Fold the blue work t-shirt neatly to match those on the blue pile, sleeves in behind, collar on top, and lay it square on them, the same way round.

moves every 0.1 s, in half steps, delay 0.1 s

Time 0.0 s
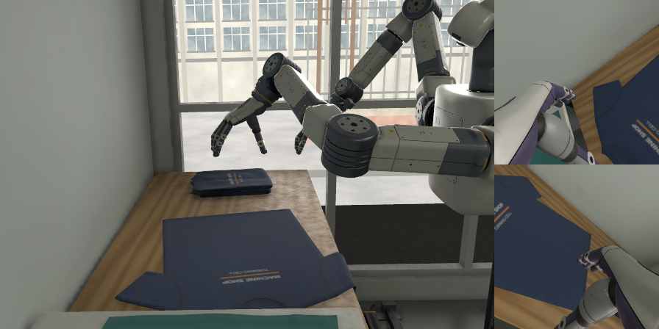C516 R555600643500600500400500500096t515488623i521606624m504606625r487607622l472604602e633490639 L494573547500600500600500501096t515512623i521394624m504394625r487393622l472396602e548553473

hold
B500497501
B500490502
B500480505
B500469508
B500460510
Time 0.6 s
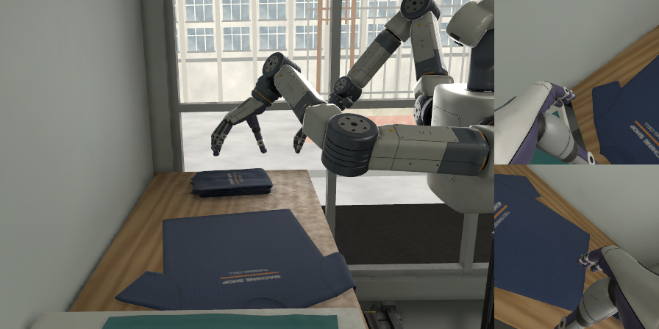C516 R554599647500600500400500499096t515488623i521606624m504606625r487607622l472604602e632490643 L494573550500600500600500502096t515512623i521394624m504394625r487393622l472396602e548553477

B499451512
B498444514
B498439515
B498435516
B496431517
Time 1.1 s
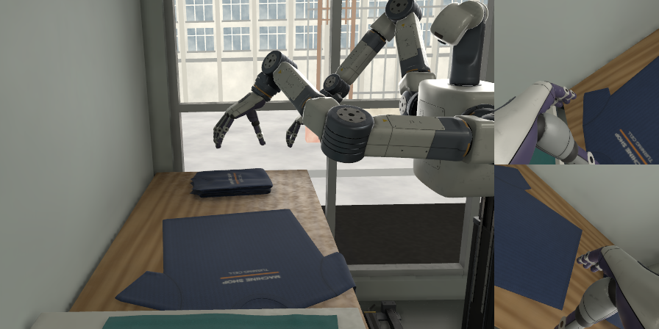C516 R549599671500600500400500494096t515488623i521606624m504606625r487607622l472604602e628490668 L494573571500600500600500506096t515512623i521394624m504394625r487393622l472396602e551553498

B495430518
B495431518
B494432517
B493435516
B493441515
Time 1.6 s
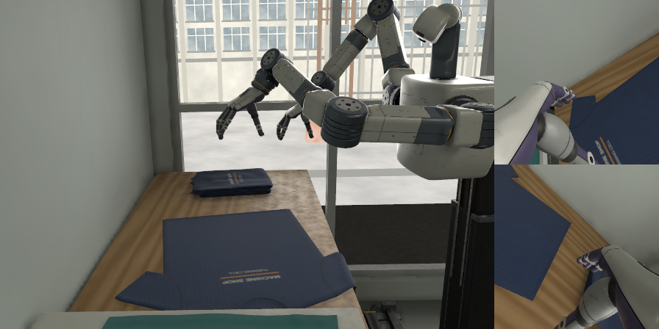C516 R542600701500600500401500488096t515488623i521606624m504606625r487607622l472604602e621490703 L494573598500600500599500513096t515512623i521394624m504394625r487393622l472396602e555553529

B493448514
B494456512
B495464509
B495473507
B497483504
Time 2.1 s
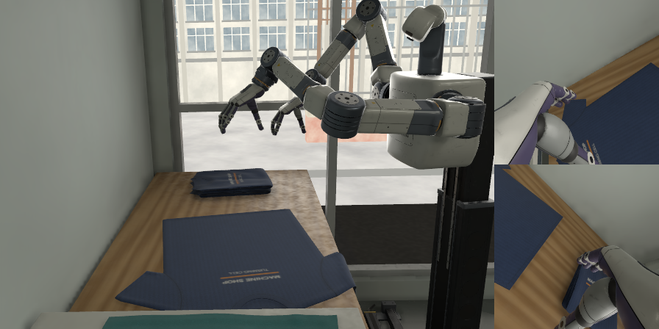C516 R538600721500600500401500483096t515488623i521606624m504606625r487607622l472604602e616490729 L494573616500600500599500517096t515512623i521394624m504394625r487393622l472396602e559553551

hold
hold
hold
hold
hold
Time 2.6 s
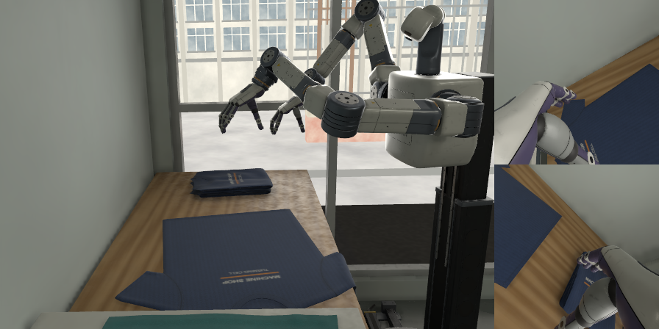C516 R538599722500600500401500483096t515488623i521606624m504606625r487607622l472604602e615490733 L494574617500600500598500518096t515512623i521394624m504394625r487393622l472396602e559553555

hold
hold
hold
hold
hold
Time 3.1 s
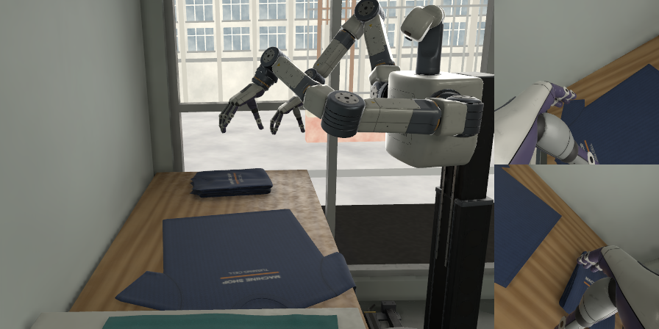C516 R538600723500600500401500483096t515488623i521606624m504606625r487607622l472604602e615490733 L494573618500600500598500518096t515512623i521394624m504394625r487393622l472396602e559553555

hold
hold
R498500502
R493498505499500504500
R486496510499502506500
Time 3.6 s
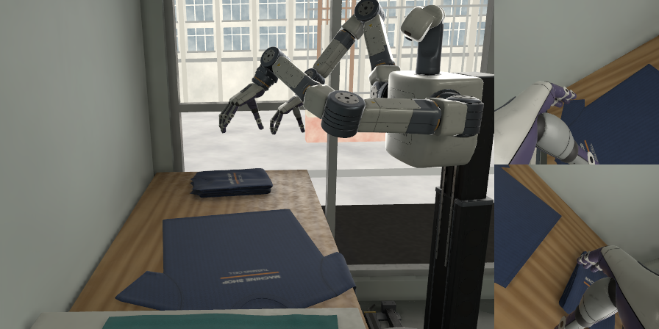C516 R538600723500600500401500483096t515488623i521606624m504606625r487607622l472604602e615490733 L494573618500600500598500518096t515512623i521394624m504394625r487393622l472396602e559553555

R479494516498504510500
R469492523497504514500
R462490529499506518500
R457490534498508520500
R452488540498508522500
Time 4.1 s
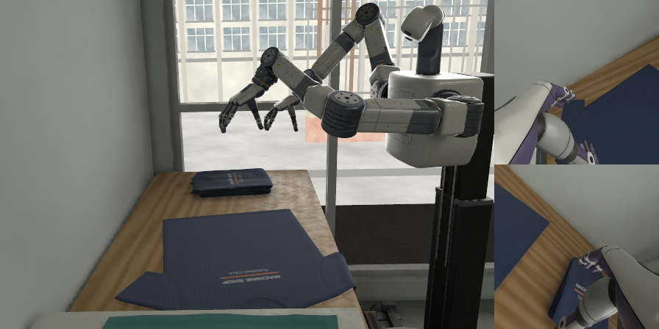C516 R530598728489599499402489487096t515488623i521606624m504606625r487607622l472604602e618495739 L494573618500600500598500518096t515512623i521394624m504394625r487393622l472396602e559553555

R449490545497510524500
R443492550497512524500e515568560
R441496554495514524500e511578561
R438500555495514524500e506588562
R437506553496516522500e499596559
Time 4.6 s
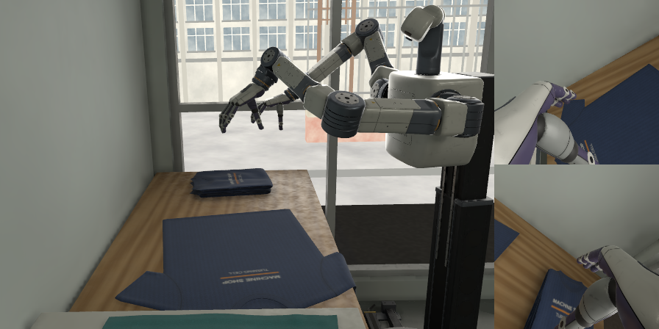C516 R516595740469595497405469497096t515488623i521606624m504606625r487607622l472604602e621510753 L494573618500600500598500518096t515512623i521394624m504394625r487393622l472396602e559553555

R433514550496518520500e492604553
R432522544497518518500e483612548
R428530537495518515500e472616539
R426536524496516511500e463620532
R422542512495514507500e448618518
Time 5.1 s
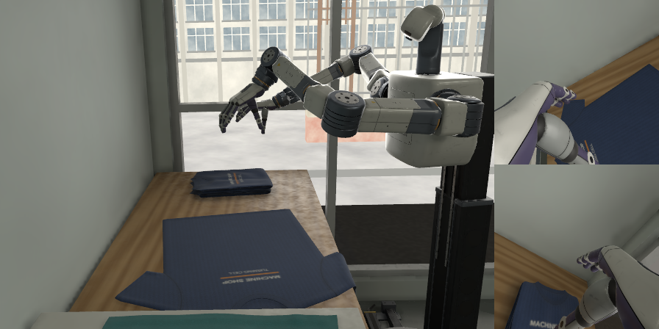C516 R498600751455589499411456512096t515488623i521606624m504606625r487607622l472604602e618535765 L494573618500600500598500518096t515512623i521394624m504394625r487393622l472396602e559553555

R417546496495512505500e437614508
R416548480496510501500
R412546461496508497500
R411544446495506495500e408596470
R411540436498502491500e404578459
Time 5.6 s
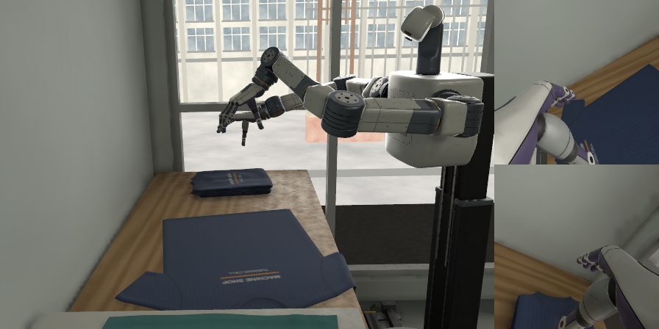C516 R478612747455589499413456521096t515488623i521606624m504606625r487607622l472604602e602563766 L494573618500600500598500518096t515512623i521394624m504394625r487393622l472396602e559553555

R410532430500500488500e398566448
R414530426501498484500e400556440
R421524422501496482500
R429518415504492480500
R437510404504488478500
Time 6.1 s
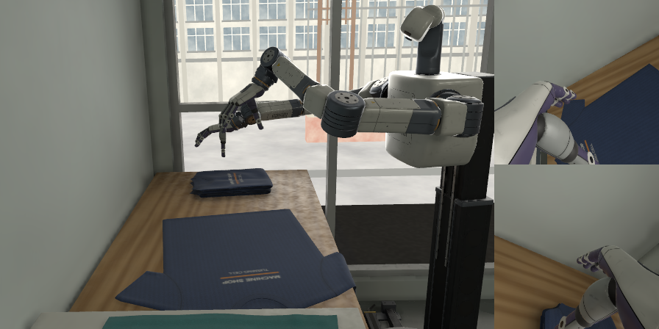C516 R457620729467594498407468520096t515488623i521606624m504606625r487607622l472604602e577579753 L494573618500600500598500518096t515512623i521394624m504394625r487393622l472396602e559553555

R444502398504486478500
R454496391504484480500
R462490391504482480500
R470484392503478482500
R477478398503478484500
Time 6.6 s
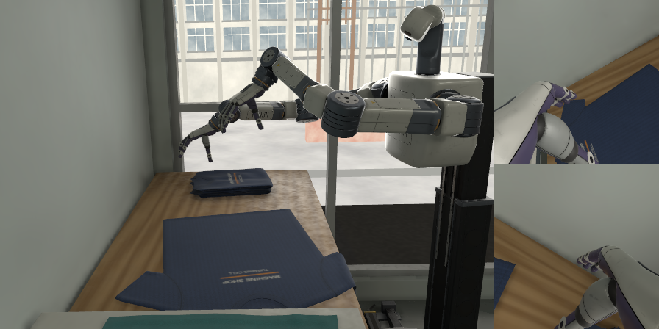C516 R446620703485599498401485506096t515488623i521606624m504606625r487607622l472604602e557581733 L494573618500600500598500518096t515512623i521394624m504394625r487393622l472396602e559553555

R486478406503480486500
R490476415505482487500
R494478424504482489500
R496478434503484493500
R500482447501486494500
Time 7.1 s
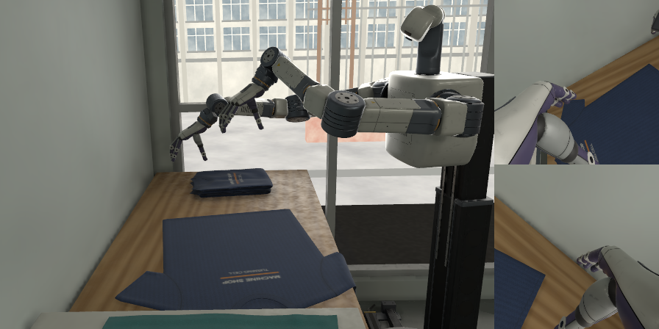C516 R443614681497600499401497489096t515488623i521606624m504606625r487607622l472604602e546577716 L494573618500600500598500518096t515512623i521394624m504394625r487393622l472396602e559553555

R499484461501490494500
R501490474501494496500
R501494486500496498500
hold
hold
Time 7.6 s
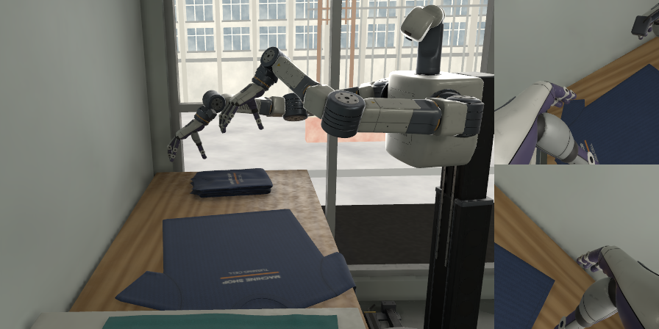C516 R443611674500600500402500482096t515488623i521606624m504606625r487607622l472604602e543574709 L494573618500600500598500518096t515512623i521394624m504394625r487393622l472396602e559553555

hold
R500502500t500509501i500491501m500491500r500491500l500493504 L498506489t500491501i500509501m500509500r500510500l500507504
R500504500t500512501i500488501m500488500r500488500l500491505 L493514474t500489501i500512501m500512500r500512500l500509505
R500506500t500514501i500487500m500488500r500488500l500491504 L488522457t500486501i500513500m500512500r500512500l501509504
R498506500t500511500i500490500m500488500r500489500l501491504 L485528442t500489500i500510500m500512500r500511500l501509504
R498508500t500511501i500495501m500497500r500493500l501495502 L481538427t500489501i500505501m500503500r500507500l500505502
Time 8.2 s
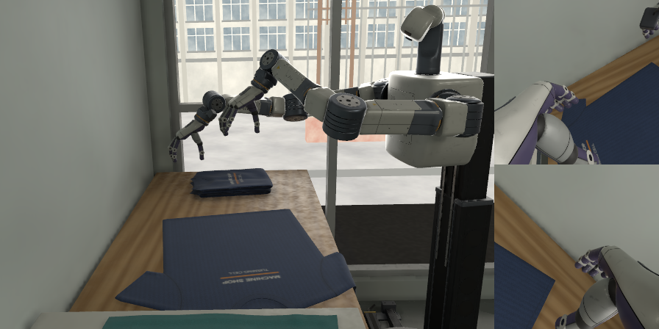C516 R443612674500600500402500482076t515502624i521591625m504593625r488594622l472594607e543574709 L493576612500600500598500517076t515499625i521409625m504407625r488406622l472406607e561556549

R500508498t500504500i500497500m500497500l500496501 L478544414t500496500i500503500m500503500l500504502
R500510498t500510500i500494500m500497500r500498500 L477548408t500488500i500507500m500503500r500502500
R500510500t501524497i500486499m500492499l500499500 L476548404t501474496i500515499m500508499r500501500e526528440
R500512500t500505500i500497500m500498500 L477550406t500495500i500503500m500502500e527522442
R500510500t500489500i500505500 L477550406t500512500i500494500
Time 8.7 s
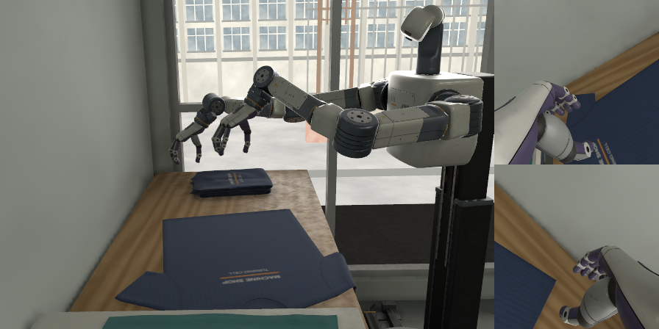C516 R443614674500600500402500482051t515518624i521581626m504586625r488587622l472589609e543575709 L488586593500600500598500517049t515481624i521420626m504414625r488413622l473412610e565563537

R502512500 L477548408t499518501
R500508500 L475546408
R500510500 L475548406
R500510502i500501500 L476550404
R500510500 L475550406
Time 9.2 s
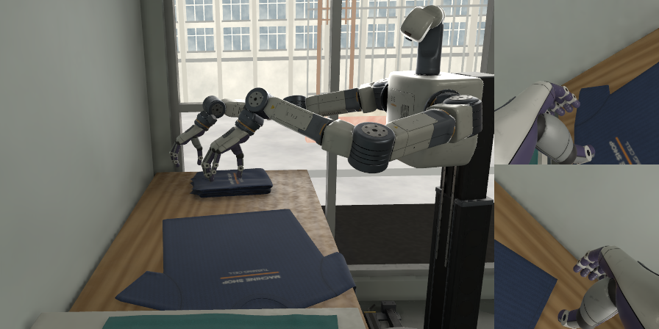C516 R443617674500600500402500482064t515507625i521586626m504586625r488587622l473589609e543577709 L482598570500600500598500517064t515492624i521414626m504414625r488413622l473412610e572569526

R500510500 L475550406
R500510500 L475548406500498502500e518514479
R500510500 L475548406e516510483
R500510500 L475548406
R500510500 L477548408
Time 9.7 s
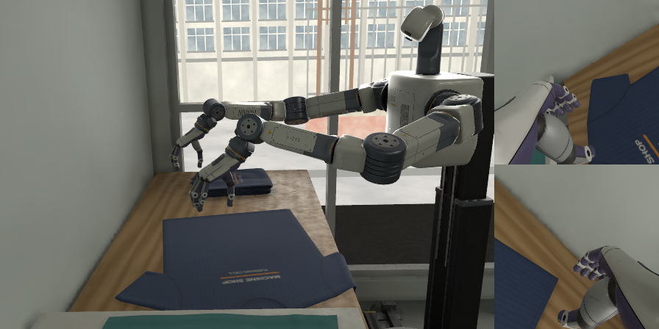C516 R443619674500600500402500482064t515507624i521587626m504586625r488587622l473589609e544578709 L476611546500600500598500518064t515493624i521414626m504414625r488413622l473412610e577573520

R500510500 L479542419
R500508500 L482536433
R500506500 L487526453
L492518466
R500502500 L496508481
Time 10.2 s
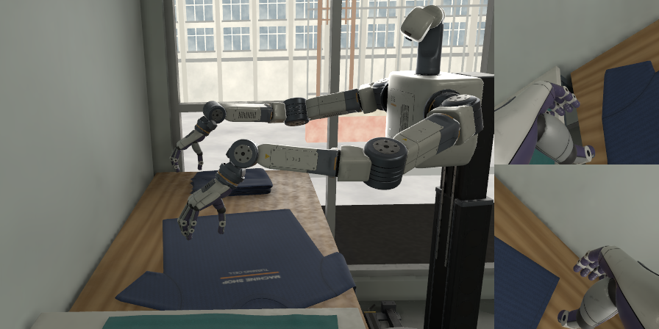C516 R443621674500600500402500482064t515507624i521587626m504586625r488587622l473589609e544579708 L471620527500600500598500518064t515493624i521414626m504414625r488413622l473412610e577576521

hold
hold
hold
hold
R500506500 L500508500
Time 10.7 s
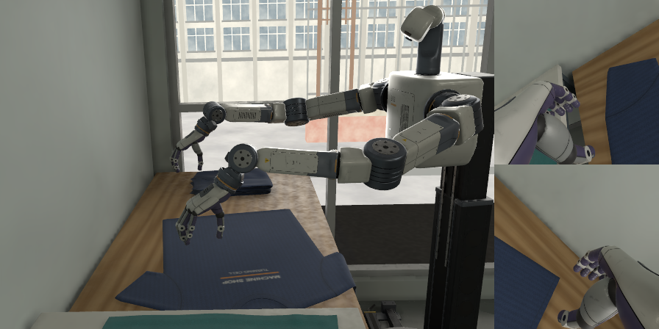C516 R443622674500600500402500482064t515507624i521587626m504586625r488587622l473589609e544579708 L471621525500600500598500518064t515493624i521414626m504414625r488413622l473412610e577577521

R500518500e500512502 L500518500e500514498
R500534500e500528502 L500534500e500530498
R500546502e500542502 L500544500e500544498
R500554500e500548500 L500556500e500550502
R500552500e500546500 L500552500e500548502
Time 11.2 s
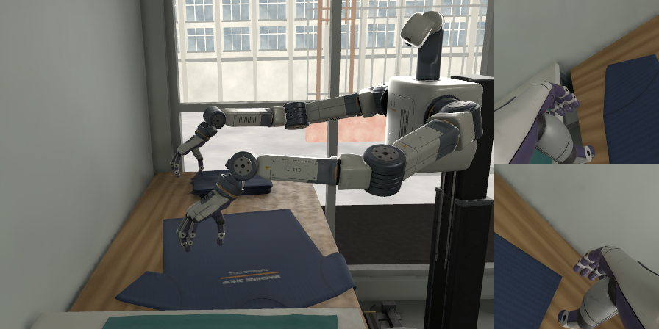C516 R443627674500600500402500482064t515507624i521587626m504586625r488587622l473589609e544584709 L471627525500600500598500518064t515493624i521414626m504414625r488413622l473412610e577582521

R500546500e500544500 L500546500e500544502
R500542500e500544500 L500540500e500542500
R500540500e500542500 L500540500e500540500
R500542500e500542500 L500542500e500540500
R500540500e500540500 L500540500e500540500
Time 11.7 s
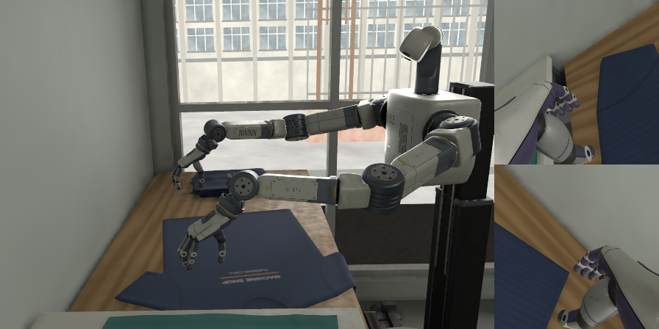C516 R443639674500600500402500482064t515507624i521587626m504586625r488587622l473589609e544595708 L471639525500600500598500518064t515493624i521414626m504414625r488413622l473412610e577593521

R500540500e500540500 L500540500e500540500
R500540500e500540500 L500540500e500540500
R500538500e500540500 L500540500e500540500
R500540500e500540500 L500540500e500540500
R500538500e500538500 L500538500e500538500
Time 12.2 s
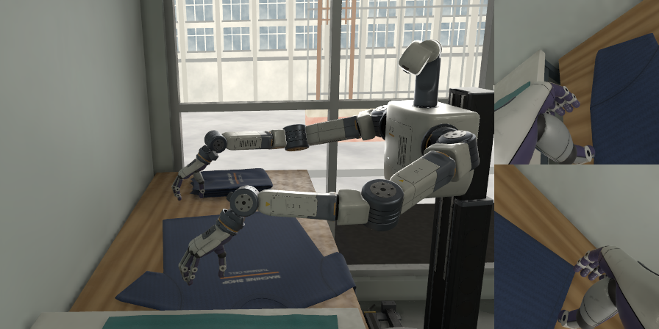C516 R443650674500600500402500482064t515507624i521587626m504586625r488587622l473589609e544605708 L471650525500600500598500518064t515493624i521414626m504414625r488413622l473412610e577603521

R500536500e500536500 L500536500e500536500
R500534500e500536500 L500534500e500536500
R500536500e500538500 L500536500e500538500
R500534500e500536502 L500532500e498536500
R500524500e498530502 L500524502e498530498
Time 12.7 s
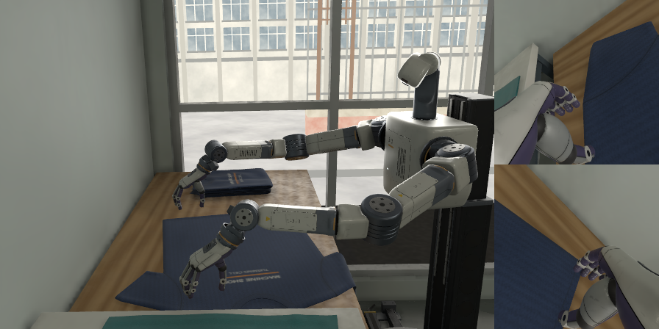C516 R443658674500600500402500482064t515507624i521587626m504586625r488587622l473589609e544614708 L471659525500600500598500518064t515493624i521414626m504414625r488413622l473412610e577612521

hold
hold
hold
hold
hold
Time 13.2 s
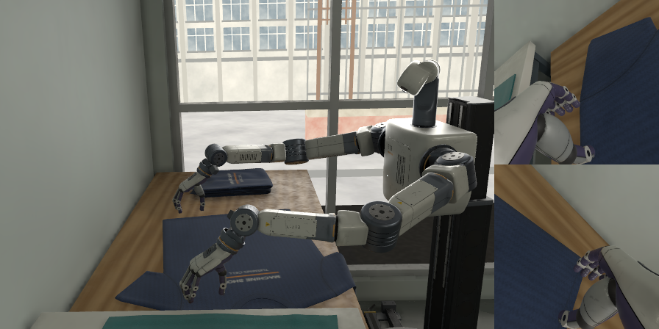C516 R443661674500600500402500482064t515507624i521587626m504586625r488587622l473589609e544618709 L471661525500600500598500518064t515493624i521414626m504414625r488413622l473412610e577616521

R500508500 L500508500
R500512500 L500512500
R500518500 L500518502
R500524498 L497524504
R500530500 L499528506
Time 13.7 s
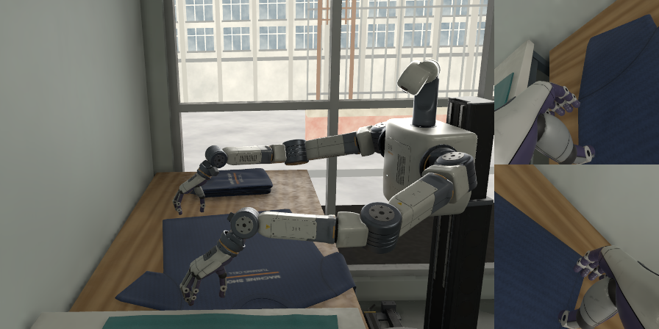C516 R443663674500600500402500482064t515507624i521587626m504586625r488587622l473589609e544619708 L471663525500600500598500518064t515493624i521414626m504414625r488413622l473412610e577617521

R498530500 L499528506
R498528500 L499528506
R500526498 L499528504
R500522500502502500500 L500522502
R500516500 L500516502
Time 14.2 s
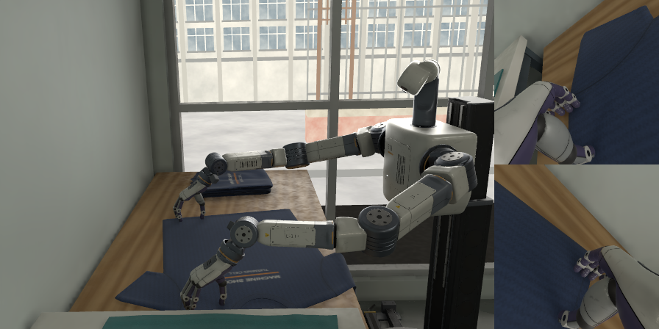C516 R443670673500600500402500482064t515507624i521587626m504586625r488587622l473589609e544622707 L470670527500600500598500518064t515493624i521414626m504414625r488413622l473412610e577620522

R500514500
L498510500500500498500
hold
Lt501501500
hold
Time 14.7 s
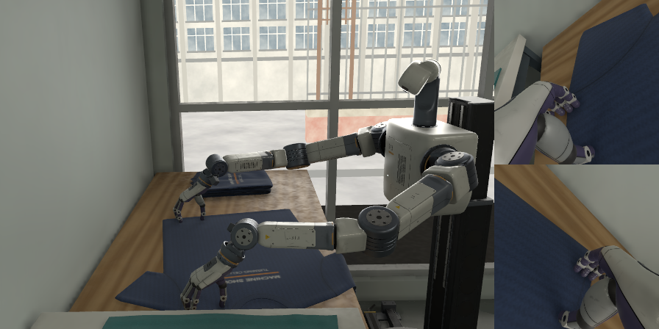C516 R443671673499600500402499483065t515507624i521587626m504587625r488587622l473589609e544622707 L470671527500600500598500518064t514493624i521414625m504414625r488413622l473412610e576620523

Rt500512500i500489500m500488500r500488500l500487500 Lt501487500i500511500m500512500r500512500l500509500
R500512502
Rt500505500i500496500m500495500r500495500l500496500 Lt500495500i500504500m500505500r500505500l500501499
R500512502t501504500i500495500m500495500r500495500l500495500 Lt500497500i500505500m500505500r500505500l499500499
Rt500504500i500495500m500495500r500495500 Lt500497500i500505500m500505500r500505500l500502499
Rl500496500 Lt500496500
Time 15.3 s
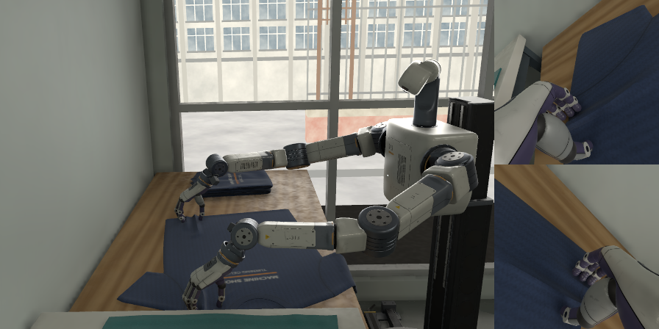C516 R443671673499600500402500482048t515513625i521577626m504576625r488575622l473576609e544622707 L470671527500600500598500518046t515485625i521423626m504425625r488424622l472419609e576620523

Rt500505500i500494500m500495500r500495500l500495500 Lt500495500i500506500m500505500r500505500l500505500
Rt501506500i500494500m500495500r500495500 Lt500495500i500506500m500505500r500505500l500506500
Ri500494500m500495500r500495500l500495500 Lt500495500i500506500m500505500r500505500
Rt500506500i500494500m500495500r500494500l500495500 Lt500494500i500506500m500505500r500505500l500505500
Rt500507500i500494500m500495500r500495500l500495500 Lt500494500i500506500m500505500r500505500l500505500
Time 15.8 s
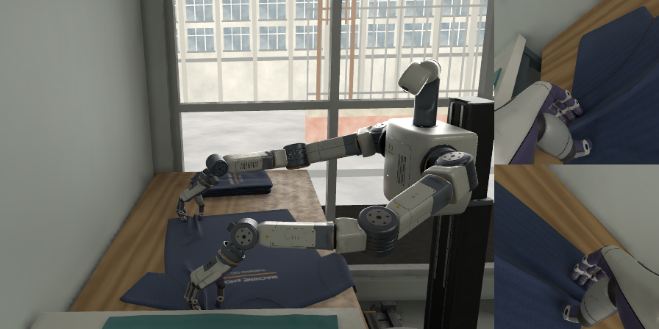C516 R443671673499600500402500482038t515517625i521570626m504569625r488568622l473569609e544622707 L470671527500600500598500518036t515482625i521430626m504432625r488432622l473427609e576620523

Rt500507500i500494500m500495500r500494500l500495500 Lt500493500i500507500m500505500r500505500l500505500
Rt500507500i500493500m500495500r500494500l500495500 Lt500493500i500507500m500505500r500505500l500505500
Rt500508499i500493499m500495500r500494500l500495500 Lt500492500i500507500m500505500r500505500l500505500
Rt500508499i500493499m500495500r500494500l500495500 Lt501492499i500507499m500505500r500505500l500505500
Rt500508500i500494500m500495500r500494500l500494500 Lt501492499i500508499m500505500r500505500l500505500
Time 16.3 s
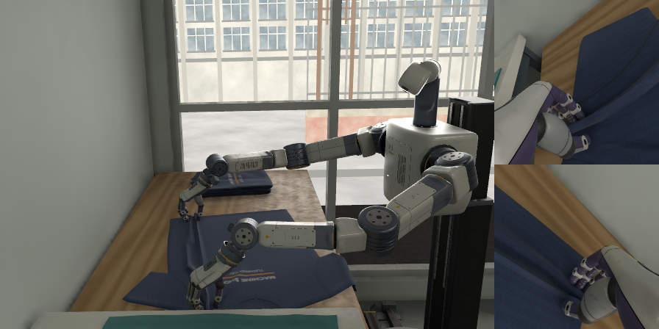C516 R443671673500600500402500483021t515524625i521560625m504560625r488558622l472561609e544622707 L470671527500600500598500518019t514474625i521440626m504440625r488441622l472436609e576620523

Rt500507500i500495500m500495500r500494500l500495500 Lt500492500i500507500m500505500r500506500l500505500
Rt500507500i500495500m500495500r500494500l500494500 Lt500494500i500505500m500505500r500506500l500505500
Rt500509499i500494500m500495500r500494499l500494500 Lt500493500i500507499m500505500r500506500l500505500
Rt500509499i500494499m500495500l500494500 Lt500491499i500507498m500506500r500506500l500505500
Rt500503499i500493498m500495500 Lt500496499m500506499l500505500
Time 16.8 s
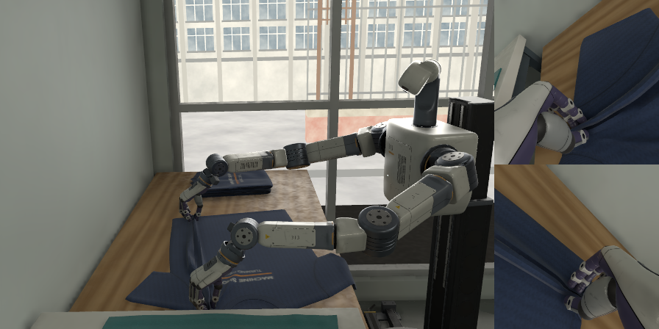C516 R443670673500600500402500483008t515530625i521553626m504553625r487549622l472552610e544622707 L470671527500600500598500518006t515469625i521448626m504447626r488449622l472443609e576620523

Rm500495500r500499500 Lt500493498i500503499m500501499l500507500
Rt501514496i499495498m500498498 Lt502477493i498511496m500505497
Rt503531489i498487494m501495496 Lt504462483i497519491m501509495
Rt506544479i497480490m501491494 Lt507454475i497525487m501512493
Rt506545476i498477488m501489494
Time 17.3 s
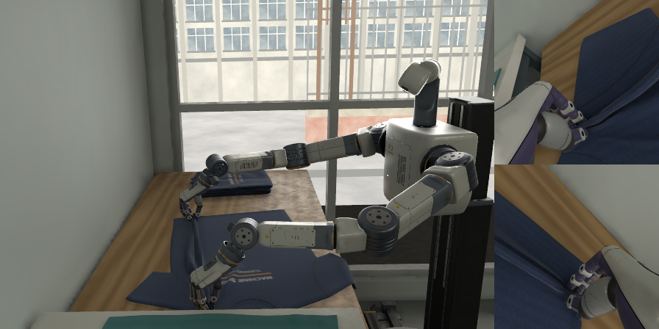C516 R443671673500600500402500482003t515532625i520550625m504551625r487547622l472549610e544622707 L470671527500600500598500518001t514465625i521450625m504449625r488453622l472451609e576620523

hold
Rm500488493
Ri497476488m499487493
hold
Rt506544476
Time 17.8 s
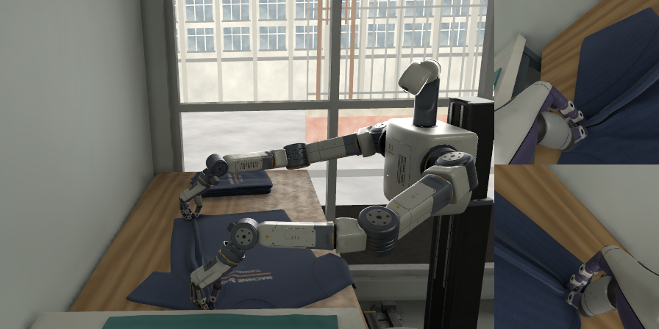C516 R443671673499600500402500483002t515534625i521550625m507552625r487547622l472549610e544622707 L470671527500600500598500518000t515465625i521450626m505449625r487452622l472451609e576620523

Ri497476487m502486493
Rt507545475
hold
hold
R499504504 L498504500
R499496504500500500500 L498494500500500500500
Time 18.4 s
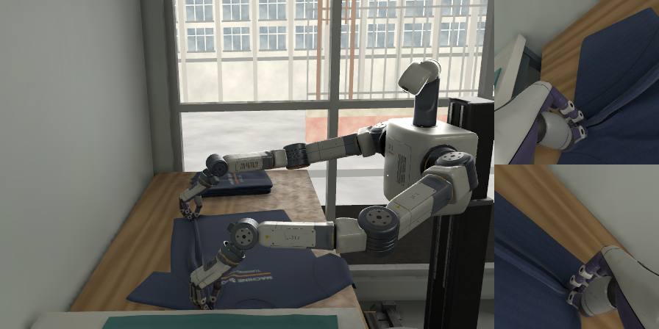C516 R443671673499600500402499482001t515534625i521550625m501551625r487547622l472549610e544622707 L470671527500600500598500518000t515465625i521450626m505449625r487452622l472451609e576620523

R499484504 L500482500500500502500
R502470502500500502500 L502466500
R502452500499500504500t506545475 L504452499499500504500
R504444501499500504500 L504444501499500504500
R506440503499500504500 L506442499499500504500
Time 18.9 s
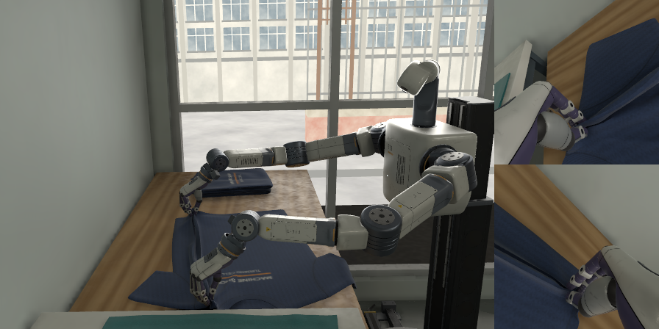C516 R443664674498600500402498482001t515535625i521550626m501551626r487547622l472549610e544621709 L471664527498600500598502518000t515464625i521450626m505449625r487452622l472451609e577618521

R507438503499500504500m504486493 L506438499499500504500
R509438504499500504500 L508436500499500504500
R510438502499500504500e504474523 L510438502499500504500e509470483
R512440502499500504500 L512440500499500504500
R511442504499500504500 L514442501499500504500
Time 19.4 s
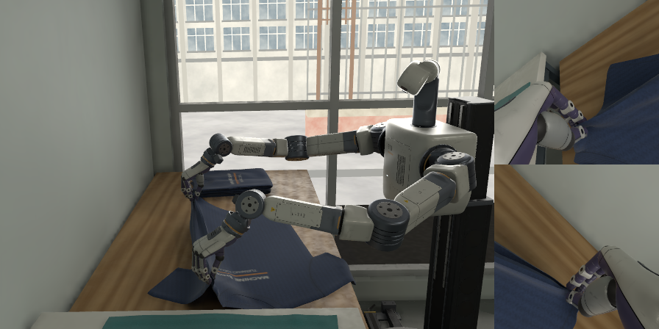C516 R445649674494600499402494483001t515535625i521550626m503551626r487547622l472549610e545616715 L472649527494600499598506518000t515464625i521450626m505449625r487452622l472451609e580613517

R511452504 L512450500
R509458504500500502500 L510458502500500502500
R508470502500500502500 L508470502500500502500
R506478501 L506478499
R504488501 L504488499
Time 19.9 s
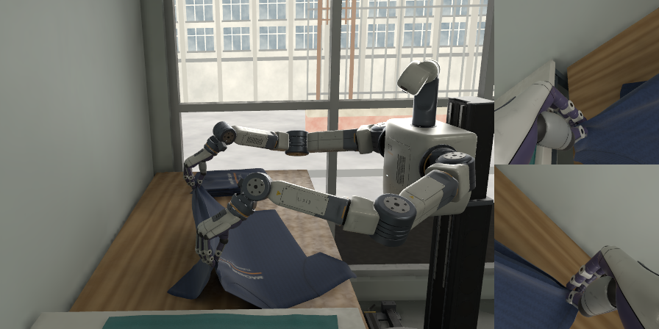C516 R448638675491600499402491483001t515535625i521550626m503552626r487547622l472549610e546612718 L475638527492600498598508518000t515464625i521450626m505449625r487452622l472451609e582609514

hold
hold
hold
hold
hold
hold
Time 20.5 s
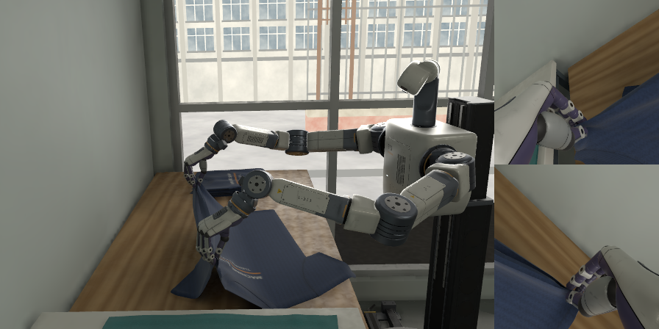C516 R448637675491600499402491483001t515535625i521550626m503552626r487547622l472549610e546611719 L475637527492600498598508518000t515464625i521450626m505449625r487452622l472451609e582608513

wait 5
R500492500 L500492500500500502500
R500484502500498502500 L500484500
R500472500499498504500 L500474500499500504500
R502466502499500506500 L502466500499500504500
R502458500499500506500 L502458500499500506500
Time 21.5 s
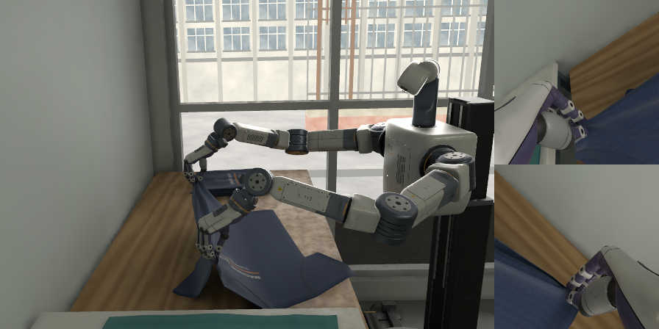C516 R448634675490600499402490482001t515535625i521550626m503552626r487547622l472549610e546610719 L475634527491600498598510518000t515464625i521450626m505449625r487452622l472451609e582607513

R502452500499500506500 L502450498498500508500
R500442500498500508500 L500442498498500508500
R502436500498500510500 L502436498498500510500
R502432500498500510500i497474486 L502430500498500510500
R502426502498500510500e499468504 L502426500498500510500e501470494
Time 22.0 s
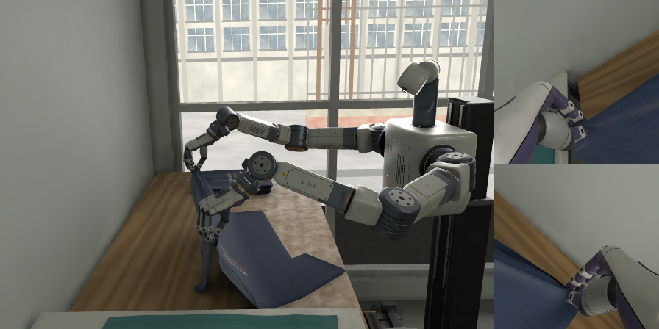C516 R448622675484599497403484482001t515535625i521550626m503552626r487547622l472549610e546607720 L475622527484599497597516518000t515464625i521449626m505449625r487452622l472451609e583604512

R502422502498500510500 L502424500498500510500e502468498
R502424502498500510500 L502424498498500510500e504472499
R502426500498500510500 L502424498498500512500e500470500
R502424500498500510500 L502424500498500512500
R502424500498500512500 L502426500498500510500
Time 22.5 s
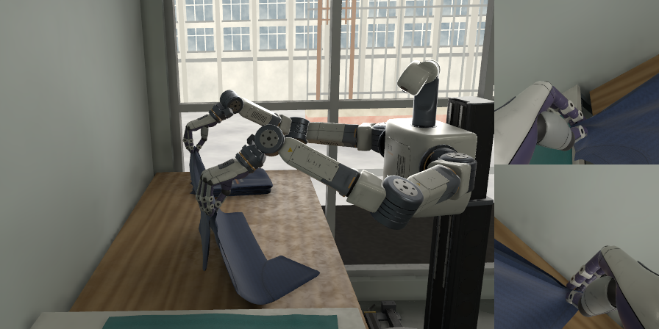C516 R448603675476597496405475483001t515535625i521550626m503552627r487547622l472549610e546599721 L475603527475597495595525517000t515464625i521449626m505449625r487452622l472451609e583596512

R502424500498500512500 L502424500498500510500
R502426500498500512500 L502424498498500512500
R502422502498500510500 L502424500498500512500
R502424500500500510500 L502424500498500512500
R502422500500500512500 L502424500498500510500
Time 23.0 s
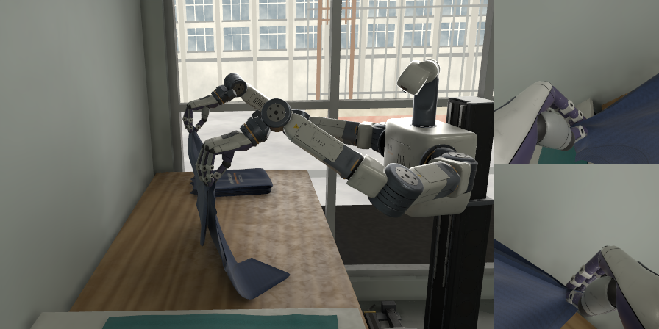C516 R448584675467594494407466483001t515535624i521550626m503552627r487547622l472549610e546592719 L475584527466594494592534517000t515464625i521449626m505449625r487452622l472451609e583589513

R502426502498500512500 L502424498498500510500
R502424502498500512500 L502424498498500512500
R502424500498500510500e503458486 L502424500498500512500e500462512
R502424500498500510500 L502424500498500512500
R502428500498500510500 L502428498498500510500
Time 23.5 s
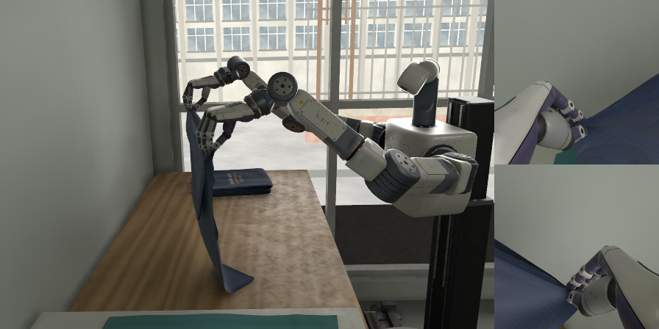C516 R448565675458590492411457484001t515535624i521550626m503552627r487547622l472549610e546584716 L475565527458590492589543516000t515464625i521449626m505449625r487452622l472451609e582581516

R502432500498500510500 L502432500498500510500
R500440502498500510500 L500438500498500510500
R502446500498500510500 L502446500498498508500
R502454500500500508500 L502454500498500508500
R502462500501502506500 L502462500499500506500
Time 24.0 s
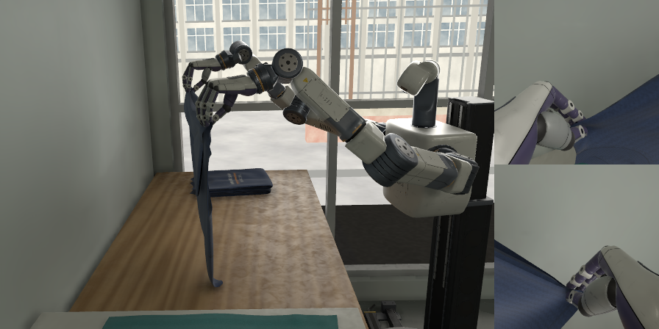C516 R448548675450586491415449484001t515535624i521551626m503552627r487547622l472549610e546574711 L476548527451587491585550516000t515464625i521449626m505449625r487452622l472451609e581573521

R500470500499502504500i497474486 L500470498499500506500
R500478500499500504500 L500478498
R500488502 L500488500
hold
hold
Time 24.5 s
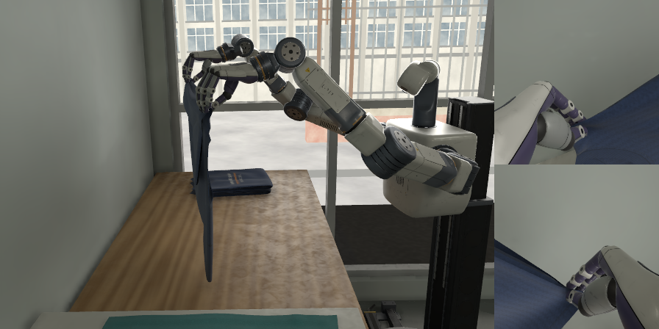C516 R448542675448585491417447485001t515536624i521551626m503552627r487547622l472549610e547572709 L476542527448585490584553515000t515464625i521449626m505449625r487452622l472451609e580570523

hold
hold
hold
hold
hold
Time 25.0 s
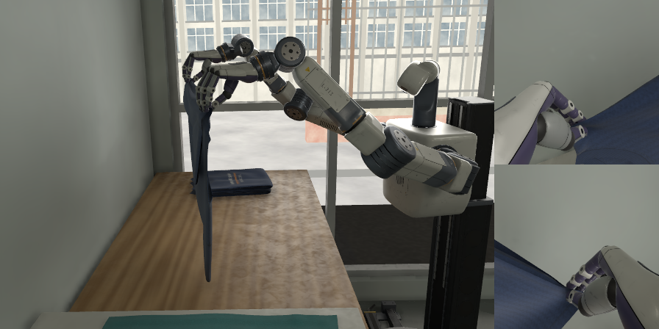C516 R448542675448585491417447485001t515536624i521551626m503552627r487547622l472549610e547572709 L476542527448585490584553515000t515464625i521449626m505449625r487452622l472451609e580570523

hold
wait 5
B500504494
B502513479
B504523461
B505531449
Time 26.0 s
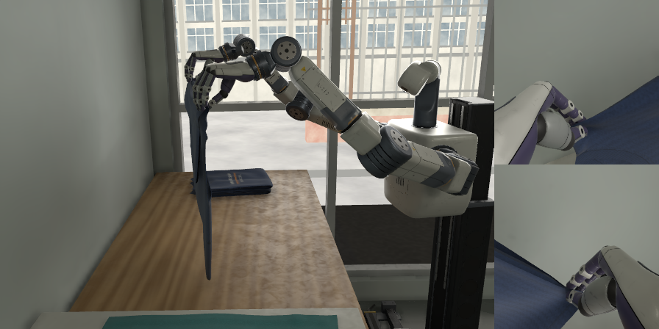C516 R450542680447585493416447488001t515536624i521551626m503552627r487547622l472549610e549572710 L472542531448585492584553512000t515464625i521449626m505449625r487452622l472451609e578570522

B504531449
B502525459
B500513478
hold
hold
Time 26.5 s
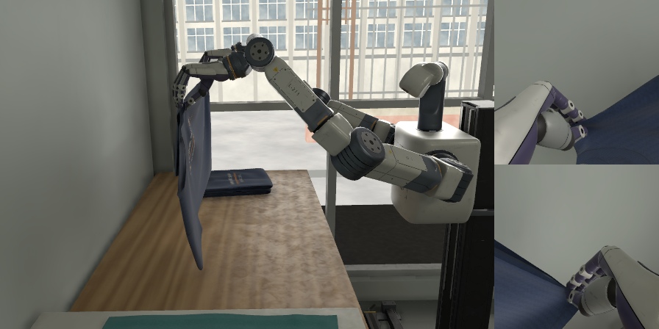C516 R459542694447585500415447500001t515536624i521551626m503552627r487547622l472549610e562572711 L460542543447585500585553500000t515464625i521449626m505449625r487452622l472451609e562570521

hold
hold
hold
hold
hold
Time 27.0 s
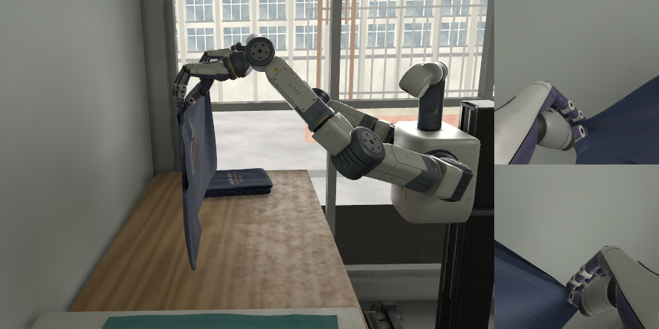C516 R459542694447585500415447499001t515536624i521551626m503552627r487547622l472549610e562572711 L460542543447585499585553501000t515464625i521449626m505449625r488453622l472451609e563570521

L500500500
hold
hold
hold
hold
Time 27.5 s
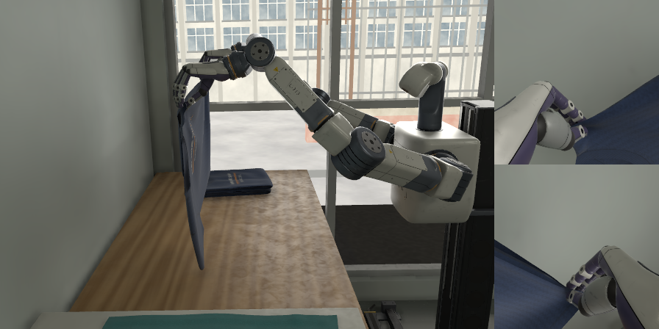C516 R459542695447585500415447499001t515536624i521551626m503552627r487547622l472549610e562572711 L460542543447585499585553500000t515463625i521449626m505449625r488453622l472451609e563570521

hold
hold
hold
hold
hold
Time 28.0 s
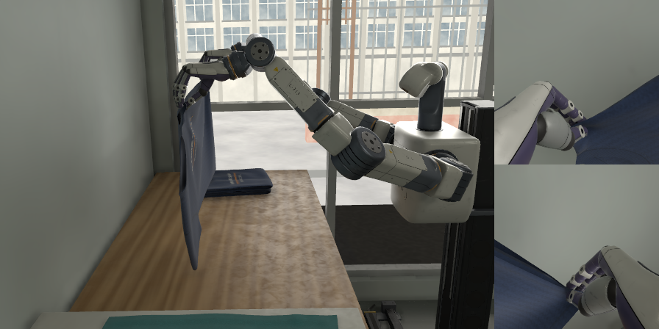C516 R459542695447585500415447499001t515536624i521551626m503552627r487547622l472549610e562572711 L460542543447585499585553500000t515463625i521449626m505449625r488453622l472451609e563570521

hold
hold
hold
hold
hold
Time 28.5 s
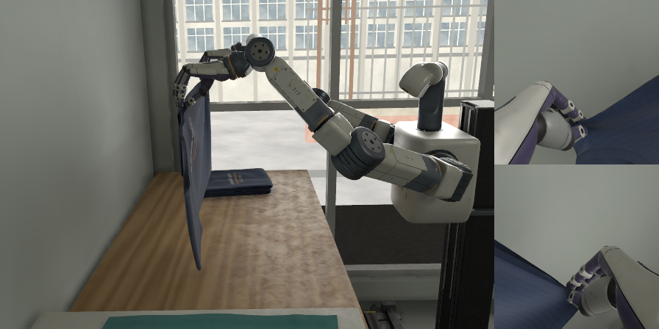C516 R459542695447585500415447499001t515536624i521551626m503552627r487547622l472549610e562572711 L460542543447585499585553500000t515463625i521449626m505449625r488453622l472451609e563570521

hold
hold
hold
hold
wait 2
R506496499 L506496499
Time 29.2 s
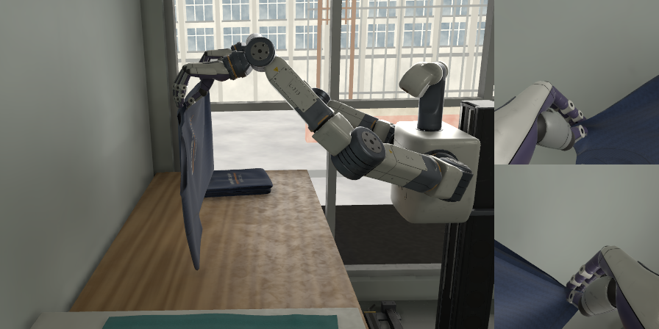C516 R459542695447585500415447499001t515536624i521551626m503552627r487547622l472549610e562572711 L460542543447585499585553500000t515463625i521449626m505449625r488453622l472451609e563570521

R514492501 L515492499
R524486501 L525488499
R533486500 L531486500
R539492499 L538492501
R545502500 L545500500
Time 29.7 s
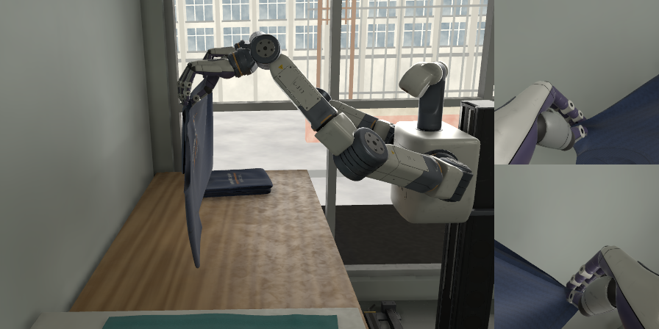C516 R463540695447584500416447499001t515536624i521551626m503552627r487547622l472549610e563572713 L464540543447585499585553500000t515463625i521449626m505449625r488453622l472451609e564570519

R551512502498500498500 L551514500500500498500
R553522500499500496500 L553522498501500496500
R553530500499500494500 L553530498501500494500
R549534501501500494500 L549534499501500494500
R545538500500498492500 L545538500499500494500
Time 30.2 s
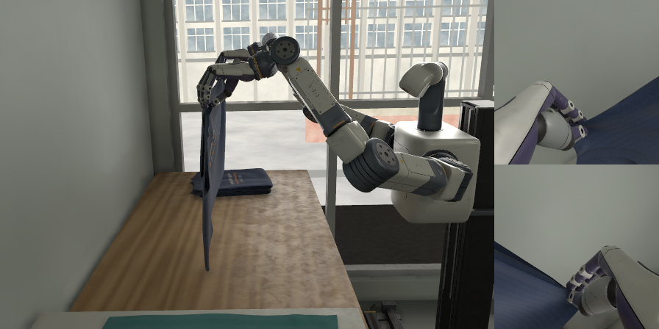C516 R476544694448586500414448500001t515536624i521551626m503552627r487547622l472549609e568579724 L477545543449586500586551501000t515463625i521449626m505449625r488453622l472451609e569576508

R543542500500498492500 L541542500500500492500
R541544500500500490500 L541542500500500490500e522516470
R540544502500500490500 L541544500500500490500
R543542500500500492500e527518532 L543542498500500492500
R543540500500500492500 L543542500502502492500
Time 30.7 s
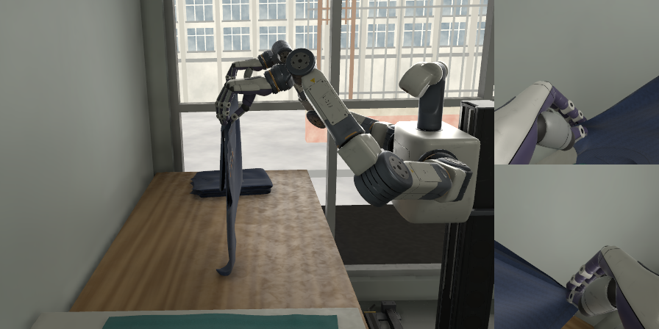C516 R486554695454589500411454500001t515536624i521551626m503552627r487547622l472549609e572584730 L487554543454589499589546501000t515464625i521449626m505449625r488453622l472451609e573580502

R543540500500500492500 L543540500502502492500
R543540500500500492500 L543540500500500492500
R540538502500500492500 L541536498499500494500
R538534501 L539534499499500494500
R533528500501500494500 L533528498501500494500
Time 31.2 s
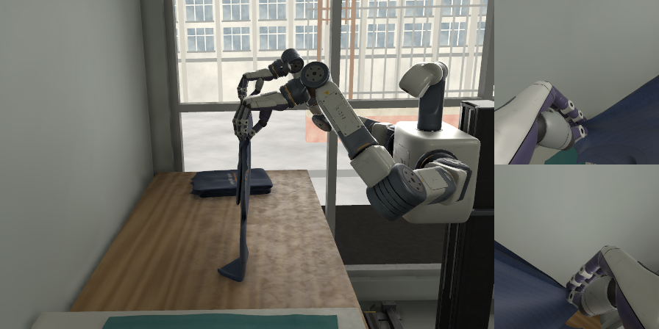C516 R496564695459591500409459500001t515536624i521551626m503552627r487547622l472549609e579589737 L498564543459591499591541501000t515464625i521449626m505449625r488453622l472451609e579586495

R527524499 L527524499501500494500
R520518500501498496500 L520518500
R514514501499500496500 L514514501499500496500
R508506502 L508506502
hold
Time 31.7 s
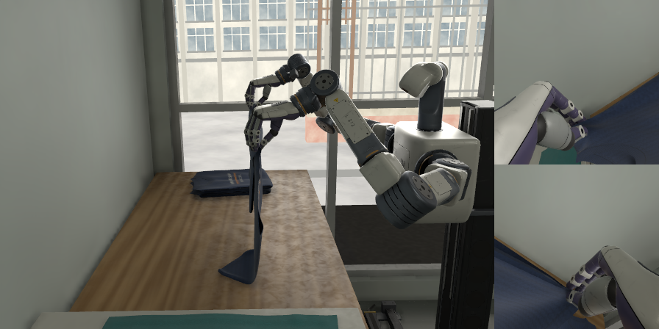C516 R503570695462592500408462499001t515536624i521551626m503552627r487547622l472549609e583592741 L504570543462592500592538501000t515464625i521449626m505449625r488453622l472451609e583588492

hold
R500500500 L500500498
hold
hold
hold
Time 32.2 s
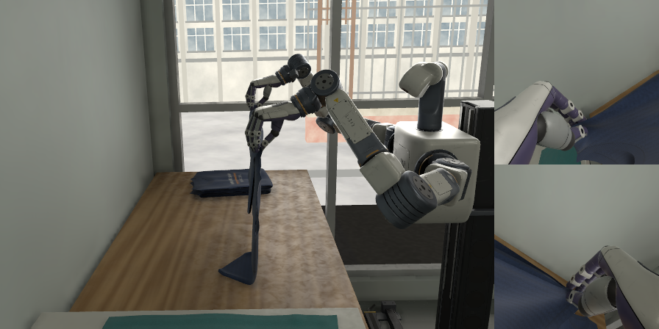C516 R503570695462593500407462500001t515536624i521551626m503552627r487547622l472549609e583592741 L504570543463593499593537501000t515464625i521449626m505449625r488453622l472451609e583588492

hold
hold
hold
hold
hold
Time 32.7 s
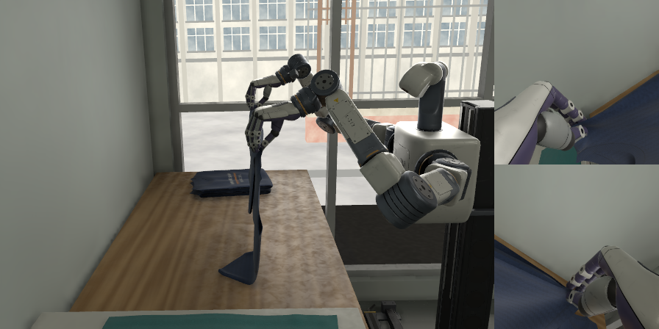C516 R503570695462593500407462500001t515536624i521551626m503552627r487547622l472549609e583592741 L504570543463593499593537501000t515464625i521449626m505449625r488453622l472451609e583588492

hold
hold
hold
hold
hold
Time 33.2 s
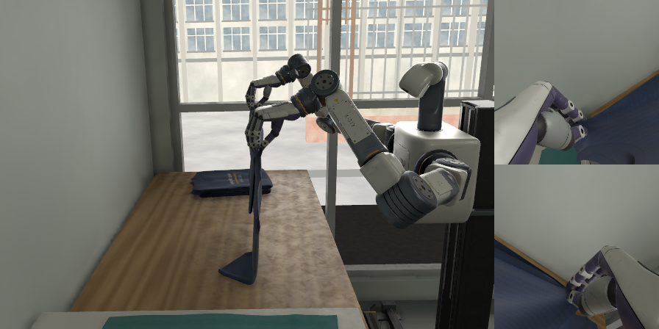C516 R503570695462593500407462500001t515536624i521551626m503552627r487547622l472549610e583592741 L504570543463593499593537501000t515464625i521449626m505449625r488453622l472451609e583588492

hold
hold
hold
hold
hold
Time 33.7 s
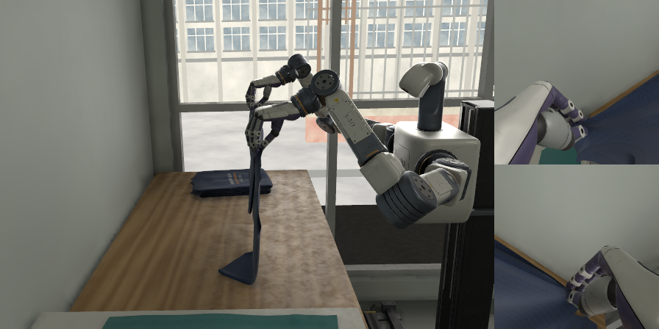C516 R503570695462593500407462500001t515536624i521551626m503552627r487547622l472549609e583592741 L504570543463593499593537501000t515464625i521449626m505449625r488453622l472451609e583588492

hold
hold
hold
R506504499 L506504501
R514508501500500498500 L514508501500500498500
R524514501501500496500 L524514501501500496500
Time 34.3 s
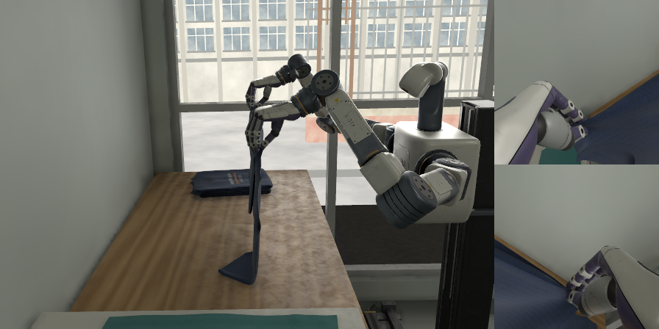C516 R504571695462593500407462500001t515536624i521551626m503552627r487547622l472549609e583592741 L505571543463593499593537501000t515464625i521449626m505449625r488453622l472451609e583588492

R533518500501500494500 L533518498501500494500
R541524500502500492500 L541526498499500494500
R547530501500500492500 L547530499500500492500e530504479
R549536501500500492500 L549534499500500492500
R551536502500500492500 L549534501500500492500
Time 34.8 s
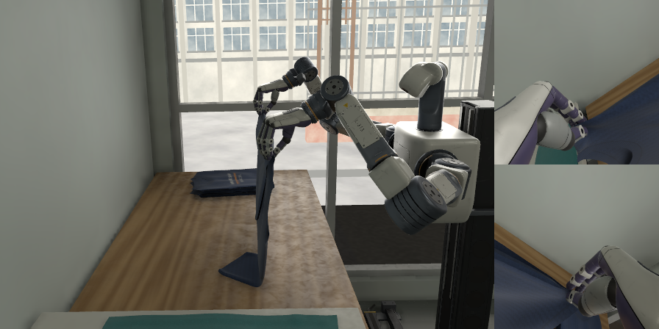C516 R512576694467594500406467500001t515536624i521551626m503552627r487547622l472549609e588594745 L513576543467594499594533501000t515464625i521449626m505449625r488453622l472451609e588590488

R549538501500500492500 L547538501500500492500
R547540501500498490500 L545540499500500492500
R545540500500498492500 L545542499502500490500
R545540500500500492500 L547542499502500490500
R545542500500500492500 L547542499500500492500
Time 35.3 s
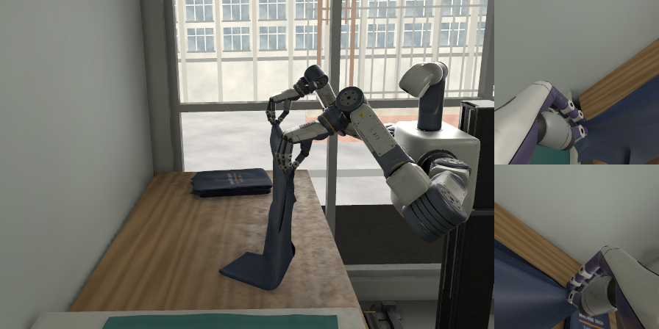C516 R524586695473596500404473499001t515535624i521551626m503552627r487547622l472549609e597597750 L525586543473596500596527501000t515464625i521449626m505449625r488453622l472451609e596593484

R545544500500500490500 L545542500500500492500
R545544500500500492500 L543542500500500492500
R543542500502500492500 L541542500500500492500
R537536499501500494500 L537536499499500494500
R531530500501500494500 L531532500501500494500
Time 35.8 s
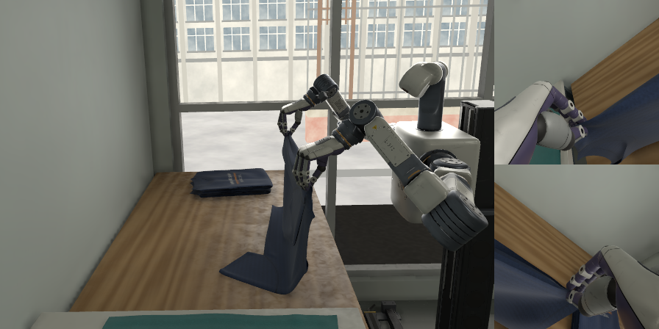C516 R535597695479598500402479500001t515535624i521551626m503552627r487547622l472549609e608599754 L536596543479598500598521501000t515464625i521449626m505449625r488453622l472451609e605596480

R522522500499500496500 L522524500
R514516501499500496500 L516516501501500496500
R508508502 L508508500
hold
hold
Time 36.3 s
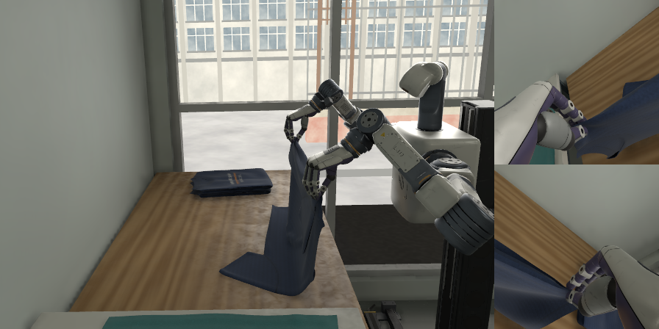C516 R541602695482598500402482500001t515535624i521550626m503552627r487547622l472549609e614599756 L542602544482598500598518501000t515464625i521449626m505449625r488453622l472451609e610597478

R500500500
hold
hold
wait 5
R506506501500502500500 L498506500500502500500
R512514500500504500500 L492514500500504500500
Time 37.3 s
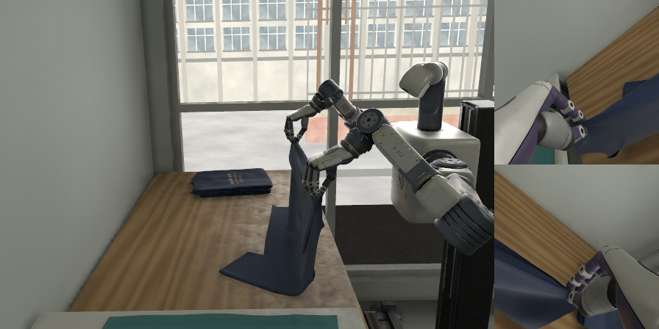C516 R541602695482598500402482500001t515535624i521550626m503552627r487547622l472549609e614599756 L542602544482598500598518501000t515464625i521449626m505449625r488453622l472451609e610597478

R520522502500506498500 L487522502500506498500
R524528503500508498500 L483528503500508498500
R524534503500508498500 L481536502498508498500
R522538502500508498500 L479540504498508498500
R511540504499506496500 L481538504500506498500
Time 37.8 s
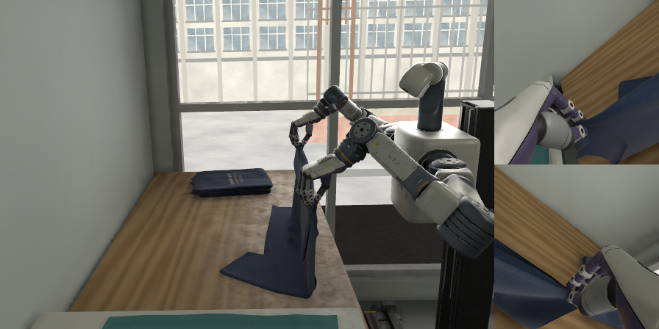C516 R546609695483599501402483505001t515535624i521550626m503552627r487547622l472549609e620599757 L538609544484599500599516495000t515464625i521449626m505449625r488453622l472451609e611598478

R499538504 L479536504500504498500
R483536505499502496500 L473534503501502496500
R473532503501500496500 L465534503499502496500
R463532503501500494500 L458532504499500496500
R458530504 L456532504499500496500
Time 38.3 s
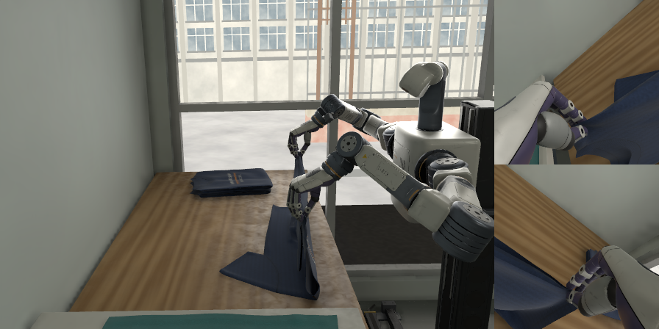C516 R543618696487599501401486508001t515535624i521550626m503552627r487547622l472549609e623599757 L531618545487599501599513492000t515464625i521449626m505449625r488453622l472451609e609601478

R460532505499502496500 L458530504501500496500e469506512
R463530503499502496500 L461530503501500496500e473502511
R465530503499500496500 L465530503501500496500e478506508
R465532503501500496500e476506495 L465530501499500496500
R467532504501500496500 L467532504499500496500
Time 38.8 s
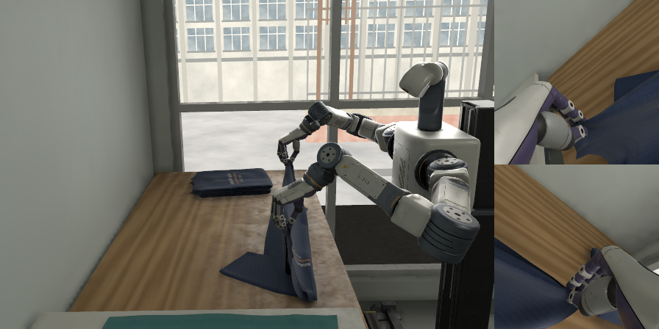C516 R534625697491600501401491508001t515535624i521550626m503552627r487547622l472549609e615603756 L522626546491600501599509492000t515464625i521449626m505449625r488453622l472451609e601603481

R467530504499500496500 L465532503499500496500
R467532502499500496500 L467532502
R467532502499500496500 L467530502501500496500
R471528503501500496500 L471526501
R477522502 L475522501499500496500
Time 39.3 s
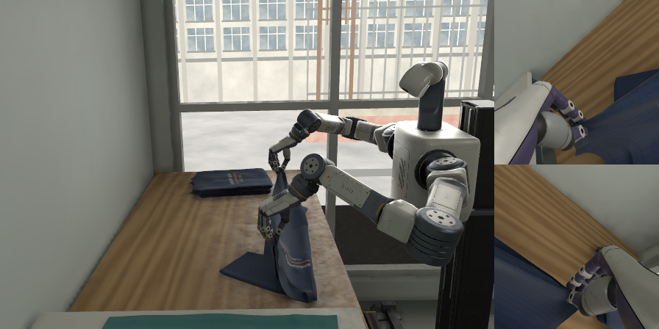C516 R526633697495600500400495508001t515535625i521550626m503552627r487547622l472549609e610605754 L513633547495600501600505492000t515464625i521449626m505449625r488453622l472451609e595606484

R484516501500500498500 L484516501
R487510502 L488512500
R494506501
hold
R500500500
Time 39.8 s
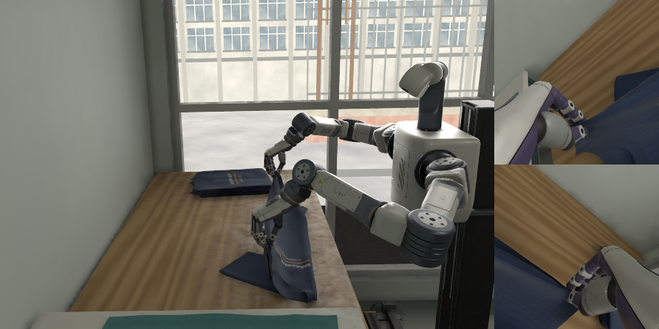C516 R522637698496600500400496508001t515535625i521550626m503552627r487547622l472549609e607607753 L510637547496600500600504492000t515464625i521449626m505449625r488453622l472451609e592607485

hold
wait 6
R496504501500500498500 L494504501500500498500
R487508502 L487508502
R479514502499500496500 L479514502
R473518503 L473518501499500496500
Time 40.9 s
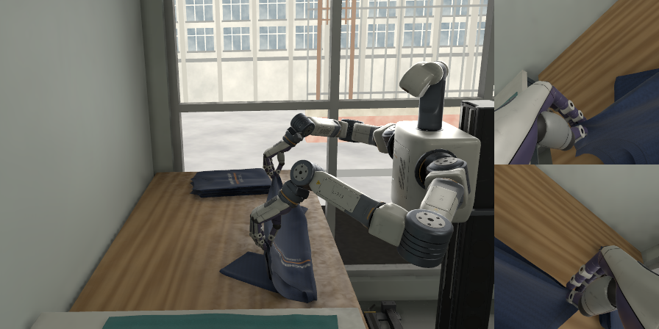C516 R521637698497600500400497508001t515535625i521550626m503552627r487547622l472549609e606608753 L509637547497600500600503492000t515464625i521449626m505449625r488453622l472451609e591607486

R467522504501500496500 L467524502
R461528503501500496500 L460528505499500494500
R456530504499500494500 L456532504499500494500
R455532503499500494500 L455532503499500494500
R455534503499500494500 L455532503501500496500
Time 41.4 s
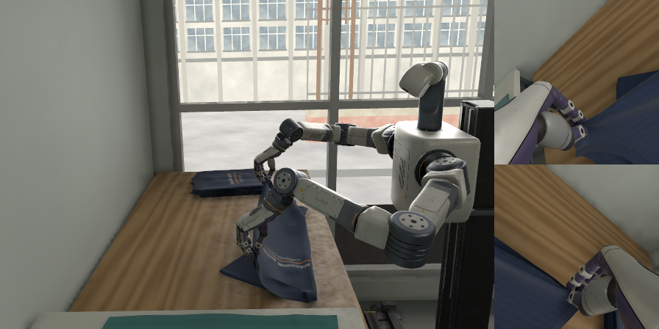C516 R512644698501600500400502508001t515535625i521550626m503552627r487547622l472549609e599611750 L500644548502600500600498492000t515463625i521449626m505449625r488453622l472451609e585610490

R456534504501500494500 L455532503501500496500
R456534504499500494500 L455534503499500494500
R455534503499500494500 L455536503499500494500
R455536503499500494500 L456536504499500494500
R455534503 L456536504499500494500
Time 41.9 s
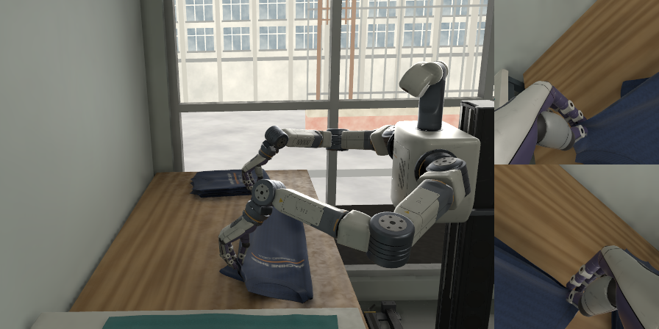C516 R501652699507600499401507508001t515535625i521550626m503552627r487547622l472549609e591615745 L489652549507600500599493492000t515463625i521449626m505449625r488453622l472451609e577613497

R456534504501500496500e468508477 L455534503499500496500
R456534506501500496500e468506476 L455534503499500496500e469504533
R456532504499500496500 L457532502
R458532504499500496500 L459530502499500496500
R465528503501500496500 L465528503
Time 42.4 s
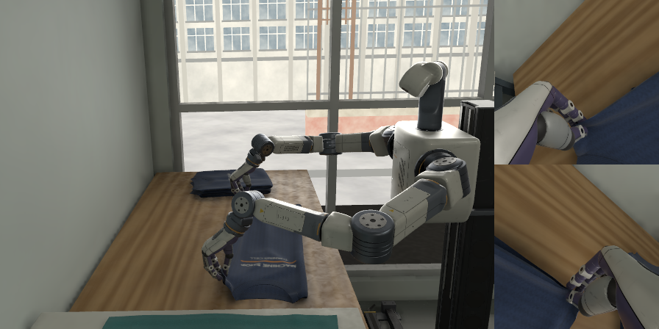C516 R490661700512599499401512508001t515535625i521550626m503552627r487547622l472549610e582618739 L478661549512599499599488492000t515463625i521449626m505449625r488453622l472451609e569615505

R471522503 L471522503
R479516502500500498500 L480516500500498498500
R485510501 L485512501
R492506500 L492506500500500500500
hold
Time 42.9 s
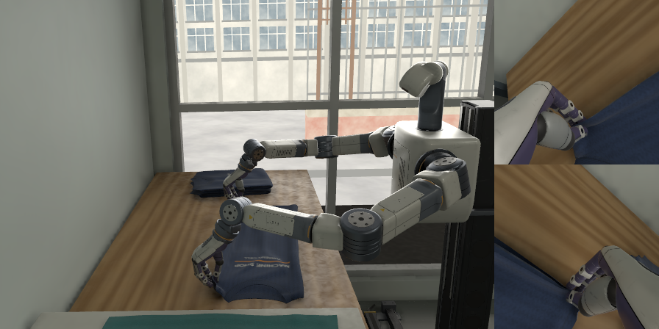C516 R484666701514599499401514508001t515535625i521550626m503552627r487547622l472549609e577620734 L472666550514599499599486492000t515463625i521449626m505449625r488453622l472451609e564617512

hold
hold
hold
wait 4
R496500501 L496500501
R492500500 L490500500
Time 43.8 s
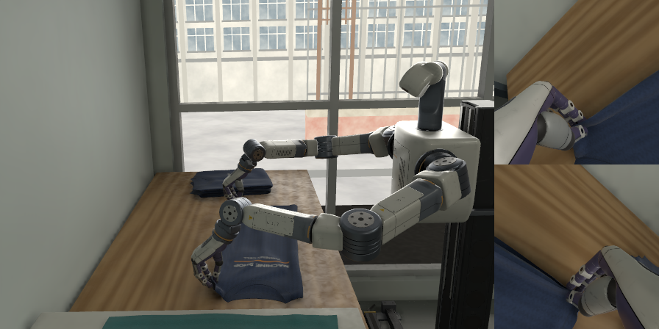C516 R484666701514599499401514508001t515535625i521550626m503552627r487547622l472549609e577620734 L472666550514599499599486492000t515463625i521449626m505449625r488453622l472451609e564617512

R485502501 L484502501
R479502502 L482502501
R477502502 L479502502
R477502502 L477502502
R477504502 L477504502
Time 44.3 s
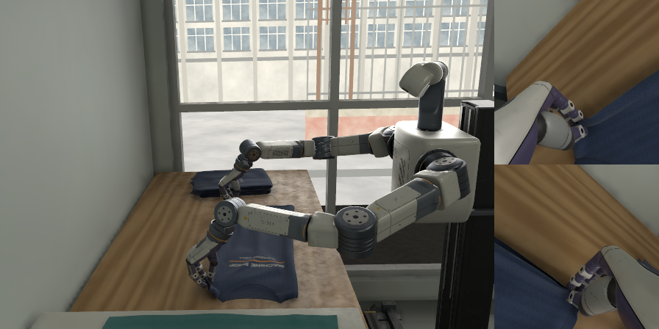C516 R480666701514599499401514508001t515535625i521550626m503552627r487547622l472549609e574620731 L468666550514599499599486492000t515463625i521449626m505449625r488453622l472451609e562617516

R479504502 L479502502
R483502503 L482502501
R487500502 L485500501
hold
R498500500
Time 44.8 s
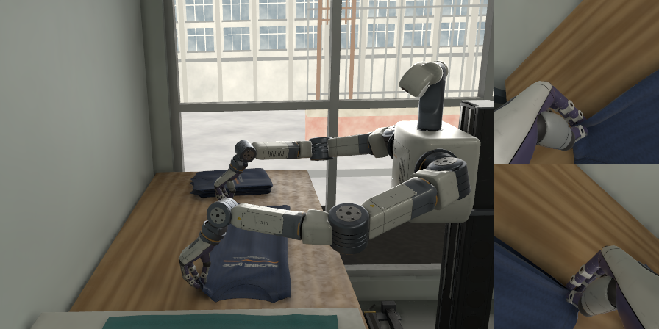C516 R476667701514599499401514508001t515535625i521550626m503552627r487547622l472549609e571620728 L463667550514599499599486492000t515463625i521449626m505449625r488453622l472451609e559617521

hold
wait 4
R502492500 L502492498
R506482499500500502500 L506482499500500502500
R510468500501500504500 L511470498
R516460499501500504500 L516460499499500504500
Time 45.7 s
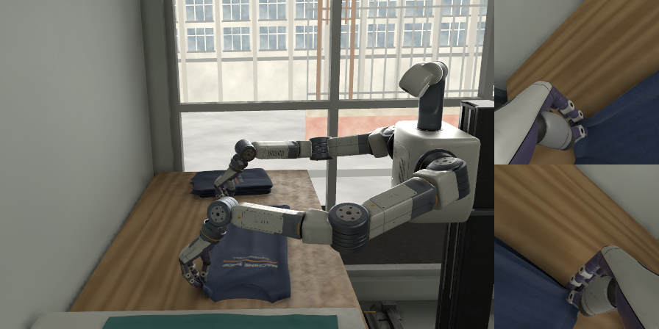C516 R476665701513599499401513508001t515535625i521550626m503552627r487547622l472549609e571620728 L464665550513599499599487492000t515463625i521449626m505449625r488453622l472451609e559616520

R523450498501500506500 L521448498501500506500
R527442497501500506500 L527440497500500508500
R531436500501502506500e523474529 L531436496500500508500e522476457
R533436498499500506500 L535436497501500506500e524474460
R537440499499500506500 L537440497501500506500e523480464
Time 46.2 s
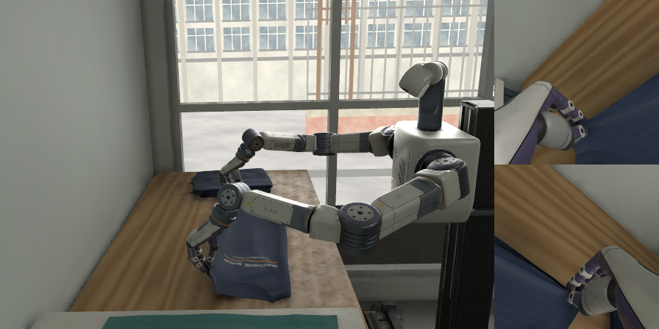C516 R481653701508600500401508508001t515535625i521550626m503552627r487547622l472549609e576616734 L469653550507600499599493492000t515463625i521449626m505449625r488453622l472451609e563613512

R539442497501500506500 L537440497501500506500e525478464
R541442498501500506500 L539442497501500506500e525478466
R541440498501500506500 L542442496501500504500e524484470
R542442496499500506500 L544442496501500504500e526486470
R544444496501500506500 L544444496501502506500e526482470
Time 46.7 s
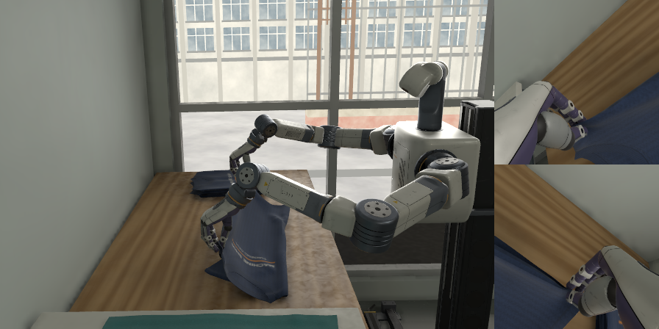C516 R491638700501600500400501508001t515535624i521550626m503552627r487547622l472549609e583611741 L478638549502600499600498492000t515463625i521449626m505449625r488453622l472451609e570607503

R545446497501500504500 L544444496501500506500
R545448497501498504500 L546446495501500506500
R540452495499500504500 L542452496501500504500
R535460499499500504500 L535462497
R525472499 L525472499500500502500
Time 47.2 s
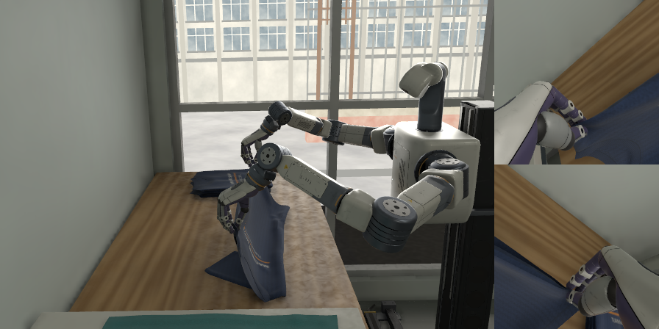C516 R501625699496600500400496508001t515535624i521550626m503552627r487547622l472549609e589607745 L489625548496600500600504492000t515463625i521449626m505449625r488453622l472451609e576604496

R518482499 L516482499
R509490498500500500500 L509490498
hold
R500500500
hold
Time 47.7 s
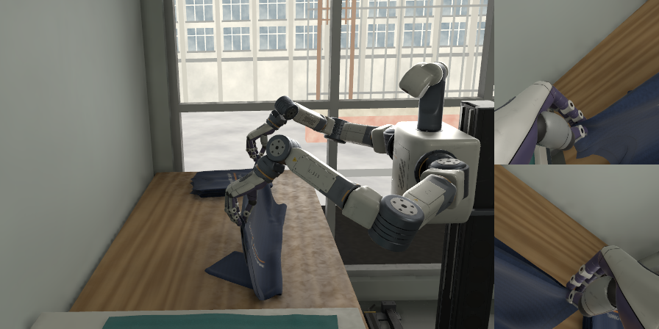C516 R505620699495600500400495508001t515535624i521550626m503552627r487547622l472549609e591606746 L493620548495600500600505492000t515463625i521449626m505449625r488453622l472451609e578602494

hold
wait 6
R498506502 L498506500
R496512501 L496512501
R492522500500500498500 L490522500500500498500
R487528502 L485528501
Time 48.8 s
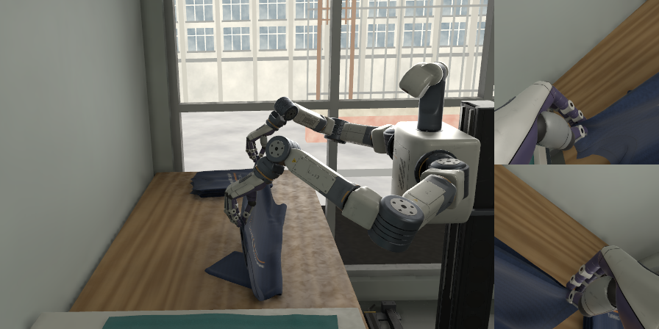C516 R505621699495600500400495508001t515535624i521550626m503552627r487547622l472549609e591606746 L493621548495600500600505492000t515463625i521449626m505449625r488453622l472451609e578603494

R484536501501500496500 L482536501501500496500
R479540502499500496500 L480542500
R475546501 L473546501500502498500
R471550505500500498500 L469550502498502498500
R467550504500500498500e486512489 L463548503498500498500
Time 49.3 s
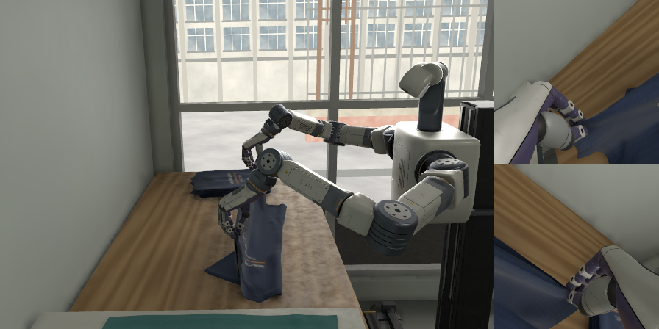C516 R501630699498600500400498508001t515535624i521550626m503552627r487547622l472549609e589609745 L488631548497600500600503492000t515463625i521449626m505449625r488453622l472451609e576606496

R463548503501500496500e480508486 L461548503
R460546505 L458546504500500498500
R458544504500502498500 L458544504500500498500
R458542504500502498500 L456544504501500496500
R455542503498500498500 L456544504
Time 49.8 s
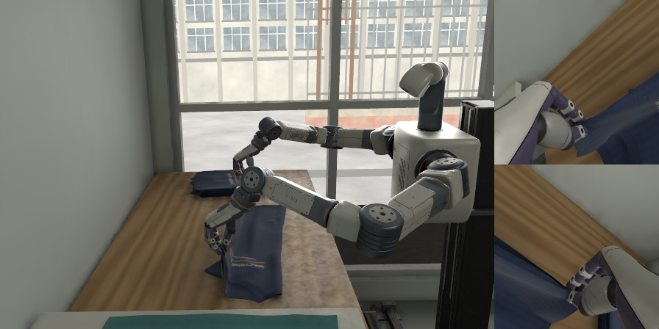C516 R492642700500600500400500509001t515535624i521550626m503552627r487547622l472549609e584613742 L478642549500600500600500491000t515463625i521449626m505449625r488453622l472451609e571610502

R455542503498500498500 L455542503498500498500
R455542503500500498500 L455542503498500498500
R456540504500500498500 L455540503
R456542504501500496500 L457542502500500498500
R456542504 L457542502498500498500
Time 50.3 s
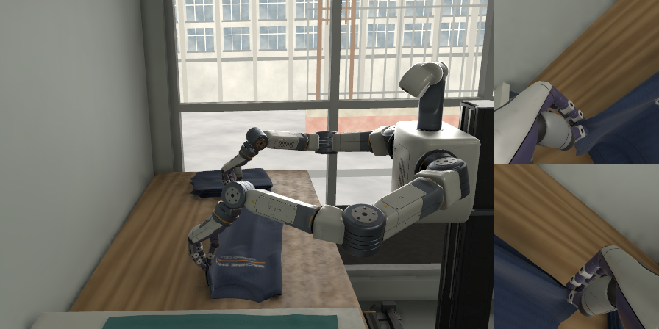C516 R480653701503600500400503509001t515535625i521550626m503552627r487547622l472549609e577617735 L467653550503600500600497491000t515463625i521449626m505449625r488453622l472451609e564614511

R456542504500500498500 L456542504499500496500
R458540504500500498500 L458540504
R463536503 L463534503
R469530502500500498500 L469530502500500500500
R475524501 L475524501500500498500
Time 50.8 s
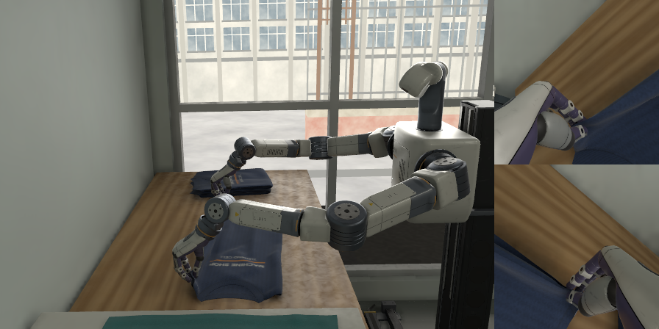C516 R470663702506600500401506508001t515535625i521550626m503552627r487547622l472549609e570620727 L457663551506600500599494491000t515463625i521449626m505449625r488453622l472451609e557616523

R481518502 L482518501
R487514502500500500500 L485512501
R494508501 L492508500
hold
hold
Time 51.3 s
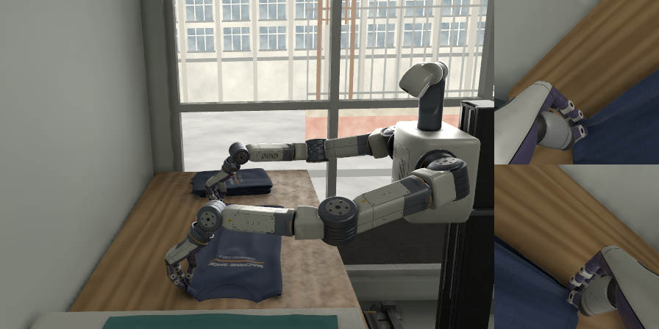C516 R466667702507600499401507508001t515535625i521550626m503552627r487547622l472549609e567621722 L453667551507600500599493491000t515463625i521449626m505449625r488453622l472451609e554616531

hold
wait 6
R500502500500500498500 L500502500
R498504500t505534484i498484492m502492495r499506501l499506501 L500502502t504468484i498516492m499505496r499495500l499494501
R498504498t502508496i500505499m501509498r500514501l498516501 L500504502498500498500t501493496i500494500m499490499r499486501l498485502
R498504498t500487500i500521500m501518500r499524502l500526500 L499504504t500515500i499480500m499482500r499477501l500475500
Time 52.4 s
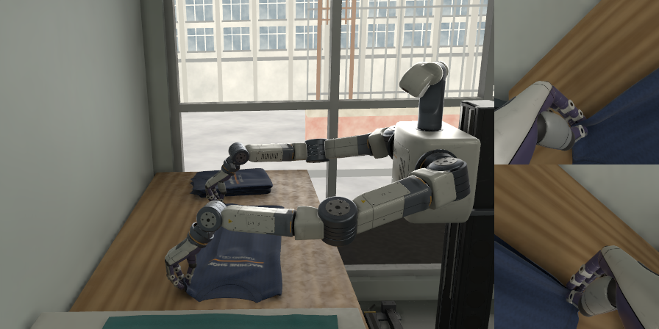C516 R466668702507600500401507508001t515536624i521551626m503553627r487550622l472552610e566621722 L453668551507600500599493491000t515462624i522448626m505447625r487450622l471448610e554616531

R498502498t500481500i499521500m501522499r500522500 L497502504500500500500t499521500i499478499m500479500r500477500
R496500499500500502500t500478501i499521499r501513499 Lt499522501i499481498m500484500r501487499
R494498499499500504500t500490500i500508499m500507499r501506498l501505499 L496498499501500504500t500510500i500492499m500493500r501494499l501494499
R494498501499500506500t500498500i500502500m500501500 L494498501501500506500t500502500i500498500
R494498501501500504500 L492498500
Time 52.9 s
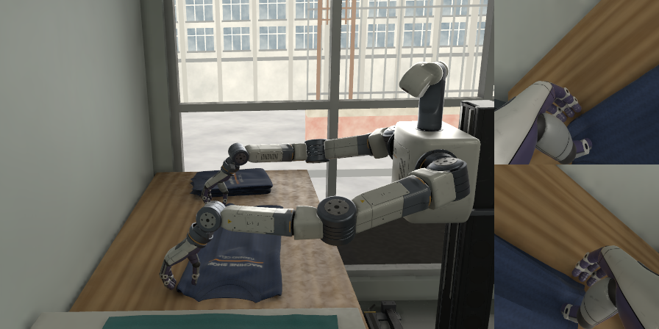C516 R465668701506600499401506508044t515517624i521577625m504576625r488575622l472577609e566621721 L452668552506600500599494491044t515483624i521424625m504424625r487425622l472424609e554616532

R494498501501500504500i500499500m500499500 L494498501499500504500i500501500
R494498501501500506500 L494496501501500506500i500501500
R494496501 L494496501501500506500
R494492499499500504500 L494492501501500504500
R494488499499500504500t500498500i500502500m500502500r500503500l500503500 L496490501t500502500i500498500m500498500r500497500l500497500
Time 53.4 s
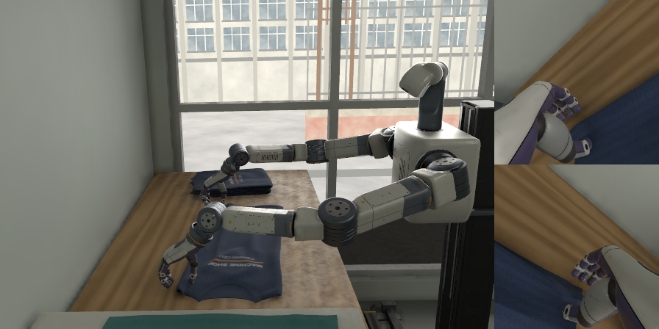C516 R463667702501600500400501508042t515518624i521575625m504575625r487576621l472578609e567621722 L450667552501600500600499491042t515482624i521425625m504424625r487425622l472422609e554617531

R496484501 L496484499500500502500e501486494
R498478502t500495500i500505500m500505500r500505500l500505500 L498476500t500505500i500495500m500496500r500495500l500495500
R500466500l500503500e499478506 L498464500
R502454498t500495500i500505500m500505500r500505500l500504500 L502456500t500505500i500495500m500495500r500495500l500496500
R506442501l500503500 L506444501
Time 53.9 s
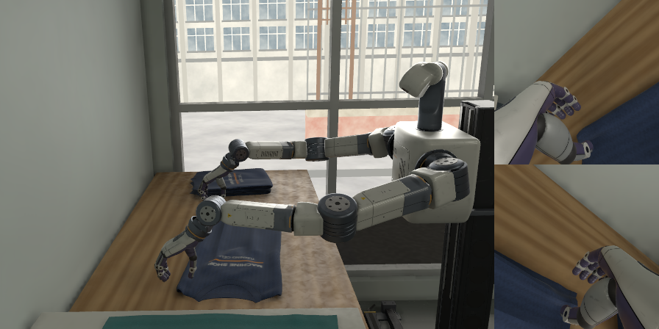C516 R462661702500600500400500508052t515513624i521580625m504580625r487581621l472583609e566619722 L449661552500600500600500491052t515487624i521420625m504420625r487419622l472417609e554614531

R508436500 L508436500
R510428500 L511428498
R513428498 L513426498
R513432498 L513432498
R511444498 L511444498
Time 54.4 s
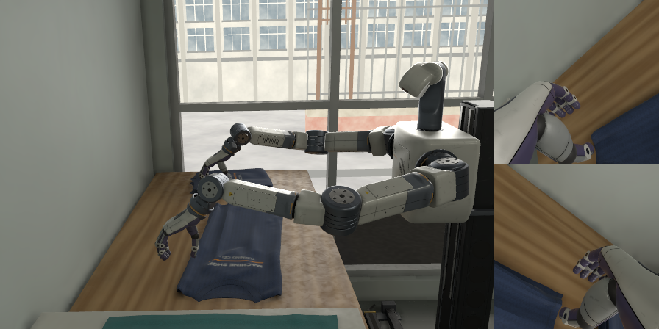C516 R465645702500600500400500508056t515511624i521583625m504583625r487584621l472586609e566613725 L452645552500600500600500491057t515489624i521417625m504417625r487417622l472415609e554608527

R506458499 L506458499
R502470500 L504472501
R502484500 L502486500
L500494500
hold
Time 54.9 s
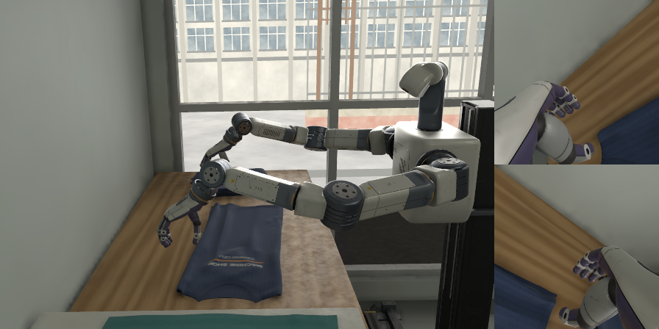C516 R466636701500600500400500508056t515511624i521583625m504583625r487584621l472586609e566609725 L453637552500600500600500491057t515489624i521417625m504417625r487417622l472415609e555604525

hold
B500499501
B500494507
B500485519
B500473534
B499462547
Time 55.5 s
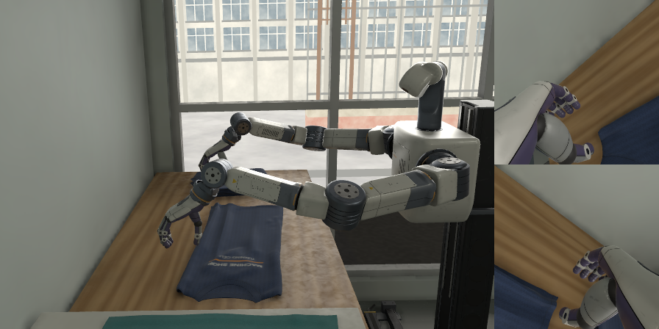C516 R464636699500600500400500506056t515511624i521583625m504583625r487584621l472586609e564609726 L455637549500600500600500493057t515489624i521417625m504417625r487417622l472415609e557603526

B498452559
B495446567
B492442572
B489439576
B485440575
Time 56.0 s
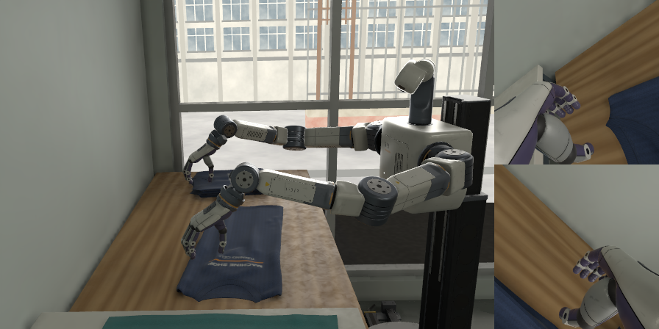C516 R451637683500600500401500484056t515511624i521583625m504583625r487584621l472586609e542609730 L474637534500600500599500515057t515489624i521417625m504417625r487417622l472415609e579604533

B482443573
B481449567
B482457559
B484466548
B487476535
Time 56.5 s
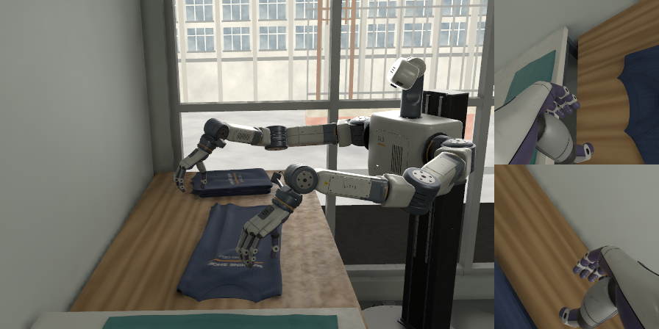C516 R448636661500600500409500460056t515511624i521583625m504583625r487584621l472586609e524609730 L508636523500600500592500540057t515489624i521417625m504417625r487417622l472415609e610604549

B491486521
hold
hold
hold
hold
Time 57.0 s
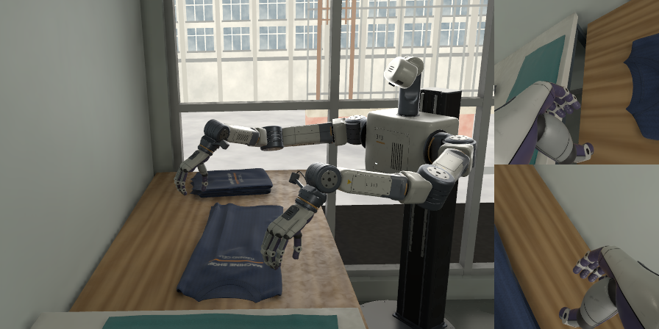C516 R449636655500600500412500453056t515511624i521583625m504583625r487584621l472586609e521609729 L519636522500600500589500546057t515489624i521417625m504417625r487416622l472415609e619604554

hold
R502498498500498500500t500502500i500498500m500498500r500498500l500498500 L502498511500498500500t500498500i500502500m500502500r500502500l501502500
R503500494500494500500t500507500i500497500r500497500l500497500 L500500520500494500500t501493500i500503500m500501500r500503500
R504500489500490500500t500502500i500499500m499500500l500498500 L499502535500490500500t500498500i500501500
R505502487498486500500i500499500m500499500 L499502547500486502500i500501500m500501500
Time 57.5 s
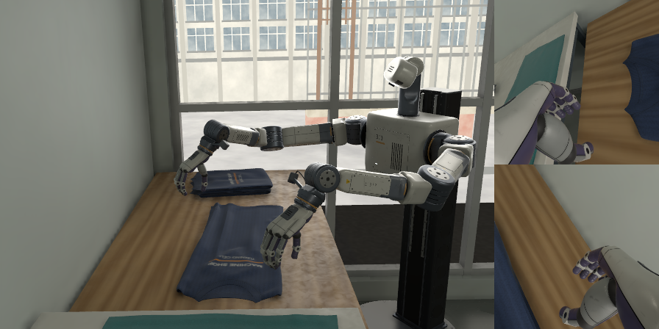C516 R449636654500600500413500451051t515515624i521581625m504581625r487582621l472583609e521609729 L519636524500600500587500548051t515485624i521420625m504418625r487419622l473417609e620604554

R507500483498482498500 L500502561502482502500
R510502481498480498500 L501502569502480500500
R511502476498478498500 L499504579502478500500
R509506475498476498500 L498504585502476500500
R511506474498474498500 L499506589502476502500
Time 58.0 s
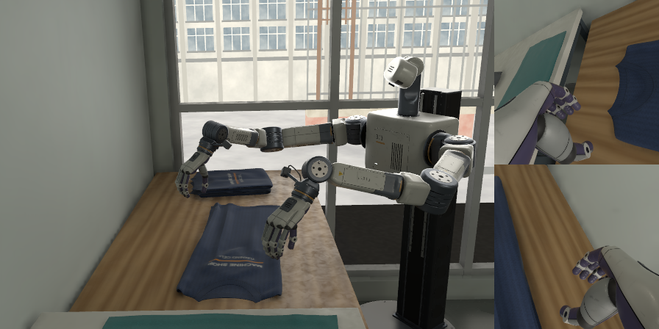C516 R451637650502600499421501439052t515514624i521580625m504581625r487581621l472583609e521610727 L519637538499600501579501561052t515486624i521420625m504419625r487419622l473417609e621606553

R511508476498476498500 L499506587502474502500e481502513
R511508476498476500500 L500510586502474500500e474498517
R511510474498476500500 L497510587502474500500
R511514476498474498500 L497512587502476500500
R511518476498474498500 L499516589502476502500
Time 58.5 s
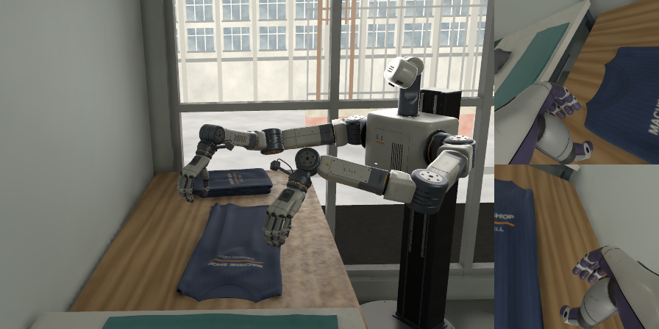C516 R454638643503600498436501424052t515514624i521580625m504581625r487581621l472583609e521611722 L518639560497600501564501577052t515486624i521420625m504419625r487419622l473417609e616607557

R511518474498474498500 L499518587502476502500
R511520474498476498500 L499522589502474500500
R511522474498476498500 L499524589502474500500e455508544
R509526475500476500500 L499526587502476500500
R511528476498474500500 L499526587502476502500e458510549
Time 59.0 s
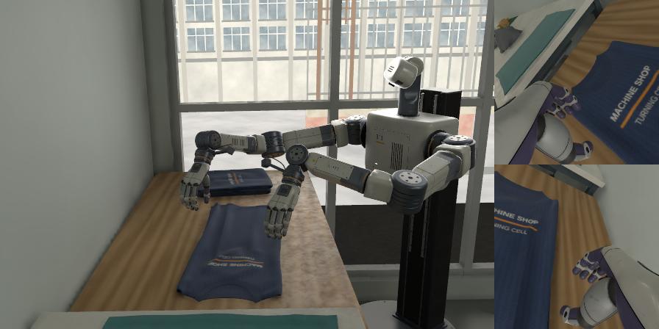C516 R457643637506600498454501411052t515514624i521580625m504581625r487581621l472583609e521612715 L518644582495600501546501589052t515486624i521420625m504419625r487419622l473417609e606610566

R511530476498474498500 L499530589502476500500e455496552
R511534476498476498500 L499534589502476500500e458476551
R511536474498476498500 L499536587502474500500e459468553
R511536476498476500500 L499536581502476502500e460478558
R510536478500478500500 L499536577502478502500e462488562
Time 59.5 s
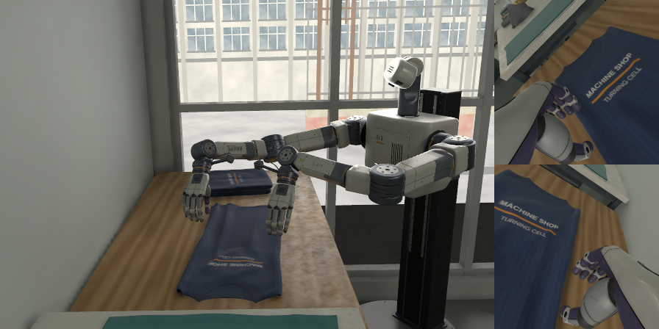C516 R460651631508600498474500403052t515514624i521580625m504581625r487581621l472583609e522614706 L518651604493600501526501597052t515486624i521420625m504419625r487419622l473417609e595608578

R508534481500482500500 L500532565500482500500e471502556
R505530483500484498500 L500528555500484500500e476508550
R505522487498488498500 L500524543502488500500
R504514491500492500500 L500518531502492500500
R501508496500496500500 L501510516
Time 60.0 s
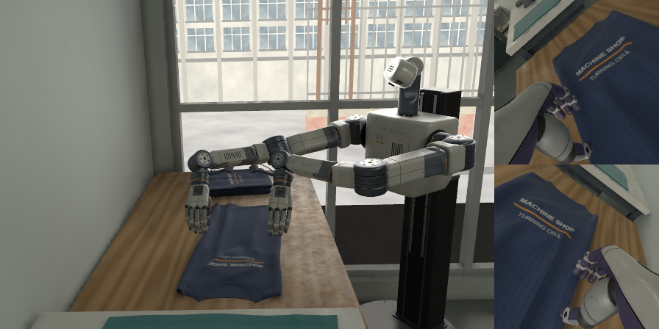C516 R462659626509600499489500401052t515514624i521580625m504581625r487581621l472583609e525613695 L518659620491600500511500599052t515486624i521420625m504419625r487419622l473417609e588608591

L501502506500498500500
L500500500
hold
hold
R500506500 L500504500
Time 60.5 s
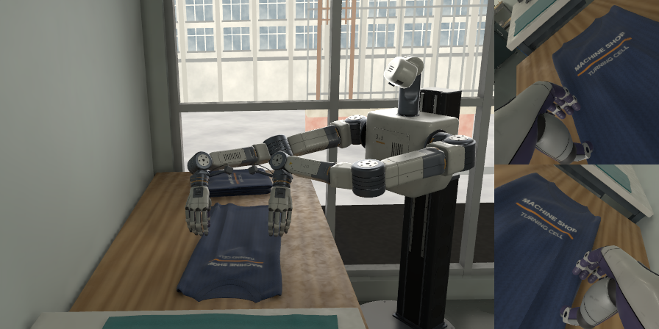C516 R462660626509600499491500400052t515514624i521580625m504581625r487581621l472583609e525612693 L518660622491600501509500600052t515486624i521420625m504419625r487419622l473417609e587609593

R500512500 L500510500
R500520500 L498518500
R500524500 L498524500
R500530500 L500530500
R500530500502500502500 L500530500
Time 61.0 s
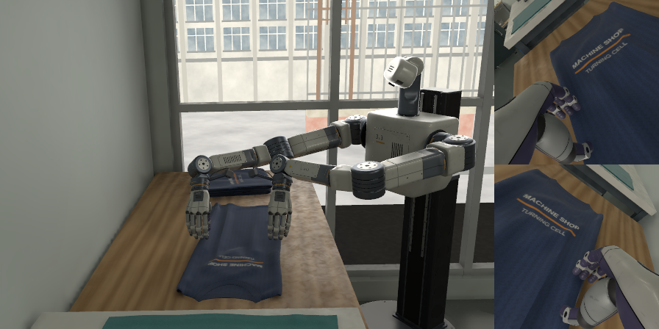C516 R462664626509600499491500400052t515514624i521580625m504581625r487581621l472583609e526613692 L517664622492600501509500600052t515486624i521420625m504419625r487419622l473417609e587610594

R500530498 L500530498
R500528498 L498528500
R500524498 L498524500
R500516500 L498514500
L500508500
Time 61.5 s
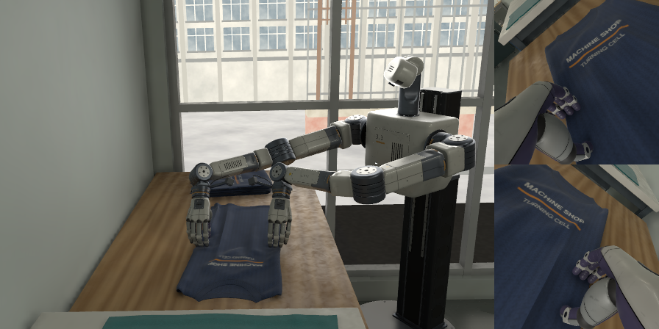C516 R462670625508600499491500400051t515513624i521580625m504580625r487581621l472583609e527614689 L517670622491600501509500600052t515487624i521420625m504419625r487420622l473417609e588614595

R500510500 L500508500r500499499
Rm500501501
hold
Lm500501501
Rt500512500i500488500m500489500r500488500l500489500 Lt500488500i500512500m500511500r500512501l500512500
hold
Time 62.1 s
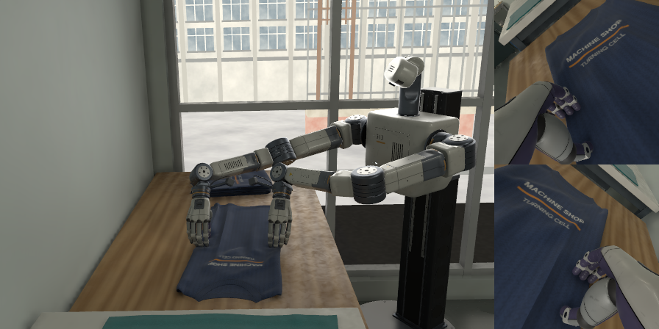C516 R462670625508600499491500400052t515513624i521580625m504579625r487581621l472583609e527614688 L517670622491600500509501600052t515487624i521420625m504419625r487419621l473417609e588615595

R500510502t500512500i500490500m500490500r500490500l500490500 Lt500489500i500510500m500511500r500510500l500510500
Rt501515497i500493498m500498499 Lt501485497i500506499m500503500
Rt503530490i499485496m500493498r500496500l500496500 Lt503470490i499514496m500507498r500503500l500503500
Rt505540482i499479493m500489497r500496500l500496500 Lt505461482i499521493m500511496r500504500l500504500
Rt504530485i499483494m500489497r500496500l500496500 Lt504470485i500518494m500512497r500505500l500504500
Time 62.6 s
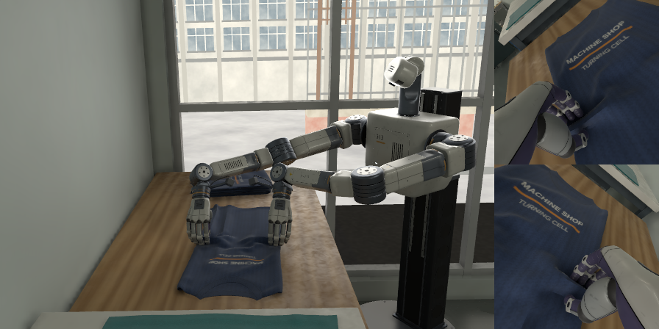C516 R462670625508600499491500400016t516535622i521563624m504568623r487567621l472570610e528614688 L517670622491600500509500600016t516464621i521436624m504431624r487432621l473430609e588615595

Rt503522489i500483494m500491498r500495500l500495500 Lt503478489i500517494m500510498r500504500l500504500
Rt503522488i500482494m500491498r500496500l500495500 Lt503478489i499519493m500509498r500504500l500504500
Rt503523488i500481493m501491498r500496500l500496500 Lt503477487i498521492m500510497r500504500l500504500
Rt503525487i499480493m501490498r500496500l500496500 Lt503476487i499522492m500510497r500504500l500504500
Rt503526486i499479492m501490497r500496500 Lm501510497l500503500
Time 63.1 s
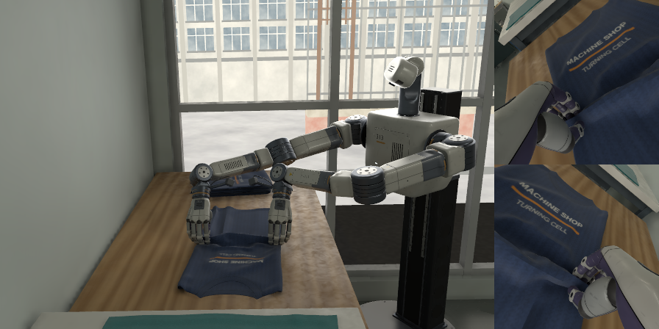C516 R462670625508600499491500400003t517543620i521560624m504562623r487561622l472562610e528614688 L517670622491600500509501600003t516455619i520437624m504438624r487439622l472437609e588615595

Rt503527485m500489496r500496500l500497500 Lt504475486i500523492m501510497r500503500l500503500
Ri498478491m500489496r500496500l500497500 Lt503474485i499523491m501511496r500503500
Rt502528484 Li500524491l500502500
Ri496478491m500489496 Lt504473485m500511496r500503500
Rt502529484i497477491m500489496l500499500 Li500524490l500501500
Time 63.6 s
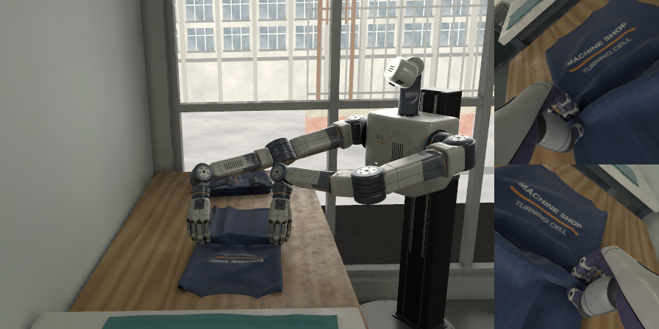C516 R462670625508600499491500400002t518543620i523560625m504560624r487557622l472558610e528614688 L517670622491600500509501600002t516456620i520438625m505439624r487442622l472441609e588615595

Ri500476490r500498499 Lt503471484i496524490m500511496r501503499l500502500
Rt505529483m501489495r500498499l500498500 Lm500512496
Rt504530483i503475490m501488495r500497500 Lt502470483r500503499l500502500
Ri499475489 Li498526489m501512495
Lm501512495r500503500l500501500
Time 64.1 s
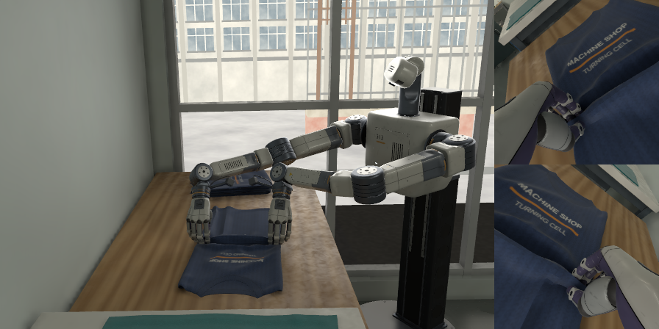C516 R462670625508600499491500400001t518543621i521560626m504559624r487555622l472556610e528614688 L517670622491600500509501600002t516456621i521438626m503440625r487444622l472444609e588615595

Rt503531482m501488495r501498499l500499500 Lt504470482i500527489
Ri500474489 Lm501512495
Lt505469482m501512495l500501500
Lm501513495r500502499
Rt504532482m501488495r500498500 Li500527488r500503499
Rl500499500 Lt505468481l500501500
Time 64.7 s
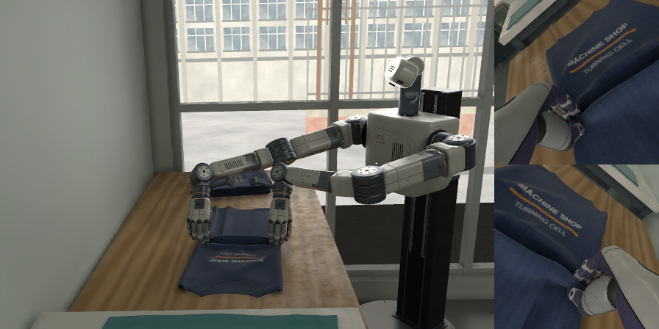C516 R462670625508600499491500400001t517543621i518560626m504558625r488554622l472554610e528614688 L517670621491600500509501600001t516456621i519439626m504441625r487445622l472445609e588615594

Ri502474488
Rt504533481i502473488m500487494r500497499
hold
hold
hold
Rl501499500
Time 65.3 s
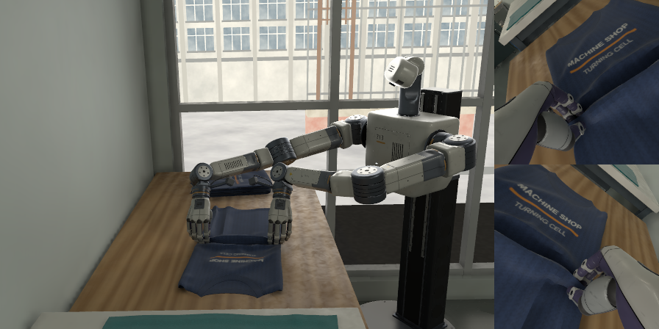C516 R462670625508600499491500400001t517543622i519560626m503558625r487553622l472553610e528614688 L517670621491600500509501600001t518456621i523439626m504441625r487446622l472446609e588615594

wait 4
R498504502e501494496 L498504502e500492500
R498494502e501482496 L498492502e500480500
R498478502e500468498 L498476502m501513494e500468500
R500458502e499462504 L500458500e500458500
R502442502m502487494e496456509 L502444500e500450498
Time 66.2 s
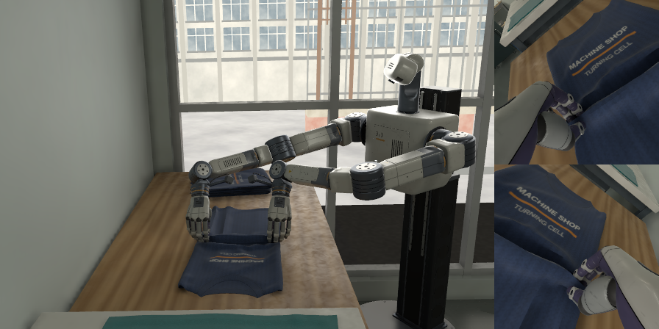C516 R462666625508600500491500400001t517543622i519561626m503558625r487552622l473552610e527608688 L517666622492600501509500600001t518456621i523439626m504441625r487447622l472446609e587609595

R502440500e496456511 L502442500e500448498
R500448500e499456506 L500448500e500450500
R500452500e500454502 L500450500e500450500
R500450500e500450500 L500450500e500450500
R500450500e500450500 L500450500e500450500
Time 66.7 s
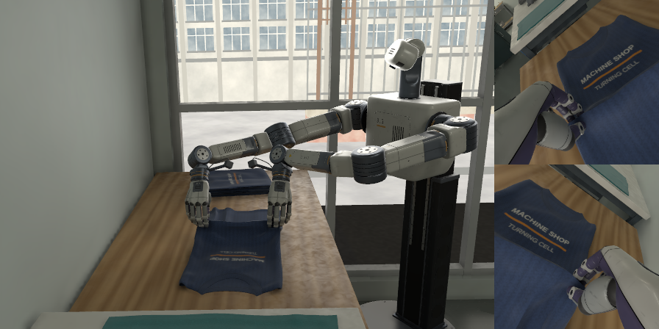C516 R462654625508600500491500400001t518543622i519561626m504558626r487552622l473552610e527599689 L517653622491600501509500600001t518456621i523439626m504441625r487447622l472446609e587599594

R500452500e500450500 L500452500e500452500
R500452500e500452500 L500452500e500452500
R500454500e500450498 L500454500e500452500
R500452500e500452498 L500452500e500452500
R500454500e500454500 L500454500e500454500
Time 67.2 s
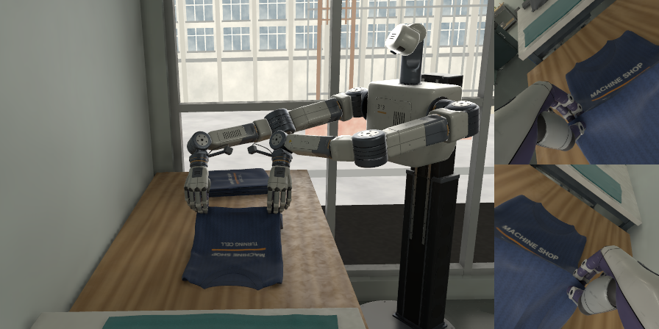C516 R462642625508600500491500400001t518543622i519561626m504558626r487552622l473552610e527587689 L517641622491600501509500600001t518456621i523439626m504441625r487447622l472446609e587586594

R500458500e501452494 L500460500e500456502
R500470500e505454487 L500472500e500464502
R500484500e504470489 L500484500
hold
L500500500
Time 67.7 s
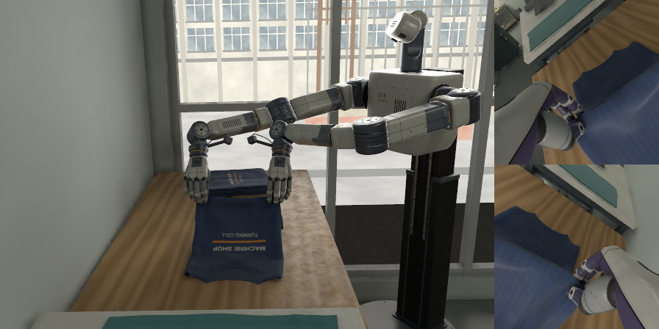C516 R462634625508600500491500400001t518543622i519561626m504558626r487552622l473552610e528576687 L517634622491600501509500600001t518456621i523439626m504441625r487447622l472446609e587577595

hold
R500498500
hold
hold
hold
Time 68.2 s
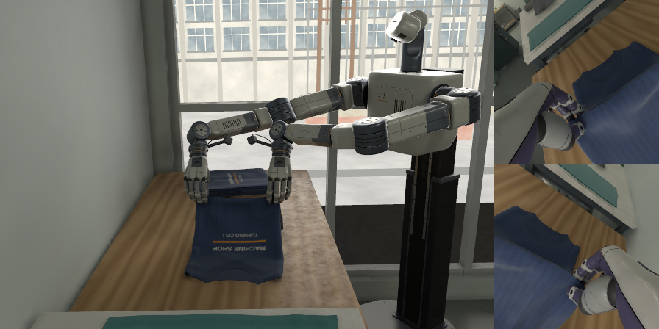C516 R462634625508600500491500400001t518543622i519561626m504558626r487552622l473552610e528576687 L517634622491600501509500600001t518456621i523439626m504441625r487447622l472446609e588577595

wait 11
R500492500498500500500 L500492500
R500484500 L500486500498500500500
R500478502496500499500 L502476500496500501500
R500472502496500499500 L502472502496500501500
R500464502494502499500 L502462500496500501500
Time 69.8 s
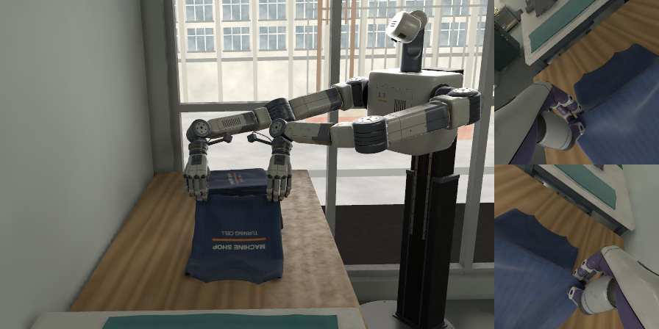C516 R462631625508600498491499400001t518543622i519561626m504558626r487552622l473552610e527577690 L517631622491600500509501600001t518456621i523439626m504441625r487447622l472446609e587576595

R500456502494502501500 L500458500494502499500
R499450504492502500500 L502448500492502500500
R499444504492502500500 L502444502492502500500
R499438504492502500500 L502438500492502500500
R500434502490502500500 L500436500490502500500e497454504
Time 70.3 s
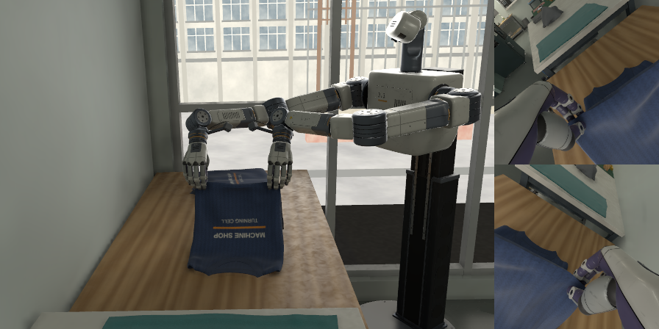C516 R462619626508599492490493401001t518543622i519561626m504558626r487552622l473552610e524577700 L518619622490599494510507599001t518456621i523439626m504441625r487447622l472446609e586568595

R500432502490502500500 L500432500489502502500e495448503
R502434502490504500500 L500434500489504502500e497438507
R501430504487504502500 L500432498488504500500e501440506
R501430506487506502500 L501430496487506502500e501446506
R499428506487508502500i500472487m500486493 L499428496487506502500t503468481e506450503
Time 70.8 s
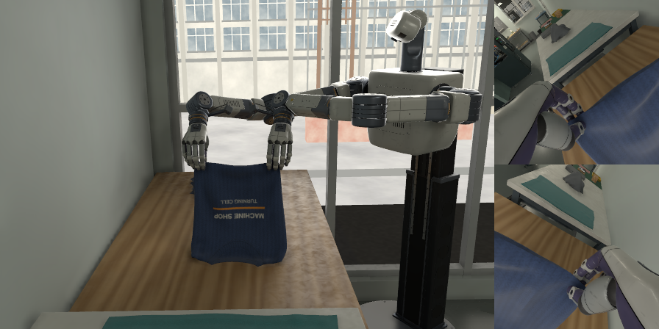C516 R462604626507598484488485402001t518543622i519561626m504558626r487552622l473552610e522575706 L518604621489598486513515598001t518456621i523439626m504441626r487447622l472446609e586557596

R499430506487508502500 L499430494487508502500
R501434504487508502500 L498434489487508502500i496528488
R499438506487510502500 L496436489487510502500l501501500
R499446506487510502500 L496446487487510502500t503468481m501514494r501502500
R497452504487510504500 L495452485487510504500
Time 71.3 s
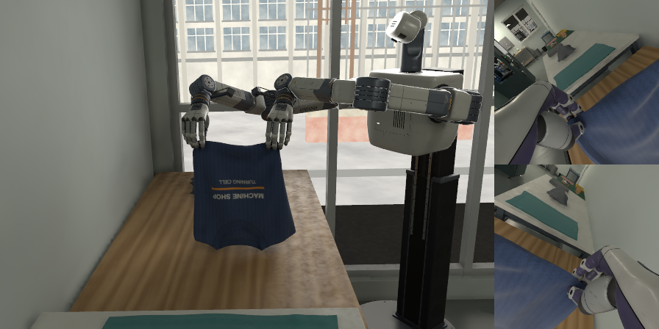C516 R461587627504596473481474405001t519543622i522561627m502558626r487552622l473552610e521573712 L517587619487596476519526595001t518456621i523439627m504441626r487447622l472446609e587546596

R494458501487512504500 L490460478489512504500i496528487
R493464497489514504500 L483462470489514504500t503467480m501514493r500502499l500501500
R487466493489516504500e499494516 L479466461487516506500i496529487
R483468491487516504500i498471487 L474468454487516506500
R482468488487516506500 L471470452489516506500e519478473
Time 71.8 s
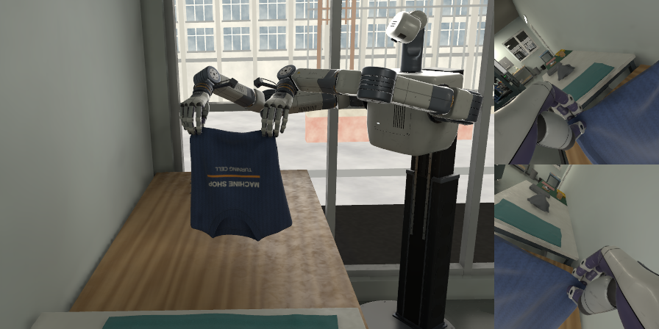C516 R459577627497593463472464411001t518544622i522561627m502558626r487552622l473552610e520572717 L514576612481593468528536589000t518456622i523439627m504442626r487449622l473448609e590540593

R480472486489518506500t503533480r500498500 L467472449489518506500
R479476484489518506500 L465476448489518506500
R479482484489518506500l500499500 L465480448491518506500
R479486484490516508500 L465486450490516508500
R479490484491516506500 L464490454490516508500
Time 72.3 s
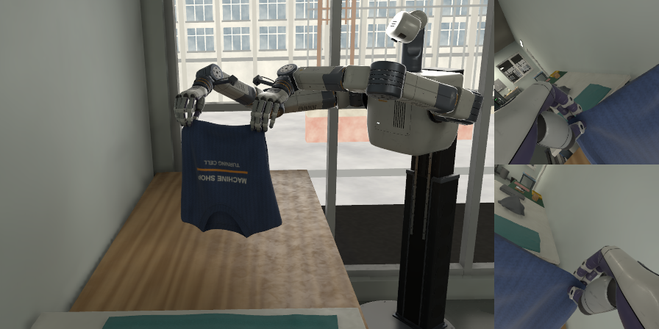C516 R454570623487589455462454420001t517544622i520561627m502558626r487551623l473552610e520572717 L505570600471589463539546580000t519456622i522439627m504442626r487449622l473448609e595537586

R479490482491516506500 L464492456491514506500
R477492483491516506500 L463492458491514506500
R477494483491514506500 L461492458491514506500t502467480
R475494483491514506500 L460494456490516508500
R475494481492514509500 L460494456492514509500
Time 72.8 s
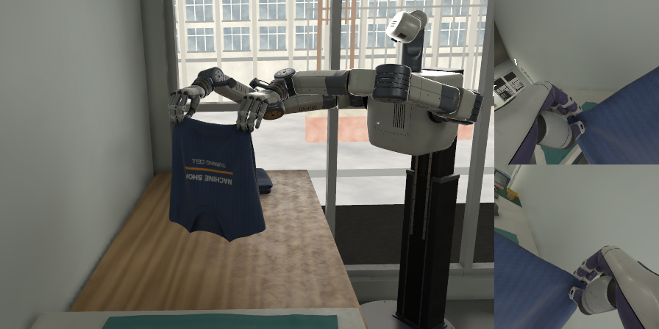C516 R448568619476584451454446429001t517544622i520561627m502558626r487551623l473551610e521572715 L496568588462584461545554571000t519455622i522439627m504442626r487449622l473448609e597538581

R474494479492516509500 L459496458493514507500m500515493r500502500
R474494479493516507500 L457494457493514507500
R472494478493514507500 L453494456493514507500i497530486
R470494478492514509500 L453496458492514509500t502467480l500501500e496512501
R468496477494514509500 L451498458492514509500e493514505
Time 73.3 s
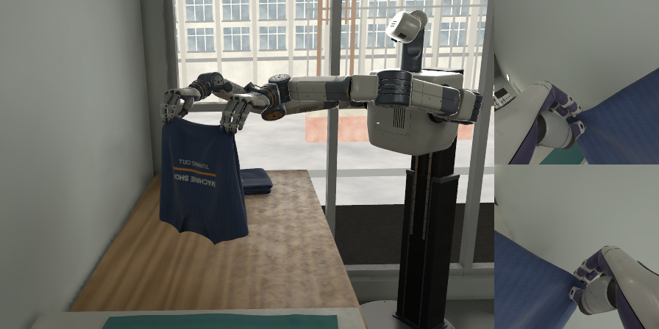C516 R441566613466579449450439439001t517544622i520561627m502558626r487551623l473551610e521572709 L484566578453579460550561561000t519455622i522439627m502442626r487450622l473448609e597542579

R470498478495514507500 L453496458494514509500e491514506
R470498478495512507500 L455496461495512507500
R472500478495512505500 L459498468495510505500
R475498481495510505500 L463500472495508505500
R479498484497508506500 L468498476497508506500
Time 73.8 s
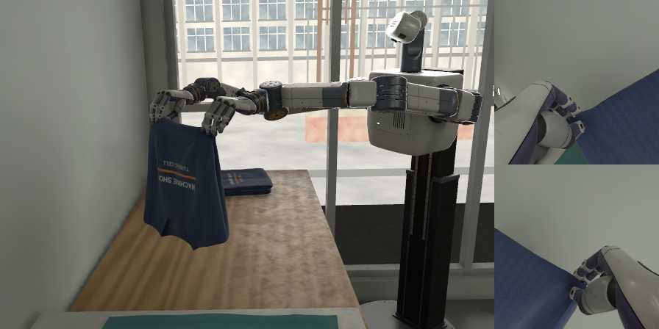C516 R433566608456574450447433447001t516544621i520561627m502559626r487551623l473551610e523570700 L473565568445574462553567552000t519455622i521438627m502442626r487450622l473449609e594546582

R482500488497506506500 L473500481497506506500
R486498489497506504500 L479498484497504504500
R489500492 L484500489497504504500
hold
R498500500500502502500 L498500498
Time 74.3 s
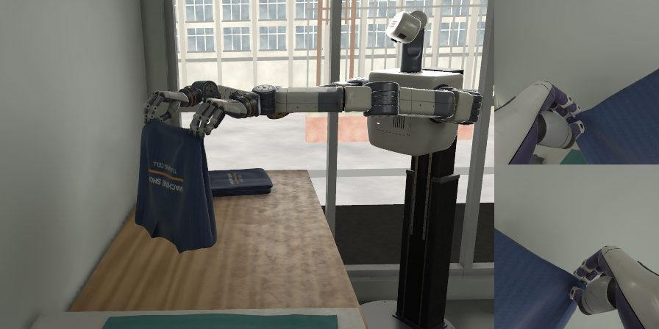C516 R428565604451572450447431452001t516544621i520561627m502559626r487551623l473551610e525567693 L466565563441572463554569548000t519454622i521438627m502442626r487450622l473449609e591550586

hold
hold
hold
hold
hold
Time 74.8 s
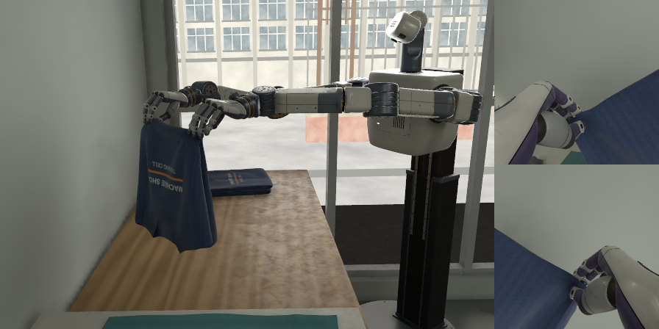C516 R428565604450571451447430452001t516544621i520561627m502559626r487551623l473551610e525567692 L466565562440571463553570548000t519454622i521438627m502442626r487450622l473449609e591550586

hold
hold
hold
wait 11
R500498500
Re502508488
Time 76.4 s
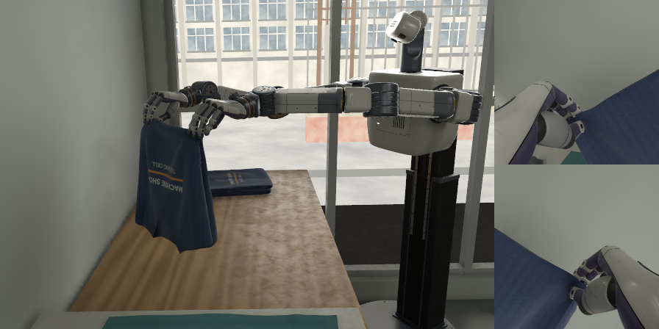C516 R428565604450571451447430452001t516544621i520561627m502559626r487551623l473551610e525567692 L466565562440571463553570548000t519454622i521438627m502442626r487450622l473449609e591550586

Re506516481
Re508520479
Re508516481
Re506512481
Re507510483
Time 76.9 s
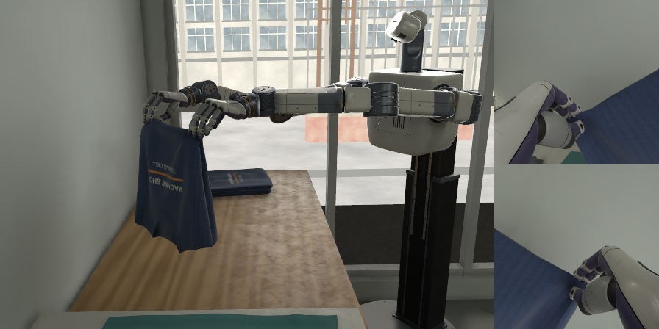C516 R428565604450572451447430452001t516544621i520561627m502559626r487551623l473551610e526570689 L466565562440571463553570548000t519454622i521438627m502442626r487450622l473449609e591550586

hold
hold
hold
hold
hold
B499497494
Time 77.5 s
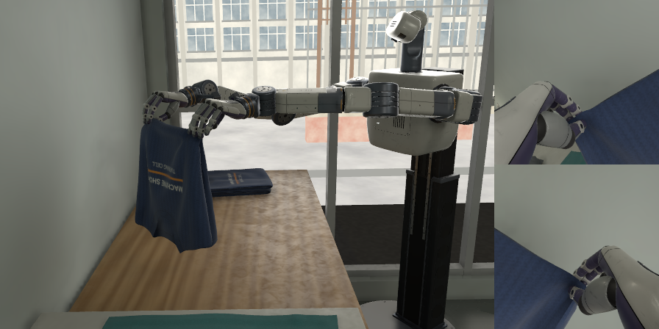C516 R428565604450572451447430452001t516544621i520561627m502559626r487551623l473551610e527571687 L466565562440571463553570548000t519454622i521438627m502442626r487450622l473449609e591550586

B495491482
L499498504500500500500 B489484467
B485476455
B482468444
B480463435
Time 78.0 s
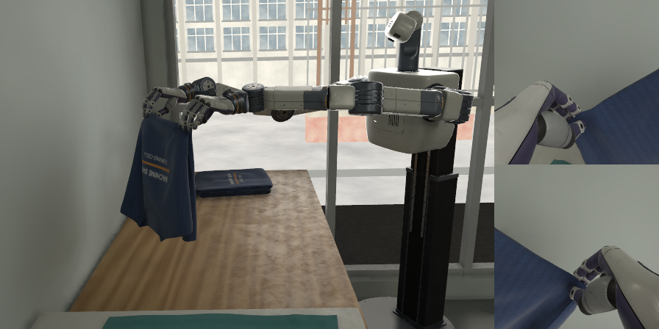C516 R421565636445572457442430458001t516544621i520561627m502559626r487551623l473551610e528571704 L454565591437571470558570542000t519454622i521438627m502442626r487450622l473449609e583550598

L499500504 B480458427
B482455424
B484454423
B487454425
R502498498 Li499531486 B491456429
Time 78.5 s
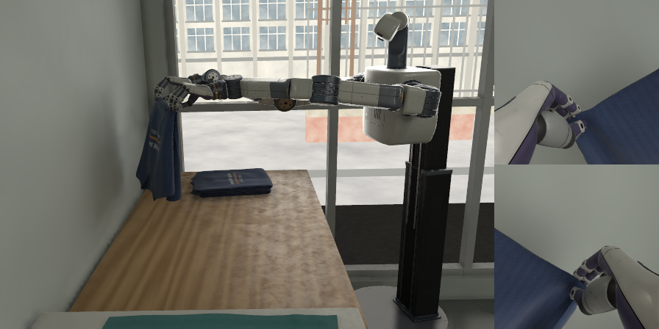C516 R415566726436571472433430475001t516544621i520561627m502559626r487551623l473551610e536571760 L434566673431571487567570525000t520454622i521438627m502443626r487451622l473449609e562550644

R501498494500500498500 B493460436
Li499531486 B496467446
B499474457
B499481469
R500500492 B499490483
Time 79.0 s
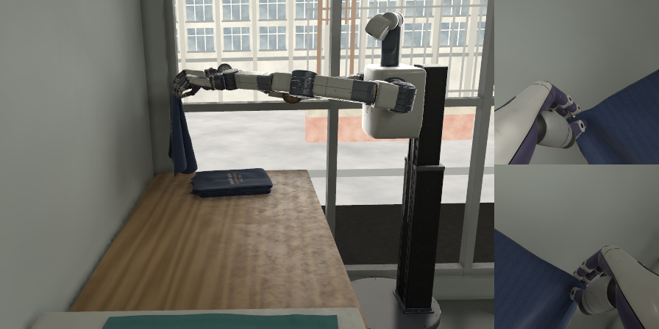C516 R422565793432572486429431490001t515544621i520561627m502559626r487551623l473551610e549571804 L430565737430571501571570511000t520454622i520438627m502443626r487451622l473449609e548550685

hold
hold
hold
hold
hold
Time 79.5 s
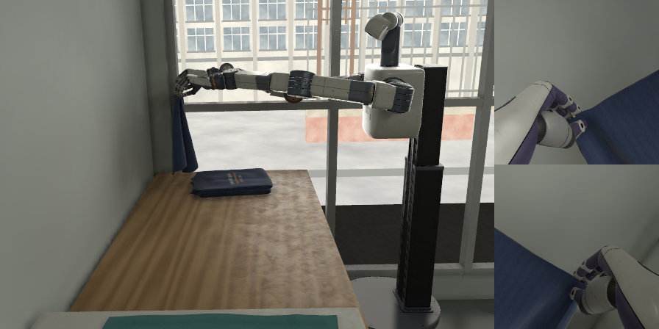C516 R423565796432572487429431490001t515544621i520561627m502559626r487551623l473551610e551571809 L430565740430571503571570510000t520454622i520438627m502443626r487451622l473449609e547550690

hold
hold
hold
hold
hold
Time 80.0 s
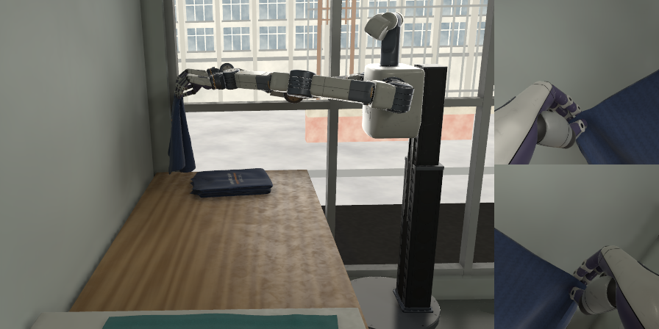C516 R423565797432572487429431491001t515544621i520561627m502559626r487551623l473551610e551571809 L430565741430571503571570510000t520454622i520438627m502443626r487451622l473449609e547550690

hold
hold
hold
hold
hold
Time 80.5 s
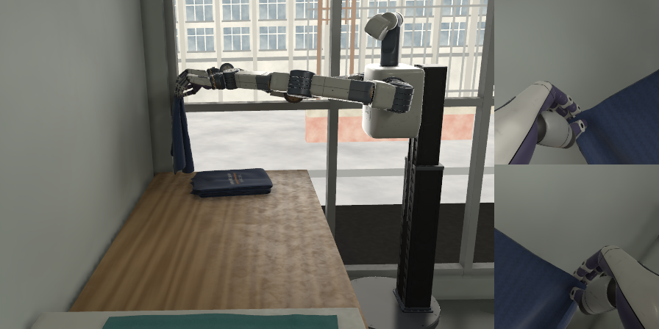C516 R423565797432572487429431491001t515544621i520561627m502559626r487551623l473551610e551571809 L430565741430571503571570509000t520454622i520438627m502443626r487451622l473449609e547550690

hold
hold
hold
hold
hold
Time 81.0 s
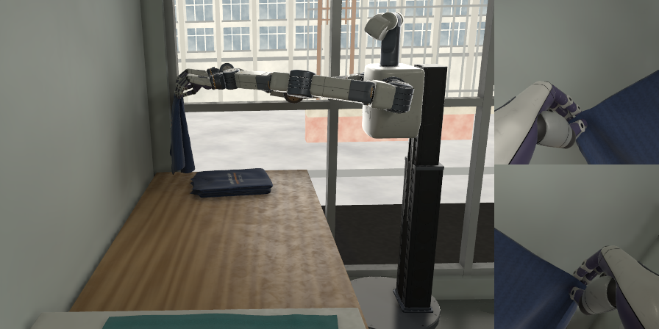C516 R423565797432572487429431491001t515544621i520561627m502559626r487551623l473551610e551571809 L430565741430571503571570509000t520454622i520438627m502443626r487451622l473449609e547550690

hold
hold
hold
hold
hold
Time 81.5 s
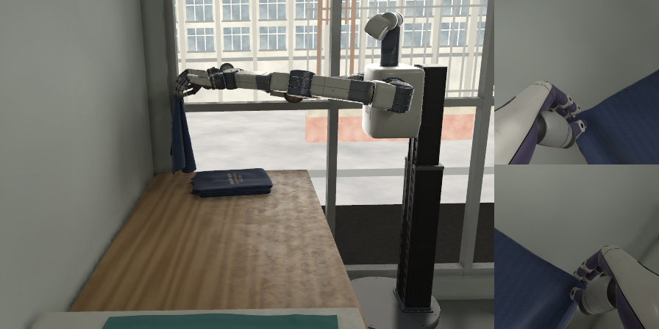C516 R423565797432572487429431491001t515544621i520561627m502559626r487551623l473551610e551571809 L430565741430571503571570509000t520454622i520438627m502443626r487451622l473449609e547550690

hold
hold
hold
hold
hold
hold
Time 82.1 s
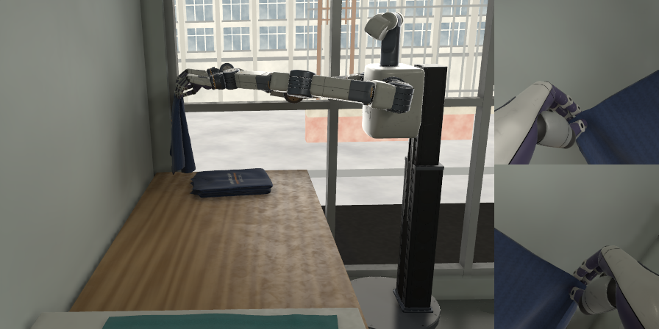C516 R423565797432572487429431491001t515544621i520561627m502559626r487551623l473551610e551571809 L430565741430571503571570509000t520454622i520438627m502443626r487451622l473449609e547550690

hold
R498504502 L498504502
R495510503500500502500 L495510503
R491518502 L491518502500500502500e498524512
R489526502499502504500 L490524500499500504500e496532509
R488530500 L488532498e496536511
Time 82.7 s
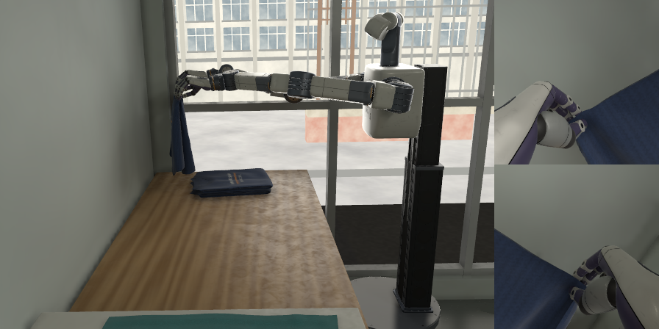C516 R422567798431572487429430491001t515544621i520561627m502559626r487551623l473551610e551571808 L429567742429571503571570509000t520454622i520438627m502443626r487451622l473449609e547552692

R490536498501500504500 L488534498499500504500e500536510
R490534498499500504500 L490536498499500504500e500530512
R492538498499500504500 L494538499499500504500
R494536499 L494536501
R496536499500500502500 L494538499500500502500
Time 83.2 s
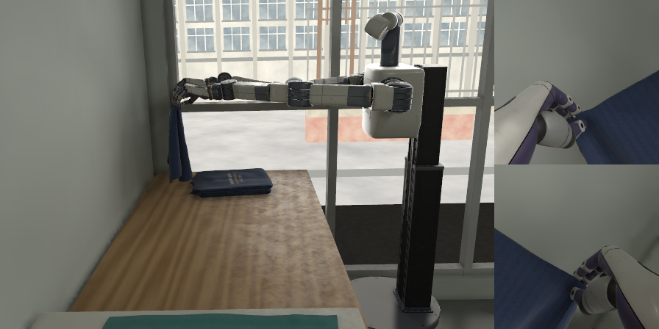C516 R419576797429569487431428491001t515544621i520561627m502559627r487551623l473551610e551571806 L427576741428569503569572509000t520454622i520438627m502443626r487451622l473449609e547560694

R496534499 L496534499
R498530500500500502500 L498532500500500502500
R498522500 L500522500
R500516500 L500516500
R500508500
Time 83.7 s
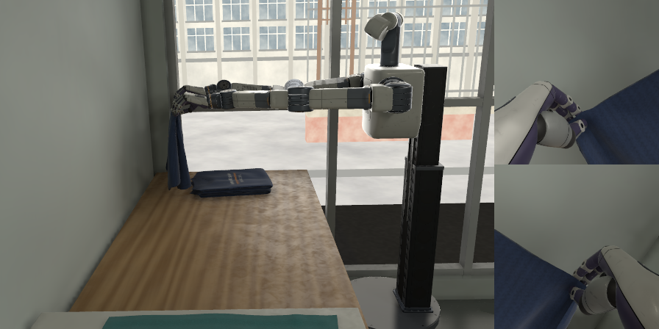C516 R418584797428568487432427491001t515544621i520561627m502559627r487551623l473551610e550573804 L426584741427568502568573509000t520454622i520438627m502443626r487451622l473449609e547565696

hold
hold
hold
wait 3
L500498498
hold
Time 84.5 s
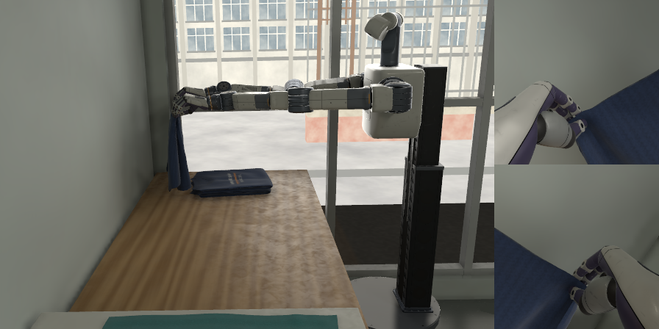C516 R418585797428568487432427491001t515544621i520561627m502559627r487551623l473551610e550573803 L426585741427568502568573509000t520454621i520438627m502443626r487451622l473449609e547565697

hold
hold
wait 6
R504504503 L506506501
R510512502500500498500 L512512502500500498500
R518522503501500494500 L518520501501500494500
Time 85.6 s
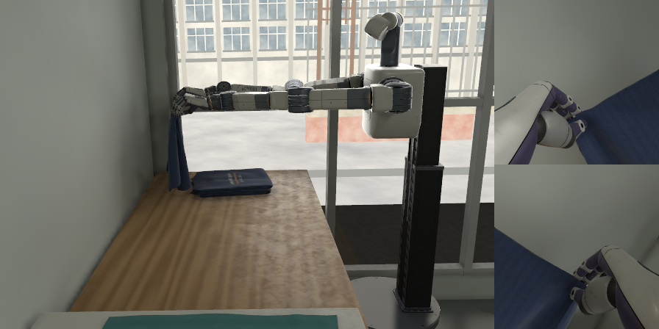C516 R419585797428568487432427491001t515544621i520561627m502559627r487551623l473551610e551573804 L426585741427568502568573509000t520454621i520438627m502443626r487451622l473449609e547565696

R526526501502500492500 L524524503502500492500
R536526503500500490500 L534526504502500490500
R544524502500500488500 L544526506502500488500
R549520507500500488500 L550520506503500486500e497488455
R551518508500500488500 L554518506501502486500
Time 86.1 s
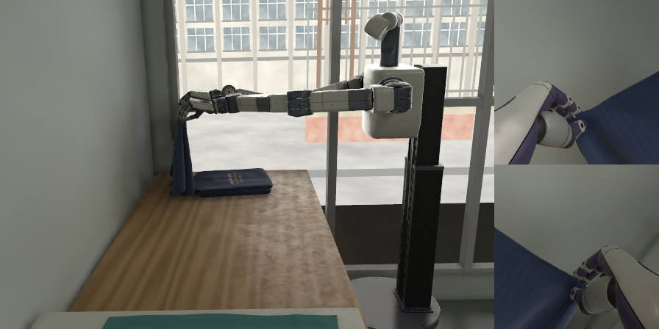C516 R426591798433574488427432490001t515544621i520561627m502559626r487551623l473551610e555589811 L433591742431573503573568510000t520454622i520438627m502443626r487451622l473449609e546567687

R554518506501500486500 L554516506501500486500
R552520506503500486500m503484493e528540534 L552520506501500486500
R549524507502500488500 L548522505502500488500
R548528507500500488500 L548526505502500488500
R548528505500500490500m500484492 L548528505502500488500
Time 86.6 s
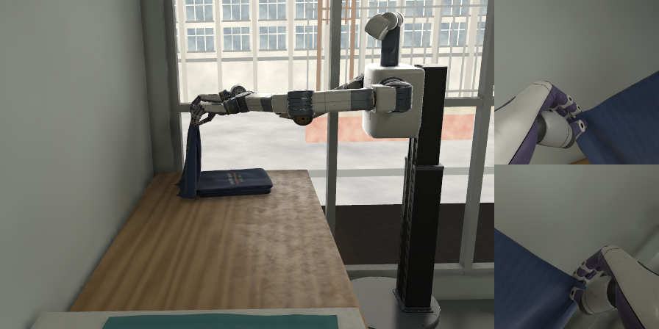C516 R439597800441580489420440490001t516544622i520560627m505559627r487551623l473551610e563600819 L446596744440580504580560510000t520454622i521438627m502443626r487451622l473449609e546565678

R548526505502498490500 L548528507500500490500t501467480e501502482
R542526506502498490500i499471487 L542526506500500492500e500500488
R536524505500500492500 L535524507500500492500r500501500
R526520503t505534480 L526518503501500494500
R518516501501500496500r501498499 L518514501
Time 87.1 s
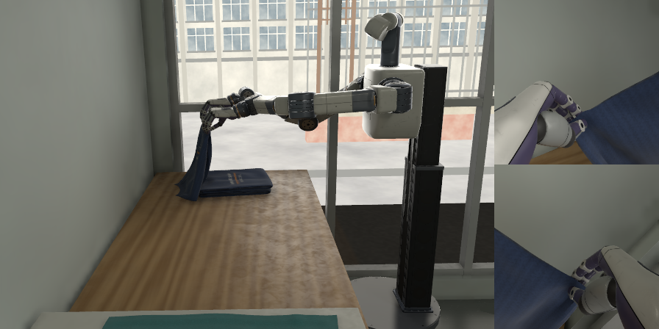C516 R450603801448585490416447489001t516543622i522560627m505559627r487551622l473551610e569608825 L457603745446584505584553511000t520454622i521438627m502443626r487451622l473449609e546567673

L508508500500500498500
R504502501m500483492l500499500
hold
hold
R500500500
hold
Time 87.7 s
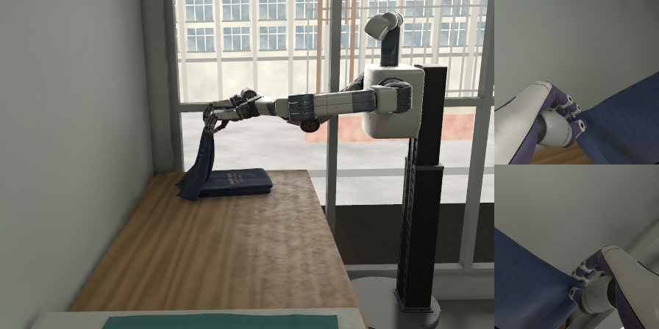C516 R452605802449586490415449489001t516543622i522560627m505559627r488550622l473551610e571609826 L460605746448585505585552511000t520454622i521438627m502443626r487451622l473449609e546568673

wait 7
Re499508482
Re496520458
R500500498e495524444
Re493524440
Re492518437
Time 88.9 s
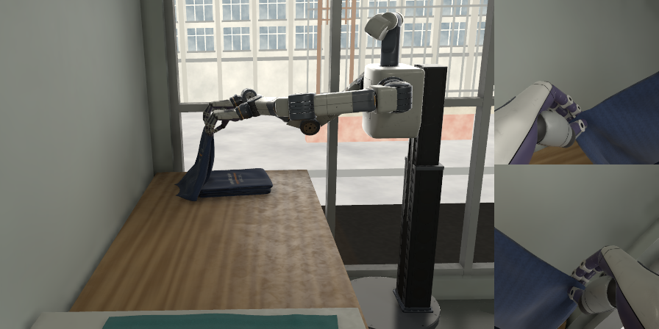C516 R453605802449586490415449489001t516543622i522560627m505559627r488550622l473551610e571612819 L460605746448585505585552511000t520454622i521438627m502443626r487451622l473449609e546568673

Re492514435
Re493508442
hold
hold
hold
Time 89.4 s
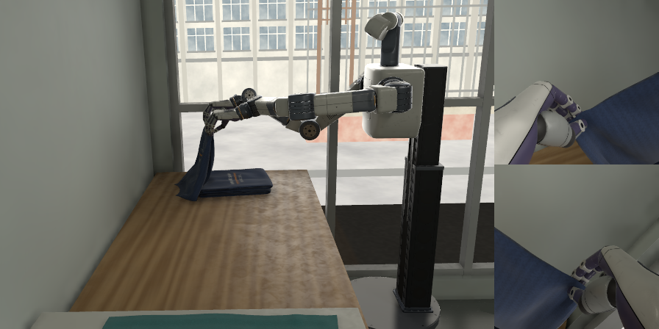C516 R452605801450586490415449489001t516543622i522560627m505559627r488550622l473551610e569615806 L460605745448585505585552511000t520454622i521438627m502443626r487451622l473449609e546567673

hold
hold
hold
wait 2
R508504502 L510504502
R518512503e516516513 L520510502500500498500
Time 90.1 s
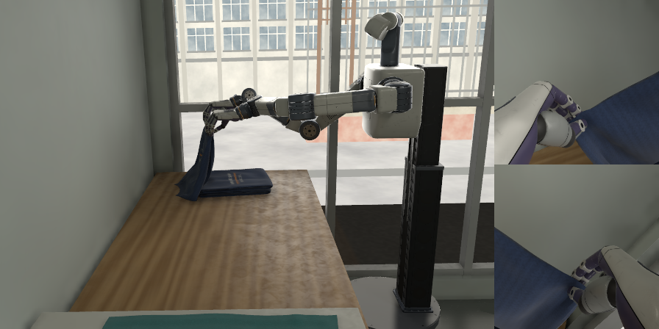C516 R452605801449586490415449489001t516543622i522560627m505559627r488550622l473551610e569615806 L460605746448585505585552511000t520454622i521438627m502443626r487451622l473449609e546568673

R532520504500500498500e527524528 L530520504
R540526506e535528541 L540526506500500498500
R550534506499500496500e544532545 L551534508501500496500
R559542509499500496500 L560540507
R564546508499500496500i497471487 L562546506501500496500
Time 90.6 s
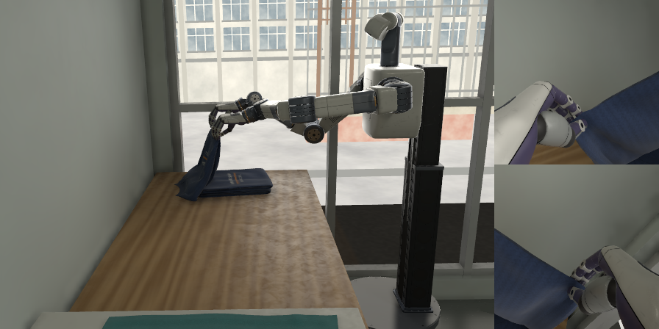C516 R462612803451587490414450489001t516543622i522560627m505559627r488550622l473551610e579623815 L469611747449586506586550511000t520454622i521438627m502443626r487451622l473449609e547571670

R564548508501500496500 L562548506501500496500e503522493
R562548506501498494500t504535479 L562548508499500494500e503518496
R562550508501498494500 L562550508499500494500
R561552510 L561552510
R560552507501500496500 L560552507501500496500
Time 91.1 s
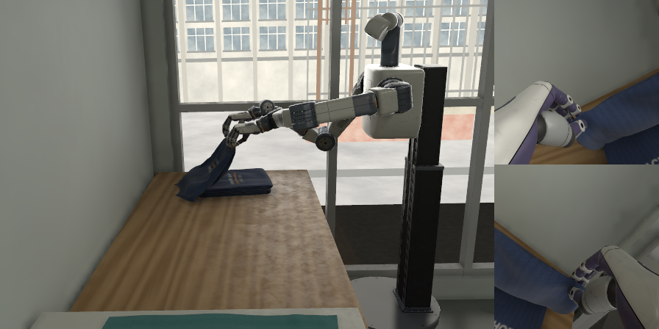C516 R476622804454588490413453488001t516543622i522559627m505559627r488550622l473551610e590632817 L483622749452588506588547511000t520454622i521438627m502443626r487451622l473449609e548576668

R560552505 L560552507e506528503
R560552507 L560552507
R559554509 L560554507
R555554509 L557554509
R550548506 L549548507
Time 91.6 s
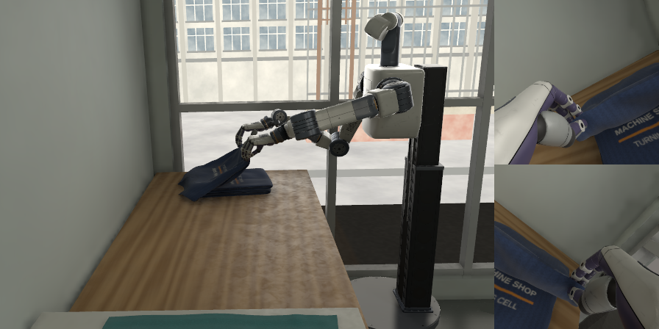C516 R491636806455589491412454488001t516543622i522559627m505559627r488550622l473551610e608639819 L498635750453588506588546512000t520454622i521438627m502443626r487451622l473449609e549584669

R540540504 L542538506e506522509
R530530504 L530530502
R522522504 L522522502
R512512502 L512512502
hold
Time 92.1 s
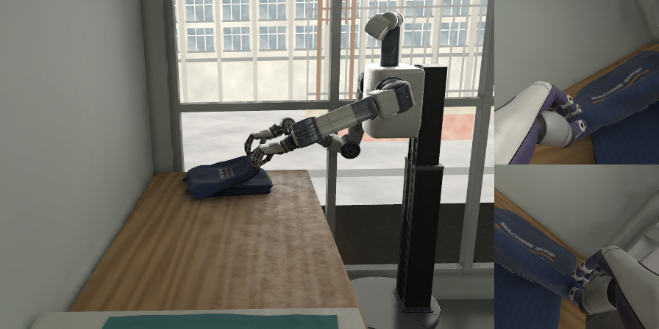C516 R501645808455589491412454488001t516543622i522559627m505559627r488550622l473551610e620642820 L508645752453588506588546512000t520454622i521438627m502443626r487452622l473449609e551591671

hold
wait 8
R504502501 L504504501
R508508500500500502500 L508508502500500502500
R516514501499500504500 L516514501499500504500
R520518502499500506500 L520518502499500506500
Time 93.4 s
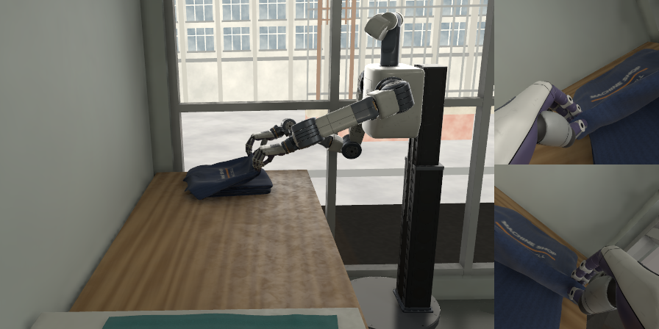C516 R501646808455589491412454488001t516543622i522559627m505559627r488550622l473551610e621642820 L509646752453588506588546511000t520454622i521438627m502443626r487452622l473449609e551592672

R522522504498500508500 L524522503500500508500
R524526505498500510500 L524526505500500508500
R526528505498500510500 L524528503498500508500e507518516
R526528503498500510500 L524528503498500510500
R524528503498500510500 L526528503498500510500
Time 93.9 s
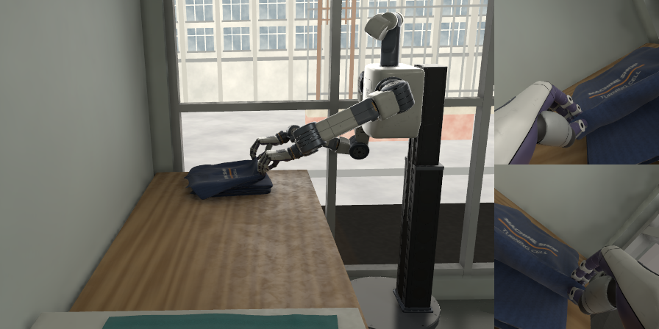C516 R506652809449585490415448489001t516543622i522559627m505559627r488550622l473551610e631643821 L514651753448585506585551511000t520454622i521438627m502443626r487452622l473449609e553596674

R524528503498500508500 L526530503498500510500
R522526502498500508500 L520526502498500510500
R518524501498500508500 L518524503498500508500e515530509
R514520503499500506500r500498500 L514518503499500506500e516530503
R512514502499500504500 L512514500499500504500e515528499
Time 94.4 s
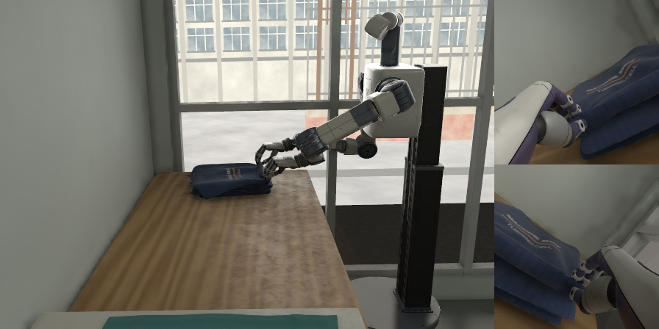C516 R512658809443581489419442490001t516543622i522559627m505559627r488550622l473551610e640642822 L519658753441580505580559510000t520454622i521438627m502443626r487452622l473449609e556602677

hold
L502504500m503514493
R500504500500500500500
Rr500499499
hold
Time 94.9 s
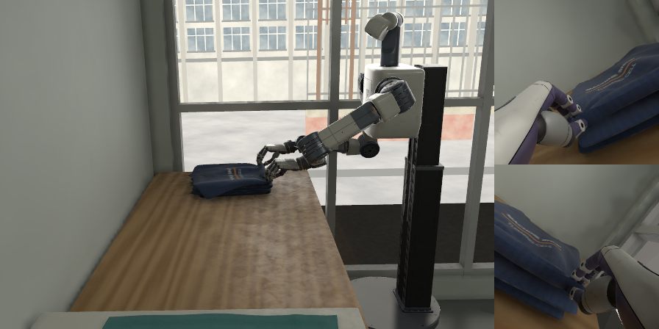C516 R513659809441580488421440490001t516543622i522559627m505559627r487549622l473551610e642642823 L520659753439579504579560510000t521454622i521438627m504442626r487451622l473449609e558606677

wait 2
Rt504532482i498474488m500485492r500501500l499502500 Lt500472483i499528488m500512494r500498500l499498500
Rt501512494i499489495m499496496r500509500l498508501 Lt497491495i500513495m499502497r499489501l499492501
Rt499487501i500507498m499509498r499521501l497519501 Lt495516501i501495498m499490498r500483501l500484501
Rt499478502i500513498m500512498r500524501l500518500 Lt494524502i501488498m500487499r500482500l500481500
Rt499477502i500514499m500512499r501515499l501511499 L500500500t494525502m500486500r501489499l501489499
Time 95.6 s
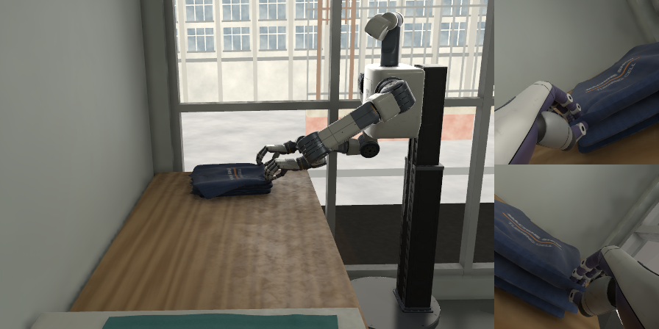C516 R513660809441580488421440490011t515537623i521562625m504564625r487564623l470564611e642642823 L520659753439579504579560510010t518462622i521437626m504437625r487438623l472437610e558606677

Rt500483501i500509500m500507500l501507499 Lt497515501m500493500r500491499l501492499
Rt500488500i500502500m500502500r500500499l501505499 Lt499506501i500499500m500498500l500495500
Rt500498500 Lt501500500r500497500l500496500
Rt500503500m500499500 Lt501498500
R502498500 L502500500
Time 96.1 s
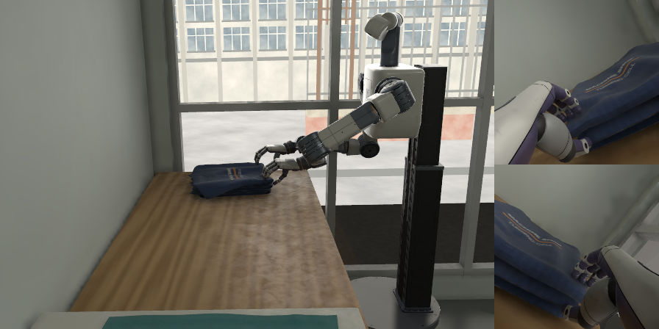C516 R513660809441580488421440490041t515517624i521573625m504573625r487573621l472575609e642642823 L520659753439579504579560510039t515481624i521427625m504427625r487427622l472425609e558606677

L502500500t500498500
R504498501 L504498501t500498500
R504498501 L504498501
R506498501 L506498501
R506498501 L506498501
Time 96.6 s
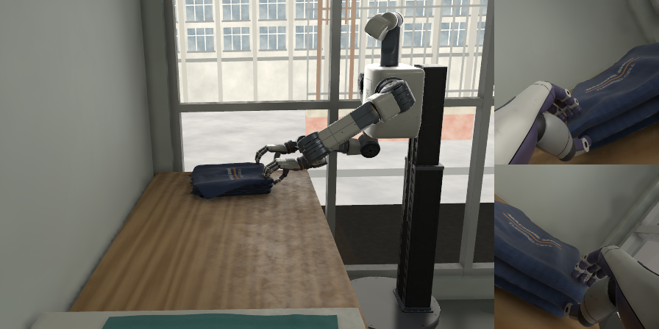C516 R514659810441580488421440490037t515521624i521573625m504573625r487573621l472575609e643642823 L521659753439579504579560510037t515479624i521427625m504427625r487427622l472425609e558606677

R506496501 L506496501
R506494501 L504494501
R506492501 L506492499
R508488500 L508488500
R510482500501500496500 L510482500500500498500
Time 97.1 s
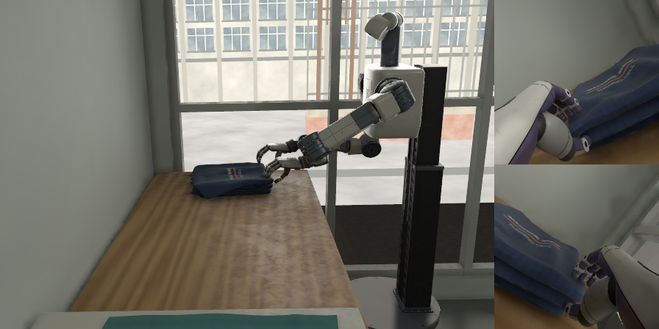C516 R515658810441580488421440490037t515521624i521573625m504573625r487573621l472575609e644641824 L523658754439579504579560510036t515479624i521427625m504427625r487427622l472425609e558606677

R512474502501500494500 L510474502501500494500
R512466502502500492500 L512464502502500492500
R510454502502500488500e488504488 L510452502502500488500e487476491
R504442501503500484500e471506490 L506444501503500484500e484468489
R494432497502500480500e447502502 L494434499502500480500e483462482
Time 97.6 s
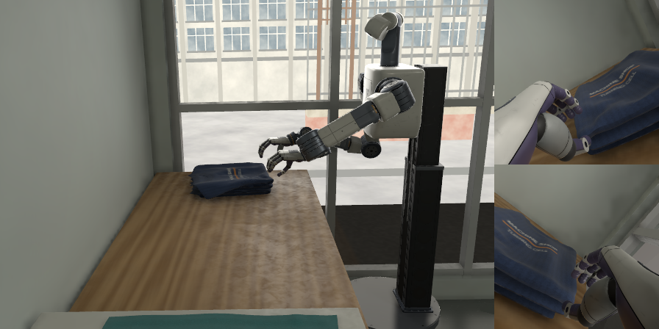C516 R518650810446584489417446489037t515521624i521573625m504573625r487573621l472575609e644642822 L526649754445583505583555511036t515479624i521428625m504427625r487427622l472425609e556603676

R484426497503500476500 L486428497502500478500e482460476
R478424498503500476500 L478424498503500476500e482456478
R472424497503500474500 L472422497503500474500e484456479
R470426496505500474500 L470426498503500474500e485458481
R468430496505500474500 L468432496503500474500e489462484
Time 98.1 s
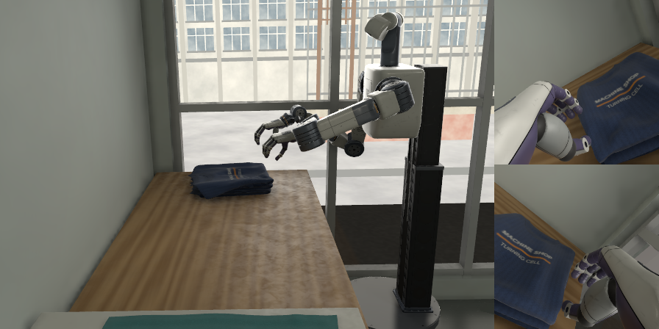C516 R514632809464593491408463488037t515521624i521573625m504573625r487573621l472575609e625641826 L522631754463592507592537512036t515479624i521428625m504427625r487427622l472425609e552593671

R470442496503500476500 L468442496502500478500e490464488
R472454497502500480500 L472454497503500482500
R480468498503500486500 L480468498503500486500
R488478500502500490500 L486478497502500490500
R494486499 L492486498
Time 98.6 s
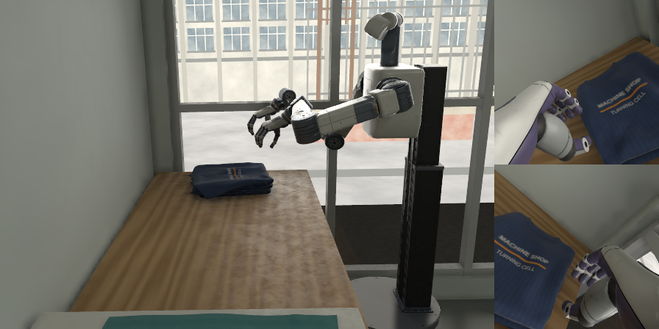C516 R509620809480598494403479488037t515521624i521573625m504573625r487573621l472575609e603632830 L516620753478597509597521512036t515479624i521428625m504427625r487427622l472425609e550586668

L498494500500500498500
hold
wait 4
L500502500
hold
hold
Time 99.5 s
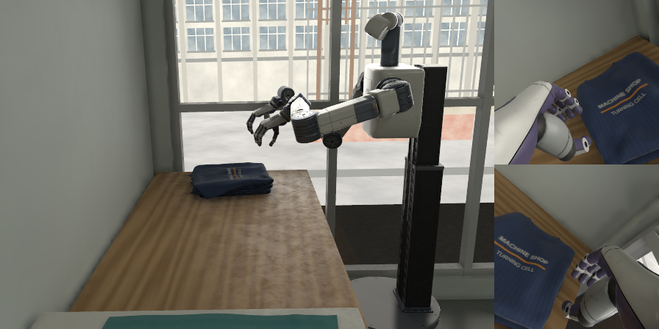C516 R508619809481598494403481488037t515521624i521573625m504573625r487573621l472575609e600631830 L515619753480597510597519512036t515479624i521428625m504427625r487427622l472425609e550585668

hold
R500500498t500487500i500513500m500513500r500513500l500513500 L495502493498502500500t500507500i500493500m500494500r500493500l500493500
R499498494 L489504484498506502500
R500496488t500490500 L481506472498510502500m500495500
R501494484i500503500 L476508465498514502500
R504494480 L470512454496518501500
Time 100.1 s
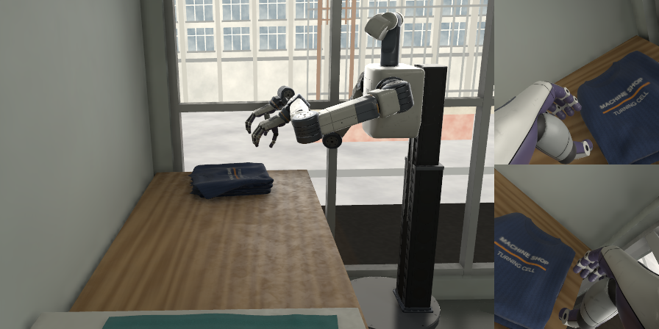C516 R508619808481598494403481488061t515509624i521585625m504585625r487585622l472587609e599631829 L513620750479597509598520509049t515485624i521421625m504421625r487421622l472418609e550584664

R502492478 L465514447496522501500e518488430
R503492474502502498500 L461514439495524503500e521482423
R504492470 L458514435495526503500
R504492470 L456514432493526503500
R504490470 L456514432493528503500
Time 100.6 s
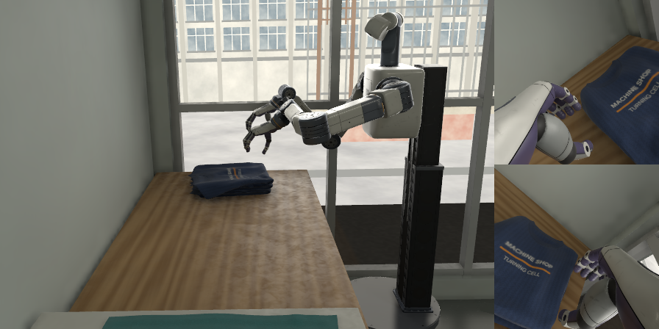C516 R509617802482598495402481488062t515508624i521586625m504585625r487586621l472588609e597631827 L505623737480597509597521490050t515485624i521421625m504421625r487420622l472418609e555582647

R503490472500502500500 L456514434493528503500
R503490472 L456514434493526503500
R503492472 L456514432495526503500e528480452
R503492472 L456516432495526503500
R504492470502502498500 L456516432493526503500
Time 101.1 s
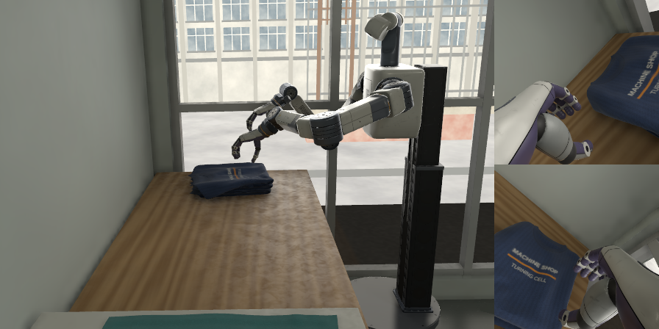C516 R510614794482598495402481489062t515508624i521586625m504585625r487586621l472588609e594631823 L493627719480598508591522464050t515485624i521421625m504421625r487420622l472418609e564577630

R503492472 L458516435493526503500
R503492472 L456514434496526501500
R503492472 L456516434496526501500
R504490470 L456514434493528503500
R504490470502502500500 L456516432493528505500
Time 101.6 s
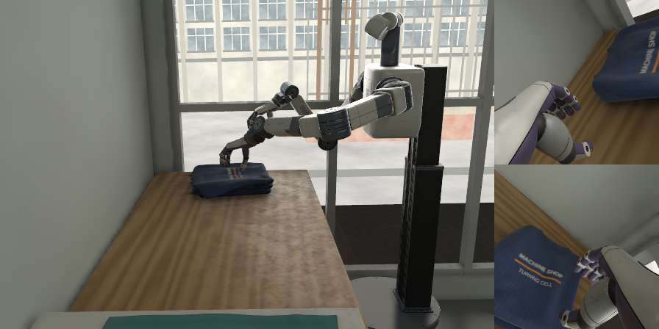C516 R511613788482598497402482490062t515508624i521586625m504585625r487586621l472588609e591630820 L483631704480598508581521445050t515485624i521421625m504421625r487420622l472418609e567573626

R503490472 L454514432493526505500
R503492472 L456516432493526503500
R503492472 L459514439493526503500
R503492474 L462514444493524503500
R502494478 L468512453496522501500
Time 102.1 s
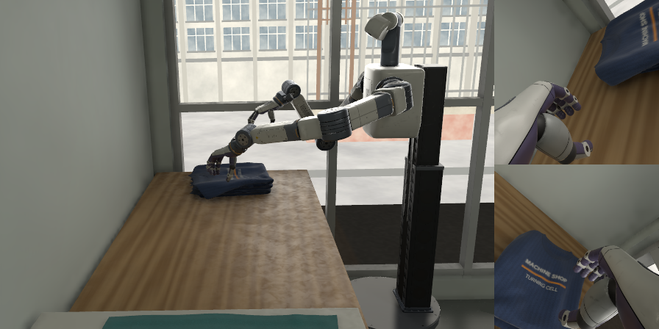C516 R512610781482598498402482491062t515508624i521586625m504585625r487586621l472588609e587630816 L472634687479598507566519427050t515485624i521421625m504421625r487420622l472418609e566575626

R503496482500502498500 L473510458496518501500
R503496486 L479508470498514502500
R502496490 L484504477498510502500
L492504488
hold
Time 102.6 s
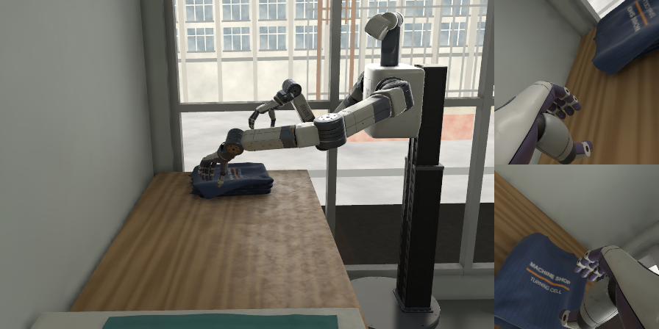C516 R512609776483599498402483491062t515508624i521586625m504585625r487586621l472588609e585629813 L466637677479598507554518418050t515485624i521421625m504421625r487420622l472418609e564581632

L500500500
hold
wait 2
B500500499
B500503492
B500509478
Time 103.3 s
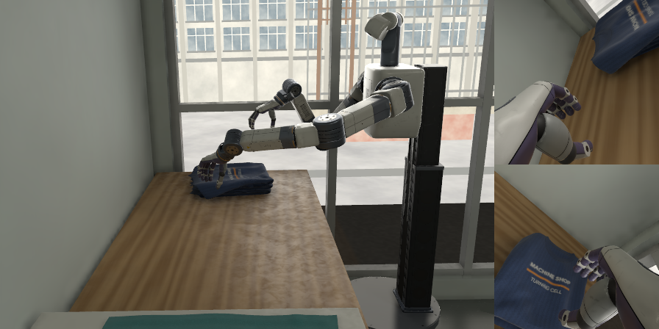C516 R513609777483599498402483492062t515508624i521586625m504585625r487586621l472588609e585629813 L465637677479598507554517418050t515485624i521421625m504421625r487420622l472418609e564581632

B500516462
B499522448
B497526438
B496529431
B495530427
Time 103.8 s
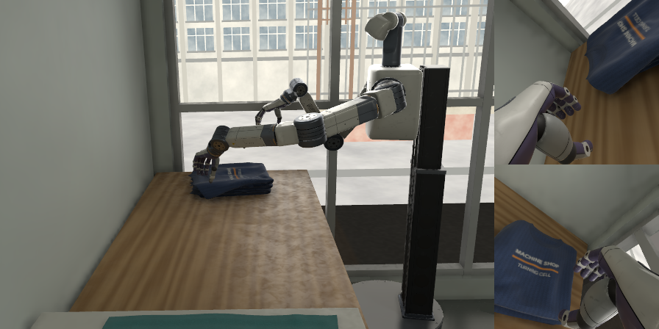C516 R521609789483599501402483509062t515508624i521586625m504585625r487586621l472588609e597629813 L458637700481598511539517410050t515485624i521421625m504421625r487420622l472418609e549581637

B493529428
B492527432
R500500500 L500498500500500502500 B492523441
B493518454
L500500500 B495512468
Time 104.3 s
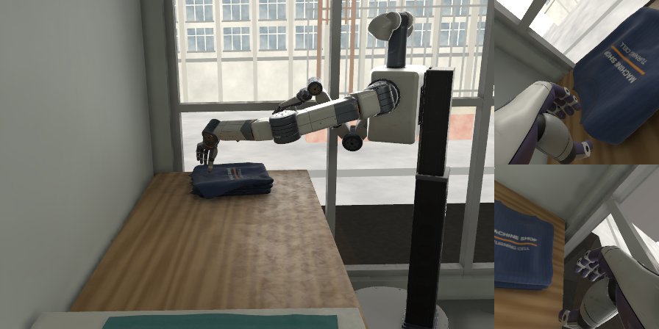C516 R540609804484599505407483532062t515508624i521586625m504585625r487586621l472588609e620629808 L457637732484598515516517403050t515485624i521421625m504421625r487420622l472418609e530581650

B497505484
hold
hold
hold
hold
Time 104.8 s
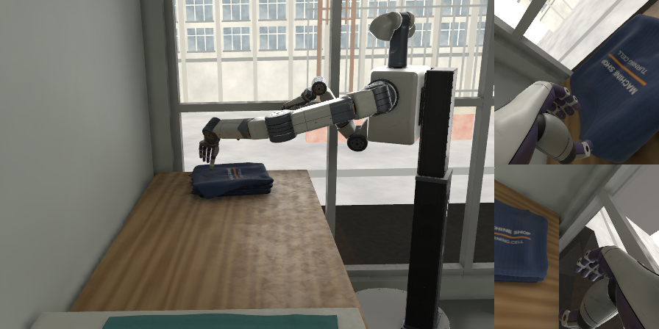C516 R544609806484599506408483536062t515508624i521586625m504585625r487586621l472588609e626629806 L458637738484597515512517402050t515485624i521421625m504421625r487420622l472418609e526581653

hold
hold
hold
hold
L500506500t500499500i500501500m500501500r500501500l500501500
L500514500
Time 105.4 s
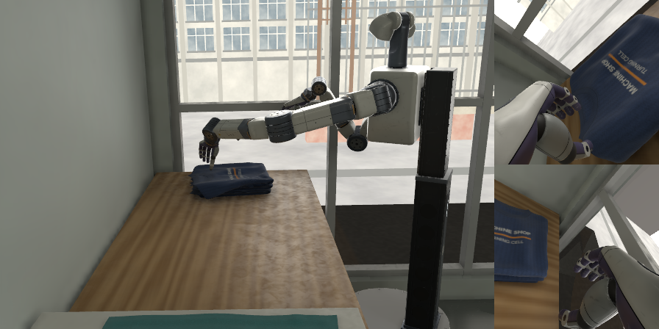C516 R544609806484599506408483536062t515508624i521586625m504585625r487586621l472588609e626629806 L458637738484597515512517402050t515485624i521421625m504421625r487420622l472418609e526581653

L502524500
L502530500
L504540501500500498500
L504546501
L504550499
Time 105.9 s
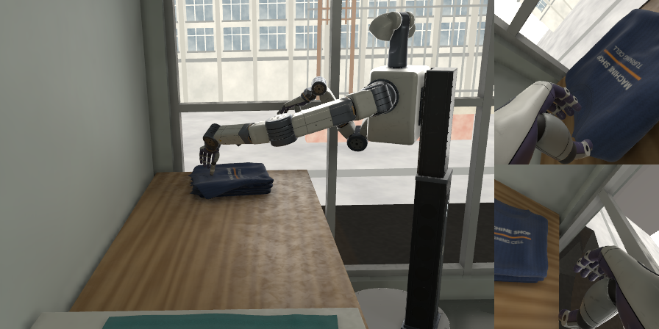C516 R544609806484599506408483536062t515508624i521586625m504585625r487586621l472588609e626629806 L459644738485598516512518402048t515484624i521421625m504422625r487421622l472419609e527584655

L502550498
L504550499
L504548501500500498500
L502544498
L502536500
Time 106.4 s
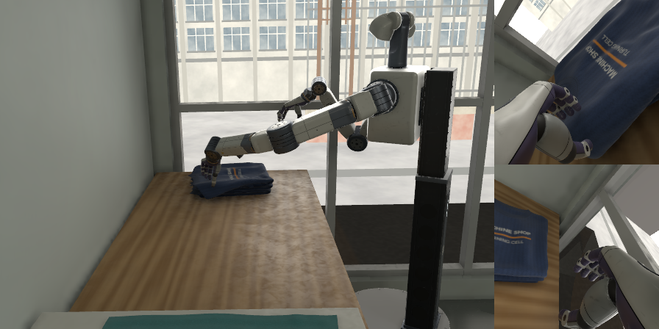C516 R544609806484599506408483536062t515508624i521586625m504585625r487586621l472588609e626629806 L460656738486598516512518402048t515484624i521421625m504422625r487421622l472419609e528591658

L502528498
L502518500
L502512500
hold
hold
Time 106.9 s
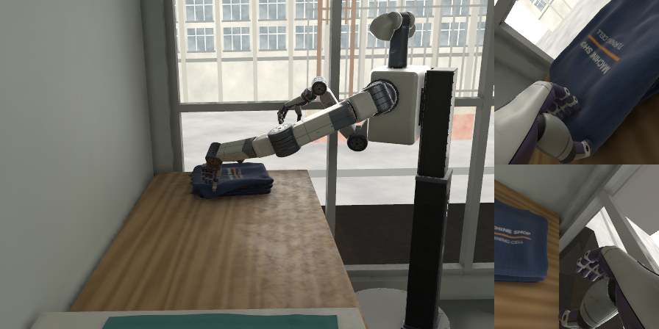C516 R545609806484599506408483536062t515508624i521586625m504585625r487586621l472588609e626629806 L460661738486598516512518402048t515484624i521422625m504422625r487421622l472419609e530594660

hold
L500506502t500496500i500502500m500501500r500506500l500506500
L499504504t501486498i500507499m500503499
L499504506t500496500i500504500m500505500r500504500l500504500
L499506506t501486497i500508499r500504500l500503500
L499506506t502474492i500516497m500508499r500504500l500504500
L499504504t504462484i500522494m500512497r500505500l500505500e497492506
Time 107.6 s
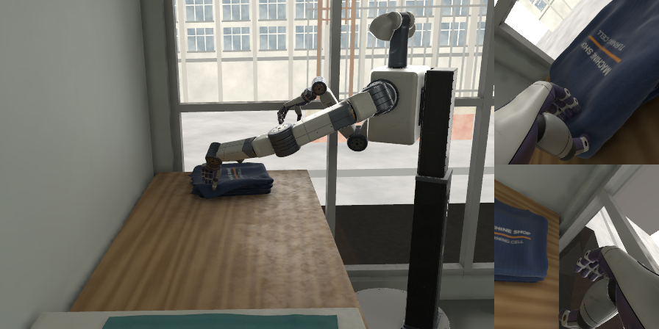C516 R544609806484599506408483536062t515508624i521586625m504585625r487586621l472588609e626629806 L460661739486598517512518402033t516475623i521427625m504426625r487427622l472425609e530595661

L499506504i500521494m500512496r500505500l500505500
L500506502t503480490i499519494m500511497r500506500l500506500
L499506504i499520494r500505500l500505500
L499506504t503479489i499521493m500511497r500505500l500505500
L499506504t503478488i499521493r500504500
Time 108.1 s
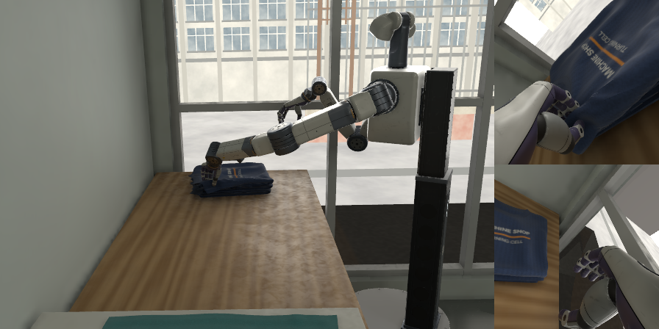C516 R545609806484599506408483536062t515508624i521586625m504585625r487586621l472588609e626629806 L460660740486598516512518402006t517455619i521435624m504435624r487435622l472433609e529594663

L499506506t503477488i499522493m501511497r500504500l500503500
L499506506t503476487l500502500
L498506508t503475487i500522492m501511497r500503499l500502500
L498506508t503474486i500523491m500511496r500504499l501503500
L498506510m500512496
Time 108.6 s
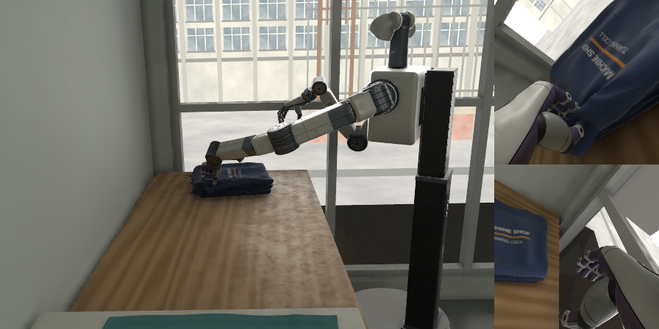C516 R545609806484599506408483536062t515508624i521586625m504585625r487586621l472588609e626629806 L460660741486598516512518402005t517456620i520436625m504437625r487439622l472438609e529594664

Lt503473485i499524491r500504500l500502500
Lm501512495
Lt503472484l500501500
Li501525490l500501500
hold
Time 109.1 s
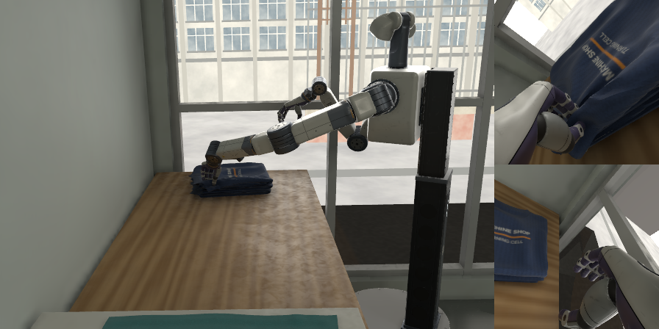C516 R545609806484599506408483536062t515508624i521586625m504585625r487586621l472588609e626629806 L460660742486598516512518402004t516457620i518437625m504439625r487442622l472441609e529593665

Lr500502499
Lt505471484m501511495l500501500
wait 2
Lm501512495r501502500
hold
L500504502t504471483i504525490
L500500502502498500500r500502499
L500494502504498501500
L500486502506500499500
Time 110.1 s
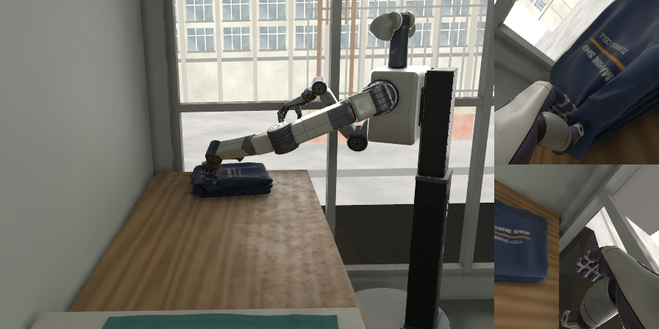C516 R545609806484599506408483536062t515508624i521586625m504585625r487586621l472588609e626629806 L460660743485598516512518402003t516456620i515437625m504439625r488443622l472442609e529593664

L500478502510500500500l500501500
L499476504512500502500i504526490
L499476504514500503500t504471483
L501476506514500503500m500512495r500502500
L500476508514498501500m500513495
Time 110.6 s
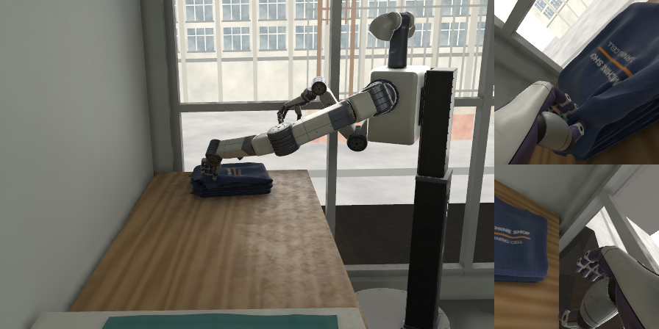C516 R544609806484599506408483536062t515508624i521586625m504585625r487586621l472588609e626629806 L460655744485596524512526404003t518456620i518436626m505439625r487443622l472443609e529594661

L500478512516500501500t503470483i501527489
L499478514516500501500r500502499l500501500
L501482515516500501500r500502499
L501484515514500503500t503470482i502528488m500513494r500503499
L502490513512500502500
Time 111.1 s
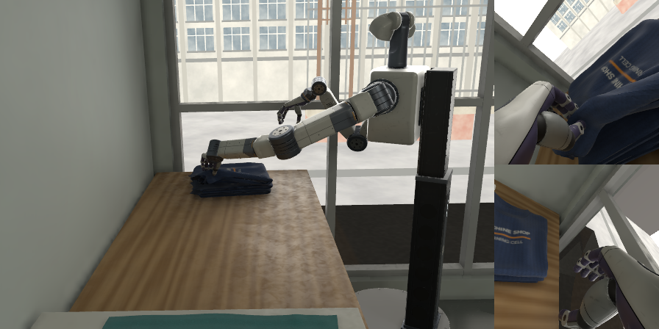C516 R544609806484599506408483536062t515508624i521586625m504585625r487586621l472588609e626629806 L460649747483592537512539409003t518455621i518436626m504440626r487445622l472444609e530596659

L500494508
Lt503470482l500501500
L498498500502498500500
L500500500m502513494
hold
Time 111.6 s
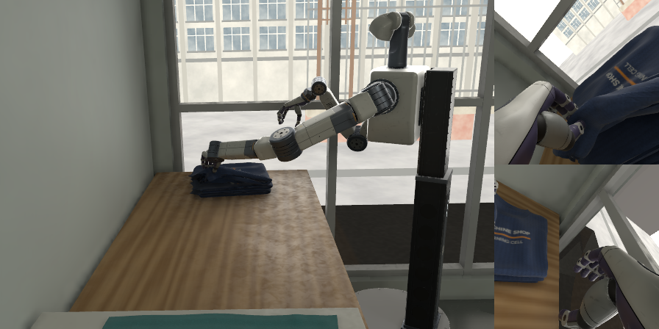C516 R544609806484599506408483536062t515508624i521586625m504585625r487586621l472588609e626629806 L460648749482589541512544411002t517455621i517436626m503440626r487446622l472445609e531598659

hold
hold
Li502529488
hold
L500500502502500500500
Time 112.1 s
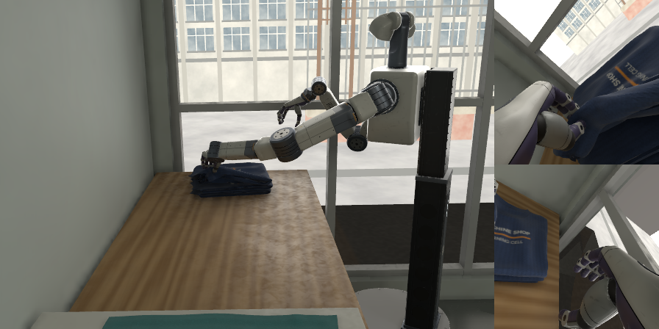C516 R544609806484599506408483536062t515508624i521586625m504585625r487586621l472588609e626629806 L460648749482589542512544411002t519455621i521436627m505440626r487446622l472445609e531598659

L499502504504500501500
L500504508508500502500
L500506512512500500500
L501508515516500501500
L501510516518502501500
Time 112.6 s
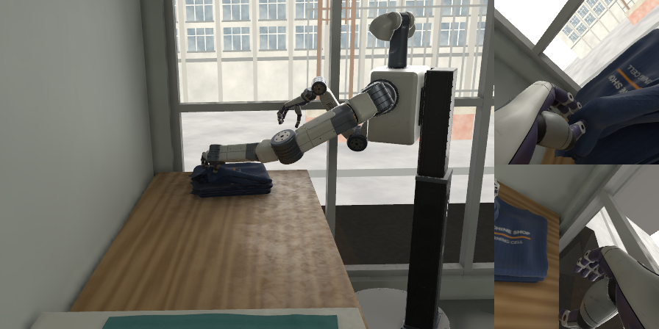C516 R544609806484599506408483536062t515508624i521586625m504585625r487586621l472588609e626629806 L459648751482586547512550414003t520455621i523436627m505440626r487446622l472445609e532600660

L501512515518500503500
L499512514518500503500
L499516514518500503500
L499516516518500501500
L499518514516500501500
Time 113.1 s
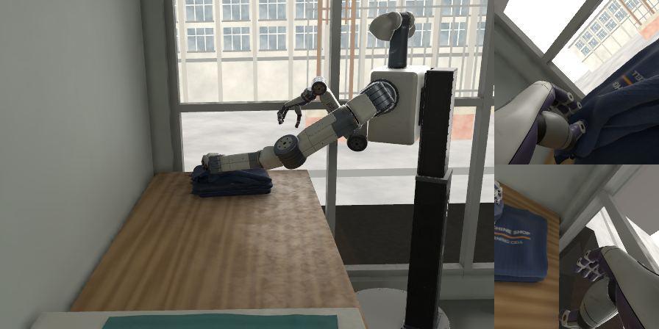C516 R544609806484599506408483536062t515508624i521586625m504585625r487586621l472588609e626629806 L459651755480577560510563423002t521455621i523436627m505440626r487446622l472445609e535607667

L500520512516500503500
L498522508514500503500m500514493
L499522504510500502500
L498520498506498501500
L500520490504498501500
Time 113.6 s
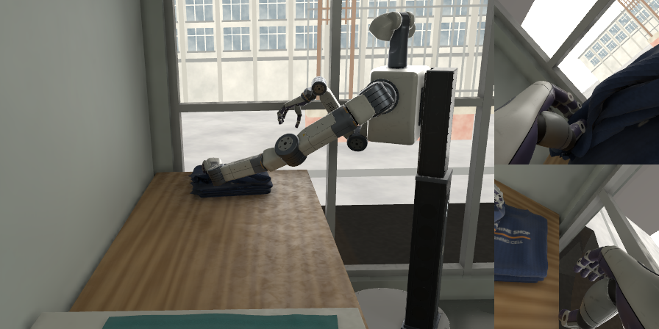C516 R544609806484599506408483536062t515508624i521586625m504585625r487586621l472588609e626629806 L459656757479570569509571430002t521455621i524436627m505440626r487446622l472445609e537608679

L501518484t500470482
L501512482
L500508480
L500504480
L500504478
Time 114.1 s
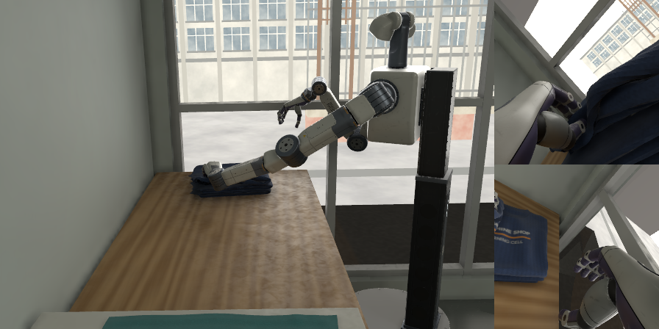C516 R544609806484599506408483536062t515508624i521586625m504585625r487586621l472588609e626629806 L460658754478569569509572431002t521454621i524436627m505440626r487446622l472445609e538609678

L499504475
L499504475
L500504478
L500502478
L500502480
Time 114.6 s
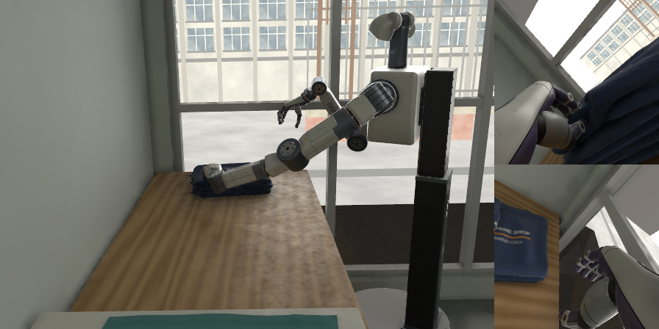C516 R544609806484599506408483536062t515508624i521586625m504585625r487586621l472588609e626629806 L460658748478569569509572431002t521454621i524436627m505440626r487446622l472445609e538611672

L500504480
L500506480498502500500
L500504480
L499504482498500500500
L501504486
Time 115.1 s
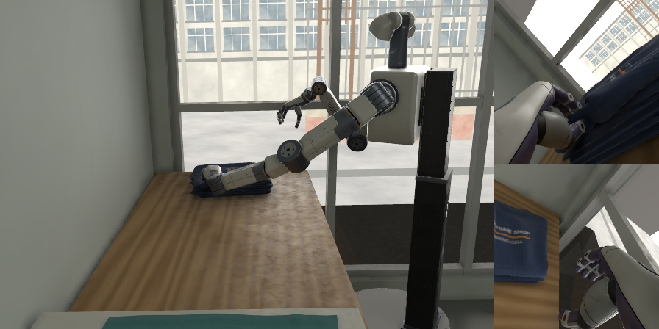C516 R544609806484599506408483536062t515508624i521586625m504585625r487586621l472588609e626629806 L460659743479570569509571430002t521455621i524436627m505440626r487446622l472445609e539612669

L498502489
L497502493
hold
hold
hold
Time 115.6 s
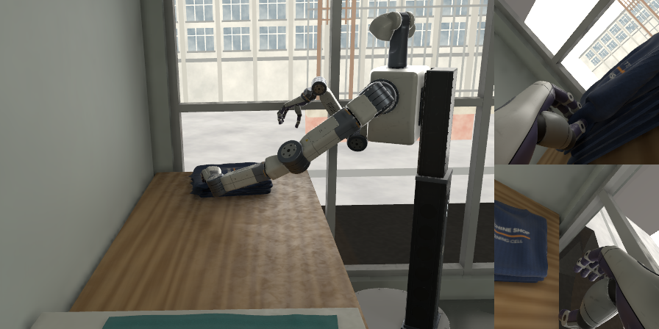C516 R544609806484599506408483536062t515508624i521586625m504585625r487586621l472588609e626629806 L460660741479570568509571430002t521455621i524436627m505440626r487446622l472445609e539612667

hold
L500500498
L501500496
L500502492
L500504490
L498504487
L500502490
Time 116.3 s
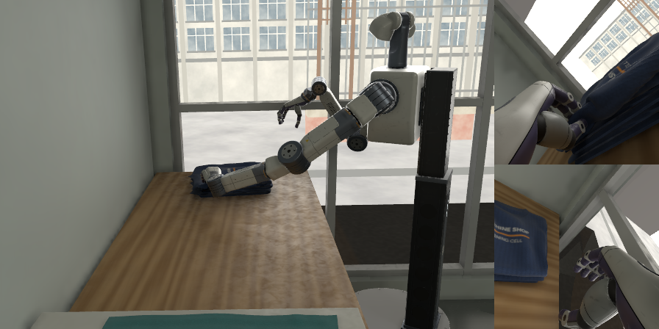C516 R544609806484599506408483536062t515508624i521586625m504585625r487586621l472588609e626629806 L460660740479570568509571430002t521455621i524436627m505440626r487446622l472445609e539612666

L500502492
L499502494
hold
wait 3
L500502502
L501502506
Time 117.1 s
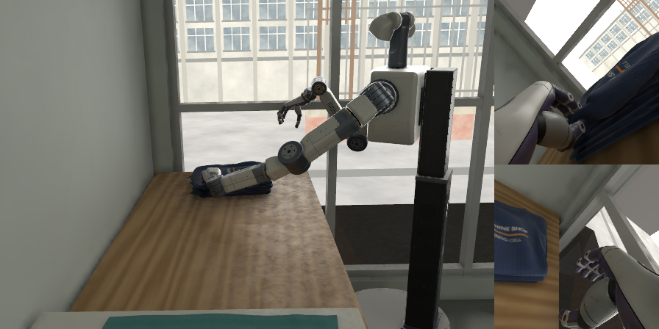C516 R544609806484599506408483536062t515508624i521586625m504585625r487586621l472588609e626629806 L460660738479570568509571430002t521455621i524436627m505440626r487446622l472445609e539612666

L502502513
L501500515
L499500514498500500500
L500500512496500499500i496529488
L500500510494500499500t498481490i497522492m499509496r500498500l500496500
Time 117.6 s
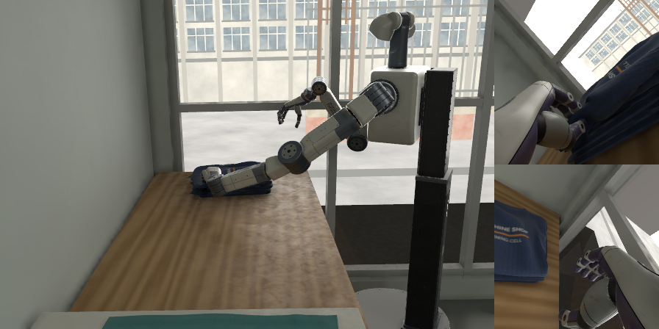C516 R544609806484599506408483536062t515508624i521586625m504585625r487586621l472588609e626629806 L460660740479570568509571430002t521455621i524436627m505440626r487446622l472445609e539612667

L499500504494500499500t496503500i498507497m499499498r500491500l500491500
L500500500492500498500t495519503i499497498m499492499r501486500l499487500
L500500500492500498500t495521503i499495498m500492499l500489500
L500502500490500498500t496520503i499494499m500493500r500493500l501492500
L499504496490500500500t496518502i499496500m500498500
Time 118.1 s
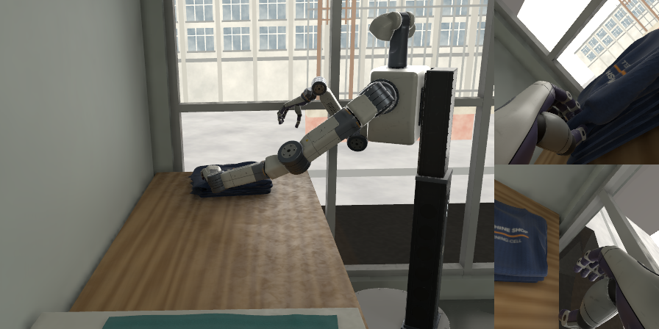C516 R544609806484599506408483536062t515508624i521586625m504585625r487586621l472588609e626629806 L460660742480574564510567426016t517465622i521433625m504433625r488433622l471433609e539612665

L497506493488500500500t497518502i500499500
L499506494488500498500t497519502
L497504493488500498500t497519503
L499502496490500498500t500501501i500501500m500501500r500504500l500504500
L498490500492500500500t503476496i500507499m500504499
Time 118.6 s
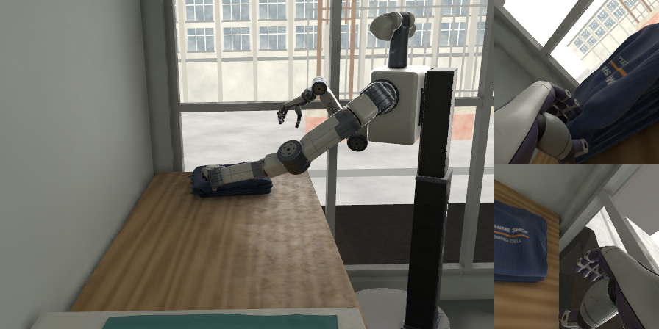C516 R544609806484599506408483536062t515508624i521586625m504585625r487586621l472588609e626629806 L460660741481580557510559420038t513483624i521430625m504431625r487431622l473429609e538610662

L500484498490500500500t505461488i499514496m501508497
L501480496490500498500t505463485i499517495m501509497r500502500
L501476494490500498500t502483493i500510497r500503500l500503500
L502472492488500498500t501495499i500506499m500503500
L502462490486500499500t500500501i500504500r500503500l500504500
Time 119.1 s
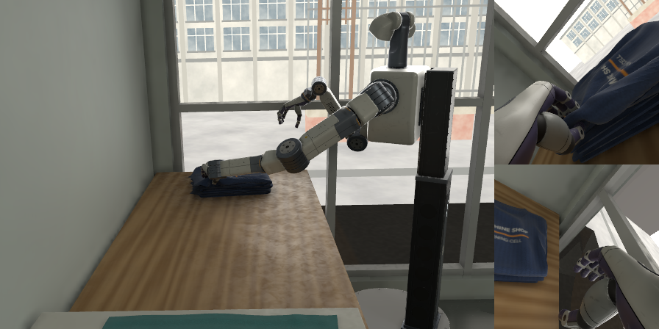C516 R544609806484599506408483536062t515508624i521586625m504585625r487586621l472588609e626629806 L460657740482585550511552416006t516457619i521436624m505436623r487436622l473433609e537608657

L506454489484500499500t500502502i500503500m500502501r500503500
L509446487480500498500t500503502i500502500r500503500l500503500
L514440490478500496500t500502501r500503500
L516436491476500495500t499502501i500501500l500502500
L522436492476500495500t499502501r500502499
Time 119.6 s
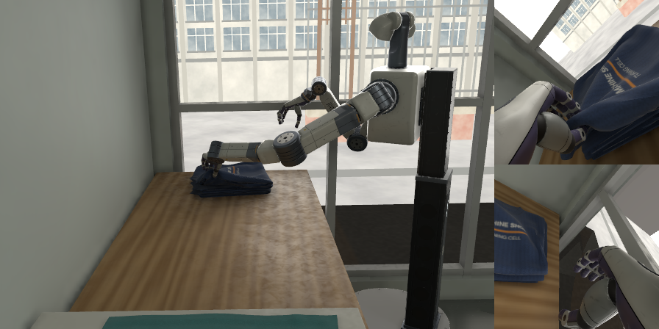C516 R544609806484599506408483536062t515508624i521586625m504585625r487586621l472588609e626629806 L462645737483591537512539409011t516463623i521437625m504437625r487440622l472438609e533598648

L523436494476500497500i500500501l500501500
L525442497478500498500t500501500l500501500
L522452500482500497500t500508500i500495500m499495500r500491500l500492500
L518466501488500498500t500510501i500494500m499493501r500490500l499489500
L514476501492500498500r500491500l501492500
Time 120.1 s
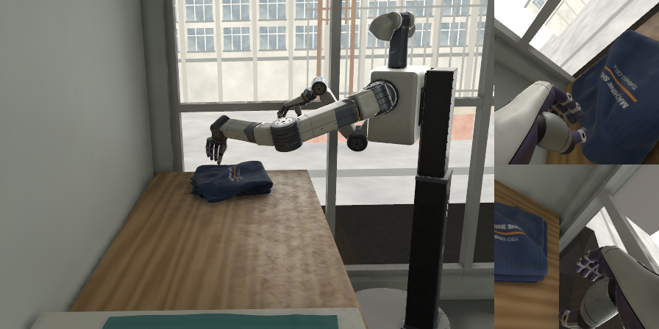C516 R544609806484599506408483536062t515508624i521586625m504585625r487586621l472588609e626629806 L467631735485597519513521403016t515467624i521436625m504437625r487440621l472438610e530585642

Lt500504500m500497500l500496500
L502496498
hold
hold
hold
hold
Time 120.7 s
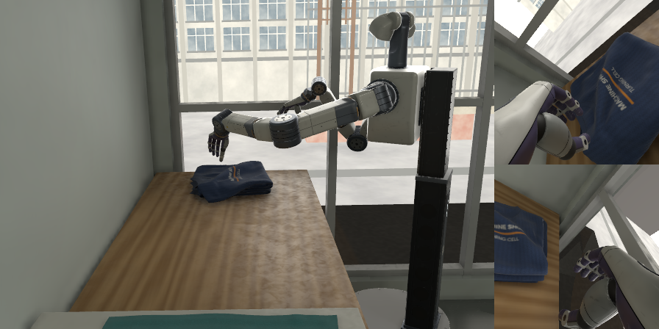C516 R544609806484599506408483536062t515508624i521586625m504585625r487586621l472588609e626629806 L469628735486598515513517402029t515475624i521431626m504431625r487431621l472429610e529582642

B501499504
B502496515
B504491531
B507487546
B509483559
B509480568
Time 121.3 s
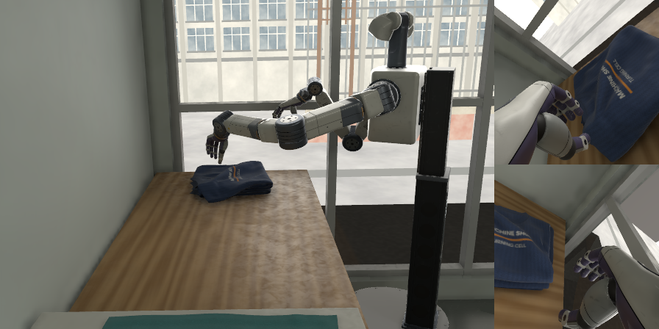C516 R537609801484599505406483528062t515508624i521586625m504585625r487586621l472588609e618629808 L468628724484598514521517404029t515475624i521431626m504431625r487431621l472429610e535582636

B508478571
B507478570
B505480565
B504482558
B502486546
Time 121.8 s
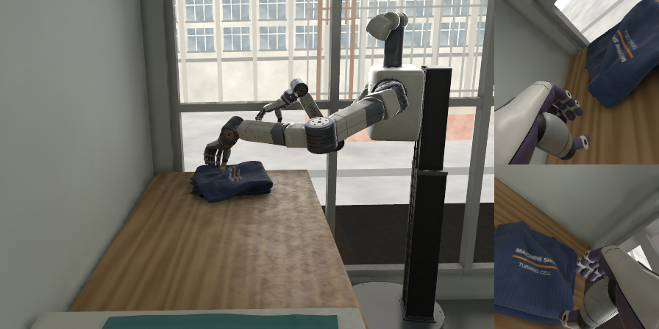C516 R519609782483599500402483504062t515508624i521586625m504585625r487586621l472588609e595629808 L471628690481598510544517412029t515475624i521431626m504431625r487431621l472429610e558582621

B501491530
B501497513
hold
hold
hold
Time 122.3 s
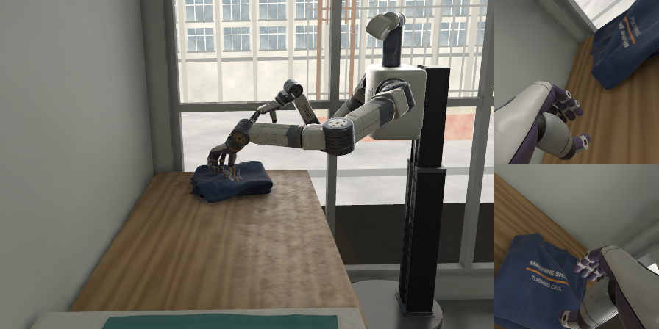C516 R513609773483599499402483494062t515508624i521586625m504585625r487586621l472588609e587629807 L475628677480598508552517417029t515475624i521431626m504431625r487431621l472429610e568582617

hold
hold
hold
R500504500 L500504500
R500516500e500516500 L500516500e500516500
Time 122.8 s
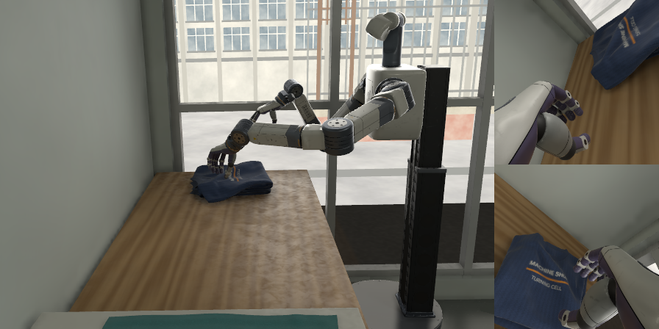C516 R513609773483599499402483495062t515508624i521586625m504585625r487586621l472588609e587629807 L474628677481598508552517417029t515475624i521431626m504431625r487431621l472429610e568582617

R500532500e498534500 L500534500e500534500
R500550500e500548500 L500550500e500548500
R498556500e506552501 L498556500e500552500
R500556500e508550502 L500556500e500552502
R500548500e504546501 L500548500e500546500
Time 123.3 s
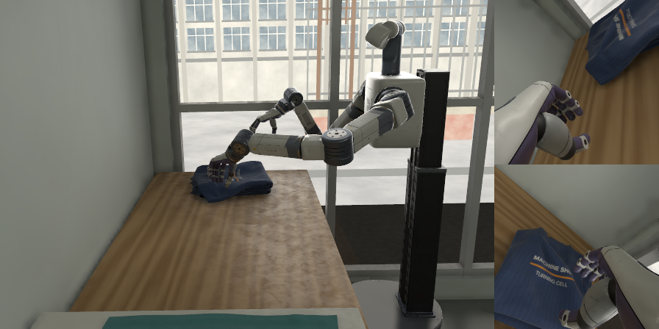C516 R513619773483599499402483495062t515508624i521586625m504585625r487586621l472588609e588637807 L474638677481598508552517417029t515475624i521431626m504431625r487431621l472429610e568590617

R500540500e498542500 L500540500e500542500
R500528500e490536498 L500528500e500536498
hold
R500502500
hold
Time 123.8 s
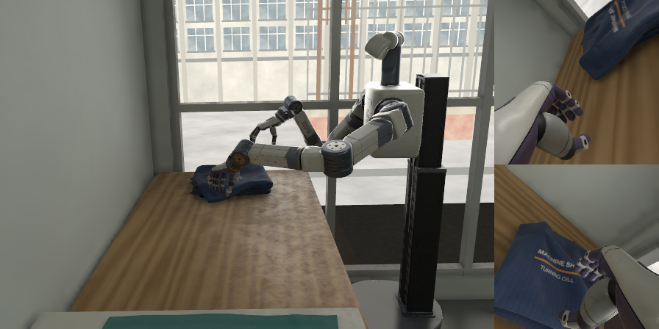C516 R513626773483599499402483495062t515508624i521586625m504585625r487586621l472588609e587647807 L474646677481598508552517417029t515475624i521431626m504431625r487431621l472429610e568600617

hold
L500502500
Rt500505500i500496500m500497500r500496500l500496500 Lt500504500i500496500m500496500r500496500l500496500
R498498502t500507500i500495500m500495500r500495500l500494500 L499500504500498500500t500509500i500491500m500491500r500491500l500491500
R495496503i500495500m500495500r500495500l500495500 L498500508500494498500
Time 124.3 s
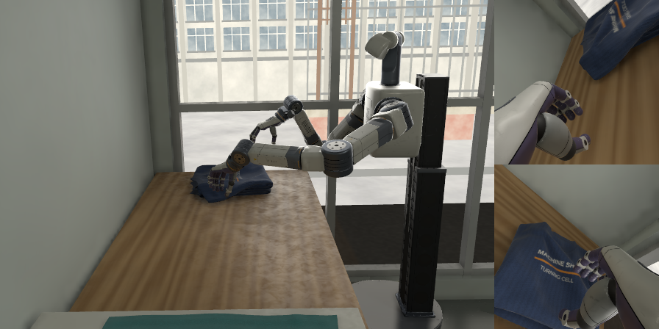C516 R513627773483599499402483495058t515510624i521584625m504584625r487584621l473585609e587646807 L474646677481598508552517417034t515477624i521429626m504429625r487429621l472427610e568600617

R493494505500498500500t500504500i500495500m500495500r500496500l500497500 L497500514498488498500
R489494506t500507500i500496500m500498500 L495500517499484496500
R486490510500498500500t500501500i500498500m500498500 L493500523501480496500
R484488511500498502500t500509499i500495500m500497500 L493500527501478496500
R479486512500496502500t500498500i500500501m500499500 L492502533499474496500
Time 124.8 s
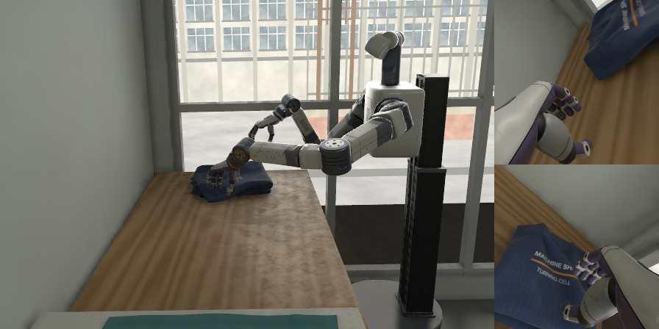C516 R511625774483599499402483493045t515518624i521578625m504578625r487579621l473581609e586645807 L473646681482598506563516424047t515484624i521423626m504422625r487422621l472420610e567599618

R477484514i500501500 L491502537499470494500
R475482515500496500500 L489504537499468494500
R475482515500496500500 L490506539502468492500
R475482515500496502500 L490504539501466494500
R475482515500496502500 L490504539501466494500e476494532
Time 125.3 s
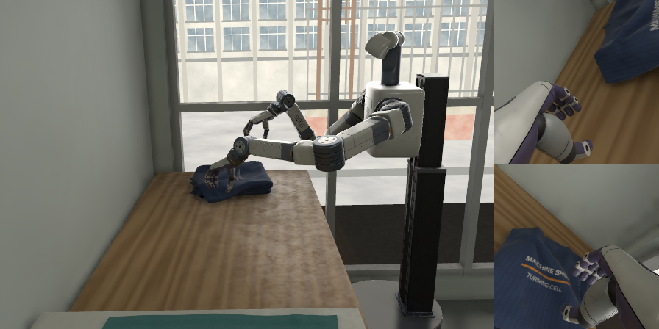C516 R505621778483598498402483490046t515516624i521578625m504578625r487579621l473581609e582641809 L471647689487599502581511443047t515484624i521423626m504422625r487422621l472420610e562597623

R474482517 L490506539501468496500
R475482515500496500500 L491508537501468494500
R473482515500496502500 L490508539503470496500
R473482515500496502500 L491508537503470496500
R474480517500496502500 L493510537503472496500
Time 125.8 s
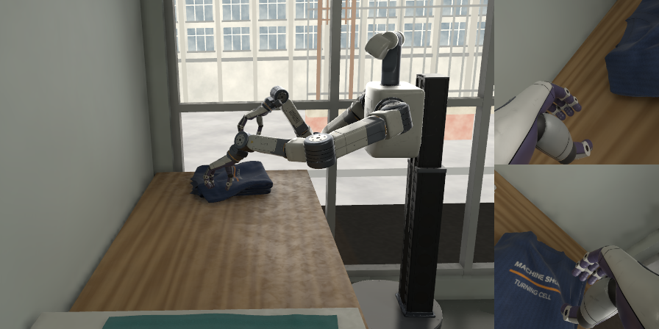C516 R498616782482598497403481487046t515516624i521578625m504578625r487579621l473581609e577637810 L469648699491600500594509467047t515484624i521423626m504422625r487422621l472420610e557597632

R474480517500496500500 L491510537501472496500
R474482517500496500500 L491512537501472496500
R473482515500496502500 L493512537500472498500
R473482515500496502500 L493512535502472498500
R475482515500496502500 L493512535502474498500
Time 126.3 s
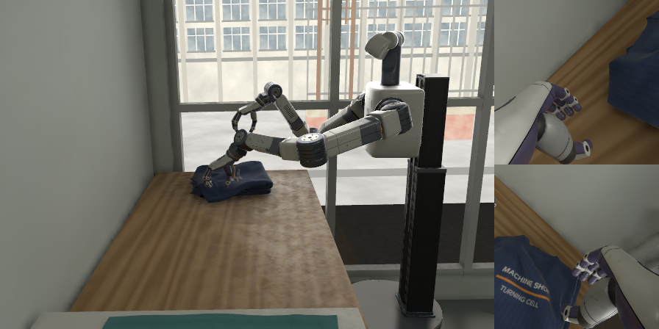C516 R492611786481598496403481483046t515516624i521578625m504578625r487579621l473581609e573631812 L467651708494600500599506491047t515484624i521423626m504422625r487422621l472420610e552600643

R474482517500496500500 L491514535500474498500
R474482517500496502500 L493514537500474500500e485500554
R473480515500496502500 L493516537500474500500
R475482515502496502500 L493516537500476500500
R475480515 L494522540500474500500
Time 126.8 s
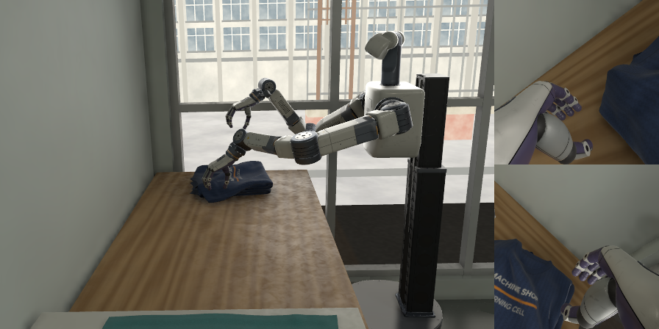C516 R485607790481598496404480480046t515516624i521578625m504578625r487579621l473581609e570626813 L465654717495600500599505514047t515484624i521423626m504422625r487422621l472420610e548601656

R475482515500496500500 L492526539500474500500
R475482515 L493534537500476500500
R475482515500496502500 L494538533500480500500
R477484514500496502500 L498540522498486500500
R479486512500496502500 L498536512
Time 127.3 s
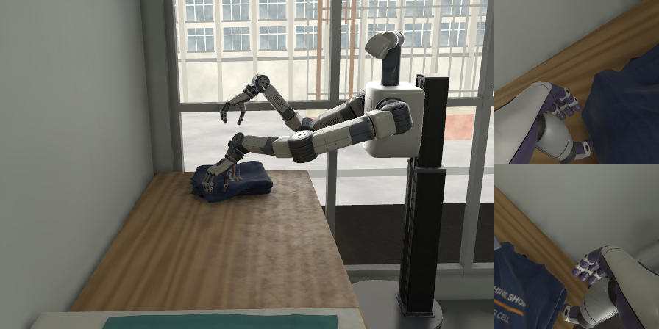C516 R479602794480598495405480477046t515516624i521578625m504578625r487579621l473581609e566620813 L463662726496600499594505533047t515484624i521423626m504422625r487422621l472420610e547604673

R484488509 L499536506
R486490508 L500536502
R489492506500498500500 L500530502
R491494506 L500524500
L500516500
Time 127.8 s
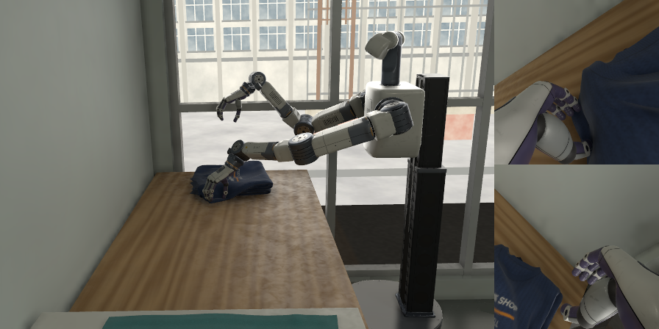C516 R475600796480598495405480475046t515516624i521578625m504578625r487579621l473581609e564615814 L463670727496600498594505534047t515484624i521423626m504422625r487422621l472420610e549608679

hold
Lt500500501
L500510498
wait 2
L500512498t501501500
R496502499
Lm501501500
hold
Lt501502501
hold
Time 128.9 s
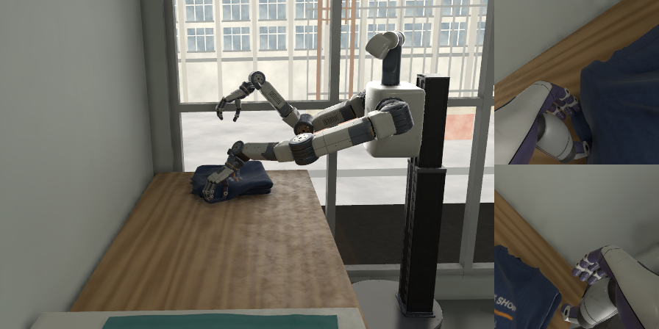C516 R475599796480598495406479475046t515516624i521578625m504578625r487579621l473581609e564615814 L463670727496600498594505534046t515483625i521423626m505423625r487422621l472420610e549608680

hold
Lt501495500i500505500m499509500r500509500l501508500
Lm499510500r500510500l501510500
Li500506500m500505500r500505500l500504500
Lt501495500i500506500m500503500r500503500l500503500
Lt501495500i500505500
Lt501494500
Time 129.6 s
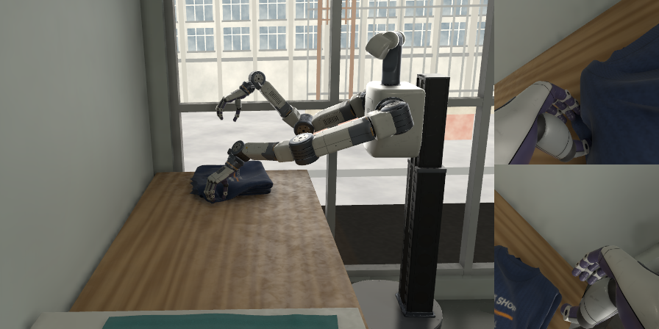C516 R475599796480598495406479475046t515516624i521578625m504578625r487579621l473581609e564615814 L464670727496600498594504534037t514482625i521429626m504431625r487430621l472428610e549608680

Lt501493500
Lt501493499i500503500m500501500r500505500l500505500
Lt502478494i500511497m500506498r500507500l500507500
Lt504466488i499518494m500510496
Lt505462484i499520492m501512496l500504499
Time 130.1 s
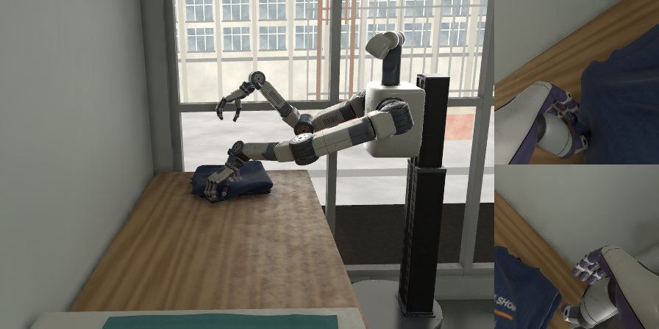C516 R475599796480598495406479475046t515516624i521578625m504578625r487579621l473581609e564615814 L464671727496600498594504534017t515469623i521439624m504435624r487437621l472435610e549608680

Lt504473487i499515494m501509497r500503500
Lt503477488i499516494m500508498r500503500l500503500
Lt503476488i500517494m500508498r500504500l500503500
Lt504475487i500519493m500509498r500504500l500504500
L500506498500500500500t504474486i500520492m501510497r500504500l500504500
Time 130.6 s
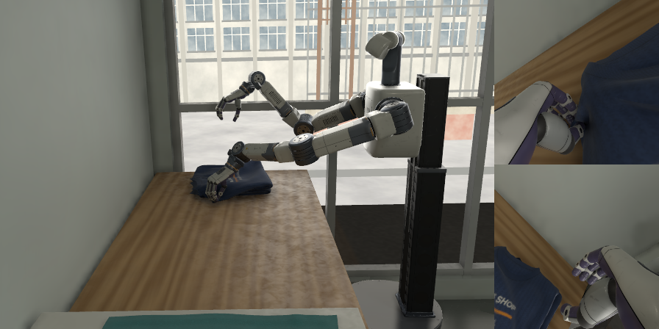C516 R475599796480598495406479475046t515516624i521578625m504578625r487579621l473581609e563615814 L463671727495600498594505534000t516457620i521442624m504441624r487443621l472441609e549608680

Lt504473485i499521491m501511496r500504500l500504500
Li499522491m500511496l500503500
Lt503472484m500512496l500502500
Li502523490r500502500l500502500
Lt505470484i502524490m501512496
L500500498t505470483m501512495r500502500l500502500
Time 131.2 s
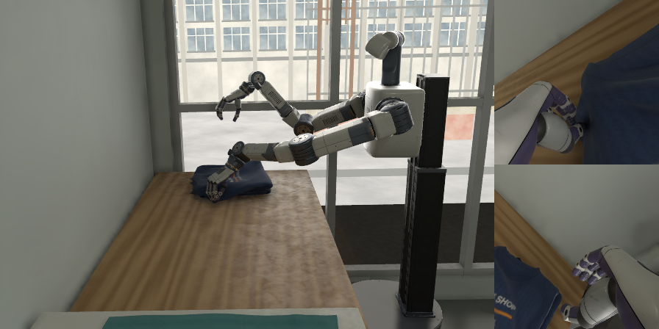C516 R475599796480598494406479475046t515516624i521578625m504578625r487579621l473581609e564615814 L463671727495600498594506534000t516457620i518443625m504443624r487447621l472446609e549608679

L500490500t504469483i500524489
L502476500500502500500t504468481i499525488m500513494r501502500l500502500
L502460500500504500500e492478480
L506448501500506500500m501513494r500502500l501502500e491472474
L507440503500508500500i498526488m502513494
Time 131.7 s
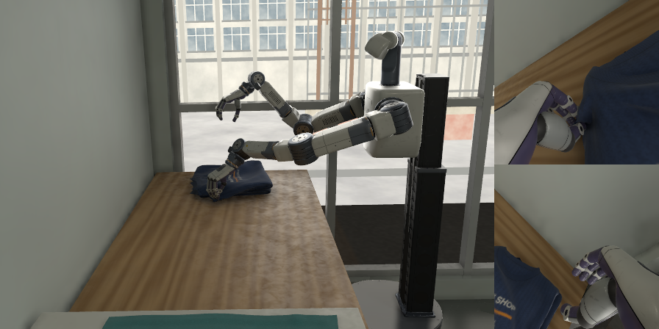C516 R474600796480598494405479475046t515516624i521578625m504578625r487579621l473581609e563615814 L464666727495600498594506533000t517457621i521443626m503444625r488450622l472448609e548606677

L511434504500514500500t504467481
L517428505500518502500i498526488
L524426505500520502500m501514494r500501500l500501500
R500500500 L527426505499522504500t503466480e497468451
L529428506499526504500i498527487r500501500e497466453
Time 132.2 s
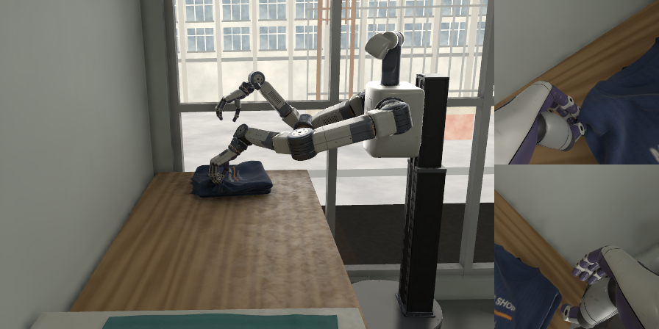C516 R474599796480598494405479475046t515516624i521578625m504578625r487579621l473581609e564615814 L467650728493600498597507521000t517458622i521443626m503445626r487452622l473450609e546600668

L533434506499528504500i498528487r500501500l500501500
L536438505499528504500m503513493
L536442505501528504500t503467480
L538444505501528504500i498530486
L540446506502528502500
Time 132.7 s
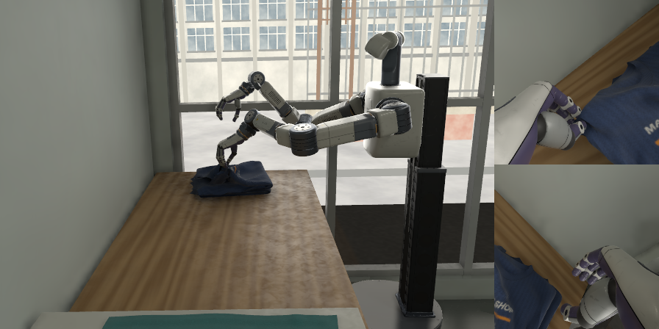C516 R474599796480598494406479475046t515516624i521578625m504578625r487579621l473581609e563615814 L475633730489599500599511498000t518455621i521442627m503447625r487453622l473451609e547593656

L542448506499530504500
L544452504501530504500e510480457
L548452505501532504500t502467480e510478461
L548454505501532504500e512480460
L552456506501534504500
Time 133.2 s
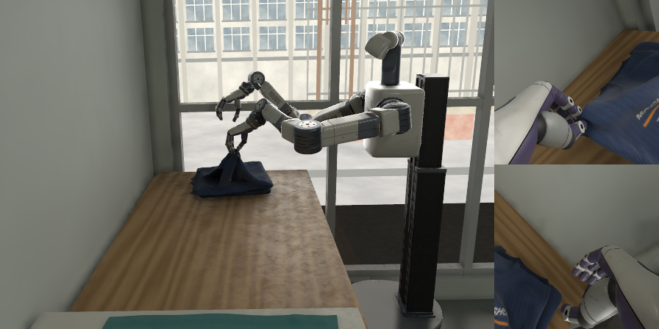C516 R474599796480598494405479475046t515516624i521578625m504578625r487579621l473581609e564615814 L486621731485599504595515474000t519455622i522442627m503448625r487453622l473451609e549589646

L552460504504536503500
L550464504504534503500
L546470503502530502500
L540478504502526502500
L534482503502522502500m501513494
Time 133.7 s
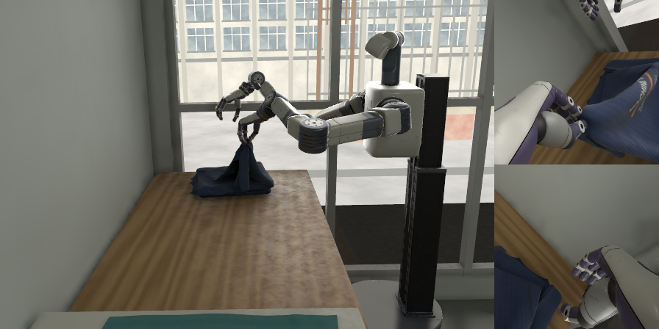C516 R474599796480598494406479475046t515516624i521578625m504578625r487579621l473581609e564615814 L498611733484598510583519448000t519455622i522441627m504448625r487453622l473451609e552586637

L528486503502518500500
L522490502502514500500t502467480i497532486
L512494500
Lt502466480i497533485
Lt502466479
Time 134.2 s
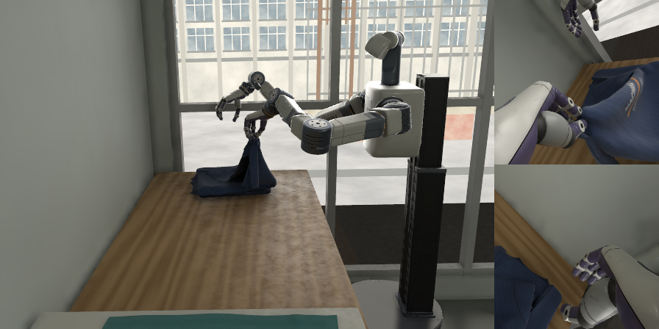C516 R474599796480598494406479475046t515516624i521578625m504578625r487579621l473581609e564615814 L505608733484598513575521437000t520455622i522441628m503456622r487453622l473451609e554586634

L500500500
Lt502466478
hold
hold
hold
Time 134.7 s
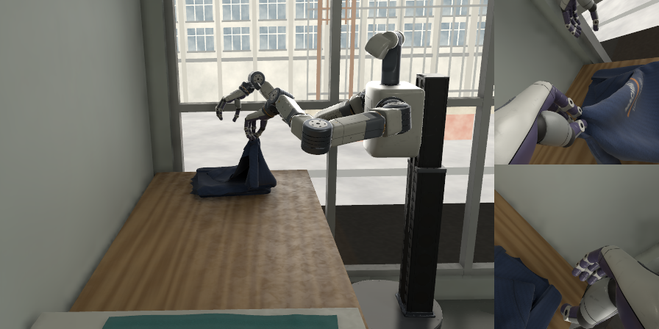C516 R474599796480598495405479475046t515516624i521578625m504578625r487579621l473581609e564615814 L505608733484598514575521437000t520454622i521441628m503456622r487453622l473451609e554586634

hold
hold
hold
hold
hold
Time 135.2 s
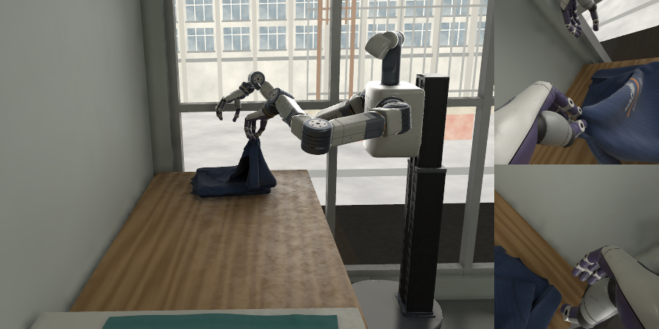C516 R474599796480598495405479475046t515516624i521578625m504578625r487579621l473581609e564615814 L505608733484598514575521438000t520454622i521441628m503456622r487453622l473451609e554586634

hold
hold
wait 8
R500500498
R497502493 L506498499500504500500
R492506486 L515498499500508500500
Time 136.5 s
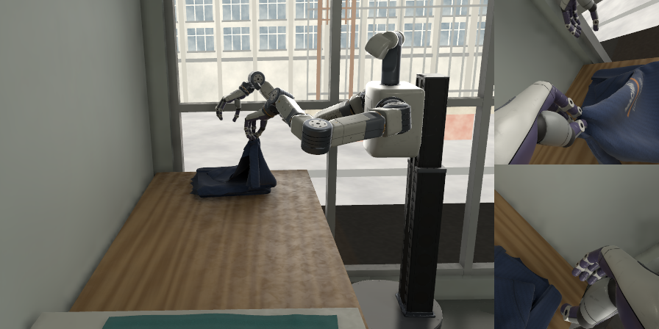C516 R474599796480598494405479475046t515516624i521578625m504578625r487579621l473581609e564615814 L505608733484598514575521438000t520454622i521441628m503456622r487453622l473451609e554586634

R488510477 L525496497500514500500
R485514471500500498500 L536496495500518500500
R482518464 L544496494500522500500
R480520457500500498500 L550496493500524500500e515496474
R477526451500500498500 L550498493500526500500e518494471
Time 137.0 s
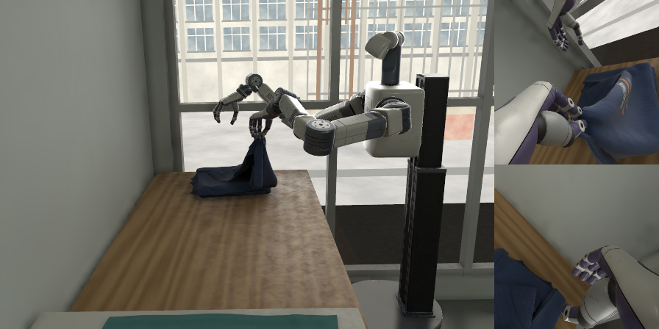C516 R471602790481598495405480475046t515516624i521578625m504578625r487579621l473581609e562615810 L512607733486598515567521429000t520454622i521441628m503457622r487453622l473451609e556586630

R474532446503500496500e491492484 L552498494500526500500e515498474
R474534444e491490494 L550498493500526498500
R475536448501500496500e492488500 L550500493500524498500
R475534450e493482503 L550498493500524500500
R479538451500500498500e493486495 L552502494500524500500
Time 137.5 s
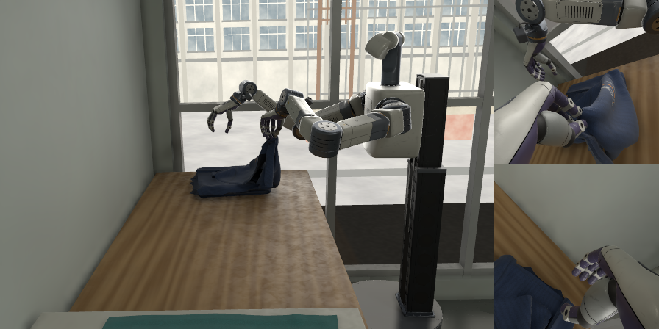C516 R465610777484599496405483474046t515516624i521578625m504578625r487579621l473581609e560613807 L524607731489598518550521416000t520454622i521441628m504457622r487453622l473451609e560586624

R481540451500500498500 L553506492500526500500
R483542452501500496500 L552510494500526498500
R482544454501500496500 L550512493500524498500
R483544452501500496500 L550514493500522500500
R484546454501500496500 L546514493500520500500
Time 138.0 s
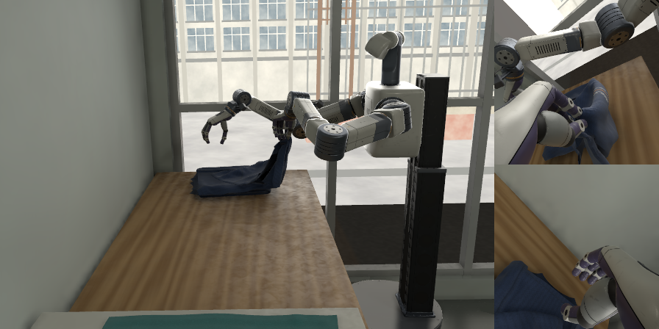C516 R460620765487599496404486474046t515516624i521578625m504578625r487579621l473581609e558611801 L537608730493598520531521407000t520454622i521441628m504457622r487453622l473451609e563587620

R485548452501500496500 L542514494500520500500
R485550452501500496500 L531512496500514498500
R485554452501500494500 L521510498500510498500
R486554457503500494500 L511504498
R488556459503500496500
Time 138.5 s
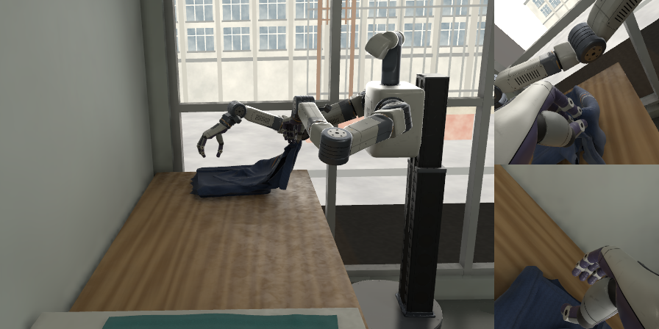C516 R457632754491600497404491474046t515516624i521578625m504578625r487579621l473581609e557611791 L547612729496598521518521404000t520454622i521441628m504457622r487453622l473451609e566590617

R491556464501500496500
R492560466e496492479
R492560476500500498500e496488491
R495562485e497492495
R498558489e499498496
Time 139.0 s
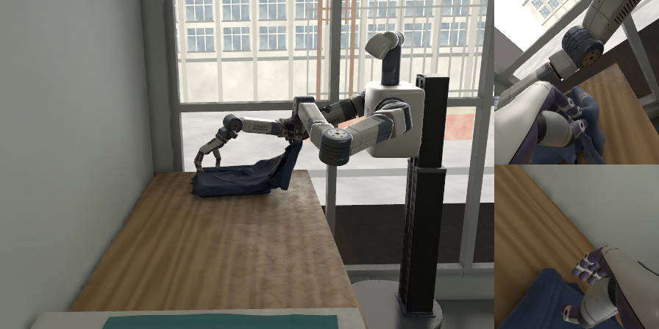C516 R454647745495600499404495474046t515516624i521578625m504578625r487579621l473581609e556608784 L547612728497598521518521404000t520454622i521441628m504457622r487453622l473451609e566590617

R501554494e499504496
R500548498e500502498
R500540498e498498498
R500532500e499498496
R500524500e501500494
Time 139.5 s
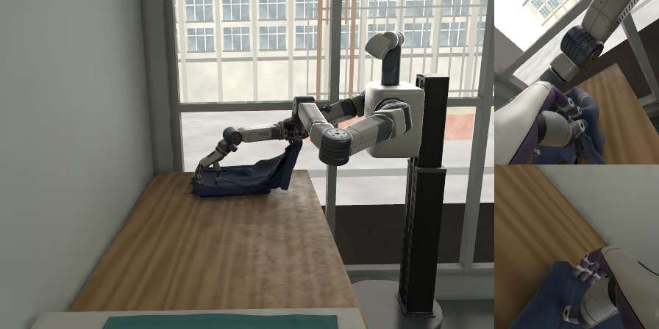C516 R454660743495600498404495474046t515516624i521578625m504578625r487579621l473581609e556608783 L547612728497598521518521404000t520454622i521441628m504457622r487453622l473451609e566590617

R502522500e501504496
hold
hold
Rt501499501
hold
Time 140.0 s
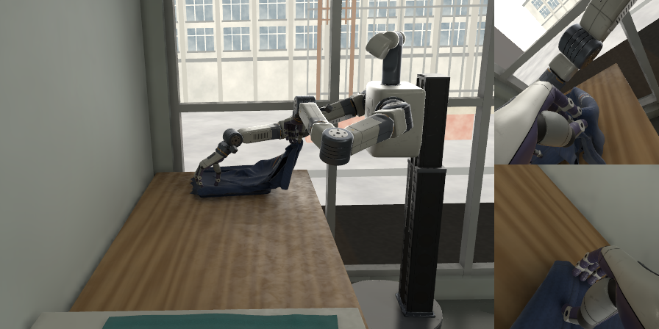C516 R454660743495600498404495474046t514516624i521578625m504578625r487579621l473581609e555607782 L547612728496598521518521404000t520454622i521441628m504457622r487453622l473451609e566590617

Rt502499501
Rt502499501
L492502500498502500500
hold
L494502501500500500500
Rt502499501
hold
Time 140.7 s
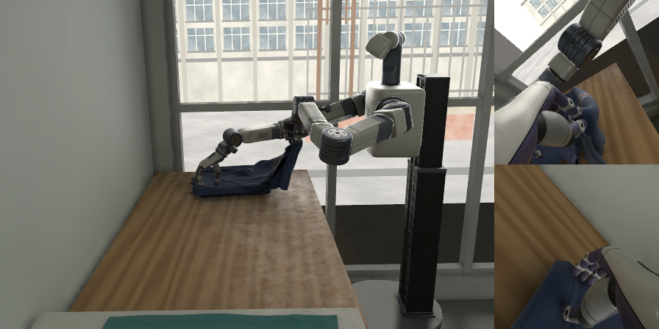C516 R454660743495600498404495473046t514516624i521578625m504578625r487579621l473581609e555607782 L547612728496598520517521404000t520454622i521441628m504457622r487453622l473451609e566590617

Rt503498501
hold
R499522504500502498500
R498518502504502491500t503498500
R500514502505500487500t501504500i500492500m500492500r500492500l500491500
Rt499505500i500490500m500490500r500489500l500489500
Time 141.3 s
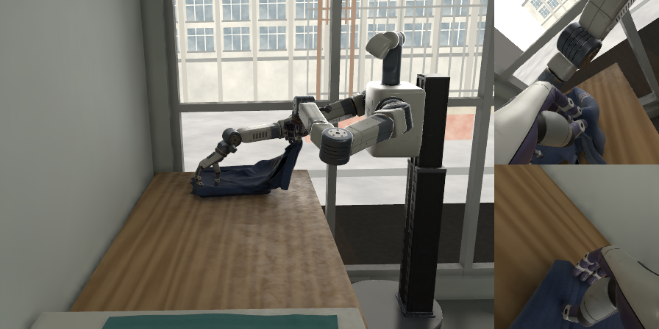C516 R454660743498600499403498474046t516517625i521578625m504578625r487579621l473581609e555604779 L547612729496598520517521404000t520454622i521441628m504457622r487453622l473451609e566590617

R502512500i500495500m500495500r500495500l500495500
Rt500506500i500494500m500495500r500496500l500497500
Rt500506500i500494500
Rt500507500
Rt501515497i500492498m500496499r500495500l500494500
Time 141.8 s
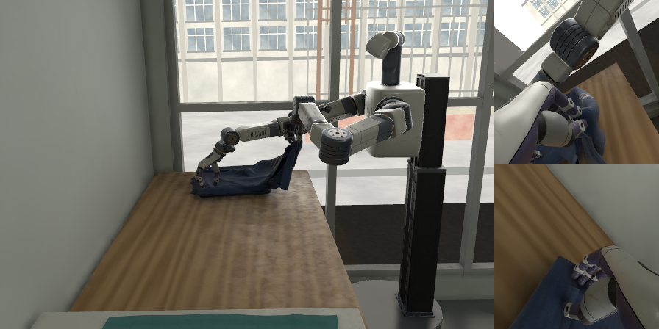C516 R454660743501600500404501474035t515520625i521571626m504569626r487569622l472571609e554601775 L547612729496598521517521404000t520454622i521441628m504457622r487453622l473451609e566590617

Rt503530491i500485496m500492498r500494500l500494500
Rt504540483i499479493m500488496r500494500l500494500
Rt504535483i499480493m500489496
Ri499481493m500491496r500497500l500497500
Rm501491497r500497500l500497500
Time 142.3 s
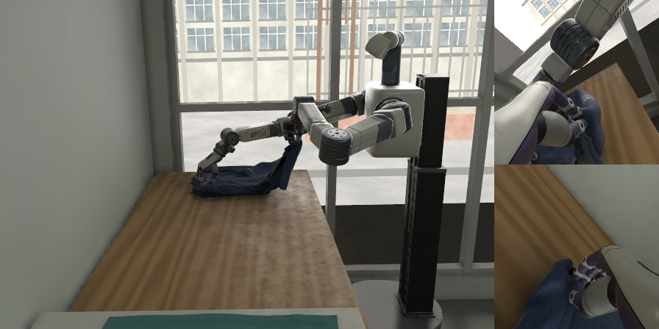C516 R454661743501600500404501474003t516544619i520562624m504561624r487562622l472563609e554602775 L547612728496598521517521404000t520454622i521441628m504457622r487453622l473451609e566590617

Rt504524486i500479492m501490496r500497500l500497500
Rt504525486m501489496r500497500l500497500
Rt504526486i500478492r500497500
Rt504526485m500489496l500498500
Rt503527484i498478491m500488495r500498500l500498500
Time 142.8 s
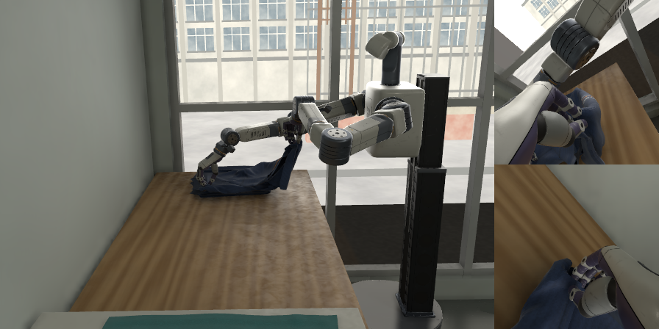C516 R454661743500600500404500474002t517544620i522562625m504560624r487558622l472559609e554602776 L547612728496598521517521404000t520454622i521441628m504457622r487453622l473451609e566590617

Rt503528484i497477491m501488495r500497500l500498500
hold
Rm501488495l500499500 L498500500
Rt502530483i494477490m500487495r501498499l500498500
hold
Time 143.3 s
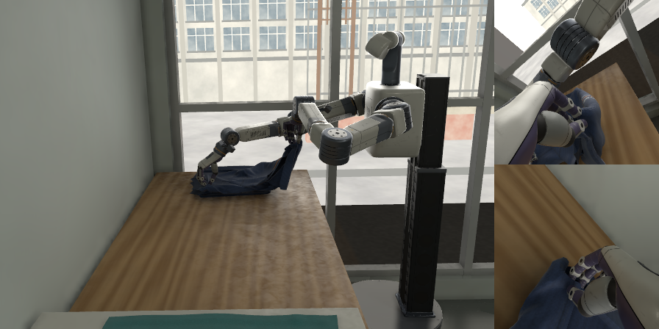C516 R454661744500600500403500474001t519543621i526560625m504559625r487555622l472556609e554602776 L547612729496598521517521404000t520454622i521441628m504457622r487453622l473451609e566590617

hold
Rt502531482i493477490m501487494r500498500l500499500
R504506499 L498494500
R504494499i494476490e499480496 L498484500e500478500
R502478502t503531482i496475489m500487494e499462494 L498468500e500462500
R502456500r500498500l500499500e499450496 L500454500e500450500
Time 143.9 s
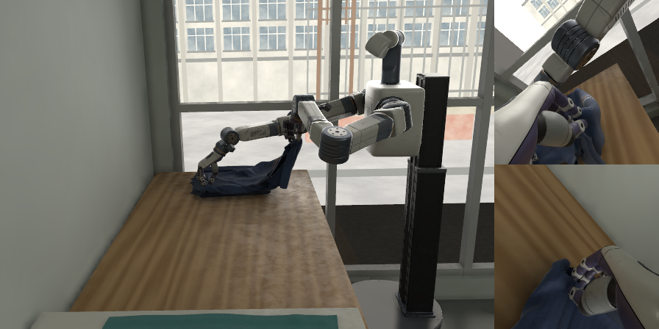C516 R454659743501600501404501474001t516544621i521561626m504558625r488553622l472554609e554598775 L546609728497598521517521404000t520454622i521441628m504457622r487453622l473451609e566586617

R502442498i498474489m500487494e499452506 L502442500e498446500
R502436500t504532481e498450510 L502438500e498446502
R500444500m501486494e499452506 L500444500e498450502
R500452500r500499499l500499500e500454500 L500452500e500454500
R500454500t503533480i495474488e501452496 L498456500e500452500
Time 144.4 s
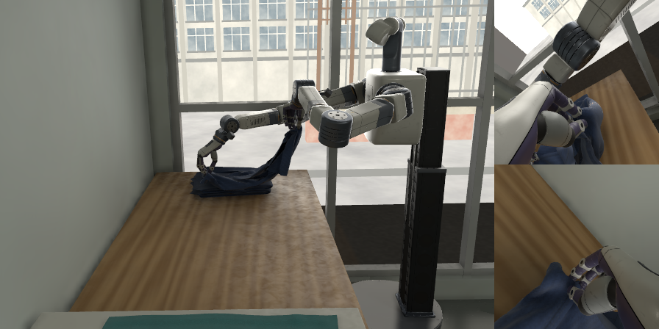C516 R454646744501600501404501474000t517543622i524561626m502557626r487552622l472553609e554589777 L547596728496598521517521404000t520454622i521441628m504457622r487453622l473451609e566576617

R502452498i495473488r500498500e500450498 L500452500e500450500
R502452498e500450498 L502452500e500450500
R500450500l500499500e500450500 L502450500e500452500
R500452500t504534480m503486493e500450498 L500454500e500452500
R500458500e500448492 L498460500e502454498
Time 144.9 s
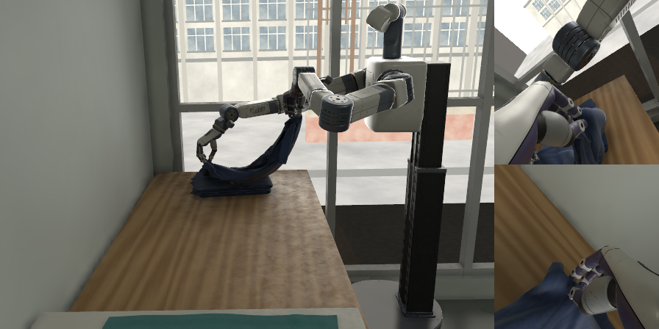C516 R454634743501600500404501474000t517543622i523560627m502556626r487550622l472552609e554577776 L547584729496598521517521404000t520454622i521441628m504457622r487453622l473451609e566564617

R500472500e500458490 L500472500e502466498
Re500478492
hold
hold
hold
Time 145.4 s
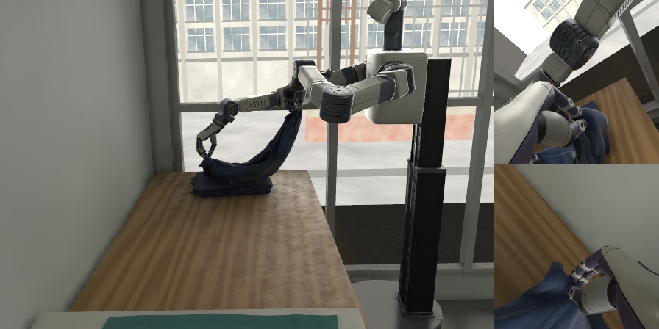C516 R455630743501600501404501474000t518543622i524560627m506557626r487550622l472552609e554569775 L547580728496598521517521404000t520454622i521441628m504457622r487453622l473451609e566557617

hold
hold
hold
hold
hold
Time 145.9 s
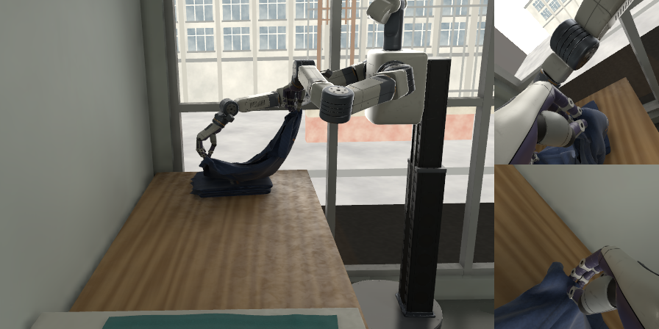C516 R454629743501600501404501474000t518543622i524560627m506557626r487550622l472552609e554569775 L547579729496598521517521404000t520454622i521441628m504457622r487453622l473451609e566557617

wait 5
R498492500500502500500 L500494498
R496484501500502502500 L500490498
R494472501499502506500 L500484498500502502500
R492468500500500508500e496496534 L500480500
R490460500500500510500e491486535 L500474502500500502500
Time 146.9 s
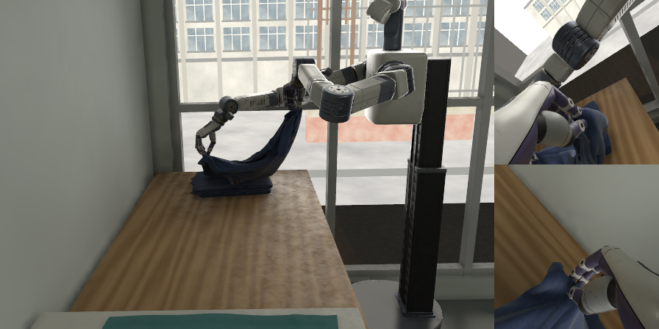C516 R453626743499600500403499475000t518543622i524560627m506557626r487550622l472552609e554569777 L547577728496598520517521404000t520454622i521441628m504457622r487453622l473451609e566556617

R487454502500502510500e492480531 L500472500500500502500
R485448501498502510500e496480530 L499468496501500504500
R484442499500502512500e497478524 L497464495501500504500
R484438501499502514500e497478526 L495460493499500504500
R483432503499504516500 L495458493499500506500
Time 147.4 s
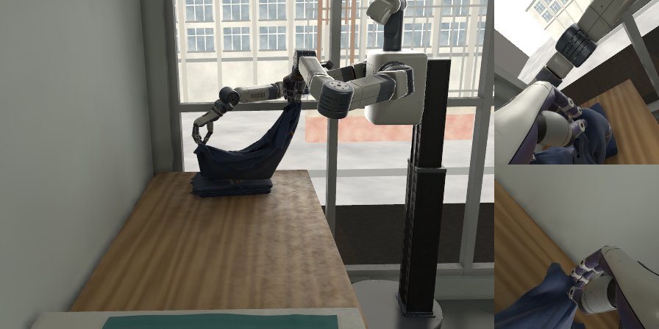C516 R449614743489599500403490476000t518544622i524561627m506557627r487550622l472552609e553565785 L546570728493598521516522404000t520454622i521441628m504457622r487453622l473451609e565553617

R480428506499504516500 L494458491500500508500
R481426504499504518500i496472487 L492458490500500508500
R483428503499504518500 L490460486501500506500
R485428503499504516500 L489460486500500508500
R485430505499502516500 L489464486500500508500
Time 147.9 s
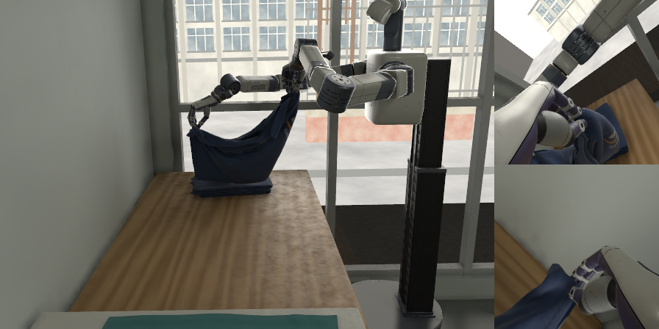C516 R445596744475597500405475479000t517544622i521561627m506557627r487550622l472552609e552560790 L544559725487597521515523404000t520454622i521441628m504457622r487453622l473451609e565549617

R489434506499504514500 L489466486498500508500
R491436506499504514500 L487470483498500508500
R493436507499504514500 L485472481500500510500
R494438509497504514500t504534480 L485476475500500510500
R496438511497504514500e498476520 L482476466500500510500
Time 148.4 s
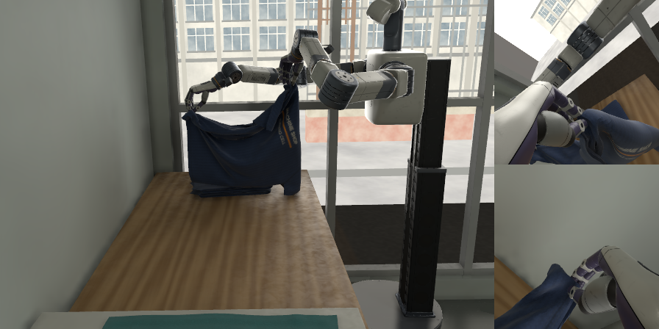C516 R441579746463593500408464483000t517544622i521561627m506557627r487550622l472552609e551555793 L540552721479596521513523404000t520454622i521441628m504457622r487453622l473451609e567546615

R495440515497504514500e500472522 L476478455498498512500
R496438522499506514500m499484492r500499500l501499500e502476523 L471478441497496514500
R497438526497506514500 L465478430497496514500
R499440528497506514500 L460480421499496514500
R498442532498506512500i499471487 L455482414499494514500e548502464
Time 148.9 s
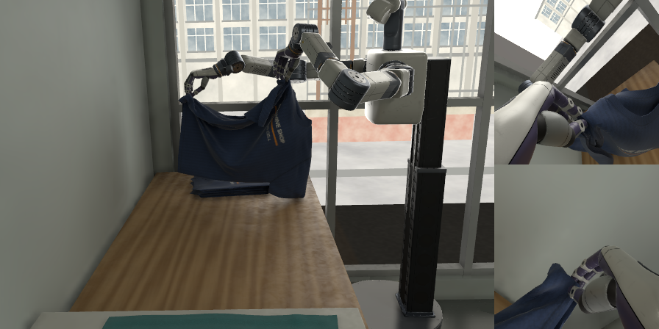C516 R440564751453588500413453488000t516545622i520561627m505558627r487549622l473551609e552549799 L533546707469593519513523404000t520454622i521441628m504457622r487453622l473451609e573545609

R498444532498504512500 L452484411497494514500e547498466
R497448534496504509500 L448484411497494514500
R498454532496504509500 L448488413497494514500
R498460532497506507500 L445492416497494514500
R498466530497504506500 L442494420497494514500
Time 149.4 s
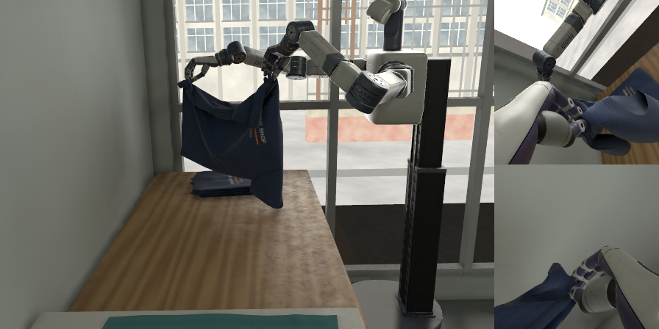C516 R439551759445583500417445492000t516545622i521561627m505558627r487549622l473551609e553546805 L520542685457589516515524404000t520454622i521441628m504457622r487453622l473451609e585546601

R499474528497504504500 L441496427497494514500
R501482525 L441498436500494512500
R506486522500504502500 L438500441500494510500
R508486522 L433498444500494510500
R512488521498502500500 L429500448498496510500
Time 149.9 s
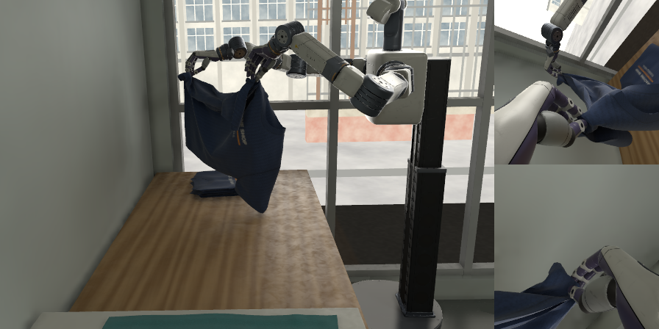C516 R440545765443582500418443496000t516545622i521561627m505558627r487549622l473551609e554544809 L504542668448584513517525405000t520454622i521441628m504457622r487453622l473451609e588548599

R519488520498502500500 L422500448498496510500e479502512
R523490519498502500500 L418500450500494510500e472500517
R527490519498502500500 L416498451500494510500e465496522
R529492518498502500500 L417500455500494510500
R530494516498502500500 L416500459500496510500
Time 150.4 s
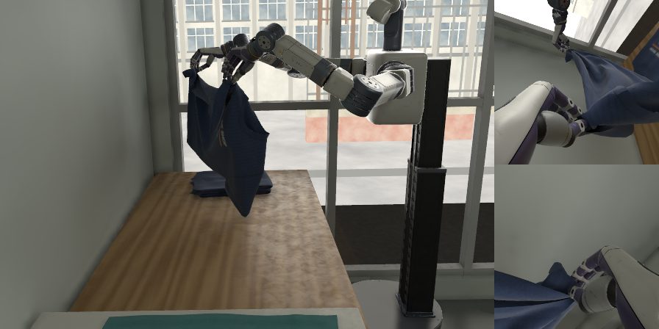C516 R445543770443582500418443498000t516545622i521561627m505558627r487549622l473551609e556545816 L484542655441580511518526405000t520454622i521441628m504457622r487453622l473451609e582549603

R528496515 L421500464500496508500m501504498
R526496513 L425500467499496506500
R526496513500502500500 L432500471499496506500
R522498510 L441500476499496506500
R521498508 L449498480
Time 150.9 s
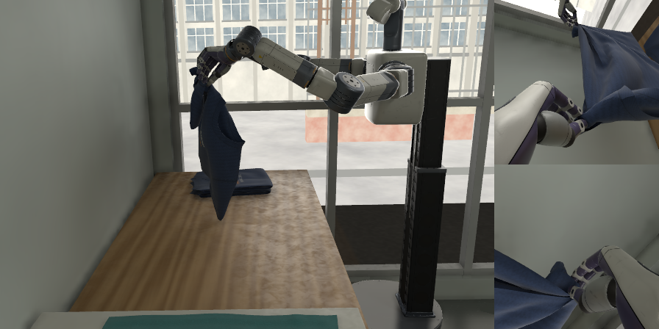C516 R451542773443582500418443500000t516545622i521561627m505558627r487549622l473551609e559546823 L465542647436576509519528406000t520454622i521441628m504458621r487453622l473451609e570548612

R517498505 L456498483499496504500
R513498505 L464500487
R511500504 L473500491i497534484
R507500503 L485500493
hold
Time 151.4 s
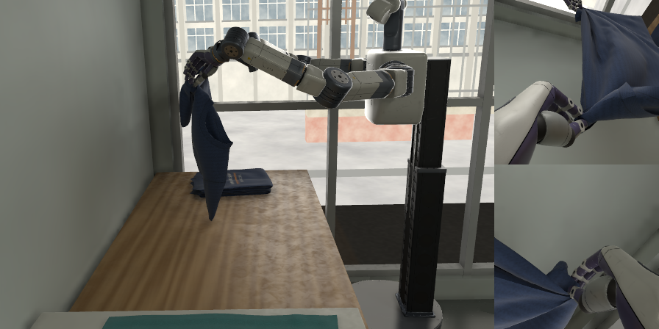C516 R455542774443582500418443500000t516545622i521561627m505558627r487549622l473551609e561547826 L456542644434575508520528406000t520454622i522440628m504458621r487453622l473451609e563545620

hold
hold
hold
hold
hold
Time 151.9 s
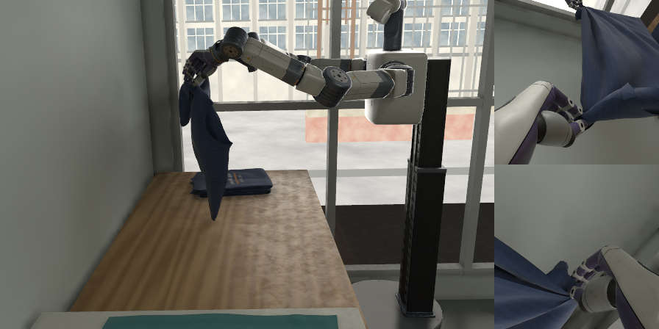C516 R455542775443582500418443500000t516545622i521561627m505558627r487549622l473551609e561547826 L455542643434575508521528406000t520454622i522440628m504459621r487453622l473451609e562544620

hold
hold
hold
hold
hold
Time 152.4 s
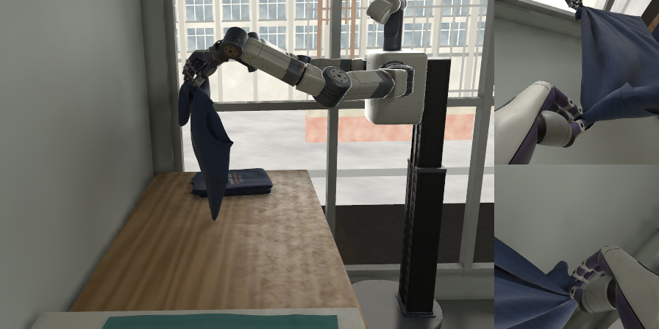C516 R455542775443582500418443500000t516545622i521561627m505558627r487549622l473551609e561547826 L455542643434575508521528406000t520454622i522440628m504459621r487453622l473451609e562544620

hold
hold
hold
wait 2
B500501500
B499507500
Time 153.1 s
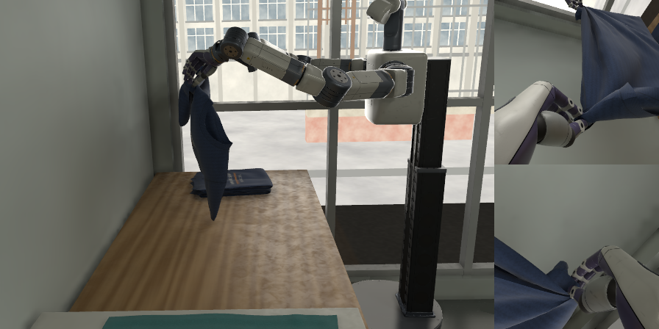C516 R455542775443582500418443500000t516545622i521561627m505558627r487549622l473551609e561547826 L455542643434575508521528406000t520454622i522440628m504459621r487453622l473451609e562544620

B498517500
R501498496500500500500 L501500494502500502500 B498528500
B498538500
L500504488 B497547501
B497555501
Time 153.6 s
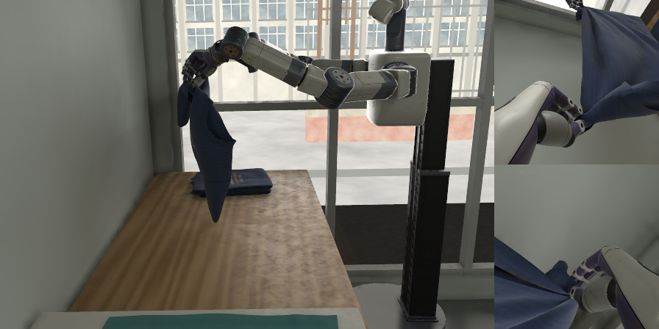C516 R455542765443582499418443500000t516545622i521561627m505558627r487549622l473551609e561547816 L456541634433574508520528406000t520454622i522440628m504459621r487453622l473451609e563545609

B496561500
L501500496 B496565500
B496567501
B496570501
B496569501
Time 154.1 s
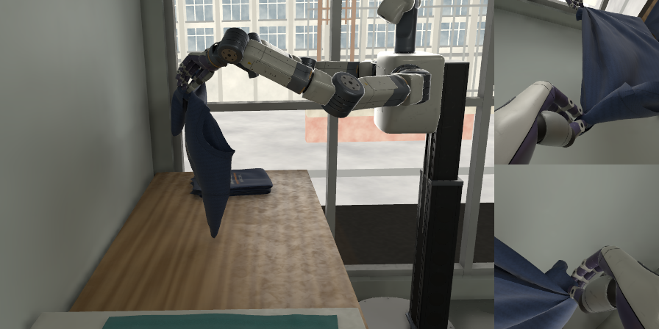C516 R455542732443582500418443500000t516545622i521561627m505558627r487549622l473551609e561547783 L456541600433574508520529406000t520454622i522440628m504458621r487453622l473451609e563545577

B496565500
B496562500
B497555500
B497549501
B497539501
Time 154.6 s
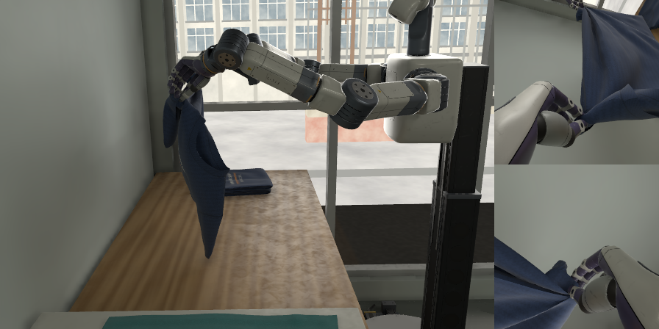C516 R455541696443582500418443500000t516545622i521561627m505558627r487549622l473551609e561547749 L456542565433574508521529406000t520454622i522440628m504458621r487453622l473451609e563545542

B498530501
B499520500
B500510500
hold
hold
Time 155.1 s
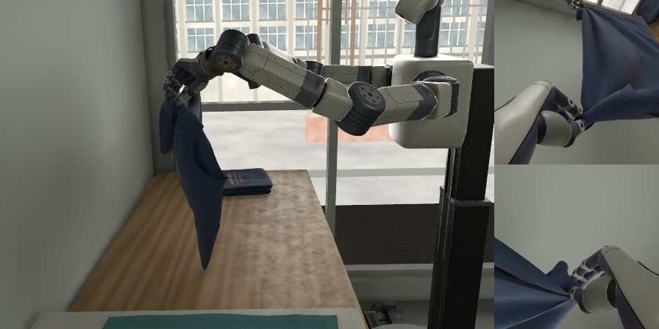C516 R455541681443582500418443499000t516545622i521561627m505558627r487549622l473551609e561547734 L456542550433574508521529407000t520454622i522440628m504458621r487453622l473451609e563545528

hold
hold
hold
hold
hold
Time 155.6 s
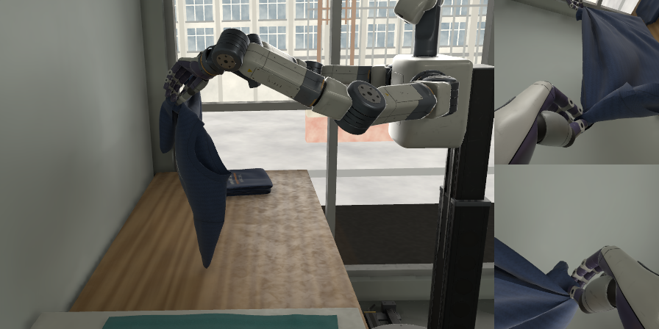C516 R455542682443582499418443499000t516545622i521561627m505558627r487549622l473551609e561547734 L456542551433574508521529406000t520454622i522440628m504458621r487453622l473451609e563545528

hold
hold
R502498500
R500500498
R500500500
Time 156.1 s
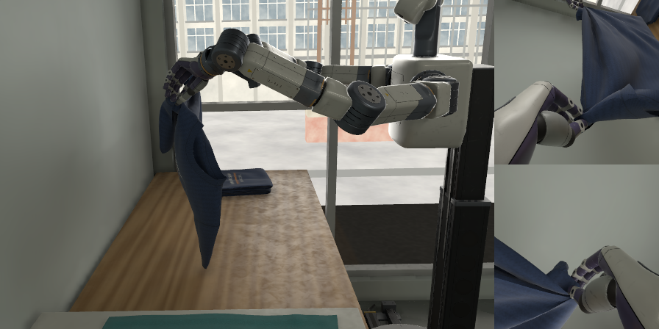C516 R455542682443582499418443499000t516545622i521561627m505558627r487549622l473551609e561547734 L456542551433574508521529406000t520454622i522440628m504458621r487453622l473451609e563545528

hold
hold
hold
hold
hold
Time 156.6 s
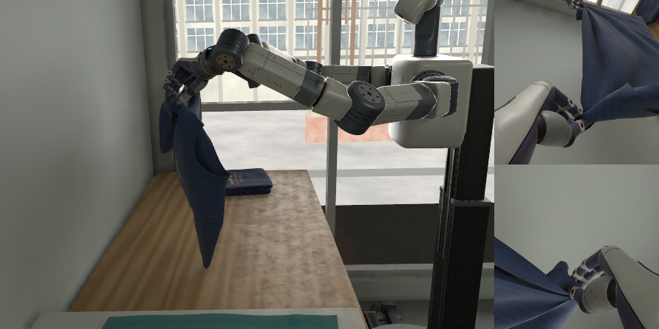C516 R455542682443582499418443499000t516545622i521561627m505558627r487549622l473551609e561547734 L456542551433574508521529406000t520454622i522440628m504458621r487453622l473451609e563545528

hold
hold
hold
hold
hold
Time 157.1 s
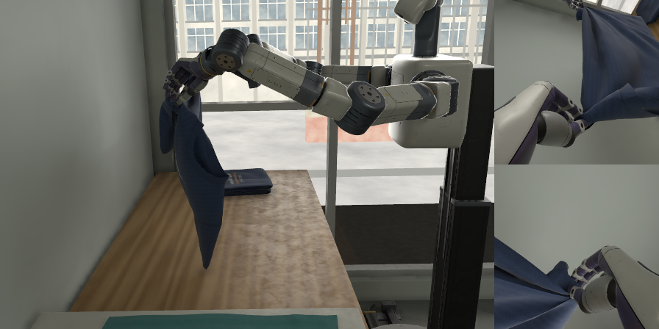C516 R455542682443582499418443499000t516545622i521561627m505558627r487549622l473551609e561547734 L456542551433574508521529406000t520454622i522440628m504458621r487453622l473451609e563545528

hold
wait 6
R498498500 L500500500
R490496498500500502500 L492500498502498502500
R480492498501502506500 L480500498503498507500
R470490498500502508500 L468502496502496511500
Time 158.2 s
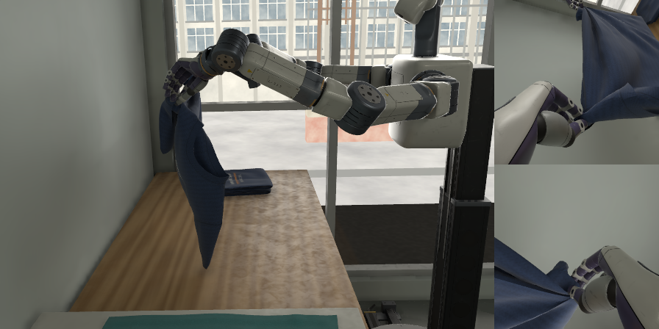C516 R454541682443582499418443500000t516545622i521561627m505558627r487549622l473551609e560547734 L455542551433574508521529407000t520454622i522440628m504458621r487453622l473451609e563545528

R460488494500500510500 L460502494504496513500
R452488495500500512500 L454504493505494515500
R446486494502500513500 L451504493505494517500
R446488494502500513500 L451506493505494517500
R448488494501500515500 L452506493505496517500
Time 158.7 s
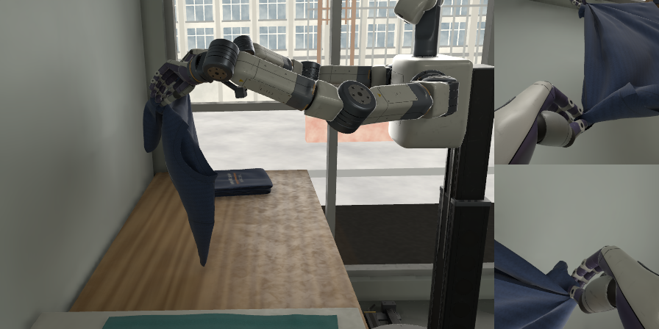C516 R444539681436577500423436500000t516545622i521562627m505558628r487549622l473551609e557546727 L445542550425566508521535409000t520454622i522440628m504458621r487453622l473451609e559545534

R456492496500500512500 L460508494505496515500
R466494497500500510500 L470508496504496513500
R480498498 L482510497
R492500498 L494512497499498504500
R506510499 L509522498496500499500
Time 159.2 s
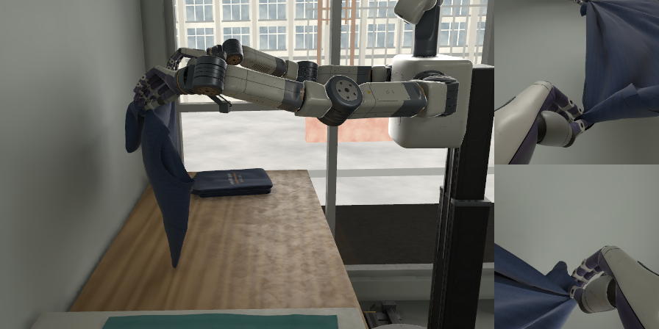C516 R433537680430571500429430499000t516545622i521562627m505558628r487549622l473551609e554546718 L436544548418556508519540411000t520454622i522440628m504458621r487453622l473451609e553543543

R518522501500500498500 L521534498495502493500
R530536502499500494500 L535548499494504489500
R540544504500500492500e514522541 L546558503493506484500
R548554505500502490500e521524549 L557568503491508482500
R552558506500502490500 L560568503491508482500e545540446
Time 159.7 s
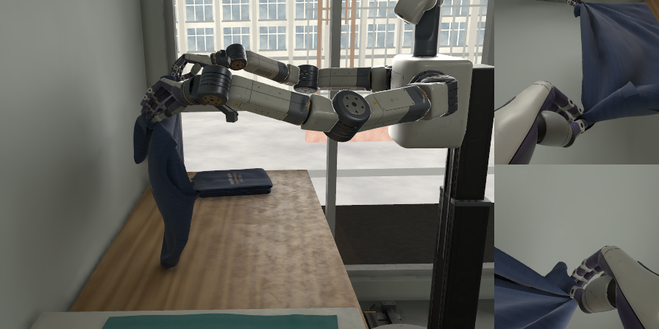C516 R438543680432573500427432500000t516545622i521562627m505558628r487549622l473551609e556550723 L442554548421561507519536409000t520454622i522440628m504458621r487453622l473451609e558552535

R554560506500500488500 L562570504491508482500e545534448
R554558506500500488500 L560568503491508482500e543528455
R552556506500500488500 L558564505493510482500e537524464
R549552507500500490500 L556558505493510484500
R549552507500500490500 L556556507493510484500
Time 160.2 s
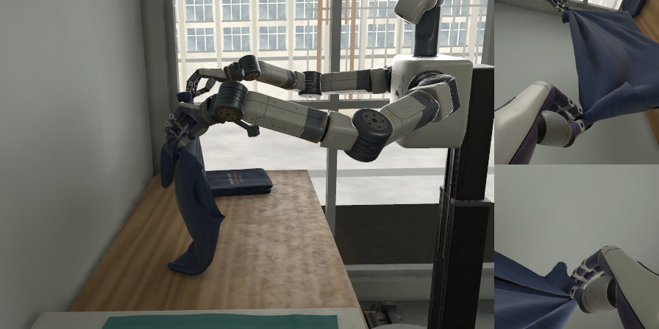C516 R451557681439579500421439500000t516545622i521562627m505558628r487549622l473551609e561557734 L456570550431572508517526405000t520454622i522440628m504459621r487453622l473451609e569561524

R549552509500500490500 L556556507493510484500
R551552510500500488500 L555554509493510484500
R553552510500500488500 L557554509493510484500
R555554513500500488500 L559554509493510484500
R556554515500500490500 L561556512493512484500
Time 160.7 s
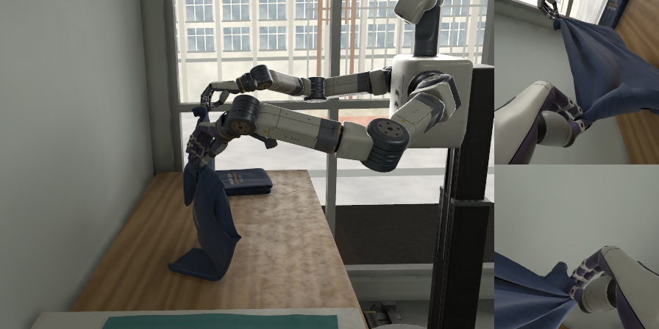C516 R464570683445584500416445500000t516545622i521561627m505558628r487549622l473551609e567563742 L470584552441580508512519403000t520454622i522440628m504459621r487453622l473451609e577565517

R558554515500500490500t505534479 L559554513492512486500
R559556513500500488500e532514535 L561552514492512486500e530502479
R560556516500500488500e534510535 L562552514492512486500e530500479
R560556516500500488500 L564552514493514484500e530500481
R562558518500500488500 L564552516493514484500
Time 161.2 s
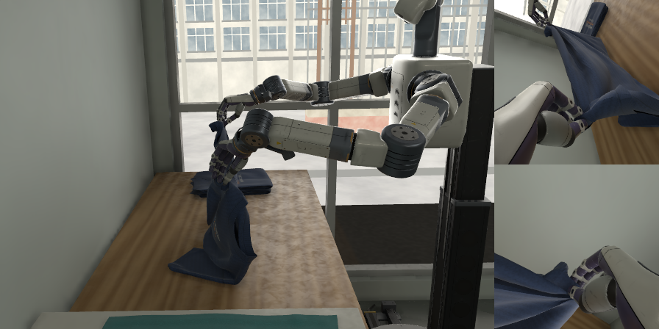C516 R478584686453588500412453500000t516545622i521561627m505558627r487549622l473551609e575568750 L484597555451587508504512401000t520454622i522440628m504459621r487453622l473451609e585567512

R562558518500500488500 L564552516493514484500
R560554518500500488500 L560548516494512487500
R554548515500500490500 L556542515494512489500
R544538513500500490500 L546534513496510491500
R537534511500500492500 L539528510496510491500
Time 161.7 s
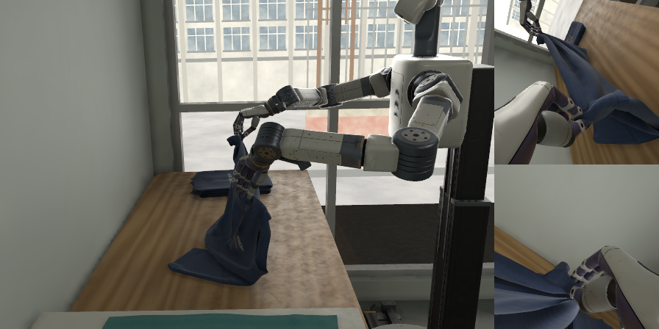C516 R493598690461592500408461500000t516545622i521561627m505558627r487549622l473551609e584572757 L499609559462592508494507400000t520454622i522440628m504459621r487453622l473451609e591568509

R529526510501500494500 L529522508
R521520506501500496500 L521516506499504496500
R511510504
R506504501 L506504501498502498500
hold
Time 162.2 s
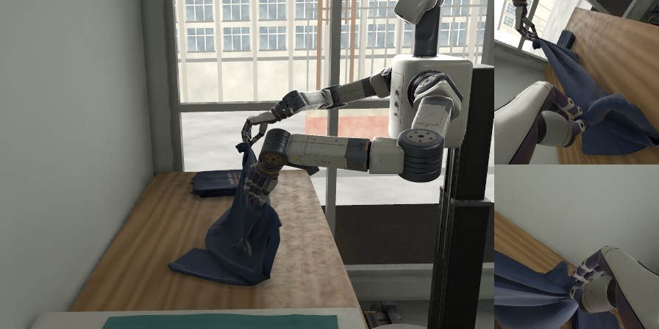C516 R500604692465594500406465500000t516545622i521561627m505557627r487549622l473551609e588573760 L506614561466594509490505401000t520454622i522440628m504459621r487453622l473451609e593568508

L500500500
hold
hold
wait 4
R508504502500500498500 L506502499500500498500
R518510503501500496500 L516506501
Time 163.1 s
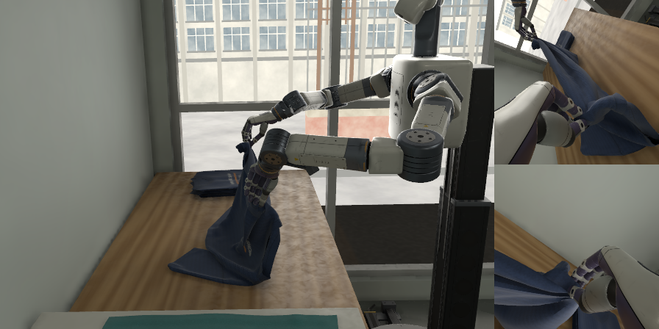C516 R500604692465594500406465500000t516545622i521561627m505557627r487549622l473551609e589573760 L506614561467594508489505401000t520454622i522440628m504459621r487453622l473451609e593568508

R530518504501500494500 L526512501501498496500
R538522503499500494500e518496514 L534516503501496494500
R548528503500500492500 L542520502502496492500
R556534507500500490500 L550524504502496490500
R562540506500500490500 L556530505502496488500
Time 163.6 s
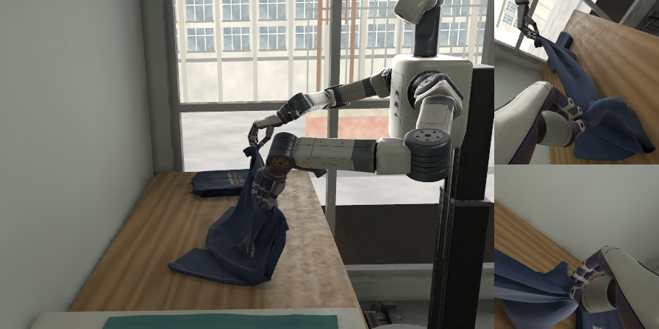C516 R508609693470595500405470500000t516545622i521561627m505557627r487549622l473551609e592573763 L513617561470595508491506401000t520454622i522440628m504459621r487453622l473451609e597567505

R564542506500500490500 L558532505502494488500
R566546507500500488500 L558534503500494488500
R564546506500500488500 L558534503500494490500
R562546506500500490500 L556536505502494490500
R560548505500500490500e530500514 L557538503502494490500
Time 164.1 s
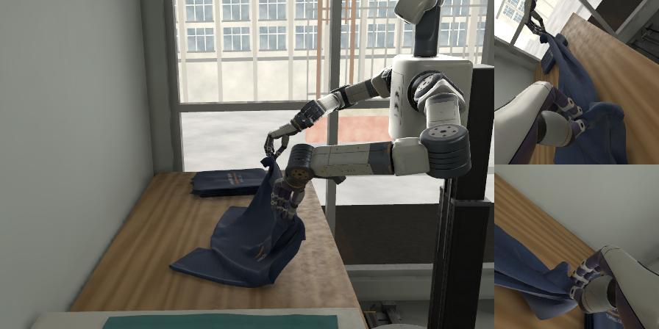C516 R524619694478598500402478500000t516544622i521561627m505557627r487549622l473551609e600575767 L527625563479597508497508400000t520454622i522440628m504459621r487453622l473451609e606564502

R560548505500500490500e526498511 L555538502502494490500
R558548505500500490500 L553538502500494490500
R556550505500500490500 L551540502500494490500
R554548504500500490500 L548540503502494492500
R554548504502500492500 L548540503502494492500
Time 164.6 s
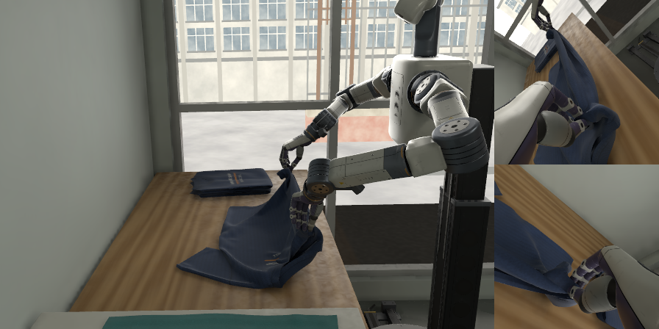C516 R539631695486599500401486500000t516544622i521561627m505557627r487549622l473551609e608575770 L541635563487599508503509400000t520454622i522440628m504459621r487453622l473451609e612561500

R554550504502500492500 L549542501500494492500
R552550504500500492500 L547542501500492492500
R550552504500500492500 L547546501500492492500
R548552503500500492500 L546546503501494494500
R548554503502500492500 L544546502501494494500
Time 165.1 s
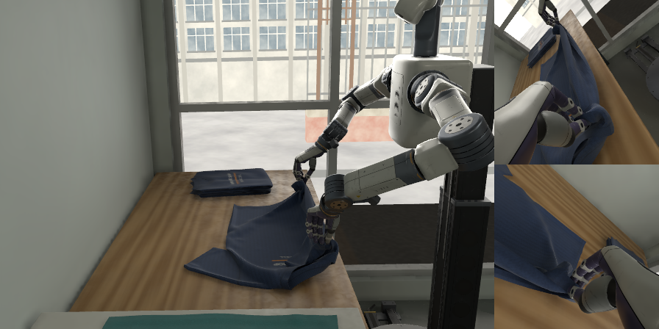C516 R552644696493600500400493500000t516544622i521561627m505557627r487549622l473551609e614578771 L553646564493599508510509401000t520454622i522441628m504459621r487453622l473451609e616559499

R546552503501500494500 L540544502501494494500
R540546502501500494500 L536542501499494494500
R534540503 L533538500499494494500
R528534501499500496500e504504499 L526532501499494496500
R522528502 L518524499
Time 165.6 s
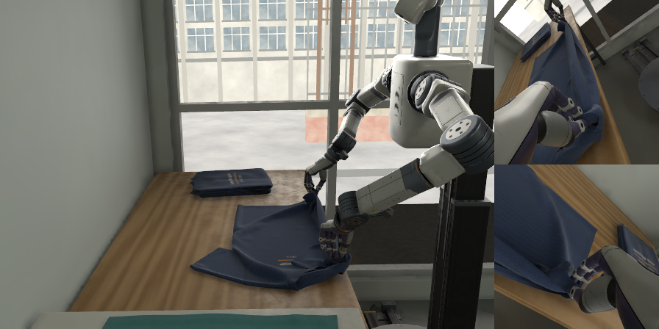C516 R563656697498600500400498500000t516544622i521561627m505557627r487549622l473551609e618581770 L563656565497600509515509402000t520454622i522441628m504459621r487453622l473451609e617561499

R514518503500500498500 L514518501500498498500
R508510502500500498500
hold
L500500498
hold
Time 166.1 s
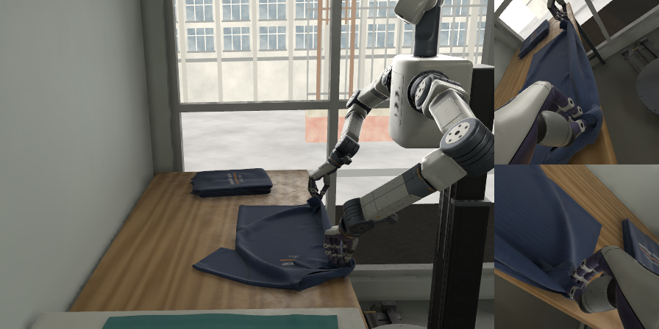C516 R566660697500600500400500500000t516544622i521561627m505557627r487549622l473551609e619582770 L566660565498600509517509402000t520454622i522441628m504459621r487453622l473451609e617562499

R500500500
hold
hold
R502500500 L504498501
hold
L504500499
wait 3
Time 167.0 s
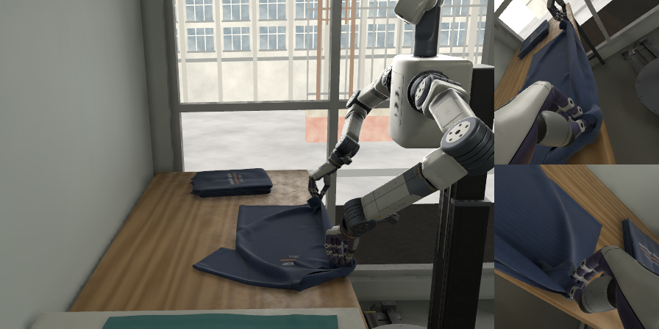C516 R566660697500600500400500500000t516544622i521561627m505557627r487549622l473551609e619582770 L567660565498600509517509402000t520454622i522441628m504459621r487453622l473451609e618561499

hold
R496502501 L496502501
R490504500 L490506500
R484508501 L484508499
R482510501 L482510499
R482510501 L480512500e485512505
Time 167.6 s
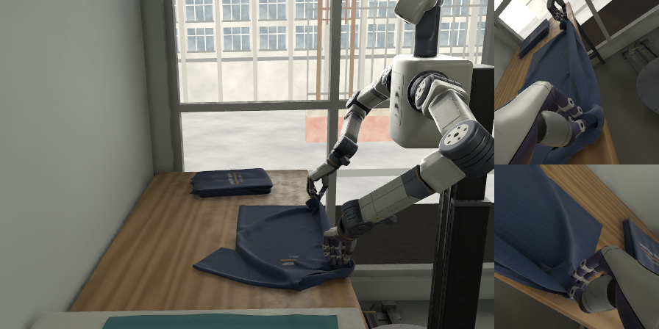C516 R564661697500600500400500500000t516544622i521561627m505557627r487549622l473551609e618582770 L565661565499600509517509402000t520454622i522441628m504459621r487453622l473451609e617563499

R482510501 L482512501
R484510501 L482508499
R485508501t504534479l499500500 L488508500t501466479i497532486
R492504500t502522488i499480492m499492494r499506500l498505501 Lt499478488i498524491m500495501r500494501l498494501
Rt500497499i500498497m499505497r499515501l498514501 Lt496504499i499503497m500481504r499487501l498486501
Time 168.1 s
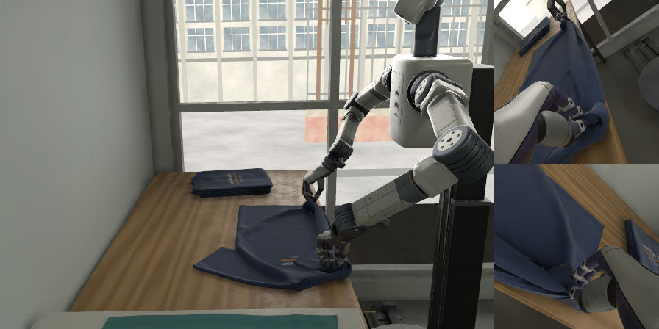C516 R560664697500600500400500500000t516544622i521561627m505557627r487549622l472551609e616584769 L561664565499600509517509402000t520454622i521440628m504459621r487453622l473451609e614566500

Rt499479502i500510499m499513499r500519501l500521500 L500500500t496523502i502488499m499471505r499478501l499479501
R500500500t499476502i500512499m500515500r501518500 Lt495528503i504488498m500475504r500484500l501481499
Rt499479502i500512500r501511499 Lt497524502i502486498m501479501r501491499
Rt499492501i500504500l501505499 Lt499509500i500495498m501492500r501494499l501494499
Rt500499500m500501500 Lt500501500i500500499m500498500
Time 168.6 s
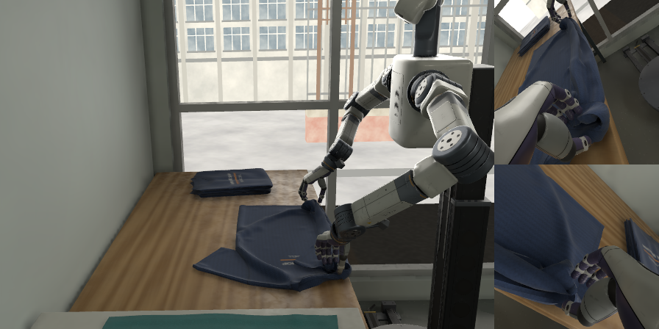C516 R560664697500600500400500500038t515520624i521573625m504573626r488572622l472573610e616584768 L561664565499600509517509402039t515481624i521426625m504427625r487431622l472427609e614566500

Rt500497500i500504500m500504500r500505500l500506500 Lt500503500i500497500m500497500r500492500l501494500
Rt500487500i500514500m500514500r500514500l501512501 Lt500512500i500487500m500487500r500486500l500486500
Rm500513500 Lr500487500l500487500
Rt500492500 Li500492500
Rl500503499
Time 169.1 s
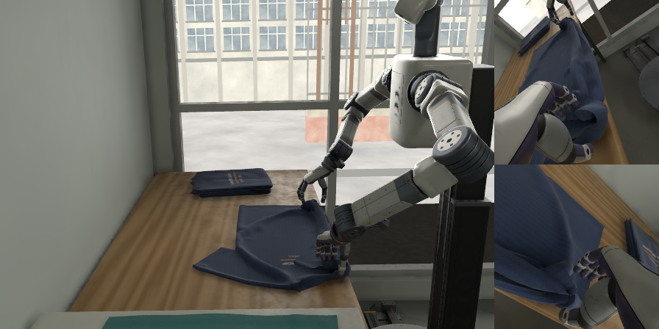C516 R560664697500600500400500500062t515508625i521586626m504586626r488586622l473587610e616584768 L561664565499600509517509402062t514491624i521415625m504415625r487415622l472411609e614566500

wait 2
Rl499503499
hold
R500494500l499502499 L500492500500498500500
R500484500 L498482500500496500500
R500474500 L498468500500492500500
R498466500 L498458498498490500500
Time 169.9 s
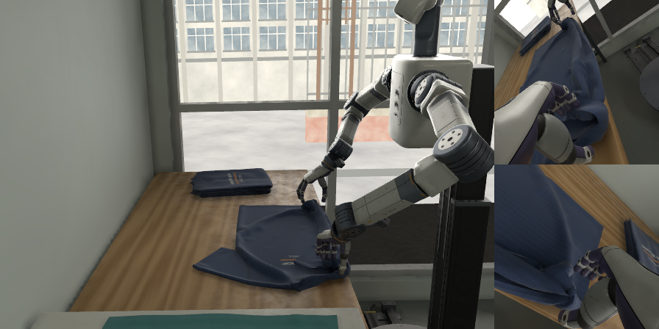C516 R560662697500600500400500500064t515507625i521587625m504587626r488587622l473586610e616583769 L561662565498600509519509402065t515493624i521414625m504413625r487413622l472411609e614565500

R498458500 L496448497498484500500
R496452501 L495444495498480500500
R494452501 L493446495498478500500
R494454501l499503499 L493452493498476500500
R490456500 L489456492498472500500
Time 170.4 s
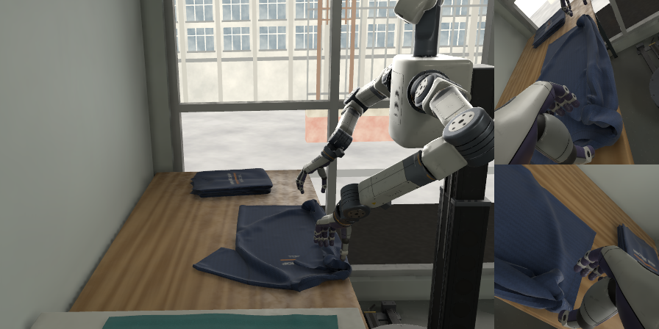C516 R559652697500600500400500500064t515507625i521587625m504587626r488587622l473585610e616579771 L560650564498600507532507406065t515493624i521414625m504413625r487413622l472411609e618555498

R485458503 L488460489498470500500
R477458506 L484462487498466500500
R472462507l500503499 L483464484498464498500
R466462510 L479466484500460498500
R463466511e483478503 L477470483500458498500
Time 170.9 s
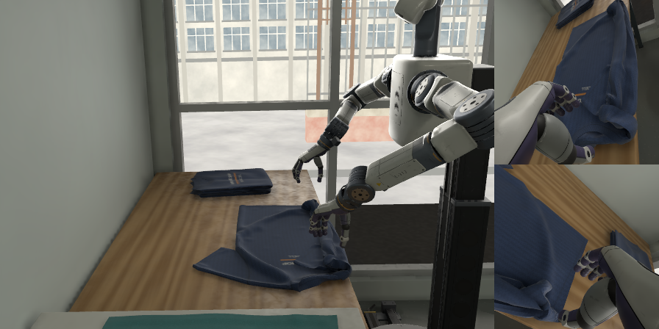C516 R555642698500600500400500500064t515507625i521587625m504587626r488587622l473584611e615575772 L556640560497600504556505418065t515493624i521414625m504413625r487413622l472411609e622546497

R461468511 L479476484498460498500
R466474510 L481482484498464500500
R472482507 L486488487498472500500
R478488506 L490492490500480500500
L493494495500488500500
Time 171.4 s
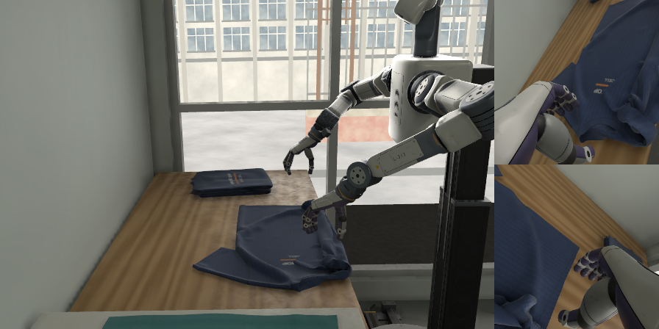C516 R547635701500600500400500500064t515507625i521587625m504587626r488587622l474584610e612571772 L551635557497600502579504439065t515493624i521414625m504413625r487413622l472411609e625542497

hold
R500500500
hold
hold
R496502501t500503500i500498500m500499500r500497500l499502499 L496500501500496500500t501495500i500503500m500501500r500503500l500503500
R488504500t501518499i500491500m500495499l499502499 L489502502500492498500t501485499i499508500m500503500
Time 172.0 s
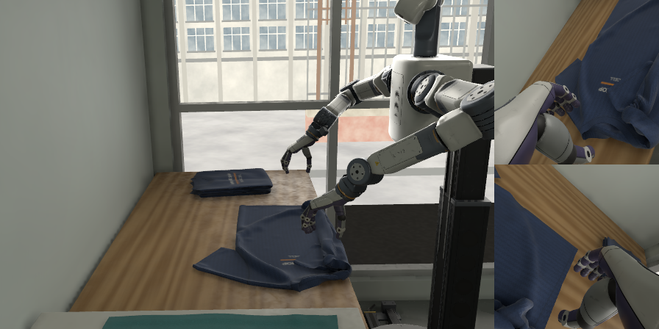C516 R545634701500600500400500500064t515507625i521587625m504587626r488587622l474584610e612571772 L550634556497600502582504443065t515493624i521414625m504413625r487413622l472411609e625542497

R480508500t500506500i500497500m500498500l499502499 L481502502500488498500t501493500i500504500m500502500r500502500
R475510501t501521497i500488499m500492499l499503498 L475504501500484498500t500503500i500500501m500502500
R469514500t500492500i500502500m500500501 L469506502498480500500i500497500
R465518501m500501500 L465508503498476500500
R461522501 L460512507498474500500
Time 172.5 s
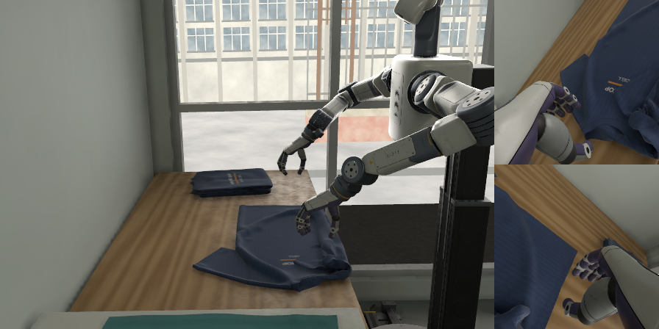C516 R540636701500600500400500500040t516524624i521577625m504580625r488584622l474582611e609572771 L546635556498600501588502453057t515488624i521417626m504416625r487416622l472414609e623546497

R459524502 L458516506500472498500
R459528502i500501500 L458520506500474498500
R461530501 L458522504498474498500
R465532499 L460526505498476500500
R467532500 L462528505500478500500
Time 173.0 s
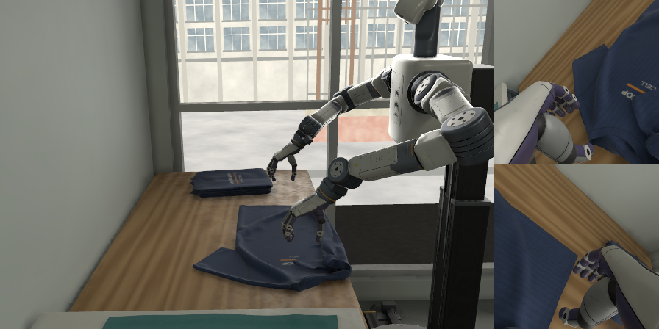C516 R529643701500600500400500500058t515511624i521583625m504583625r488584622l474582611e603578767 L535639558500600500597500476059t515490624i521416625m504416625r487416622l472414609e614560499

R471534501 L464532505500480500500
R473536501 L464532505498480500500
R476538499 L466534506498482500500
R475542501 L466536506500484500500
R478544500e483516482 L467542504500486500500e470538521
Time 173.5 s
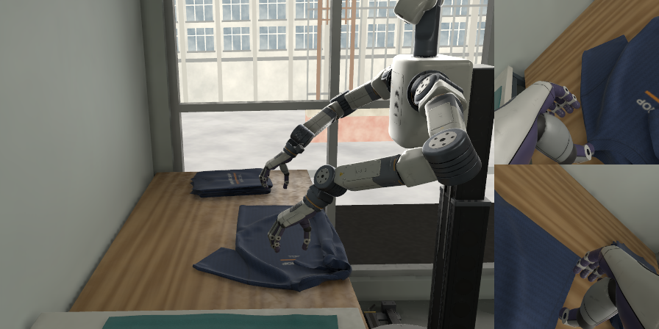C516 R523651701500600500400500500058t515510624i521583625m504583625r488584622l474582611e600582764 L527646559500600500600500491059t515490624i521416625m504416625r487416622l472414609e608569502

R480546500 L467548504500486500500
R486546499 L469554504500488500500
R492548500 L475558505500490500500
R498544500 L485556503
R500540500 L494552501500496502500
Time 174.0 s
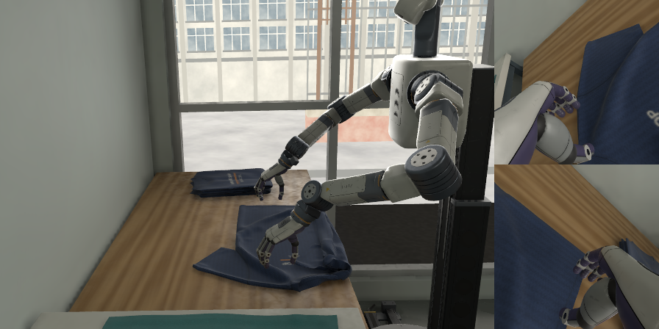C516 R519662701500600500400500500058t515510624i521583625m504583625r488584622l474582611e597586759 L519659560501600500600499502059t515490624i521416625m504416625r487416622l472414609e601580508

R500532500 L498546500
R500528500 L500542500
R500520500 L500532500
R500516500 L502524500
R500510500 L500512500
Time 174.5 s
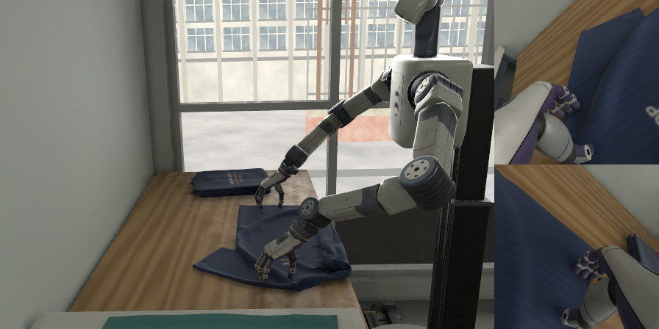C516 R519670701500600500400500500058t515510624i521583625m504583625r488584622l474582611e597590757 L518670560500600500600500504059t515490624i521416625m504416625r487416622l472414609e600586512

hold
hold
R500506500t500506500i500494500m500495501r500494500l499503498 Lt500493500i500507500m499506500r500506500l500506500
Ri500495500r500495500l499503498 Lt500494500i500506500m500505500r500505500l500505500
Ri500495500m500495500r500495500l499503498 Lr500505500l500504500
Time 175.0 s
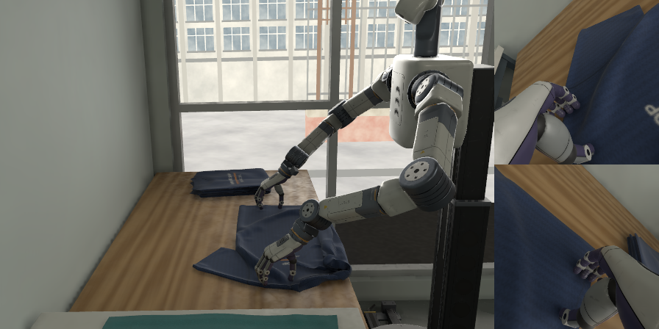C516 R518671701499600500400499500057t515510624i521582625m504582625r488583622l474582611e597591757 L518671560499600500600501504057t515490624i521418625m504417625r487417622l472416609e600587512

R502506500t500505500i500495500m500495500r500495500l499504498 Lt500495500i500505500m500504500r500505500l500504500
Ri500495500m500495500r500495500 Lm500504500r500505500l500505500
Rt500504500i500495500m500495500r500495500 Li500505500m500504500r500505500
Rt500505500i500495500m500495500r500494500l499508498 Lt500496500i500504500m500504500r500505500l500505500
Ri500494500m500495500r500494500 Lt500495500i500504500m500504500r500505500l500505500
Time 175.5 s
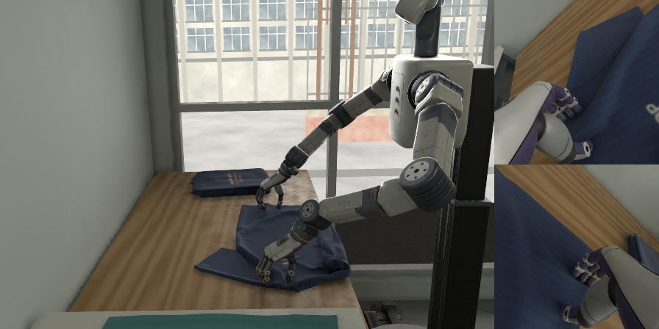C516 R518671701499600500400499500044t515516624i521574626m504574625r488574622l474582611e597591757 L518671560499600500600501504045t515485624i521425625m504424625r487426622l472424609e600587512

Rt500505500i500494500m500495500r500494500 Li500504500m500504500r500505500l500505500
Rt500505500i500494500m500495500r500494500 Lt500495500i500504500m500504500r500505500l500505500
Rt500505500i500494500m500495500r500494500 Lt500495500i500504500m500504500r500505500l500505500
Rt500506500i500494500m500495500r500494500 Lt500495500i500504500m500504500r500505500l500505500
Rt500506500i500494500m500495500r500494500 Lt500495500i500504500m500504501r500506500l501506500
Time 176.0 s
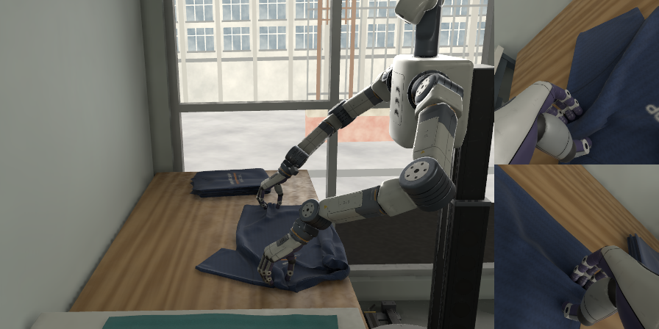C516 R518671701500600500400500500031t515520625i521566626m504567625r488565622l473590609e597591757 L518671560500600500600500504036t515481624i521430625m504431625r487434622l472432609e600587512

Rt500506500i500493500m500495500r500494500 Lt500494500i500504500m500504501r500506500l501506500
Rt500506499i500493499m500495500r500494500 Lt500494500i500505500m500504500r500506500l500506500
Rt500507499i500493499m500495500r500494499 Lt500494500i500505500m500505500r500506500l500505500
Ri500493499m500495500r500494499 Lt500494500i500505500m500505500r500506500l500506500
Rt500505500m500495500r500494500 Lt500493500i500505500m500505500r500506500l500506500
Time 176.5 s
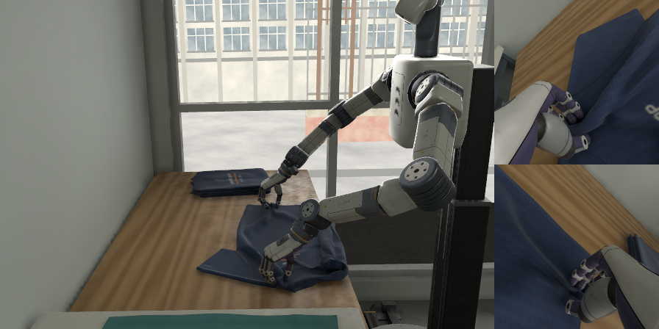C516 R518671701500600500400500500017t515526624i521558626m504559625r488555622l473590609e597591757 L518671560500600500600500504024t515475625i521436625m504437625r487443622l472441609e600587512

Rt500504500i500495500m500495500 Lt500493500i500505500m500505500r500506500l500506500
Rt500505500i500495500m500495500r500495500 Lt500492500i500505500m500505500r500506499l500506500
Rt500506500i500495499m500495500 Lt501492499i500506500m500505500r500505499l500505500
Rt500506500i500494499m500495500 Lt501491499i500506500m500505500
Rt500503499i500498499m500499499 Lt500491499i500506500m500505500
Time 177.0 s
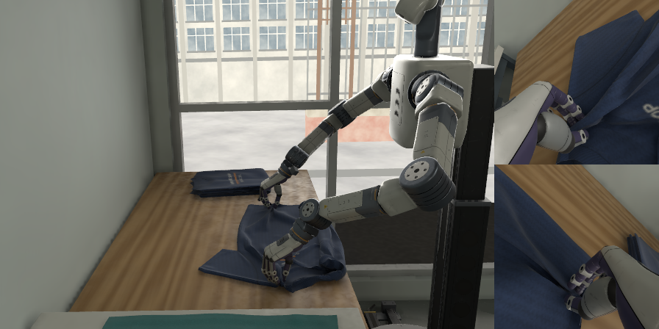C516 R518670701500600500400500500006t515530625i521551626m504551626r488548622l472590609e597591757 L518671560500600500600500504009t515468625i521444626m504444626r487452622l472450610e600587512

Rt502520494i499489496m501495497 Li500507499m500506500
Rt504535485i498482492m501491495l500499500 Lt500497499i500507498m500506499
Rt506545476i497477487m501487493l500498501 Lt501488496i500507497m500504498
Lt503470489i498515494m500507496
Rl500498501 Lt506457478i497522489m501511493
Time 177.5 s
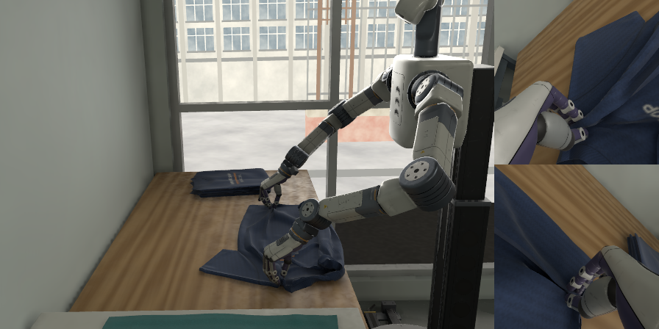C516 R518671701500600500400500500001t515532625i521548625m504550625r488547622l472589609e597591757 L518671560499600500600501504002t515466625i521449626m504449626r487453621l472451610e600587512

Rl500499500 Lt507454474i498526487m501513493
hold
Rl500501500
Lt506454474
hold
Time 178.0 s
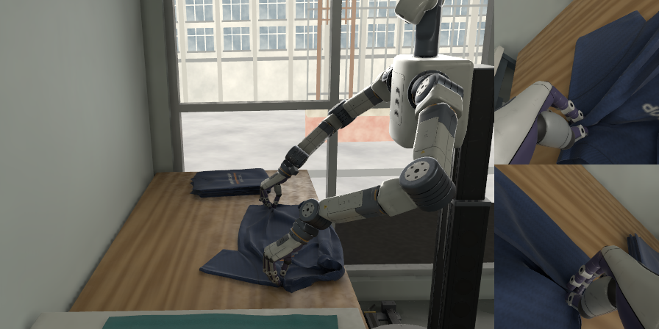C516 R518671701500600500400500500001t515533624i521549625m504550625r488547622l472585610e597591757 L518671560499600500600501504000t516464625i521449626m508449626r487453621l472451610e600587512

hold
R500498502m501486493 L500500500
R500490502 L500490500
R500478502 L500478500500502500500
R500466500t506543477 L498464498
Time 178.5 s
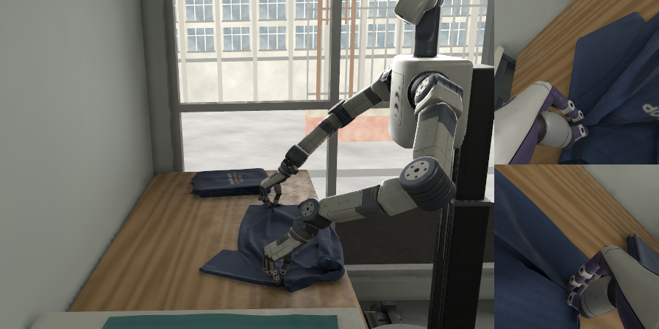C516 R518669701500600500400500500001t515534624i521549625m503550626r488547622l472587610e597590757 L518670560500600500600500504000t516463625i522449626m509449626r487453621l472451610e600586512

R500452502500500502500e499474514 L501452496500502502500
R498444502501500504500e499470516 L501444496500502502500
R496440501 L499440496500504502500
R496442501500500502500 L497440495500502502500
R491440502499500504500 L493440495501502504500
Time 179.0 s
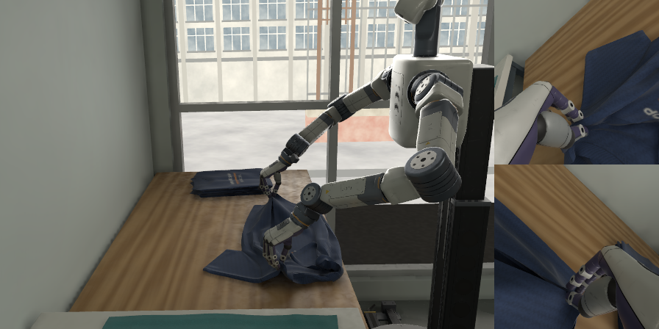C516 R518657702498600500400498500000t515534624i521549625m503550626r488547622l472587610e597585760 L518657559498600500600502502000t516463625i522449626m509449626r487453621l472451610e602580508

R489440502 L493442495501502504500
R487440502501500504500 L491442492499502504500
R488442500501500504500 L487440491499502506500
R485444501501500506500 L485442491501500506500
R484446501499500506500 L485446491501500506500
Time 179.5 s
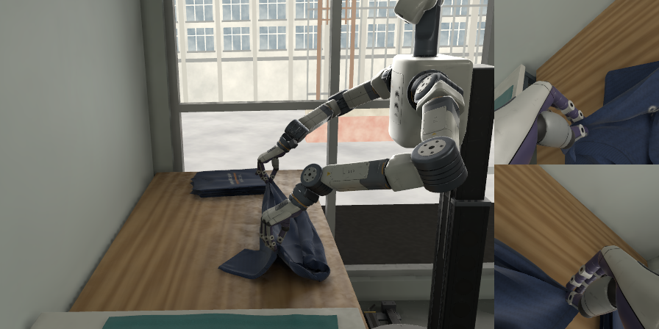C516 R515642702494600500400494500000t515535624i521549625m503550626r488547622l472587610e597579763 L515642557494600500600506500000t516463625i522449626m509449626r487453621l472451610e603573505

R484452501499500506500 L485452491
R488462500 L487462491499502504500
R489472502502500502500m503485492e493486503 L489472492
R492480500500500502500e495486503 L495480495500500502500
R496490501 L496488497
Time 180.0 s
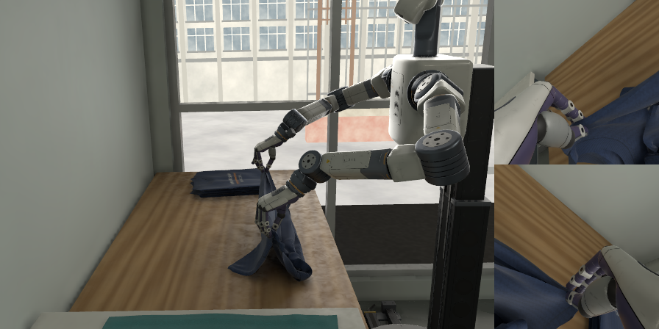C516 R512632702490600500400490500000t515535624i522549625m502550627r488547622l472587610e596576764 L512632556490600500600510500000t516463625i522449626m509449626r487453621l472451610e604569503

hold
hold
hold
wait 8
R500498500 L500498500500500502500
R498492500502500502500 L498492500
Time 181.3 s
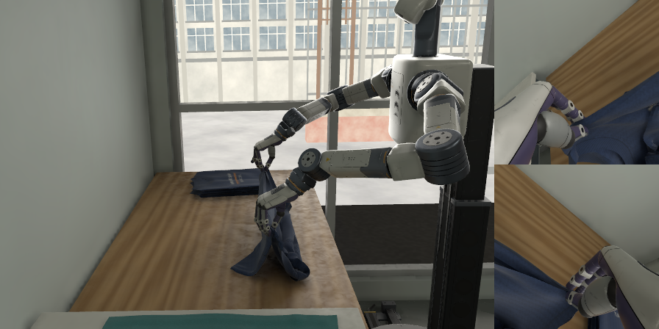C516 R511631702490599500401490500000t515535624i522549625m502550627r488547622l472587610e596575764 L512631555490600500600510500000t516463625i522449626m509449626r487453621l472451610e604568503

R498482500 L498484498502500502500
R496472499499500504500 L496472497501500504500
R494464499499500504500 L494464497
R492456498501500506500 L492454498499500504500
R490450500501500506500 L490450498499500506500
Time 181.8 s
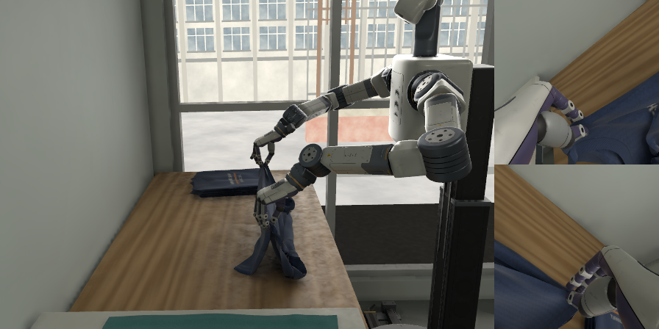C516 R510627702487599500401487500000t515535624i522549625m502550627r488547622l472587610e596574765 L511627555487599500599513500000t516463625i522449626m509449626r487453621l472451610e605566503

R488442500501500506500i496475486 L489442496500500508500
R486432499498500508500 L485434495500500508500
R482424499500500508500 L483426495500500508500e499476496
R480422498500500510500 L480420496500500510500e496478497
R476418497500498510500 L476418495500500510500e496482497
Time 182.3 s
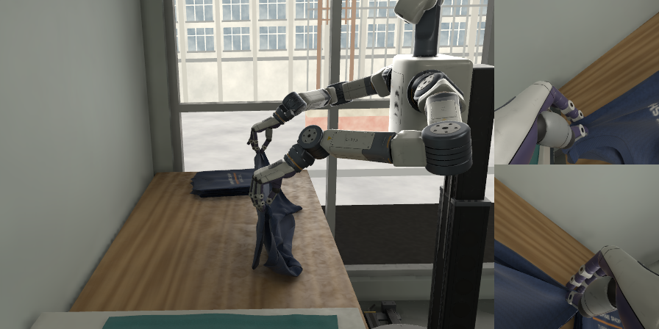C516 R507611702481598500402481500000t516535624i522550625m502550627r488547622l472587610e595570765 L507612554482598500598518500000t516463625i522449626m509449626r487453621l472451610e605562502

R476420499500498510500 L476420495500500510500e494490501
R474420499500500510500 L474420495500500510500e492490500
R474422499500500510500e482472497 L474422497500500510500e487490502
R474420499500500510500 L472422497500500512500
R472422499500500510500 L472422497500500512500
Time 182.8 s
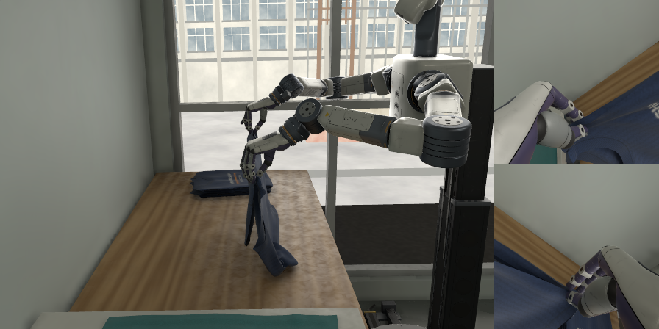C516 R501592701473596500404473500000t516535624i522550626m502550627r488547622l472587610e591564765 L501592553473596500596527500000t516463625i522449626m509449626r487453621l472451610e603559502

R472422499500500512500 L470422496500500512500
R470422498500500512500 L470422496500500510500
R467420500500500512500 L468420496500500512500
R465422499500500512500 L468422498500500512500
R464424499502500513500e478472488 L464422497500500512500
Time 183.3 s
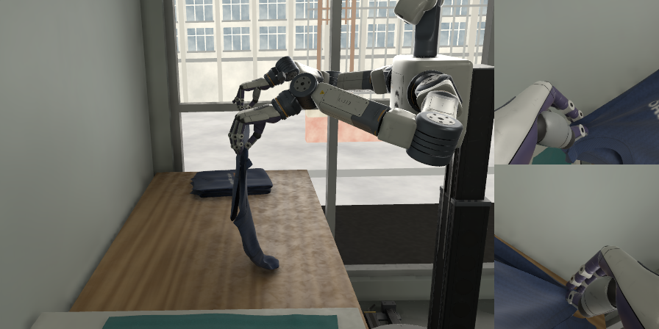C516 R493572701464593500407464500000t516536624i522550626m502550627r488547622l472587610e586558762 L493572552464593500593536500000t516463625i522449626m509449626r487453621l472451610e598558503

R462422499502500513500 L462422497500500512500
R460426498500500512500 L460424496500500512500
R457428500500500512500 L458430498500500512500
R455434500500500512500 L454434497500500512500
R451438499500500510500 L450438496500500510500
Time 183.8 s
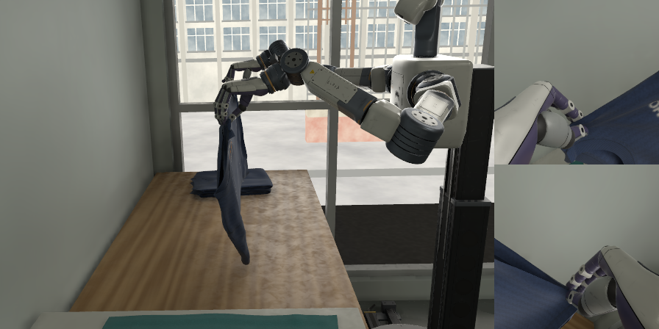C516 R483553700455589500411455500000t516536624i522550626m502550627r488547622l472587610e579552758 L483553552455589500589545500000t516463625i522449626m509449626r487453621l472451610e588557508

R449446500500500510500 L450446496500500510500
R449454500500500508500m504485491 L449454498500500508500
R451464501501502506500 L449464498500500508500
R451468499501502506500 L451468499e464484526
R455476500501500506500 L456476498499500506500
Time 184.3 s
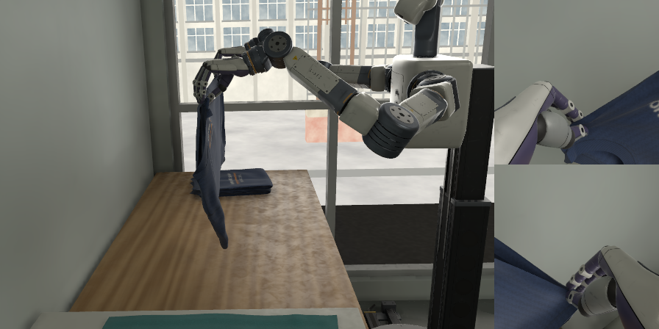C516 R470540700449586500414449500000t516536624i522550626m502551627r488547622l472587610e572548751 L471540551448586500586552500000t516463625i522449626m509448626r487453621l472451610e577555515

R462480499e484484479 L462478497
R471486501499500504500 L472486499499500504500
R478488500 L478488500
R489494502 L488494500
hold
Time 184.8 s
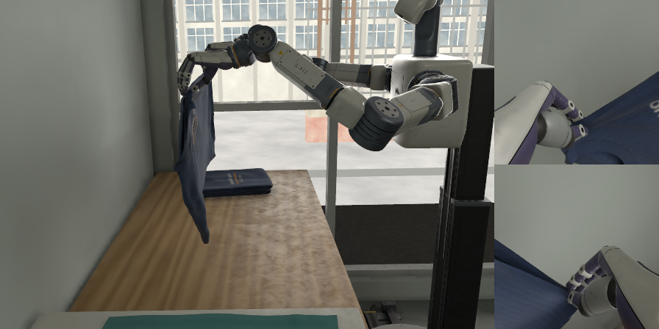C516 R461536700446584500416446500000t516536624i522550626m502551627r488547622l472587610e568545745 L461536551446584500584554500000t516463625i522449626m509448626r487453621l472451610e571552520

hold
hold
R500500500
hold
hold
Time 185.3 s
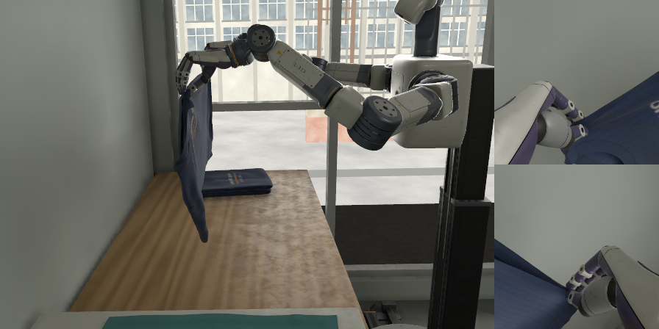C516 R460535700446584500416446500000t516536624i522550626m502551627r488547622l472587610e567545745 L461535551446584500584554500000t516463625i522449626m509448626r487453621l472451610e571552520

hold
hold
hold
hold
hold
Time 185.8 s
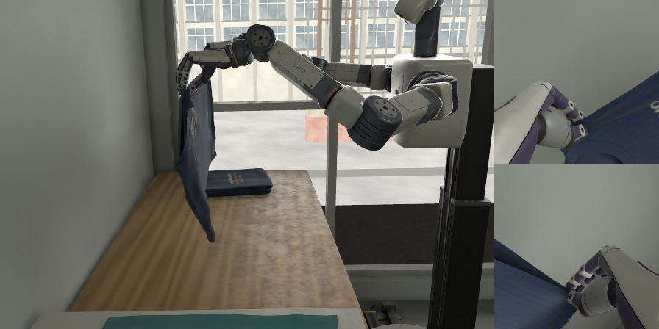C516 R460535700446584500416446500000t516536624i522550626m502551627r488547622l472587610e567545745 L461535551446584500584554500000t516463625i522449626m509448626r487453621l472451610e571552520

hold
hold
hold
hold
hold
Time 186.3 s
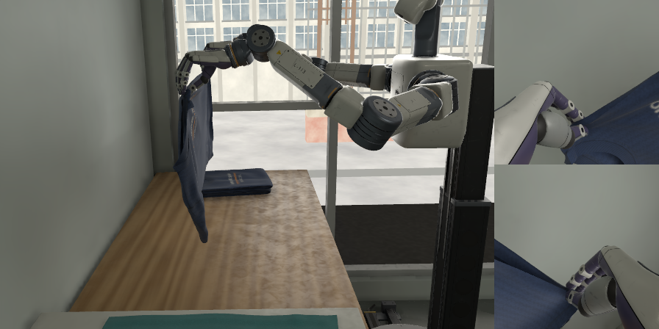C516 R460535700446584500416446500000t516536624i522550626m502551627r488547622l472587610e567545745 L461535551446584500584554500000t516463625i522449626m509448626r487453621l472451610e571552520

hold
hold
hold
hold
hold
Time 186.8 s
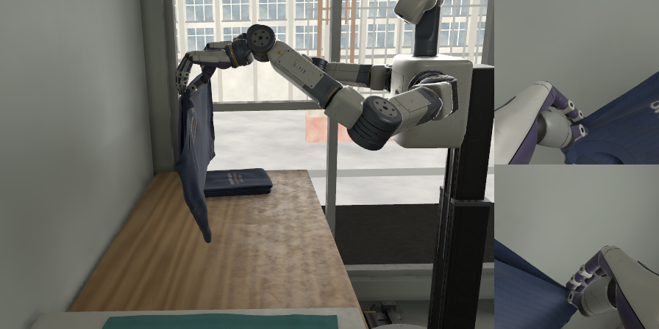C516 R460535700446584500416446500000t516536624i522550626m502551627r488547622l472587610e567545745 L461535551446584500584554500000t516463625i522449626m509448626r487453621l472451610e571552520

hold
hold
hold
hold
hold
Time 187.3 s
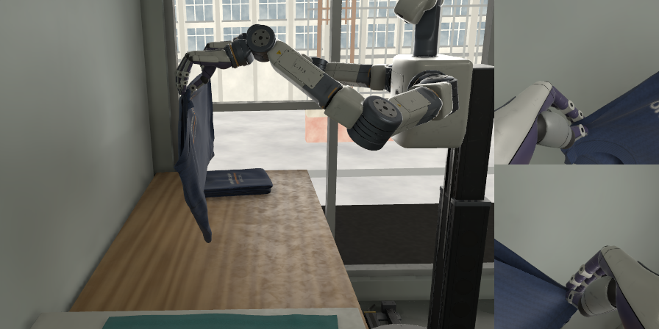C516 R460535700446584500416446500000t516536624i522550626m502551627r488547622l472587610e567545745 L461535551446584500584554500000t516463625i522449626m509448626r487453621l472451610e571552520

hold
hold
hold
hold
R506502501 L506502499
R512506500 L513506498
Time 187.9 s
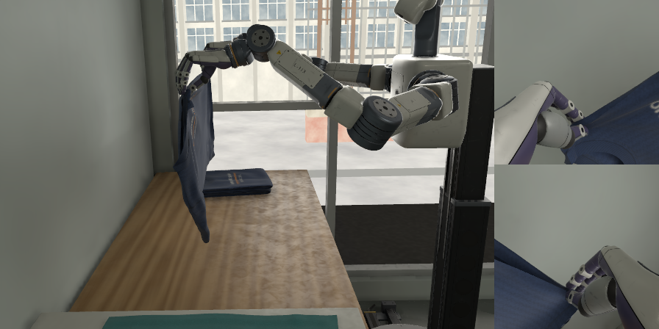C516 R460535700446584500416446500000t516536624i522550626m502551627r488547622l472587610e567545745 L461535551446584500584554500000t516463625i522449626m509448626r487453621l472451610e571552520

R518512501 L518512499
R522514500500500498500 L522514500500500498500
R528518501 L527520499
R531522500501500496500 L531524500501500496500
R536530501 L537528499
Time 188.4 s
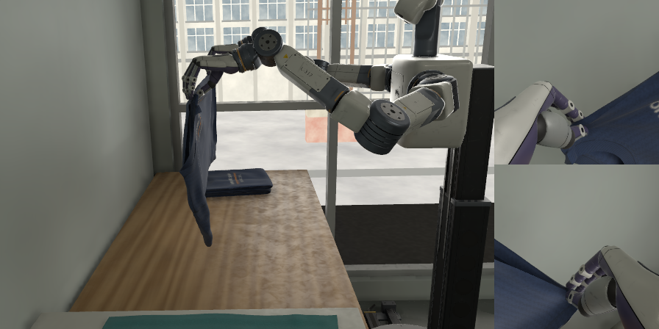C516 R466539700446584500416446500000t516536624i522550626m502551627r488547622l472587610e570547748 L466539551447585500585553500000t516463625i522449626m509448626r487453621l472451610e574554517

R541532500499500496500 L541532500499500496500
R545536500499500496500 L545536499499500496500
R545540500499500494500 L547538499501500494500
R545544500501500494500 L547542499501500494500
R545546500502500492500e528510526 L545544499499500494500
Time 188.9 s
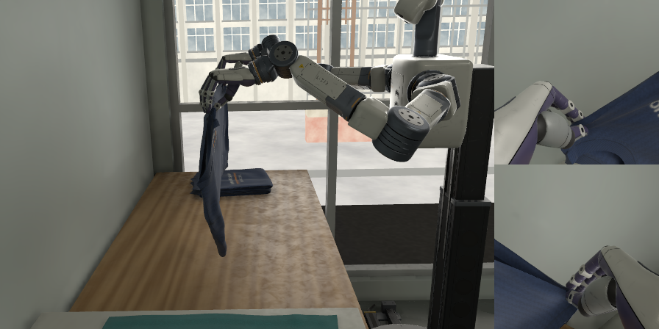C516 R476548700450586500414450500000t516536624i522550626m502551627r488547622l472587610e575551754 L477548551450586500586550500000t516463625i522449626m509448626r487453621l472451610e583557511

R545544500500498492500 L545544500500500492500
R545544500500500492500 L545544500500500492500
R547544501500500492500 L545544500502500492500
R547544501501500494500 L545544499501500494500
R547544501501500494500 L545544499500500492500
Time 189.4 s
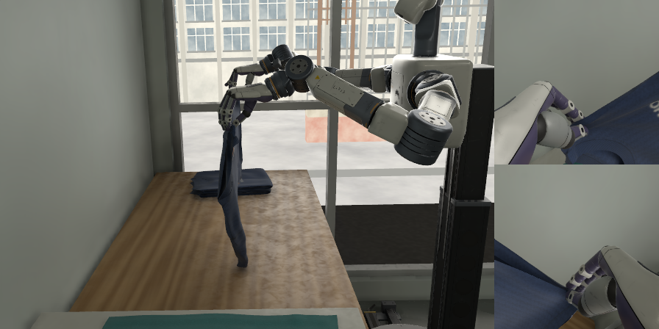C516 R487559700455589500411455500000t516536624i522550626m502551627r488547622l472587610e582555760 L488559551455589500589545500000t516463625i522449626m509448626r487453621l472451610e593558505

R547544501500500492500 L547544499500500492500
R545542500500500492500 L545544500500500492500
R545544500500500492500 L547544499500500492500
R547542499500498492500 L547540499500502492500
R549540501500500490500 L549538499502500492500
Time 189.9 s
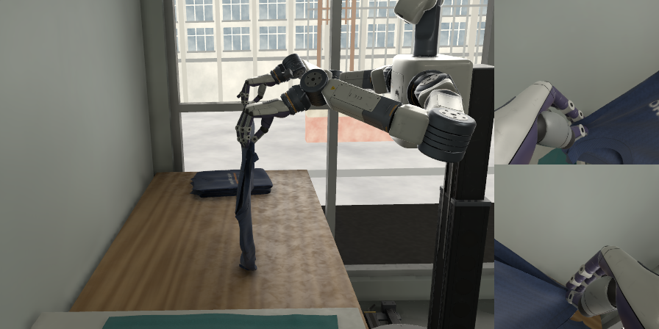C516 R499570700460592500408460500000t516536624i522550626m502551627r488547622l472587610e589558764 L500570551460592499592540500000t516463625i522449626m509448626r487453621l472451610e604555501

R551536502502500490500e527498517 L551536500502500492500
R553536500502500490500 L553536500500500490500
R553532500500500492500 L553536498500500490500
R553534500500500492500 L553536500500500490500
R553538502500500490500 L551536500500500492500
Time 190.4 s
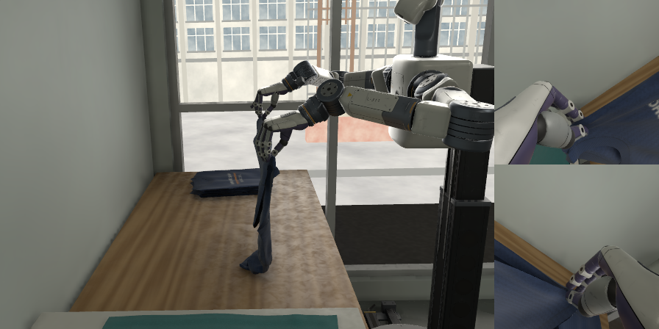C516 R512579700467594500406467500000t516536624i522550626m503551627r488547622l472587610e596559768 L513580551467594500594533501000t516463625i522449626m509449626r487453621l472451610e615550498

R551540500500500490500 L549538499500500492500
R549542501500500492500 L549540499500500492500
R547542499500500492500 L549542499500500492500
R545542500500500492500 L547542499500500492500
R545542500502500492500 L545544499500500492500
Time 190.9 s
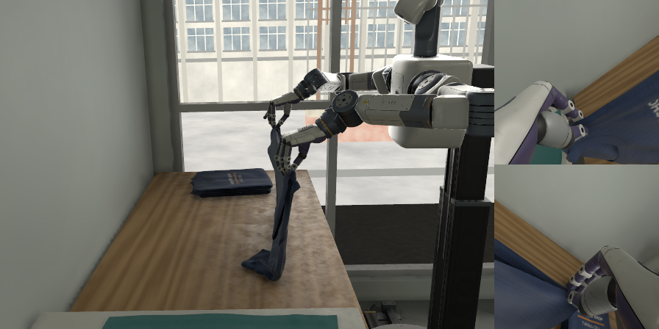C516 R525590700474596500404474500000t516536624i522550626m503550627r488547622l472587610e603561772 L525590551473596500596527500000t516463625i522449626m509449626r487453621l472451610e624543497

R543542500502500492500 L543544500502502492500
R539540499500498492500 L539540499502500492500
R533536500500500492500 L533534500500500492500
R530532502 L529532499499500494500
R524526501501500496500 L523528498499500496500
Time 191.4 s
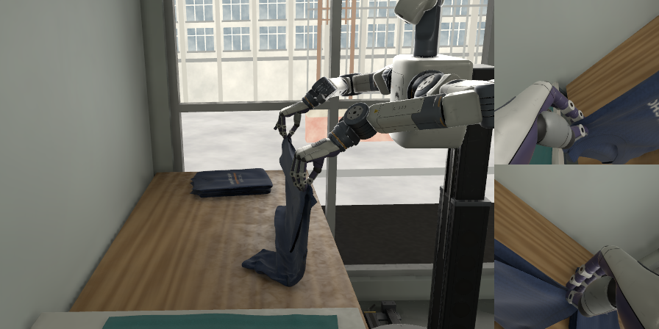C516 R534600700480598500402480500000t516536624i522550626m503550627r488547622l472587610e608562774 L535600551480598500598520500000t516463625i522449626m509449626r487453621l472451610e630538497

R520524500501500496500 L521524498501500496500
R516518501501500496500 L516518501501500496500
R512514500 L512514500
hold
R502502500
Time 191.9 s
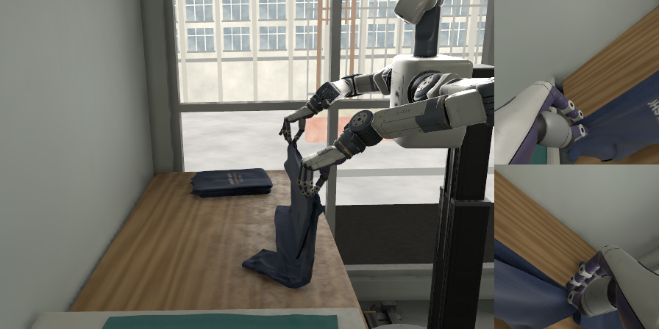C516 R539605700482598500402482500000t516536624i522550626m503550627r488547622l472587610e611563774 L539605551482598500598518500000t516463625i522449626m509449626r487453621l472451610e631536497

hold
hold
R500500500
hold
hold
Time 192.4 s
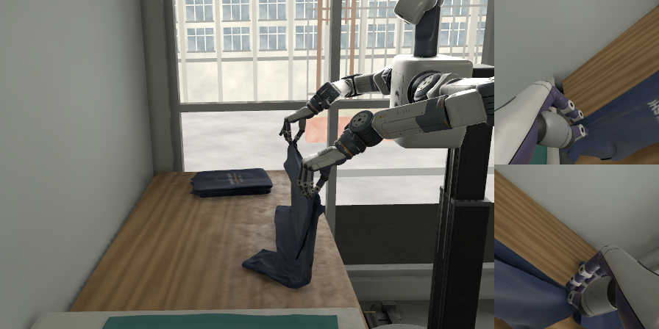C516 R539605700482598500402482500000t516536624i522550626m503550627r488547622l472587610e611563774 L539605551482598500598518500000t516463625i522449626m509449626r487453621l472451610e631536498

hold
hold
hold
R498504502500500498500 L496506499500502498500
R494510501 L488510500
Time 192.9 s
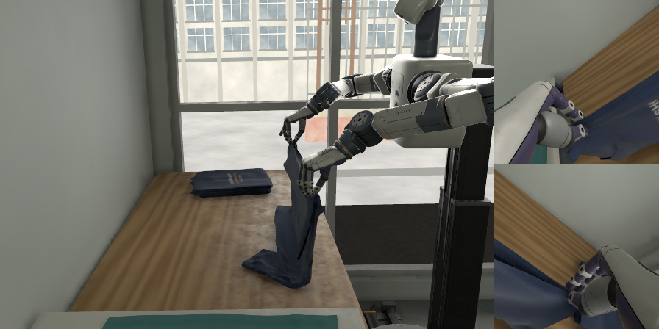C516 R539605700482598500402482500000t516536624i522550626m503550627r488547622l472587610e611563774 L539605551482598500598518500000t516463625i522449626m509449626r487453621l472451610e631536497

R490518500498502498500e491500496 L478518500500502498500
R488524500498504498500 L469524500498502498500
R481530502501504496500 L463530501499504496500
R479534502501504496500 L459534500501504496500
R475536501501502494500 L457536500501504496500
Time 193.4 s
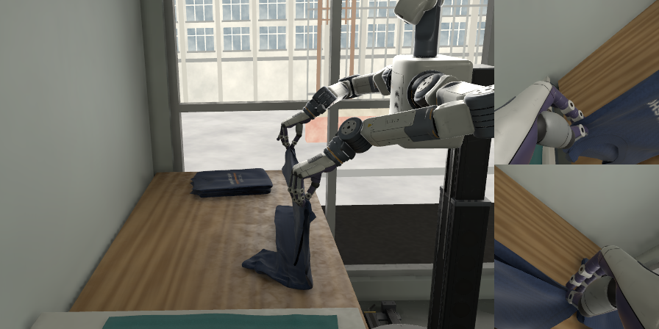C516 R536610700485599501401485502000t516536624i522550626m503550627r488547622l472587610e609564773 L533610551485599500599515498000t516463625i522449626m509449626r487453621l472451610e625542497

R475536501499502494500 L459536502499502496500
R473538501499502494500 L459536502499502496500
R473538503 L461536501499502494500
R473538503501502496500 L463538501499502494500
R473538503501502494500 L467538502
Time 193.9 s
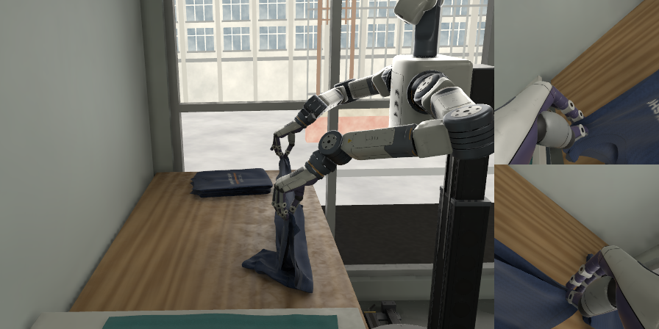C516 R529621701490599500401490504000t516536624i522550626m503550627r488547622l472587610e604570770 L522621552490600500599510495000t516463625i522449626m509449626r487453621l472451610e614556499

R473538503 L469540502499500496500e468528510
R473538503499500496500 L473538501499500496500
R477536502499500496500 L475534501501500496500
R482534501 L482532501501500496500
R485524501500500498500 L486524499
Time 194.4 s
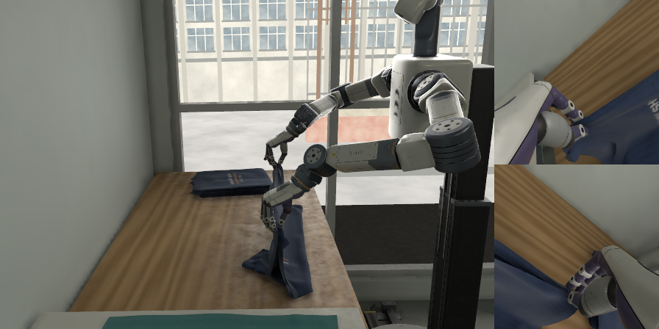C516 R523629701494600500400494505000t516536624i522550626m503550627r488547622l472587610e600573767 L516629552494600501600506495000t516463625i522449626m509449626r487453621l472451610e608561501

R490516500 L492518500
R496508501 L496510499
hold
hold
hold
hold
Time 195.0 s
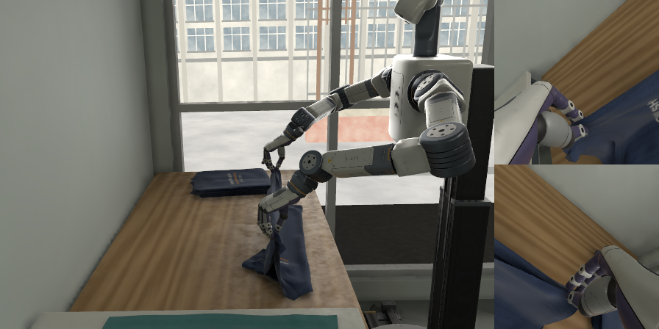C516 R521632701494600500400494505000t516536624i522550626m503550627r488547622l472587610e599575766 L514632552494600500600506495000t516463625i522449626m509449626r487453621l472451610e606564502

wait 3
L500498500
R502496500 L502494500
R504490501 L504490499
R508484500 L508484500
R510480500500500502500 L511480498500500502500
R514474501 L513474498
R516470501501500504500 L516472499500500502500
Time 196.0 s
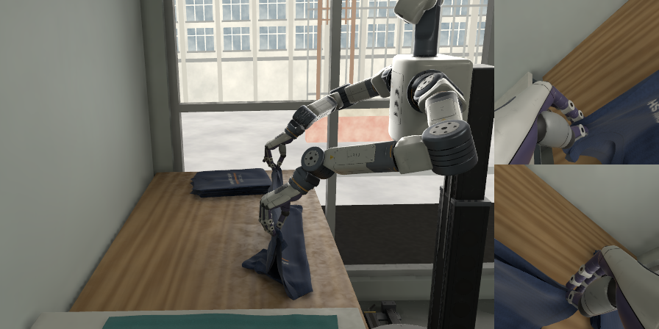C516 R523630701494600500400494505000t516536624i522550626m503550627r488547622l472587610e600574767 L515629552494600500600506495000t516463625i522449626m509449626r487453621l472451610e607562501

R521468498 L521468498499500504500
R521468498501500504500 L523468498501500504500
R523464498499500504500 L523464498501500504500
R525462499501500506500 L523462498501500504500
R525462499501500506500 L525462497501500506500
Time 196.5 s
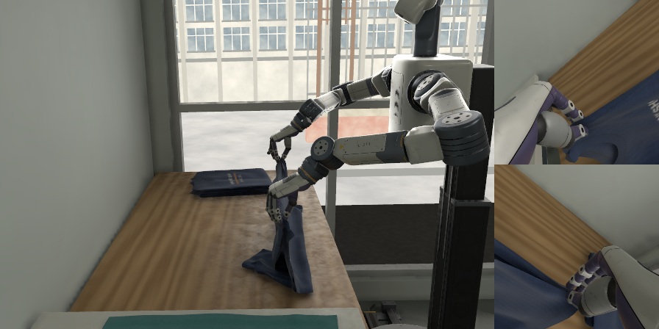C516 R527622701490600500401490505000t516536624i522550626m503550627r488547622l472587610e603571769 L520622552491600501599509495000t516463625i522449626m509449626r487453621l472451610e612556499

R525466499 L527466497501500506500
R529474499499500504500e514480511 L529474499499500504500
R531484500 L529484499500502502500
R533498500 L529498499
R531510500 L527510499
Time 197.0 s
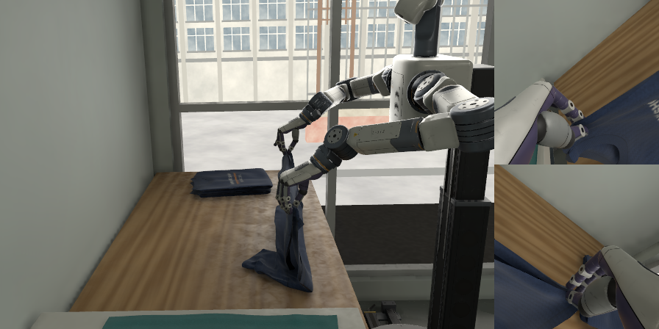C516 R534614700486599500401486505000t516536624i522550626m503550627r488547622l472587610e607567772 L527614551486599501599514495000t516463625i522449626m509449626r487453621l472451610e619549497

R514520501500502498500 L510520502
R494526501501502496500 L490526500499500496500
R477532502501500494500 L473532501499500494500
R469534502499500494500 L467534502499500494500
R469534502499500494500 L469534500501500494500
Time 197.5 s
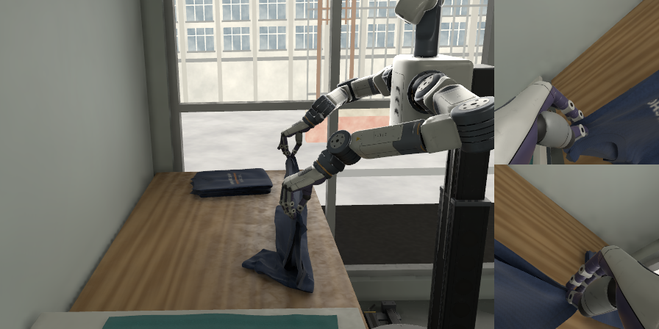C516 R536619700488599501401488506000t516536624i522550626m503550627r488547622l472587610e607568772 L528619552488599500599512494000t516463625i522449626m509449626r487453621l472451610e618551498

R473532503499500494500 L473532501499500494500
R477532502 L477532502499500496500
R477534502501500496500 L477532502499500496500
R477534502501500496500 L478534500
R477532502501500496500 L478532500501500496500
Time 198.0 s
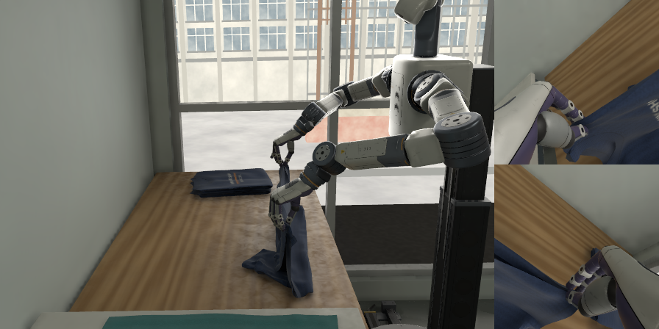C516 R529627701493600500400493506000t516536624i522550626m503550627r488547622l472587610e603572769 L521628552493600500600507494000t516463625i522449626m509449626r487453621l472451610e611559499

R477532502499500496500 L478532500501500496500
R475532501 L475530501
R473530503500500498500 L473530501498500498500
R473528503501500496500 L473530501499500496500
R473528503e480506488 L473530503e473518515
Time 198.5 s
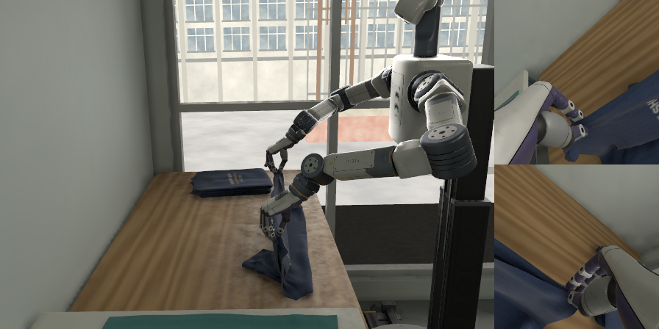C516 R523636701496600500400496506000t516536624i522550626m503550627r488547622l472587610e600576766 L515635552496600500600504494000t516463625i522449626m509449626r487453621l472451610e606565502

R471528501500500498500 L473528501500500498500
R471528503500500498500 L471526501500500498500
R473528503499500496500 L471528503499500496500
R473528503 L471528503
R471528503500500498500 L473528501498500498500
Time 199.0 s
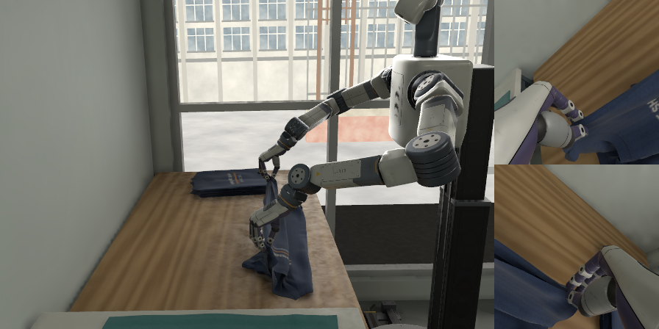C516 R517643702499600500400499506000t516536624i522550626m503550627r488547622l472587610e595578763 L508643553499600500600501494000t516463625i522449626m509449626r487453621l472451610e599571506

R471528503500500498500 L473526501500500498500
R471526503501500496500 L471526501501500496500
R471524503 L473526501
R471524501500500498500 L473526501
R475522501 L477522502500500498500
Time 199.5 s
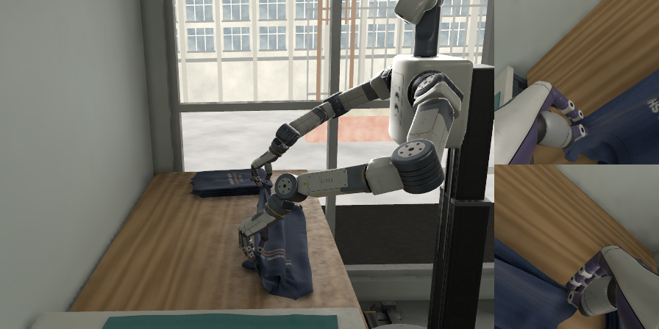C516 R509649702502600500400502506000t516536624i522550626m503550627r488547622l472587610e591581758 L502650553502600500600498494000t516463625i522449626m509449626r487453621l472451610e593576510

R482518501498500498500 L482516501
R485512503 L485512501
R489508502 L490508500498498500500
hold
hold
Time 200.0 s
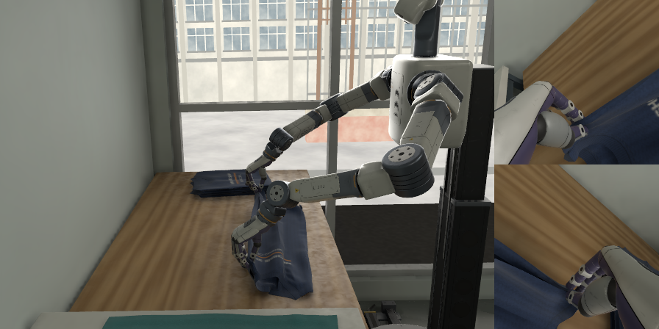C516 R505654702503600500400503506000t516536624i522550626m503550627r488547622l472587610e588583755 L497654553503600500600497495000t516463625i522449626m509449626r487453621l472451610e589579514

hold
hold
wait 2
R496504501 L496504499
R492508500 L494510501
R488514500 L487516502
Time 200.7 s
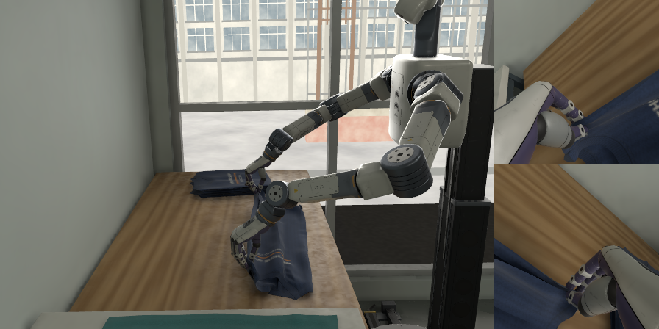C516 R504654702503600500400503506000t516536624i522550626m503550627r488547622l472587610e588583755 L497654553503600500600497495000t516463625i522449626m509449626r487453621l472451610e589579514

R485520501500498498500 L484520501500502498500
R481524502 L480522500
R477524502500500498500 L478524500500500498500
R475526501 L475526501
R475526501500500498500e478504477 L475526501498500498500
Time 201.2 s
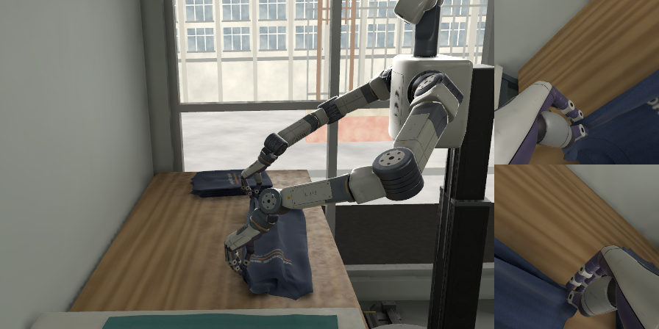C516 R500659703505600500400505505000t516536624i522550626m503550627r488547622l472587610e585585751 L492660553505600500600495494000t516463625i522449626m509449626r487453621l472451610e585582518

R475526503 L475526501
R473522501500500498500 L473524501500500498500
R477522502 L475520501
R480516500 L477516502
R483512503 L484514501498500500500
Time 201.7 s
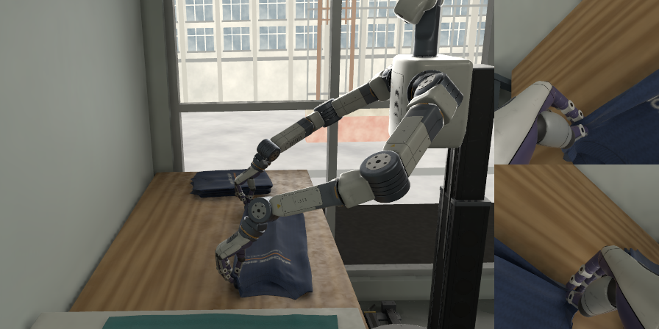C516 R494665703506600500400506505000t516536624i522550626m503550627r488547622l472587610e581587746 L486665554506600500600494494000t516463625i522449626m509449626r487453621l472451610e580585524

R487508502500500498500 L488510500
hold
R498502500500500500500 L498502498500500500500
L500500498
hold
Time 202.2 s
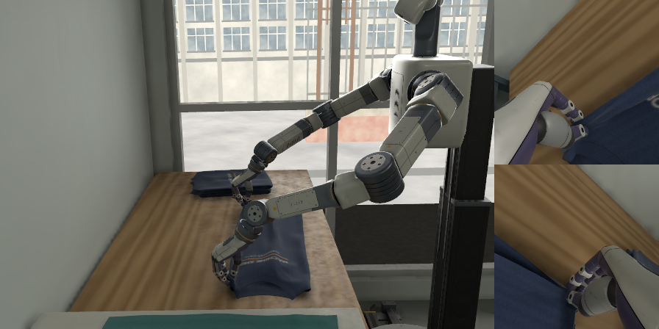C516 R492667703507600500400507505000t516536624i522550626m503550627r488547622l472587610e579588743 L484667554507600499600493494000t516463625i522449626m509449626r487453621l472451610e577587527

hold
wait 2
R496502499500500492500t505539479i496477488m503487493r499502500 L496502499500500492500t505457476i497524488m496512493r500499501l500499500
R492504498499500485500t502522491i498492496m501500497r499510501l500498500 L494502501499500484500t502476489i499507497m496502497r499490501l499493501
R488502498499500484500t500496499i499514501m501516500r498518501l501492500 L489502504499500484500t500505498i500488500m498487499r499482501l498481501
R490504498500500488500t499482501i500521501m502523500r500525500l501491500 L489504504498500487500t500520500i500479500m501475501r500475500l500474500
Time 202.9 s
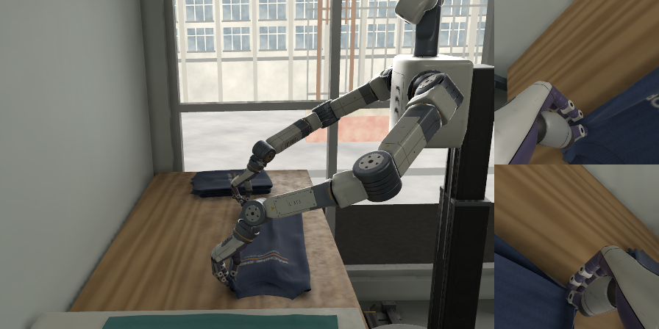C516 R491667703511599499401511506000t516537624i522551626m501550626r487549622l472587610e577587741 L484667554511599499599489495000t515463625i521448626m503448626r487450622l472449610e575586529

R492500500t499477501i500524499m502516499r500515500l502491499 L489502502t500523500i499479499m500479499l501481499
R492500498500500498500t499484501i500515499m502512499r500506499l500500499 L491498502500500498500t499516500i499485499m500488499r501490499
R490498500t500495500i500505499r501505500l500501499 L491498502t500505500i500495499m500498499r501496499l501496499
R488500500m500503500 L489500502t500500501
R485500501 L485502501t500499500
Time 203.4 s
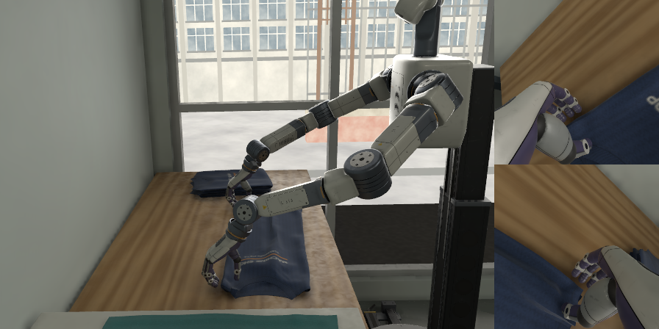C516 R489668703517599499402517506042t515518624i521576625m504575625r487572622l473578610e574587738 L481667555517599499598483495044t515483624i521424625m504424625r487425622l472424609e571586533

R484500499 L484500501t500499500
R484498499 L483498503
R484498501 L484496501
R483496503500500502500 L484496501
R482494501499500504500 L484496501499500504500
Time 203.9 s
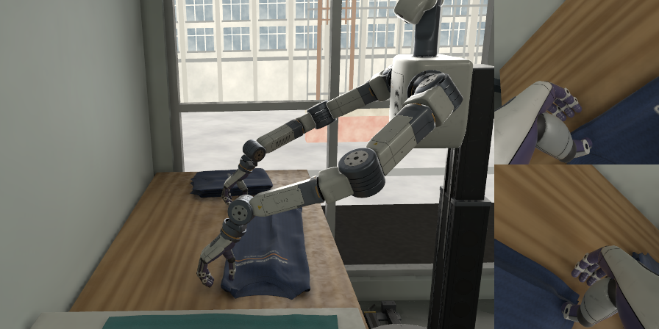C516 R485667703517599499402517506042t515518625i521575625m504575625r488575622l473578609e572587735 L478667555517599499598483495042t515482624i521425625m504425625r488424621l472422609e569587537

R484492501499500504500 L484494501
R485490501501500506500t500498500i500503500m500503500r500503500l500502500 L486490499501500506500t500502500i500498500m500498500r500497500l500497500
R487484502500500508500 L487482502500500508500
R492476500500500510500t500496500i500505500m500505500r500505500l500504500 L492474500500500510500t500505500i500496500m500495500r500495500l500495500e506486479
R498462502502500513500m500503500e507482528 L496462499502500513500
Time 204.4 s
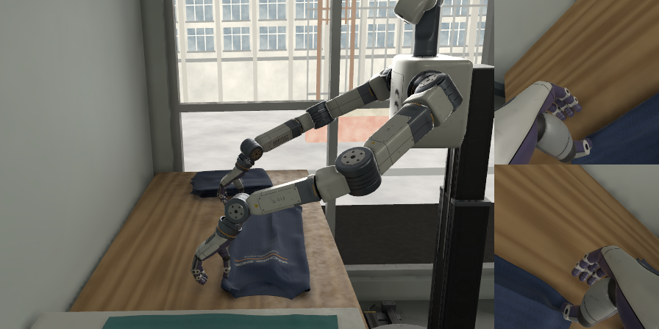C516 R481665703513599499401513505045t515517625i521577625m504577625r488577622l473579609e571586734 L474665555513599499599487495045t515483624i521423625m504423625r488422621l472420609e567586538

R502452500502500513500 L500452498501500515500
R508440500501500515500l500501500 L508442500501500515500i500499500
R515434499499500514500t500499500 L515434499502500513500
R520428500 L521428498500500508500
R523428498 L525428499
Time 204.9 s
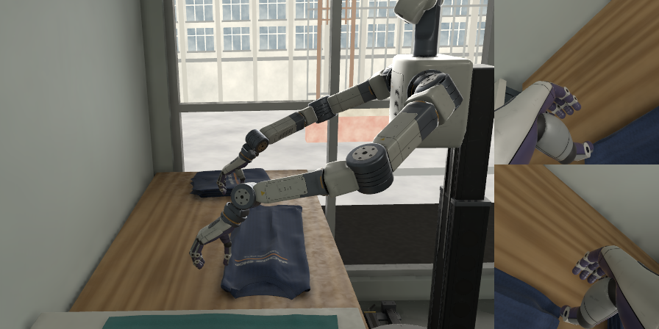C516 R482653703501600500400501506051t515514625i521581625m504580625r488581622l472583609e575582743 L474653555502600500600498495052t515487624i521420625m504419625r488419621l472417609e573581528

R525434497500500500500 L524432501
R525446499 L523444498
R518458499 L519458498
R512470500 L513472498
R506486499 L506486501
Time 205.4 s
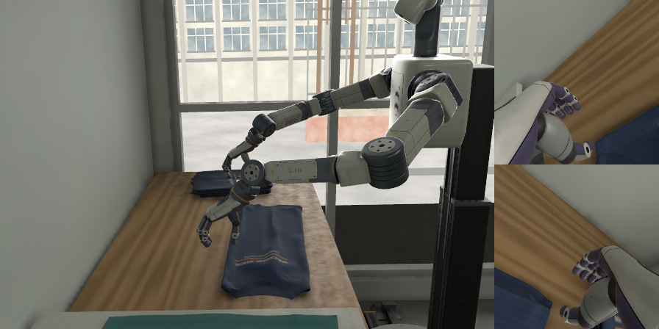C516 R487638703499600500400499506052t515513625i521581625m504580625r488581622l472583609e579576750 L480638554500600500600500495052t515487624i521420625m504419625r488419621l472417609e579575520

hold
hold
hold
hold
hold
B500497507
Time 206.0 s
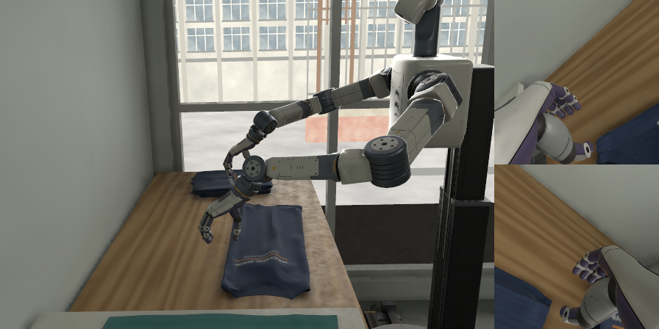C516 R488636703500600500400500506052t515513625i521581625m504580625r488581622l472583609e579576751 L480636555500600500600500495052t515487624i521420625m504419625r488419621l472417609e579575519

L500500500 B500492518
B501487532
B501482544
B500477556
B499473564
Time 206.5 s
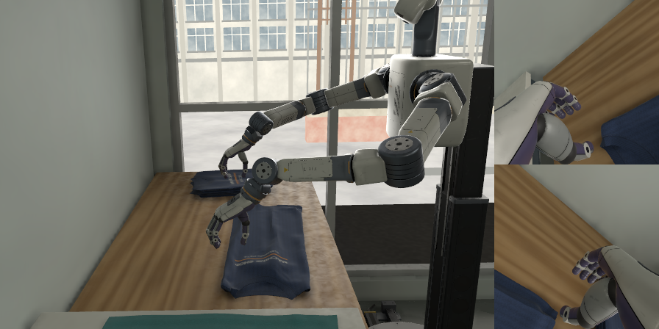C516 R483636694500600500400500497052t515513625i521581625m504580625r488581622l472583609e570576750 L488636545500600500600500503052t515487624i521420625m504419625r488419621l472417609e589574518

B498470571
B496467576
B494467579
B493468577
B491470575
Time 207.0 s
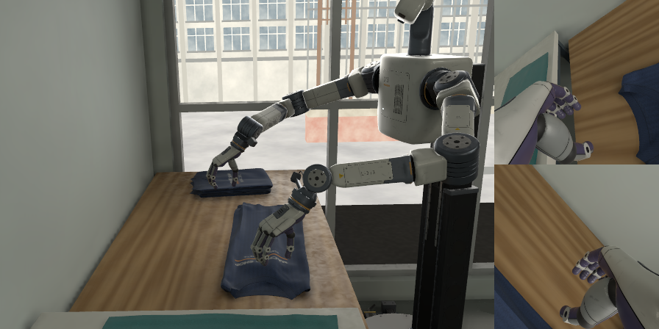C516 R475636665500600500404500472052t515513625i521581625m504580625r488581622l472583609e545576741 L518636523500600500596500529052t515487624i521420625m504419625r488419621l472417609e624575523

R500500498 B490473570
B490477561
B490480552
B492485542
B494490529
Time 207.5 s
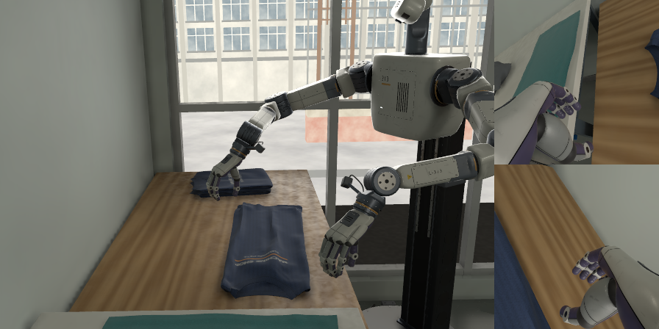C516 R479636637500600500414500449052t515513625i521581625m504580625r488581622l472583609e528576728 L555636510500600500586500551052t515487624i521420625m504419625r488419621l472417609e657575535

B497495515
hold
hold
hold
hold
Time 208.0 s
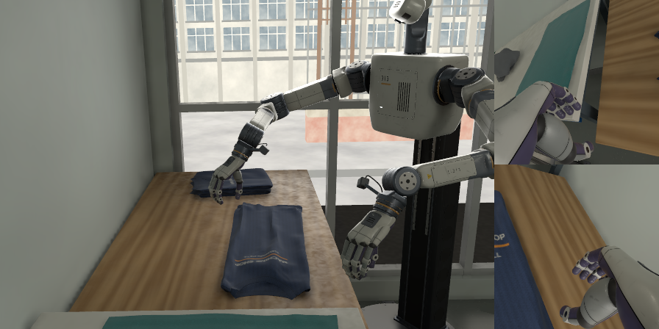C516 R481636631500600500417500444052t515513625i521581625m504580625r488581622l472583609e525576724 L564636508500600500583500556052t515487624i521420625m504419625r488419621l472417609e665575539

hold
R502500500500498500500 L496500509500498500500
R502500498500494500500 L492500519
R502500498498490498500 L490500533500496502500
R502500498498488498500 L489500539502494502500
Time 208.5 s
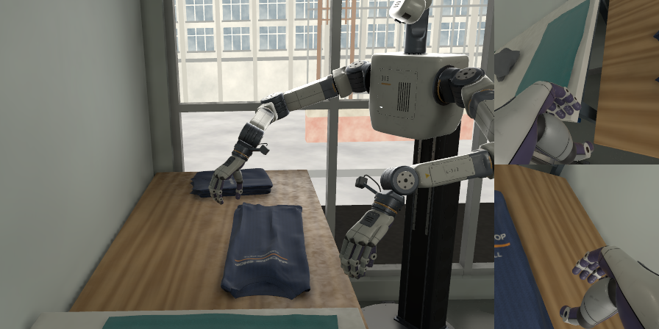C516 R482636631500600500418500443052t515513625i521581625m504580625r488581622l472583609e525576724 L563636510500600500583500556052t515487624i521420625m504419625r488419621l472417609e664575539

R505500497498486498500 L485502548502492502500
R507500495498484498500 L481502555502490502500
R507502495496480497500 L477502567502488502500
R507502495496478497500 L475502575502488502500
R509504496496474497500 L474504583501486504500
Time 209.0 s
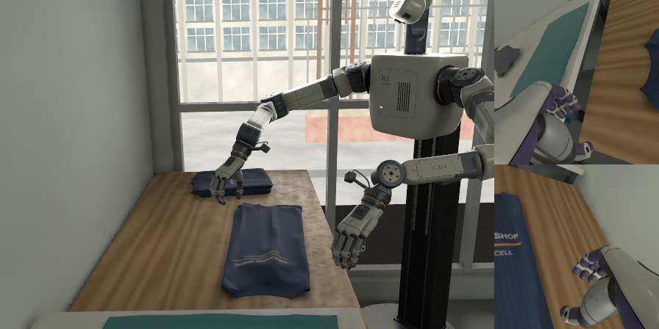C516 R483636630502600499426501433052t515513625i521581625m504580625r488581622l472583609e525575726 L559636522498600501578501562052t515487624i521420625m504419625r488419621l472417609e662578540

R509504496497474495500 L471506588501486504500e469522512
R509504496497472495500 L468506592501484504500
R509506494497474495500 L468504590502486502500
R509506494496474497500 L470506590504486503500
R511506494496474497500 L471506588501486504500
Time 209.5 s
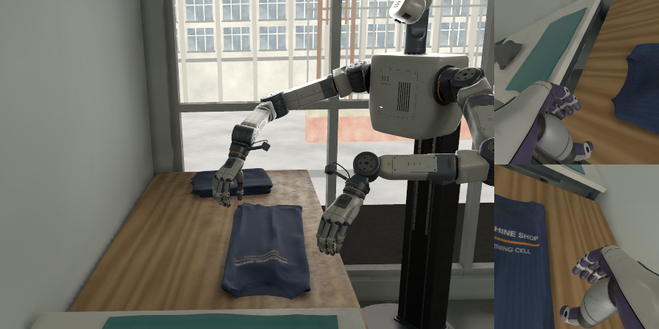C516 R485637629506600497443501418052t515513625i521581625m504580625r488581622l472583609e525575727 L552637544494600501570503572052t515487624i521420625m504419625r488419621l472417609e654584544

R511506494496474497500 L471508586501486504500
R509508496499474496500 L472508584501486504500e447526531
R509510494499474496500 L472510584504486503500
R509510494497476495500 L472510584502486502500
R509510496497476495500 L472510580502486502500
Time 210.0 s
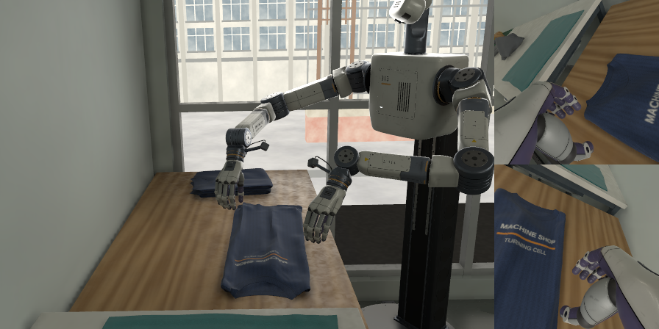C516 R488639627509600497463500407052t515513625i521581625m504580625r488581622l472583609e525576725 L545639565490600502560504580052t515487624i521420625m504419625r488419621l472417609e642592551

R507510495496476497500 L474510581501488504500
R507510495496476497500 L474512581501488504500
R509512494498476498500 L474514581501486504500e447522551
R509516496499474496500 L471516586501486504500e444520558
R509520494497472495500 L469518588501486504500e444520567
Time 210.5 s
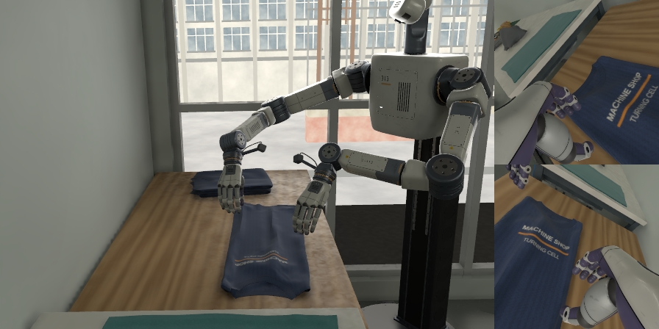C516 R490641626513599497483499402052t515513625i521581625m504580625r488581622l472583609e526579721 L538642585487599502550505586052t515487624i521420625m504419625r488419621l472417609e629599563

R509524494497472495500 L470524592502486502500e447524575
R511526494496472497500 L470528592501484504500e448522580
R511532494496474497500 L470532590501484504500e454520581
R509534496496476497500 L472534584501486504500e460516580
R507536493498478498500 L475536577502488502500e464506570
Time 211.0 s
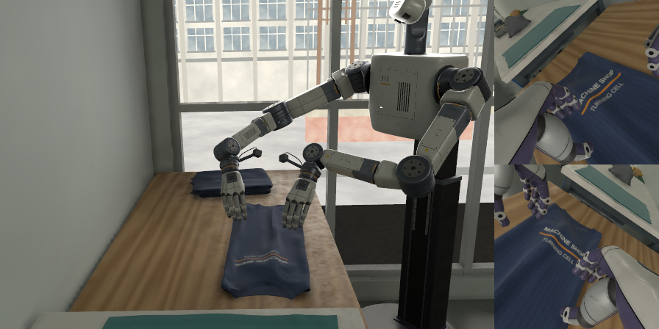C516 R493647625517599498506496400052t515513625i521581625m504580625r488581622l472583609e527583713 L530648607483599501538506592052t515487624i521420625m504419625r488419621l472417609e616604581

R507536495498482498500 L480536563502490502500e463492552
R505536497500486498500 L485536544502494502500e469484533
R504536499500490498500 L490536529502496502500e476484520
R500538498 L495536515e482486509
R502540498 L497536506e487488504
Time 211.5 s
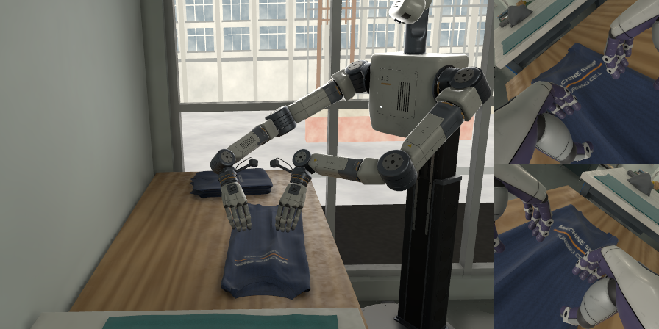C516 R494656624519598499521495402052t515513625i521581625m504580625r488581622l472583609e530587704 L525657621481598501531505595052t515487624i521420625m504419625r488419621l472417609e608603594

R500538500 L500536500e495498505
R500534500 L500536500e500504508
R498532500 L502534500e502508511
R500530500 L500530500
R500526500 L500524500
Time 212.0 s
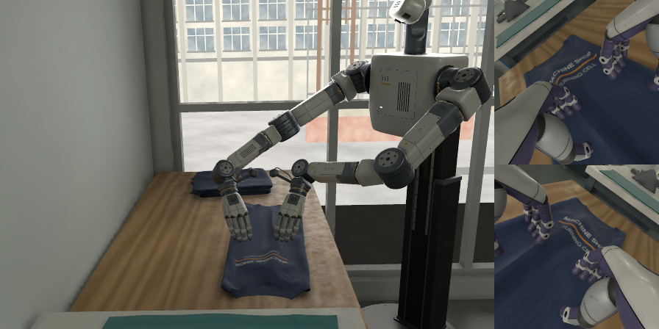C516 R495666624520598499521495402052t515513625i521581625m504580625r488581622l472583609e532590697 L525666622481598501531505595052t515487624i521420625m504419625r488419621l472417609e606602596

R500522500 L500522498
R500516500 L500516500
R500512500 L500514500
R500510500
R500508500
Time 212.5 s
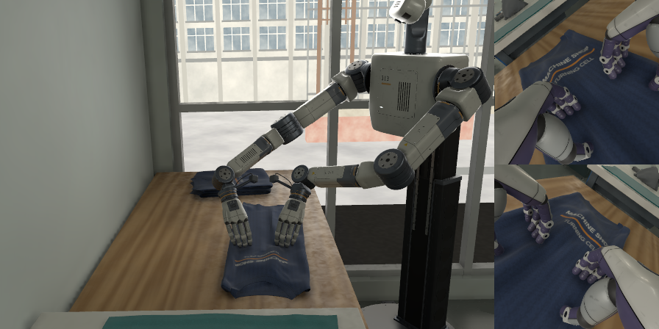C516 R495670624519598499521495402052t515513624i521581625m504580625r488581622l472583609e534591692 L525670622481598501531505595052t515487624i521420625m504419625r488419621l472417609e607604598

hold
Rr500500499
Lm500501501
Rt500512500i500488500m500489500r500488500l500488500 Lt500488500i500512500m500512500r500512500l500512500
hold
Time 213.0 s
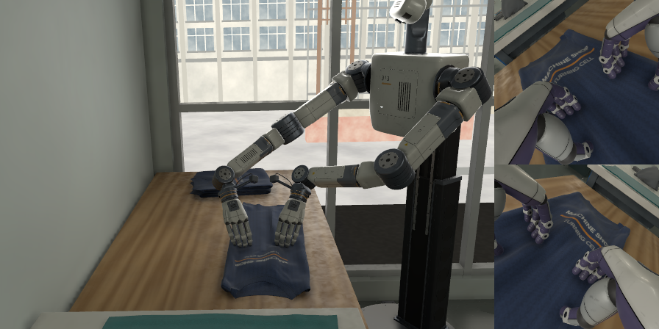C516 R495670623519598499521495402052t515513624i521580625m504579625r488580621l472582609e534591691 L525670622481598501531505595051t515486624i521421625m504420625r488419621l472417609e607604598

Rt500512500i500489500m500490500r500490500l500490500 Lt500488500i500510500m500511500r500511500l500510500
Rt500504500 L500508498t501485497i499506499m500504499r500506500l500505500
Rt499504500 Lt502470490i499515496m500508497r500505500l500505500
Rt500508498i499496499m500498500r500494500l500495500 Lt504461483i499521493m500512496r500505500l501505500
Rt501524493i499488496m500494498r500493500l500494500 Lt502475489i500515495r500505500l501505500
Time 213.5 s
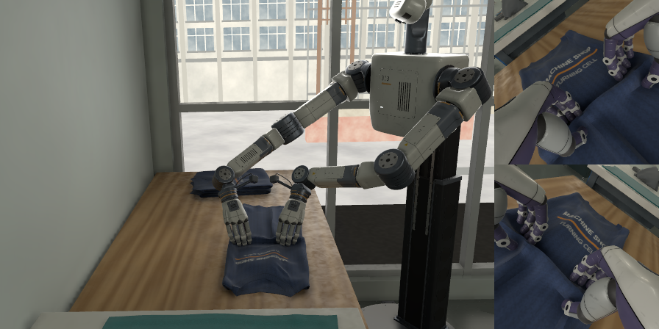C516 R495670623519598499521495402030t516523625i521567625m504568625r488568621l472570609e534591691 L525670622481598501531505595006t517459620i520440623m504435623r488433621l472432609e607604598

Rt503532488i499483494m500491497 Lt501489496i500510497m500505499r500506500l500505500
Rt504533485i500482494m500490497r500496500l500497500 Lt502481490i499517494m500508498r500506500l500505500
Rt503525487i500484494m500492498r500496500l500497500 Lt503477488i499519493m501509498r500506500l500504500
Rt503525487i499482493m500493498r500495500l500496500 Lt503476487i499520492m501509497r500505500l500503500
Rt503526486i498480492m500491497r500494500l501496500 Lt503475486i499521492m501510497r500505500l500503500
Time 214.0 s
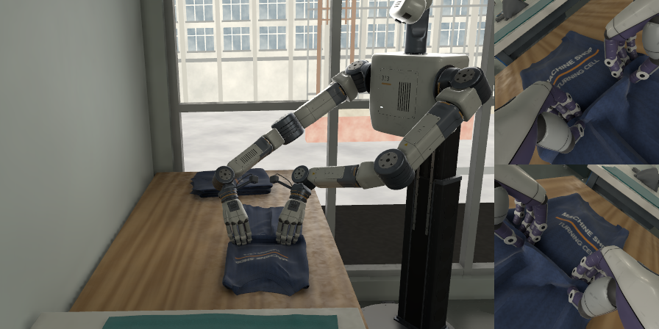C516 R495670623519598499522494403002t517543620i522559624m504560623r488562622l472562609e535591691 L525670622481598500531506595000t517455620i521440624m504441624r488440622l472440609e607604598

Ri498479492l501496500 Lt503475485i499522491r500505500l500503500
Rt503527485i499478492m501490497r500494498l500497500 Lt504474485i501523491m500510496
Rt504528484i500477491r500493497l500497500 Lt504473485i504523491m500510496r500504500l500502500
Rt504529483i500477490m501490496l500497500 Ll500502500
Rt504530483i501476490m500490496 Lt503472484i501525490m501511496r501507497l500502500
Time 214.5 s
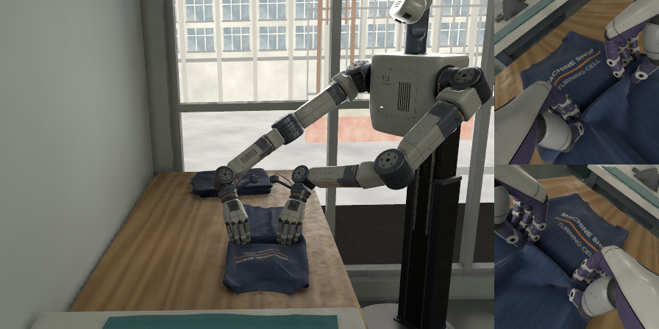C516 R495670623519598499522494403001t516542621i517558625m504557624r487555620l472557610e535591691 L525670622481598500531506595000t518455620i521440625m504443624r488444622l472444609e607604598

Rm500490496l500498500 Lm501511495r501507497l500502500
Rt504531482i500476489 Lt501471483i496526489m501511495l500502500
Rt504532482i501475489m501489496l500498500 Lt501470482m500512495l500502500
Li496526488
Lt501469482l500501500
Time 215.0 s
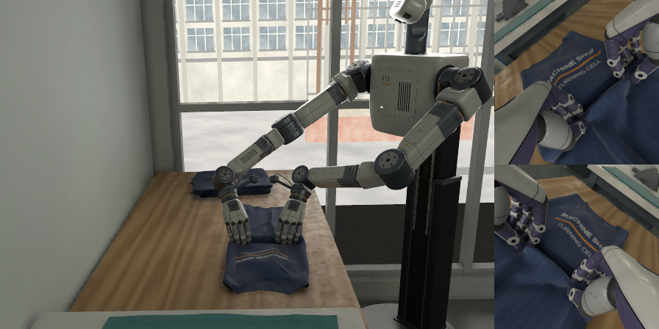C516 R495670623519598499521494402001t518542622i522558626m504557625r487553620l472553610e535591691 L525670622481598501531506595000t520455621i522440626m503445624r488450620l472447609e607604598

Rt503533481i498474488m501488495l500499500 Li496527488l500501500
Rt503534481l500499500
Lt502469481
Rt503534480m500488494l500499500 Li497528487m502512495l501501500
Ri498473488
Rm500487494
Rt503534480l500499500 Lt502468481m500512494
Rt503535479i497473487
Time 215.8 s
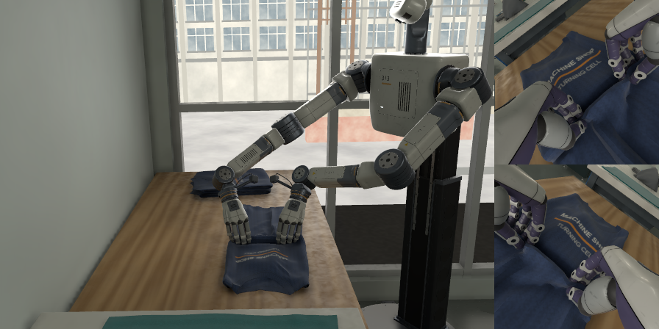C516 R495670623519598499521494402000t518541622i522557627m504556625r488553619l472551610e535591691 L525670622481598501531506595000t519455621i521440627m505445625r488451620l473449609e607604598

hold
Rm501487494
R499502504 L500500500i498529487
R499496504500500500500 L500494500
R499486504 L500486500498498500500t502468480m500513494l500501500
R500476502498500500500t503536479l500499500 L500476500
R500468502 L500466502498500502500t502467480
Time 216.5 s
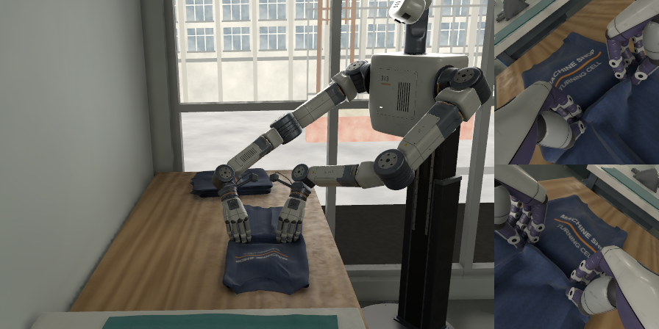C516 R495668624519598498522494403000t518541622i522557627m505556626r488553619l472551610e534591694 L525668622481598500530506595000t519455622i521440627m503445625r488451619l473449609e607604597

R500462500496500499500i497472487 L500462500496500501500i498529487
R500456500496500501500 L500456500e490484488
R500450502494500501500e483482544 L500450500494500499500i498530487m503512494l500501500e488480488
R500444502494500501500m500486493 L502444502494500499500t502466479e486480487
R498440502492502498500t503537478 L502440502492500500500i498530486e488480489
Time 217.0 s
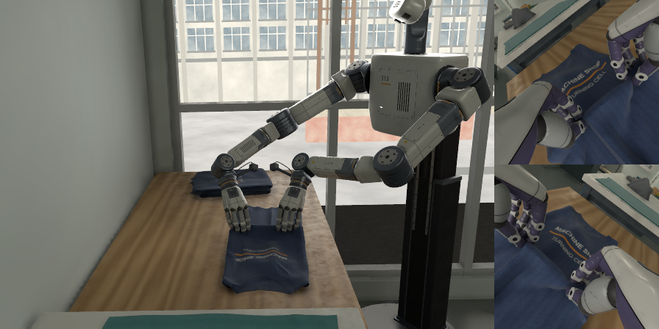C516 R494658624519598495522491403000t518541623i521557627m505556626r488553619l472550610e531589704 L525657622480598496531510595000t519456622i521441627m504446626r488451619l473450609e605600594

R500434500490502498500 L502436502492500500500i498530486m500513493
R498434502490500500500l500499500 L500434500490500500500
R500434502490500500500i497471486 L500436502490500500500
R500436502488500500500 L500436502488502500500
R500434502486502499500 L502434502488502500500e480470496
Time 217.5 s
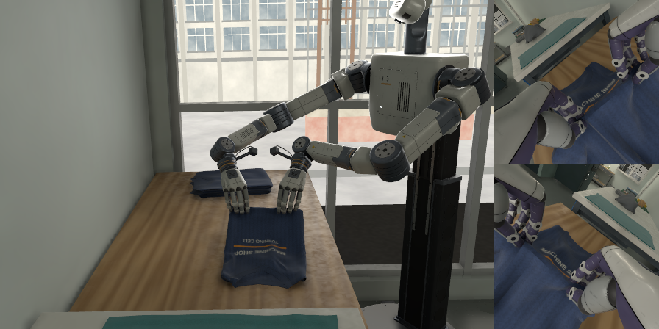C516 R494642624519597487521483404000t518541623i522557627m503556626r488553619l472549610e528584713 L525642622480597489531517594000t519455622i521441627m505446626r488451619l473451609e602595592

R499434504486502499500 L502434500486500499500e480468496
R499434504487502502500 L502434502485500501500e480468498
R500434502487500502500 L500436502485502501500e480466498
R500434502488500500500 L499434504487502502500e465428489
R499434504486502499500 L500434502488502500500e454390485
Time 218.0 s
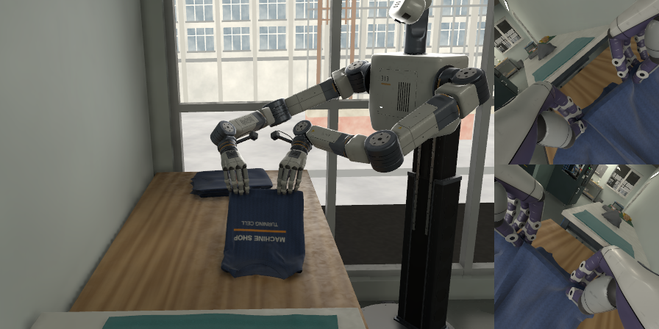C516 R494625624517595476520473406000t518541623i522557627m503556626r488553619l472549610e526581721 L526625622479595478532528590000t519455622i521441627m505446626r488451619l473451609e597588592

R500436502488502500500 L500434500488500500500e456374487
R499436504487502502500 L500434498488500500500e466384496
R500432500487502502500 L500434498488502500500e475398503
R500434500488502500500 L500434498490502500500e483410505
R500434498488502500500 L498434498490502500500e489418506
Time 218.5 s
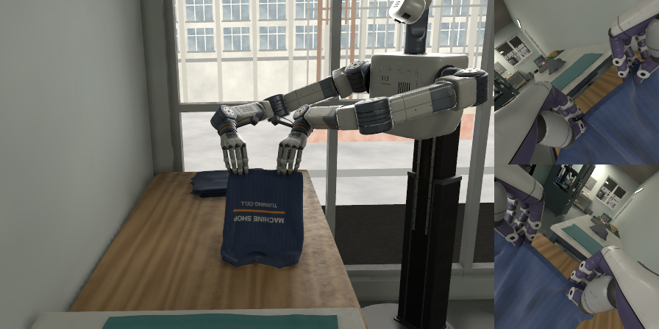C516 R494609624516592466519463409000t518542623i522557627m503556626r488553619l472549610e526577727 L525609622478592468533538587000t519455622i521441627m505446626r488451619l473451609e588561590

R498436500488502500500m502486493 L497434495490502500500e491420506
R498438500489504502500 L497438495490504500500e497428506
R498442500490504500500 L498442498490504500500e498438508
R498448500492502500500 L498448498490502500500e500448508
R498456500492502500500 L499456496492502500500e500458508
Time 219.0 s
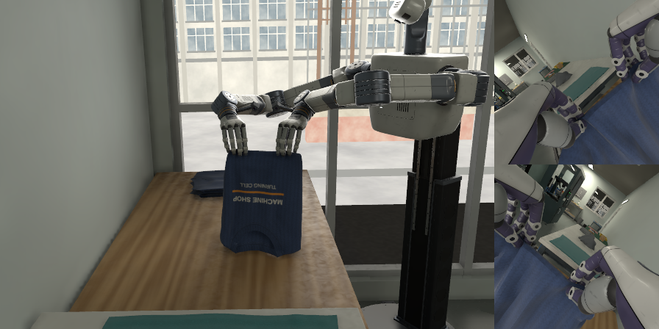C516 R493592623515589456517454413000t518542623i522558627m505556626r488553619l472549610e525573730 L525592620476589460535546582000t520455622i521440627m505446626r488451619l473451609e586540592

R498462498494502501500 L499464496494502501500e504464501
R498468498494502501500 L499468496496502501500e504468501
R500476498 L500474498496500499500
R500482500 L500480498496500499500
R500488500498500500500
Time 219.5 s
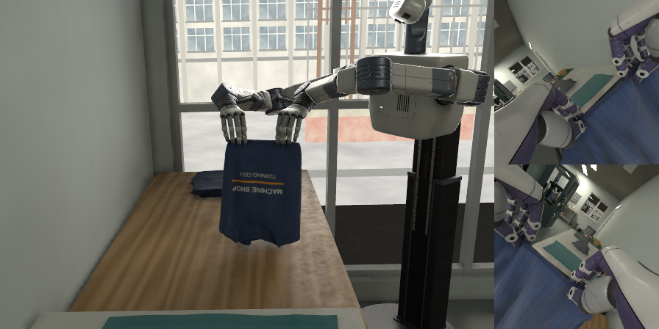C516 R493585623514587453516451414000t518542623i522558627m505556626r488553619l472549610e525572731 L525585619476587457536549579000t520455622i521440627m505446626r488451619l473451609e587534592

L498496500
hold
hold
hold
hold
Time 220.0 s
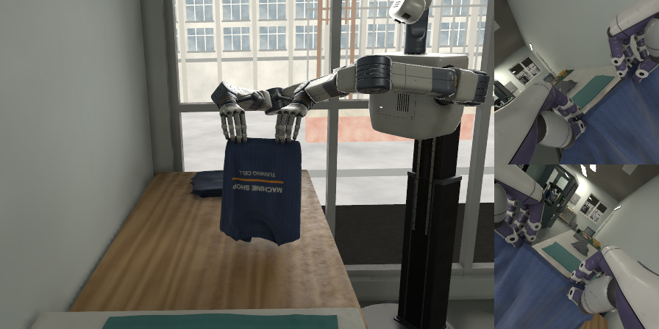C516 R493584623514587452516450415000t518542623i522558627m505556626r488553619l472549610e525572731 L524584619476587456536550579000t520455622i521440627m505446626r488451619l473451609e587533592

hold
hold
hold
hold
hold
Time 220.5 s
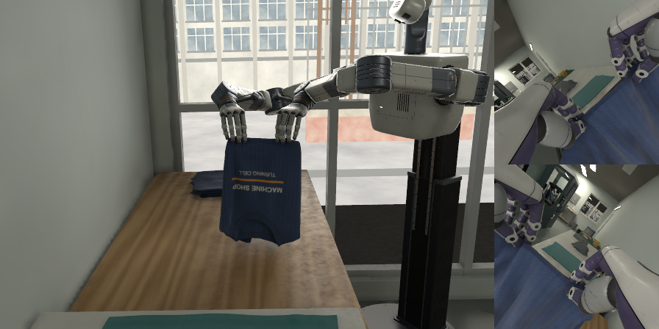C516 R493584623514587452516450415000t518542623i522558627m505556626r488553619l472549610e525572731 L524584619476587456536550579000t520455622i521440627m505446626r488451619l473451609e587533592

hold
hold
hold
hold
hold
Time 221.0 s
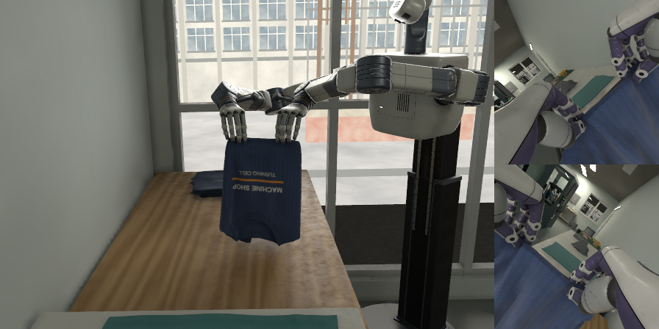C516 R493584623514587452516450415000t518542623i522558627m505556626r488553619l472549610e525572731 L524584619476587456536550579000t520455622i521440627m505446626r488451619l473451609e587533592

hold
hold
hold
hold
hold
hold
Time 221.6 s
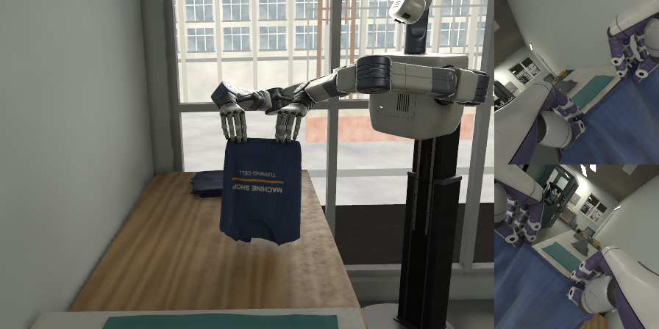C516 R493584623514587452516450415000t518542623i522558627m505556626r488553619l472549610e525572731 L524584619476587456536550579000t520455622i521440627m505446626r488451619l473451609e587533592

hold
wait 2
R498496500500502502500 L498496498
R494494499498504502500 L495492495498502502500
R492488498 L491486492498504502500e504500489
R491486496496504499500 L490484490496506501500e502508488
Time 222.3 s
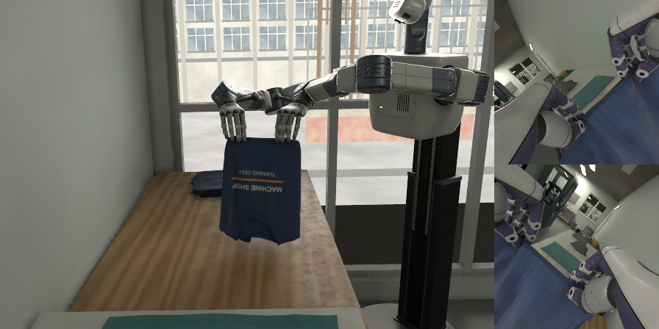C516 R493583623513586451515450415000t518542623i522558627m505556626r488553619l472549610e525571731 L524584619475586456536550579000t520455622i521440627m505446626r488451619l473451609e587533592

R487480493496506501500 L486482487496506501500e503512486
R483480493494508501500 L483480484494508501500e503512486
R477476492494510501500 L477478481494510501500e506512481
R476474489494510501500 L474476479494510501500e509512475
R474474487494512501500 L470474476493512503500e509512475
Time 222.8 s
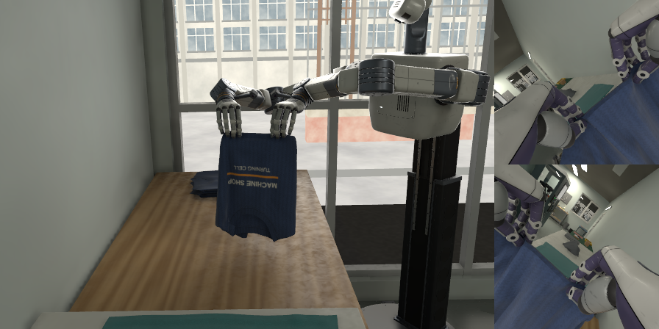C516 R489579621510584447511447416000t518542623i522558627m505556626r488553619l472549610e524571730 L520579615472584454540554574000t520455622i521440627m505446626r488451619l473451609e588535588

R470474486493514503500 L467474471493512503500e509512475
R468478486493514503500 L465478469493514503500e509520473
R467482483493514503500 L464482467493514503500e512522470
R467486481494516501500 L460486466495516503500e512522472
R465488481494516501500 L458488463495516503500e511522474
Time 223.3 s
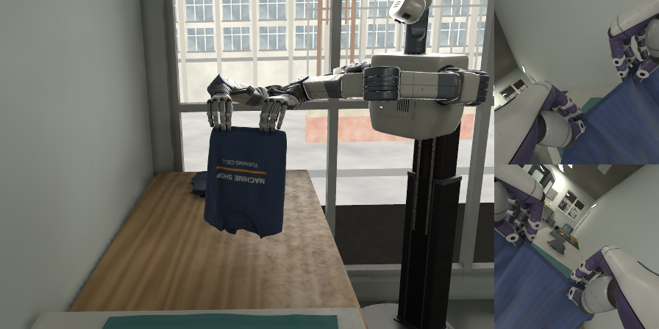C516 R481573617503582442503442418000t518542623i522558627m505556626r488553619l472549610e523569728 L511573608466581453547558567000t520455622i521440627m505446626r488451619l473451609e590539582

R463488481495516503500 L458488463495516503500
R461488478495516503500e495488483 L457488461493516503500
R462488476495518503500 L455488459495518503500
R460490476493518503500 L453490458495518503500
R460490476495518503500 L449490456495518503500
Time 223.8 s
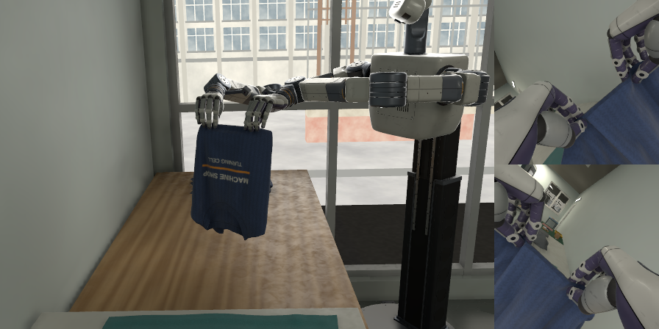C516 R471570612493579439492439421000t518542623i522558627m505557627r488553619l472549610e522567723 L500570599458579455555561557000t520454622i521440627m505446626r488451619l473451609e593541576

R458492474495518503500 L448492455495518503500
R457492471495518503500 L446492453497518504500e511498484
R455492469495518503500 L446494453497518504500e509498487
R455492469497520504500 L443494448497520504500e506496491
R455494467498520502500 L443494448497520504500e503502494
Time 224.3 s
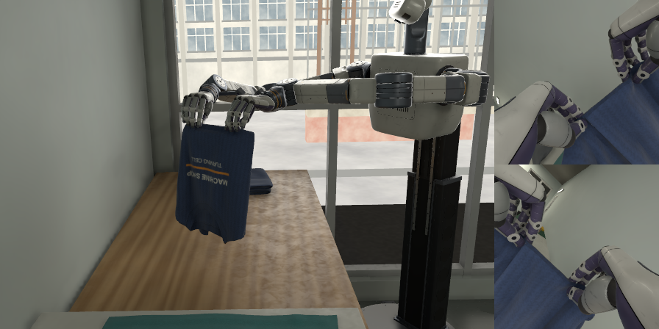C516 R460568605482576438482435426000t517542623i522558627m505557627r488553619l472549610e521565715 L487568588450576459561564546000t520454622i520440627m505446626r488451619l473451609e596541572

R455496467498520502500 L443494448497520504500
R455494467497520504500 L444496453497520504500
R461496470497518504500 L447498457500518502500
R466498473498516502500 L452498462500516502500
R470498478498514502500m500484492 L459496468500512502500
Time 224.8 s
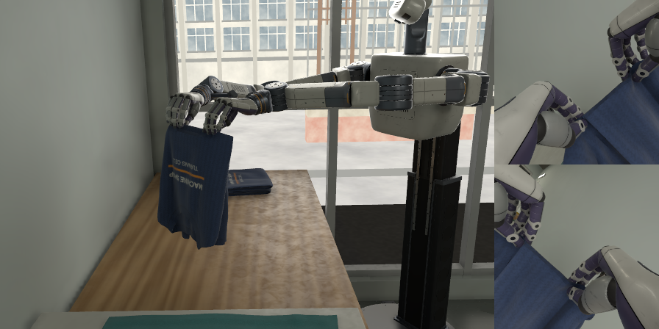C516 R449567597471575440472434431000t517542623i522558627m505557627r488553619l472549610e521562704 L472567576443575466567566534000t520454622i520440627m505446625r488451619l473451609e595543573

R473498481500512502500 L466498473500510502500
R481500484500508502500 L473498481500510502500
R486498489500506502500 L481500484
R493498495500504500500 L489500492500504502500
R496498499
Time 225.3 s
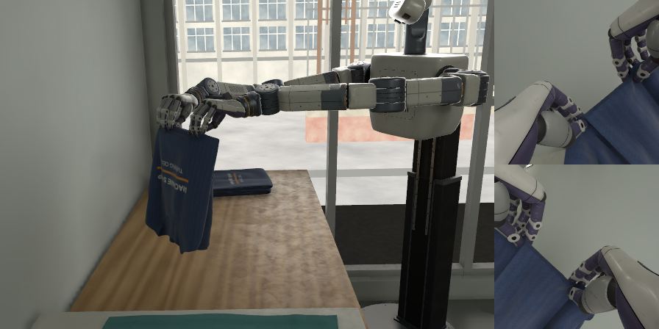C516 R443567592466574442467433434000t516542623i522558627m504557627r488553619l472549610e522560695 L464567569440574471569567528000t520454622i520440627m505447625r488451619l473451609e593545577

L500498500
hold
hold
hold
hold
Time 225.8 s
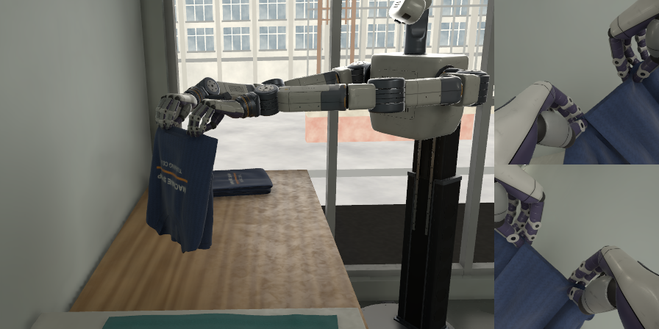C516 R442567592465574443466433434000t516542623i522558627m504557627r488553619l472549610e522559694 L464567569439574471569567527000t521454622i520440627m505447625r488451619l473451609e592545578

hold
hold
hold
hold
hold
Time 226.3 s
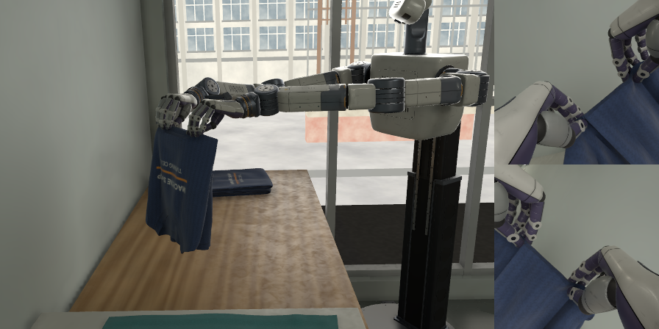C516 R442567592465574443466433434000t516542623i522558627m504557627r488553619l472549610e522559694 L464567569439574471569567527000t521454622i520440627m505447625r488451619l473451609e592545578

hold
hold
hold
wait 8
Re503510494
Re507522487
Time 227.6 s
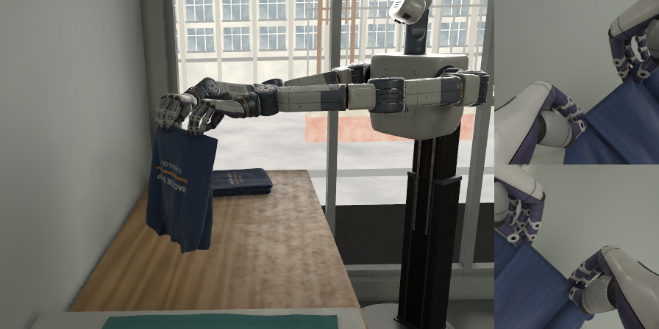C516 R442567592465574443466433434000t516542623i522558627m504557627r488553619l472549610e522559695 L464567569439574471569567527000t521454622i520440627m505447625r488451619l473451609e592545578

Re509528483
R500500498e510528478
Re512526478
Re512524478
Re513524474
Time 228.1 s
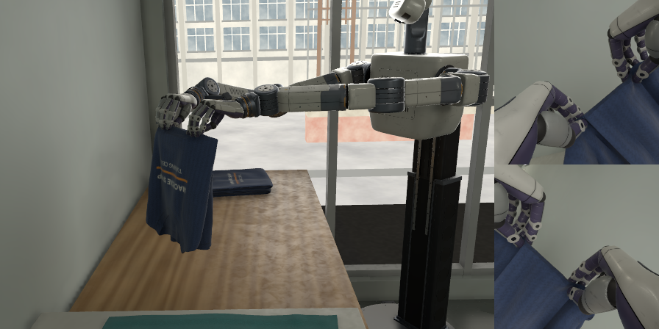C516 R442567592465574443466433434000t516542623i522558627m504557627r488553619l472549610e524565690 L464567569439574471569567527000t521454622i520440627m505447625r488451619l473451609e592545578

Re515522474
Re515520472
Re517518473
R500498500e516514470
Re512508480
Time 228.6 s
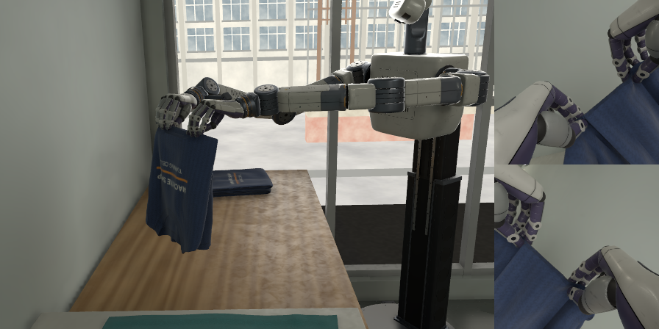C516 R442567592465574443466433434000t516542623i522558627m504557627r488553619l472549610e528571684 L464567569439574471569567527000t521454622i520440627m505447625r488451619l473451609e592545578

hold
hold
hold
L500500500
hold
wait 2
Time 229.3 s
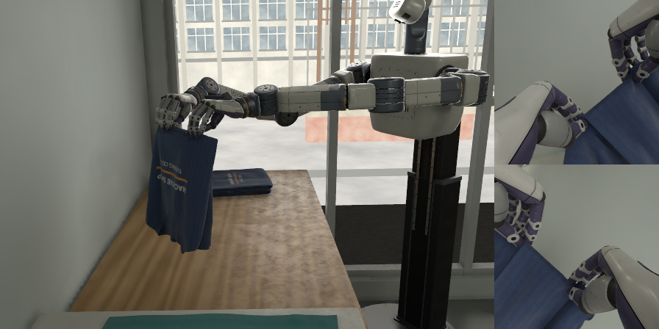C516 R442567592465574443466433434000t516542623i522558627m504557627r488553619l472549610e529572681 L464567569439574471569567527000t521454622i520440627m505447625r488451619l473451609e592545578

hold
B499499497
B496494489
B491486476
B485477462
B480469449
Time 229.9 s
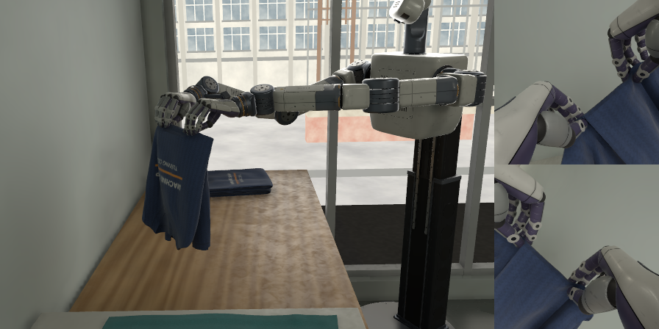C516 R439567604463575445463433435000t516542623i522558627m504557627r488553619l472549610e529571688 L459567580438574475570567524000t521454622i520440627m505447625r488451619l473451609e589545583

B477461438
Rt505537478 B477455430
B477450425
B479448424
B482447424
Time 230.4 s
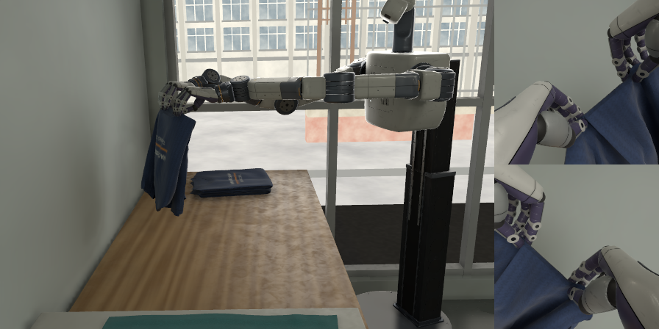C516 R427567685450574455448433447001t516542623i522558627m504557627r488553619l472549610e535572739 L440567656434574490574567506000t521454622i520440627m505447625r488451619l473451609e569545623

B486449427
B490453432
B493458439
B496464449
B498473462
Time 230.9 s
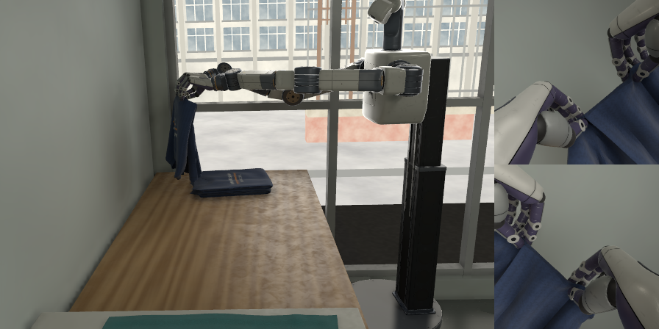C516 R429567768441574468437433461001t515542623i522557627m504558627r488553619l472549610e548572795 L435567737433574506573567488000t521454622i520440627m505448625r488451619l473451609e551545674

B499482475
B500493489
hold
hold
hold
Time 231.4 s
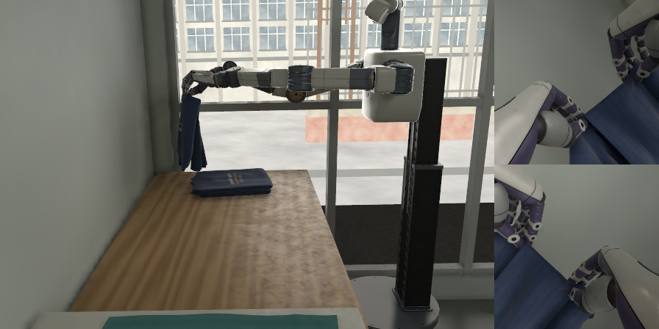C516 R432567787439574472435433465001t515542623i522557627m504558628r488553619l472549610e553572811 L436567755433574510572567483000t521454622i520440627m505448625r488451619l473451609e547545690

hold
hold
hold
hold
hold
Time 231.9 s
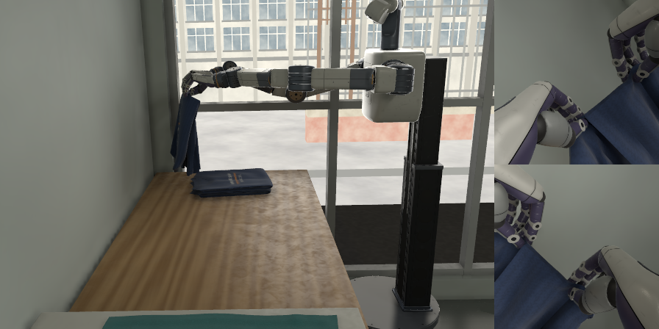C516 R432567787439574472434433465001t515542623i522557627m504558628r488553619l472549610e553571811 L436567756433574511572567483000t521454622i520440627m505448625r488451619l473451609e547545690

hold
hold
hold
hold
hold
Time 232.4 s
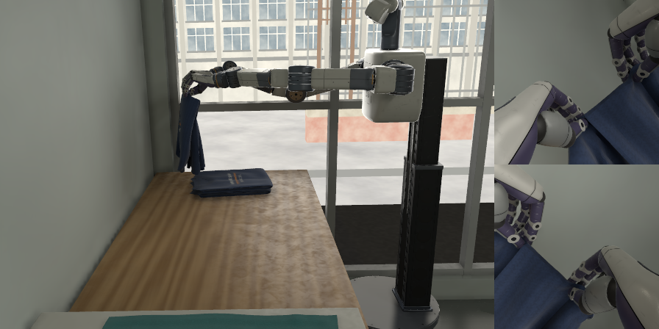C516 R432567787439574472434433465001t515542623i522557627m504558628r488553619l472549610e553571811 L436567755433574511572567483000t521454622i520440627m505448625r488451619l473451609e547545690

hold
hold
hold
hold
hold
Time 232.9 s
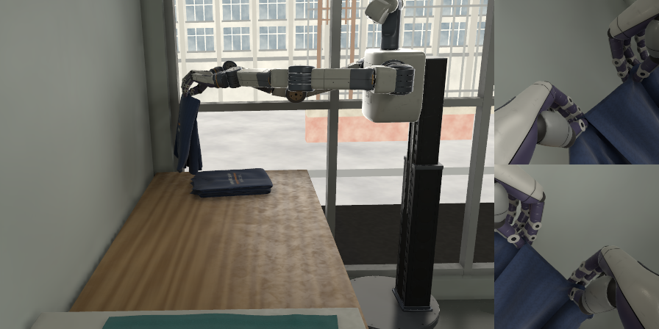C516 R431567786439574472434433465001t515542623i522557627m504558628r488553619l472549610e553571811 L436567755433574511572567483000t521454622i520440627m505448625r488451619l473451609e547545690

hold
hold
hold
hold
hold
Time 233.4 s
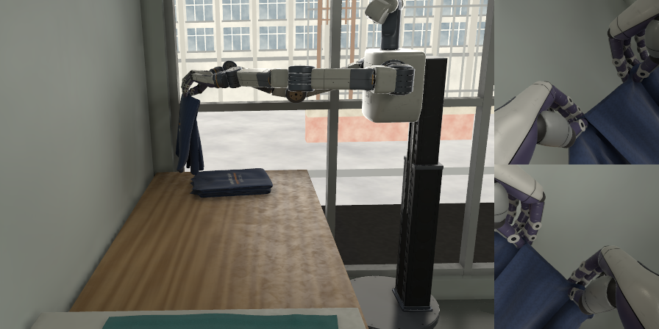C516 R431567786439574472434433465001t515542623i522557627m504558628r488553619l472549610e553571811 L436567755433574511572567483000t521454622i520440627m505448625r488451619l473451609e547545690

hold
hold
hold
hold
hold
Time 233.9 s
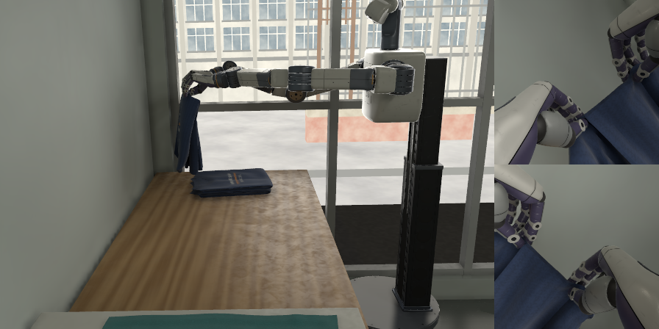C516 R431567786439574472434433465001t515542623i522557627m504558628r488553619l472549610e553571811 L436567755433574511572567483000t521454622i520440627m505448625r488451619l473451609e547545690

hold
hold
hold
hold
hold
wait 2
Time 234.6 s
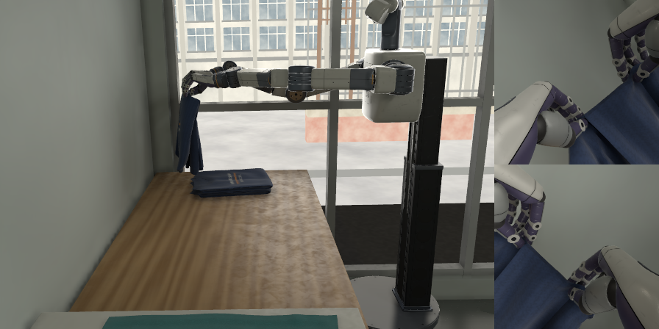C516 R431567786439574472434433465001t515542623i522557627m504558628r488553619l472549610e553571811 L436567755433574511572567483000t521454622i520440627m505448625r488451619l473451609e547545690

hold
hold
hold
R498504502 L496504501
R493508503500500502500 L493508503
R489514502 L489514502500500502500
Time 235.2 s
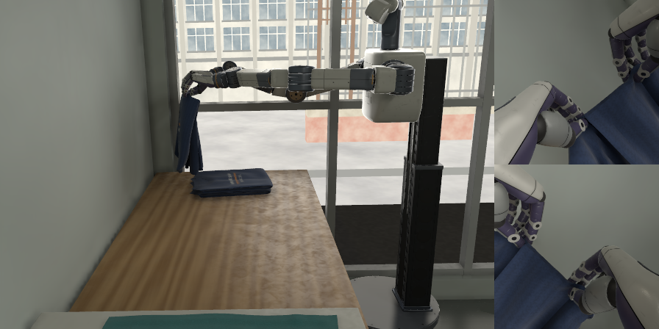C516 R431567787439574473435433465001t515542623i522557627m504558628r488553619l472549610e553571811 L435567755433574511572567483000t521454622i520440627m505448625r488451619l473451609e547545690

R486518499500502502500 L486516499
R484524497499502504500 L484524497499500504500
R484528497 L484528497499500504500
R486532499499500504500 L486534499499500504500
R488534500499500504500 L488536500499500504500
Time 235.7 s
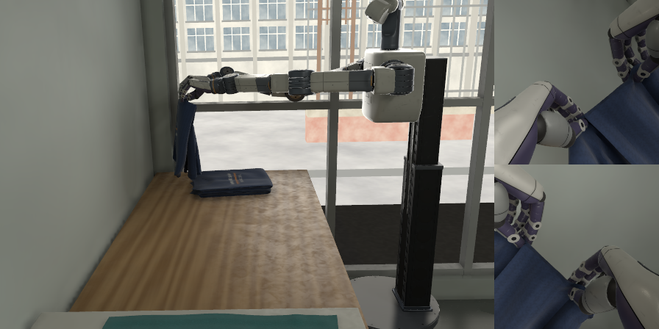C516 R428573786437572472436431466001t515542623i522557627m504558628r488553619l472549610e552570808 L432573755432572510570569483000t521454622i520440627m505448625r488451619l473451609e548549695

R490540500499500504500 L492540500499500504500
R492540500 L492540498
R498538500 L498538500
R504536499 L504536499
R516536503501500494500 L516532501501500496500
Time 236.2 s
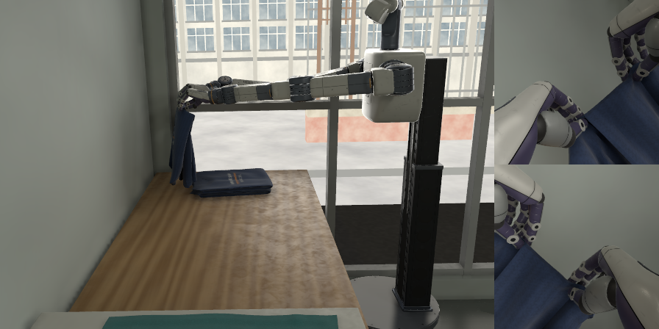C516 R426582786435571472437430466001t515542623i522557627m504558628r488553619l472549610e552568805 L430582755430571510569570483000t521454622i520440627m505448625r488451619l473451609e549556701

R524530503502500490500 L524530503502500490500
R532524504502500488500 L530526502502500488500
R534520503502500490500 L534520504502500488500e493492462
R536516505502500488500 L536516505500500488500
R538516505500500488500 L538512505500500488500
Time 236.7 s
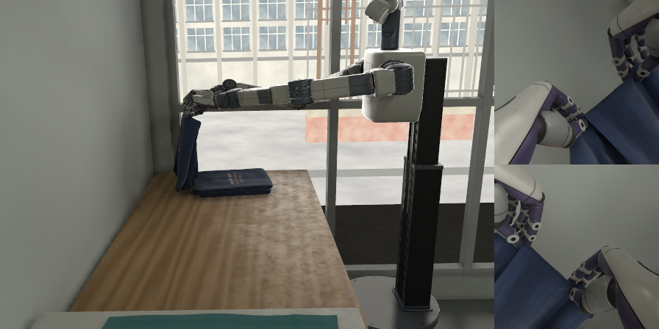C516 R432589787441576473432435465001t515542623i522557627m504558628r488553619l472549610e556579809 L436589756436576511574565484000t521454622i520440627m505448625r488451619l473451609e548558693

R538514505500500488500 L538516503500500488500
R536518505500500490500 L536514505502500488500
R534518504502500490500 L534518504502500490500
R534520504502500490500 L534520504502500490500
R532518504502500492500 L532520502500500492500
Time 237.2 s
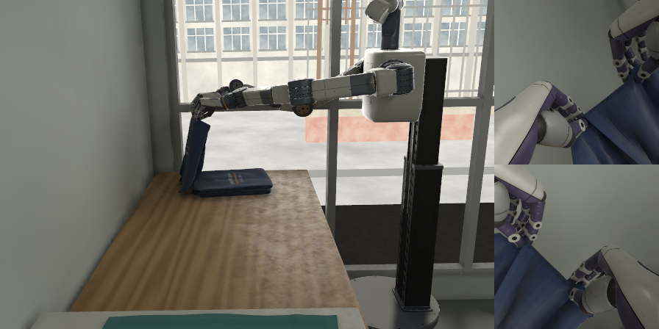C516 R441594788448582474426442464001t515542623i522557627m504558628r488553619l472549610e561588814 L445593757443581512580558485000t521454622i520440627m505448625r488451619l473451609e547557686

R530520504500500492500 L530520504500500492500
R524518503499500494500 L524518503501500494500
R520516504501500494500 L520516504501500494500
R514510503 L514510503
R510508500 L510508502501502496500
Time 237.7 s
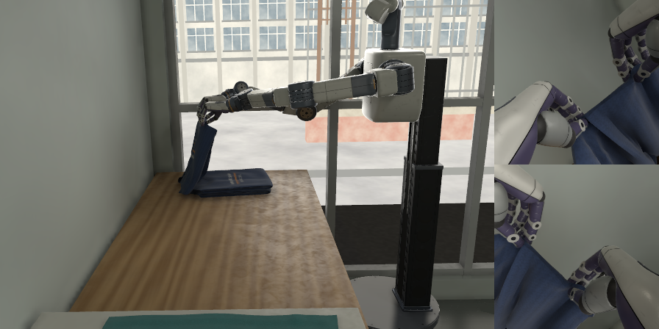C516 R448598789453585475423447464001t515542623i522557627m504558628r488553619l472549610e566593817 L452598758448584512583554485000t521454622i520440627m505448625r488451619l473451609e547558682

R506504499 L506504499
hold
R500500500498500498500
hold
hold
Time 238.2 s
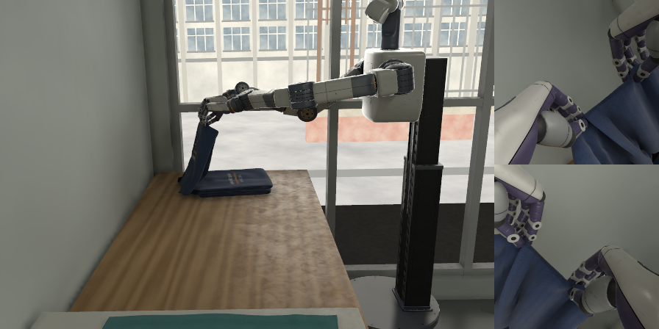C516 R449599789454585475423448464001t515542623i522557627m504558628r488553619l472549610e567595817 L453599758449585513584553484000t521454622i520440627m505448625r488451619l473451609e547559681

hold
hold
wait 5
Re499508482
Re498512469 Le500492502
hold
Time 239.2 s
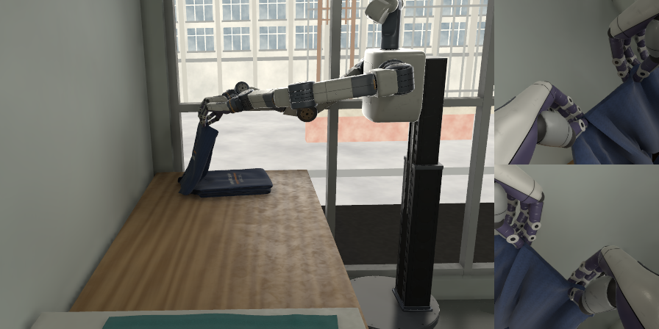C516 R449599789454585474423447464001t515542623i522557627m504558628r488553619l472549610e566595816 L453599758449585513584553484000t521454622i520440627m505448625r488451619l473451609e547559681

R500500500502500500500
hold
hold
hold
L500500500
hold
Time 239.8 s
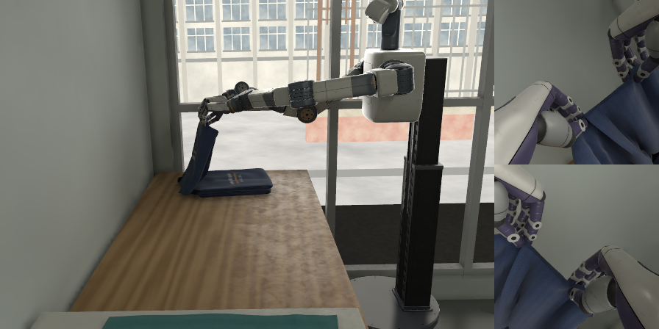C516 R449599789454585475423448464001t515542623i522557627m504558628r488553619l472549610e566596814 L453599758449585513584553484000t521454622i520440627m505448625r488451619l473451609e547558681

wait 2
R506504501 L506504501
R514508503 L512508500
R522516502500500498500 L520516502500498498500
R526520503501500496500 L526520503501498496500
R534528504 L536526505501500496500
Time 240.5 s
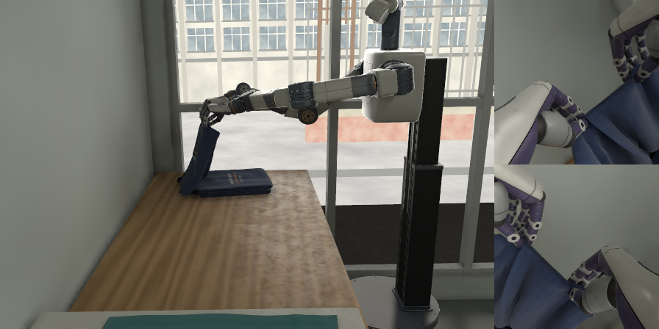C516 R452601789454585475423448464001t515542623i522557627m504558628r488553619l472549610e569599815 L456601758450585513584552485000t521454622i520440627m505448625r488451619l473451609e547559680

R540530506499500496500 L540530506499500496500
R544534506499500494500 L544536506499500494500
R544534506 L544534506e505512485
R544536506501500496500 L544536504501500496500e505514485
R544538504501500496500 L546536507501500496500e504516489
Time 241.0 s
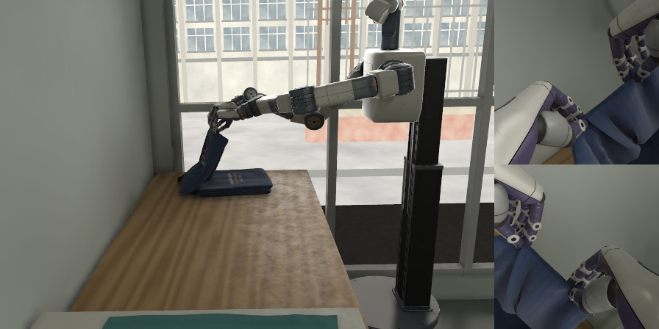C516 R461608791457587475421451464001t515541623i522557627m504558628r488553619l472549610e576606817 L465608759452587513586549485000t521454622i520440627m505448625r488451619l473451609e548563677

R544536504501500494500 L546538505501500494500e503520493
R544536504 L544536504
R544536506501498496500e540528504 L544536504501502496500
R544538506 L542536506501500496500
R544536506499500496500 L542534506499500496500
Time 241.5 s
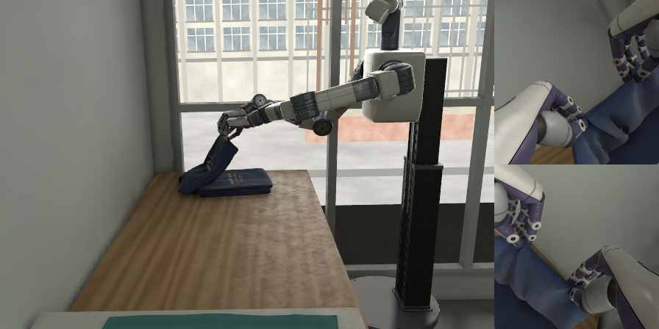C516 R472617792460588476419454463001t515541623i522557627m504558628r488553619l472549610e586613819 L476617761455588514587546485000t521454622i520440627m505449624r488451619l473451609e549568674

R542534506 L542536506m500508496
R538530505501500496500 L538530505500500498500
R532526504 L532528504500500498500e504512499
R522520502 L524518503500500498500
R516514501 L516514501
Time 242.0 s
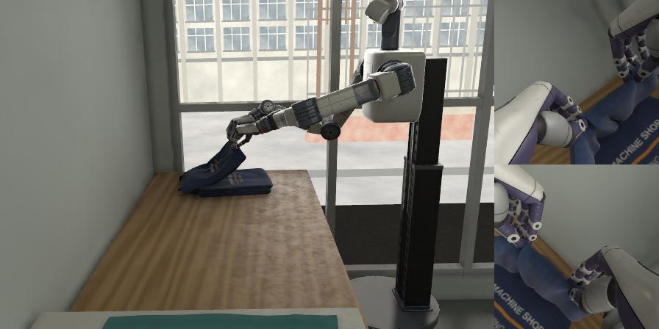C516 R482625794462589476418456463001t515541623i522557627m504558628r488553619l472549610e596619821 L485625762457589514588545485000t521454622i520440627m505452623r488451619l473451609e551573674

L510508502
R504504501
R500500500
hold
hold
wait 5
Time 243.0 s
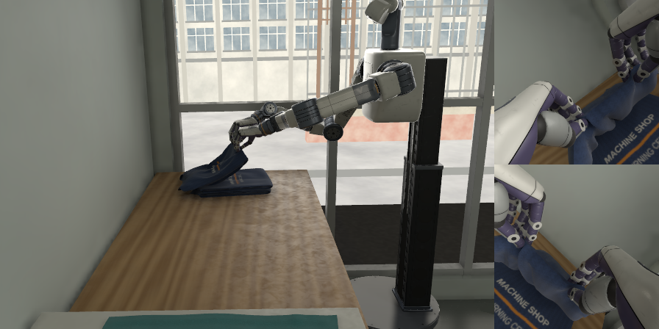C516 R484627794463590476418456463001t515541623i522557627m504558628r488553619l472549610e598620821 L488627762458590514589544485000t521454622i520440627m505452623r488451619l473451609e551574674

R504504501 L504504501
R510508502 L510508502
R518514503 L516514503
R522518504 L522518504
R527524505 L528524503
R532528504 L532528504
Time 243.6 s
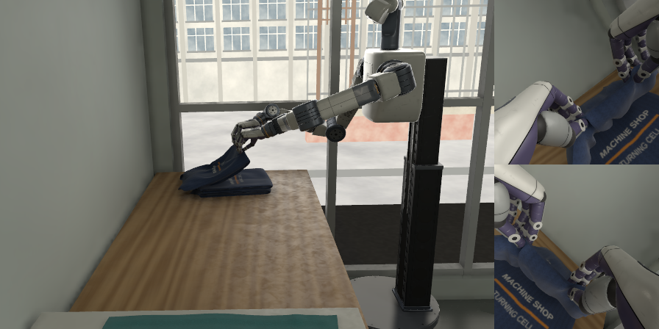C516 R487630794463589476418456463001t515541623i522557627m504558628r488553619l472549610e601621822 L491630763458590514589544485000t521454622i520440627m505452623r488451619l473451609e552576674

R534530504 L534530504
R534530504 L534530504e505516505
R533530506 L533532506
R533530506 L531530506
R533530506 L535530507
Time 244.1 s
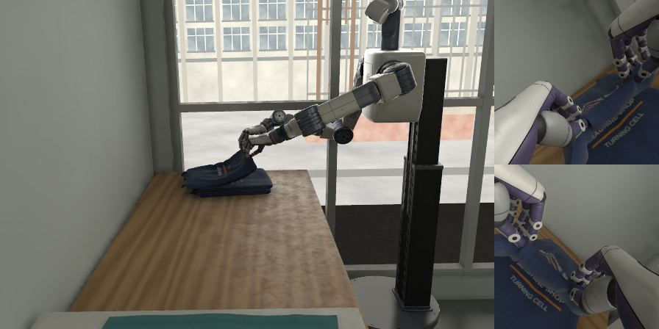C516 R495638796463590476418456463001t515541623i522557627m504558627r488553619l472549610e610624823 L499638764458589514588544485000t521454622i520440627m505452623r488451619l473451609e554581675

R534530504 L536530505
R534530504500500502500 L534530504500500502500
R534530504499500504500 L534530504499500504500
R532528504499500506500 L530526504499500506500e510518510
R526522505 L528524503499500506500e508514510
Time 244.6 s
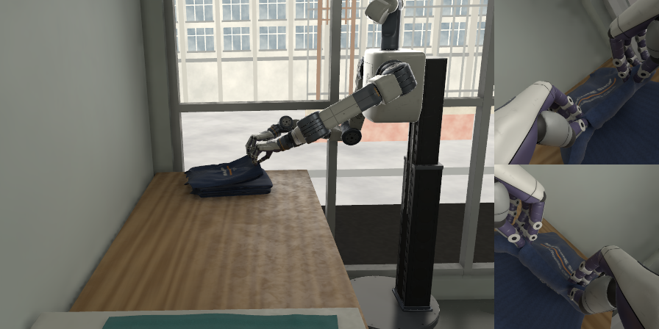C516 R503645797461589476419454463001t515541623i522557627m504558627r488553619l472549610e620626824 L508645766456589513588546485000t521454622i520440627m505452623r488451619l473451609e557587676

R520518504499500504500 L520518504
R514514503 L514514503500500502500
R508506502500500502500 L506506501
hold
hold
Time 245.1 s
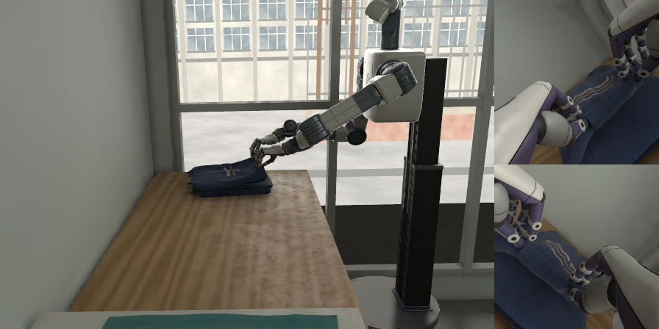C516 R507649798459588475420452464001t515541623i522557627m504558627r488553619l472549610e626626825 L511649766454588513586548485000t521454622i520440627m505452623r488451619l473451609e558590677

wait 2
R502504500 L504502501500500502500
R506508499500500502500 L508506502
R512512500499500504500 L512512500500500502500
R516514501499500504500e522504494 L514516501499500504500
R518520501499500506500 L518522501499500506500
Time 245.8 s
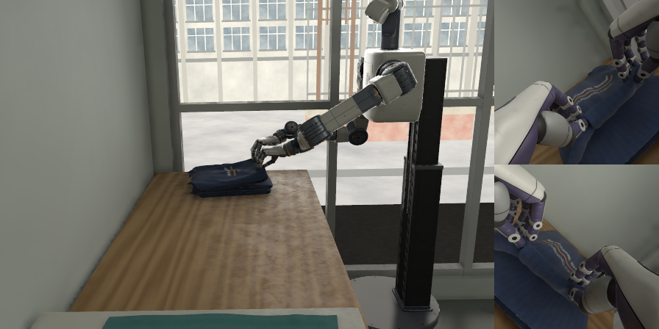C516 R509650798457587475421450464001t515541623i522557627m504558628r488553619l472549610e628626825 L513650766452587513586549485000t521454622i520440627m505452623r488451619l473451609e559591678

R520524502499500506500 L520526502500500508500
R520526504498500508500 L520526502500500508500
R518526503498500508500 L520526504498500508500
R516526503498500508500 L516524503498500508500
R514524503498500508500 L514524503498500508500e510514514
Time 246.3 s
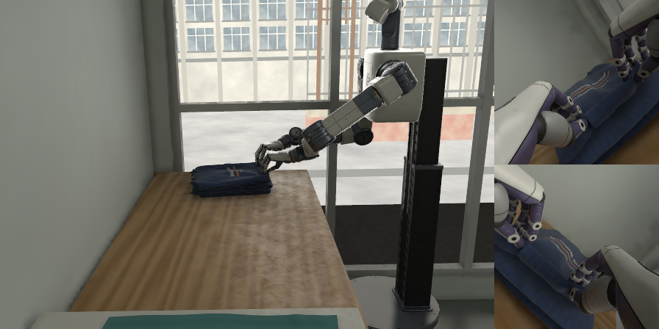C516 R513657798451583474425445464001t515542623i522557627m504558628r488553619l472549610e635626825 L517657767446583512582555484000t521454622i520440627m505452623r488451619l473451609e563597681

R510518502498500508500 L510518500499500506500e506508511
R508514500 L508512502499500504500
R504508499500500502500 L506508501500500502500
hold
hold
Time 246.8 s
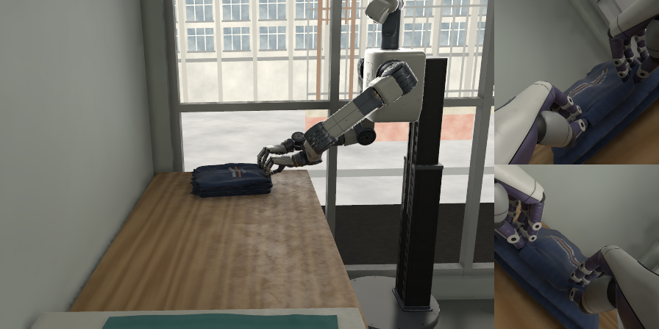C516 R515659798448581473427442465001t515541623i522557627m504558627r488553619l472549610e637626825 L519659767443581512580558484000t521454622i520440627m505452623r488451619l473451609e564598682

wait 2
Rt505535480i497473488m501485492r500500501l500501500 Lt500470482i499529487m500506497r500499500l499499500
Rt503518491i498487494m500495495r500508502l498509501 Lt497487493i500515494m499495500r499491502l497491501
Rt501492500i499507498m500510498r500517502l499521501 Lt494513502i501496498m499483502r499480502l498479501
Rt500479501i500518499m500513498l500522500 Lt494526503i501484499m499479502r499478502l500478500
R500500502t500475502i500517499m500516500r500511500 Lt494529502i500484498m500482501
Rt500483501m500509500r500508500l501507499 Lt498518501i500489499m500489500r500492500l501492499
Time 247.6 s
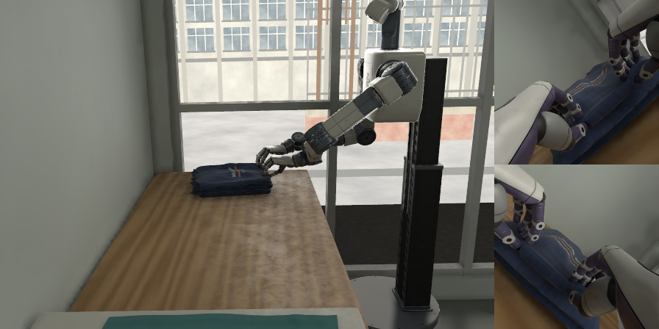C516 R515660798448581473427442465015t516534623i521564626m504566625r488567622l471568611e637626825 L519659767443582512580558484014t517465623i521436626m504437625r487433622l470432611e564598682

Rt500489500i500503499l501505499 Lt499509500i500498499r500497500l501496499
Rt500498500i500499500 Lt500504500
Rt500501500
R500500500
R502500500t500502500
R504498501 L502500500
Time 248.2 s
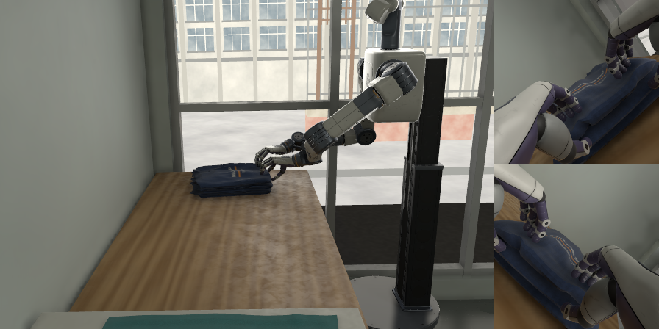C516 R515659799448581473427442465041t515518624i521574625m504575625r487575621l472577609e637626825 L519659767443582512580558484041t515482624i521425625m504426625r487425622l472424609e564598682

Lt499501501
R504498501 L504498501
R504498499 L506496501t500498500
R506496499 L506496501
R506494501 L506494501t501498500
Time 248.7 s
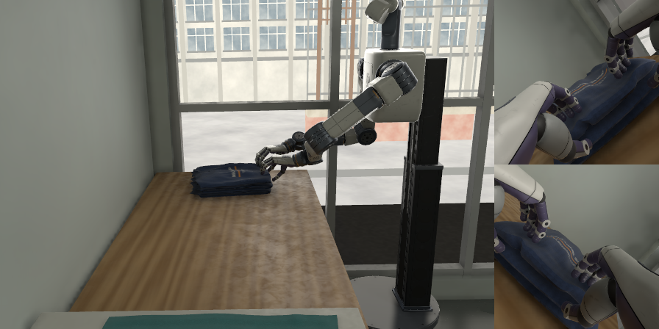C516 R516659799448581473427442465040t515519624i521574625m504575625r487575621l472577609e638626825 L520659767443582512580558484042t514483625i521425625m504426625r487425622l472424609e564598682

R508492502 L506492499
R508490502 L510488500t500499500
R510484502500500498500 L510484502500500498500
R512476502501500496500t500497500i500504500m500503500r500504500l500503500 L512476502501500496500t500503500i500497500m500496500r500496500l500496500
R514466501502500492500 L512466502502500492500
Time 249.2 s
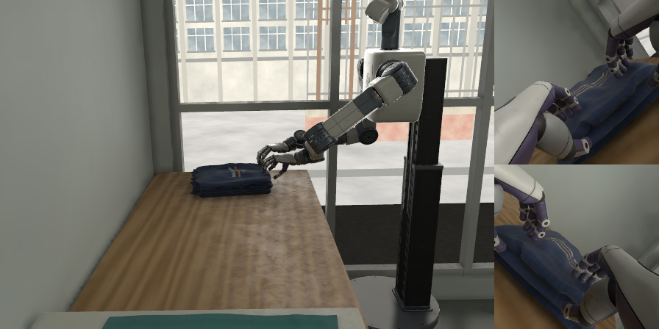C516 R517657799449582474427442465040t515519624i521574625m504575625r487575621l472577609e640626826 L522657767444582512580558484040t515480624i521425625m504426625r487425622l472424609e564598681

R512458500502500488500t500492500i500508500m500508500r500508500l501506500 L512458500502500490500t500508500i500492500m500492500r500492500l501494500e484478487
R507446497503500484500 L507444497503500486500t500507500e477468481
R499434494501500482500t500492500i500507500m500507500r500507500l500507500 L499434494502500480500t500508500i500493500m500493500r500494500l500493500e474460475
R490426488502500478500r500504500 L490428490503500476500m500496500r500496500e475456469
R481422484503500476500 L481424484503500476500e477452463
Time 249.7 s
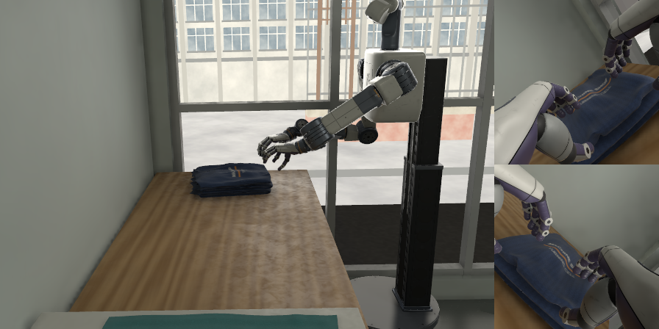C516 R520645798457587475421451464057t515511624i521583625m504583625r487584622l473585609e639625827 L524645767452587513586549485058t515489624i521417625m504417625r487416622l473416609e560592677

R474418477503500474500t500499500l500501500 L476420477503500474500e477446459
R473420472503500474500 L473420472503500474500e478442457
R471424472505500474500 L471424470503500474500
R470432474505500476500 L471432472503500476500
R474446477502500480500 L474444477504500480500
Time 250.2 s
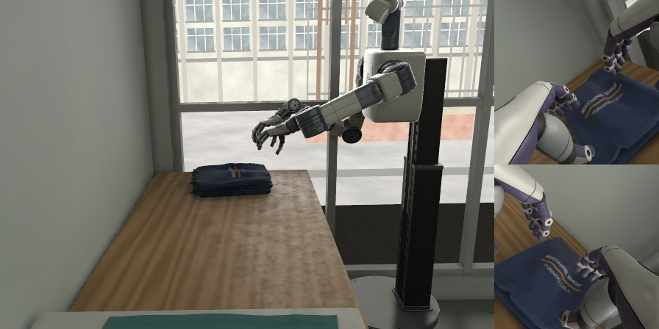C516 R515626793477595478412470463063t515508624i521585625m504585625r487586622l472588609e619624828 L519626762472595516594530486063t515492624i521415625m504414625r487414622l472412609e554579667

R481458482501500484500 L481458482503500486500
R488472488502500490500 L488472489502500490500
R493484493501498494500 L493486495499500494500
L496492497
hold
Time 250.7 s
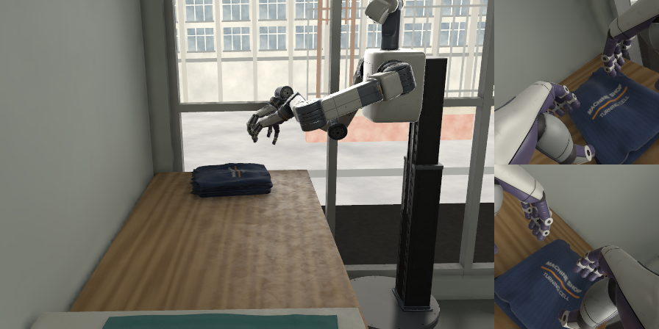C516 R511617789488597479409481462063t515508624i521585625m504585625r487586622l472588609e604620828 L515617758484597517597519486063t515492624i521415625m504414625r487414622l472412609e553573662

hold
hold
hold
L500502500
hold
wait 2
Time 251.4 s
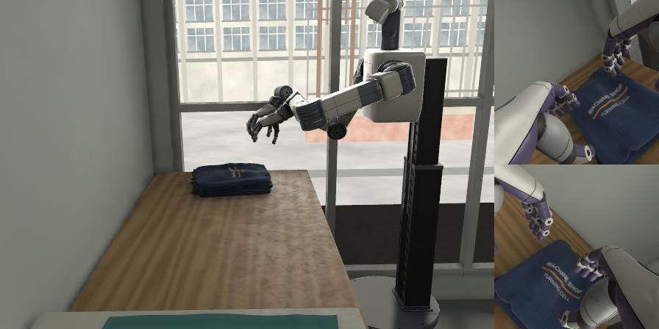C516 R511617789489597479409481462063t515508624i521585625m504585625r487586622l472588609e603619828 L515617758484597517597519486063t515492624i521415625m504414625r487414622l472412609e553573662

hold
hold
hold
hold
hold
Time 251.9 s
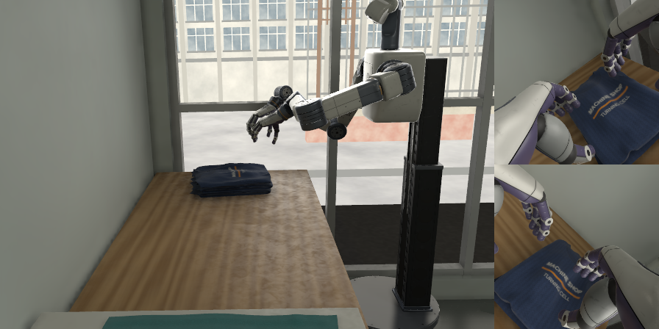C516 R511617789489597479409481462063t515508624i521585625m504585625r487586622l472588609e603619828 L515617758484597517597519486063t515492624i521415625m504414625r487414622l472412609e553573662

hold
hold
hold
hold
hold
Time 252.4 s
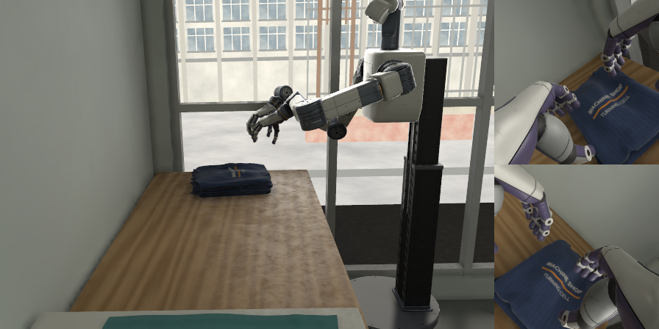C516 R511617789489597479409481462063t515508624i521585625m504585625r487586622l472588609e603619828 L515617758484597517597519486063t515492624i521415625m504414625r487414622l472412609e553573662

done
